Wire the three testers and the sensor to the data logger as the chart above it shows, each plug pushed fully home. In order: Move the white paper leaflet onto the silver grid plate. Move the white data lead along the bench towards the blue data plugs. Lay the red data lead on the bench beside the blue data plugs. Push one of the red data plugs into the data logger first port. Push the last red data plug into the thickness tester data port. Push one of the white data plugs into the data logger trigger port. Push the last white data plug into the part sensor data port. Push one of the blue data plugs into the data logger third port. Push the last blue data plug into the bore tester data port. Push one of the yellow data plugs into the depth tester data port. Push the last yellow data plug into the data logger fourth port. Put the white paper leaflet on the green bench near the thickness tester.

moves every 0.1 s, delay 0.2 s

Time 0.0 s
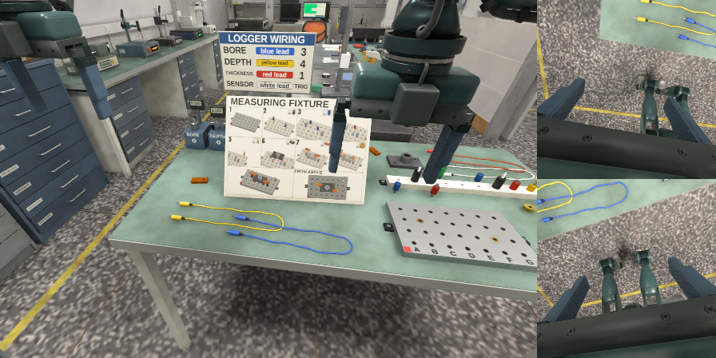C537 R534548315500600500598500480110e595504274 L421537341500600499598500480110e388495274

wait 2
L498500500500499500500
L494500499501497500500
L490499499502496500500
L487499498503495499500e493502490
L485499497503493499500e492502488
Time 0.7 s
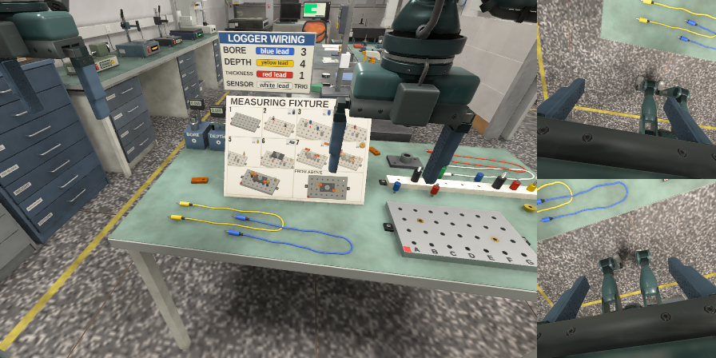C537 R534548315500600499598500480110e595504274 L419537340500600500598500483110e387495273

L482500497504491499500e490505486
L480501497504490499500e488507485
L478503496505490498500e487509484
L477504495505489497500e485512482
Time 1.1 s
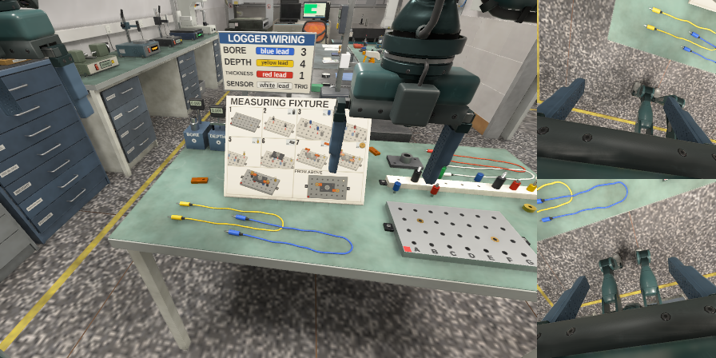C537 R534548315500600499598500480110e595504274 L412537339501600506600499494110e384497268

L476506495505489496500e485515482
L476508495505489496500e485517483
L478511495504489496500e485521484
L481514496504489495500e485524486
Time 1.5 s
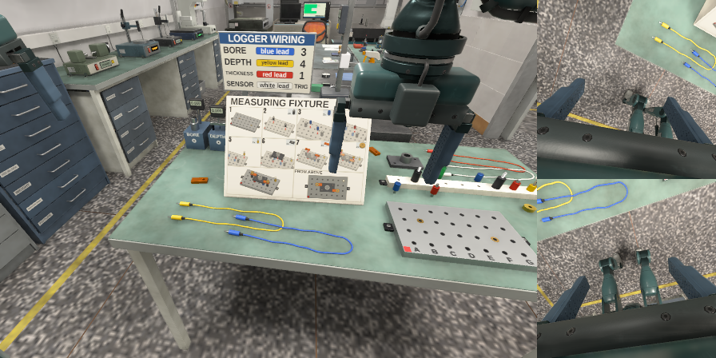C537 R534548315500600499598500480110e595504274 L402539337505599514599494509110e378502261

L484517498504490494500e485528488
L489519500504492494500e487529491
L494520502504493494500e489530495
L500520505504494494500e491531500
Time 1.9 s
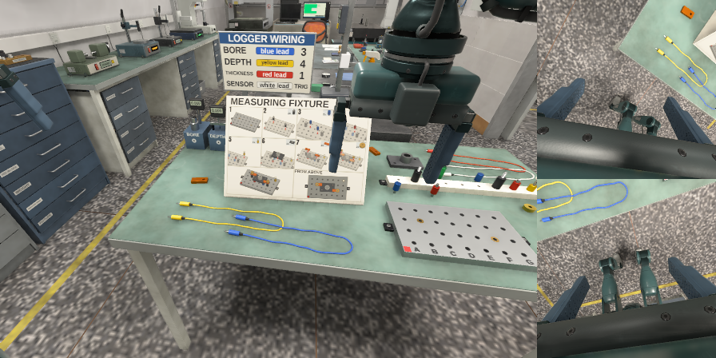C537 R534547315500600499598500480110e595504274 L394545336510597521596485524110e371512255

L507520509504496494500e493533506
L514519512504498494500e495533509
L520516514505500495500e498530514
L526512515505501496500e500527518
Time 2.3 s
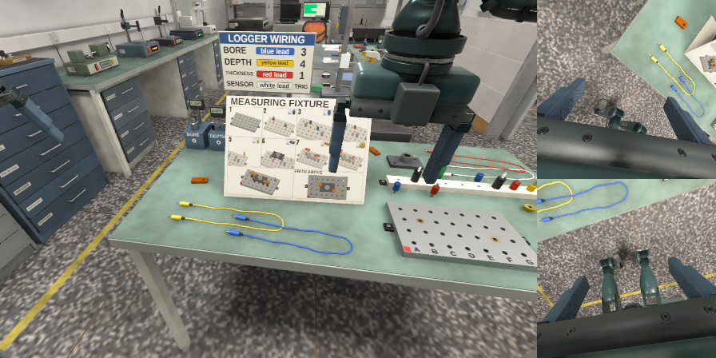C537 R534548315500600499598500480110e595504274 L395554338517595528592475530110e367526255

L532509516505503496500e504526522
Re500500500 L537506517504504497500e506522526
L541504516504506498500e508517529
L547499515504508500500e512514534
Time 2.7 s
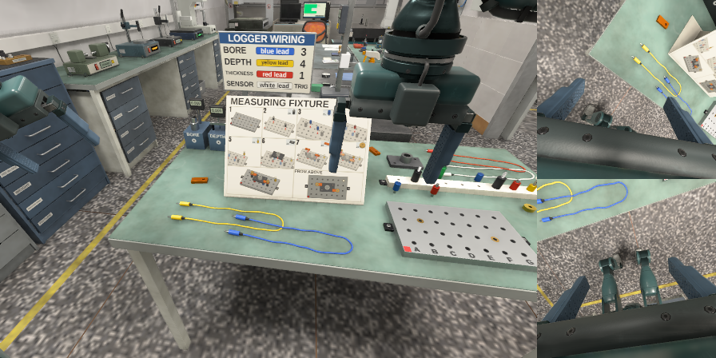C537 R534547315500600499598499480110e595504274 L407559345524591534591467525110e367538262

L548498511503509502500e515508536
L547496507502510503500e515502532
L546494504502511504500e518498533
L544492502502511506500e520493533
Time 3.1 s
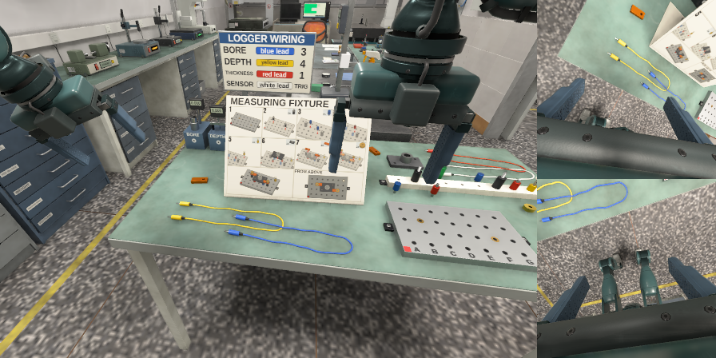C537 R534548315500600499598499480110e595504274 L426559350527590535593467513110e372544275

L541491500502511508500e520491530
Re501499499 L537490498503510509500e520487526
L533490496504509509500e519486522
L529490496504507509500e518484519
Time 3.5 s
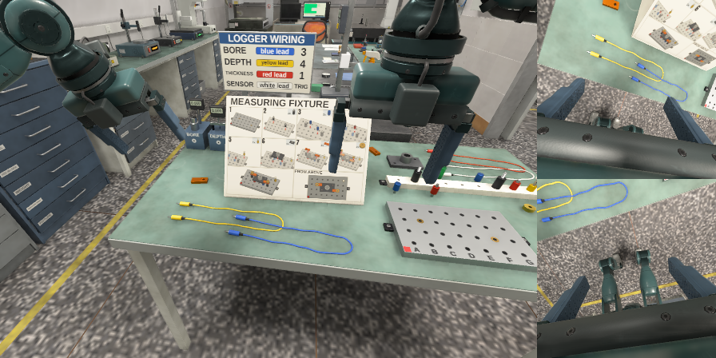C537 R534548315500600499598499480110e595504274 L445556351524591533597476497110e380542289

L525490497504506508500e517483516
L520490497504505508500e515485513
L516492496503505507500e514488511
L513493497503504506500e511489508
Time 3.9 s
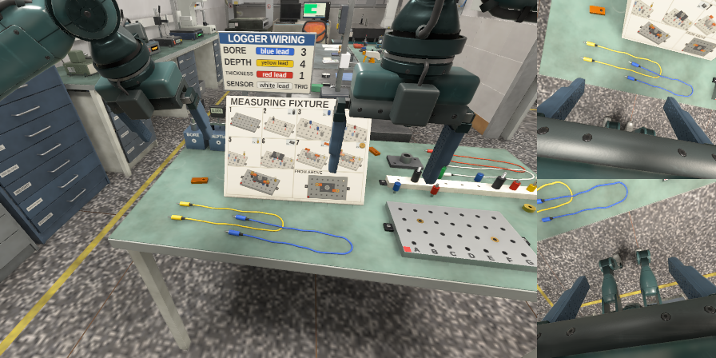C537 R534548315500600499598500480110e595504274 L457552350515592536598490485110e388535298

L510495498502502505500e507490505
L506496498502501503500
L504497499501501502500
hold
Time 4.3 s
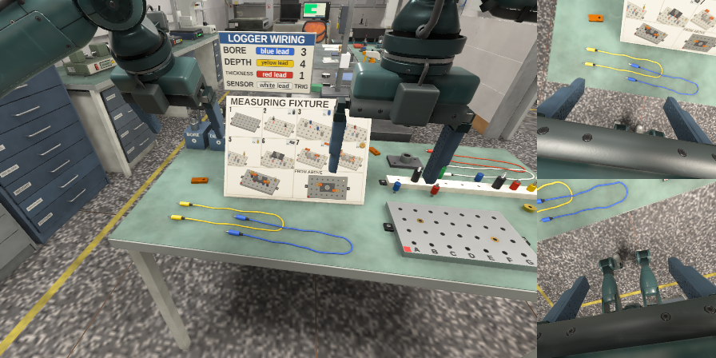C537 R534548315500600499598499480110e595504274 L462549348509592539598499481110e393530302

hold
hold
R500498500 L500498500
R500492500e500493500 L500492500e499491499
R500483500e500484500 L500483500e499483499
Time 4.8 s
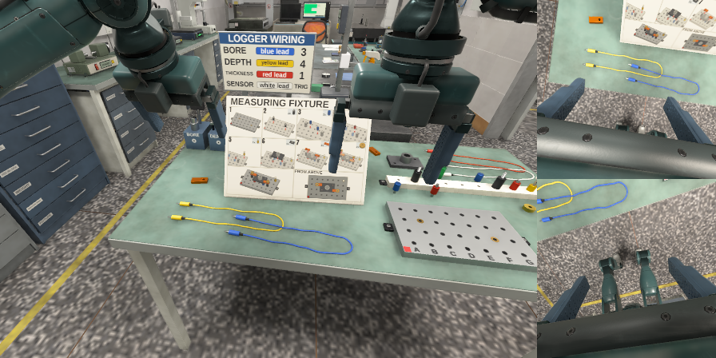C537 R534548315500600499598499480110e595504274 L463548348508591540598500480110e394529302

R500476500e500478500 L500477500e500478500
R500475500e499477500 L500475500e500478500
R500477500e499478500 L500477500e500478500
R500482500e500480500 L500482500e499481499
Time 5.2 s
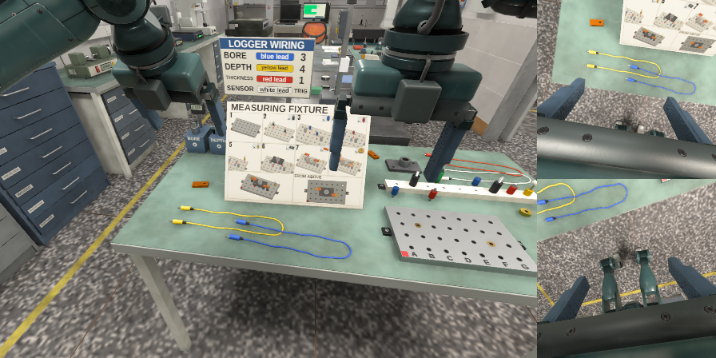C537 R534547315500600499598499480110e595503274 L463547348508591540598500480110e395528302

R500490500e501486501 L500490500e498487499
hold
hold
hold
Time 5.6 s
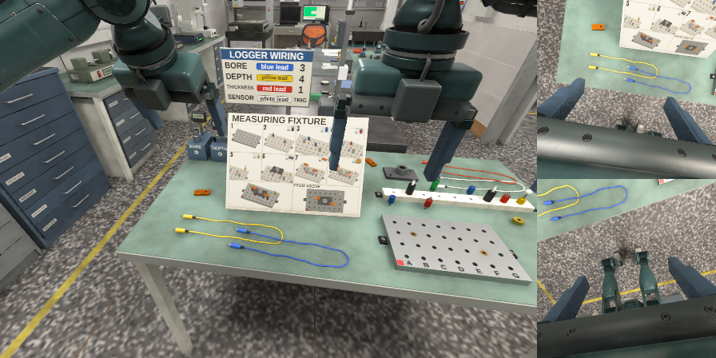C537 R534547315500600500598500480110e595504274 L463548348508591540598500480110e394528302

hold
hold
B504499495
B514496485
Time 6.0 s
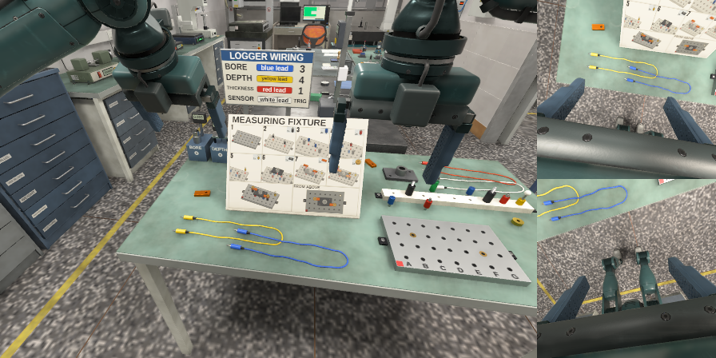C537 R534548315500600499598499480110e595504274 L462548348508591540598500480110e394529302

B527492471
B538488458
B548485448
B555483440
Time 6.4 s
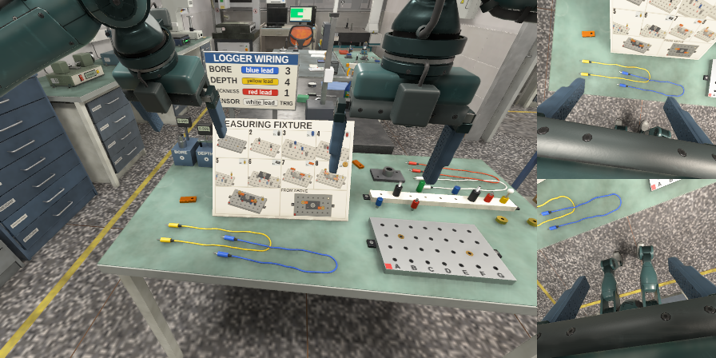C536 R534547315501600500598499480110e594504274 L463548348508591540598500480110e392529299

B559481435
B561480432
B560480433
B556481438
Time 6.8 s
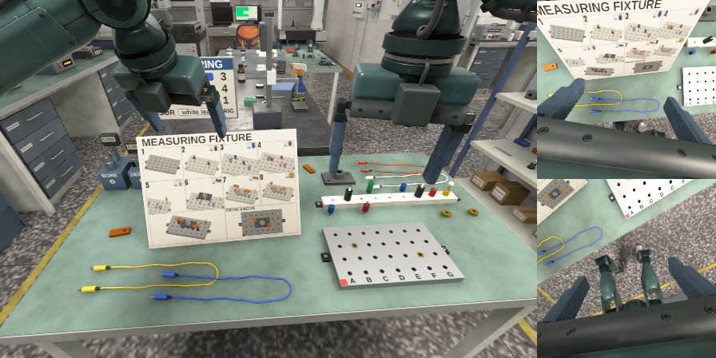C537 R534548315501600499598499480110e593504273 L463548348508591540598500480110e391529296

B549484445
B541487455
B530491466
B518495480
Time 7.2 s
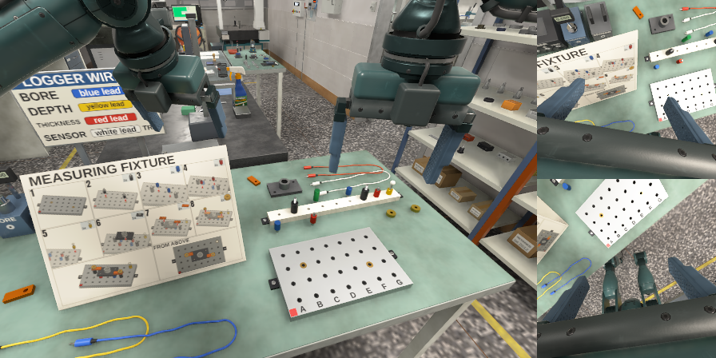C537 R534548315500600499598500480110e593504273 L462548348508592539598500480110e392529298

hold
hold
hold
R500500500
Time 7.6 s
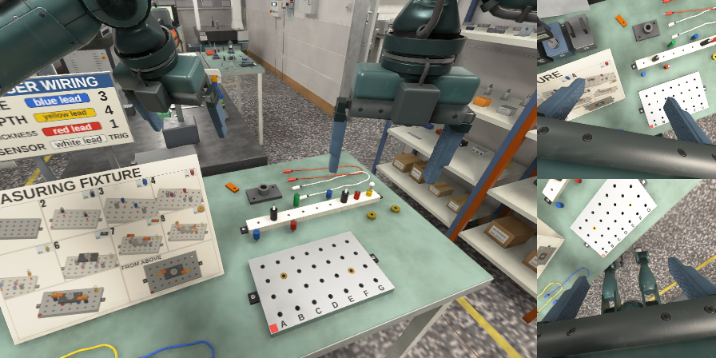C537 R534548315500600499598500480110e595504273 L462548348508592540598500480110e394529302

hold
hold
hold
R503500500501500500460 L495501500500503499460
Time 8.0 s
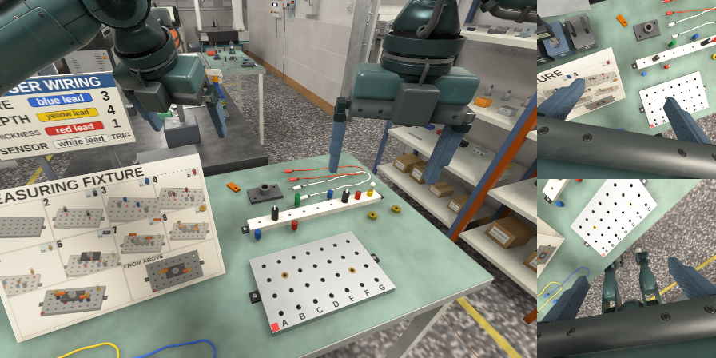C537 R534548315500600499598500480110e595504273 L463548348508591540598500480110e394529302

R507500500502500500460 L489502501500506497460
R512499500504500499460 L479505501500512493460
R516498501505500499460 L470507500499518490460
R524498501507500498460 L461509500497523488500
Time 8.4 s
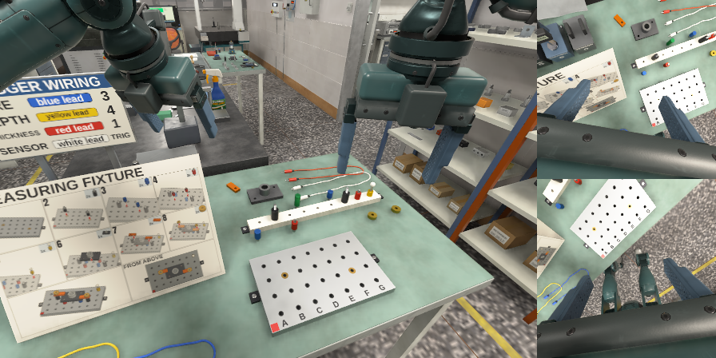C537 R536548315500600501598500480094e597504273 L459549349513591539596497474091e391530300

R531497501509500498460 L456509500496526487500
R535497501511500498460 L454509499495526487500
R536497501511500498461 L454508498495526487500
R535497501510500498500e524506473 L453509497493527487500
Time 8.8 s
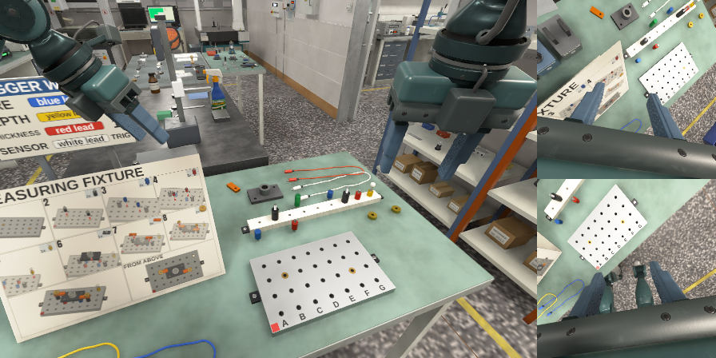C537 R547547315503599513598500480058e604505267 L442552348542587526580478444056e377537285

R533497501510500498500e521506473 L453509497492526489500
R527498500508500498500 L456508498492523491500
R521499500506500498500 L463507498492520493500
R514499501504500499500 L474505498493515496500
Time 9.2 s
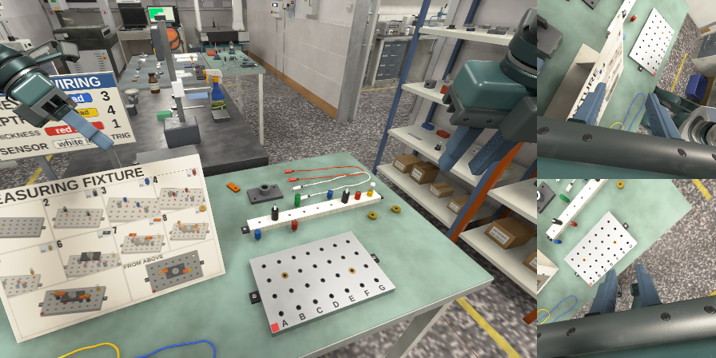C537 R561545316505596528598501480024e615508255 L422556347562579498549459423056e374540280

R509499501503500499500 L484504498496510498500
L493502499498505500500
hold
L500500500
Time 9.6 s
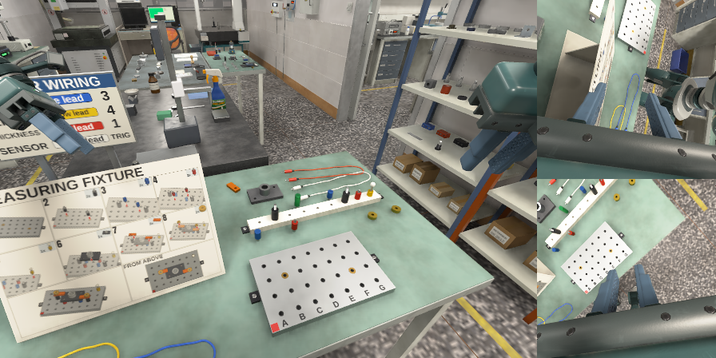C537 R567545316507594534598500480024e619511250 L412558347565573480531450419056e378541286

hold
hold
hold
L498504504500500500477
L494509509
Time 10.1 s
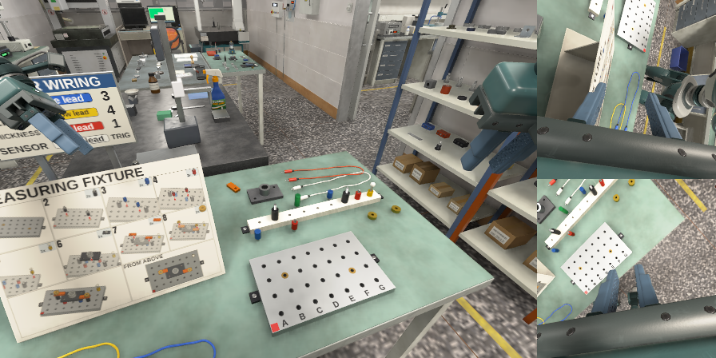C537 R567545316507594534598500480024e619511250 L411558347565574479531450419056e379541287

L489517516500499500500e507500511
L486523520e510499514
L490524514500499500500
L496523504
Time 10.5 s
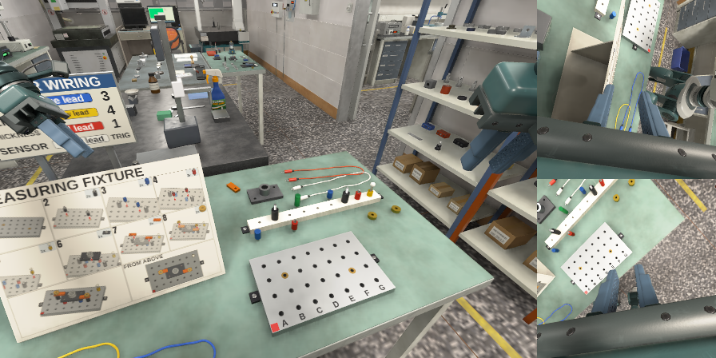C537 R567545316507594534598500480024e619511250 L408563351565574480532450419033e380541289

L500522495
L502520491
L503516491
L503513492
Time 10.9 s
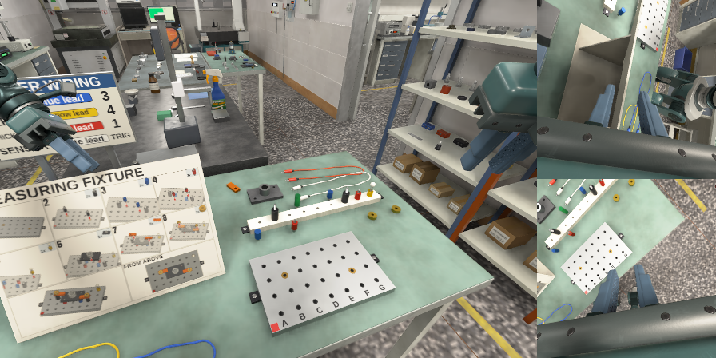C537 R567545316507594534598500480024e619511250 L406573352565574480532450420033e381543290

L502507496
L501502499
hold
L500500500500500500467
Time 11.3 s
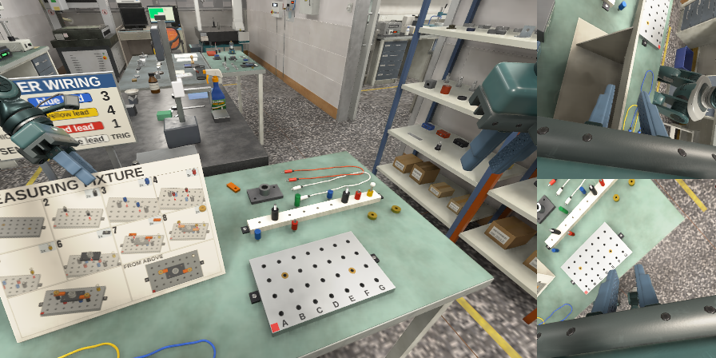C537 R567545316507594534598500480024e619511250 L407577350565574480532450420033e378545286

hold
hold
hold
hold
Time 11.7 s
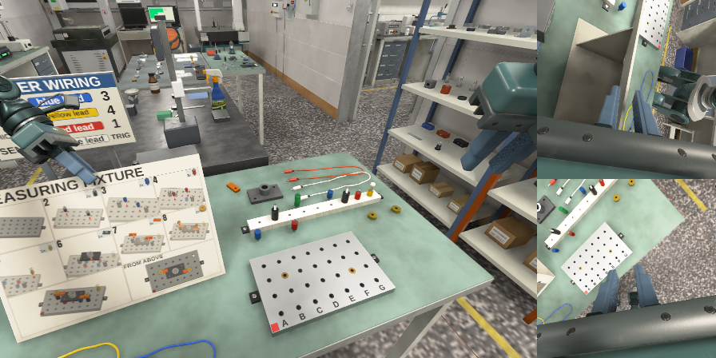C537 R567545316507594534598500480024e619511250 L407577350565574480532450420015e378545286

hold
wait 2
L500493500
L501486499
L506480495
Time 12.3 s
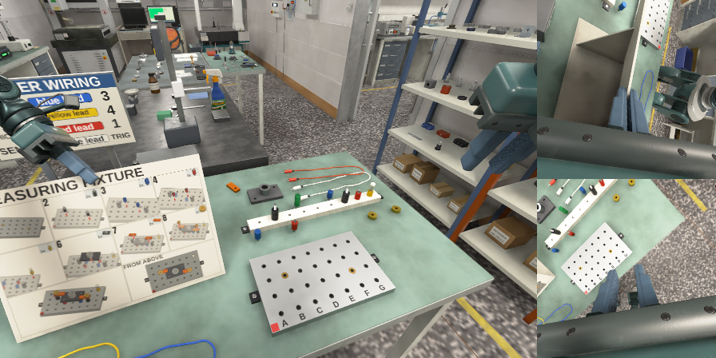C537 R567545316507594534598500480024e619511250 L407577350565574480532450420002e378545286

L512478489
L522483479
L531491471
L536495467
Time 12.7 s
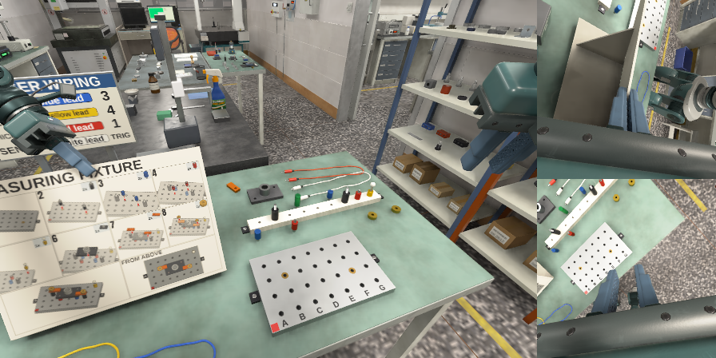C537 R567545316507594534598500480024e619511250 L410570348564574480532450419002e377544285

L537494467
L537494467
L537495467
L538495468
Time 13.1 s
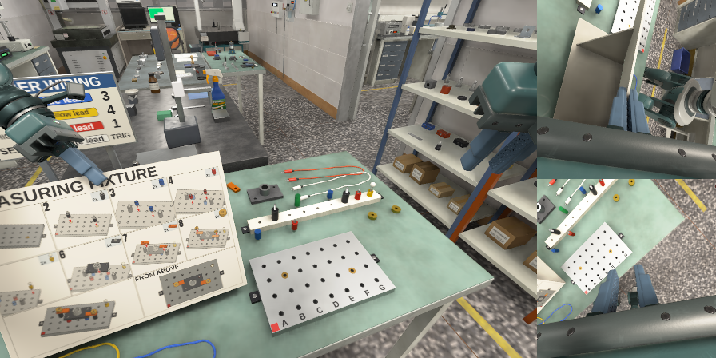C537 R567545316507594534598500480024e619511250 L425567335565574481533451419002e371542274

L539495471
L542495477
L546496484
L549497493e510502526
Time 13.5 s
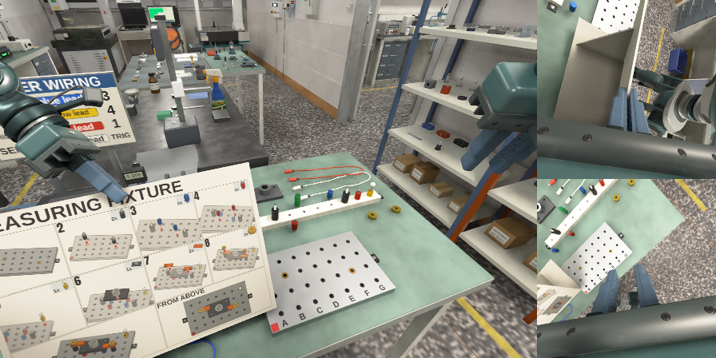C537 R567545316507594534598500480024e619511250 L441565322565574481533450420002e369541269

L549497501e515502533
L548498508
L548498513
L548498515500500499500
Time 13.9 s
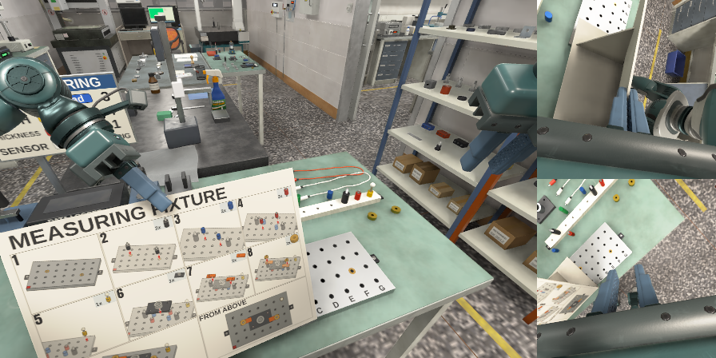C537 R567545316507594534598500480024e619511250 L461564318565574480532450420002e373542278

L547499515
L547499515
L547498515
L547498515e538498530
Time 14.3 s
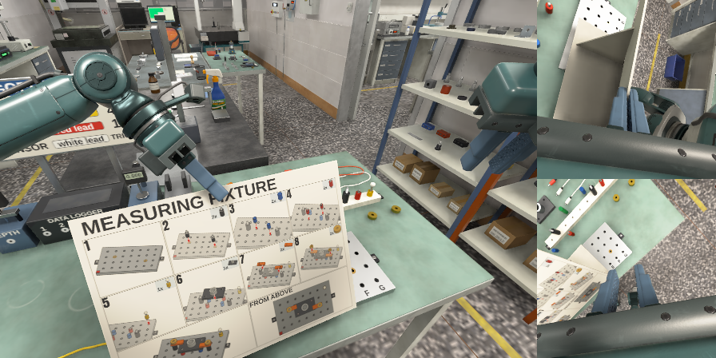C537 R567545316507594534598500480024e619511250 L481564324565574480532450419002e386544295

L547499515e539494527
L547499515
L547498515
L547498515
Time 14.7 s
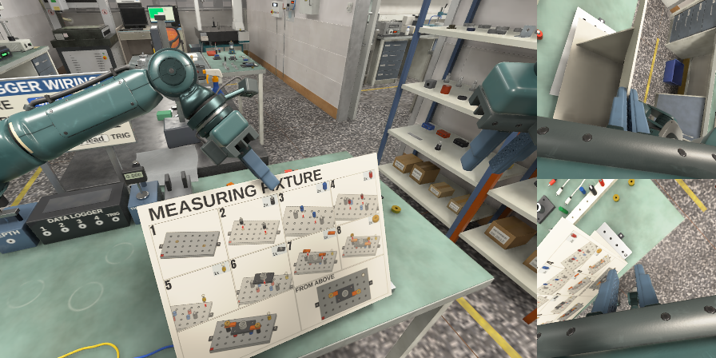C537 R567545316507594534598500480024e619511250 L502564330564574480532450419002e402543309

L547499515
L547499516
L547499516
L547499515e548494507
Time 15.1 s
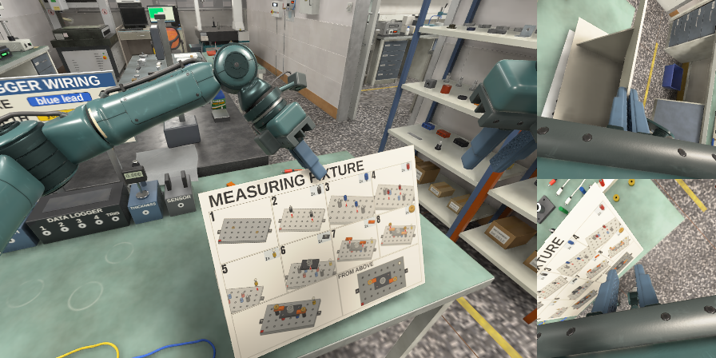C537 R567544316507594534598500480024e619510250 L522564337564574480532450419002e421542317

L545501514499500499500e548495504
L537504512e541498501
L528508510e530502498
L516509507e517502499
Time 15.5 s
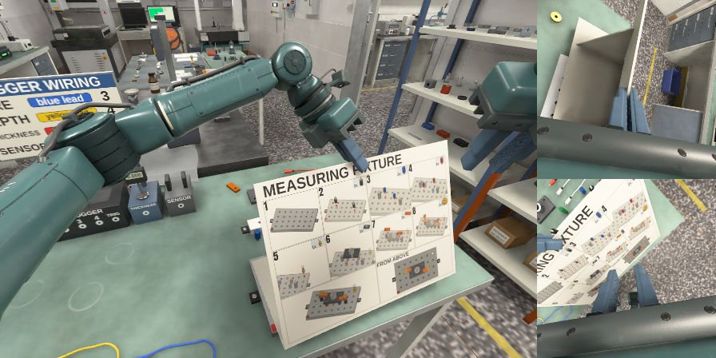C537 R567545316507594534598500480024e619511250 L542564343564574480532450419002e442540320

L506509503
L501508501
L500509500
L500509500
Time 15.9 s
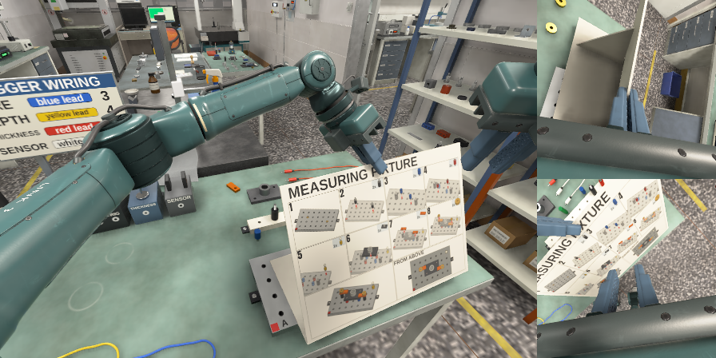C537 R567545316507594534598500480024e619511250 L550568346565574480532450419002e451541319

L500508500
L499504500
hold
hold
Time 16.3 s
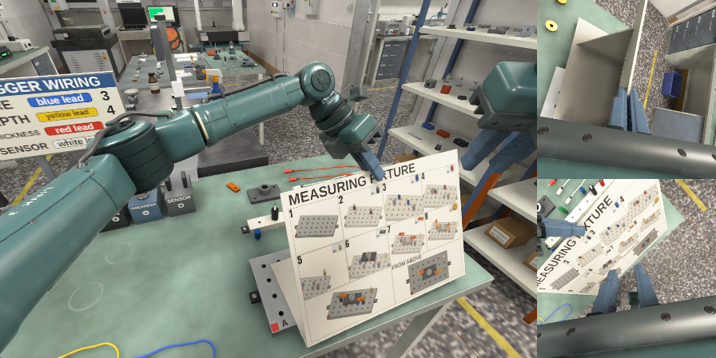C537 R567545316507594534598500480024e619511250 L551572346565574480532450419002e451543319

L500500500
hold
L500502500
L500503500
L500504500
hold
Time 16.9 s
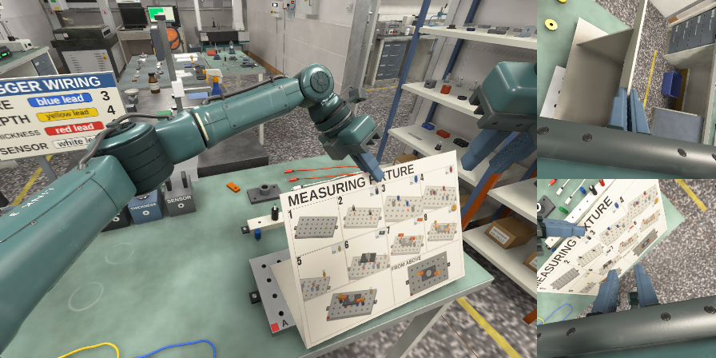C537 R567545316507594534598500480024e619511250 L550573346565573480532450420002e451543319

hold
L501504500501500500525
hold
hold
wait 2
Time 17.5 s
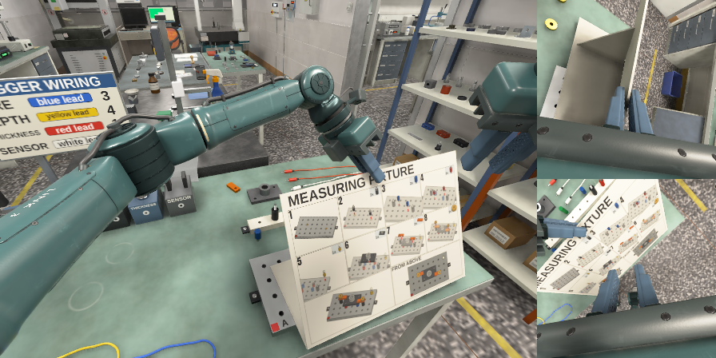C537 R567545316507594534598500480024e619511250 L550573346565574480532450420012e451544319

hold
L498498501
L495495501
L489488503
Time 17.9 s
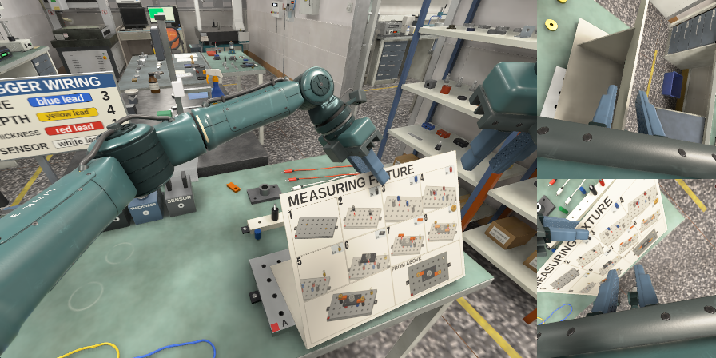C537 R567545316507594534598500480024e619511250 L551574346565574480532450419027e451544319

L483480505
L479475507
L477474507
L480479506
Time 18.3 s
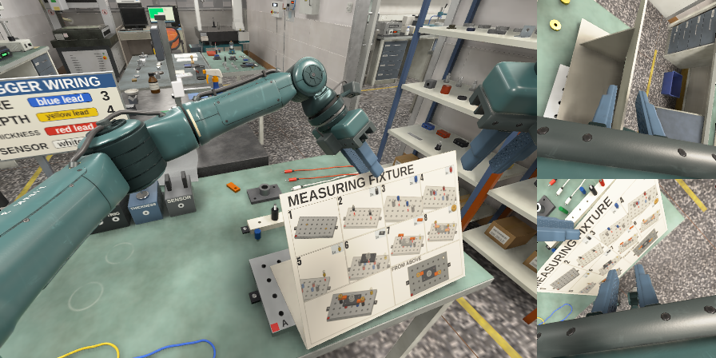C537 R567545316507594534598500480024e619511250 L546569347565573480532450419027e448542320

L487485504
L493492502
hold
hold
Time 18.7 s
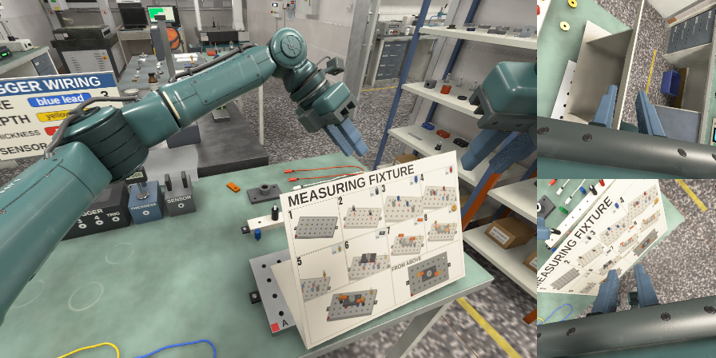C537 R567545316507594534598500480024e619511250 L538560350565573480532450419027e443538320

L500500500
hold
B500499502
B501496506
B503492512
B505487518
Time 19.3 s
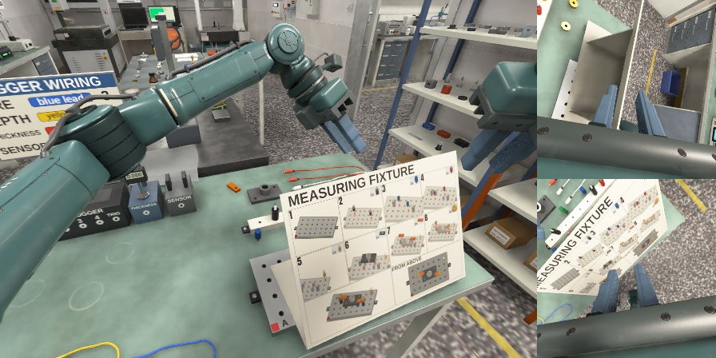C537 R567545316507594534598500480024e619511250 L537559350565573480532450419027e442538320

B506483524
B508479530
B510475536
B511472541
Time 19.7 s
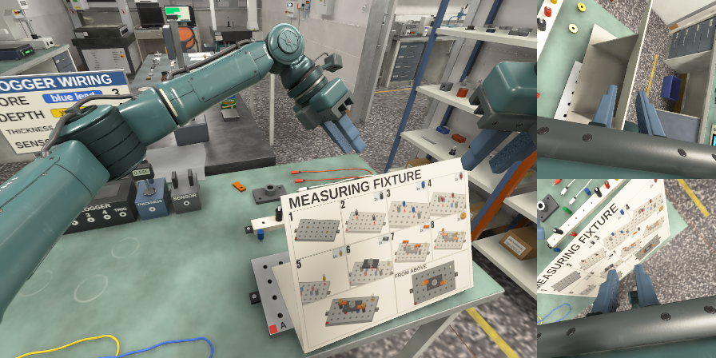C537 R567545316507594534598500480024e618511249 L537559350565573480532450419027e442538320

B512470545
B513467548
R500500500 L500500500 B515465551
B515464553
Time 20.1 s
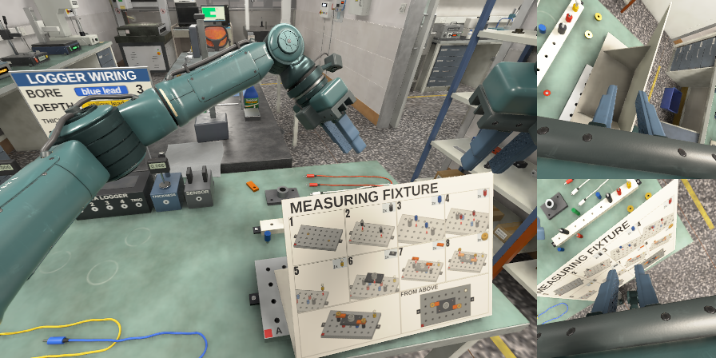C537 R567545316507594534598500480024e618511248 L537559350565573480532450419027e442538321

B516463555
B516462556
B516462556
B515463554
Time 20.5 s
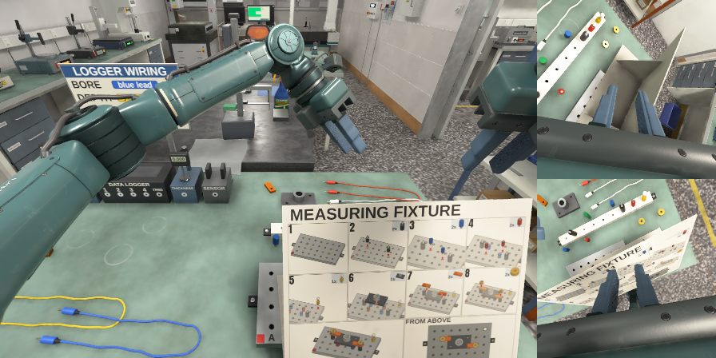C537 R567545316507594534598500480024e617511247 L537559350565573480532450419027e442538321

B515465552
B514466550
B513468548
B512470544
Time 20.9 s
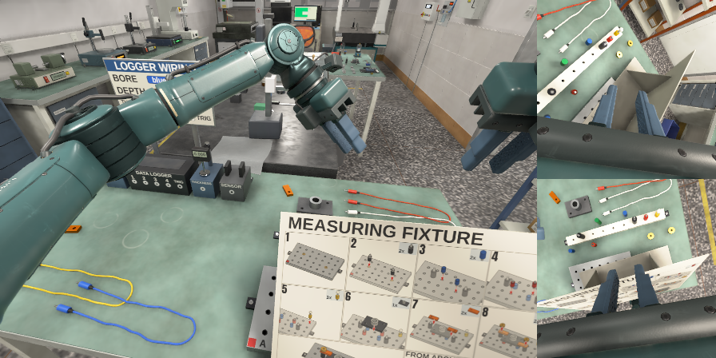C537 R567545316507594534598500480024e617511247 L537559350565573480532450419027e442538321

B511473539
B509477534
B507481529
B506484523
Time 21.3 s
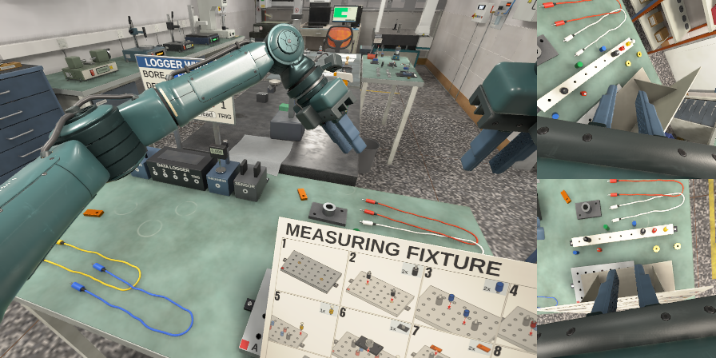C537 R567545316507594534598500480024e618511248 L537559350565573480532450419027e442538320

B504488517
B503493511
hold
hold
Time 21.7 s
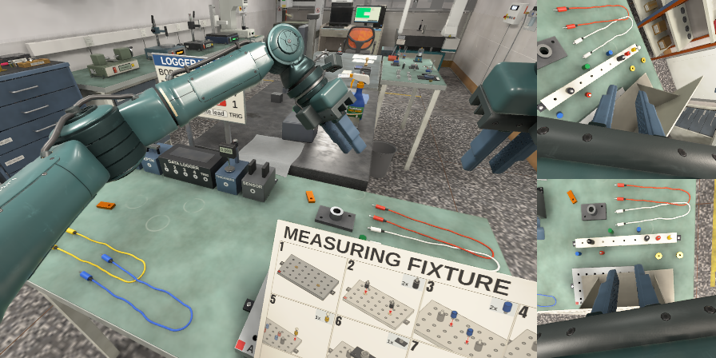C537 R567545316507594534598500480024e618511249 L537559350565573480532450419027e442538320

hold
hold
hold
hold
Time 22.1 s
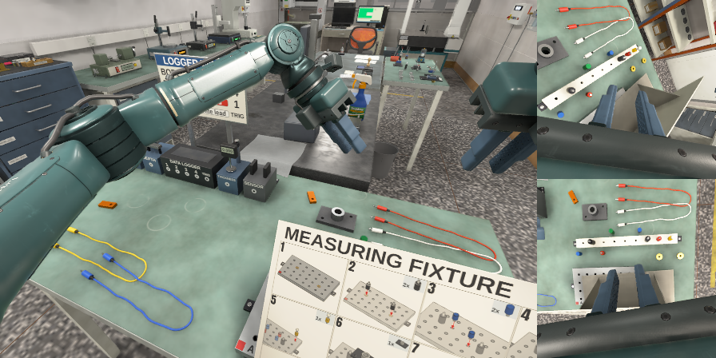C537 R567545316507594534598500480024e619511250 L537559350565573480532450419027e442538320

R505505501500502500500 L496500499501498501496
R513512503499504500500 L490501498502496502500
R525524506498507501500 L482501498503493503500
R535534508497511501500 L475501497504490504500
R543542510496513501500 L467502494505487506500
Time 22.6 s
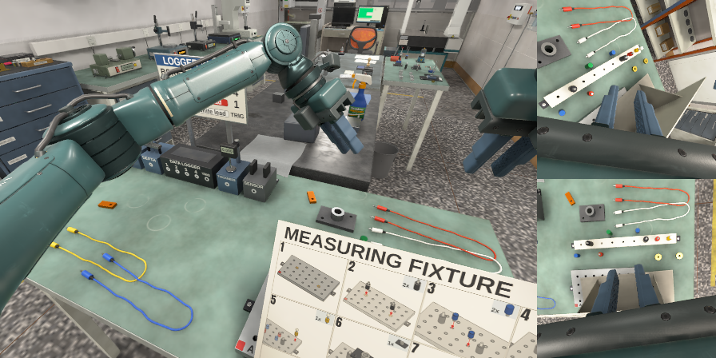C537 R569547317508594533597500477024e620512249 L535559350564575483535452420023e439538320

R546545511497514501500 L460502493506484507500
R547546511497515501500 L454503492506482509500e454486487
R548546511497515502500 L451502492506481510500e458484485
R548547511497515502500 L450502491505481511500e463486484
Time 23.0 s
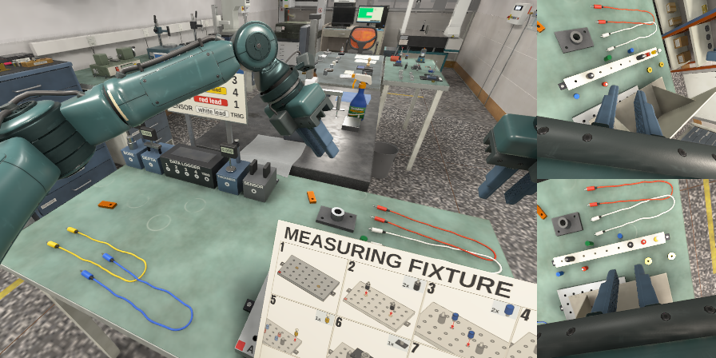C537 R586564321511596527592500460024e624521246 L522560347560580500553461425023e423536317

R548547510497515502500 L450503491503481511500e469487484
R547546511497515502500 L449503490502480512500
R547546511497515502500 L448502490502479512500
R547547512497515502500e496514514 L450502490501480512500
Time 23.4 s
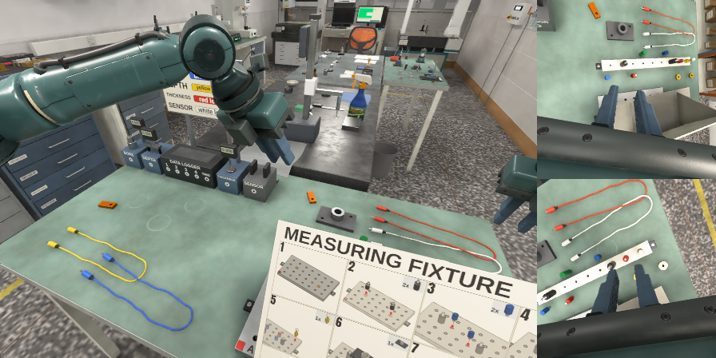C537 R607584325514597519581500441024e627529245 L501561343544587521577476441023e407530311

R546546512498515503500e494513518 L454502490500482511500
R543542511498514503500 L461502491499485510500
R538537510499512502500 L468501493499487508500
R527527508499509502500 L478500495499491505500
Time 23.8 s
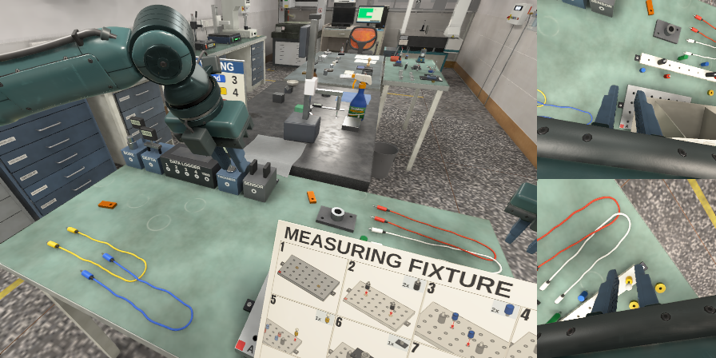C537 R627604330513599511565500424024e625535250 L480561339521592533593491465023e397526304

R516516506500505501500 L486501497499494504500
R506507504 L493501498
R502502502500501500500
hold
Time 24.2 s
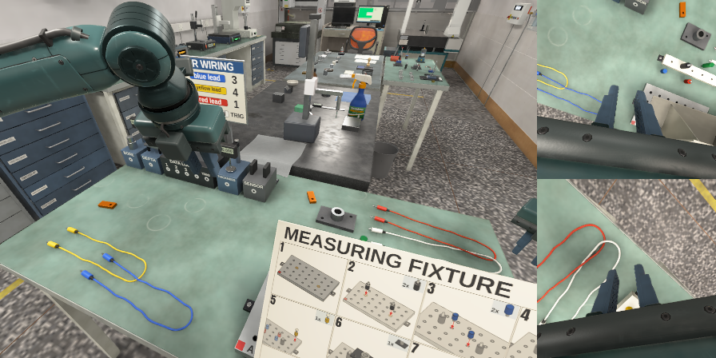C537 R639616333512599507554500416024e622541257 L469562336508594534598499479023e394525301

hold
R500506502
R501513504
R501517504
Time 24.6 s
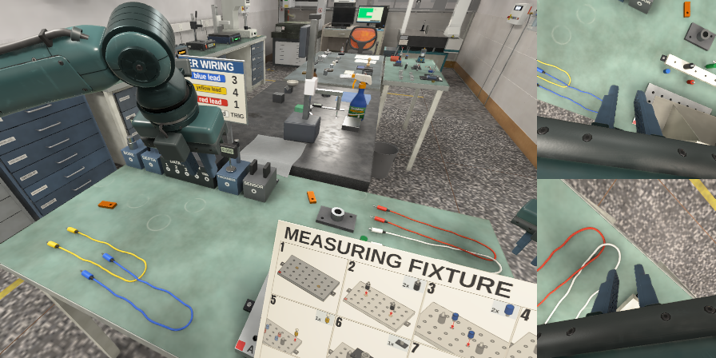C537 R640617333512599507554500416024e621542258 L469562336507594533598500480023e394525301

R502515504
R501509503
hold
hold
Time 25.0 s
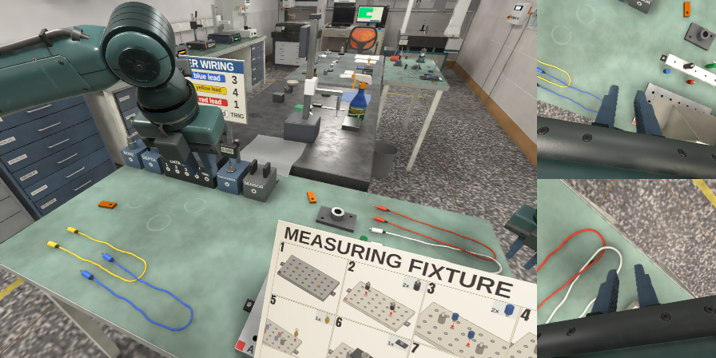C537 R640623335512599507554500416024e620545261 L469562336507594533598500480023e394525301

hold
Re500497499
Re499491503 Le500497499
Re497487505
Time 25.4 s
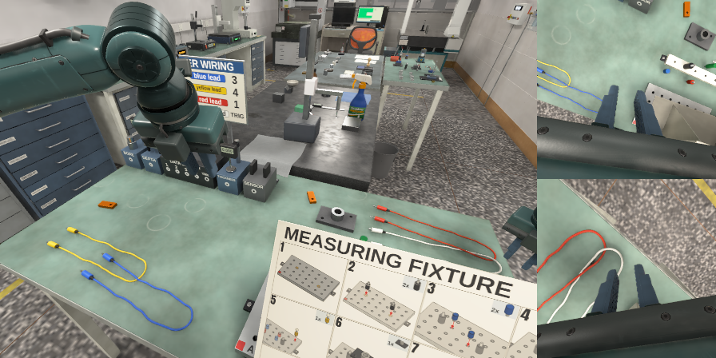C537 R640624335512599507554500416024e619546261 L469562336507594533598500480023e394525301

Re497486507
Re496486506 Le500501500
Re494486508
R499500500e494487507
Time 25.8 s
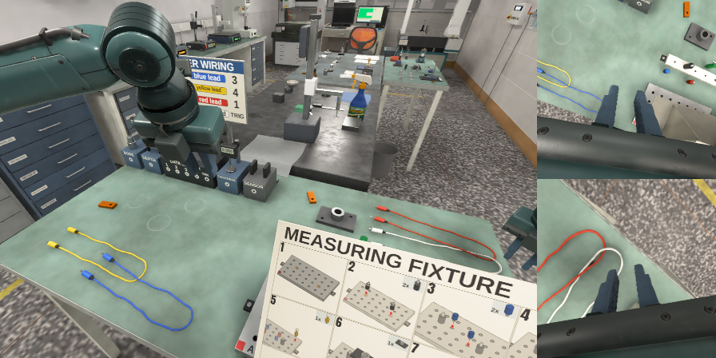C537 R641624335512599507554500416024e618541263 L469562336507594534598500480023e394524301

Re494489508
Re494490507
Re493490508
R500500500
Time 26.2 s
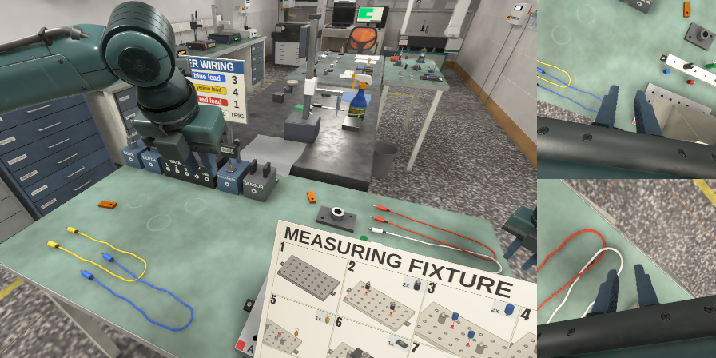C537 R640624335512599507553500416024e616536266 L469562336507594533598500480023e394525301

hold
hold
R502504503500501500500
R504509506
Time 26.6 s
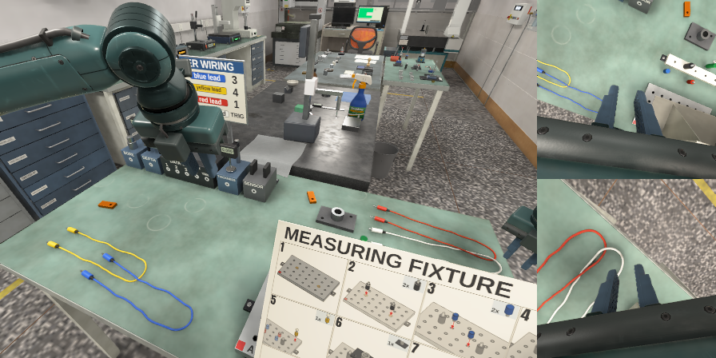C537 R640624335512599507554500416024e614533268 L469562336507594533598500480023e394525301

R504515508500501500500e496522506
R504518507e496525506 Le500500500
R503519504e496523503
R501517502e497519502
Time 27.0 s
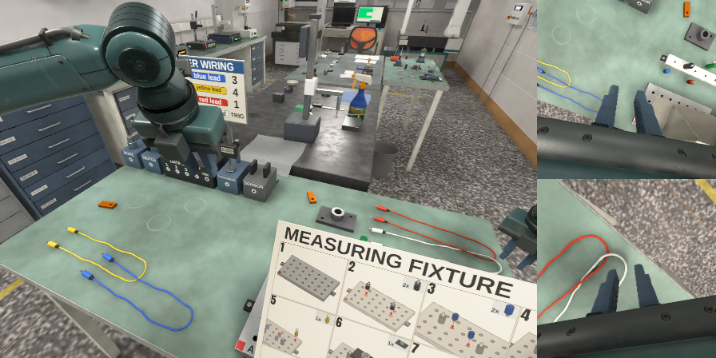C537 R642628338512599507552500415024e613538270 L469562336507594533598500480023e394525301

R501513500e498513501
R501509500e499509499
R500507501 L500500500
R500506500
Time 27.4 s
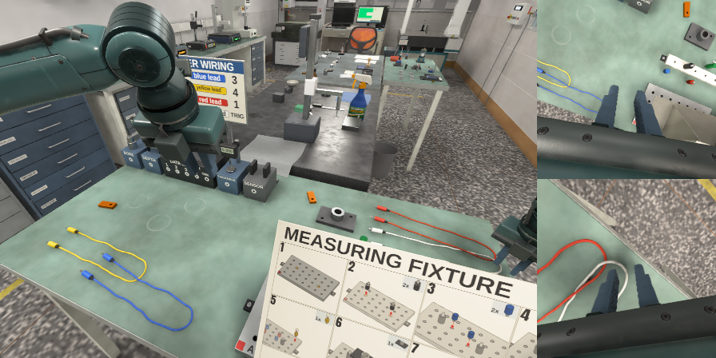C537 R642635338512599507552500415024e611547272 L469562336507594533598500480023e394525301

hold
hold
hold
R500502500
R500504500
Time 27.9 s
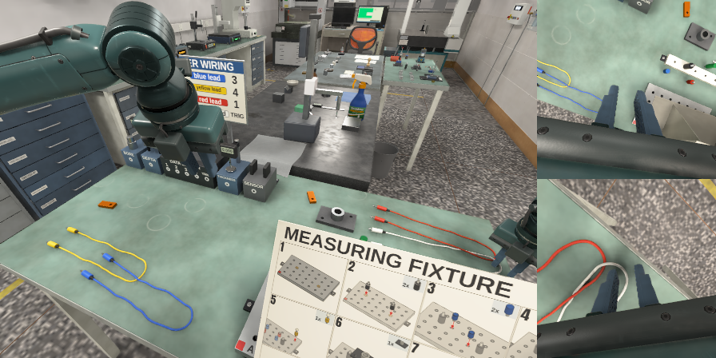C537 R642637338512599507552500415024e611549272 L469562336507594533598500480023e394525301

Re501506497
R500501500
hold
hold
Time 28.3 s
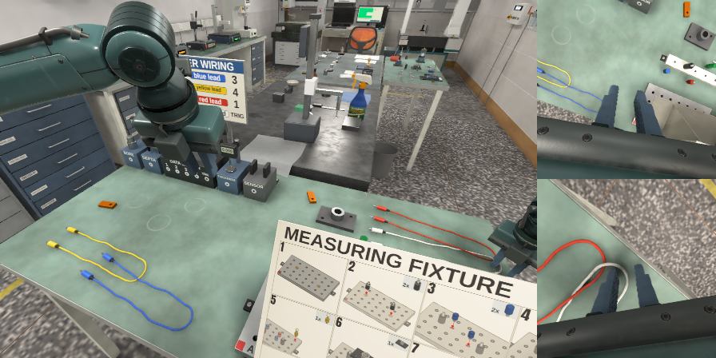C537 R642638338512599507552500415024e611550272 L469562336507594533598500480023e394525301

R500503500
R500504500
R500503500
hold
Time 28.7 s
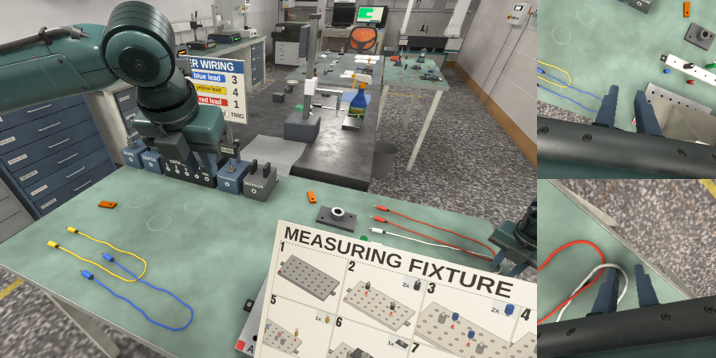C537 R642638338512599507552500415024e611551271 L469562336507594533598500480023e394525301

R500501500
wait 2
R500503500
R500505500
hold
R500506500
hold
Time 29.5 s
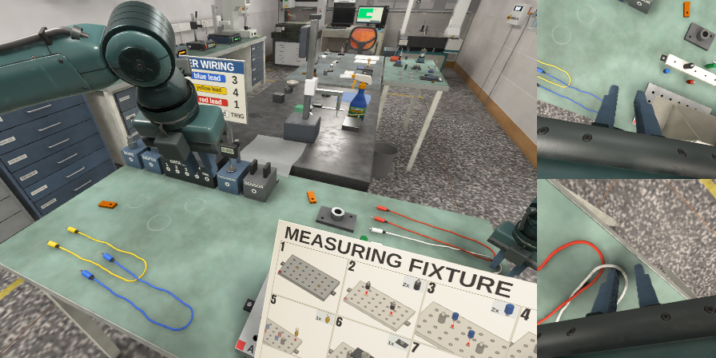C536 R643639339512599507552500415024e610552272 L469562336507594534598500480023e394525301

hold
R500503500500500500477
R500501500
hold
hold
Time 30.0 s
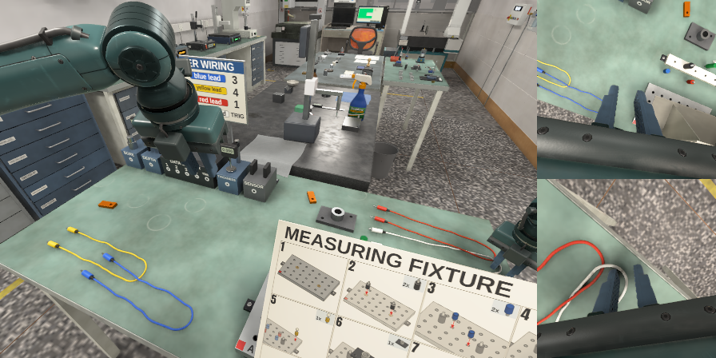C537 R642639339512599507552500415017e610552272 L469562336507594533598500480023e394525301

hold
hold
hold
R500493500
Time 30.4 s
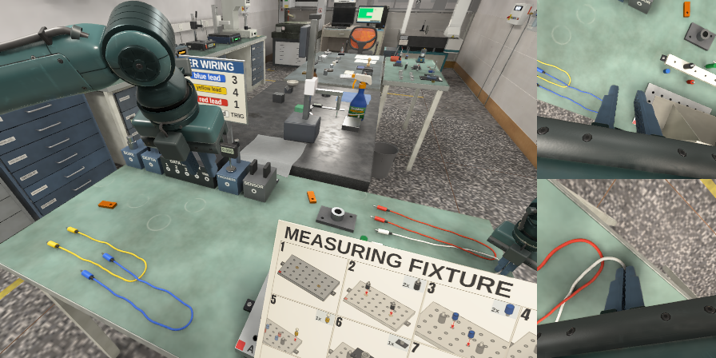C537 R642639339512599507552500415002e610552272 L469562336507594533598500480023e394525301

R500484501500501500500
R499469502501501501500
R498459502502502502500
R498454503504505503500
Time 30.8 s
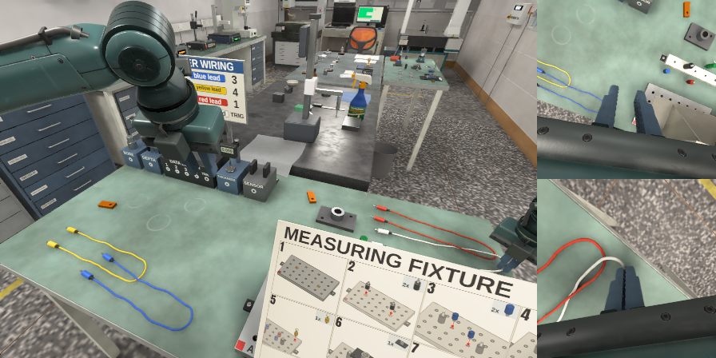C537 R642634339512599507552500414002e611549271 L469562336507594533598500480023e394525301

R496454503505508504500
R496454504507510505500
R495454504509511506500
R495454504510512506500
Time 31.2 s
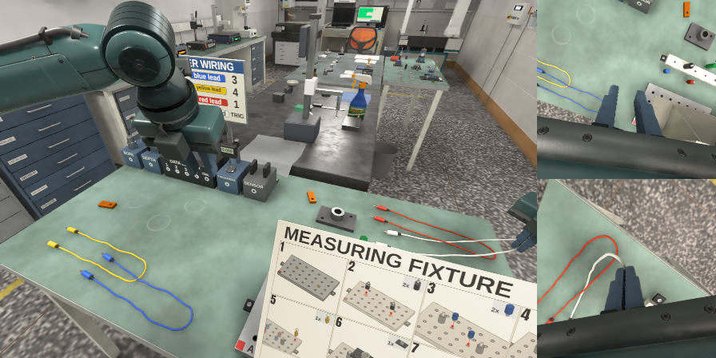C537 R641615340508599512544508411002e617538265 L469562336507594533598500480023e394525301

R496453504510512506500
R496453504511512506500
R496454504511511505500e507482480
R496454505511511504500
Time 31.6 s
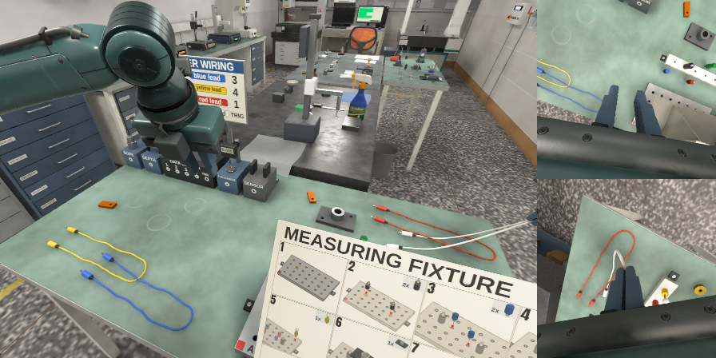C537 R639595342503596526526524407002e622529256 L469562336507594533598500480023e394525301

R496453505511512503500
R497453504511512503500
R497453504511511503500
R497454504511511502500
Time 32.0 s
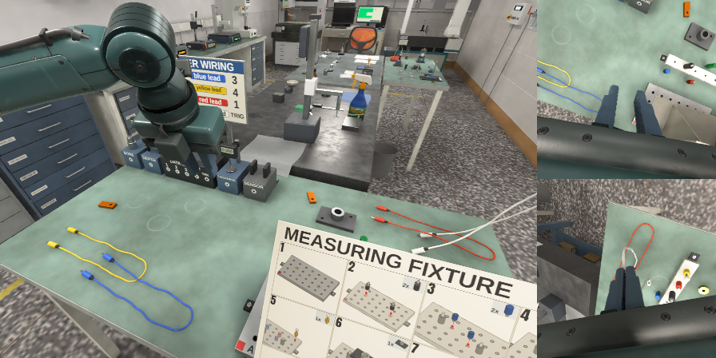C537 R637575344504591541509541409002e624523247 L469562336507594533598500480023e394525301

R497455503512511501500e501488486
R497455503512511501500e500487487
R498454503512511500500
R498454503511511500500
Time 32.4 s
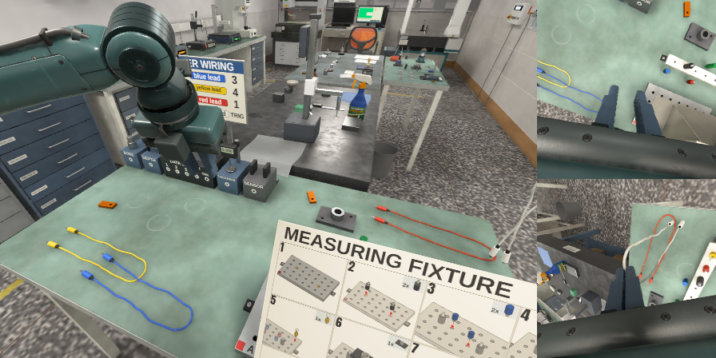C537 R636555345510583555493556417001e625518241 L469562336507594533598500480023e394525301

R499454502511511499500
R500451502511511498500
R501450501511511498500
R501460501508508498500e494486498
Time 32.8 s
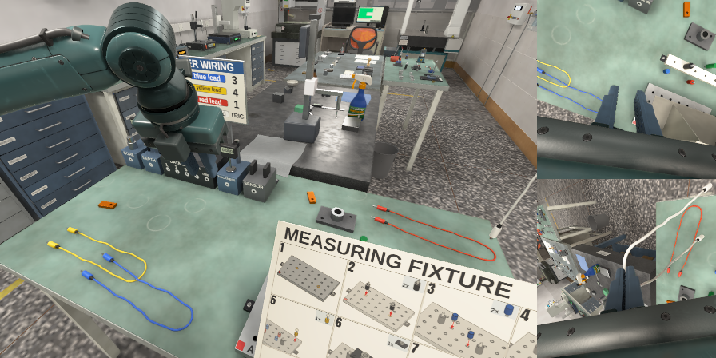C537 R636535346520572566481569430001e625513237 L469562336507594533598500480023e394525301

R501475501505505499500e495489499
R501488501
hold
hold
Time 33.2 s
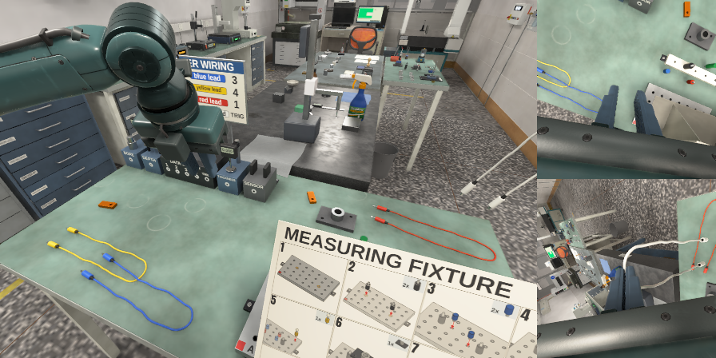C537 R636520347529565571475576440001e623508236 L469562336507594533598500480023e394525301

hold
hold
hold
hold
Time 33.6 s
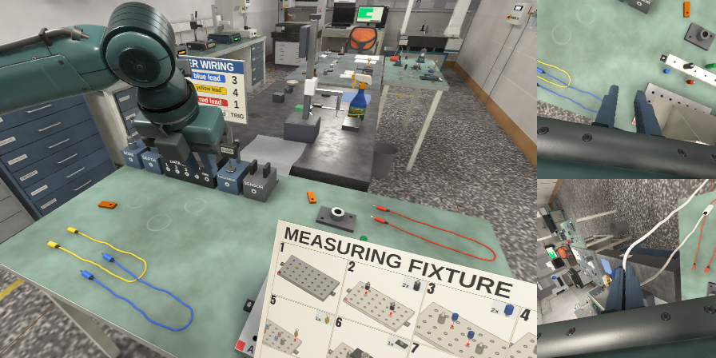C537 R636520347529565571475576440001e622508236 L469562336507594533598500480023e394525301

hold
hold
hold
hold
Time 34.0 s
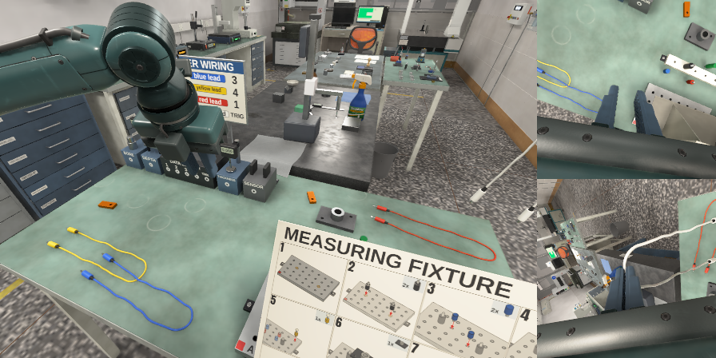C537 R636520347529565571475576440001e622508236 L469562336507594533598500480023e394525301

hold
hold
hold
hold
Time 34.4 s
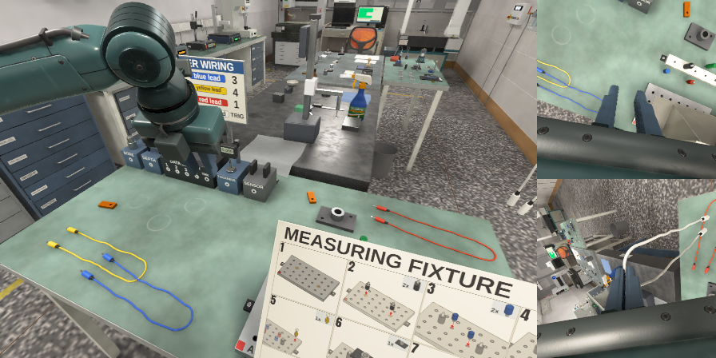C537 R636520347529565571475576440001e622508236 L469562336507594533598500480023e394525301

hold
hold
hold
hold
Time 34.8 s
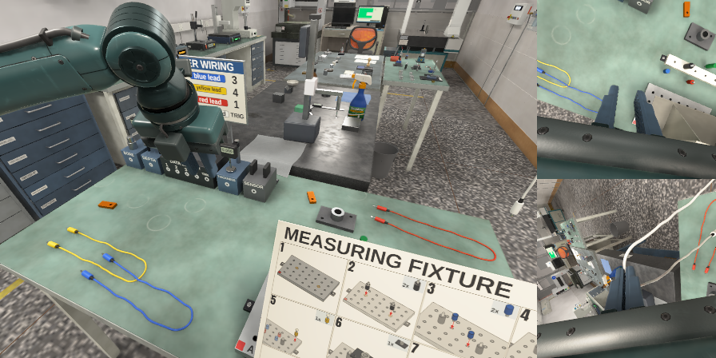C537 R636520347529565571475576440001e622508236 L469562336507594533598500480023e394525301

hold
hold
hold
hold
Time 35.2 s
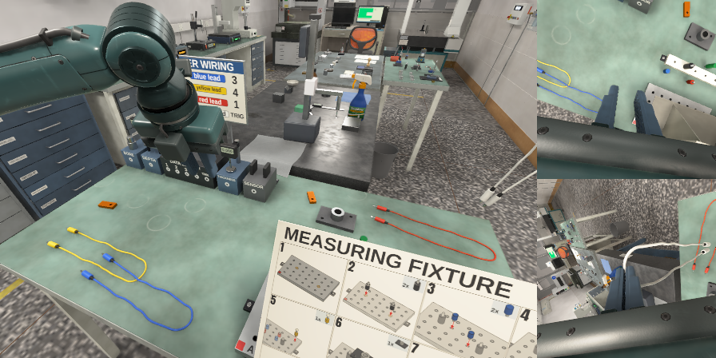C537 R636520347529565571475576440001e622508236 L469562336507594533598500480023e394525301

hold
hold
hold
hold
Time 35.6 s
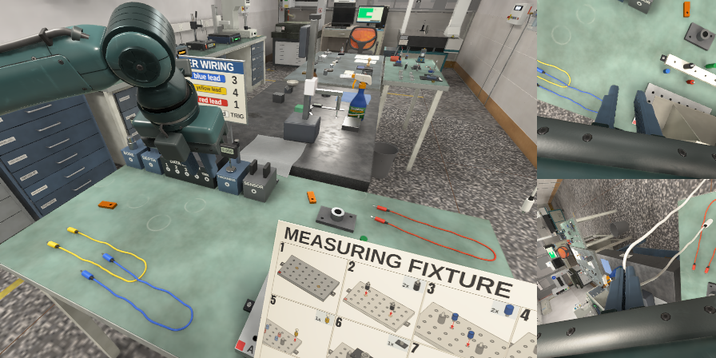C537 R636520347529565571475576440001e622508236 L469562336507594533598500480023e394525301

hold
hold
hold
hold
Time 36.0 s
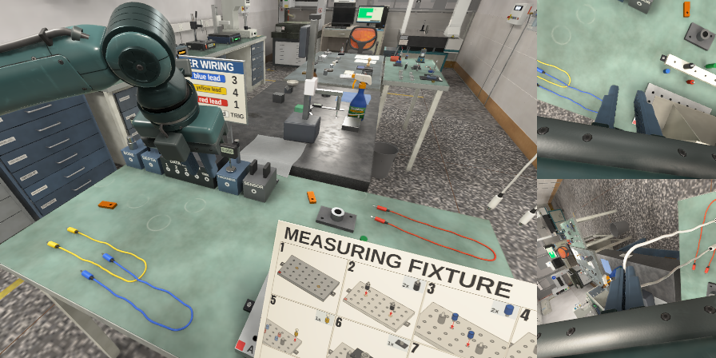C537 R636520347529565571475576440001e622508236 L469562336507594533598500480023e394525301

hold
hold
hold
hold
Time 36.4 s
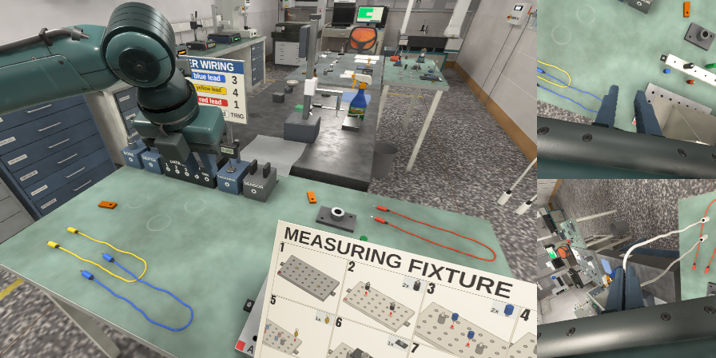C537 R636520347529565571475576440001e622508236 L469562336507594533598500480023e394525301

hold
hold
hold
hold
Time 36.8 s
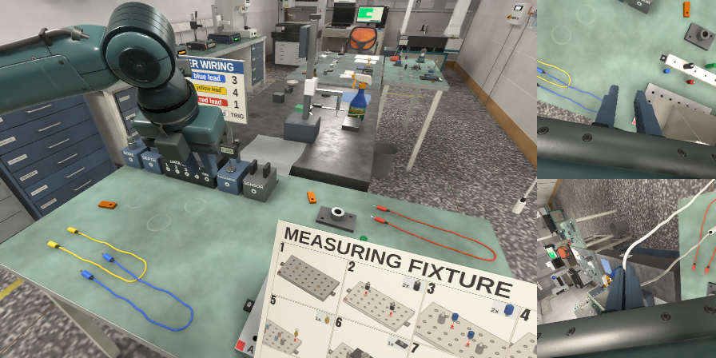C537 R636520347529565571475576440001e622508236 L469562336507594533598500480023e394525301

hold
hold
hold
hold
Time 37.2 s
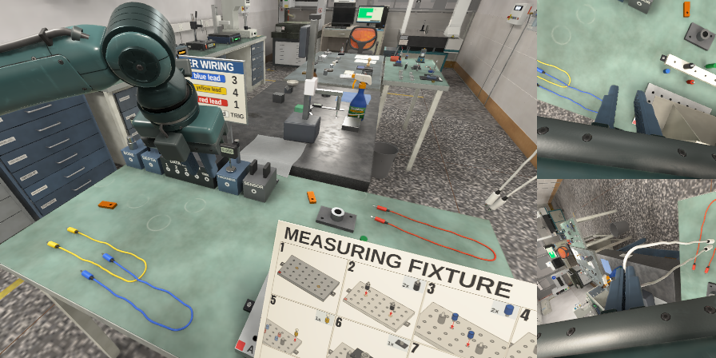C537 R636520347529565571475576440001e622508236 L469562336507594533598500480023e394525301

hold
hold
hold
hold
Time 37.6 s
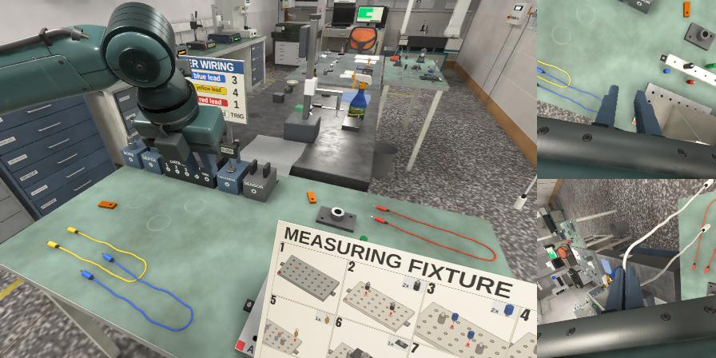C537 R636520347529565571475576440001e622508236 L469562336507594533598500480023e394525301

hold
hold
hold
hold
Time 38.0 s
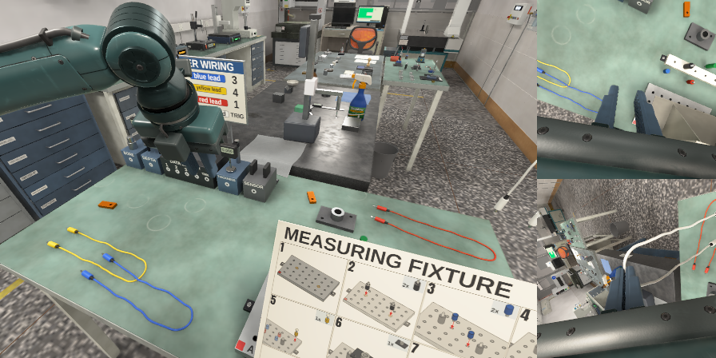C537 R636520347529565571475576440001e622508236 L469562336507594533598500480023e394525301

B499502501
B497506504
B495511508
B493516511
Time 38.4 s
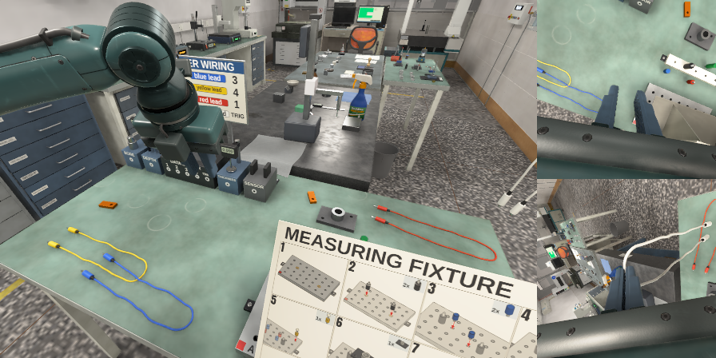C537 R636520347529565571475576440001e622508236 L469562336507594533598500480023e394525301

B491520514
B489523517
B488527519
B487530521
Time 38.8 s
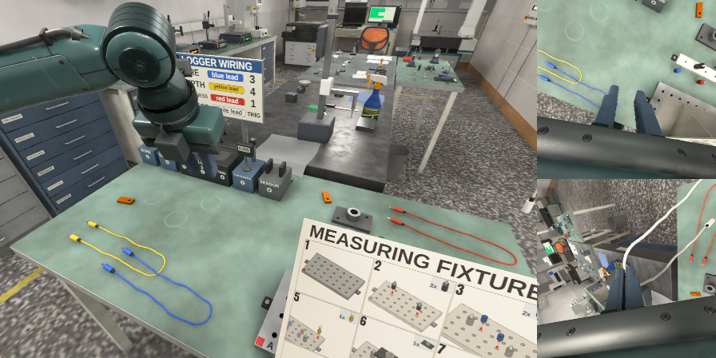C537 R636520347529565571475576440001e624508236 L469562336507594533598500480023e395525302

B485532523
B484534525
B483536526
B483537527
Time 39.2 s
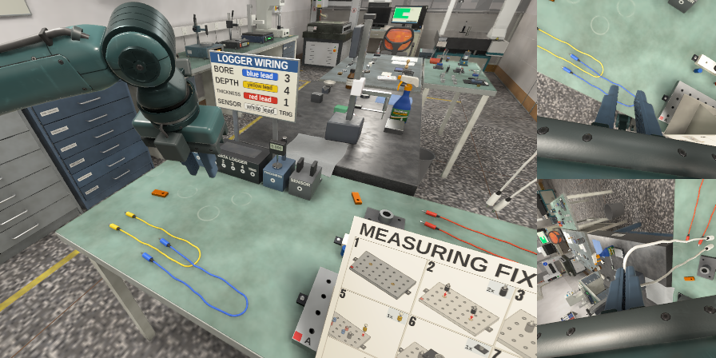C537 R636520347529565571475576440001e624508235 L469562336507594533598500480023e396525302

R499500500 B482538527
B482538527
B482538527
B483537526
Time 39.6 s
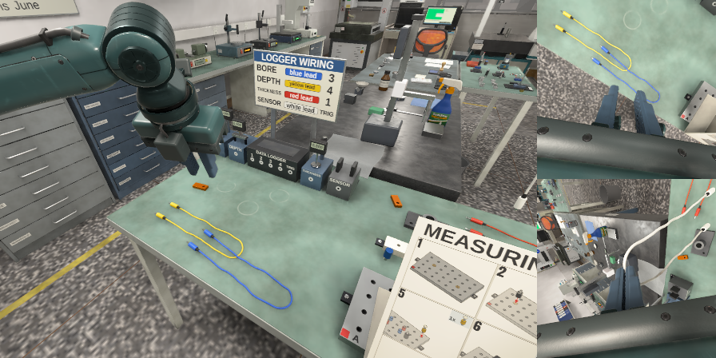C537 R636520347529565571475576440001e625508235 L469562336507594533598500480023e397525302

B484535525
B485533524
B486530522
B487527520
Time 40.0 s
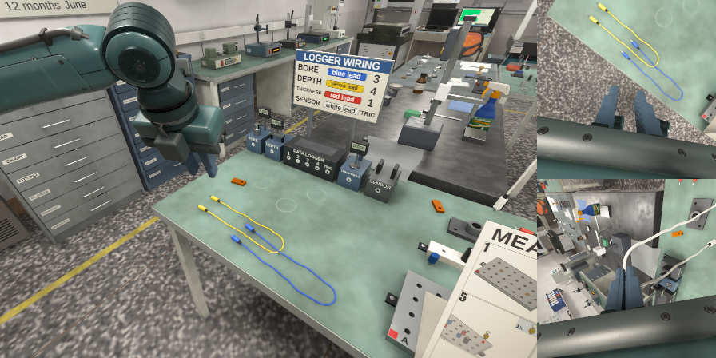C537 R636520347529565571475576440001e625508235 L469562336507594533598500480023e396525302

B489524517
B491521515
B493517512
B494512509
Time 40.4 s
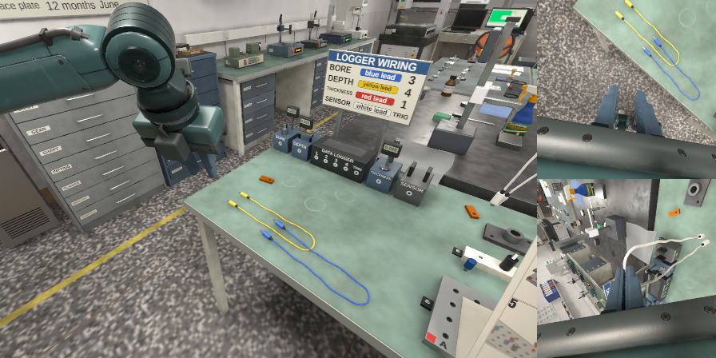C537 R636520347529565571475576440001e624508236 L469562336507594534598500480023e395525302

B496507505
hold
hold
hold
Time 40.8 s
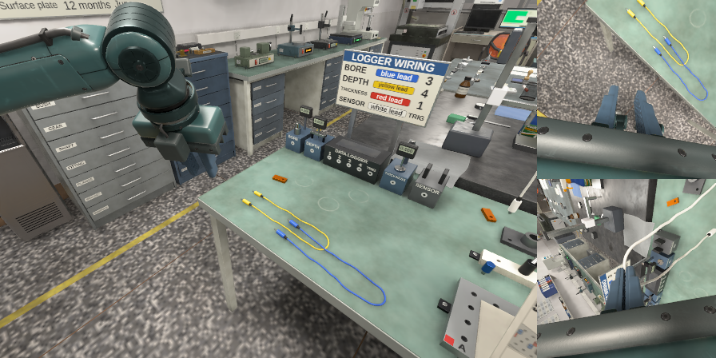C536 R636520347529565571475576440001e623508236 L469562336507594534598500480023e394525301

hold
hold
hold
hold
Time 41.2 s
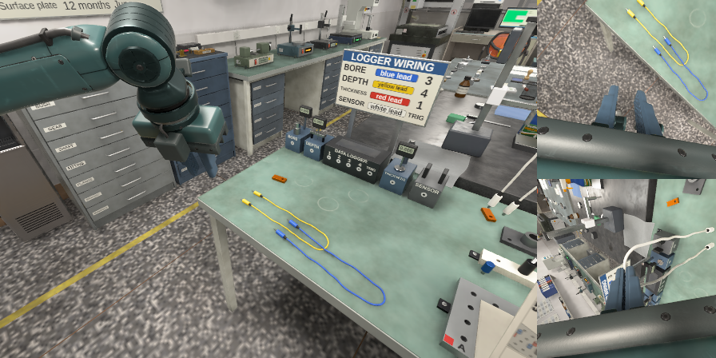C537 R636520347529565571475576440001e622508236 L469562336507594533598500480023e394525301

R496500506
R492500515
R485500527500501500500
R479500536500502500500
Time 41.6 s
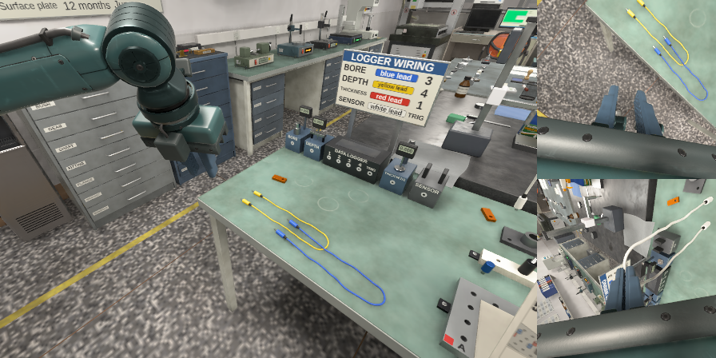C537 R635520349529565571475576440001e622507237 L469562336507594534598500480023e394525301

R476499541500504500500
R476499543500506500500
R477500543500511500500
R478502542501515499500
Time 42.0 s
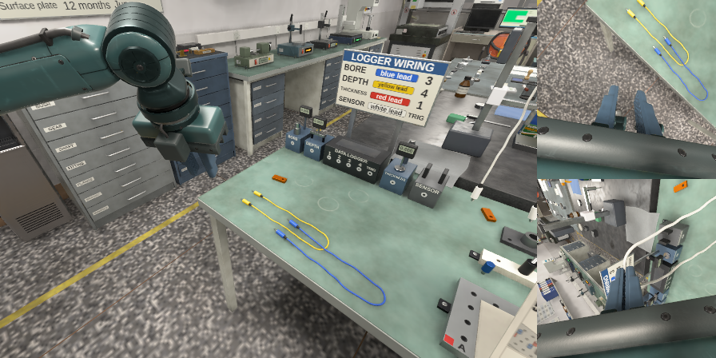C537 R626520364532565569473576441001e615503250 L469562336507594534598500480023e394525301

R479507539501517499500
R481515535501517499500
R486528524500512500500
R492539512500506500500
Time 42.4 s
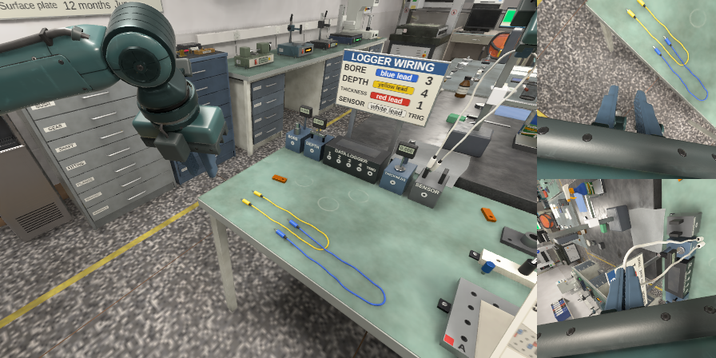C537 R617522381546565561461576449001e596502272 L469562336507594534598500480023e394525301

R496542502
R495542497
R493540494
R491539491e516508494
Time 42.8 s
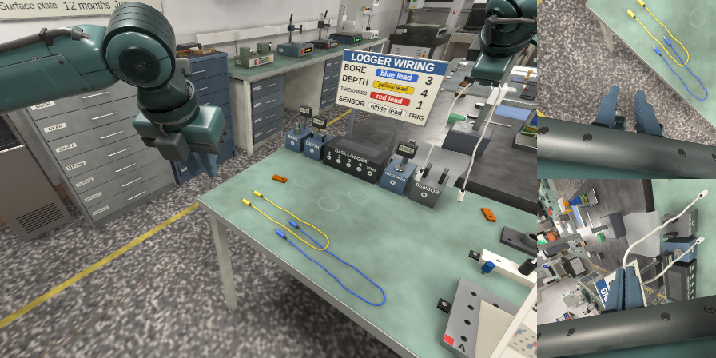C537 R613539386551565557457576452001e589508280 L469562336507594533598500480023e394525301

R485538484499500501500e519511492
R480537478498500502500e518508491
R475535473497500503500e515503490
R471534469496500504500
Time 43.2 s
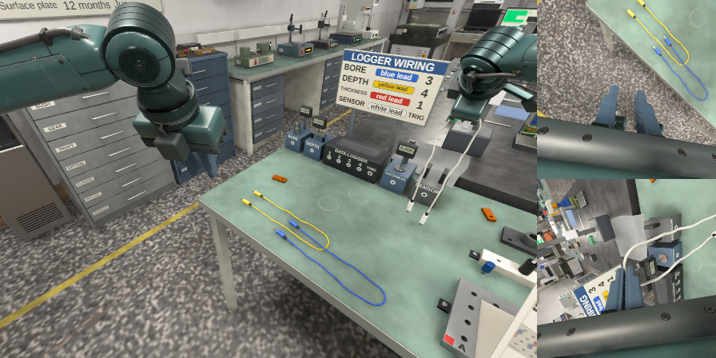C537 R608555380551565556456576451001e597511277 L469562336507594533598500480023e394525301

R470534467496500504500
R471535468496500503500
R471535468496500503500
R471535467495500504500
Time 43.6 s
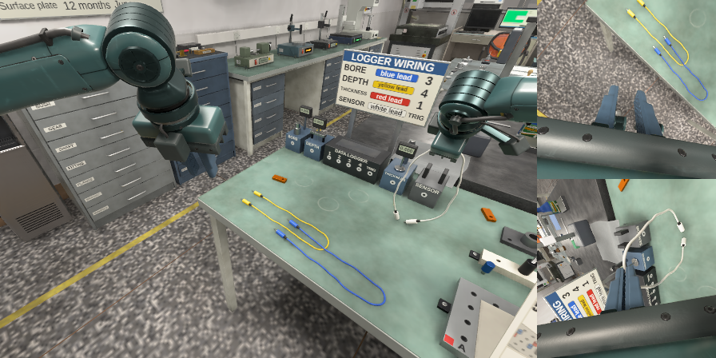C537 R596570367547570553453571448002e602513273 L469562336507594533598500480023e394525301

R470535467495500504500
R469536468495500504500e499506504
R469537467495500505500e497507506
R468538466494500505500e497510507
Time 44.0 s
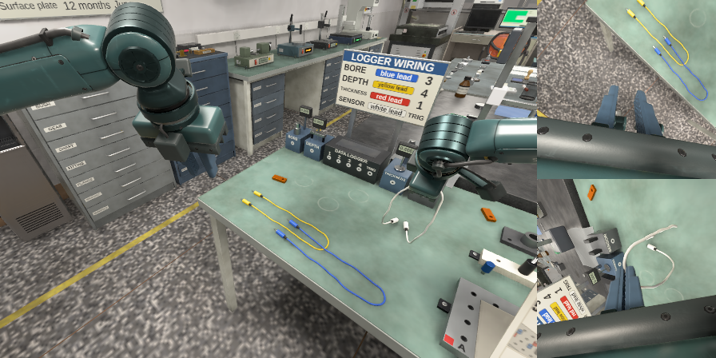C537 R583585353544576549449565444001e604515272 L469562336507594533598500480023e394525301

R468539464493500506500e495513509
R467538465493500506500
R467538465494500506500
R468538465494500506500
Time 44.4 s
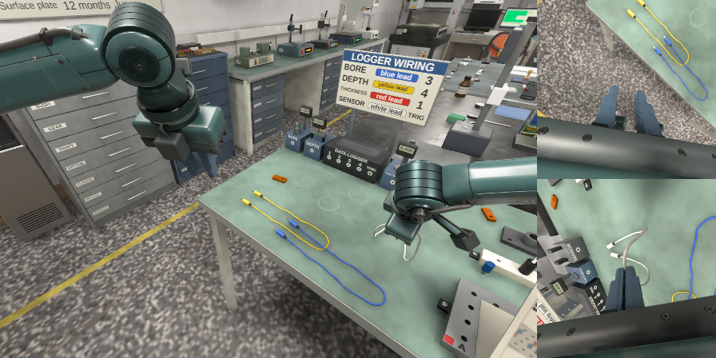C537 R570601338537583542444556438002e603519275 L469562336507594533598500480023e394525301

R469539466493500506500
R471539468493500506500
R478539476494500506500e489522511
R486538485494500505500
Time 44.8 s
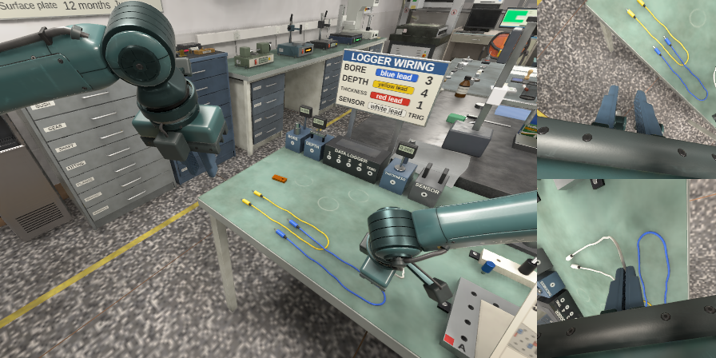C537 R556618323530589533440545434002e600527281 L469562336507594533598500480023e394525301

R493531492495500504500
R497521496496500504500
R499510499
hold
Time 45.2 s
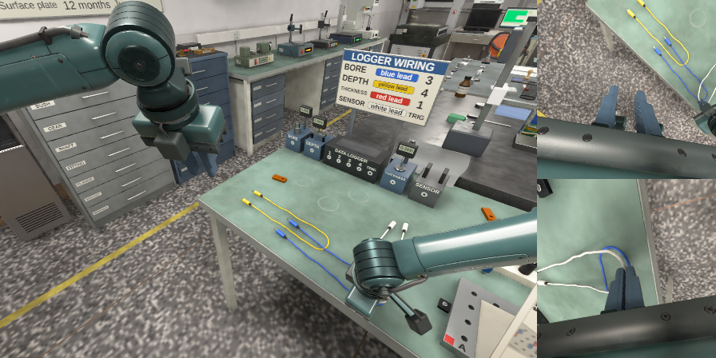C537 R551632317524593526437536431002e596536284 L469562336507594533598500480023e394524301

hold
hold
R500500500500500500522
hold
hold
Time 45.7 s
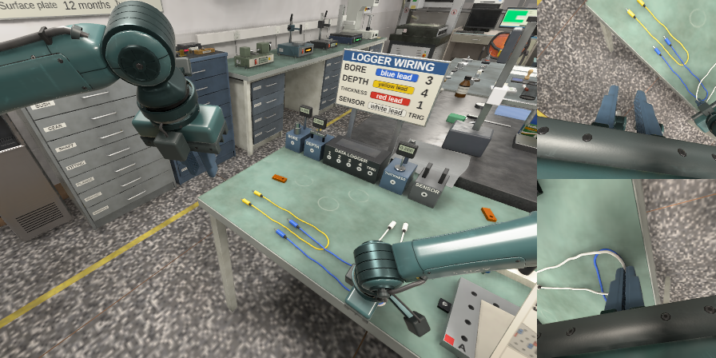C537 R551633317523594525437534430002e597538284 L469562336507594533598500480023e394525301

hold
hold
hold
R500495500
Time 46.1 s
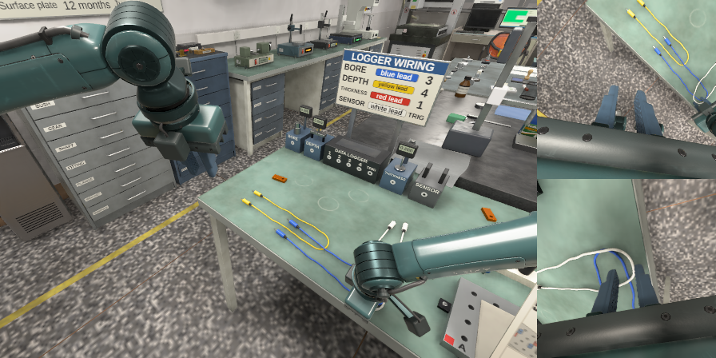C537 R551633317523594525437534430024e597538284 L469562336507594533598500480023e394525301

R500488500
R502475500499496500500
R504460499498490499500
R507451499496482498500
R510452498493475498500e519464477
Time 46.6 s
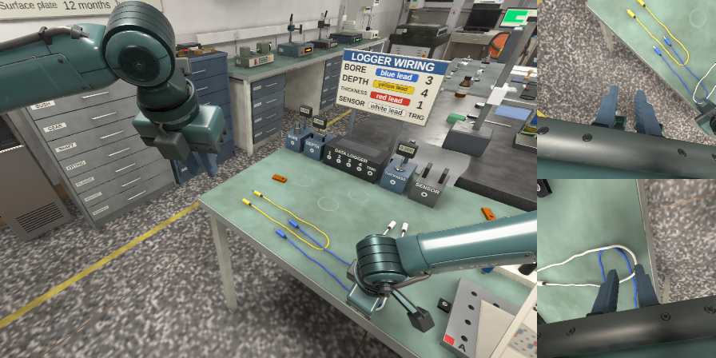C537 R551628317522594525438534429024e598535283 L469562336507594533598500480023e394524301

R513456498492471497500e518467475
R514458498493469496500
R513458498493468494500
R513458498494468493500
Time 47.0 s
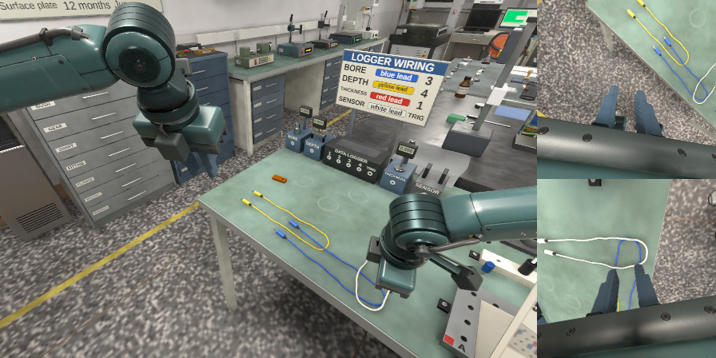C537 R555608316517596524466528410024e606520274 L469562336507594533598500480023e394525301

R514458498494468493500
R515459498495468492500
R515458498497468492500
R514458498497468491500e508487477
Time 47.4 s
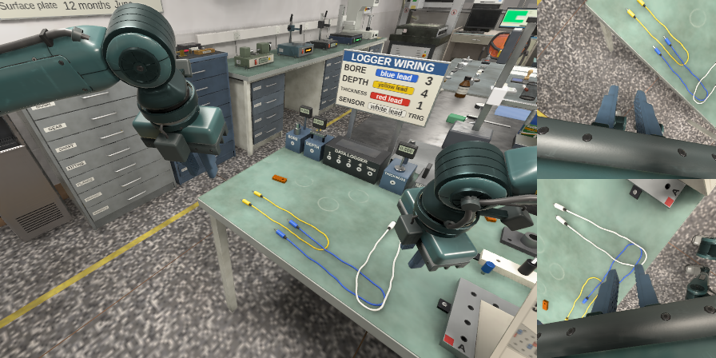C537 R561590315514596522513521403024e612512263 L469562336507594533598500480023e394525301

R514458499498468491500e506488478
R514458500499468491500e507491478
R514458500501468491500
R514458500502468491500
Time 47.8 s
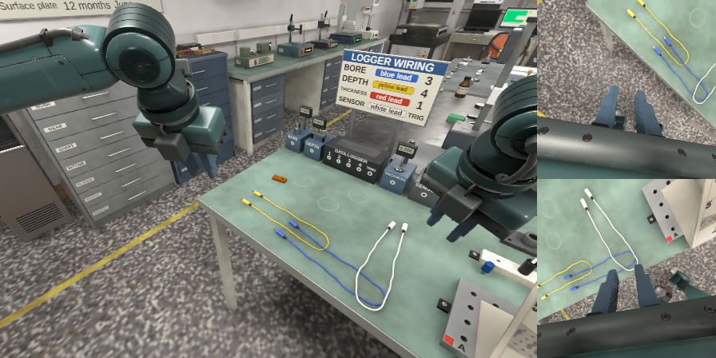C537 R567572315515596526558513420024e616507253 L469562336507594533598500480023e394525301

R513460500502469491500
R512463500503471492500
R509470500503477494500
R506479500502484496500
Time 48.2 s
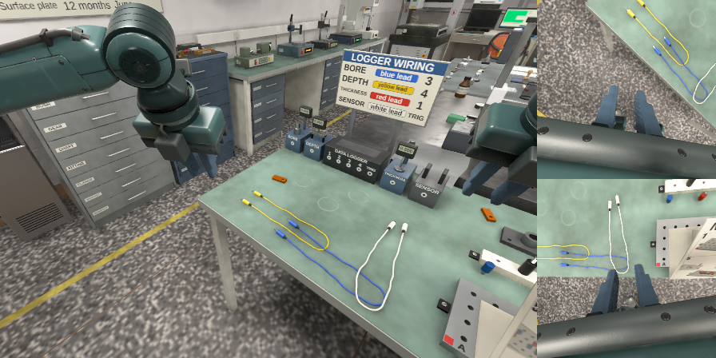C537 R573554315512593534589505455024e620506243 L469562336507594533598500480023e394525301

R503489500501491498500
hold
hold
hold
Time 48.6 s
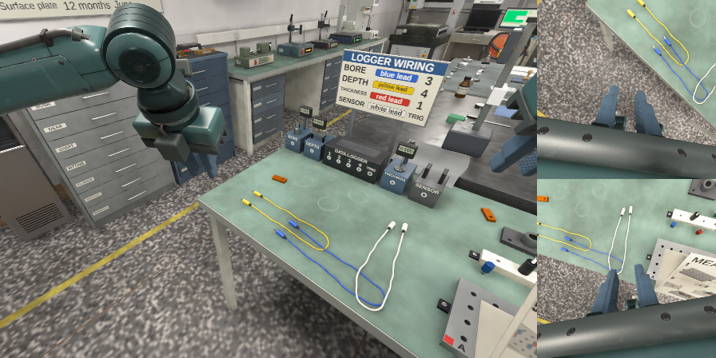C537 R575545315508591540598500479024e622507239 L469562336507594533598500480023e394525301

hold
R500500500
B500498501
B499495502
B498490504
B496487506
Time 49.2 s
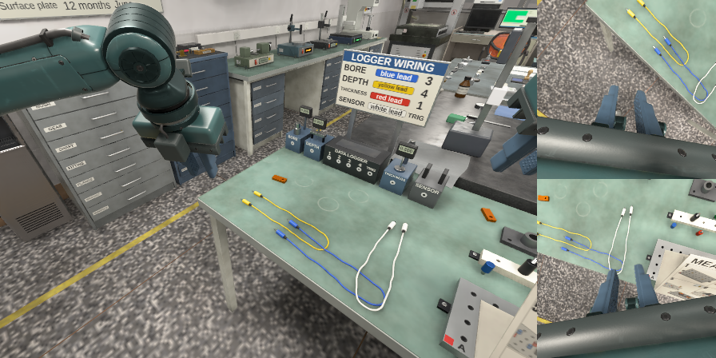C537 R576544315508591540598500479024e622508239 L469562336507594533598500480023e394525301

B496483507
B495480508
B494476510
B493473511
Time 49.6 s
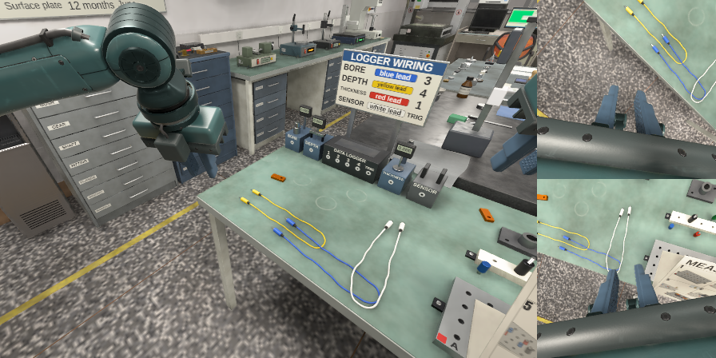C537 R576544315508591540598500479024e622508239 L469562336507594533598500480023e394525301

B493471512
B493469514
B492466515
B492464515
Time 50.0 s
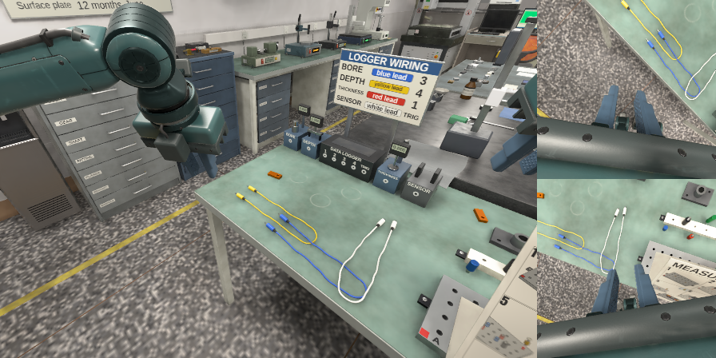C537 R576544315508591540598500479024e622508239 L469562336507594533598500480023e394525301

B491463515
B491462516
B491461517
B491460517
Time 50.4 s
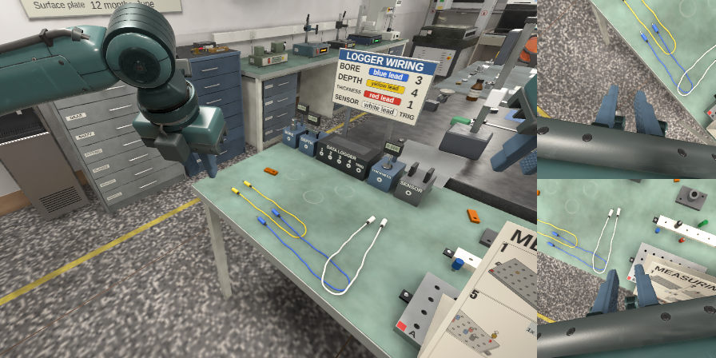C537 R576544315508591540598500479024e622507239 L469562336507594533598500480023e394525301

B491460517
B491461517
B491462516
B491463515
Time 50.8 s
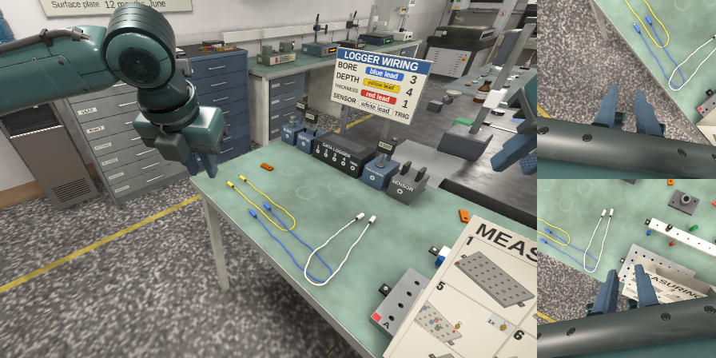C537 R576544315508591540598500479024e622508239 L469562336507594533598500480023e394525301

B492465515
B492467514
B493469513
B493472512
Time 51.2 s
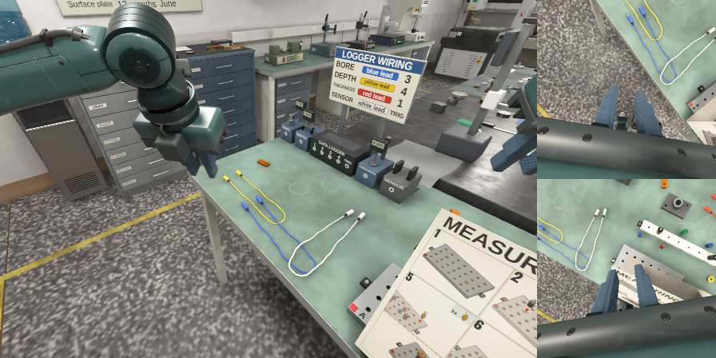C536 R576544315508591540598500479024e622508239 L469562336507594534598500480023e393525301

B494474511
B495477510
B495481508
B496485507
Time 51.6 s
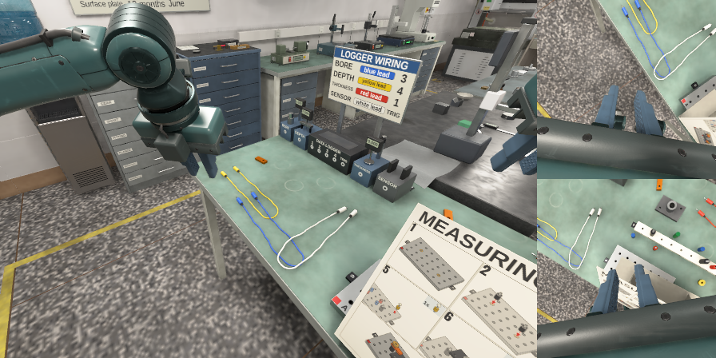C537 R576544315508591540598500479024e622508239 L469562336507594534598500480023e394525301

B497488505
B498492504
B499496502
hold
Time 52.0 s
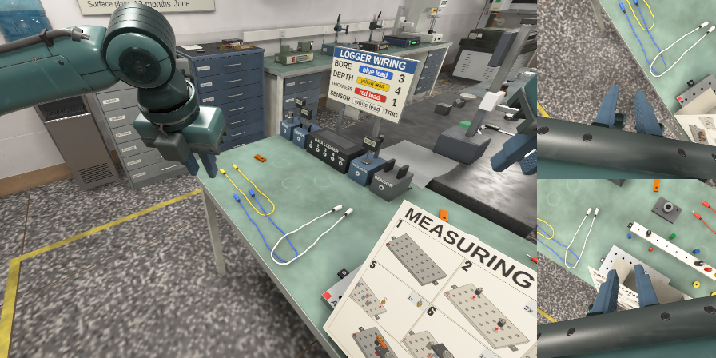C536 R576544315508591540598500479024e622508239 L469562336507594534598500480023e394525301

hold
hold
hold
R504502498499504500500
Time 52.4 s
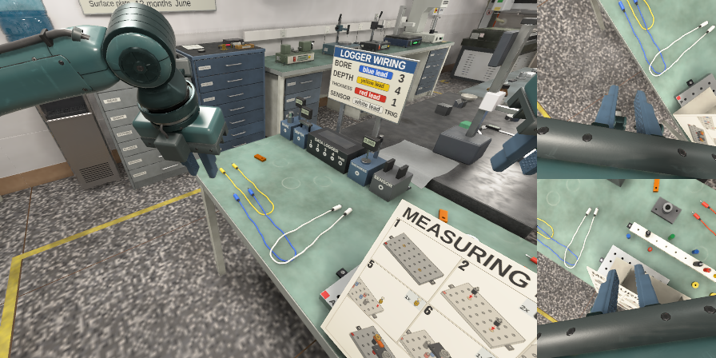C537 R576544315508591540598500479024e622508239 L469562336507594533598500480023e394525301

R508505496499508500500
R516511493498516501500
R523516490496523502500
R527519488495528502500
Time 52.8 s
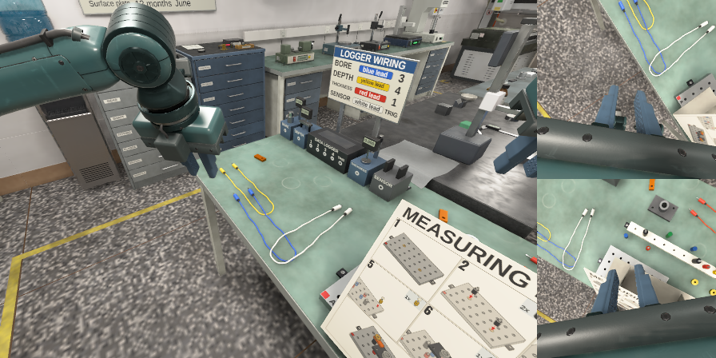C537 R577545314510592539597500474024e622508238 L469562336507594533598500480023e394525301

R530520487495531503500
R530521485496532504500e505508492
R530521485496532504500e506508490
R530521485497532504500e506510490
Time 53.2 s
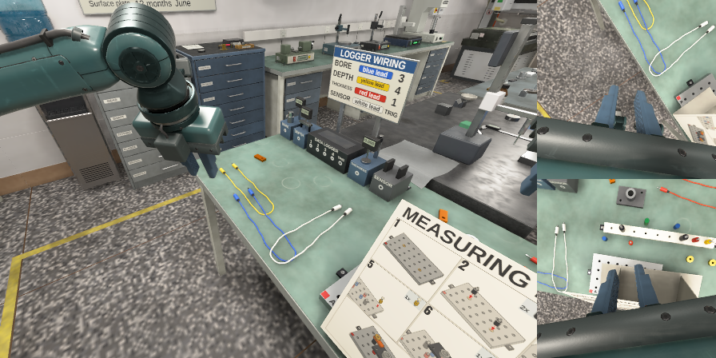C537 R588553309520594527579500439024e624511236 L469562336507594533598500480023e394525301

R530521486497533504500
R529521486498533505500
R528521486498532505500
R528521486499532505500
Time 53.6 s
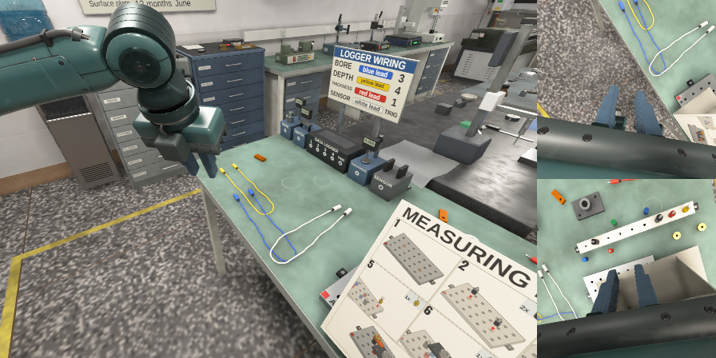C537 R601562303524597511542500409024e627515232 L469562336507594533598500480023e394525301

R528521486500532505500
R528521487500532505500
R528521487501532506500
R528521488502532505500
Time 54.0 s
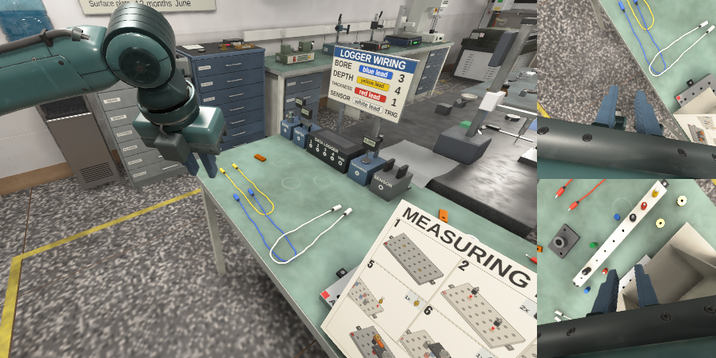C537 R613571297519598500495501400024e629523227 L469562336507594533598500480023e394525301

R528521488502532505500
R528520488503532504500
R527520488503532504500
R527520489504532504500
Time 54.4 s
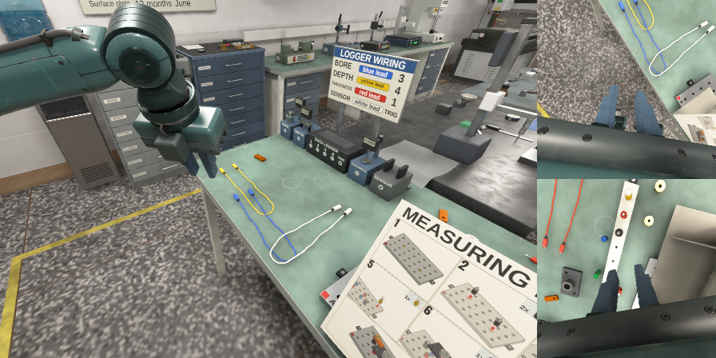C537 R625580292509599495449500414024e631530220 L469562336507594533598500480023e394525301

R528521489504532503500
R529521489504532502500
R529521489505532502500
R529520490506532502500
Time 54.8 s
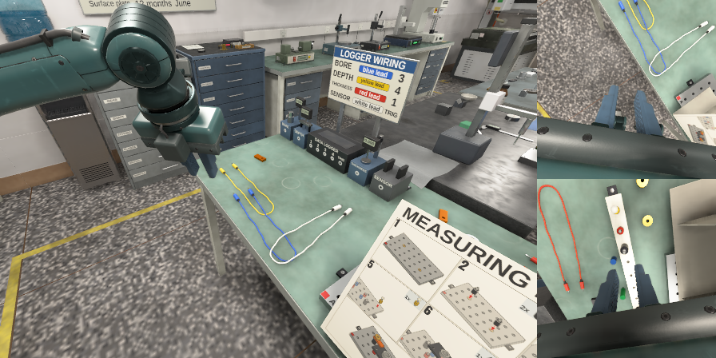C537 R637589287501600498415500447024e632537213 L469562336507594533598500480023e394525301

R529520490505532501500
R530520490505532500500
R530521489505532499500
R530520489505532498500
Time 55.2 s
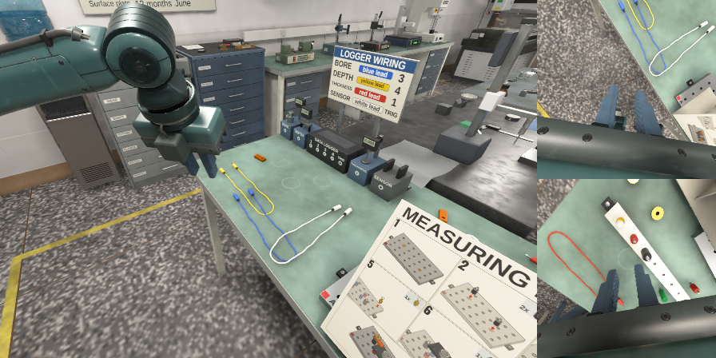C537 R649598282499600505400499493024e631542207 L469562336507594533598500480023e394525301

R530520489505533498500
R531520489505533498500
R531521489505532497500
R531520489505532496500
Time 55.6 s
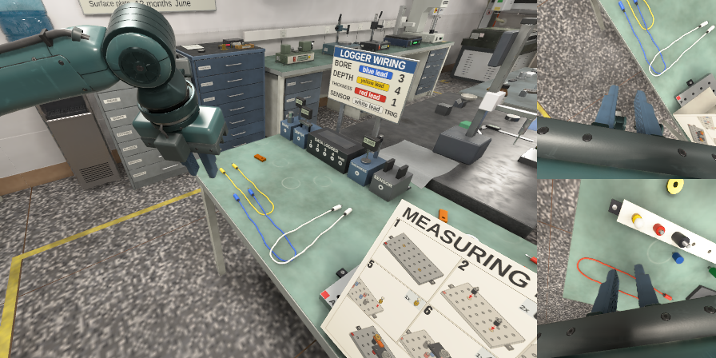C537 R662607278505599512408500540024e630544203 L469562336507594533598500480023e394525301

R531520488504532496500
R529518489503530496500
R525516490502526496500
R518511492501518497500
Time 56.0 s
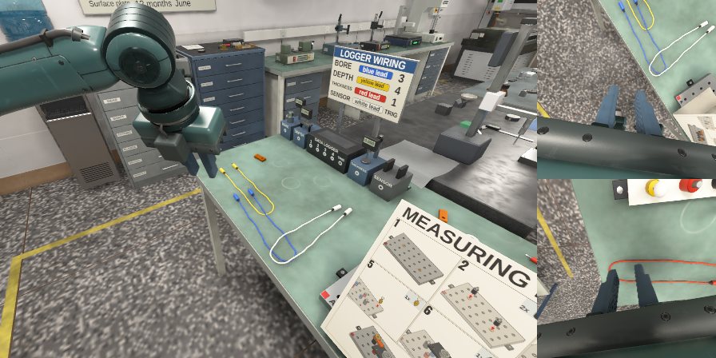C537 R676615273516598513437500578024e630544202 L469562336507594533598500480023e394525301

R511507495501511498500
R505503498501506499500
hold
hold
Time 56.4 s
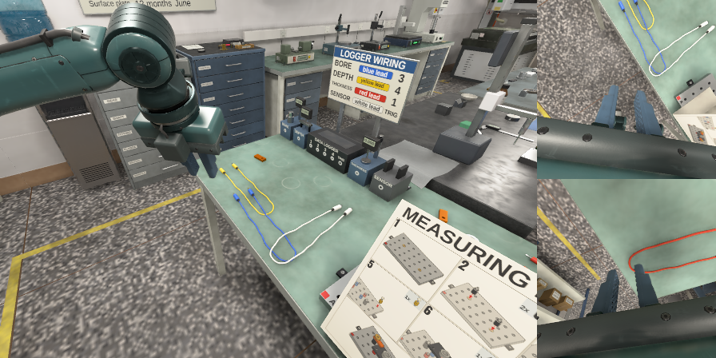C537 R684621269523597510462500592024e631543205 L469562336507594533598500480023e394525301

R505504503
R512509506500501500500
R521516510500502500500e503497534
R526520512500503500500e502503544 Le499502500
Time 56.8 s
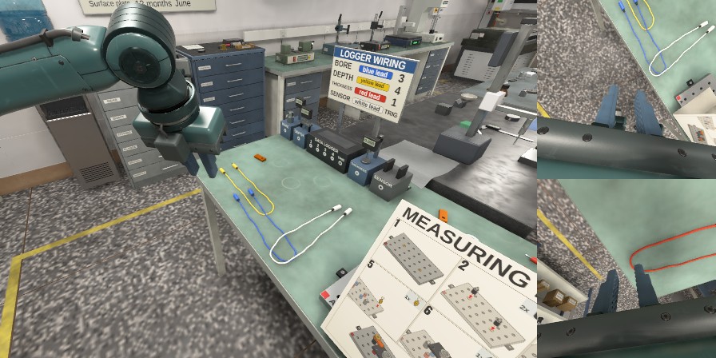C537 R685621270524597510464500593024e631543207 L469562336507594533598500480023e394525301

R523521511e499509540
R515521507500502499500e499513531
R508518503500501499500e498511519
R502516501e499510511
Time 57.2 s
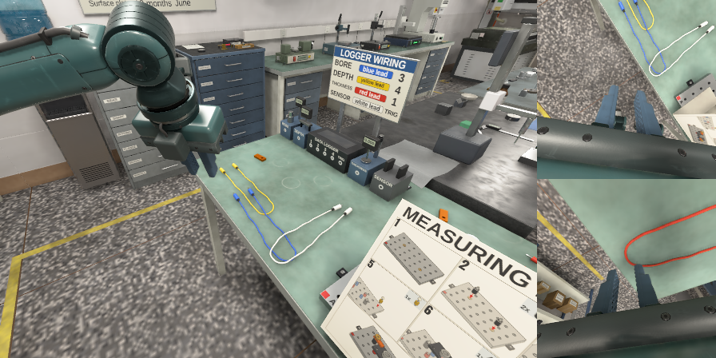C537 R694629274524597509467500594024e632544222 L469562336507594533598500480023e394525301

R500513500
R500509500
R500507500
R500506500
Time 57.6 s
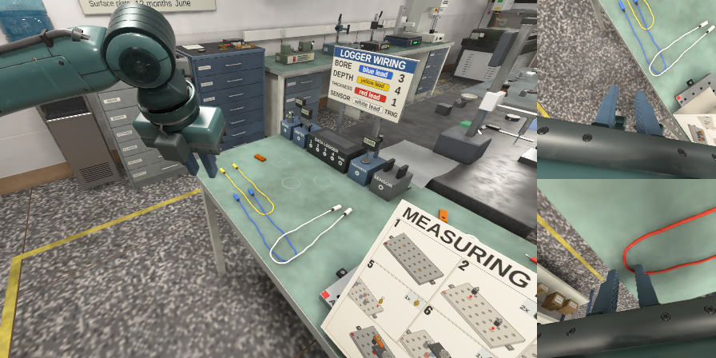C537 R696636275525597508468500595024e631548229 L469562336507594533598500480023e394525301

hold
hold
hold
R500501500500500500477
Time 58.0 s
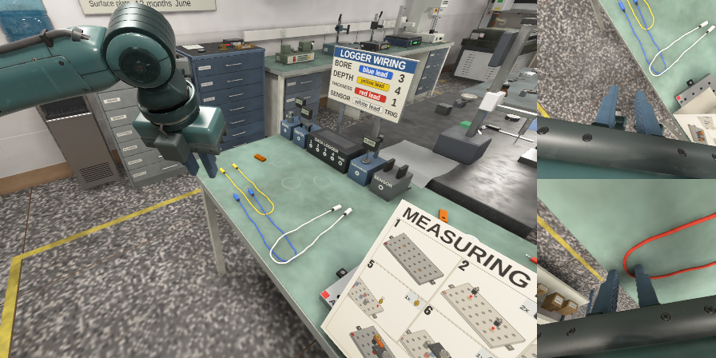C537 R696639275525597508468500595024e631549230 L469562336507594533598500480023e394525301

hold
hold
hold
hold
hold
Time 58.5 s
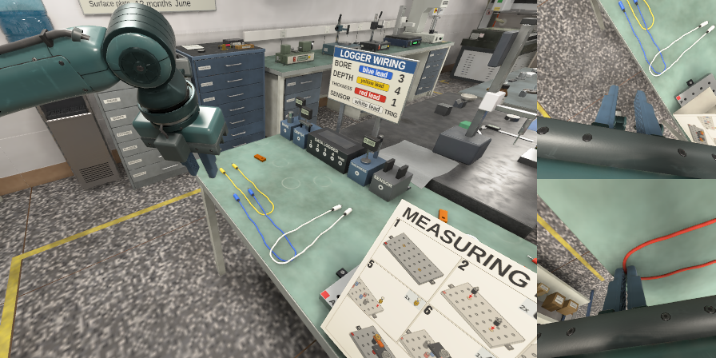C537 R697639274525597508468500595003e631549230 L469562336507594533598500480023e394525301

hold
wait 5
R499493503
R497484506
R494469511499498500500
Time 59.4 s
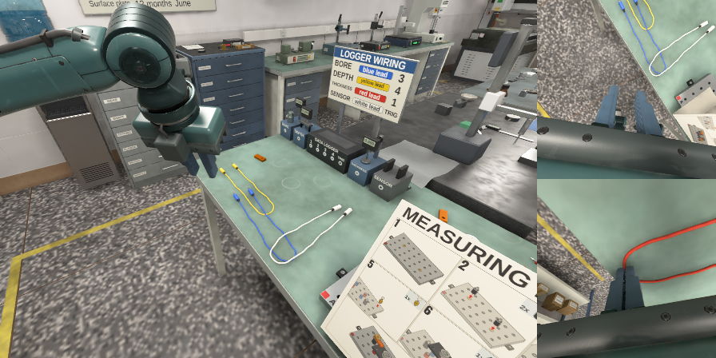C537 R696638275525597508468500595001e631549230 L469562336507594533598500480023e394525301

R490457517498495500500
R484450526494488500500
R480449533490481499500
R477450537488476497500
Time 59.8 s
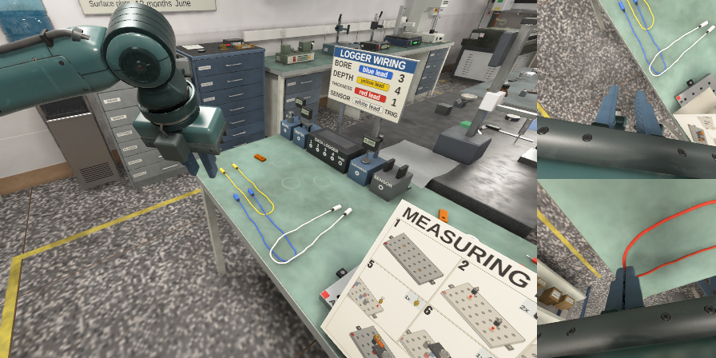C537 R693624281525597507463502593001e632544226 L469562336507594533598500480023e394525301

R477452538488475496500
R477453539488474495500
R477452540488474493500e493479527
R477452540488474492500
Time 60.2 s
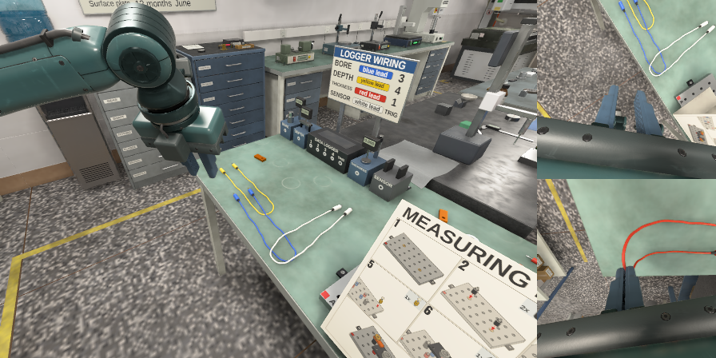C537 R684602296528596500434519573001e631538231 L469562336507594533598500480023e394525301

R478451540490474491500
R480453537491475490500
R483454532492476490500
R487458525494478490500
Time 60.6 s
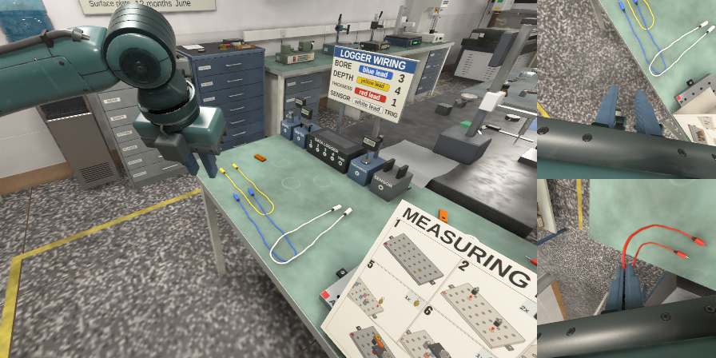C537 R674582313540591498416538538001e627529242 L469562336507594533598500480023e394525301

R490461519496481491500
R493464513497482491500
R493464512497482491500e497485495
R494464511498482490500
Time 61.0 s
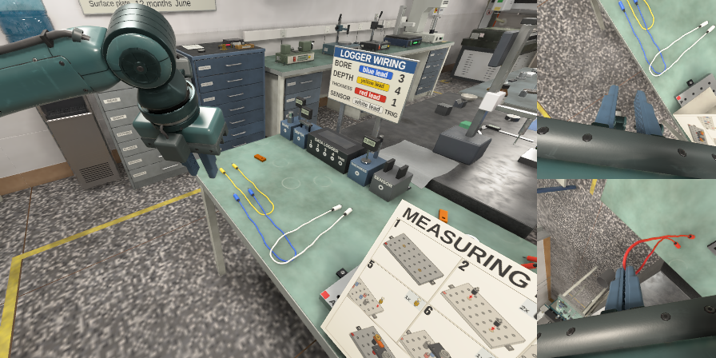C537 R669564323553585505415552507001e624522247 L469562336507594533598500480023e394525301

R494462510499482490500
R496461508500483491500
R497459508501482490500
R498455507502481489500
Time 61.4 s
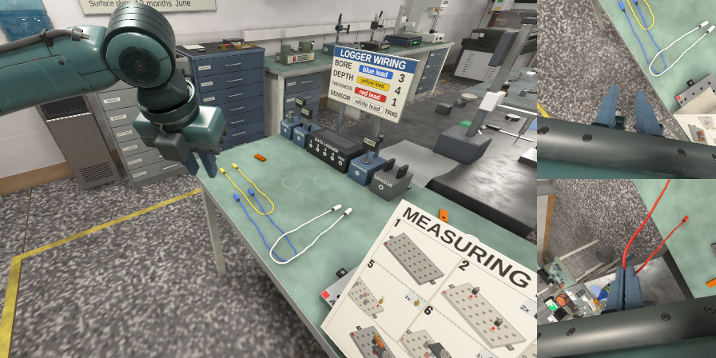C537 R666548328561577518425564484001e624517244 L469562336507594533598500480023e394525301

R499453505502481490500
R499462503502485492500
R500475502502490495500
R501489501
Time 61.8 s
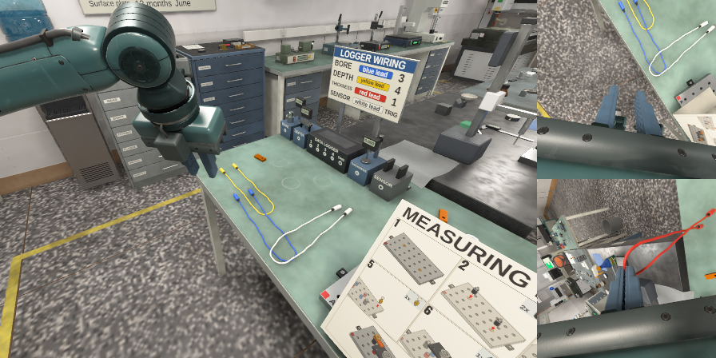C537 R665529330564567538442574467001e625514238 L469562336507594533598500480023e394525301

R500497500500499499500
hold
R500500500
hold
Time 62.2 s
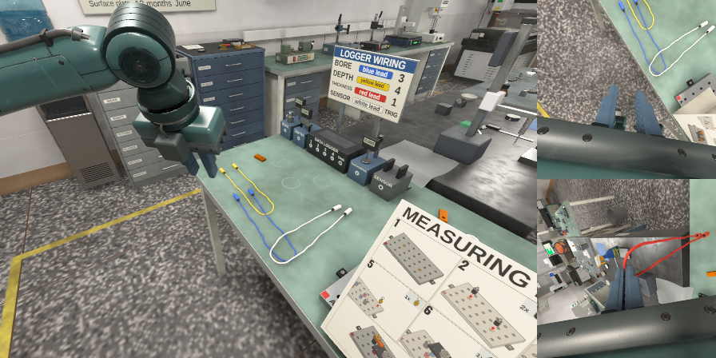C537 R665524331564564542446577464001e625513236 L469562336507594533598500480023e394525301

R496500502
R490500503
R480500506
R471500508e495491505
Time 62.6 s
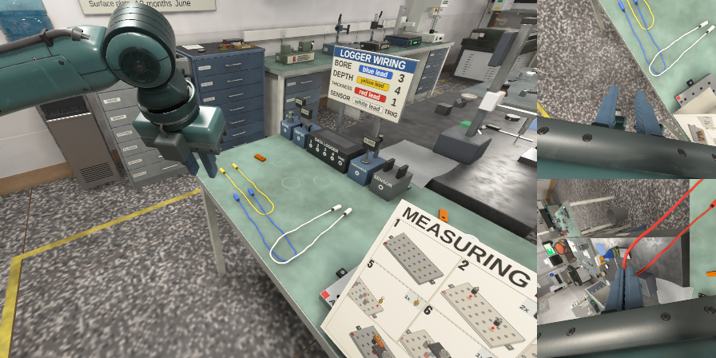C537 R664524331564564542446577465001e625513237 L469562336507594533598500480023e394525301

R464500511
R461499511
R460500511
R460500512
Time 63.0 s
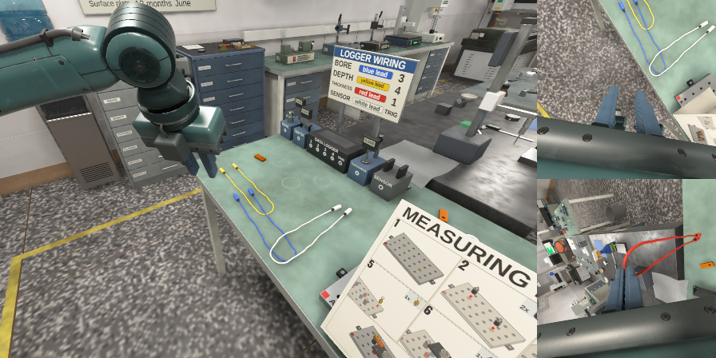C537 R651524335564564542447577465001e623510239 L469562336507594533598500480023e394525301

R460500512
R460500512
R461500511
R462500511e486488516
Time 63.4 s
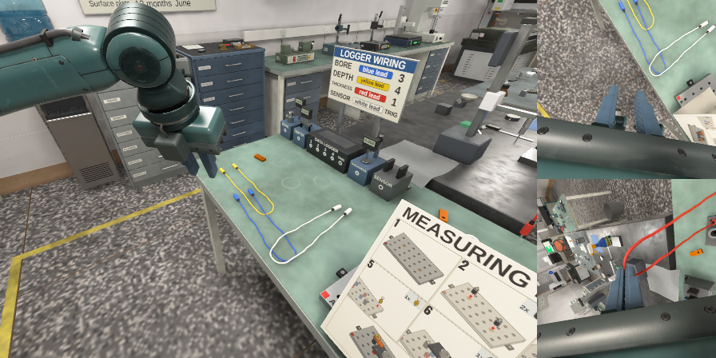C537 R634524340564564542446577465001e619507245 L469562336507594533598500480023e394525301

R469500509
R478499506
R488500503
hold
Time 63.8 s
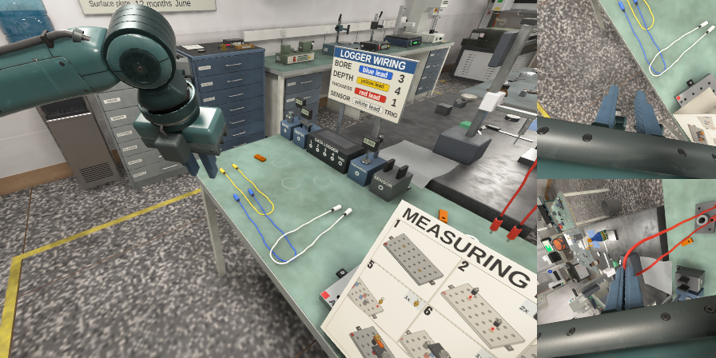C537 R620525344564564542447577465001e614503252 L469562336507594533598500480023e394525301

hold
R500500500
B501501500
B504505500
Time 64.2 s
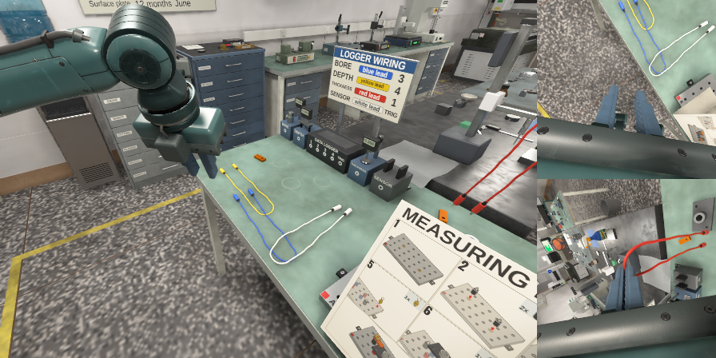C537 R618525344564564542446577465001e612502253 L469562336507594533598500480023e394525301

B507509500
B511514500
B515518500
B518522500
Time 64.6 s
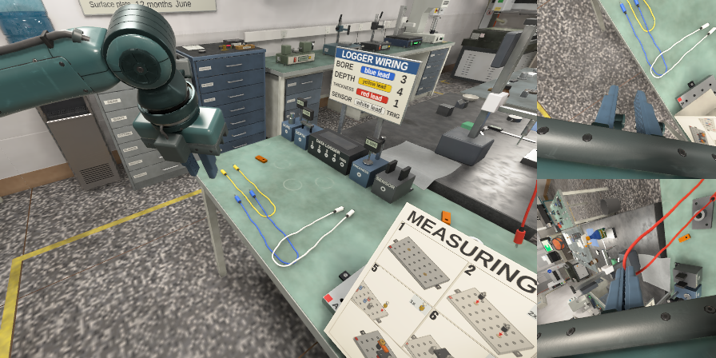C537 R618525344564564542446577465001e613502253 L469562336507594534598500480023e394525300

B521525500
B524529500
B526532500
B528534500
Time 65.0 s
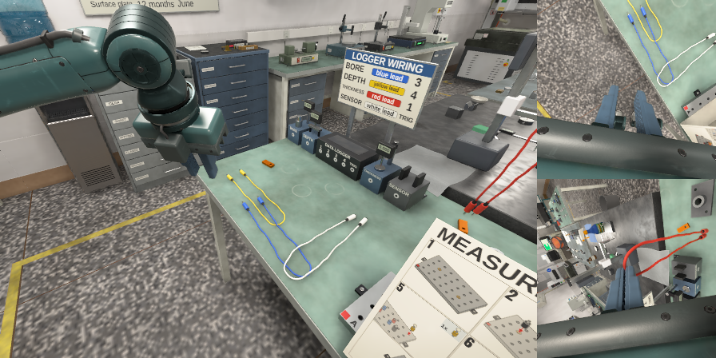C536 R618525344564564542446577465001e614502252 L469562336507594534598500480023e395525299

B529535500
B530537500
B531538500
B532539500
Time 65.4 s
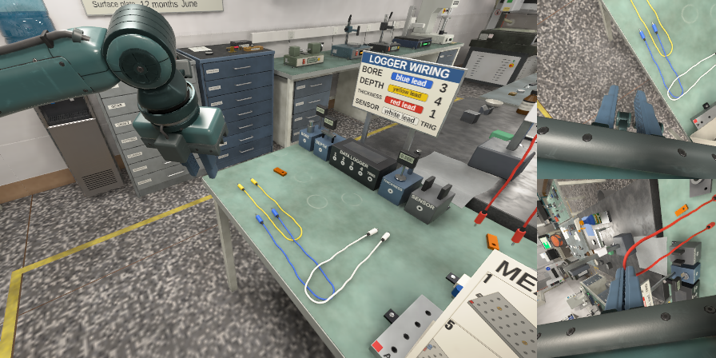C537 R618525344564564542446577465001e614502251 L469562336507594533598500480023e395525299

B532538500
B531537500
B529536500
B527534500
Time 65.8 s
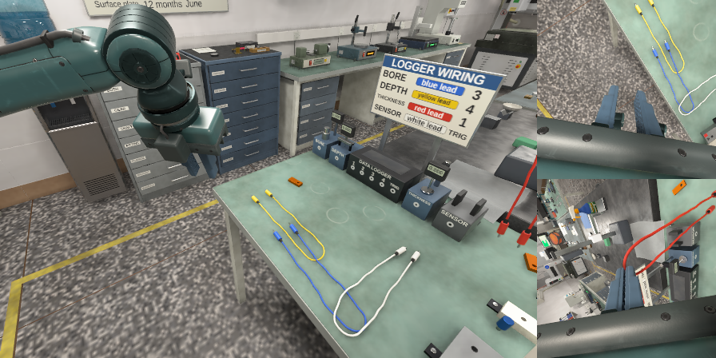C537 R618525344564564542446577465001e614502251 L469562336507594533598500480023e395525299

B526532500
B524529500
B521526500
B518522500
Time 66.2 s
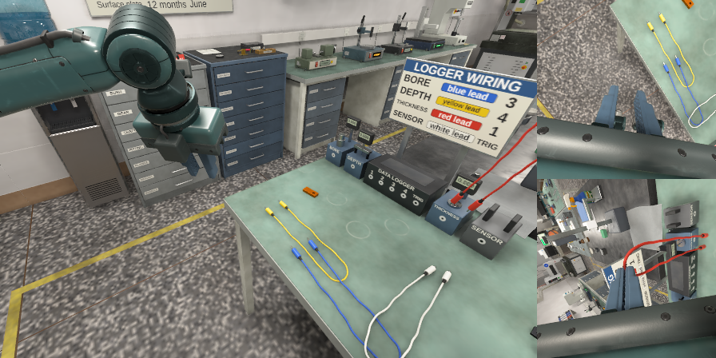C537 R618525344564564542446577465001e614502252 L469562336507594533598500480023e395525299

B515518500
B512514500
B508510500
B504505500
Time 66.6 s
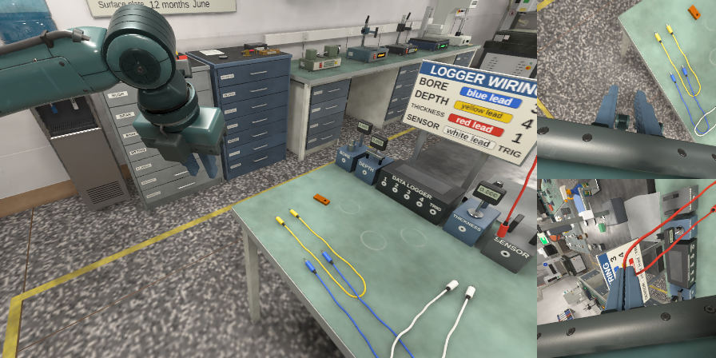C537 R618525344564564542446577465001e613502252 L469562336507594533598500480023e394525300

hold
hold
hold
hold
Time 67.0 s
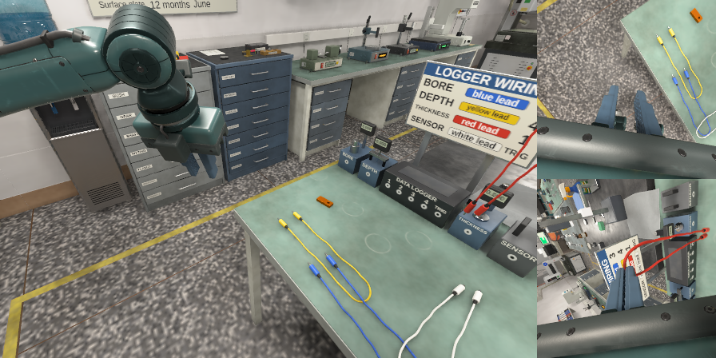C537 R618525344564564542446577465001e612502253 L469562336507594533598500480023e394525301

hold
hold
hold
R500506504
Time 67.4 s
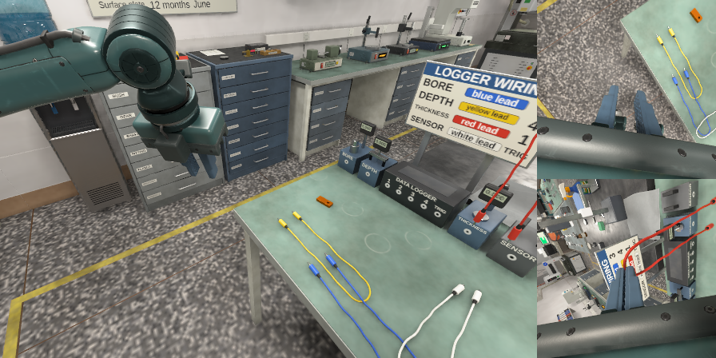C537 R618525344564564542446577465001e612502253 L469562336507594533598500480023e394525301

R501514508
R502526514
R502534519
R501540518
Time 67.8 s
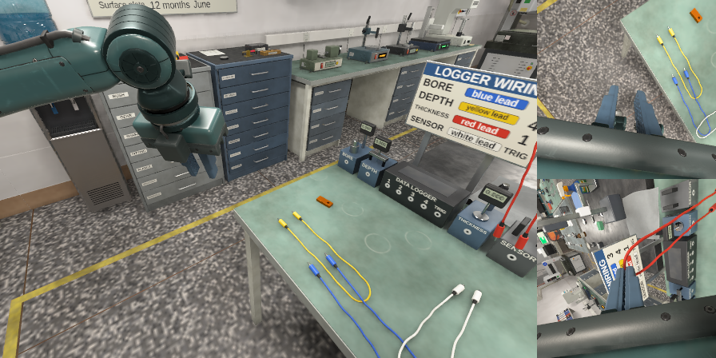C537 R618529347564564542446577465001e612503254 L469562336507594533598500480023e394525301

R499541513
R495541505
R491540499
R485538492500500501500e502508503
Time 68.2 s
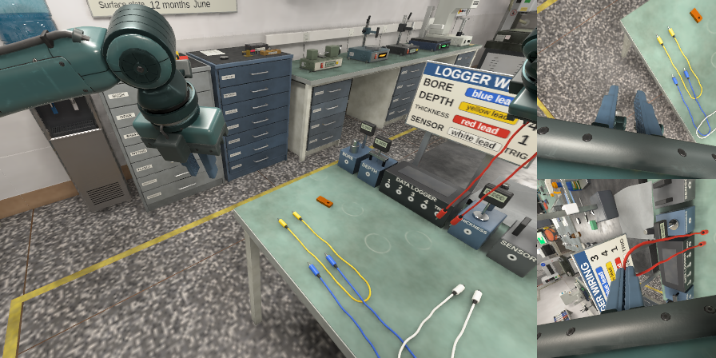C537 R618546353564564542446577465001e612509260 L469562336507594533598500480023e394525301

R478536486499500502500
R470534480498500503500
R465534477497500504500
R462534476497500505500
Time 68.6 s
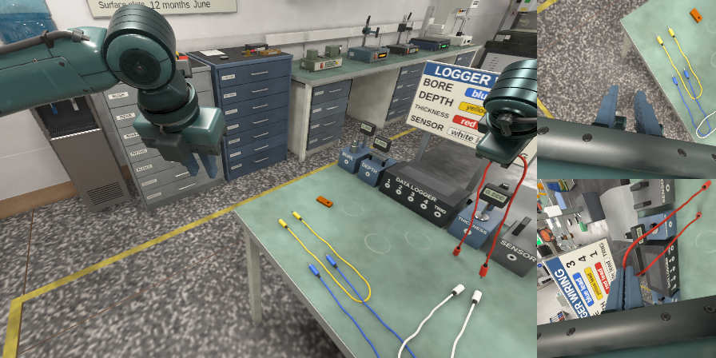C537 R610562349563566542445575464001e613513262 L469562336507594533598500480023e394525301

R462534476497500505500
R462534476496501505500
R462533476497500505500
R462533476497500505500
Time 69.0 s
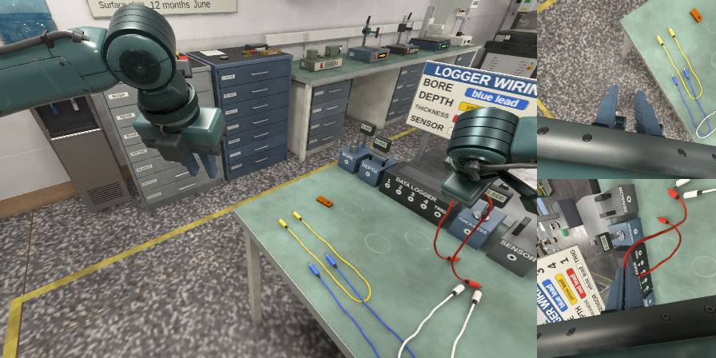C537 R594576338559571539440570461001e613517264 L469562336507594533598500480023e394525301

R462534476496500505500e488509517
R461535475496500506500e486510518
R460537474496500506500
R459537474495500507500
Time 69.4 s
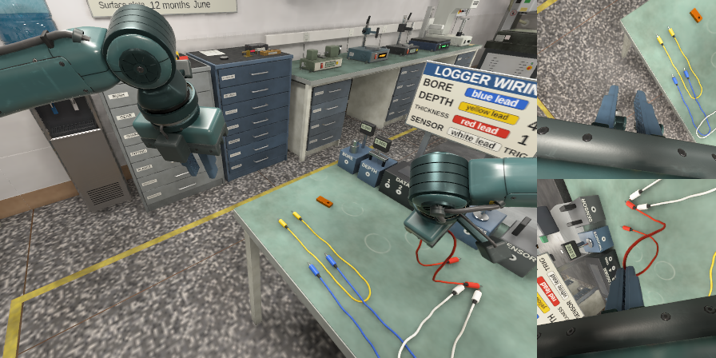C537 R578590328553577535435564458001e609521270 L469562336507594533598500480023e394525301

R458537474495500507500
R458537473495500508500
R459537473495500508500
R461537475495500508500
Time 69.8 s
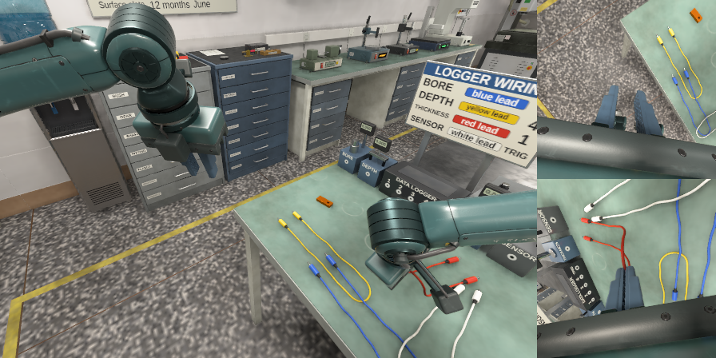C537 R560606316546584529430554454001e602528279 L469562336507594533598500480023e394525301

R463537477495500507500
R472538482495500507500
R482537489496500507500e492523504
R492530494497500506500e498516500
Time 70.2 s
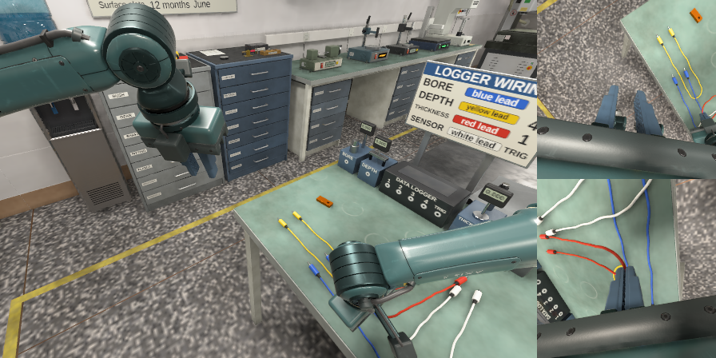C537 R544622306536590523424543451001e594540286 L469562336507594533598500480023e394525301

R496521497498499505500
R499511499
R500504500499500501500
hold
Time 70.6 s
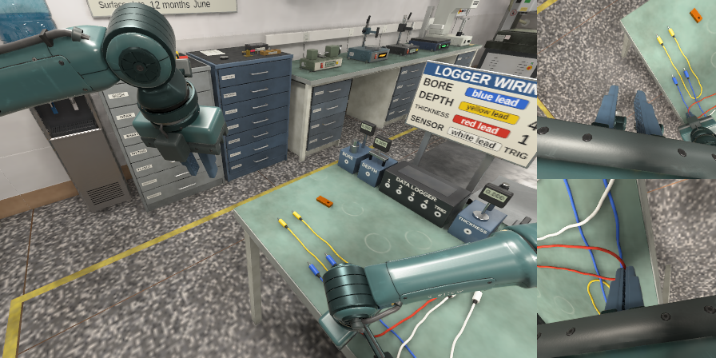C537 R540634303529594519421535449001e592548287 L469562336507594533598500480023e394525301

hold
R500499500500500500523
hold
R500500500
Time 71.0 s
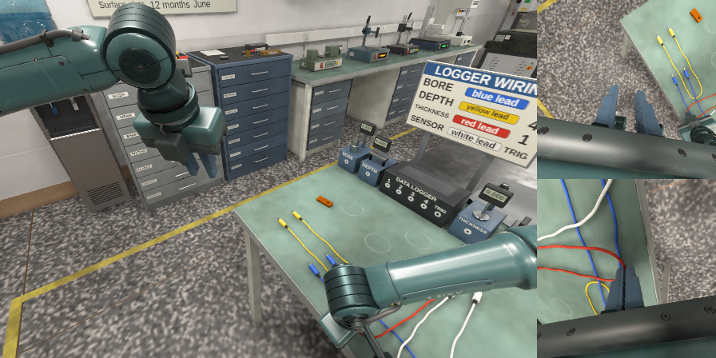C537 R540634303528594519421534449001e592548286 L469562336507594533598500480023e394525301

hold
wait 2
R500499500
R500494500
R501486500
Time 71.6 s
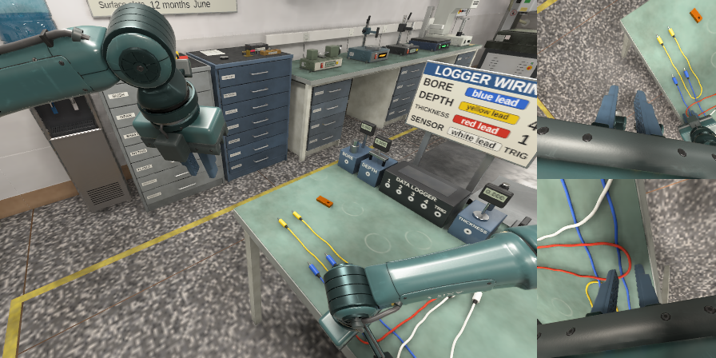C537 R540634303528594519421534449024e592548286 L469562336507594533598500480023e394525301

R505473499
R510461497
R521455493
R531454490
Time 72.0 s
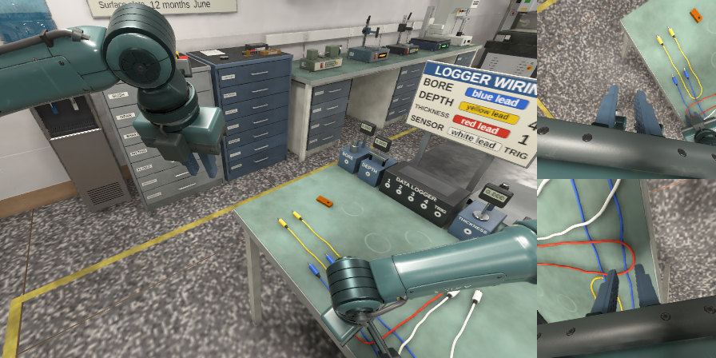C537 R541628303528594519421534449024e594545286 L469562336507594533598500480023e394525301

R534459489e534469469
R530465490e528475470
R521476493500500499500
R513486496
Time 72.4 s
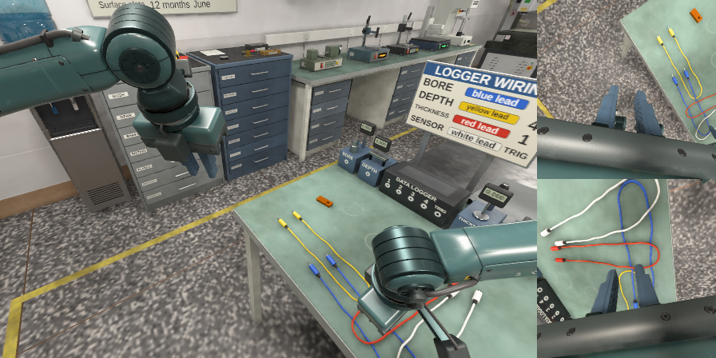C537 R553609300528594519421534449024e607532275 L469562336507594533598500480023e394525301

R507493499
hold
R500500500
hold
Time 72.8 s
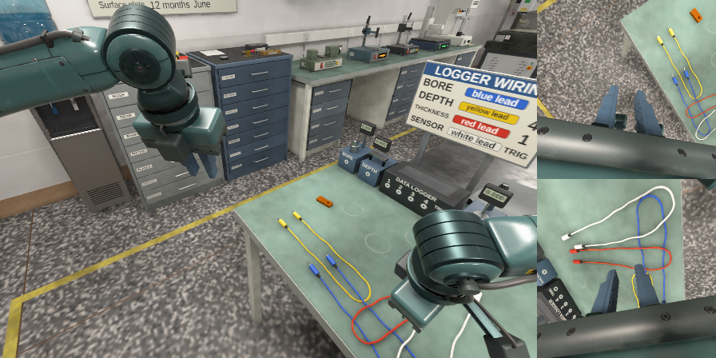C537 R559601298529594519421534449024e613528268 L469562336507594533598500480023e394525301

hold
B501502496
B504506488
B507511479
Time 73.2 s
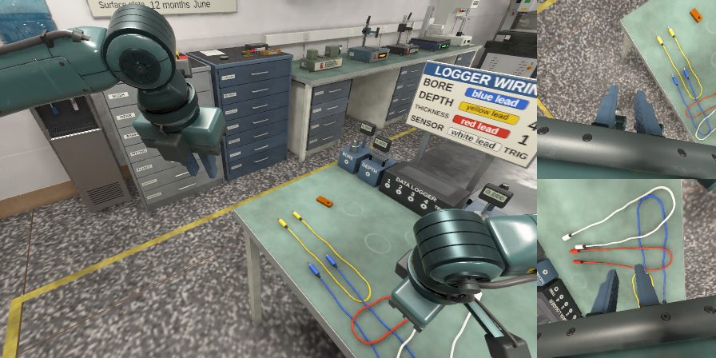C537 R559601298529594519421534449024e613528268 L469562336507594533598500480023e394525301

B510515471
B513519464
B516522456
B519525449
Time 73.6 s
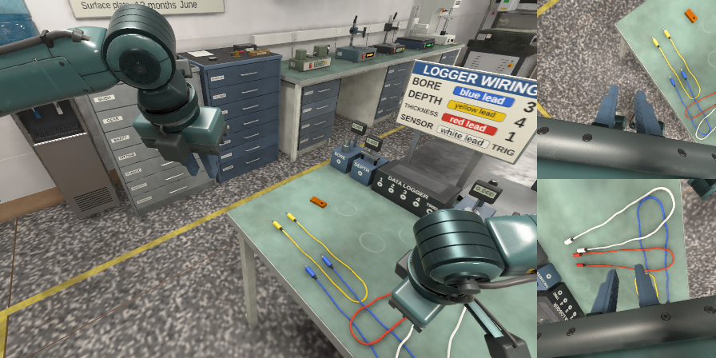C537 R559601298529594519421534449024e613528268 L469562336507594533598500480023e394525301

B521528444
B523531439
B524533434
B526535430
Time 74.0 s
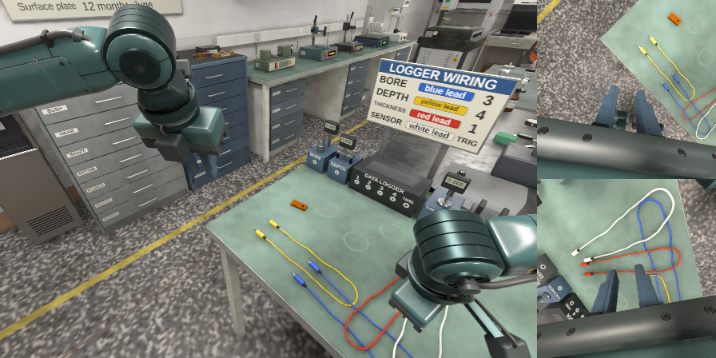C537 R559602298529594519421534449024e613528268 L469562336507594533598500480023e394525301

B527536428
B528537426
B528536426
B528536426
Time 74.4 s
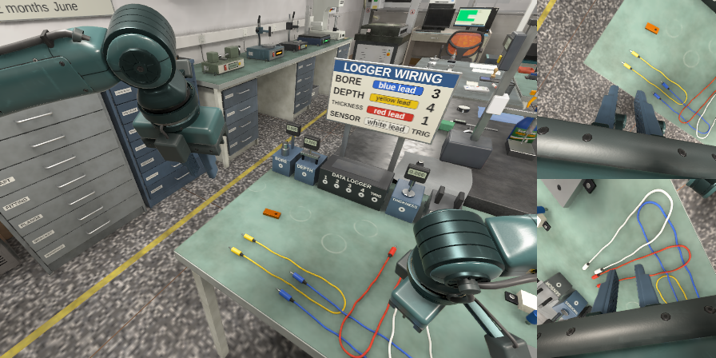C537 R559601298529594519421534449024e613528268 L469562336507594533598500480023e394525301

B527536428
B526535430
B524533434
B523530438
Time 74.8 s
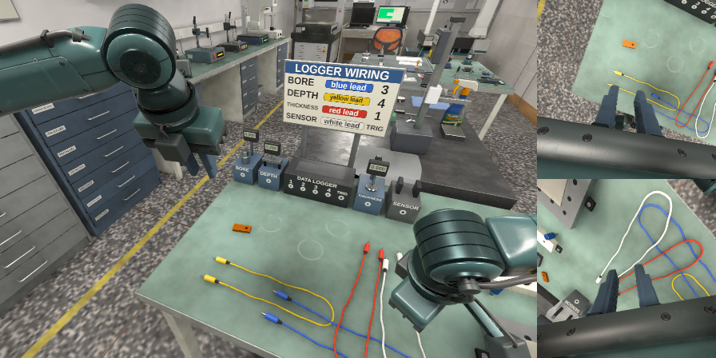C537 R559602298529594519421534449024e613528268 L469562336507594533598500480023e394525301

B521528443
B518525449
B516522456
B513519464
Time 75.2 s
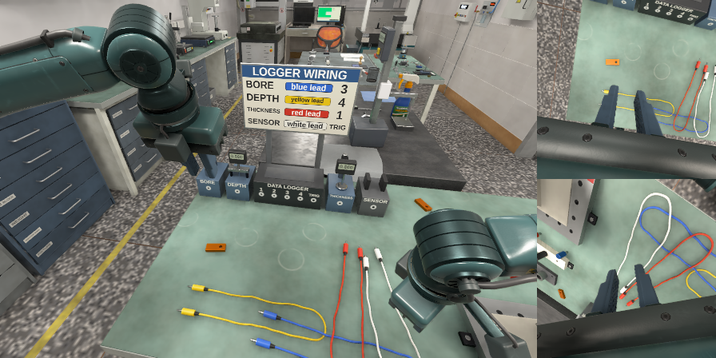C537 R559601298529594519421534449024e613528268 L469562336507594533598500480023e394525301

B510515471
B507511479
B504506488
hold
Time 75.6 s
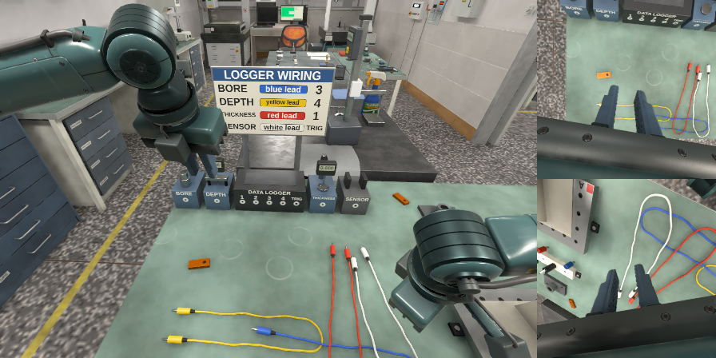C537 R559602297529594519421534449024e613528268 L469562336507594533598500480023e394525301

hold
R501501501499497500500 L503502500
R502502503498492500500 L507506501
R504504506496485500500 L512511502501500500500
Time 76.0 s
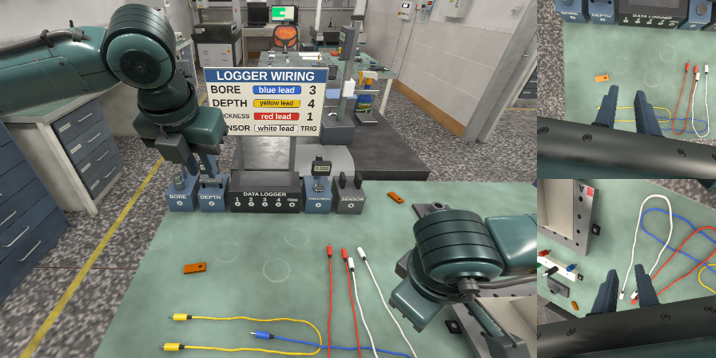C537 R559601298529594519421534449024e613528268 L469562336507594533598500480023e394525301

R506506509495479499500 L518515502
R507507511494474498500 L524520503501501499500
R508508512493471498500 L529524504502501499500
R509508512493469497500 L533528505
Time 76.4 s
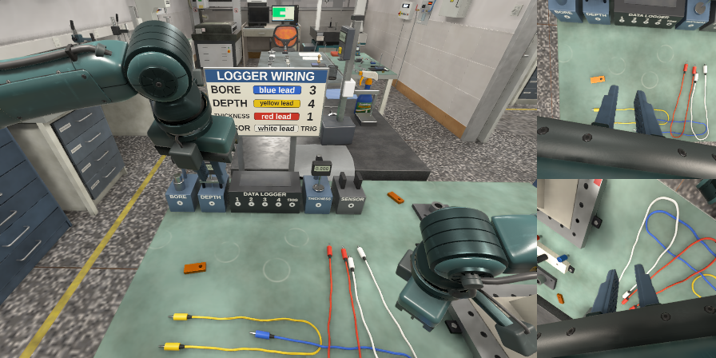C537 R561603300526595519434532432024e615529266 L474566337507594534598500480023e397526304

R509508512493469496500e504498495 L535529505502501500500
R509508512494469495500e502496497 L535530505502501499500
R508507512494469494500 L535529504502501499500
R509507512495469494500 L535529504502501499500
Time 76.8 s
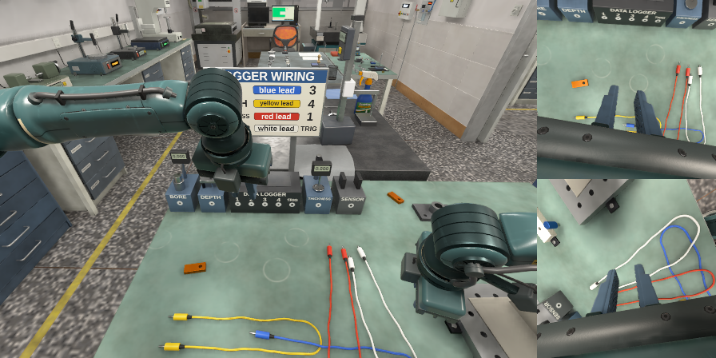C537 R564607305521596520471525408024e617529263 L487578339507593536598501479023e408530311

R509507513496469493500 L535529504502501499500e533512511
R509508512497469492500 L535529505502501499500e532511509
R509507513498469492500 L535529505502501499500
R509507513498468492500 L535530504502501499500
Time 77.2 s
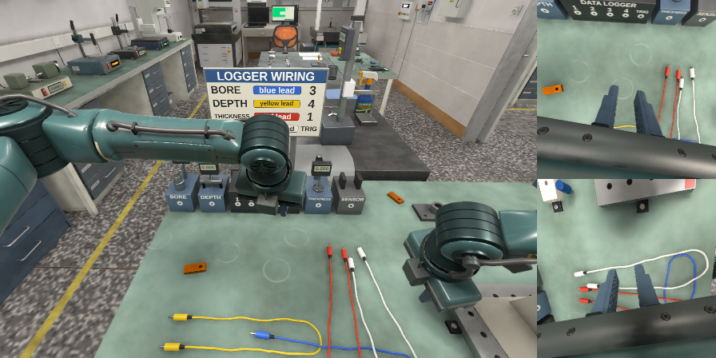C537 R568610310520596522517518403024e617529263 L502591340509592539597500477023e423535317

R509507514499468492500e501497498 L535529504503501499500
R509507514501469492500e504503495 L535529505
R508506514502469492500e507510492 L535529505502501499500
R508507513502468492500e508510490 L534529504502501499500
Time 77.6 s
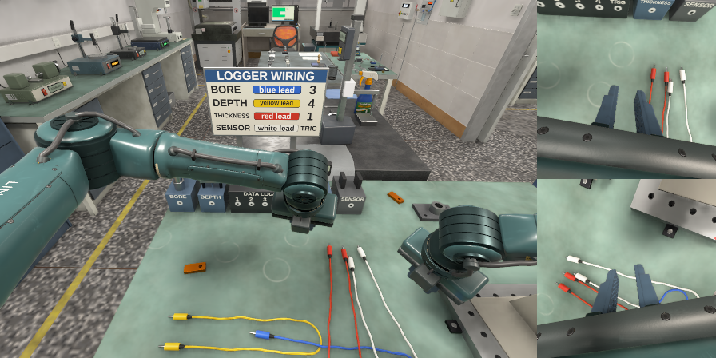C537 R572613316519594528561511421024e617528262 L517604342510590542597500476023e438542320

R508507513503468492500e509511488 L531526504502501499500
R507507512504471493500e509511487 L525521503502501499500
R506506511504474494500 L520517502
R504504508503481496500 L514512502
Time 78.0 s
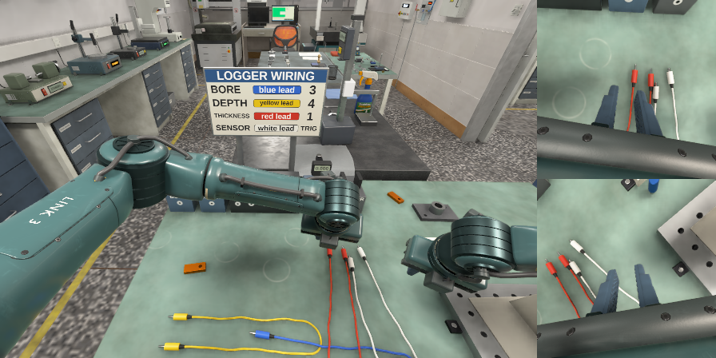C537 R575616322514591539591505458024e621532258 L531616344511589544597500475023e452549319

R503501506502488498500e505504492 L509507502
L504503501
hold
R499500500500500500500
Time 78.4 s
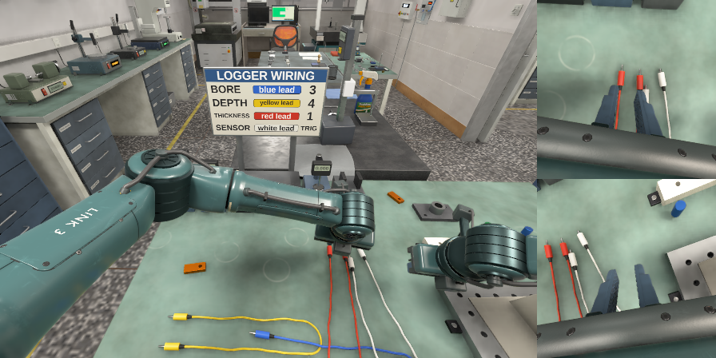C537 R577618326506588546599500486024e623535255 L538621345512588545597500475023e459553317

hold
L500501500
L500505503500499500500
L499510507500497500500
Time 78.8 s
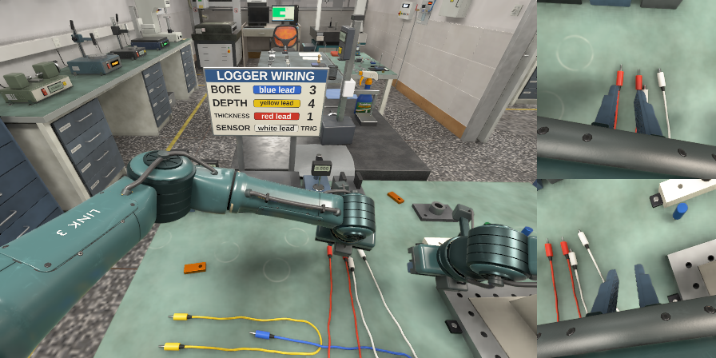C537 R577618326506588547599500487024e623535254 L538621345512588545597500474023e459553317

L498518512500495500500
L497524516500493500500
L498524514500494500500
L499520509500497500500
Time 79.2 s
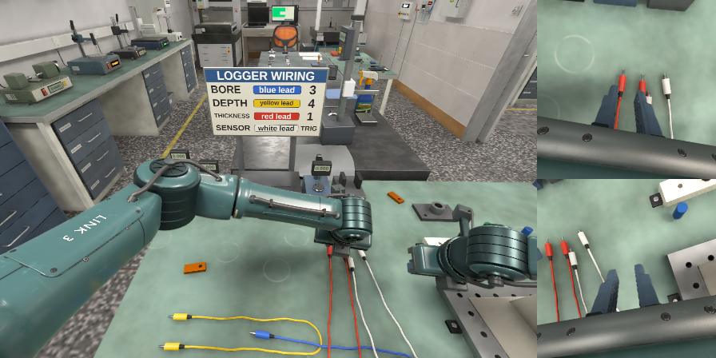C537 R577618326506588547599500487024e623535254 L538627349509589546598500480023e461556316

L500516503500499500500
L499514501e503506497
L500513501e503505497
L500511501e503504498
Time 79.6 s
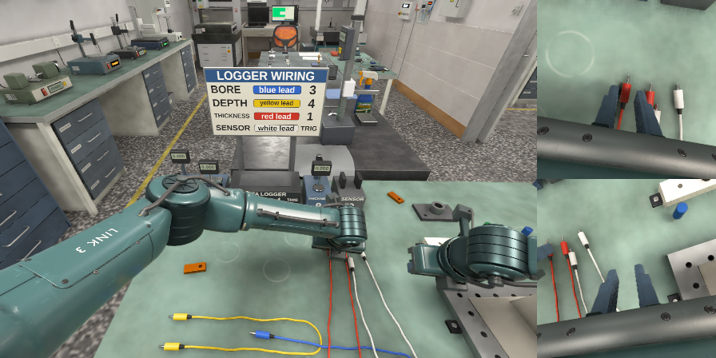C537 R577618326506588547599500487024e623535254 L537636352507589546599500484023e464561314

L500507500
hold
hold
L500500499500500500476
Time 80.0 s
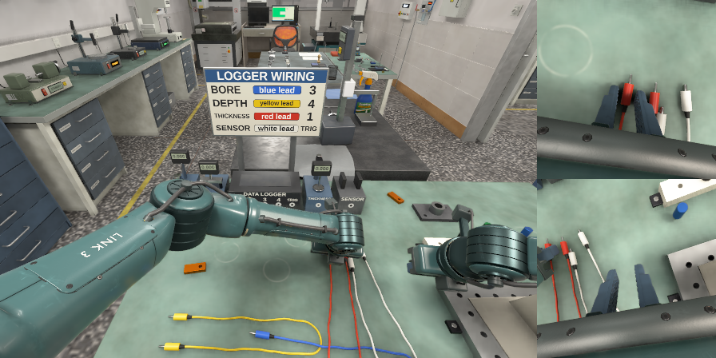C537 R577618326506588547599500487024e623535255 L537639353507588546599500484023e465563313

hold
L500500500
hold
hold
hold
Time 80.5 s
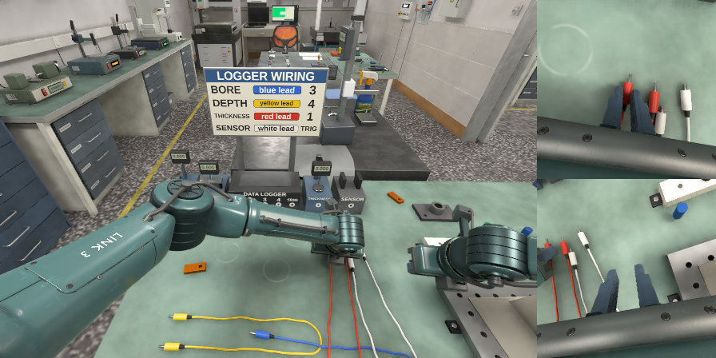C537 R577618326506588547599500487024e623535254 L537639352507588546599500484011e465563313

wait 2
R495500503500499500500 L498496500
R488499508 L494490500500500499500
R476497516500498500500 L485483501499500496500
R465495523500498500500 L474480502499500493500
R456495529500497500500 L462481503498500488500e440489511
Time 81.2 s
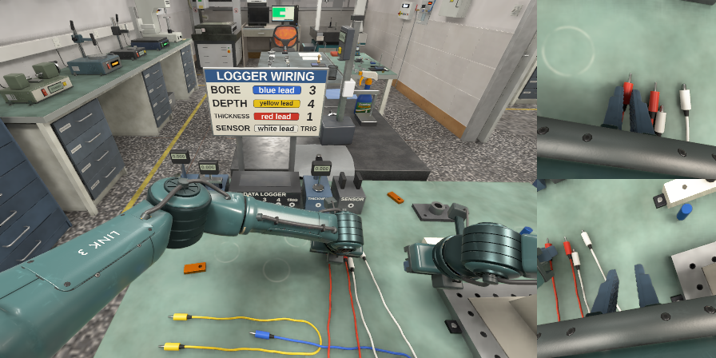C537 R575618327505588547599500488024e622535257 L536637352508588546599500484010e463562314

R452496531500497500500 L456485502497500483500e428492505
R455504529500497500500 L458488501497500483500
R463511524500497500500 L464491500498500485500
R477514515 L475494501499500490500
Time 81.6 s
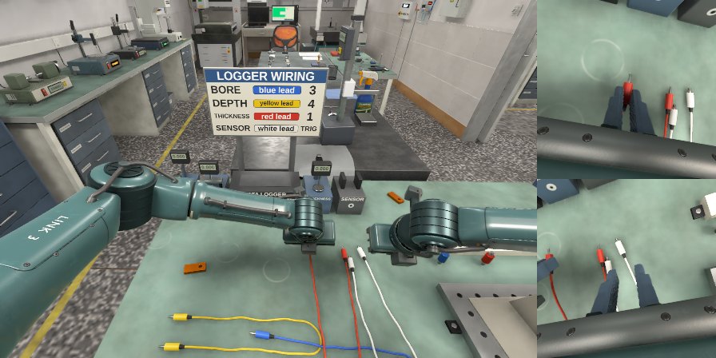C537 R558616339504588547600500492024e610535272 L522630353522587544597483485010e439558318

R488512508 L485497501499500494500
R496508503 L494499500499500497500
hold
hold
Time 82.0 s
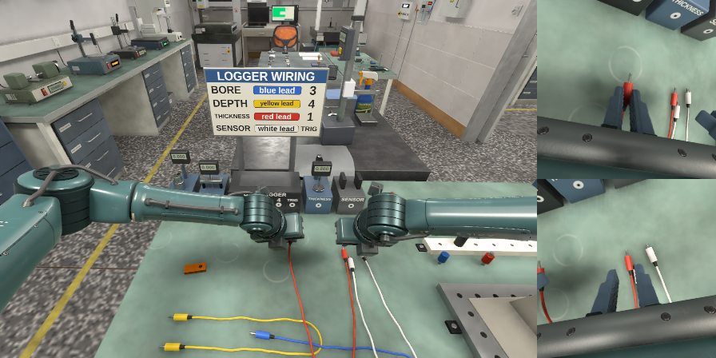C537 R546621346503588547600500494024e600539282 L510627353536583542593467485010e420558315

hold
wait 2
L500501501
hold
hold
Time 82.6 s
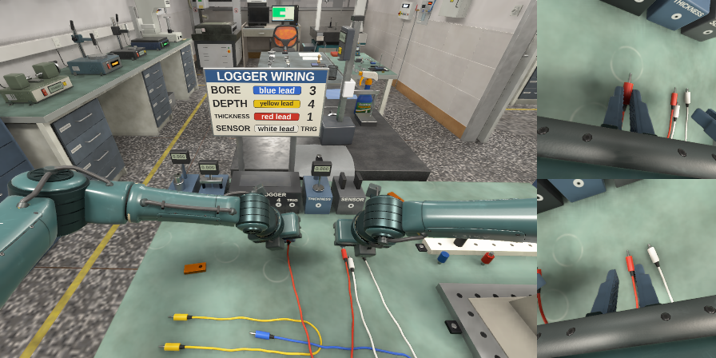C537 R546622346503588547600500494024e600540282 L510627353537583541593466486010e419558314

hold
R501505504500500500495
R502511508500501500500
R502519512
R502524515
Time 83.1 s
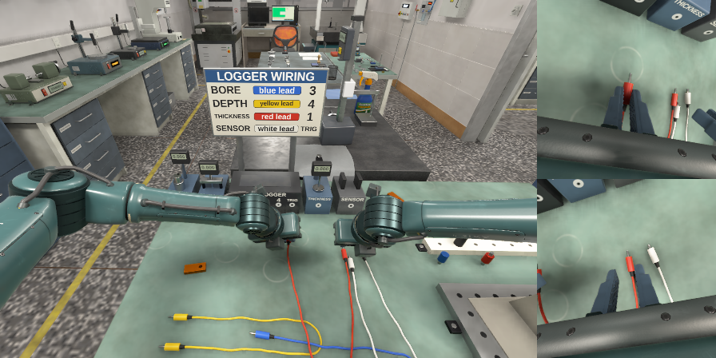C537 R546623347503588547600500494022e600540282 L510627353537583541593466486010e420559314

R502522512
R501518506500501500500
R501515502
R500514500500500500500
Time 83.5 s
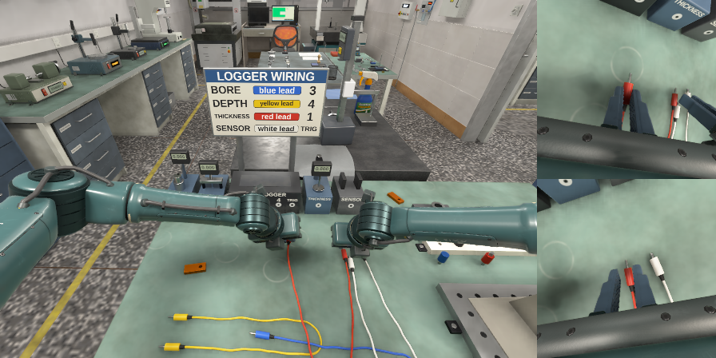C537 R547631352503588547600500493019e596546284 L510627353537583541593466486010e420559314

R500511498
R499506496
R500503495
R500502495
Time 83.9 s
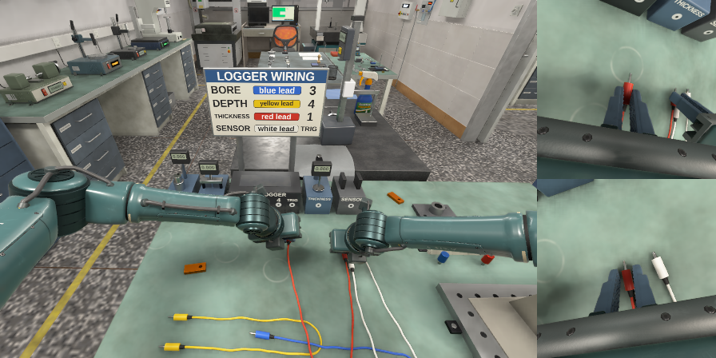C537 R547637352503588546600500493019e595549285 L510627353537583541593466486010e420559314

hold
hold
R500500499
R500500499500500500481
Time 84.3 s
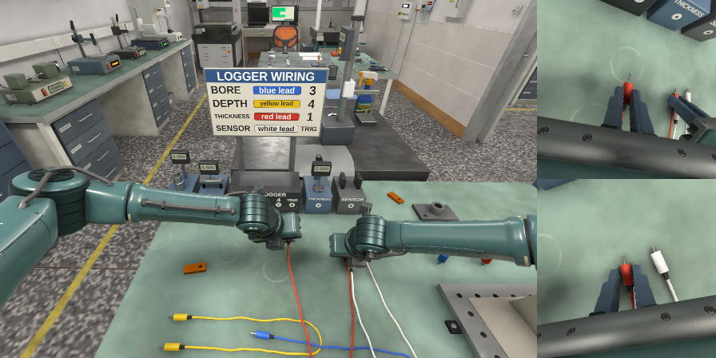C537 R547638351503588547600500493019e595550284 L510627353537583541593466486010e420559314

R500500500
hold
hold
hold
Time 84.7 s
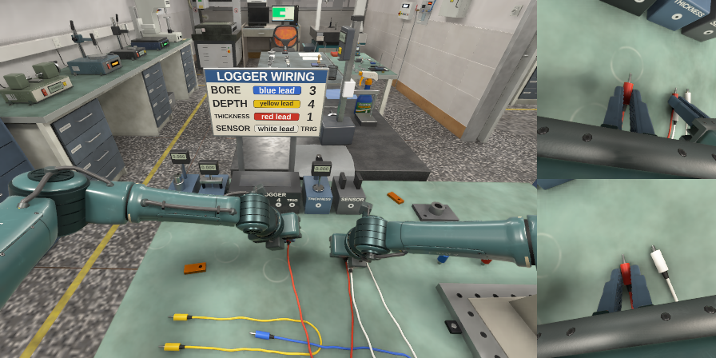C537 R547638350503588547600500493013e595550284 L510627353537583541593466486010e420559314

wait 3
R500494500 L500493500
R500485500 L500484500
R501471500 L498470500e494482502
R502460499 L495458499500500501500e491474502
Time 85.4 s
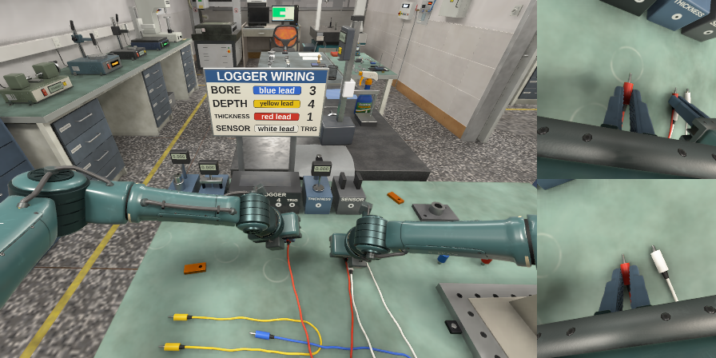C537 R547637350503588547600500493011e595549284 L510626353537583541593466486010e419558314

R505450498e511467493 L488449499500499503500e487469500
R508444496 L480445499500499504500e484468497
R511441495 L472445499501498506500e479468494
R513441494499499500500e509482490 L465449497501497508500e478469491
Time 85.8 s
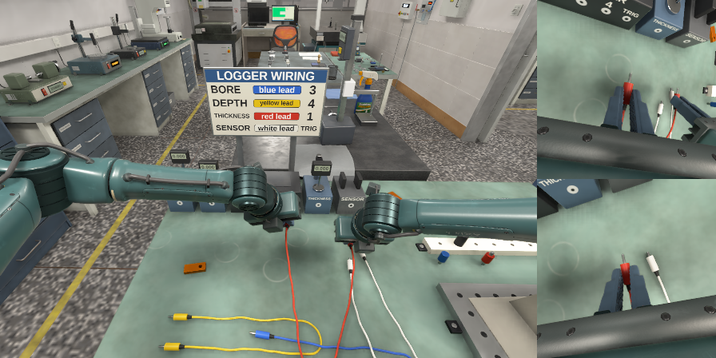C537 R548621350503588547600500493012e599539282 L507610353536584542593467486010e416548315

R510439491e515470480 L459454491501496510500
R504440487500499500500e511465480 L453461485501496513500
R495454490501498500500e503474488 L446473482502495515500
R489476496 L444487486501494516500
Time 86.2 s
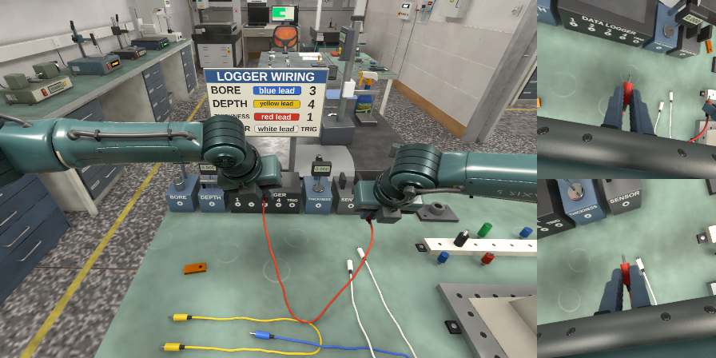C537 R553596347503589546600500494012e606526275 L493588351525586544597477489010e406535311

R487501508500498500500 L452512504500495512500
R488518519 L463534522500497507500
R494537529 L475547533e493517497
R499549534 L485550535
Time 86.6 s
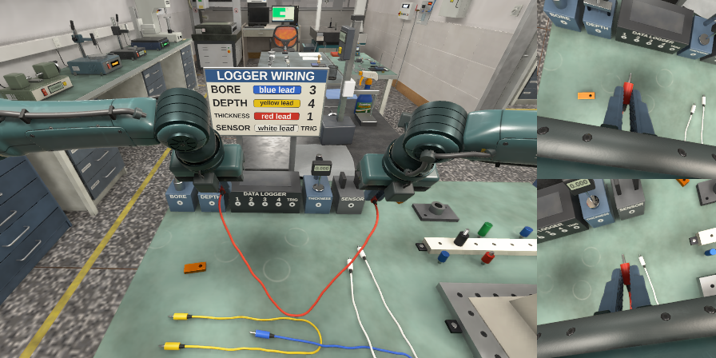C536 R550583346502588547600500496012e606519274 L472581348505588547600497496010e396531304

R502554534 L492552534
R501552531 L496553532
R499547527 L499550528
R499541522 L501544523e518517511
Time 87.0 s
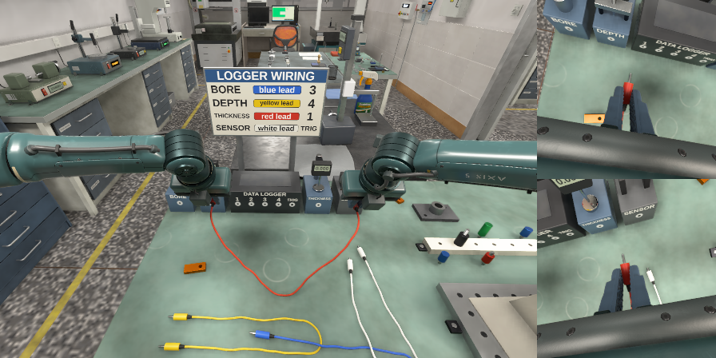C537 R548602359502589546600500497012e598530282 L463602361502588547600500497010e396539304

R500530515 L503532516
R500518509 L503519510500500500500
R500508504 L501508504
L500502501
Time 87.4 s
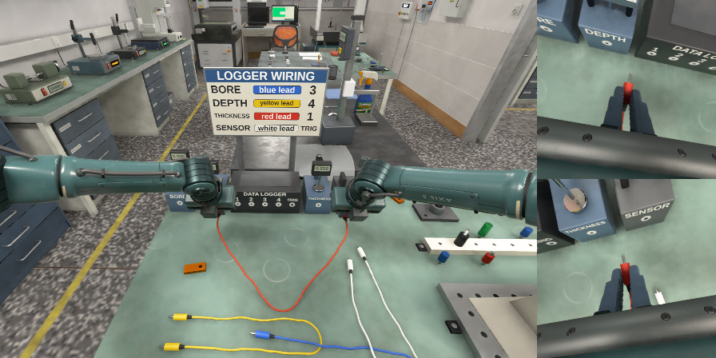C537 R548619368501588547600500497012e590542288 L463621371502588547600500497010e402546308

hold
L501500500
hold
hold
R496502504
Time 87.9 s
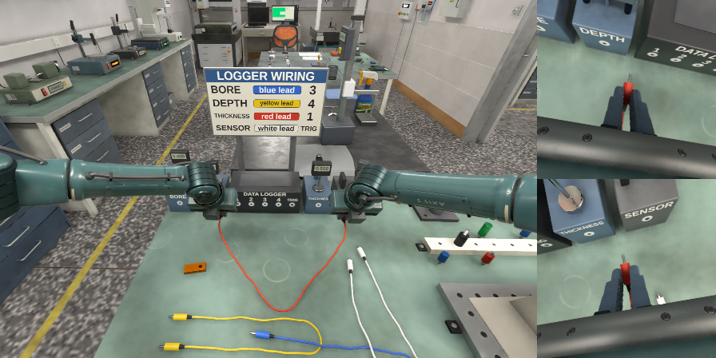C537 R548622369501588547600500497012e589543288 L464623372501588547600500497010e403548309

R491505508500499500500 L501500501
R483509512 L504504504
R479512516500499500500 L509508508
R477513519501498500500 L516513514501501500500
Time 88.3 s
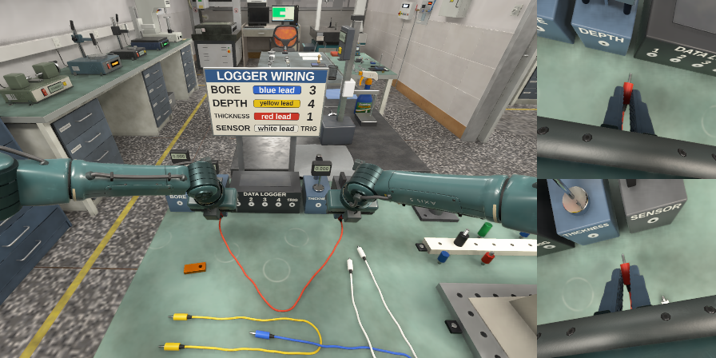C537 R545623371501588547600500498012e587544289 L464623372501588547600500497010e403548309

R479512519 L521516518
R486509516 L517515517500501500500
R494506512 L510510515500501500500
R499504509 L504506511
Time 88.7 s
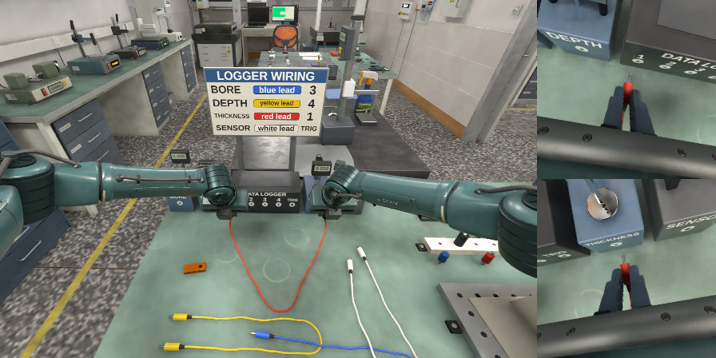C537 R536628379500588547600500500012e574551293 L471629378502588547600500496010e411551313

R500502507 L501503508
R500501506 L500502507
R500500505 L500501506
hold
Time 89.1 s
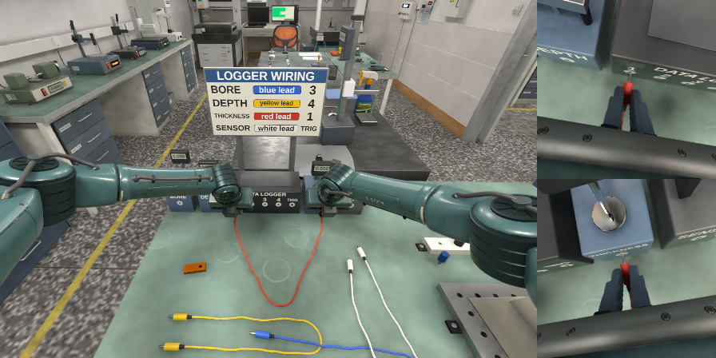C537 R535630383500588548600500500012e568554294 L472631383502588547600500495010e416554314

L501501503
hold
hold
R501500506 L501501505500500500500
R501500509 L501500509501499500500
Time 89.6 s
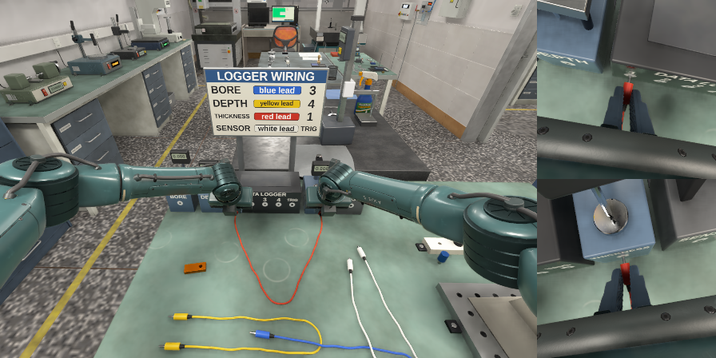C536 R535630384500588547600500500012e567555295 L472631384502588547600501495010e417554315

R501500512 L501500512
R501500514 L500500513501499499500
R501500516 L500500515502498499500
R501501517 L500500517
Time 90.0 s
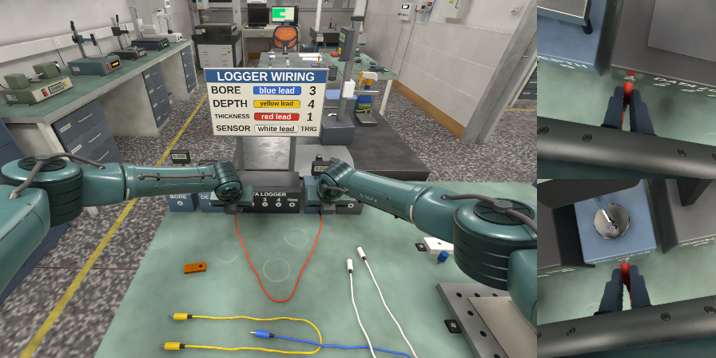C536 R535630385500589546600500500012e563556295 L472631386501588547600501496010e419554316

R501501516503499500500 L500500517e507497503
hold
hold
hold
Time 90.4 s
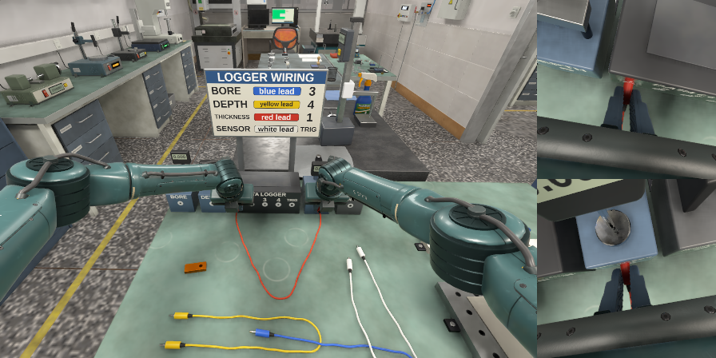C536 R535630388500589545600500499012e557559296 L472631388500589547600501498010e421554317

R501501510 L500500510
R501501507 L499500506
R500501503 L499500503
R500501500 L499500500
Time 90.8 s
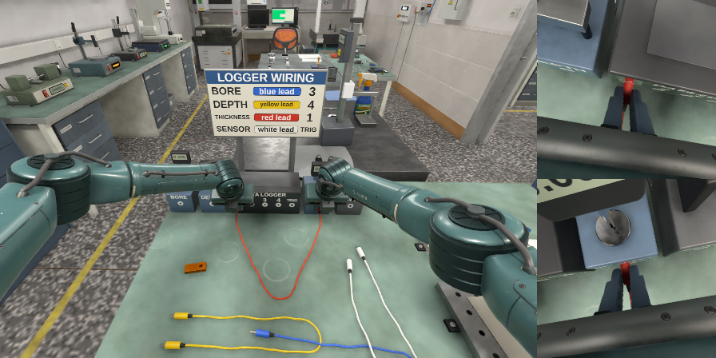C536 R535630387500589545600500500012e558558296 L472631388500588547600501498010e421554317

R500500500 L499499500
R500500500
L499499500
hold
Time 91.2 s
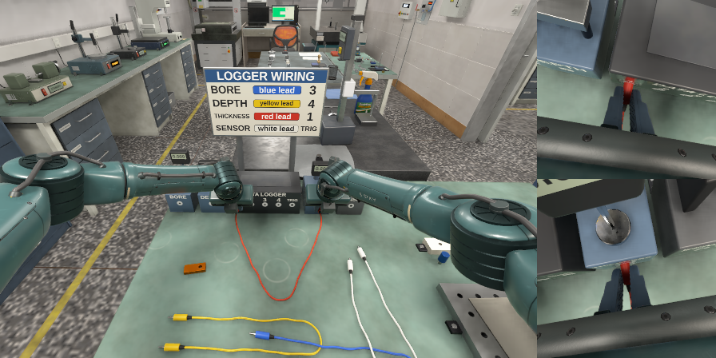C537 R535630386500588547600500500012e563556294 L472631386501588548600500498010e419553315

hold
hold
R500500499
hold
R501500498
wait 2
R500500498500500500512 L499499499501499500513
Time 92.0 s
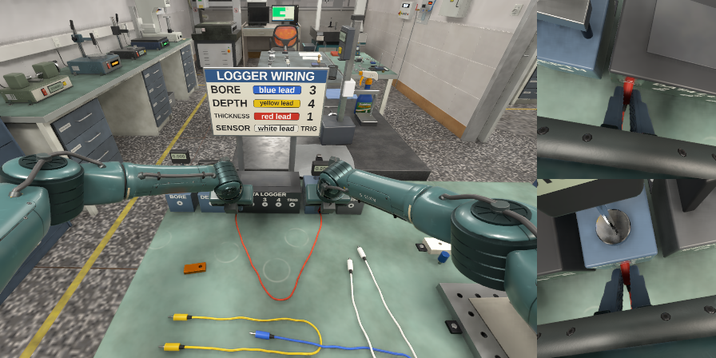C537 R535630386500588548600500500012e563556294 L472631386501588548600500498010e419554315

hold
hold
hold
L500500500
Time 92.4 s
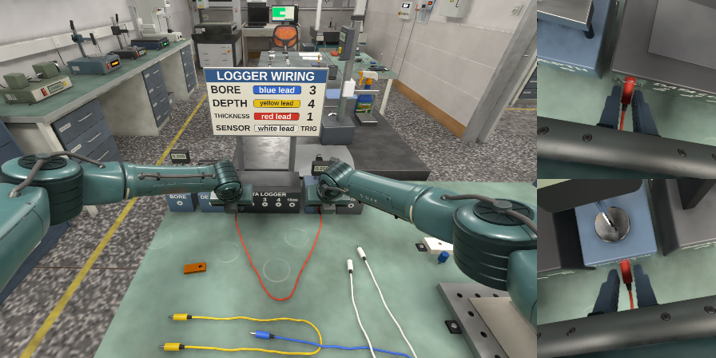C537 R535630385500588548600500500024e564556295 L472631386501587549600500499021e418554315

R500499500 L500493498
R500496499 L502485494
R500491497 L510474487500501500500
R502485495 L520468479499503501500
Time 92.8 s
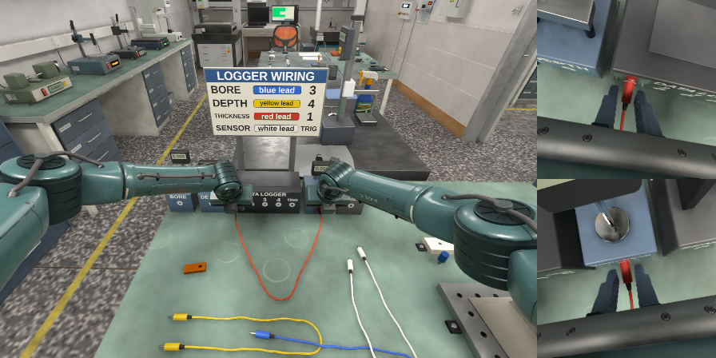C537 R535630385500588548600500500024e564556294 L472630386501587549600500499023e418553315

R507478491 L536474472499505501500e508487504
R514474486 L549485467500506500500e519490507
R522477483500499500500 L556491465500506500500
R530484481 L557491465499507500500
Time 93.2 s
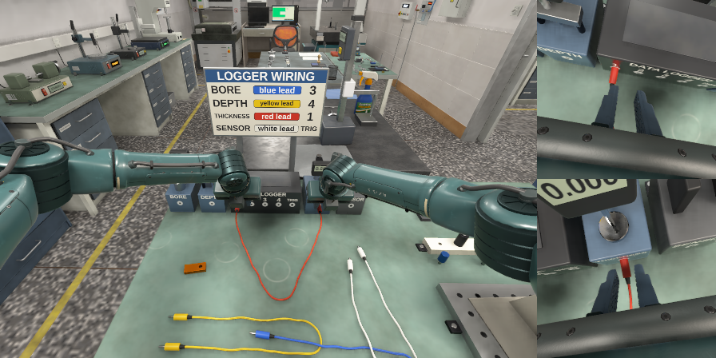C537 R536624383500588548600500500024e570551294 L481619378502588548600501495023e418548316

R537489481499498500500e539483485 L557491466499507500500
R541492480 L557491466499507500500
R542493480500498500500 L557491465499507500500e541498503
R541493480 L556493465499507500500e544497501
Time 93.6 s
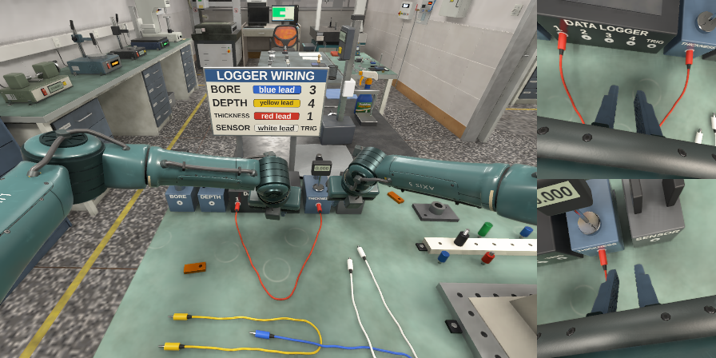C537 R548616375499588548600500502024e587542289 L505614363507588547599500485023e431546319

R539493481500499500500 L556499466500506500500e547500498
R537494482499499500500 L554507467500506500500e548508494
R530495485 L547518471e543514491
R523496488500499500500 L537526476500502499500e535516490
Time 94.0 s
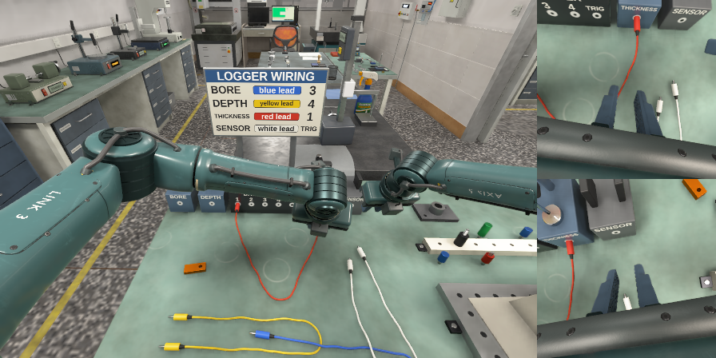C537 R566612367498588548600500504024e603538280 L529612349511588546597501475023e450546319

R516498492 L524526484
R511497496 L513516492
R504499498499499500500 L505508497
L501503499
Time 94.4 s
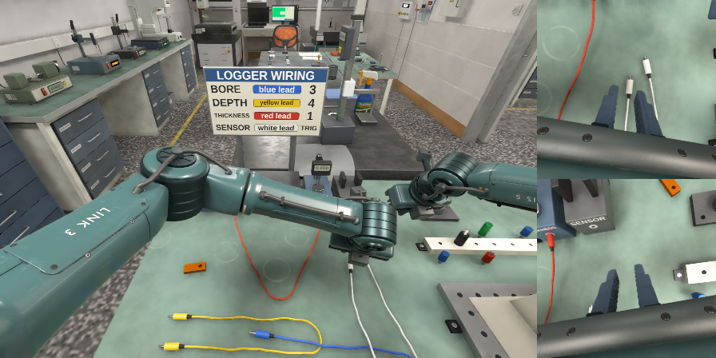C537 R576610362497588548600500505024e610536272 L545621338513588545596500471023e465552315

hold
L500500500
hold
hold
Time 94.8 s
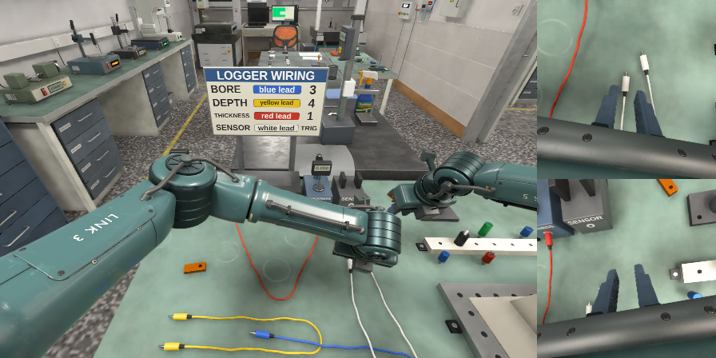C537 R578610361497588547600500506024e611536272 L547623337514588545596500471023e467553315

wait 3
L501506502499498500500
L502513505499496500500
R501500500 L503522508498494501500
L503526510499493501500
L503525507499494500500
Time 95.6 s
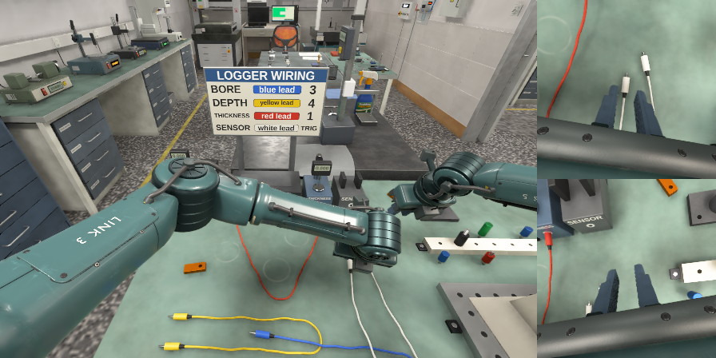C537 R578610361497588547600500506024e611536272 L547625338512588545597500474023e468555314

L502519503
L500515501
L500512500
L500507500
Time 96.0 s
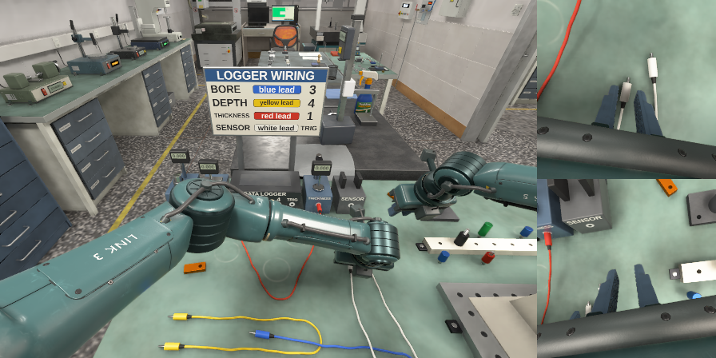C537 R578610361497588547600500506024e611536272 L548635341508589544598500482023e473561310

hold
L500500500
L500500500500500500476
hold
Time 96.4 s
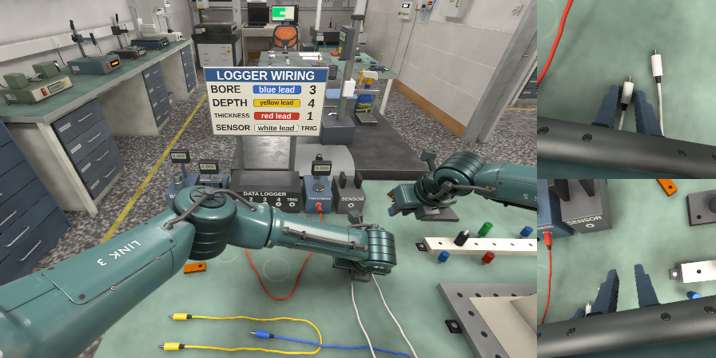C537 R578610361497588547600500506024e611536272 L548639341508589544598500482023e473563310

hold
hold
hold
hold
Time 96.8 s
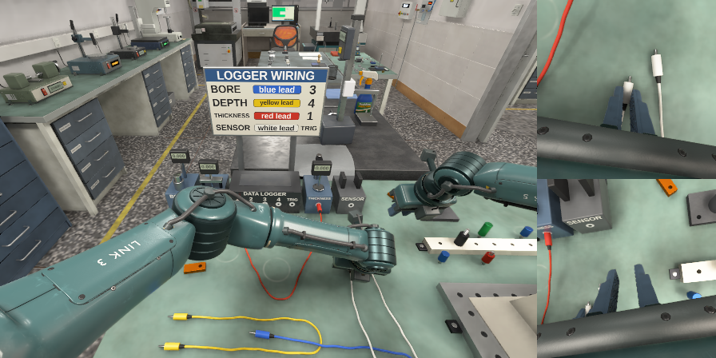C537 R578610361497588547600500506024e611536272 L548639341508589544598500482011e473564310

R494501496 L498494499
R487503491500499500500 L494487497500500499500e490489507
R477506483500497500500 L483480494499500493500e469486516
R468510476500495500500 L471477489498500487500e446487521
R464517474500495500500 L464479486497500482500
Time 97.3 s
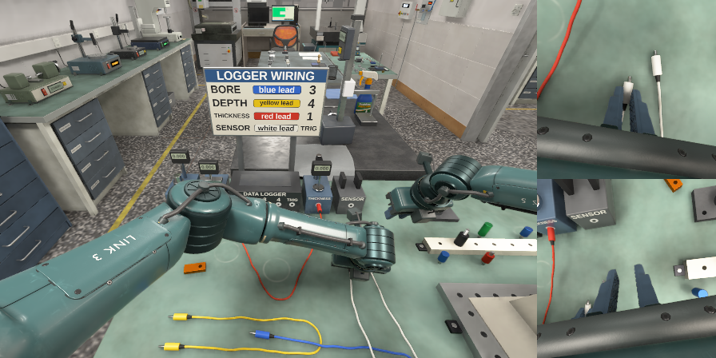C537 R574611359496588547600500507024e611537272 L546635340510589544598498481011e471562311

R467521477500496500500 L464484484496500480500
R478521484 L472491487496500484500
R489516492 L483494492498500489500
R496509497 L493497496499500495500
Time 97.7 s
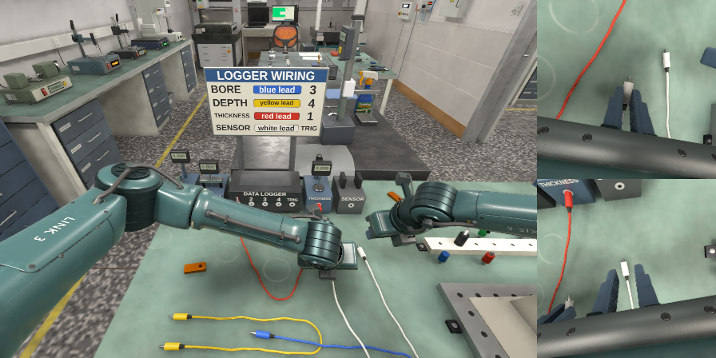C537 R560618348494588547599500514024e611538272 L532627334532586540595472482011e446559318

hold
hold
hold
hold
hold
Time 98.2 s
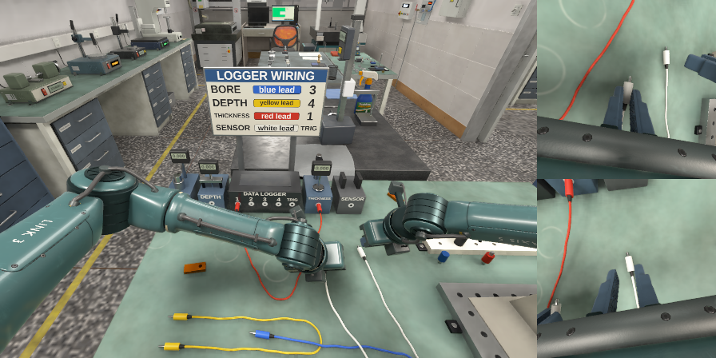C537 R559622347493588546599500514024e610540273 L529626333538584539592466483011e436560317

R500500501 L499501500
hold
L500501500
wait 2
R500506502
R500514504
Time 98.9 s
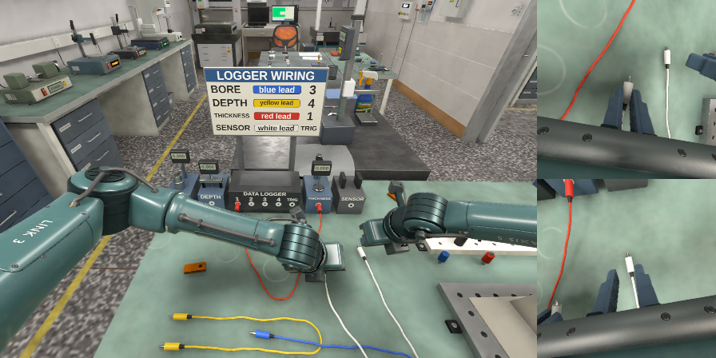C537 R559622347493588547599500514024e610540273 L529626333538584539592466483011e436560317

R501523507
R501527509499500499500
R500525506
R500520503
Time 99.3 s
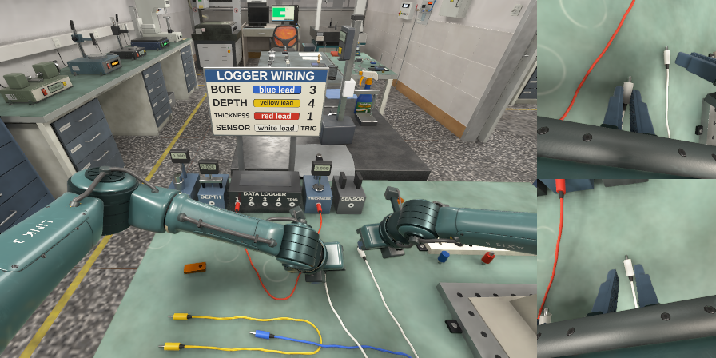C537 R559629349493588546599500514024e608543275 L529626333538584539592466483011e436560317

R501515501
R501512500
R500507500
hold
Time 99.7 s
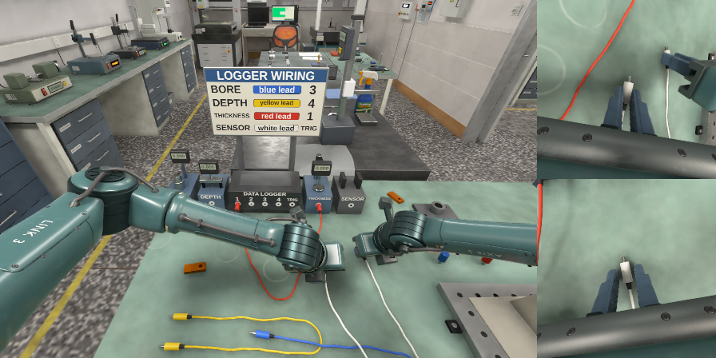C537 R559637351494589546599500514024e605549277 L529626333538584539592466483011e436560317

hold
R500499500500500500477
hold
R500500500
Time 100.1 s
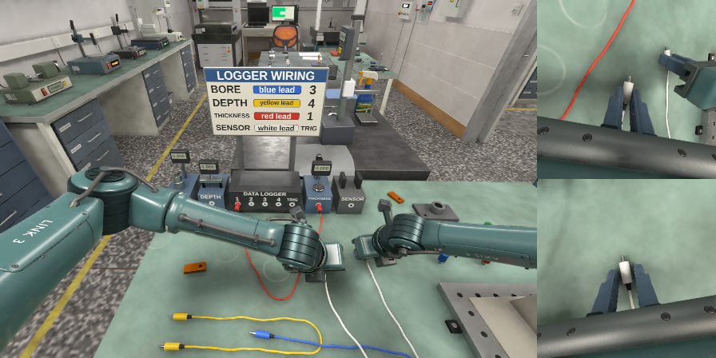C537 R559638351494589546599500514023e605550277 L529626333538584539592466483011e436560317

hold
hold
hold
R500492500 L500493500
R500482500 L499483500e498489502
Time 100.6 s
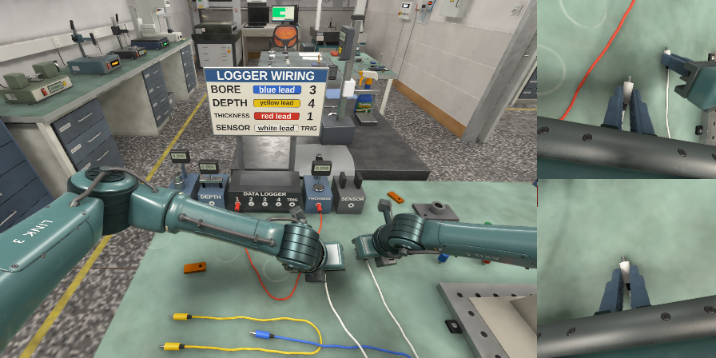C537 R559638351494589546599500514011e605550277 L529626333538584539592466483011e436560317

R501466500 L497467500e495478504
R504452498 L493454501500499501500e491470505
R511442497500501500500 L484446503500499503500e487467503
R517438495500502500500 L475444506501498505500e479463501
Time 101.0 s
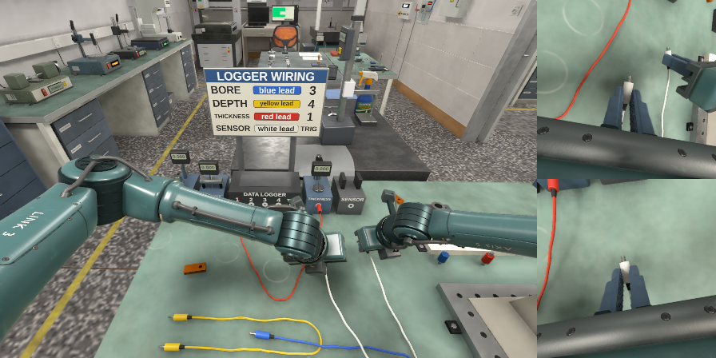C537 R559628351494589546599500514011e606546276 L528617333538584539592466483011e435556318

R522437494500503500500e518468476 L467444508502497507500e478462498
R524439492500503500500e516470475 L463447511502495510500e480463496
R521437492500504500500 L463450517502493516500e494460496
R515443493500506500500 L467461524503491521500
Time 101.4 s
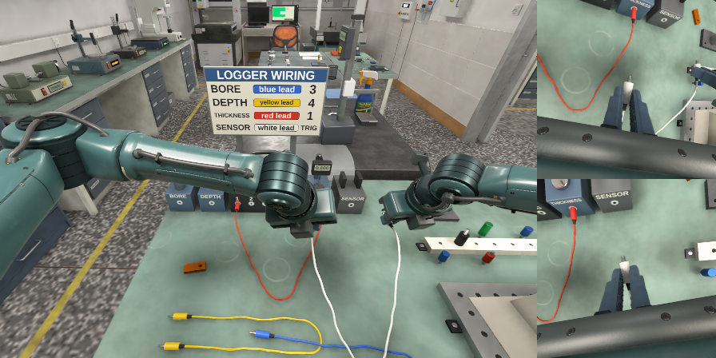C537 R567601348496588546599500510011e614532268 L517593336530586542595474486011e427541318

R503468506500508501500 L477491535502492517500
R494500523500509501500 L487524545501495510500
R492529537500506500500 L493545549500498505500
R497546541 L496550546e510524504
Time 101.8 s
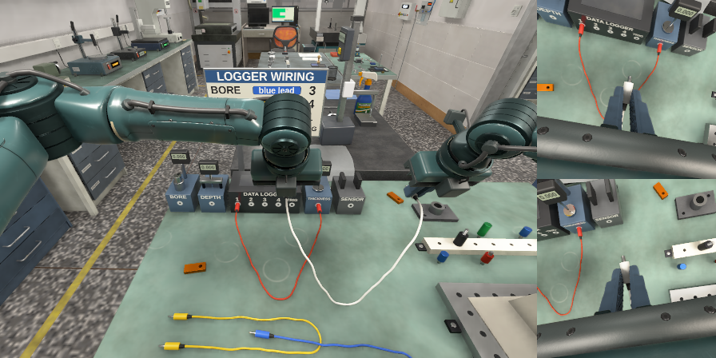C536 R571583349499588547600501501011e616523262 L505583348504589546600497496011e427528318

R500554539 L500553540501500500500e510526503
R500556536 L502554536
R499555532 L502553532
R499550527 L503548527
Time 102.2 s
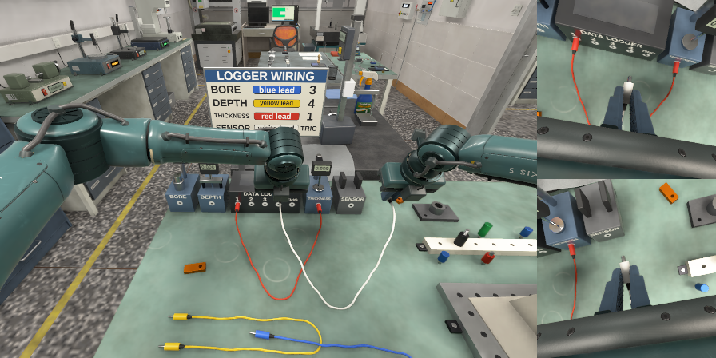C537 R569602365501589546600501497011e607531275 L503604366501589546600500497011e432538319

R500536519 L503535518
R500522511 L502522510e511510500
R500510505 L501510505
hold
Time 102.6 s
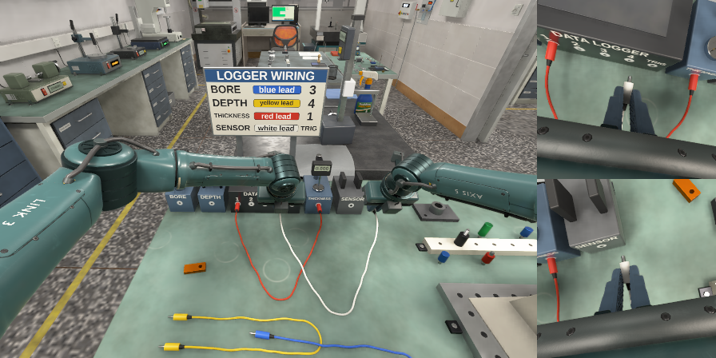C537 R569620375501588547600500497011e597544284 L504621376501588547600500497011e438550319

hold
R500500500
R499501500 L501501500
R495504502500501500500 L505504501
R489507504 L511507503
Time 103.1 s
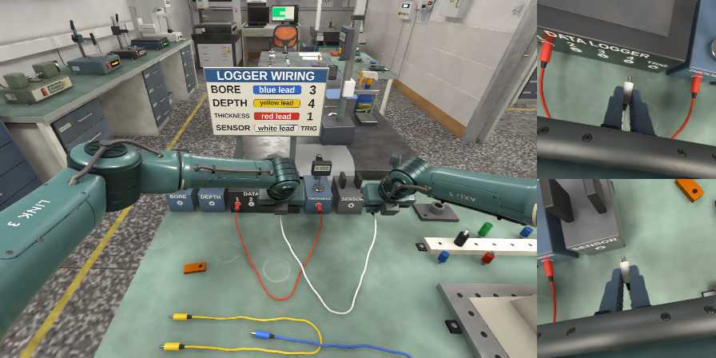C537 R569622376501588547600500498011e595546285 L504623377501588547600500497011e440550319

R482513506 L519512505499499500500
R479516509 L524516507
R483514511500500499500 L519514509500499500500
R490510511 L510509511
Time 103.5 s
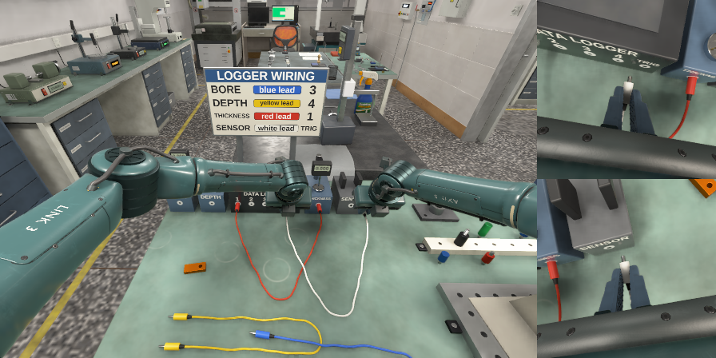C537 R563626378501588547600500497011e591548287 L510627378501589546600500497011e445553319

R496505509 L503505510
R499503507 L501503507
R501501506 L500501506
R500501505 L501501505
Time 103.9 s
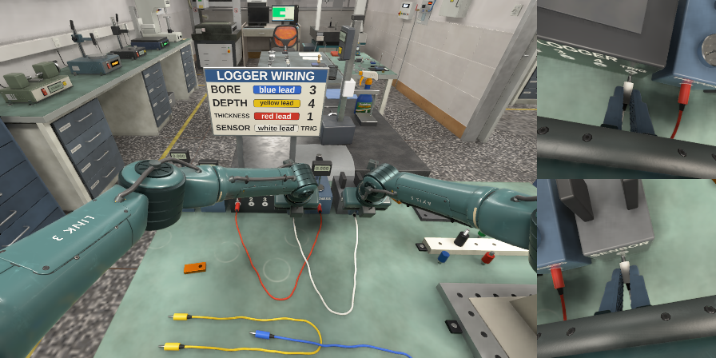C537 R560629382502588547600499497011e583553290 L514631382501588547600500498011e455557317

R500500504
L500500502
hold
hold
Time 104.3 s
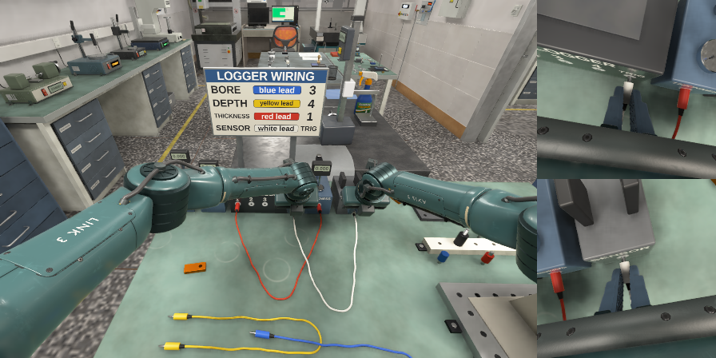C536 R560630383502589546600499497011e580554291 L514631384501589547600500498011e457558317

R501500505 L500500503
R501500506 L500500505
R501500507
hold
hold
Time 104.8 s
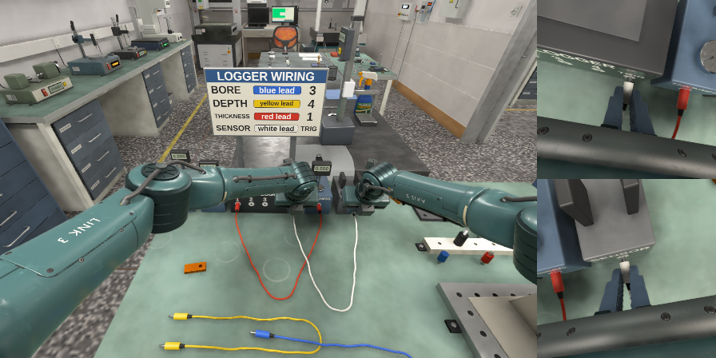C536 R560630384502589546600499497011e580555292 L514631385501589546600500498011e457558317

hold
R501501509 L499501508
R501501512 L499501511
R501501515 L500501514
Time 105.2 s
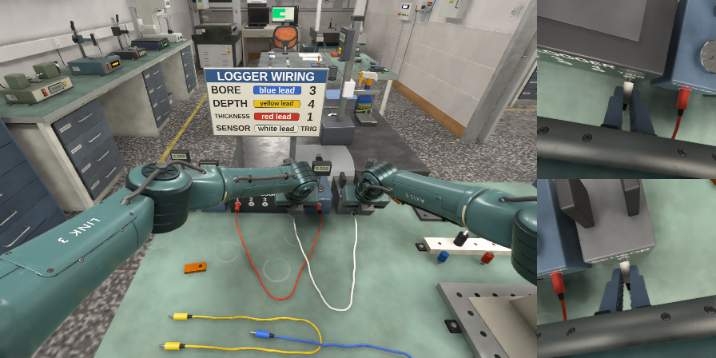C536 R560630384502589546600499497011e579555292 L514631385501589546600500498011e457558317

R502501517502500500500 L500501515
R502501516 L500501515502500499500
hold
hold
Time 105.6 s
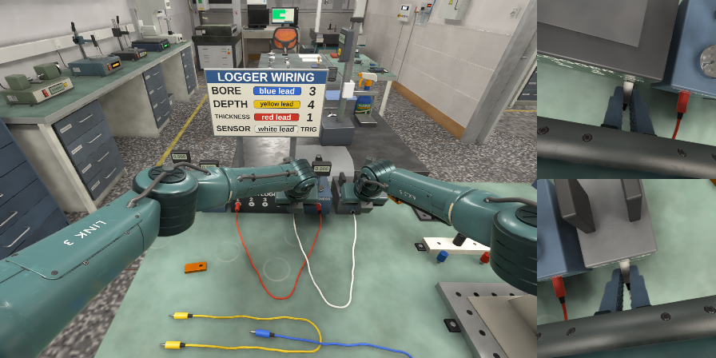C536 R560630387502590544600499497011e575557294 L514631387500589545600501499011e460559317

hold
L500502514
L500502516
L500502516
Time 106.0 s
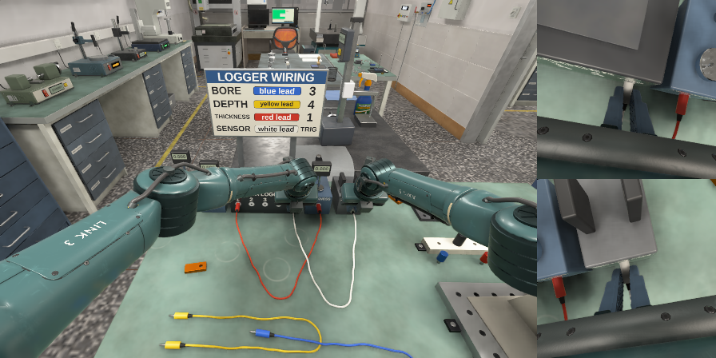C536 R560630387502590544600499497011e574557294 L514631387500589545600500499011e460559317

hold
hold
R501501510 L500502512
R501501506 L500502507
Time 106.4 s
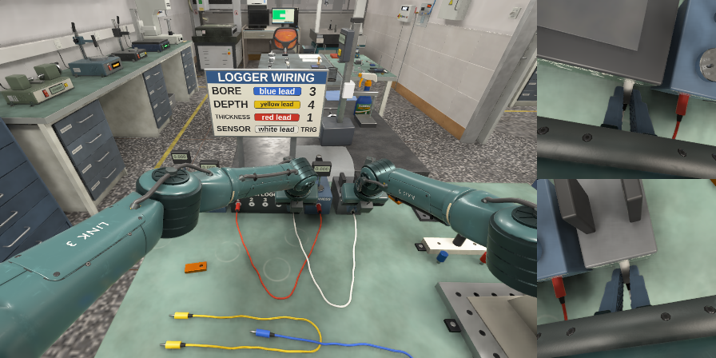C536 R560630387502590544600499497011e574557294 L515631388500590544600501499011e461559317

R501501503 L500501503
R501501500 L500501499
R501501500 L500501499
L500501499
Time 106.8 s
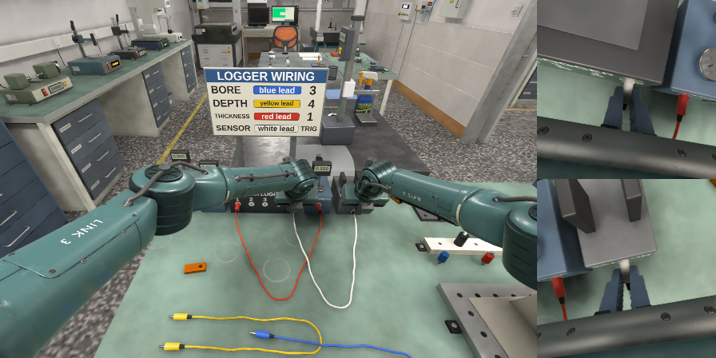C536 R560630385502589546600499497011e577555292 L514631386501589546600500498011e458559316

hold
hold
R500501500500501500513 L500501498500500500513
hold
R500500499
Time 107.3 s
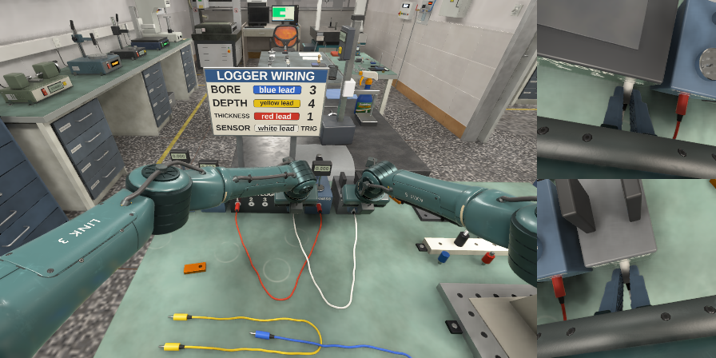C537 R560630385502588547600500497011e579555291 L514631386501588547600500498011e457558316

hold
R500496499 L500496499
R500489497 L500489497e496490503
R502477491 L498477491e486482506
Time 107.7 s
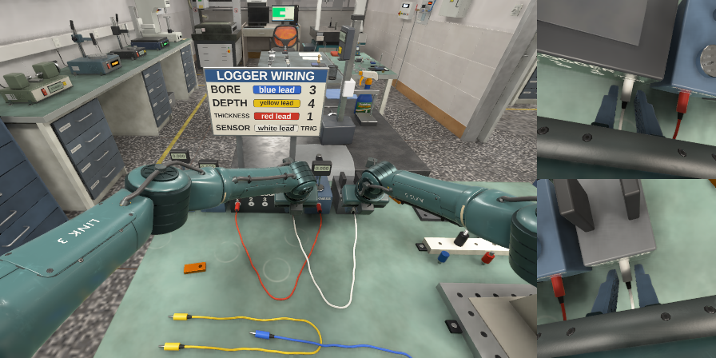C537 R560630385502589547600500496024e579555291 L514631385501588547600500498024e457558316

R504464482 L494464482e474475508
R507458473e539461484 L490458473e469472508
R511460466 L486459467
R512469467 L485469469500500501500
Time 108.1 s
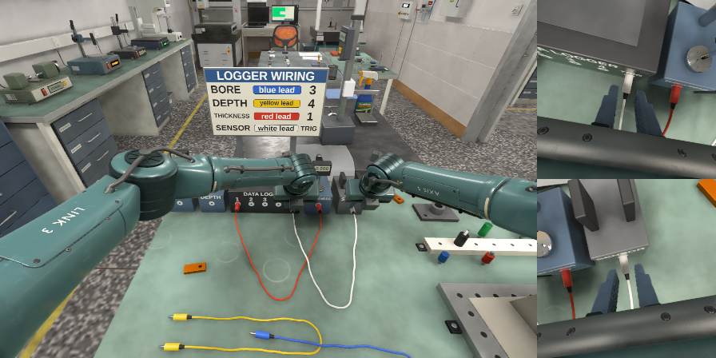C537 R560621381502588547600499496024e587547289 L513622381501588547600499498024e451552318

R510480477 L489480478
R505490488 L494490488
R502497495
R500499499 L500499499
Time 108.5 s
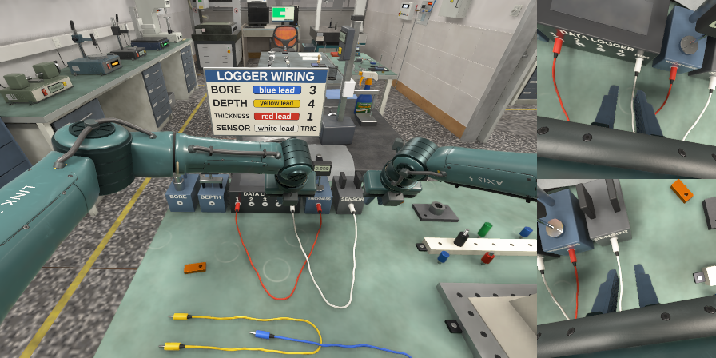C536 R565607368502588547600499496024e601535281 L508608369501588547600500498024e438543320

hold
hold
hold
hold
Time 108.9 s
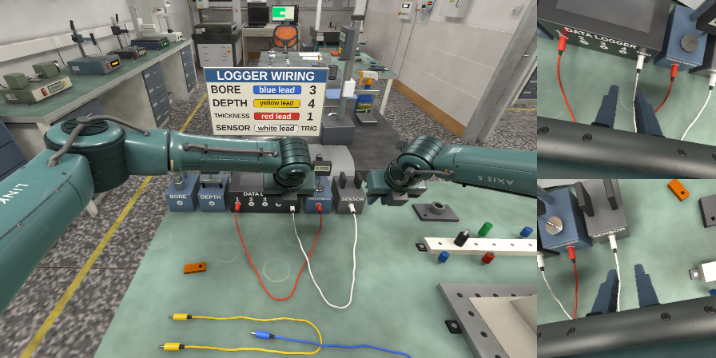C537 R566606367502589546600499496024e602534280 L508607368501588547600500498024e437542320

B497497504
B493491512
B487483522
B482477530
B477472537
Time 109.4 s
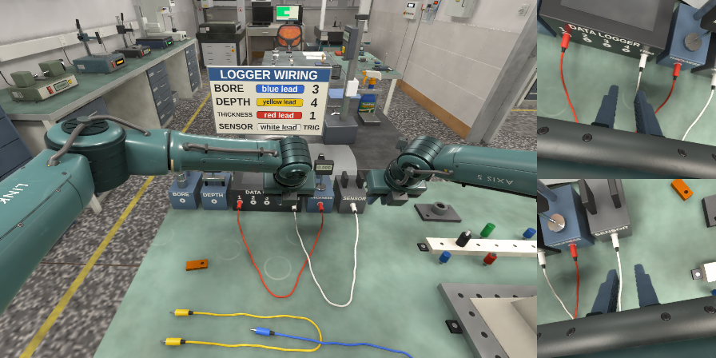C537 R566606367502589546600499496024e602534280 L508607368501588547600500498024e438542321

B475468543
B473465546
L500500500 B473464547
B473464546
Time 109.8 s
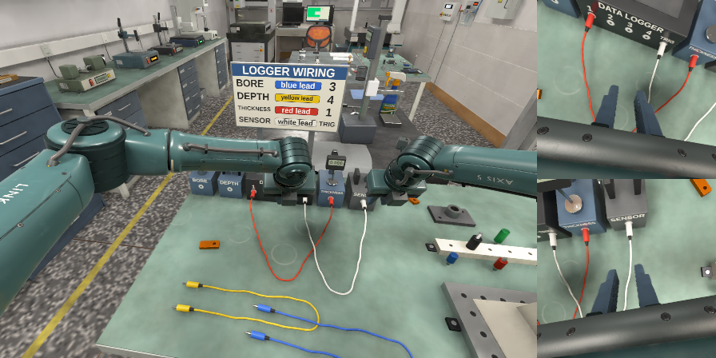C537 R566606367502589546600499496024e601534280 L508607368501588547600500498024e438542323

B475466544
B477470540
B481475534
B485481526
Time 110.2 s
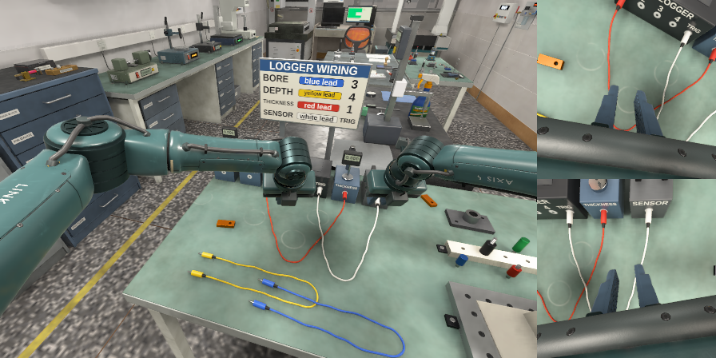C536 R565606367502589546600499496024e601534280 L507607368501588547600500498024e437542322

B490488517
B495495508
hold
hold
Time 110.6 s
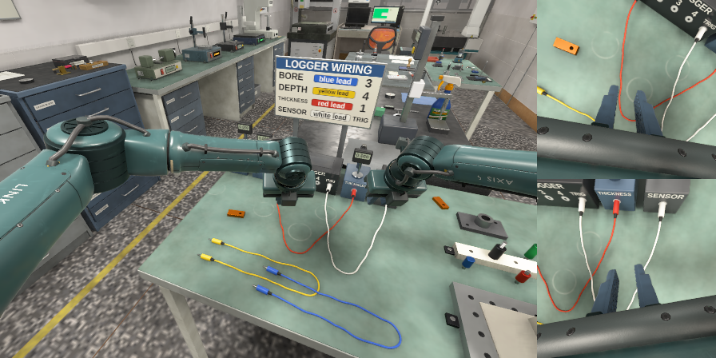C536 R565606367502589546600499496024e601534281 L507607368501588547600500498024e437542320

hold
hold
R494500496500497500500 L496499501500498500500
R486500492500493500500 L490498502500494500500
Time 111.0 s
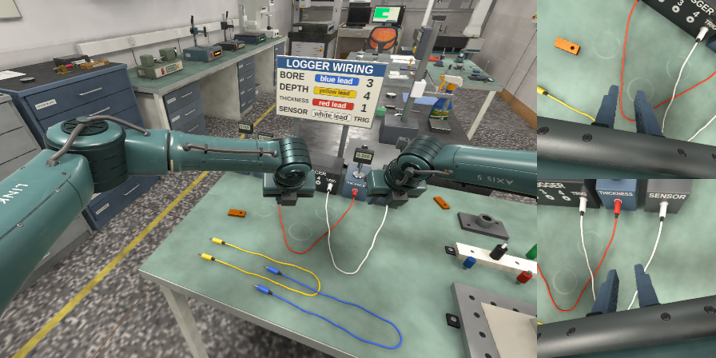C537 R565606367502589546600499496024e601534280 L507607368501588547600500498024e437542320

R472501484500486500500 L481495504500489500500
R461501477500481500500 L474493506500485500500
R451502471500476500500 L468493507500480500500
R445502467500473500500 L464493508500477500500
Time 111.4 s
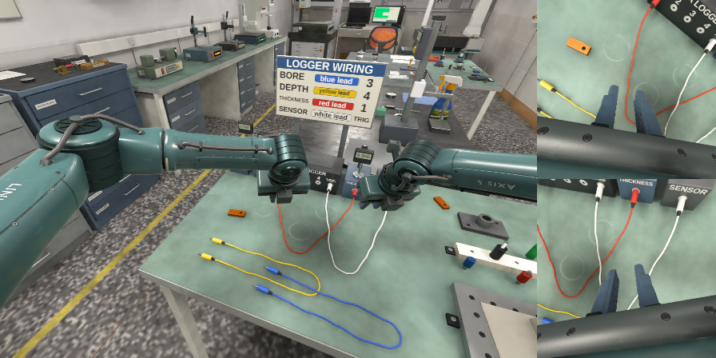C537 R557606362495589546599500511024e602534280 L502606369495588546600500510024e435542320

R442502465500471500500 L463495508500475500500e490496499
R442502465500471500500 L466499507500473500500e495497500
R443502464500472501500 L476504504500473500500e503502500
R444504464500472501500 L485509502500473500500e511507501
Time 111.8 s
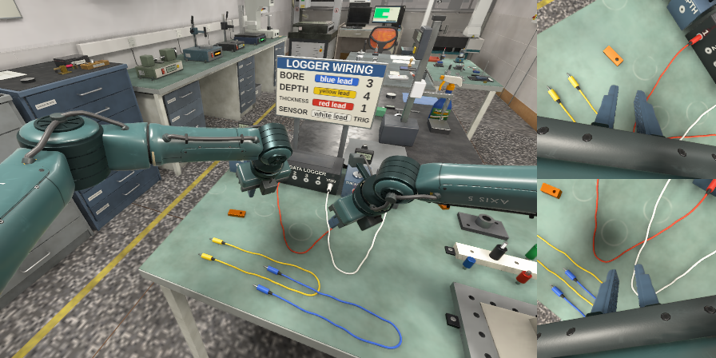C537 R534607348478588541587499549024e602534280 L487604372480588542590500543024e431541319

R446509465500474500500 L495517501500475500500e521510502
R448516467499478500500 L502524500500477500500e525515501
R456525472499485500500 L512527498500482500500
R467530478500491500500 L519527496500487500500
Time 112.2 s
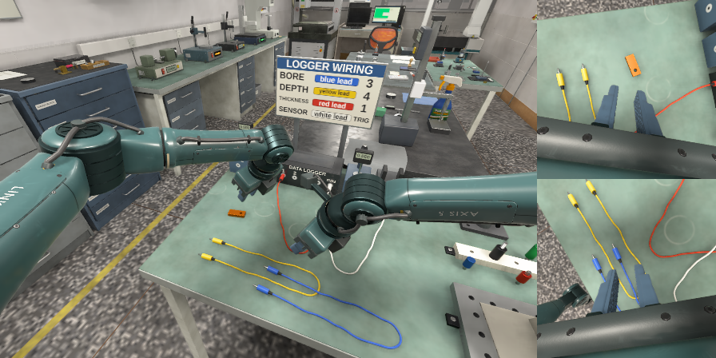C537 R510610333464588529562499579024e595535285 L481609373465588531567500574024e435544320

R479524486 L518519496500492500500
R489517493500499501500 L511512497500496500500
R495508498 L505505499501498500500
R499503499
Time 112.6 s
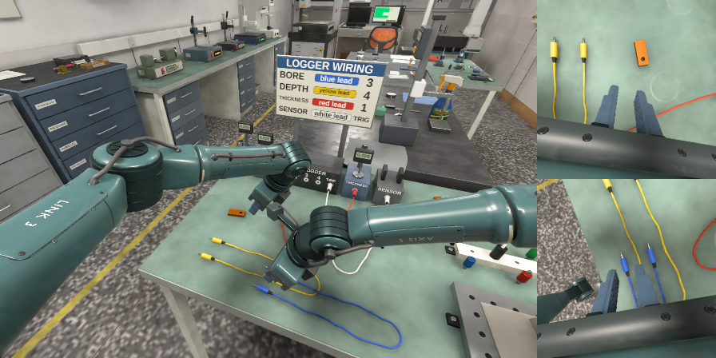C537 R498620324460588525552500585024e586541290 L488618372460588525553500585024e448550319

hold
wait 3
L500499501
hold
hold
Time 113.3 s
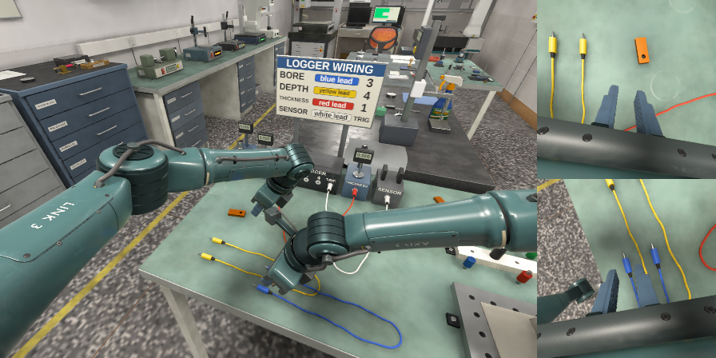C537 R497622324460588525552500585024e585543290 L489619372460588525552500585024e450551319

hold
R498506501500499500500
R496514502500497499500
R494523502500494499500
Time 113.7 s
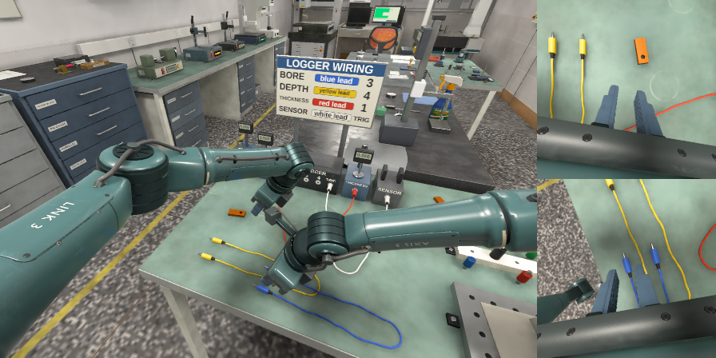C537 R497622324460588525552500585024e585543290 L489619372460588525552500585024e450551319

R492528502500493500500
R494525502500495500500
R497519501
R499515501 L499500500
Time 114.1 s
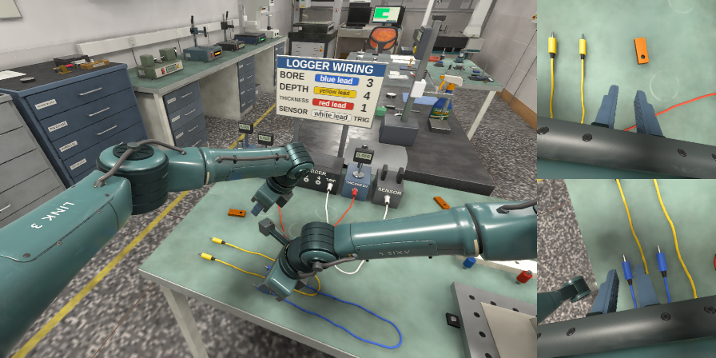C537 R494632325458588521545500589024e582548291 L489619372460588525552500585024e450551319

R500512500
R500507500
hold
hold
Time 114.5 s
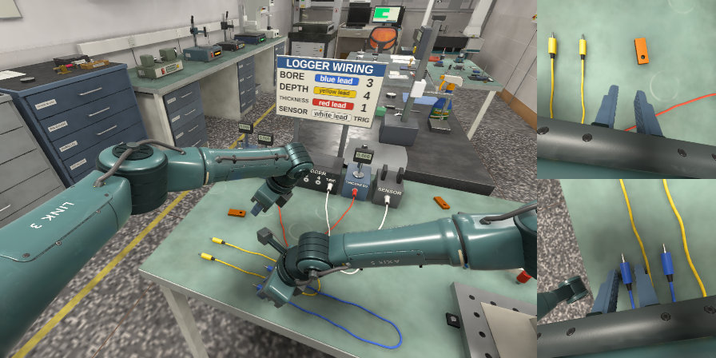C537 R494638325458589521544500590024e579553291 L488619372460588525552500585024e449551319

R500500500500499500476
hold
hold
hold
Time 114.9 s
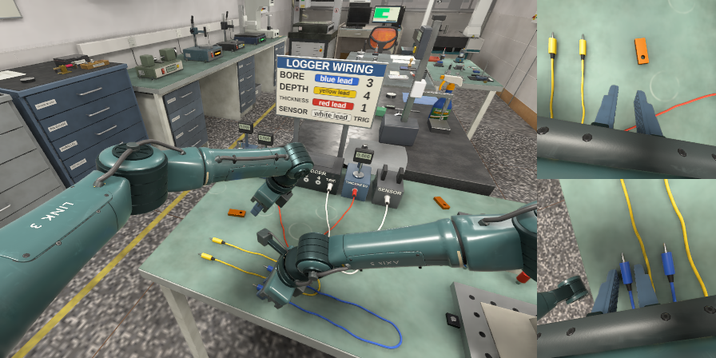C537 R494638325458589520543500590019e579553291 L488619372460588525552500585024e449551319

hold
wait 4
R500493498 L503499494
R501485494 L506498485500499500500
R503475485e510480499 L511496472
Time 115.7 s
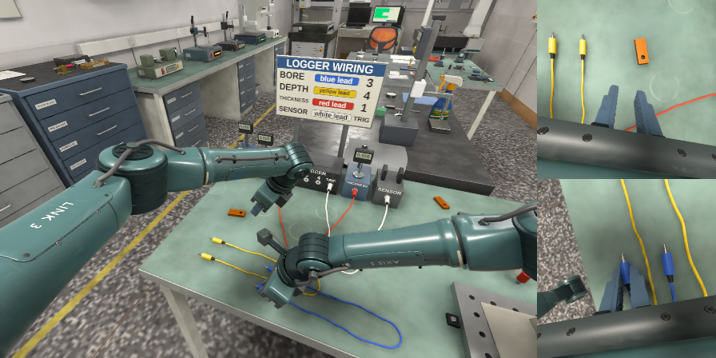C537 R494638325458589520543500590011e579553291 L488619372460588525552500585024e449551319

R504468473 L516496461500498500500
R506469459 L520496450500497500500e502498500
R508475448 L522498445500497500500e505500499
R508481447 L520504449500497500500e509506498
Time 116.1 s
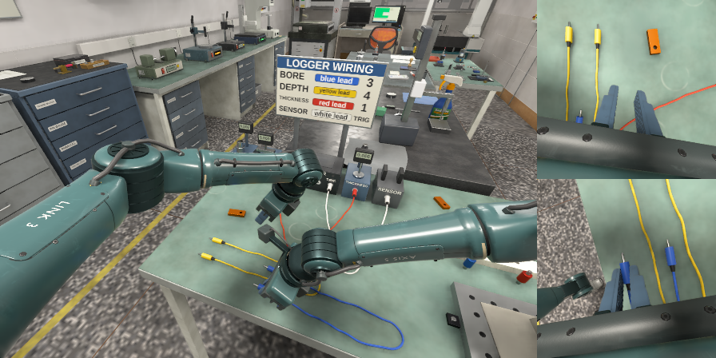C537 R495628319458588521544500590011e583546291 L493617361459588524551500586024e448551319

R507486453 L517512457e512511497
R505492466 L512515472499499500500
R503495479 L506513485
R501498491 L502508495
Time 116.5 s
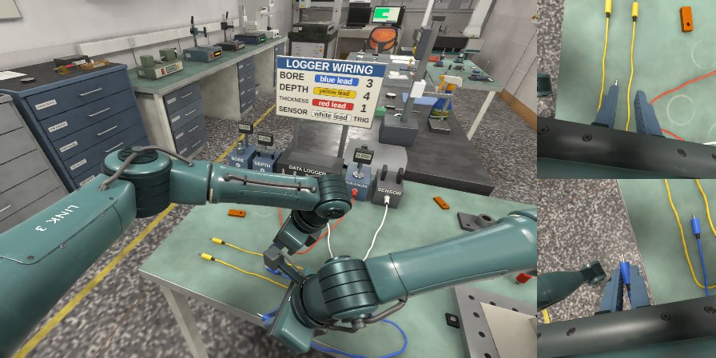C537 R498619298458588521544499590011e591543287 L501619340459588523548499588024e452553318

R500500497
hold
R500500500 L500500500
hold
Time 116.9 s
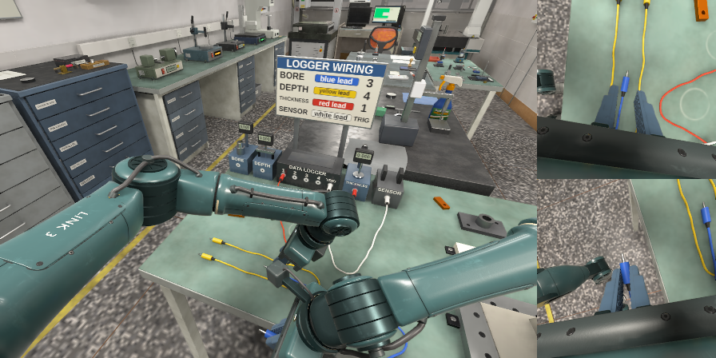C537 R499618292458589521544500590011e593543287 L503623336459588522547500588024e453556318

hold
hold
R499500501
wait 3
L498506501500499500500
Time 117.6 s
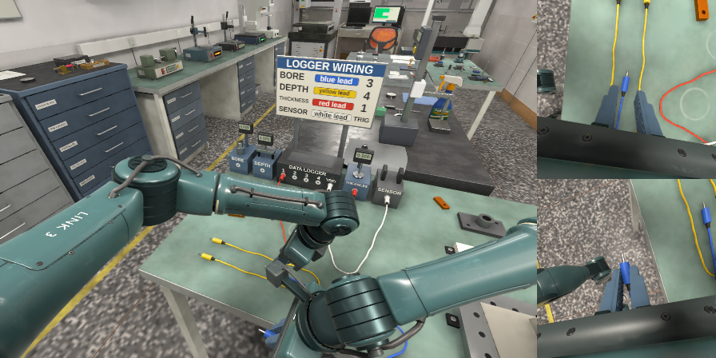C537 R499618292458589520543500590011e592543287 L503623336459588522547500588024e453556318

L495514503
L492523505
L492528506500500499500
L494526504
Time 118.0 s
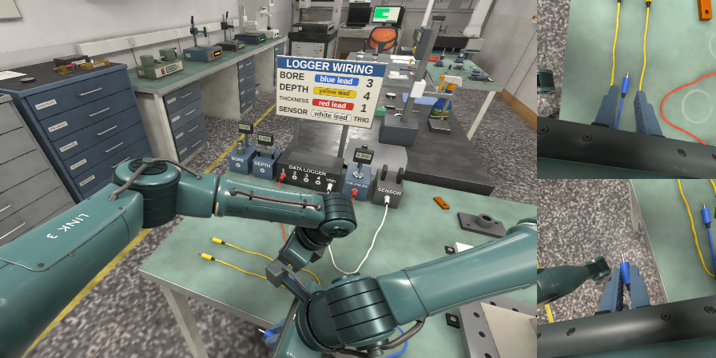C537 R499618292458589520543500590011e592543287 L502625336458588522546500589024e453557317

L497519502
L499515500e501505498
L500512500e503503499
L500507500
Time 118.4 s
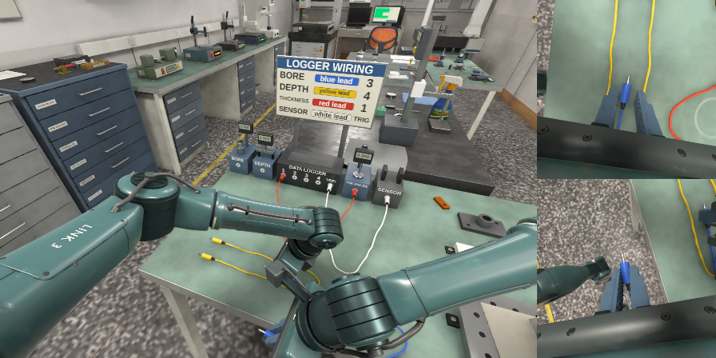C537 R499618292458589520543500590011e592543287 L499636338459589522546500589024e452562316

hold
hold
L500500500500499500476
hold
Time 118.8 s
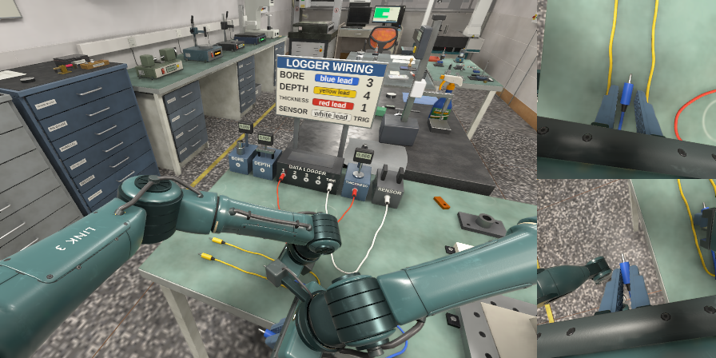C537 R499618292458589520543500590011e592543287 L499639338459589522546500589024e452563316

hold
hold
hold
hold
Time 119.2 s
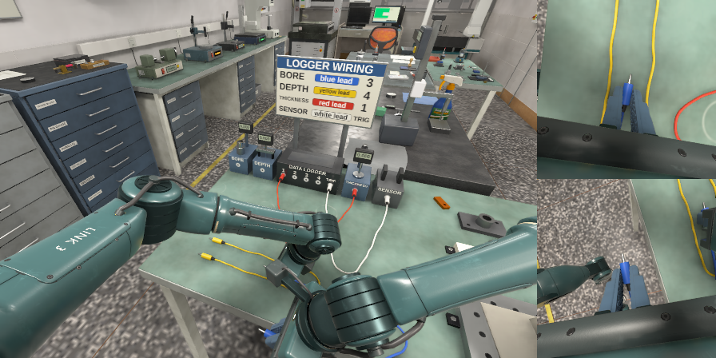C537 R499618292458589520543500590011e592543287 L499639338459589521546500589012e452563316

R505495500500502500500 L500492500
R511489500500504500500 L500482500500501500500
R520479500500507500500 L497465500500502500500
R528471500500510500500 L493451501500503500500e484472508
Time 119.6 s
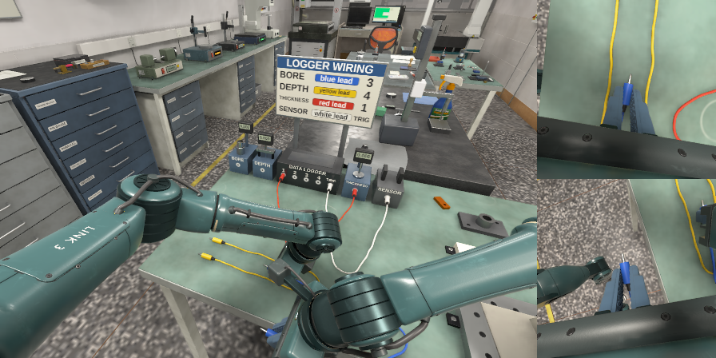C537 R500616292459588521545500589011e593542286 L499637338459589521546500589011e452563316

R536464502500514500500 L483443504500507500500e474466508
R541460504500517500500 L474441506500511501500e465463506
R544459509499520500500 L466442507500515501500
R546461514499523500500 L464444508500519501500
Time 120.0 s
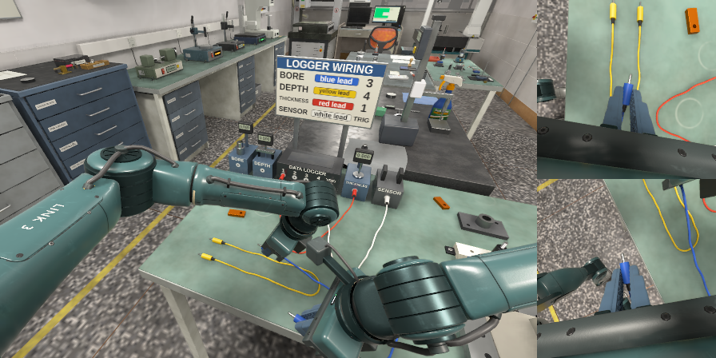C537 R513604293462588528560500580011e604535278 L494616339461589525553499585011e445553319

R546464520500526500500 L467447507500524501500
R545469525500529500500 L474452505500530501500
R543473529500530499500 L483461502500533501500e460477486
R540478532500531499500 L490469500500533502500e464480485
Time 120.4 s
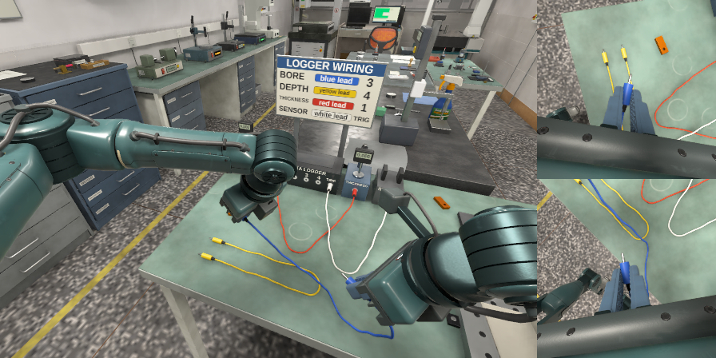C537 R532587300474588539584500555011e617525261 L480592342471589536577499564011e425538318

R537482533500531500500 L497475499500534501500
R535485532500530500500e496491501 L501480498500534501500
R530487530501527500500 L503483496500532501500
R525490526501523500500 L504487496500528501500
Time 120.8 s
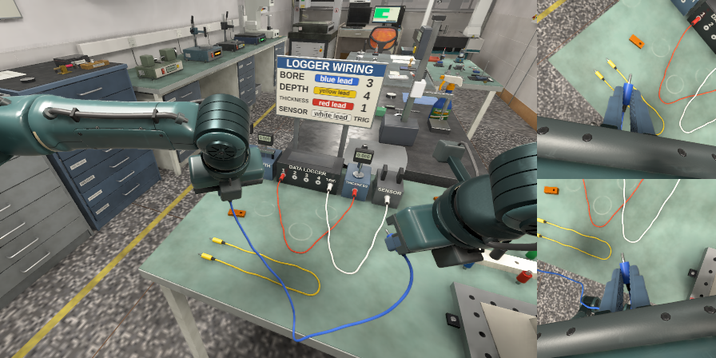C537 R549578313494589546599501512011e620521255 L477579342491588546598500519011e409530311

R518493518500516500500 L503491497500520500500
R511496511500510500500 L502495498500513500500
R505498505 L501498499
hold
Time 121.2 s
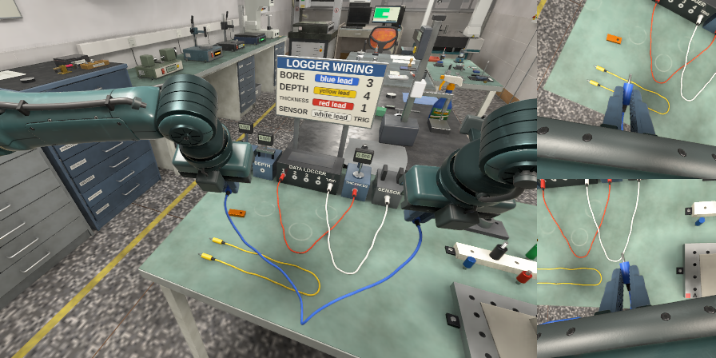C537 R559574323508589546598500482011e618519257 L478574340508588546599500483011e400529306

R501500501500500500500 L500500500500500500500
R500500500 L500500500
hold
hold
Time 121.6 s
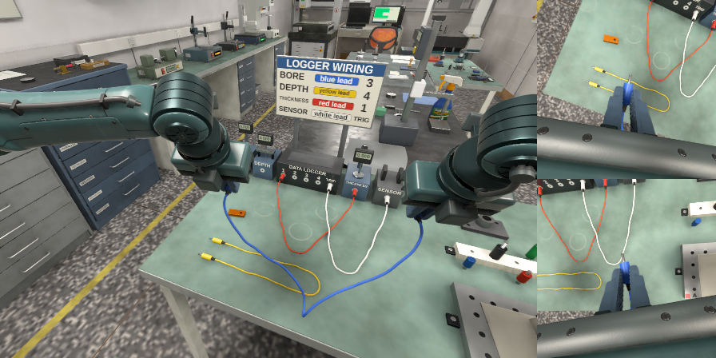C537 R560574324509588546598500480011e618519258 L479574340510588546598500480011e399529306

hold
hold
hold
hold
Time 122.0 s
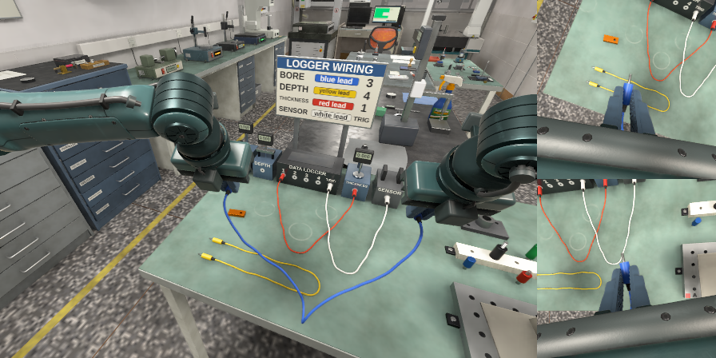C537 R559574324509588546598500480011e618519258 L479574340510588546598500480011e399529306

hold
B501501500
B509503500
B522508500
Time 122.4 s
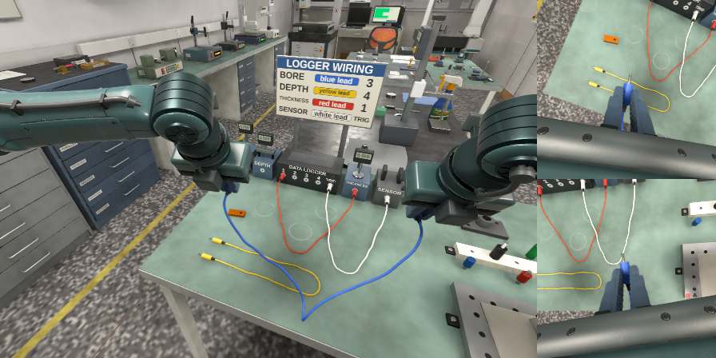C537 R559574324509588546598500480011e618519258 L479574340510588546598500480011e399529306

B537514501
B547518501
B551520501
B548519501
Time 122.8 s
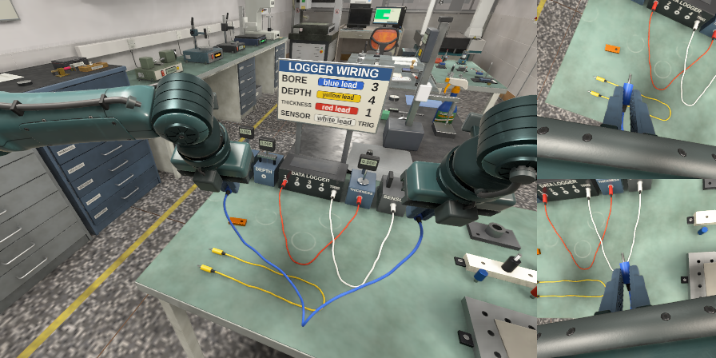C536 R559574324509588546598501480011e618519255 L479574340509588546598500480011e399529304

B540515501
B527510501
hold
hold
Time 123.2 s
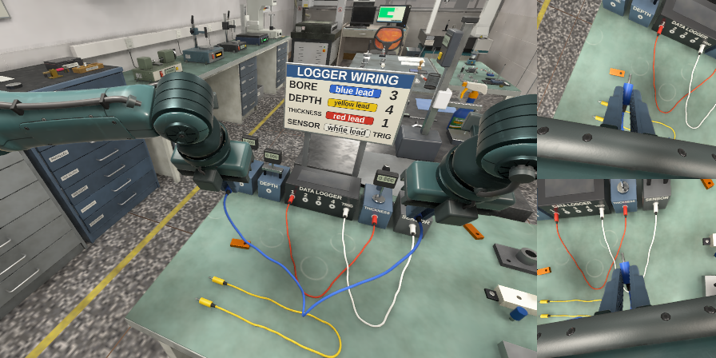C537 R559574323509588546598500480011e618518255 L479574340510588546598500480011e400529304

hold
hold
hold
hold
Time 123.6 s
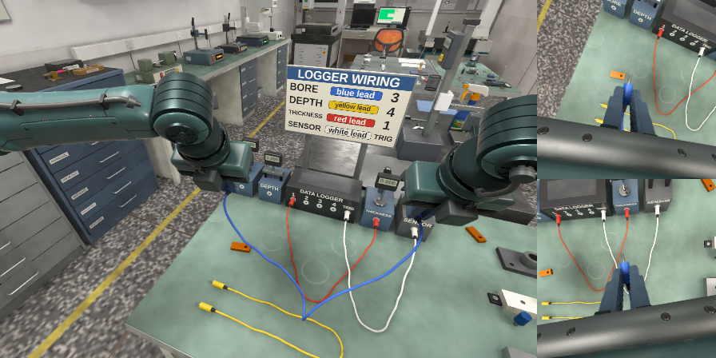C536 R559574324509588546598500480011e618519258 L479574340510588546598500480011e399529306

hold
hold
hold
R495501503500501500500 L496501505500501500500
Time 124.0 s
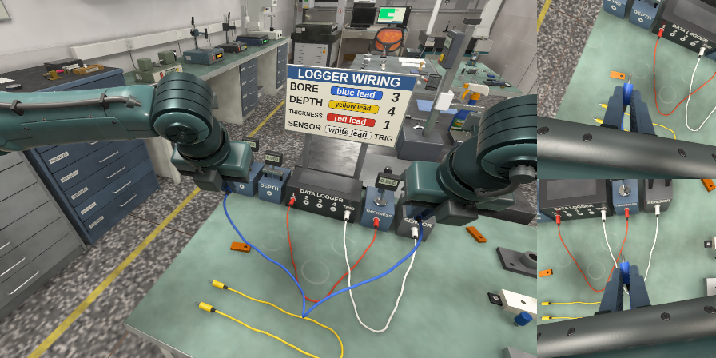C537 R559574324509588546598500480011e618519258 L479574340510588546598500480011e399529306

R489502506500502500500 L490501511500502500500
R480503513500504500500 L480503521500504500500
R472506519500506500500 L473505530500506500500
R465510526500508500500 L468509540500507500500
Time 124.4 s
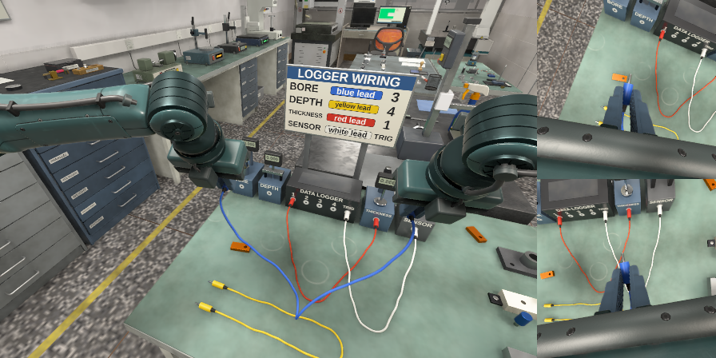C537 R556575325510588546598500478011e616518261 L476574344510588546598500478011e397530305

R463514531500508500500 L467512546500507500500
R469520537500507500500 L470517549500507500500
R478525540501505500500 L475521551500506500500e503507503
R488531542501503500500e471517523 L484527551
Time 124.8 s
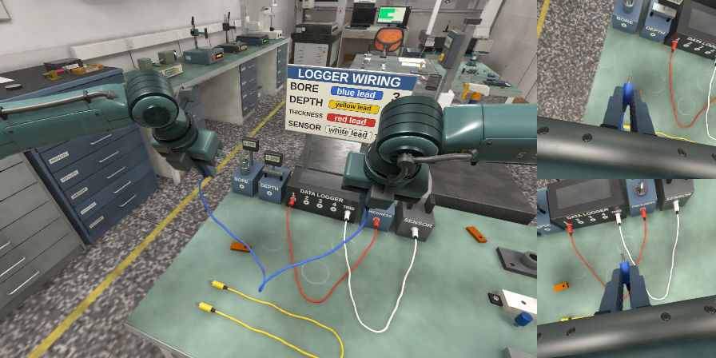C537 R542580337515589544594500467011e602518276 L462579361515588544595500468011e390535299

R496535543 L492532550501502500500
R502539541 L499538547
R505542538 L503543545
R507544534 L507546540
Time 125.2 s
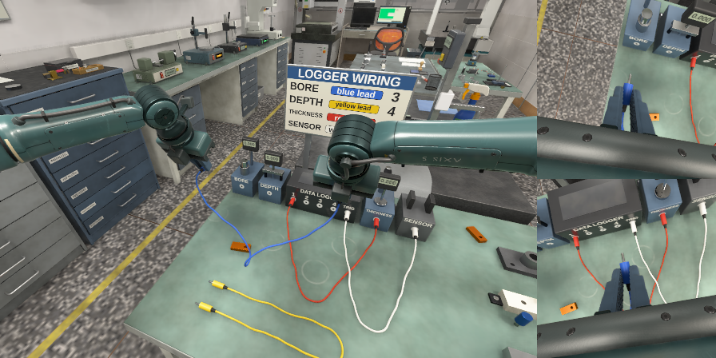C537 R537593355517588543593500463011e588525287 L456591382517588543593500463011e394538303

R508545530 L510548535
R508541525 L512546529500500500500
R507535519 L512542522
R505525513 L509530514
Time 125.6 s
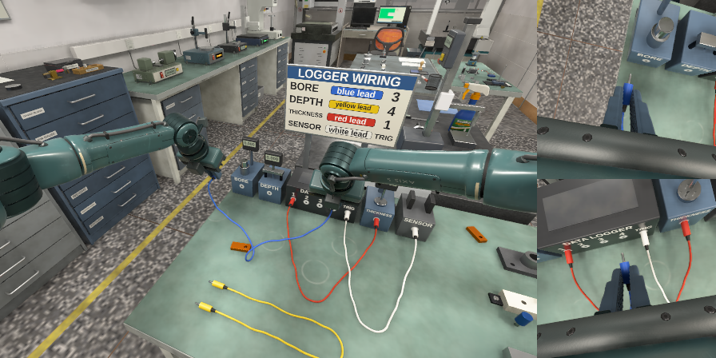C537 R539612369517588544593500463011e580538292 L458611399517588544593500463011e407548311

R503516508500500500500 L506518508
R502507503 L504507504
L503503501
R501500500
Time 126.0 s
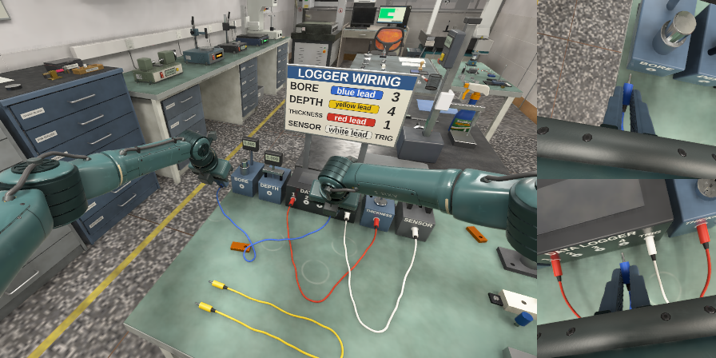C537 R541621374517588544593500463011e575546294 L460622404517588544593500463011e418555315

L501500499
hold
hold
hold
hold
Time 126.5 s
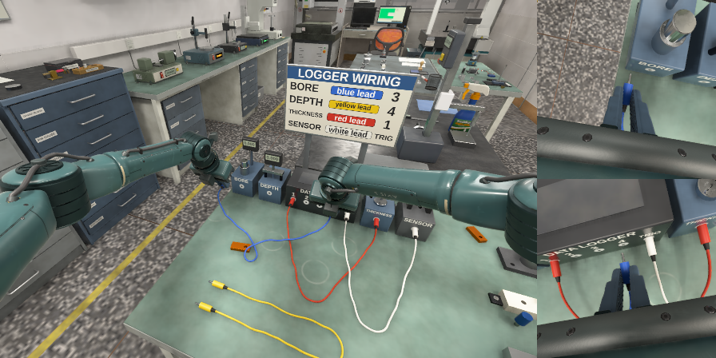C537 R541621374517588544593500463011e575547294 L461623404517588544593500463011e419556315

R500500499
L501500499
hold
hold
hold
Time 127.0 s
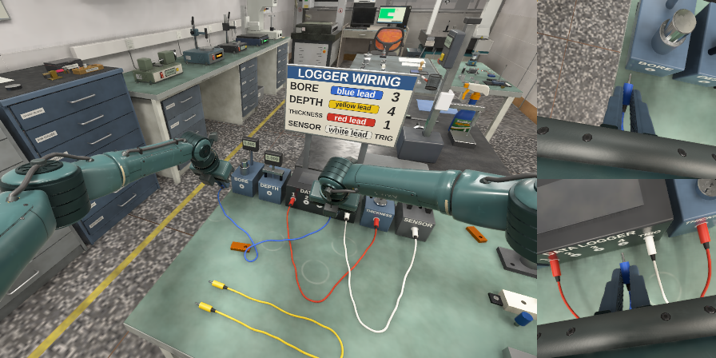C537 R541621373517588544593500463011e575546294 L461623404517588544593500463011e419556315

R496504502 L504503499
R490508506 L510508498e506500501
R482514510 L517514497500499500500
R479516513 L520516498
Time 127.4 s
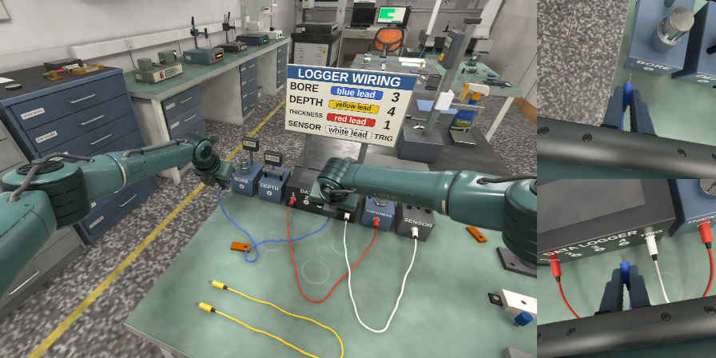C537 R540622374517588544593500463011e574547294 L462624404517588544593500463011e419556315

R485515513500500500500 L518515501500499500500
R494510512 L511510505
R500506510 L506506506
R501503507 L503503506
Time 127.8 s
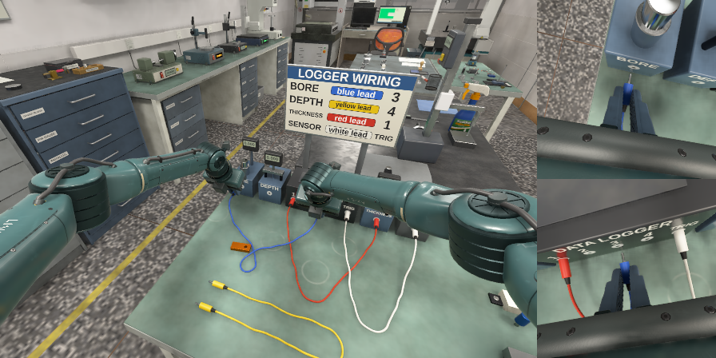C537 R533629379517588543593500463011e562553295 L470630404517588544594500465011e426558316

R502501506 L502501506
R502501505 L502500505
hold
hold
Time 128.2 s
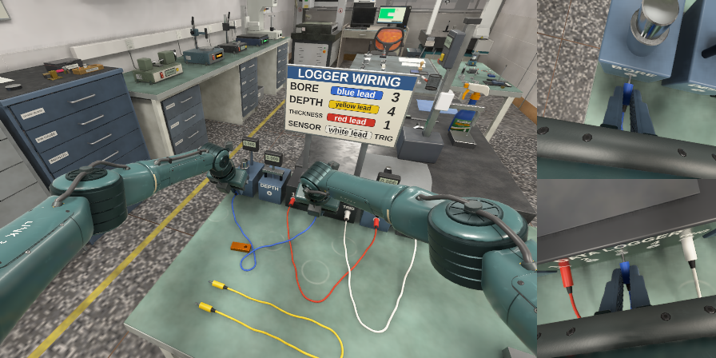C537 R533630382517588544593500463011e556556295 L471631406517588544594500465011e432560317

R503500505 L502500505
R504500508 L503500508
R505500511 L504500511501500499500
R506501513 L505500513
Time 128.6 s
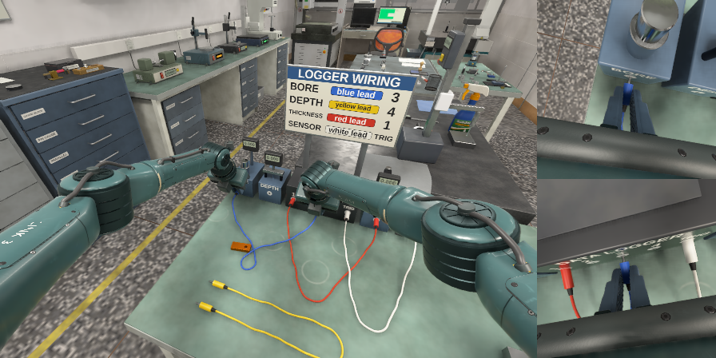C536 R533630383517589543593500463011e555557295 L471631407516589544594500465011e434560317

R506501513 L505500514
R507501513e465509494 L506501515
R507502512e474507495
Re490503499
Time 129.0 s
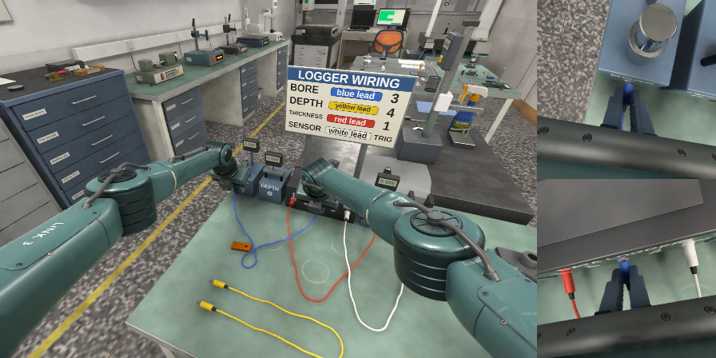C536 R534630386517590541593500463011e546560295 L472631410516589542593500464011e443562319

hold
hold
R504501509e522497506 L503500509
R503501505 L502500506
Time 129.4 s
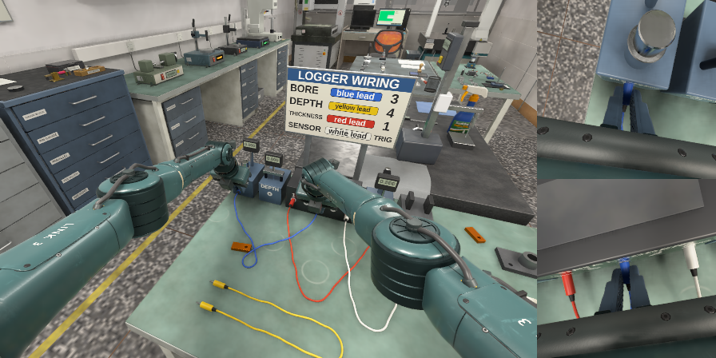C536 R534630387517589541593500463011e539561294 L472631411516589542593500464011e447562318

R503502501 L501500503
R502501499 L500500501
R501501498 L500500500
hold
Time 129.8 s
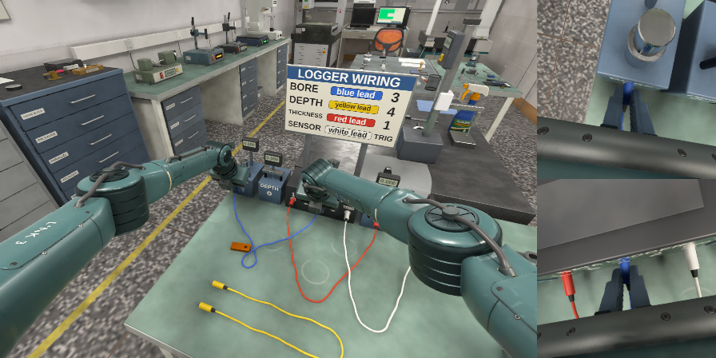C536 R534630385517588543593500464011e551558295 L472631409517588543593500464011e440561317

hold
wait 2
L500500500501500500500
hold
L499500499
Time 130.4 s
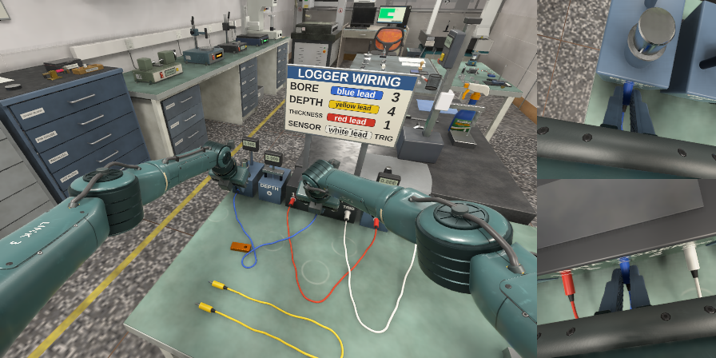C537 R534630385517588544593500464011e553558295 L472631409517588544593500464011e437561317

hold
hold
L499500499500500500512
hold
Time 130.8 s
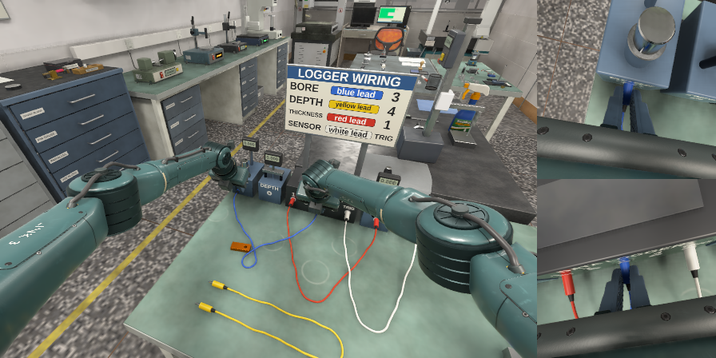C537 R534630385517588544593500464011e553558295 L472631409517588545593500464011e437561317

hold
hold
hold
hold
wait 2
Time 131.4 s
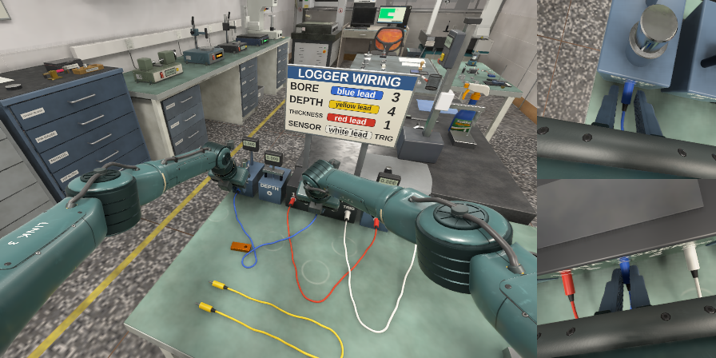C537 R534630385517588544593500464011e553558295 L472631409517588545593500464023e436561317

hold
R501500498
L500499500
Re504504501 Le496501501
Re507506502 Le493503502
R501499498e509506502 Le491506502
Re508506502 Le492508501
R501500498e507506502 Le492508501
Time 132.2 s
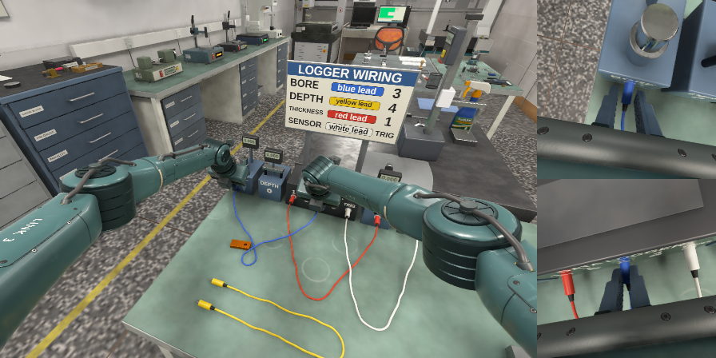C537 R534626385517588544593500464011e555556295 L472628409517588545593500464023e435558317

Re506506502 Le493507501
Re505505501 Le495507501
Re503504501 L500500500e497505501
hold
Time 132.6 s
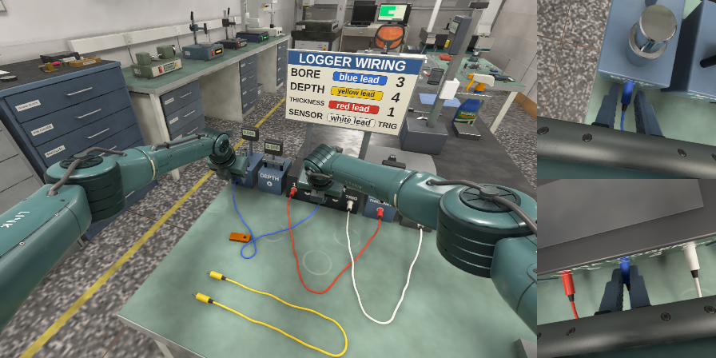C537 R534619385517588544593500464011e558551296 L472620409517588545593500464023e432554318

hold
hold
hold
R502501501499501500500
R503501504
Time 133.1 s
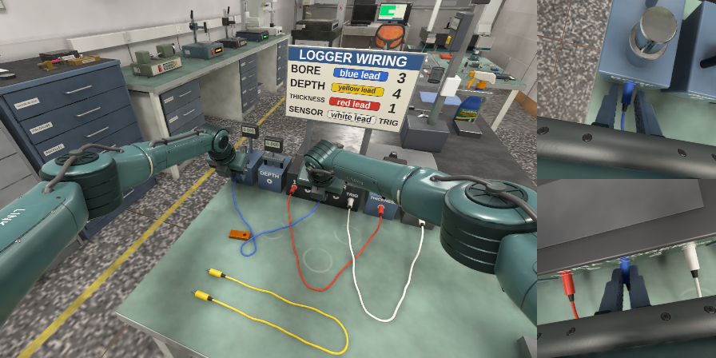C537 R534618385517588544593500464011e559550296 L472619409517588545593500465023e431554318

R505501508499501500500 L500500500
R506501510499501500500
R506502510
R507502510
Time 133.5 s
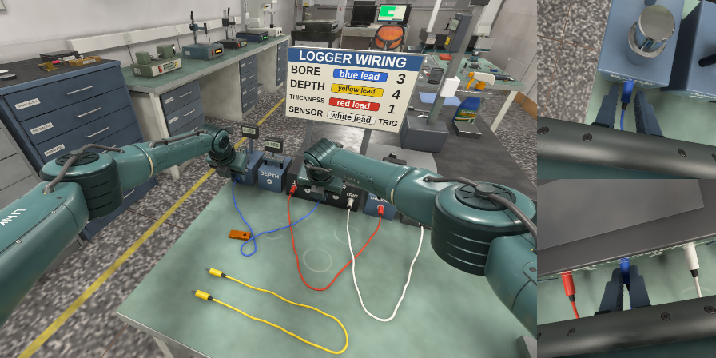C536 R534618386517589542593500463011e555552297 L472618409517588545593500464023e431554319

R507502510503500499500
hold
hold
R505502507
R504502504
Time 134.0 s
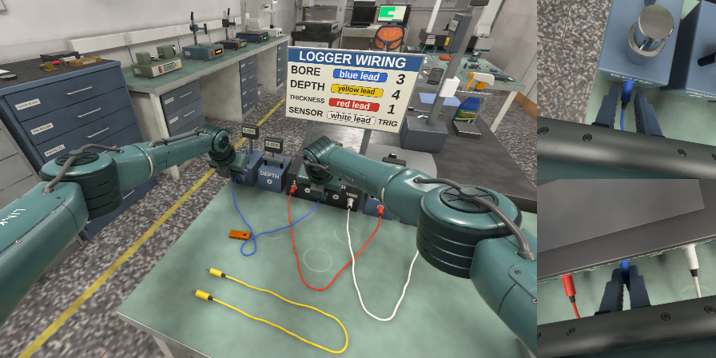C536 R534617386517590540593499462011e552552297 L472618409517588545593500464023e431554319

R502502501
R501502498
hold
R501501498
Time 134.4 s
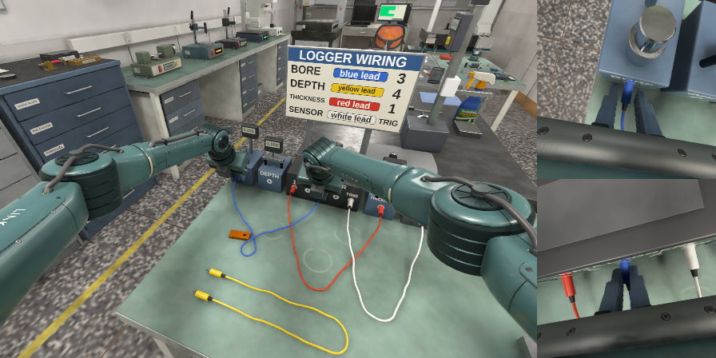C536 R534617385517589541593499462011e556551296 L472619409517588545593500464023e431554318

hold
hold
R501501498499501500513
hold
hold
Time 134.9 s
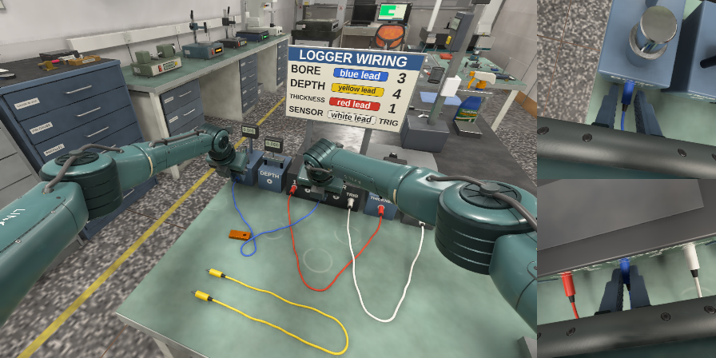C537 R534618385517589543593500463011e557551296 L472619409517588545593500464023e431554318

hold
R499499499 L500499500
R498493498 L499493498
R497485495500499500500 L498484494500499500500
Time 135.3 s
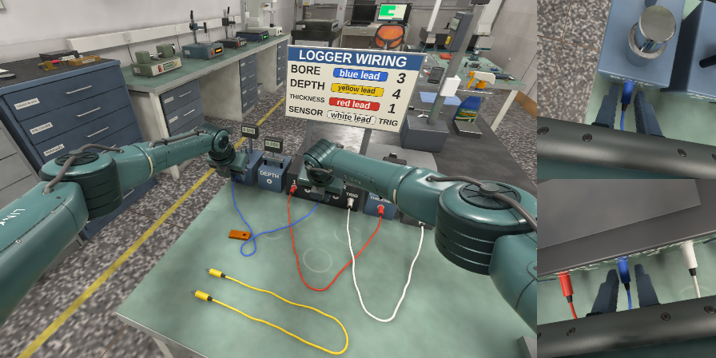C537 R535618385518589542592499462024e557551296 L472619409517588545593500464023e431554318

R493476484500495500500 L497475483500494500500
R489471473500490500500 L496469472500488500500
R484478461500484500500 L496474462500480500500
R479490451500478500500 L497484456500474500500
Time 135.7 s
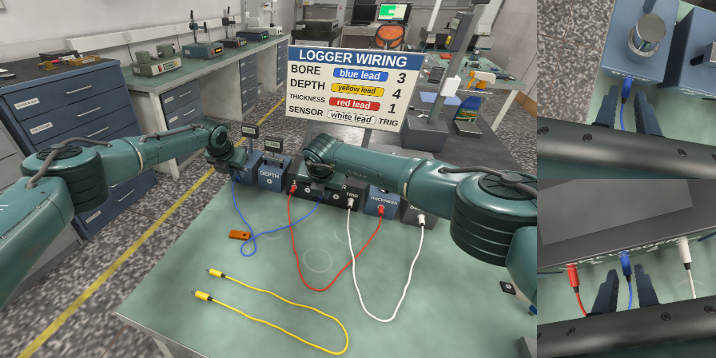C537 R533612381517589542594499465024e563546296 L471613405516588545595500468023e425550317

R476498444500473500500 L498491451500470500500
R474500440500471500500 L498492447499467500500
R473500437500470500500 L498492445499466500500
R472500436499469500500 L498493444499466500500
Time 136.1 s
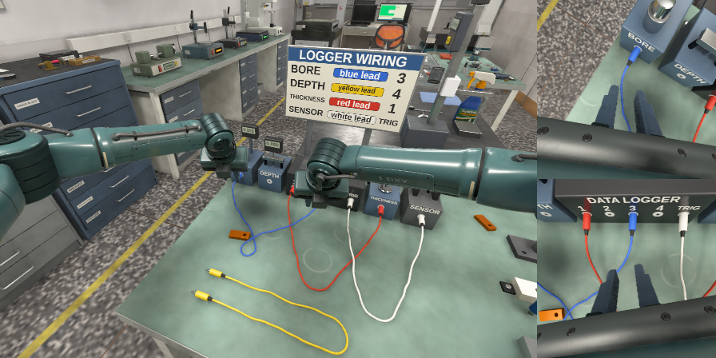C537 R525606362503589546600499494024e581537292 L470604387499588548600500502023e413543314

R472500436499469500500 L498493443499465500500e506496503
R472501435500469501500 L499493442499465500500e510498504
R473501434500469501500 L500495440499466500500e510502504
R473500434500469500500 L500500437499467499500e511496505
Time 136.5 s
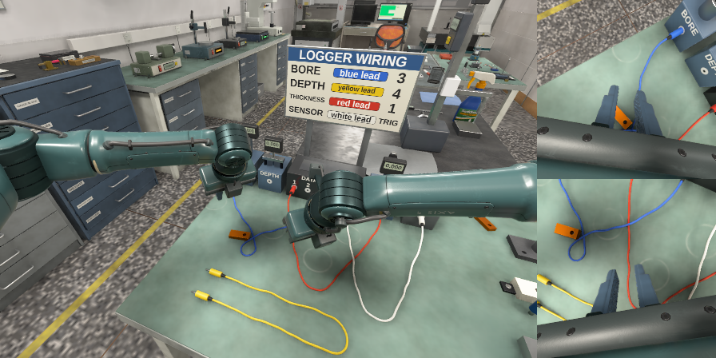C537 R513605335483589543593499537024e591535287 L469601364477588541587500550023e413542314

R474500437499470500500 L500511440499472500500e512494505
R477500442499472500500 L501524447499480500500e512503504
R482500453500478500500 L501529460499488500500e507515502
R487500468500485500500 L501523476e504515501
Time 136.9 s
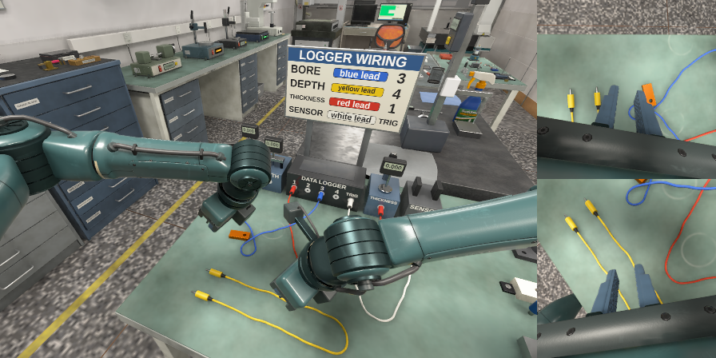C537 R502606307466588531567500574024e593534286 L469601338461588527556499583023e417541316

R492500483499492500500 L501514489
R497501493499497500500 L501506496
hold
hold
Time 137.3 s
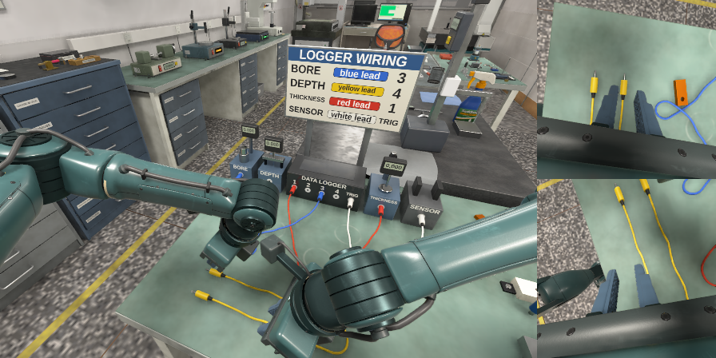C537 R497605292459589522548500588024e590533287 L469610326458588522547500589023e419545316

L500500500
L499504501500499500500
L497510502500496500500
L495518503500493499500
L494525504500492499500
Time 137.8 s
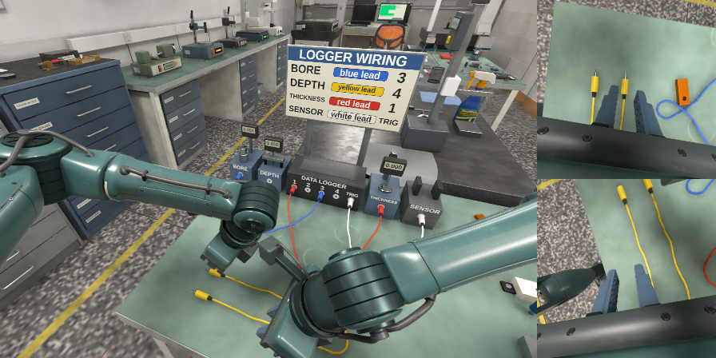C537 R496605292459589522547500588024e590533287 L469611326458588522546500589023e419546316

L495526503500493499500
L497522502500495500500
L499517501500498500500
L500514500
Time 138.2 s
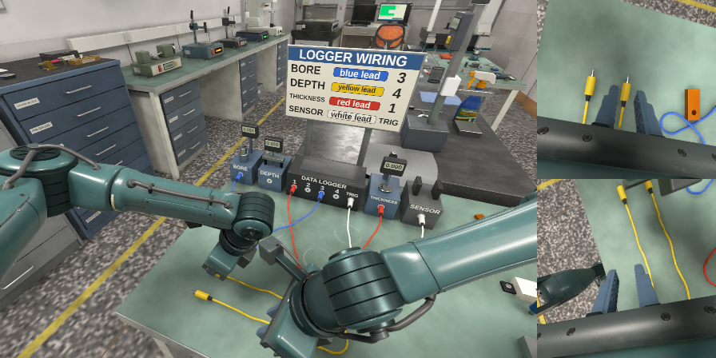C537 R497605292459589522547500588024e590533287 L467620327457589517536500593023e419551315

L500509500
L500504500
hold
hold
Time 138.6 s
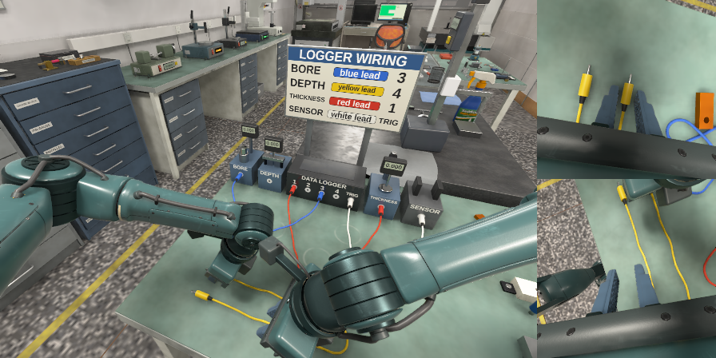C537 R497605292459589522547500588024e590533287 L467626328457589516535500594023e419554315

L500500500500500500477
hold
hold
hold
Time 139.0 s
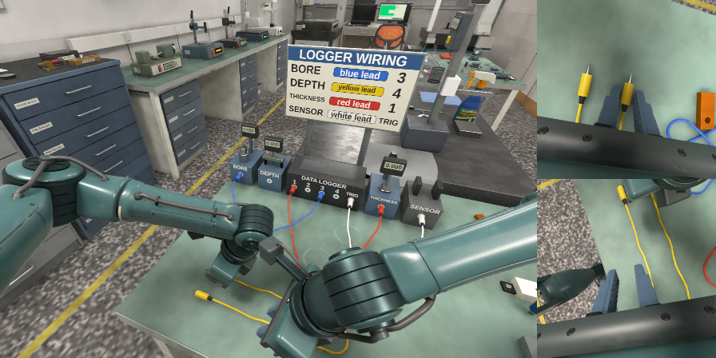C537 R497605292459589522547500588024e590533287 L467626328457589516535500594015e419554315

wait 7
L501500501
hold
L500500500
Le501496501
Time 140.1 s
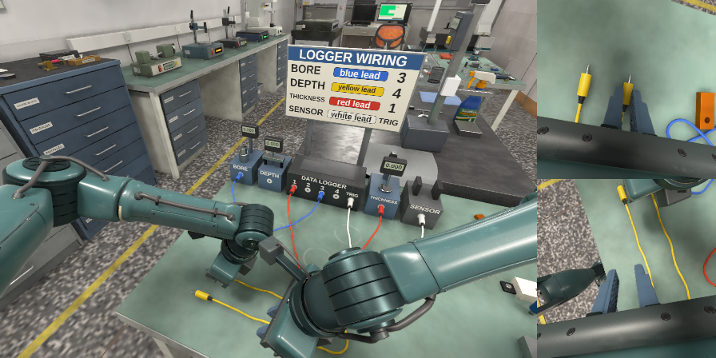C537 R497605292459589522547500588024e590533287 L467626328457589516535500594011e419554315

hold
hold
R495499504500499500500 L502494503
R488498509500498500500 L504487508498500500500
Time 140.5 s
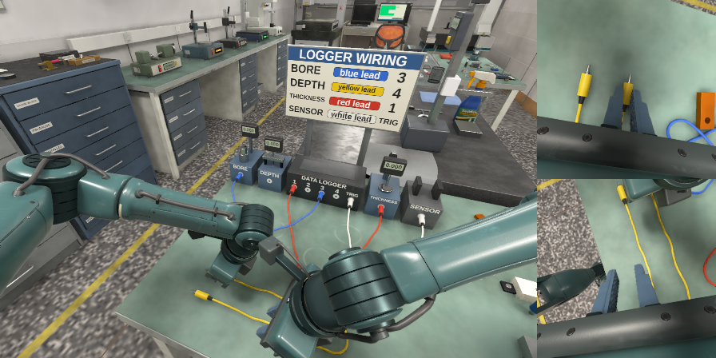C537 R497605292459589522547500588024e590533287 L467626328457589516535500594011e420553316

R476497516500497500500 L508480519493500502500
R465496523500495500500 L512477529487500505500
R457495529500494500500 L516479535483500507500e540485510
R454496531500494501500 L517485536482500507500e549485509
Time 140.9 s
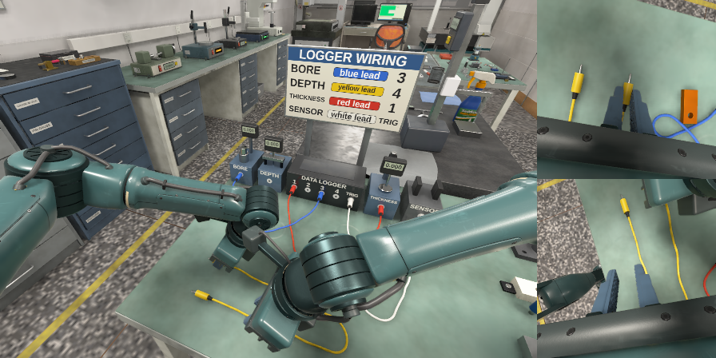C537 R489604297458589520544500590024e586532290 L469620333455589510535507594011e422551317

R457503529500495501500 L514490528486500505500e542488505
R463511526500496500500 L509494518490500503500e532492502
R474514518 L503497509e517495501
R487514509
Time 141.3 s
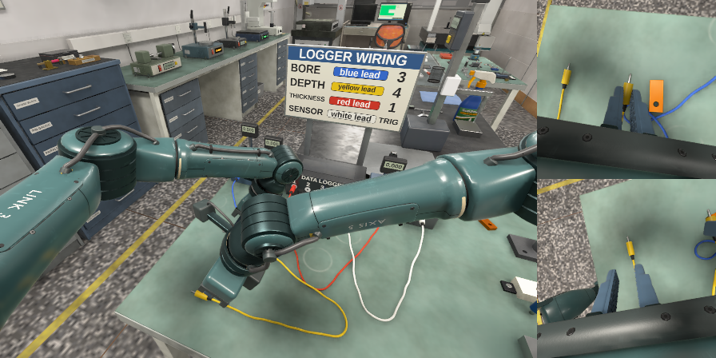C537 R471604309457589516537501593024e569534295 L476614346447584489533532589011e439545320

R496509503 L500500500
R499503501
hold
hold
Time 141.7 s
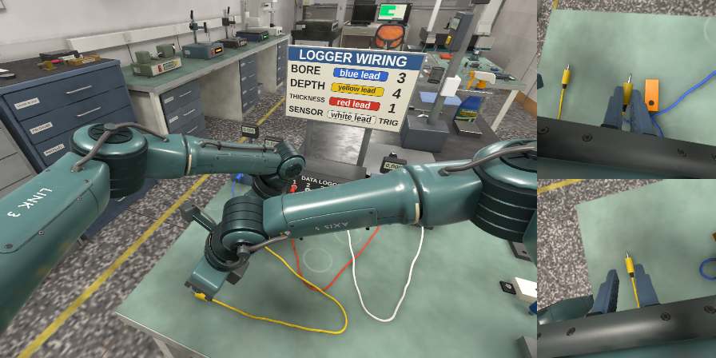C537 R465609313457589516536501593024e561538296 L476614348447584488533534588011e443544320

R499507501500499500500
R497514502
R495523503
R494527503
R495525502
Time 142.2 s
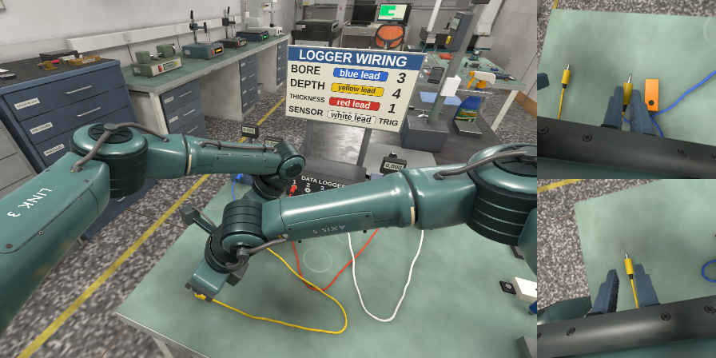C537 R465612314457589516535500594024e560540296 L476614348447584488533534588011e443544320

R497520501501500500500
R500515501
R500512500
R500507500
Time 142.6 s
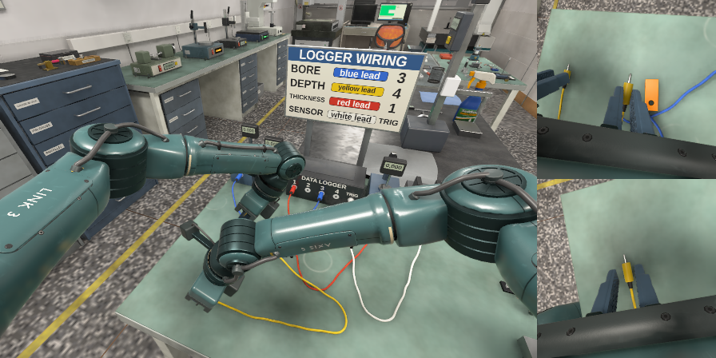C537 R463622315457589516535500594024e556547296 L476614348447584488533534588011e443544320

hold
hold
R500500500500500500476
hold
hold
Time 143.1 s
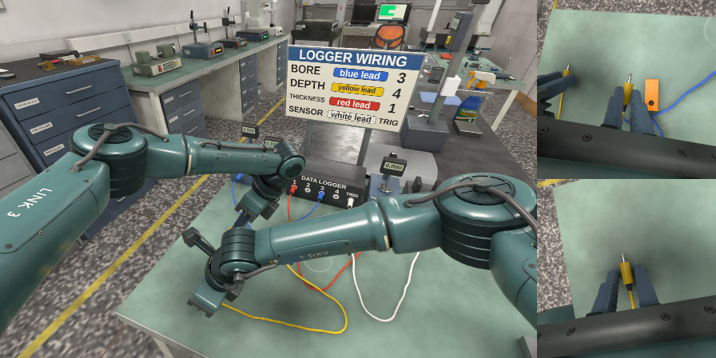C537 R463626315456589516535500594024e556549296 L476614348447584488533534588011e443544320

hold
hold
hold
hold
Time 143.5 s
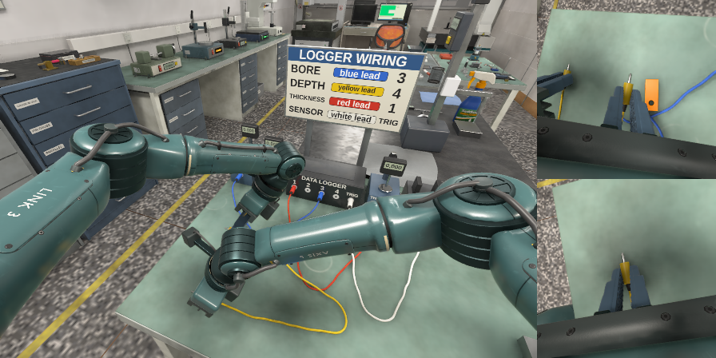C537 R463626315456589516535500594011e556549296 L476614348447584488533534588011e443544320

hold
R500493500 L497495502500502500500
R501484500 L492489503500504500500
R503469500500501500500e504492501 L485480505501506500500e485478500
R507457500500502500500e513471500 L479472507502509500500e478469498
R518449500500506500500e520458498 L473463508503512499500e469467496
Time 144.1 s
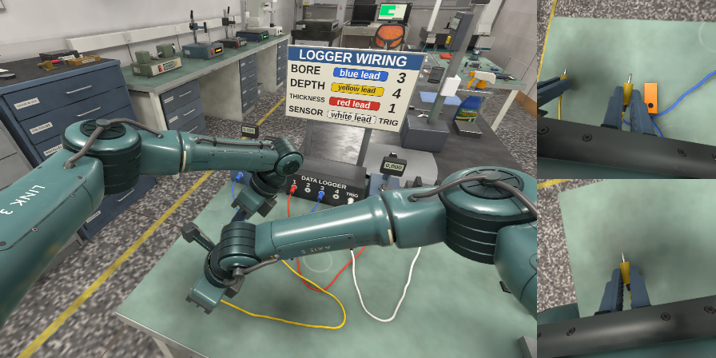C537 R463621315457589517535500594011e556547296 L474611349446584490536534587011e441543320

R529447498500511500500 L469458509503514499500e463470492
R539450497499514500500 L469454511503517499500e461469488
R545454497499517500500 L472453512503520498500
R548456499500520500500 L478455511504523497500
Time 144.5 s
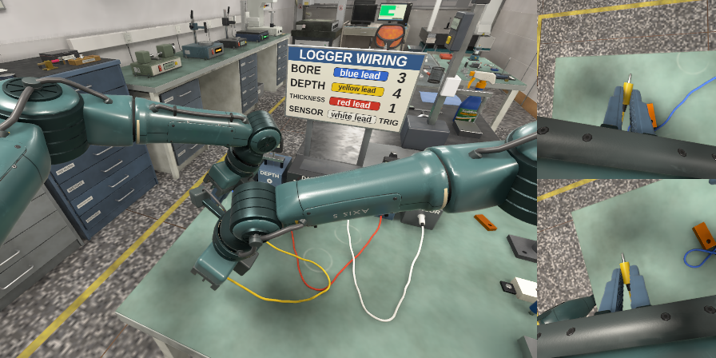C537 R472599314459588522546499589011e565532295 L462595353447585504553529580011e429529318

R549458501500522500500 L485460510504525497500
R547461506499526500500 L494466509504527497500
R545465511499530500500 L502473509503527496500
R540471514499533500500e513476483 L508479507502527495500
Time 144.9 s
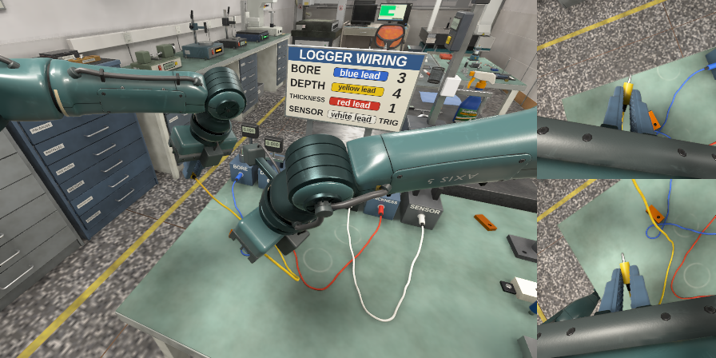C537 R492581314466588533570500572011e582519288 L454576357457586526579522558011e413519311

R534477516500533500500e505478487 L514484506502528495500
R529483519500532499500e497482492 L519487505502528494500
R527487521500532499500 L522491504501528494500
R527491523500532500500 L524495506500528494500
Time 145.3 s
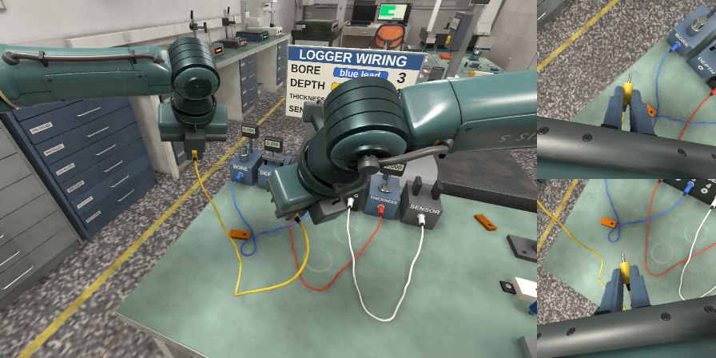C537 R508569320485588544595500532011e589509281 L458568360478588543597514522011e403517305

R529495525500532500500 L525501509500528494500
R534504532500530500500 L525510517499526494500
R539513537500527500500 L522520525499522495500
R540524540500518500500 L519531532499515497500
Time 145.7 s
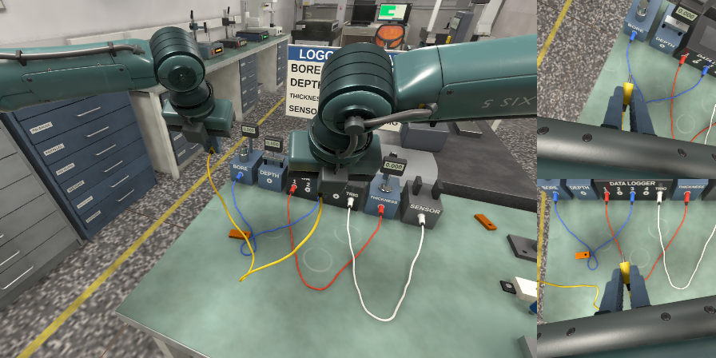C537 R520566331507589546599500485011e587505280 L469566364505588547598504481011e399520304

R538531539500509500500 L517538535500507499500
R535538538501503500500 L513544535500502500500e523517516
R532542537 L511547533e523519514
R526547535 L510548530e524522513
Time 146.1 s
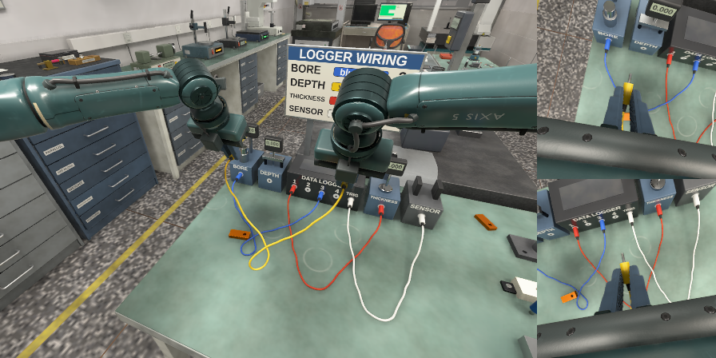C537 R537576347517589542593500462011e588512283 L477580377517589543593500464011e405527309

R521550533 L510547527e524523511
R514549528 L510543522500500500500e523522509
R509544523 L508537517e522519508
R505532516 L506527512
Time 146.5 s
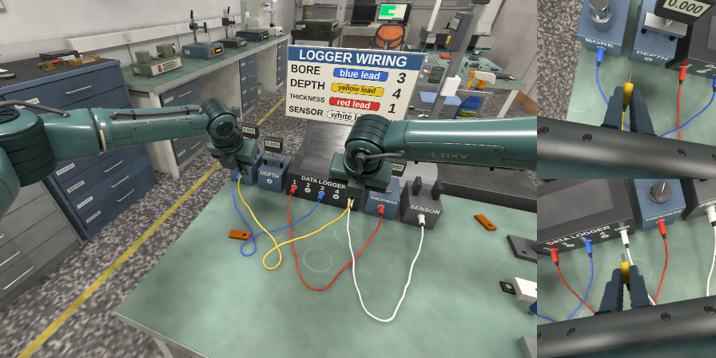C537 R547597362518589543592500462011e589525286 L481601389517589543593500463011e416537315

R502519510 L504516507
R500508505500500500500 L502507503
hold
hold
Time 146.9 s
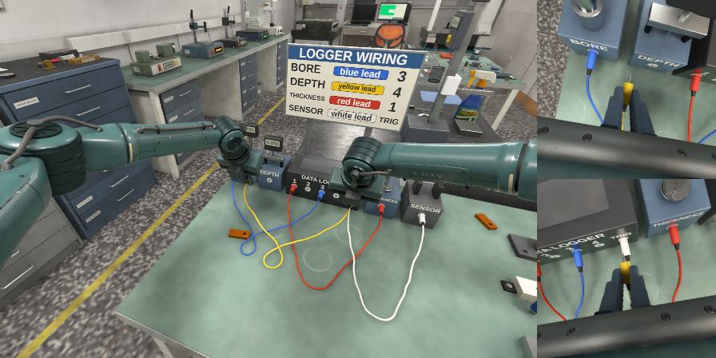C537 R549608368517588543593500463011e586533290 L483610394517589543593500463011e423542317

hold
R496503503 L505503500
R491508507500499500500 L512508500
R484514513 L520514499
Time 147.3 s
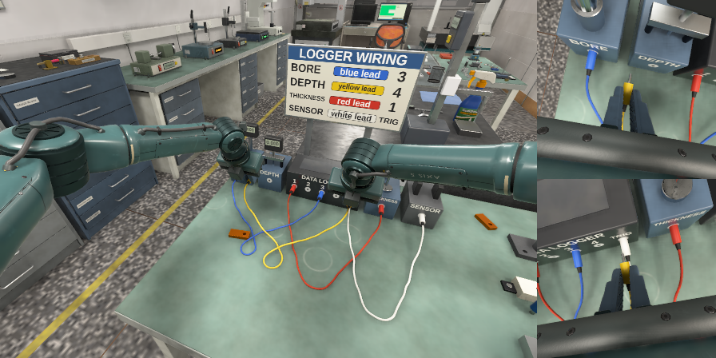C537 R549609368518589543593500462011e585534290 L483610394517588543593500463011e423543318

R482517516501499500500 L523516500501501499500
R487514516 L520513503
R495509514 L513509507
R500505511 L507505508
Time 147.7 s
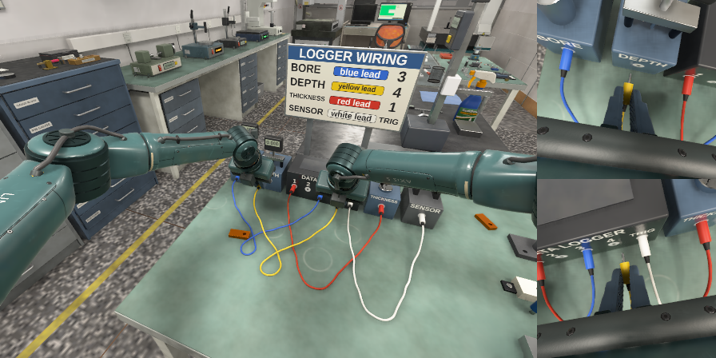C537 R543615374517588543593500464011e577539293 L491616394518588544593500463011e430546319

R501503508 L503504506
R502502505 L502502505
R502501504 L502500505
R502500503
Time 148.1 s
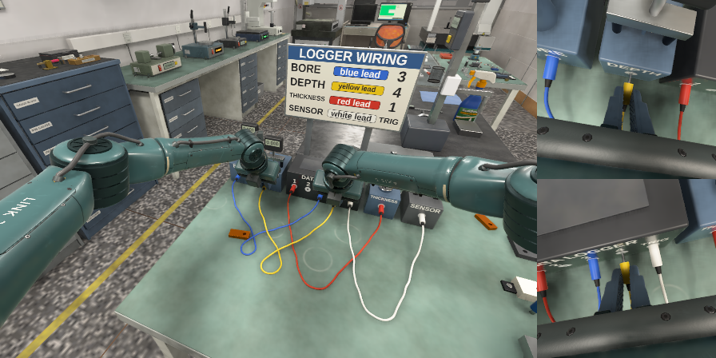C537 R543617378517588544593500464011e572543294 L494618397518588544593500462011e435549319

hold
hold
R502501503
R502501505
hold
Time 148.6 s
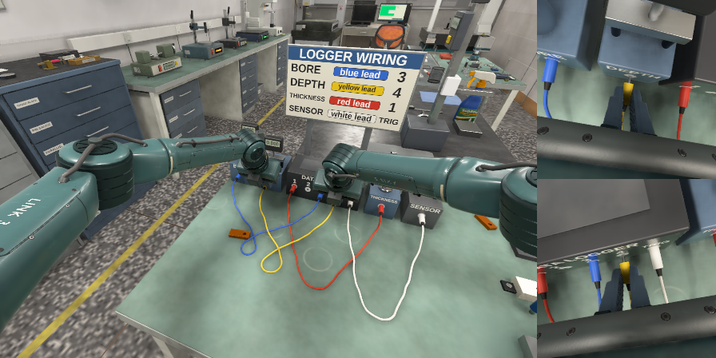C536 R543617379517588544593500464011e572543295 L494618398518588544593500462011e437549319

R502501504501499499500
L501500502
hold
hold
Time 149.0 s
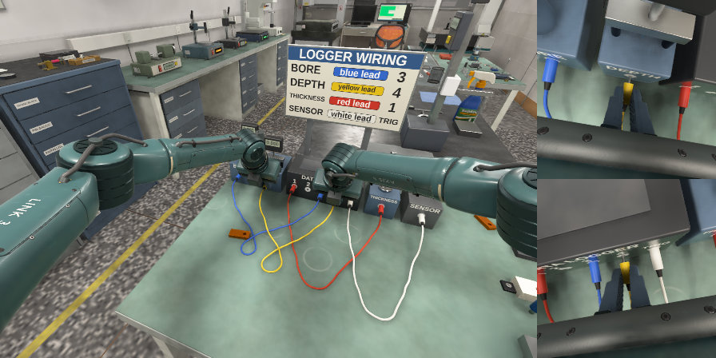C536 R543617379517588544593499464011e571544295 L494618398518588544593500463011e437550320

R503501506 L502500505
R504501509 L503500508
R505501512501500500500 L505500511
R506501513 L506501513
R506501514 L506501514
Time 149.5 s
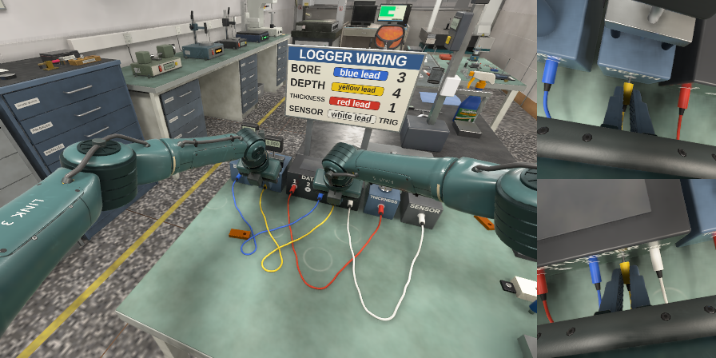C536 R544617380517588543593499464011e571544296 L495618399518588543593500462011e439550320

R507501516 L507501516
hold
hold
hold
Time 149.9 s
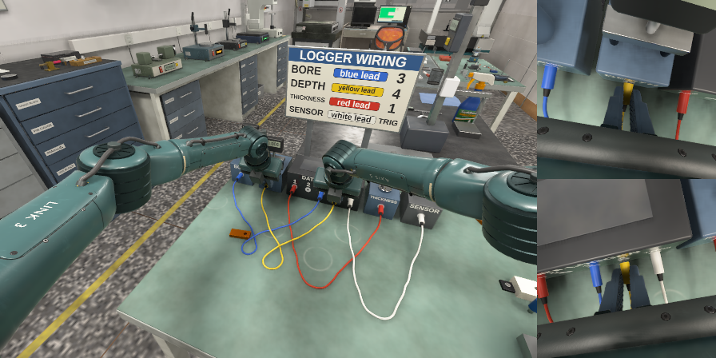C536 R544617382517589541593499464011e568546297 L496618402517589542593500463011e444551321

hold
R507501517
R508501519
hold
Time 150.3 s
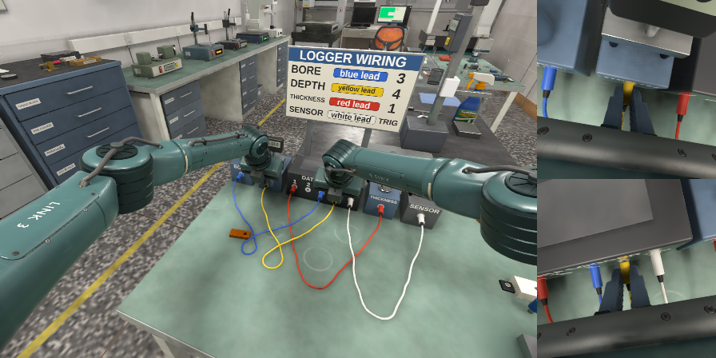C536 R544617382517589541593499464011e568546297 L496618402516589542593500463011e444551321

R508502517
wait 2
R507501514 L504501509
R505501511 L503501506
R504501507 L502501502
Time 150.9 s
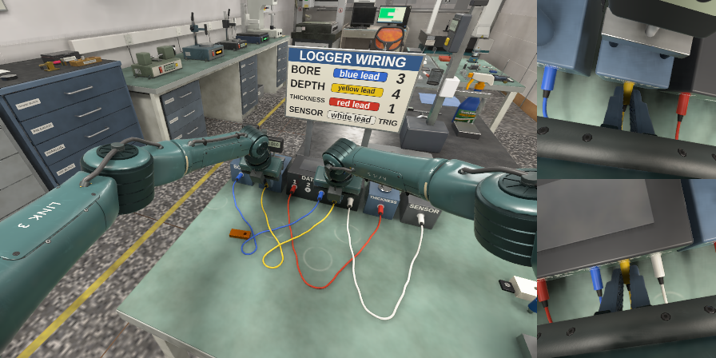C536 R544617383517590541593499464011e567547297 L496618402516589542593500463011e445552321

R503501504 L500501499
R502501501
R501501499 Le498496500
R500501498
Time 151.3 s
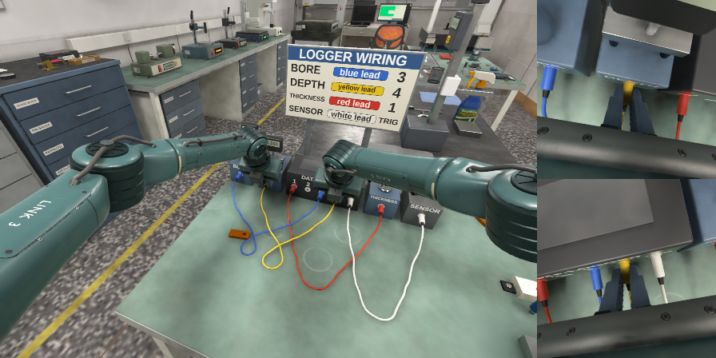C536 R544617381517589543593499464011e569545295 L495618400517588544593500463011e440550319

hold
L500500499
hold
hold
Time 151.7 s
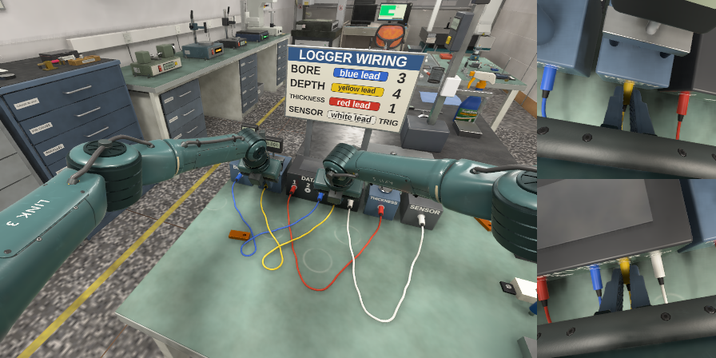C537 R544617381517588544593500464011e570545295 L495619400518588544593500463011e440550319

R500501498499500500513 L500500499500500500513
hold
hold
R500500499
R500498499 L500499500
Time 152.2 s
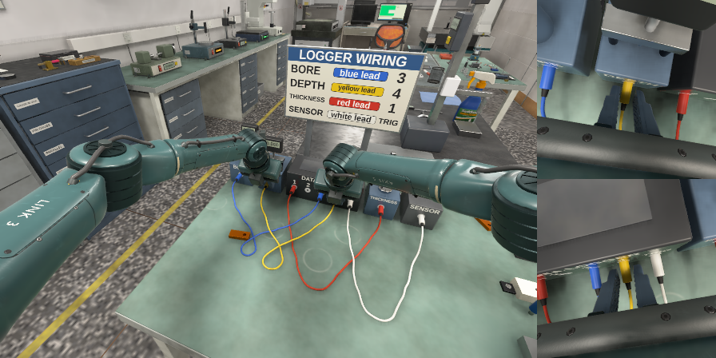C537 R544618381517588544593500464024e570545295 L495619400518588544593500463023e440550319

R499493498 L499493497
R499484495 L497484494
R500470489 L492470486
R503458481 L488460476499499500500
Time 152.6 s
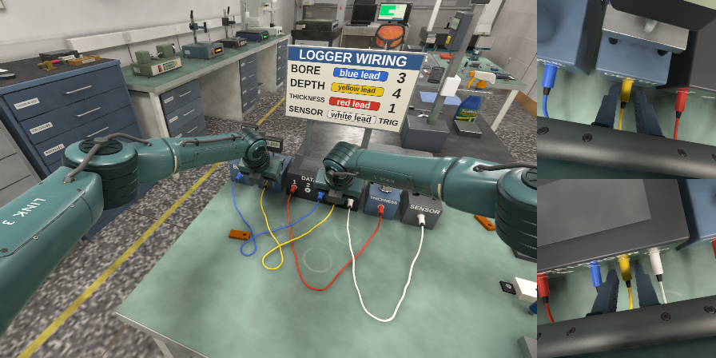C537 R544616380517588544593500464024e571544295 L495617399518588544593500463024e439549319

R509452471499498501500 L480457464499497501500
R515452464e540460479 L474460456498496501500e452468486
R519452460498497500500 L471462451498496501500e453469483
R520452459498497500500 L470463449498495501500
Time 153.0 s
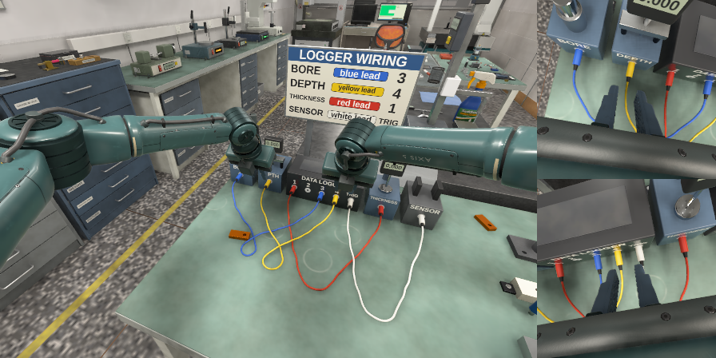C537 R546598371516589544594500466024e581532291 L489601387516588544594500465024e425540318

R521452459498497501500 L470464449498495501500
R521453460498497501500 L470464450497496501500
R521453460498497500500 L470464450497496501500
R521453459498497500500 L471464450497495501500e466485472
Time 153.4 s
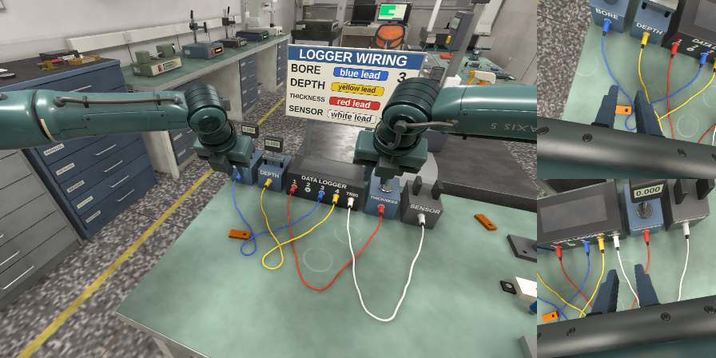C537 R555577353514589543595500470024e598517279 L476584366513589543596500472024e405529309

R520452459498497500500 L473467453498495501500e472487473
R521453459498497500500 L476471459498496501500e477491476
R521453460498498501500 L482479470
R521453460498498501500 L489486481498498500500
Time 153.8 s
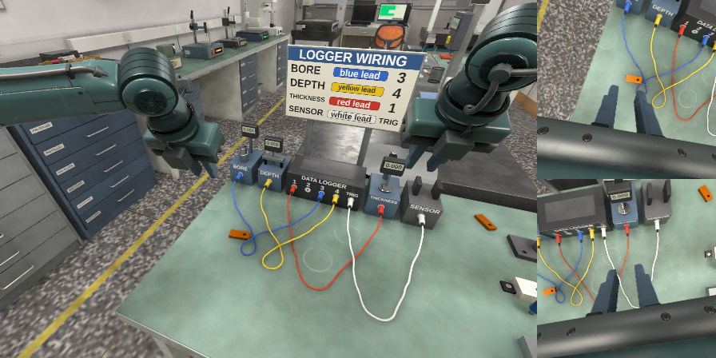C537 R564557336512590542597500474024e610509263 L465569346509591541598500478024e391523298

R519457463498497500500e512493467 L495494491
R517462467498497500500e509494472
R512472476498498500500e505496481
R508483486
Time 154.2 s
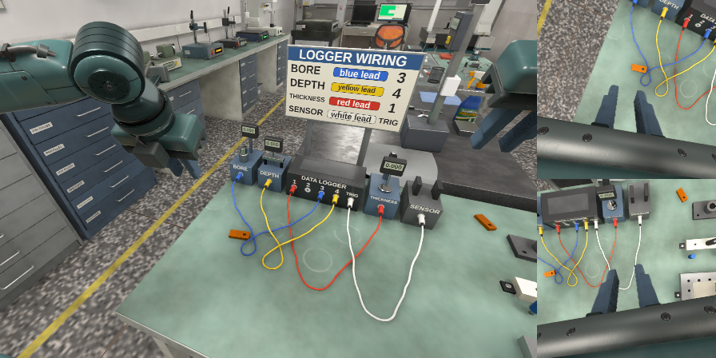C537 R572538320509591541597500478024e618506247 L461564339508591540598500480024e386522292

R504493494
hold
hold
hold
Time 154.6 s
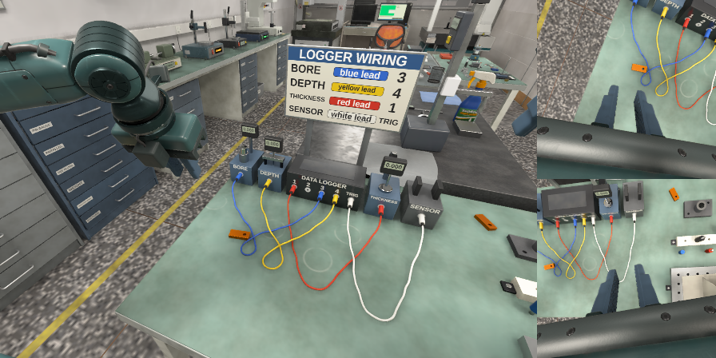C537 R575532315509591540598500479024e620505241 L461564339508591540598500480024e386522292

B500499497
B500495489
B500489477
B501483464
R502500500 B501478452
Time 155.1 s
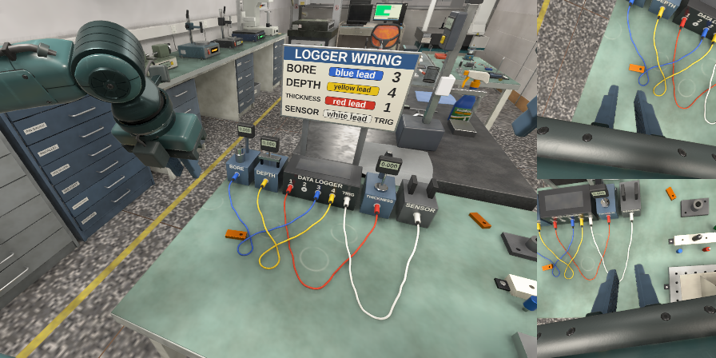C537 R575532315509591539598499479024e619505242 L461564339509591540598499480024e385522291

B501474443
B500470435
B500467429
B500465424
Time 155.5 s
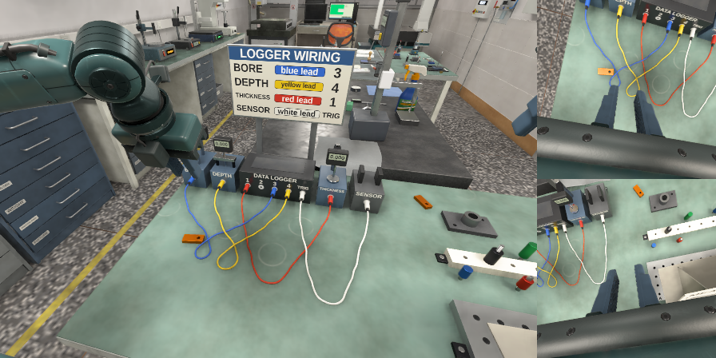C537 R575532315509591539598500479024e618505244 L461564339508591539598500480024e383522290

B500465422
B500465422
B501466425
B501467429
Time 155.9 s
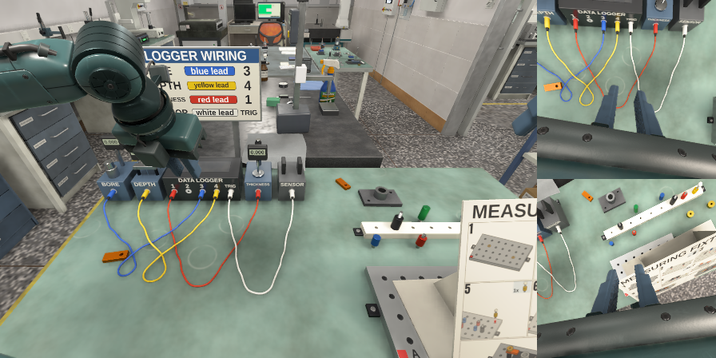C537 R575532315509591539598500479024e617505245 L461564339508592539598500480024e382522289

B500470435
B500474443
B501479452
B501484463
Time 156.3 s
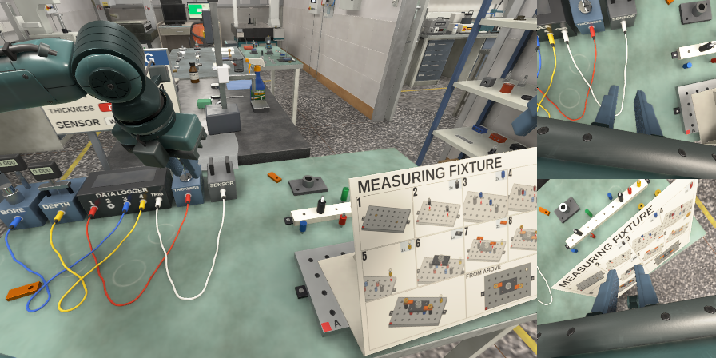C537 R575532315509591539598500479024e617505244 L461564339508592539598500480024e383522290

B501489476
B500494488
hold
hold
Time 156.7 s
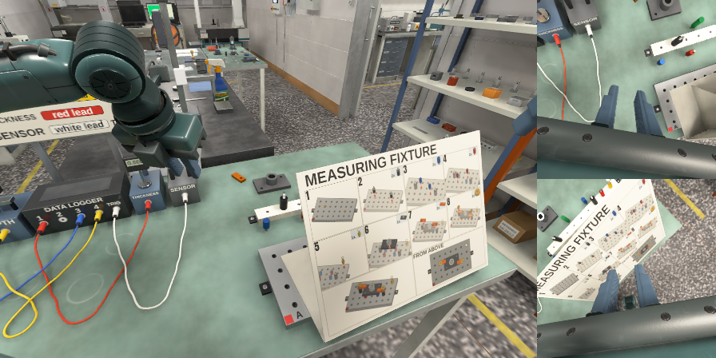C537 R575532315509591540598500479024e619505242 L461564339508591540598500480024e385522292

hold
hold
hold
hold
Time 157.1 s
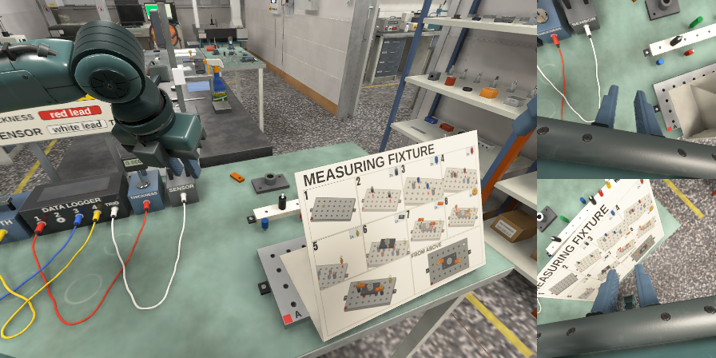C537 R575532315509591539598500479024e620505241 L461564339508591540598500480024e386522292

L506496500500502499531
L515491500500504498500
L529483501500508496500
L541478501500512494500
L553475501499515492500
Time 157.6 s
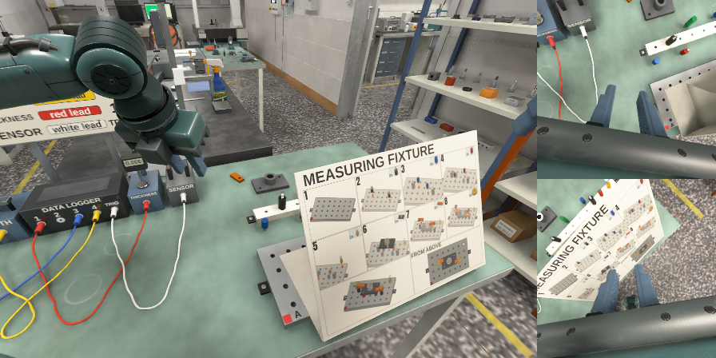C537 R575532315509591539598500479024e620505241 L464562339511591539597498477035e387521294

L560475501498517491500e531487520
L565477501498518490500e535489521
L566481500498519490500e538495522
L567487500497519490500e540500522
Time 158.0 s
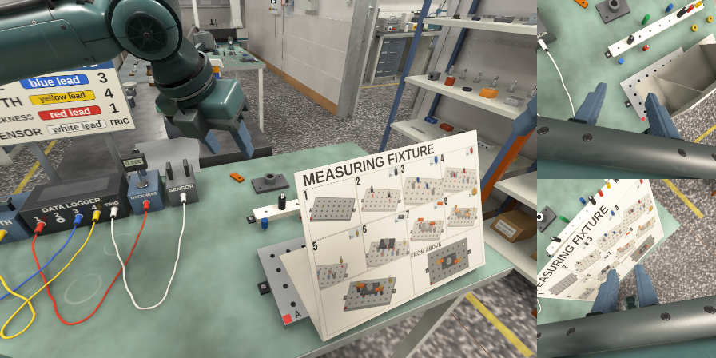C537 R575531315509591539598500479024e620505241 L485552340528590534590487458055e398516301

L567490500496519490500e543504521
L567491500495519490500e547508520
L567492499494519490500e552511518
L566492499494519491500e557512515
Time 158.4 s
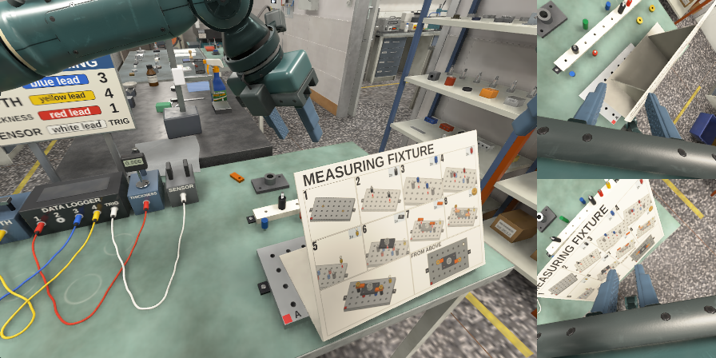C537 R575531315509591539598500479024e620505241 L513546340549585519572473436055e416515311

L565492499493518492500e560512509
L559493499493517493500
L552494499494515494500
L537496499496510496500
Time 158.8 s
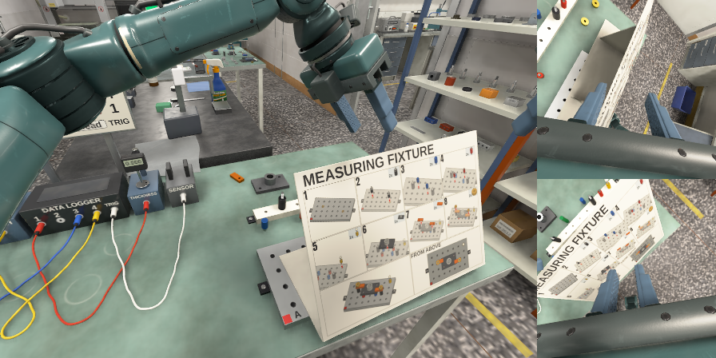C537 R575532315509591539598500479024e620505241 L542542340562579496548458423055e440520317

L523497499497506497500
L509499500
L502500500
hold
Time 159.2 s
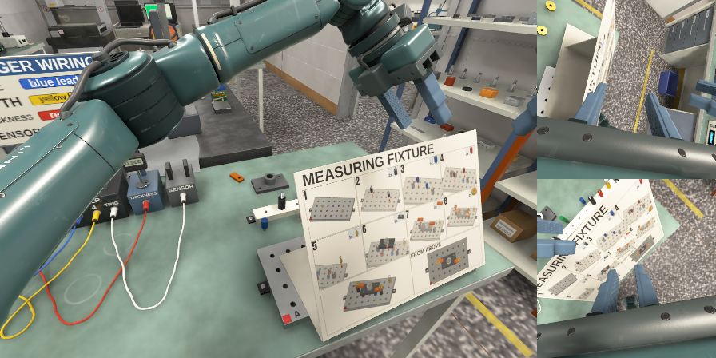C537 R575532315509591539598500479024e619505241 L558540339565574480532450419055e461523315

hold
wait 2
L500500501
hold
L500500501
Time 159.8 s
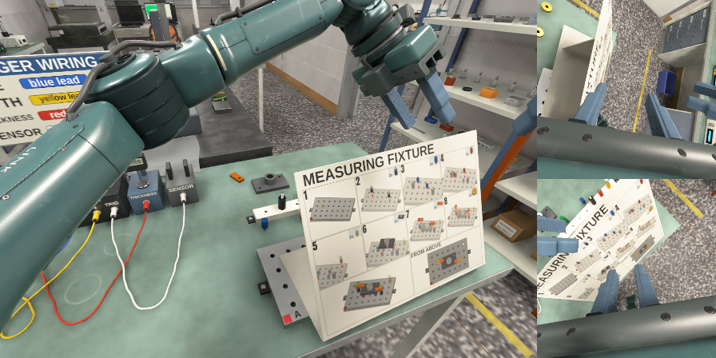C537 R575532315509591539598500479024e620505241 L559540339565573480532450420055e461523315

hold
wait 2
L497504504500500500478
L494509510
L489517520
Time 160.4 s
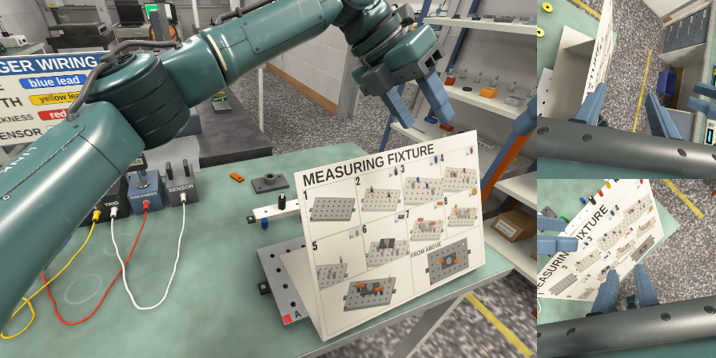C537 R575532315509591539598500479024e620505241 L559540340565573480532450420055e462523315

L486523525500499500500
L489526519
L495524508e492510503
L501522497
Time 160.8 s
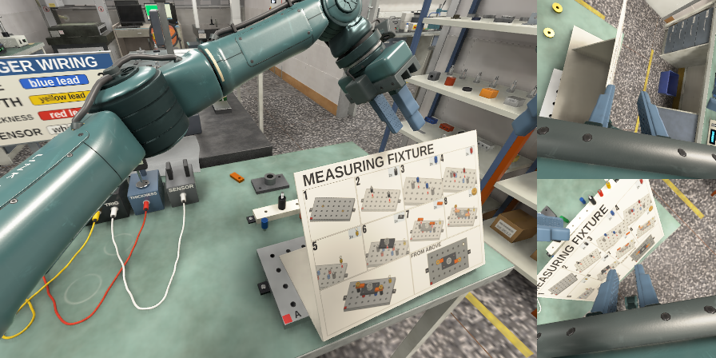C537 R575532315509591539598500479024e620505241 L555547347565573480532450420033e460527317

L503521492
L504518491
L503514493
L502508496
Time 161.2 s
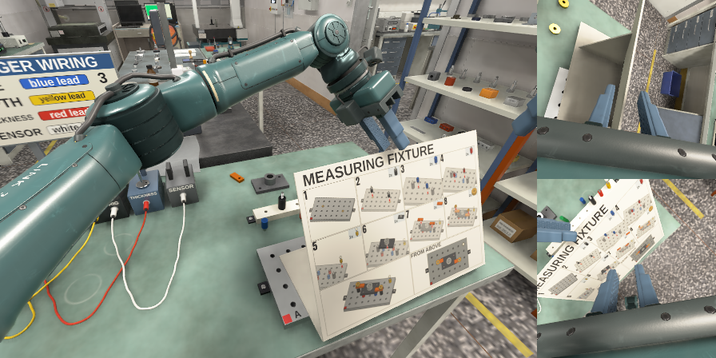C537 R575532315509591539598500479024e620505241 L554557347565573480532450420033e457532318

hold
hold
L500500500500499500467
hold
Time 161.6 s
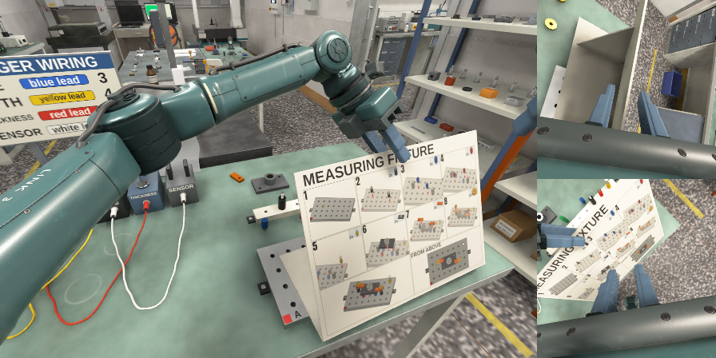C537 R575532315509591539598500479024e620505241 L555561345565573480532450420033e456534318

L500499500500500500500
hold
hold
hold
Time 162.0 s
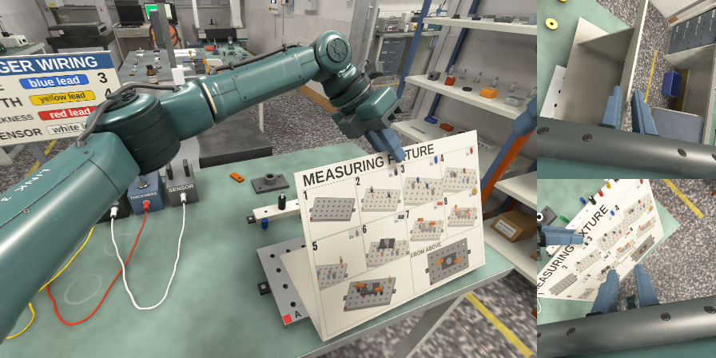C537 R575532315509591539598500479024e620505241 L555561345565573481533450420010e456534318

hold
hold
L499493500
L497486499
L489479496
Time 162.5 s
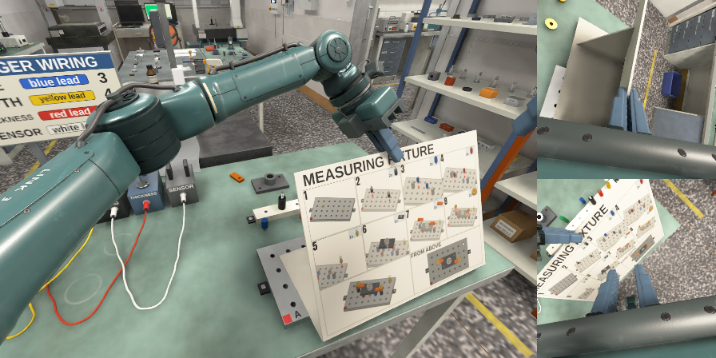C537 R575532315509591539598500479024e620505241 L555560345565573481533450420002e456534318

L477479492
L464485488e458496503
L455492485e448497501
L452497484
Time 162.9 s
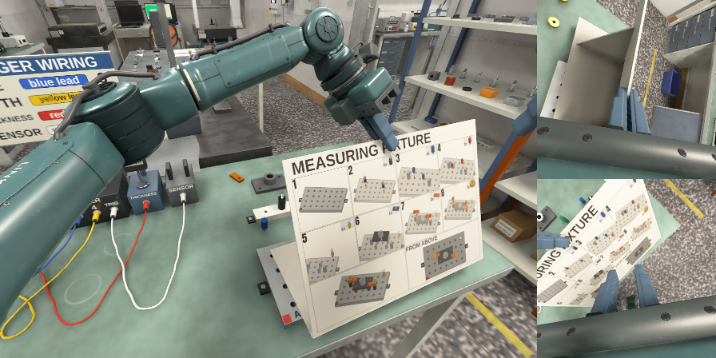C537 R575532315509591539598500479024e619505241 L548553343565574481533450420002e451531319

L451499484
L452500484
L451500484
L451500483500500500500
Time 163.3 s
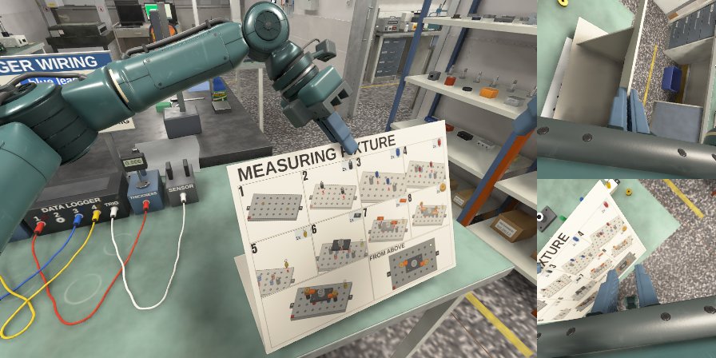C537 R575531315509591539598500479024e620505241 L528552336565574481533450420002e429531318

L451500483e452505481
L452500484e454504478
L452500484e458504476
L452500484e459506473
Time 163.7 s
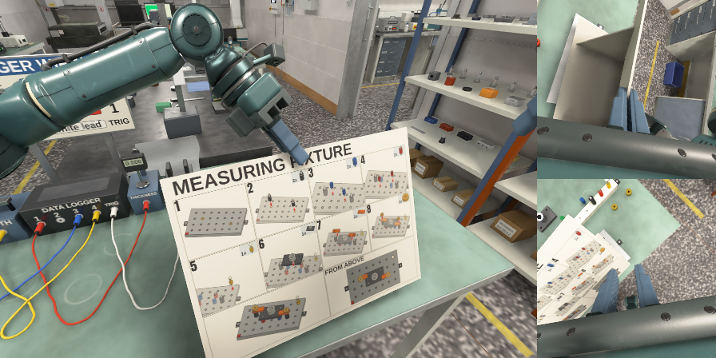C537 R575532315509591539598500479024e620505241 L508552329565574482533451420002e409534312

L451499484e461505470
L451500484e463505467
L451501483e465505464
L452500484
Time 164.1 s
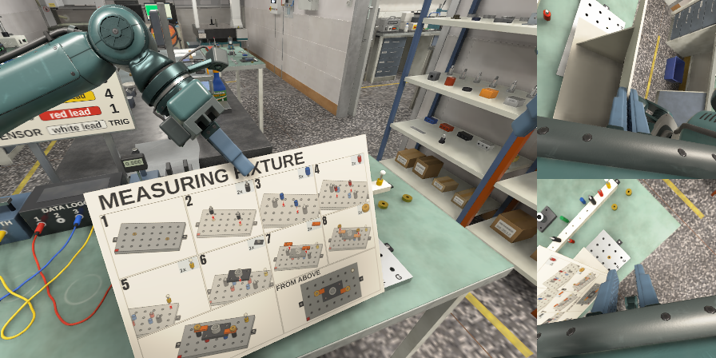C537 R575532315509591539598500479024e620505241 L487552322565574481533450420002e391536300

L452499485
L451500489
L451500495
L456501502
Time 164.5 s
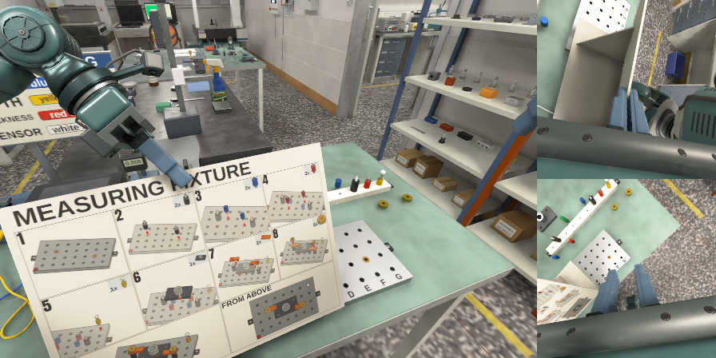C537 R575532315509591539598500479024e620505241 L466552315565574481533450420002e377538284

L462501508
L467501513
L470501516
L472502519
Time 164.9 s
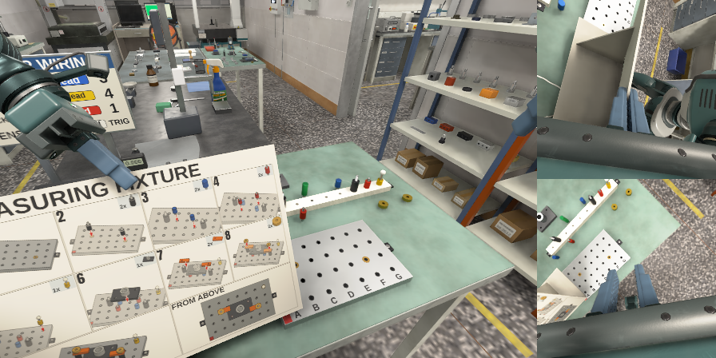C537 R575532315509591539598500479024e620505241 L448552316565574481533450420002e370539272

L473502521
L474502523
L475502523
L475502522
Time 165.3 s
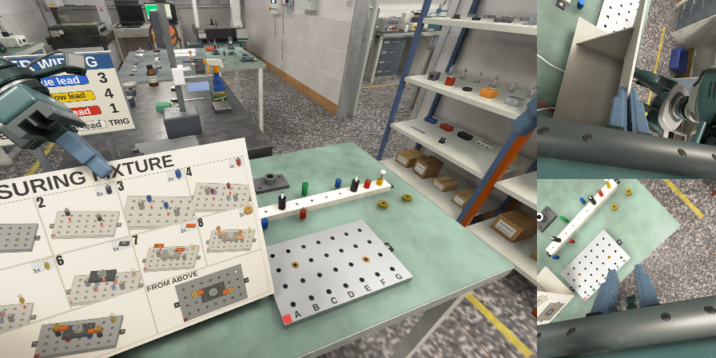C537 R575532315509591539598500479024e620505241 L436554325565574481533450420002e370539271

L474501522
Re500500500 L474501523e506497512
L475502522
L477503520
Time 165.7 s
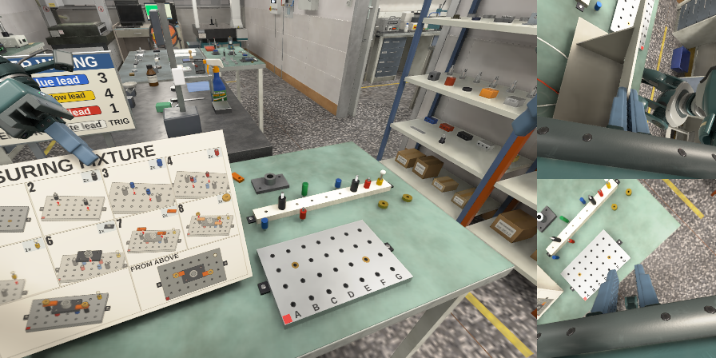C537 R575532315509591539598500479024e620505241 L425555334565574481533450420002e372540275

L480505517
L487507512
L494509506
L498509502
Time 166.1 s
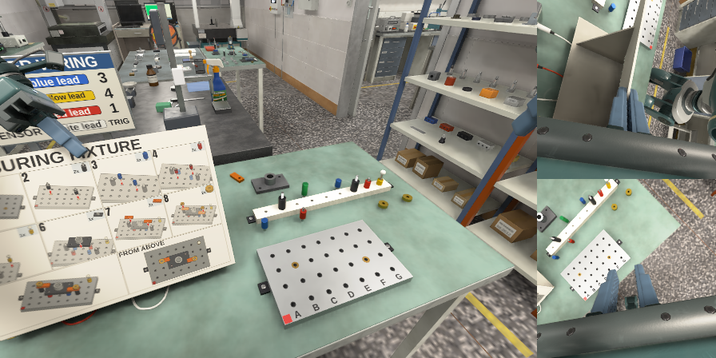C537 R575532315509591539598500479024e620505241 L415557342565574481533451420002e375539281

L499509500
L500510500499500500500
L500510500
L501509500
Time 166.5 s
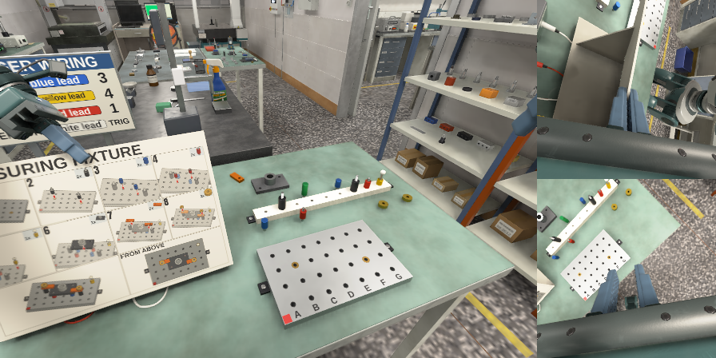C537 R575532315509591539598500479024e620505241 L414561343565574482533451419002e375540281

L500509499
L500506500
hold
L499505500499500499500
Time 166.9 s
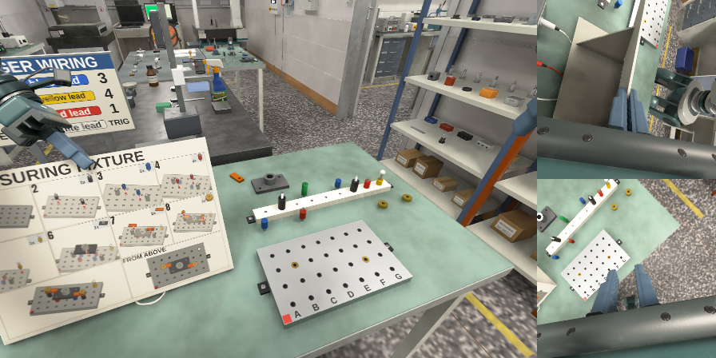C536 R575532315509591540598500479024e619505241 L414564343565574482533451420002e374540281

hold
L499506499499500499525
hold
hold
hold
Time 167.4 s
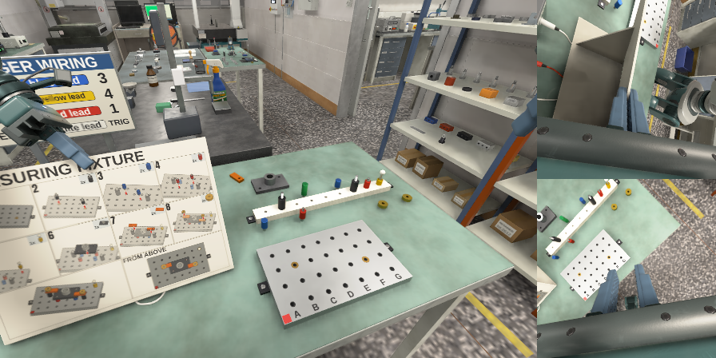C536 R575532315509591539598500479024e619505241 L414564343565574481533450420005e374541281

hold
hold
L500499501
L497496501
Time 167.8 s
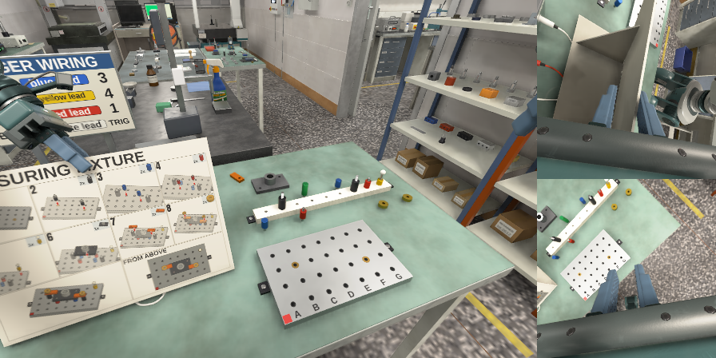C537 R575532315509591539598500479024e620505241 L414565343565573481533450420027e375541281

L493492502
L486484504
L481479506
L482480505
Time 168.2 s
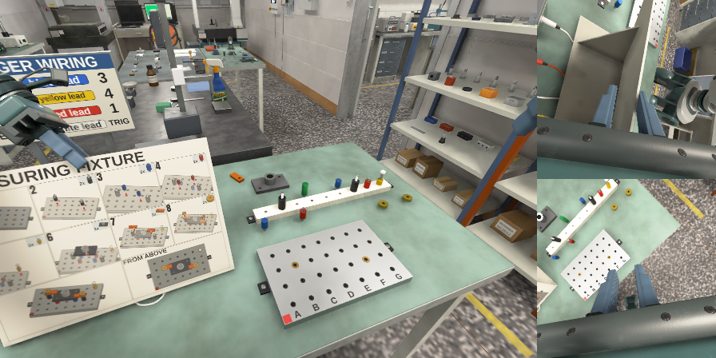C537 R575532315509591539598500479024e620505241 L412563344565573481533450420027e375540281

Re500500500 L486483504e504484506
L488485504e504475503
L489486503e504474501
L490489502e504478501
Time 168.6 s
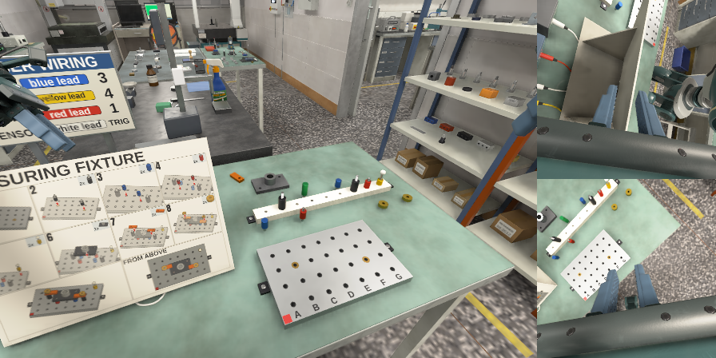C537 R575532315509591539598500479024e620505241 L405554346565573481533450420027e377537285

L493493502e504483501
L496497501e502492500
hold
L500501500
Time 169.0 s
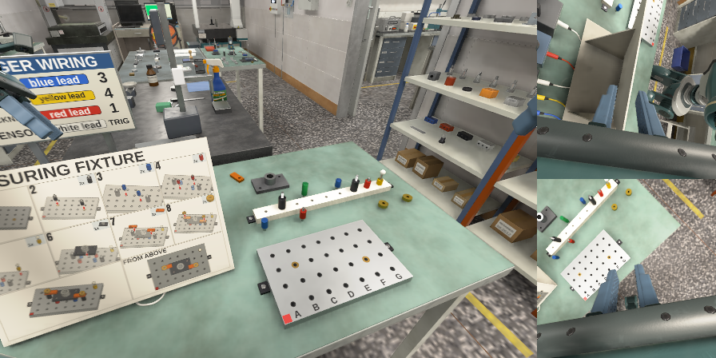C537 R575531315509591539598500479024e620505241 L401550347565573481533450420027e379527286

hold
hold
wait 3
R500500500500500500540 L500497499501497501539
R500500500500500500540 L501492499501494503500
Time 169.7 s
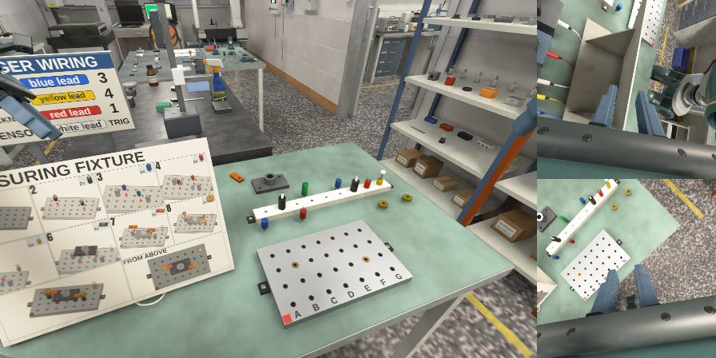C537 R575532315509591539598500479024e620505241 L401550347565573481533450420027e379527286

R500500500500500500538 L500485500502489505500
R500500500 L500479500502484508500
L499476499502480510500
L499475499502477511500
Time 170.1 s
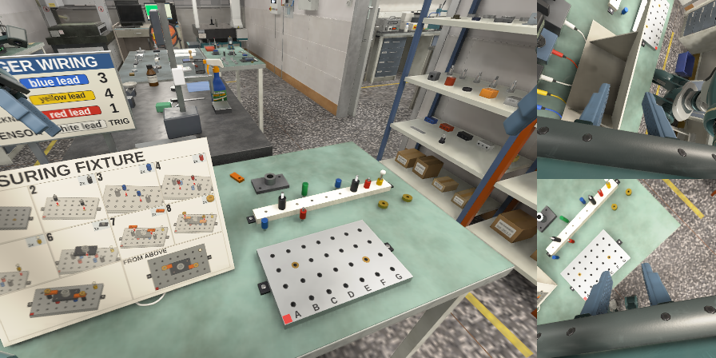C537 R575532315509591539598500479046e620505241 L401547347564576488542452423051e377526282

L498476499501475511500
L498477499499475511500
L498479498497475511500
L498480497496475511500
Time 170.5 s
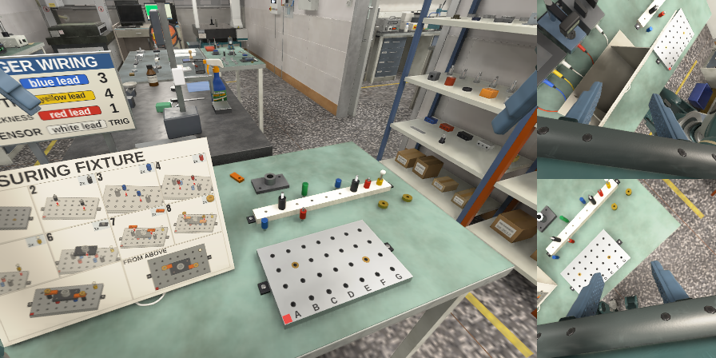C537 R575532315509592539598500479066e620505241 L401537347551585509571463440066e374525276

L498482497495477510500
L498484497496480508500e505484502
L499489498497485506500
L499493498498491503500
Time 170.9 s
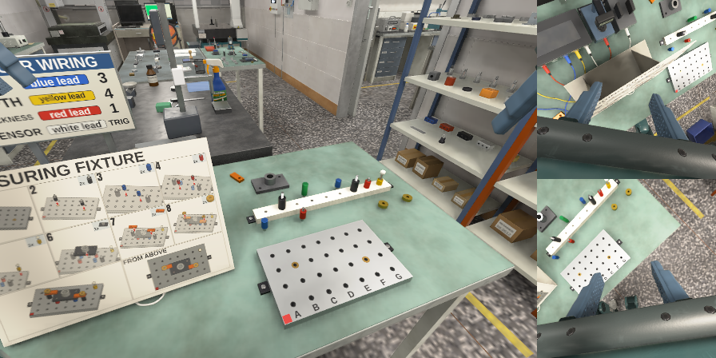C537 R575532315509591539598500479066e620505241 L400528346532593519592474472066e375521276

L500497499498496501500
hold
hold
hold
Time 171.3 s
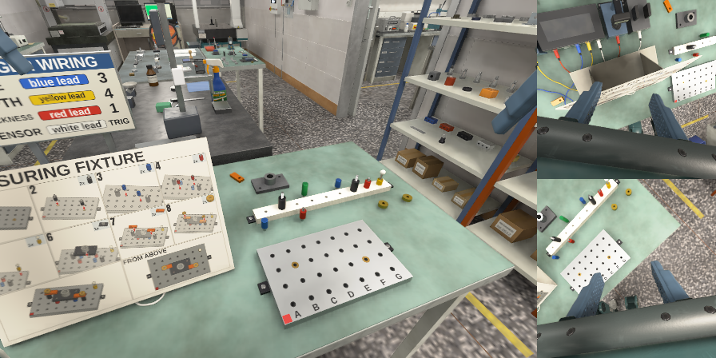C537 R575532315509591539598500479066e620505241 L400524345523595519597479487066e376518276

hold
hold
hold
hold
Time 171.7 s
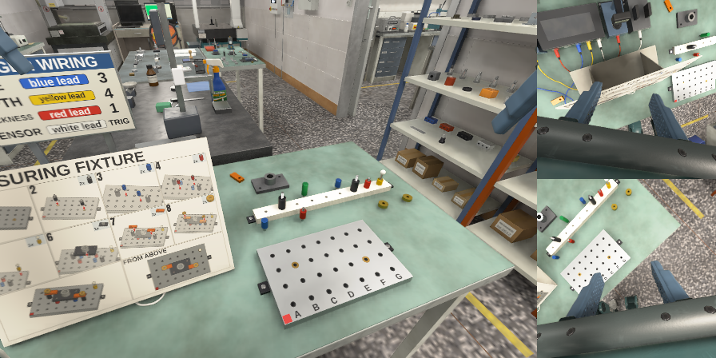C537 R575532315509591539598500479066e620505241 L400524345523595519597479487066e376518276

hold
hold
hold
hold
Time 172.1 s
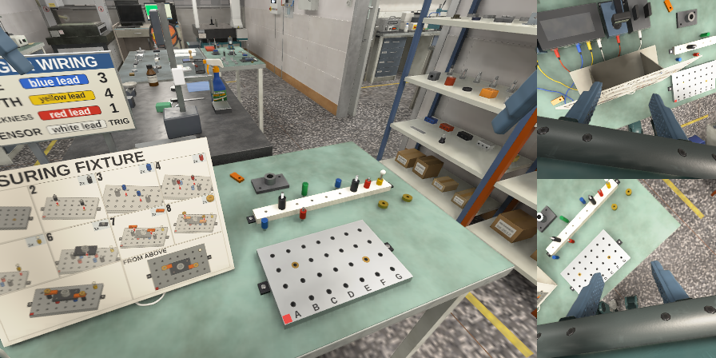C537 R575532315509591539598500479066e620505241 L400524345523595519597479487066e376518276

done
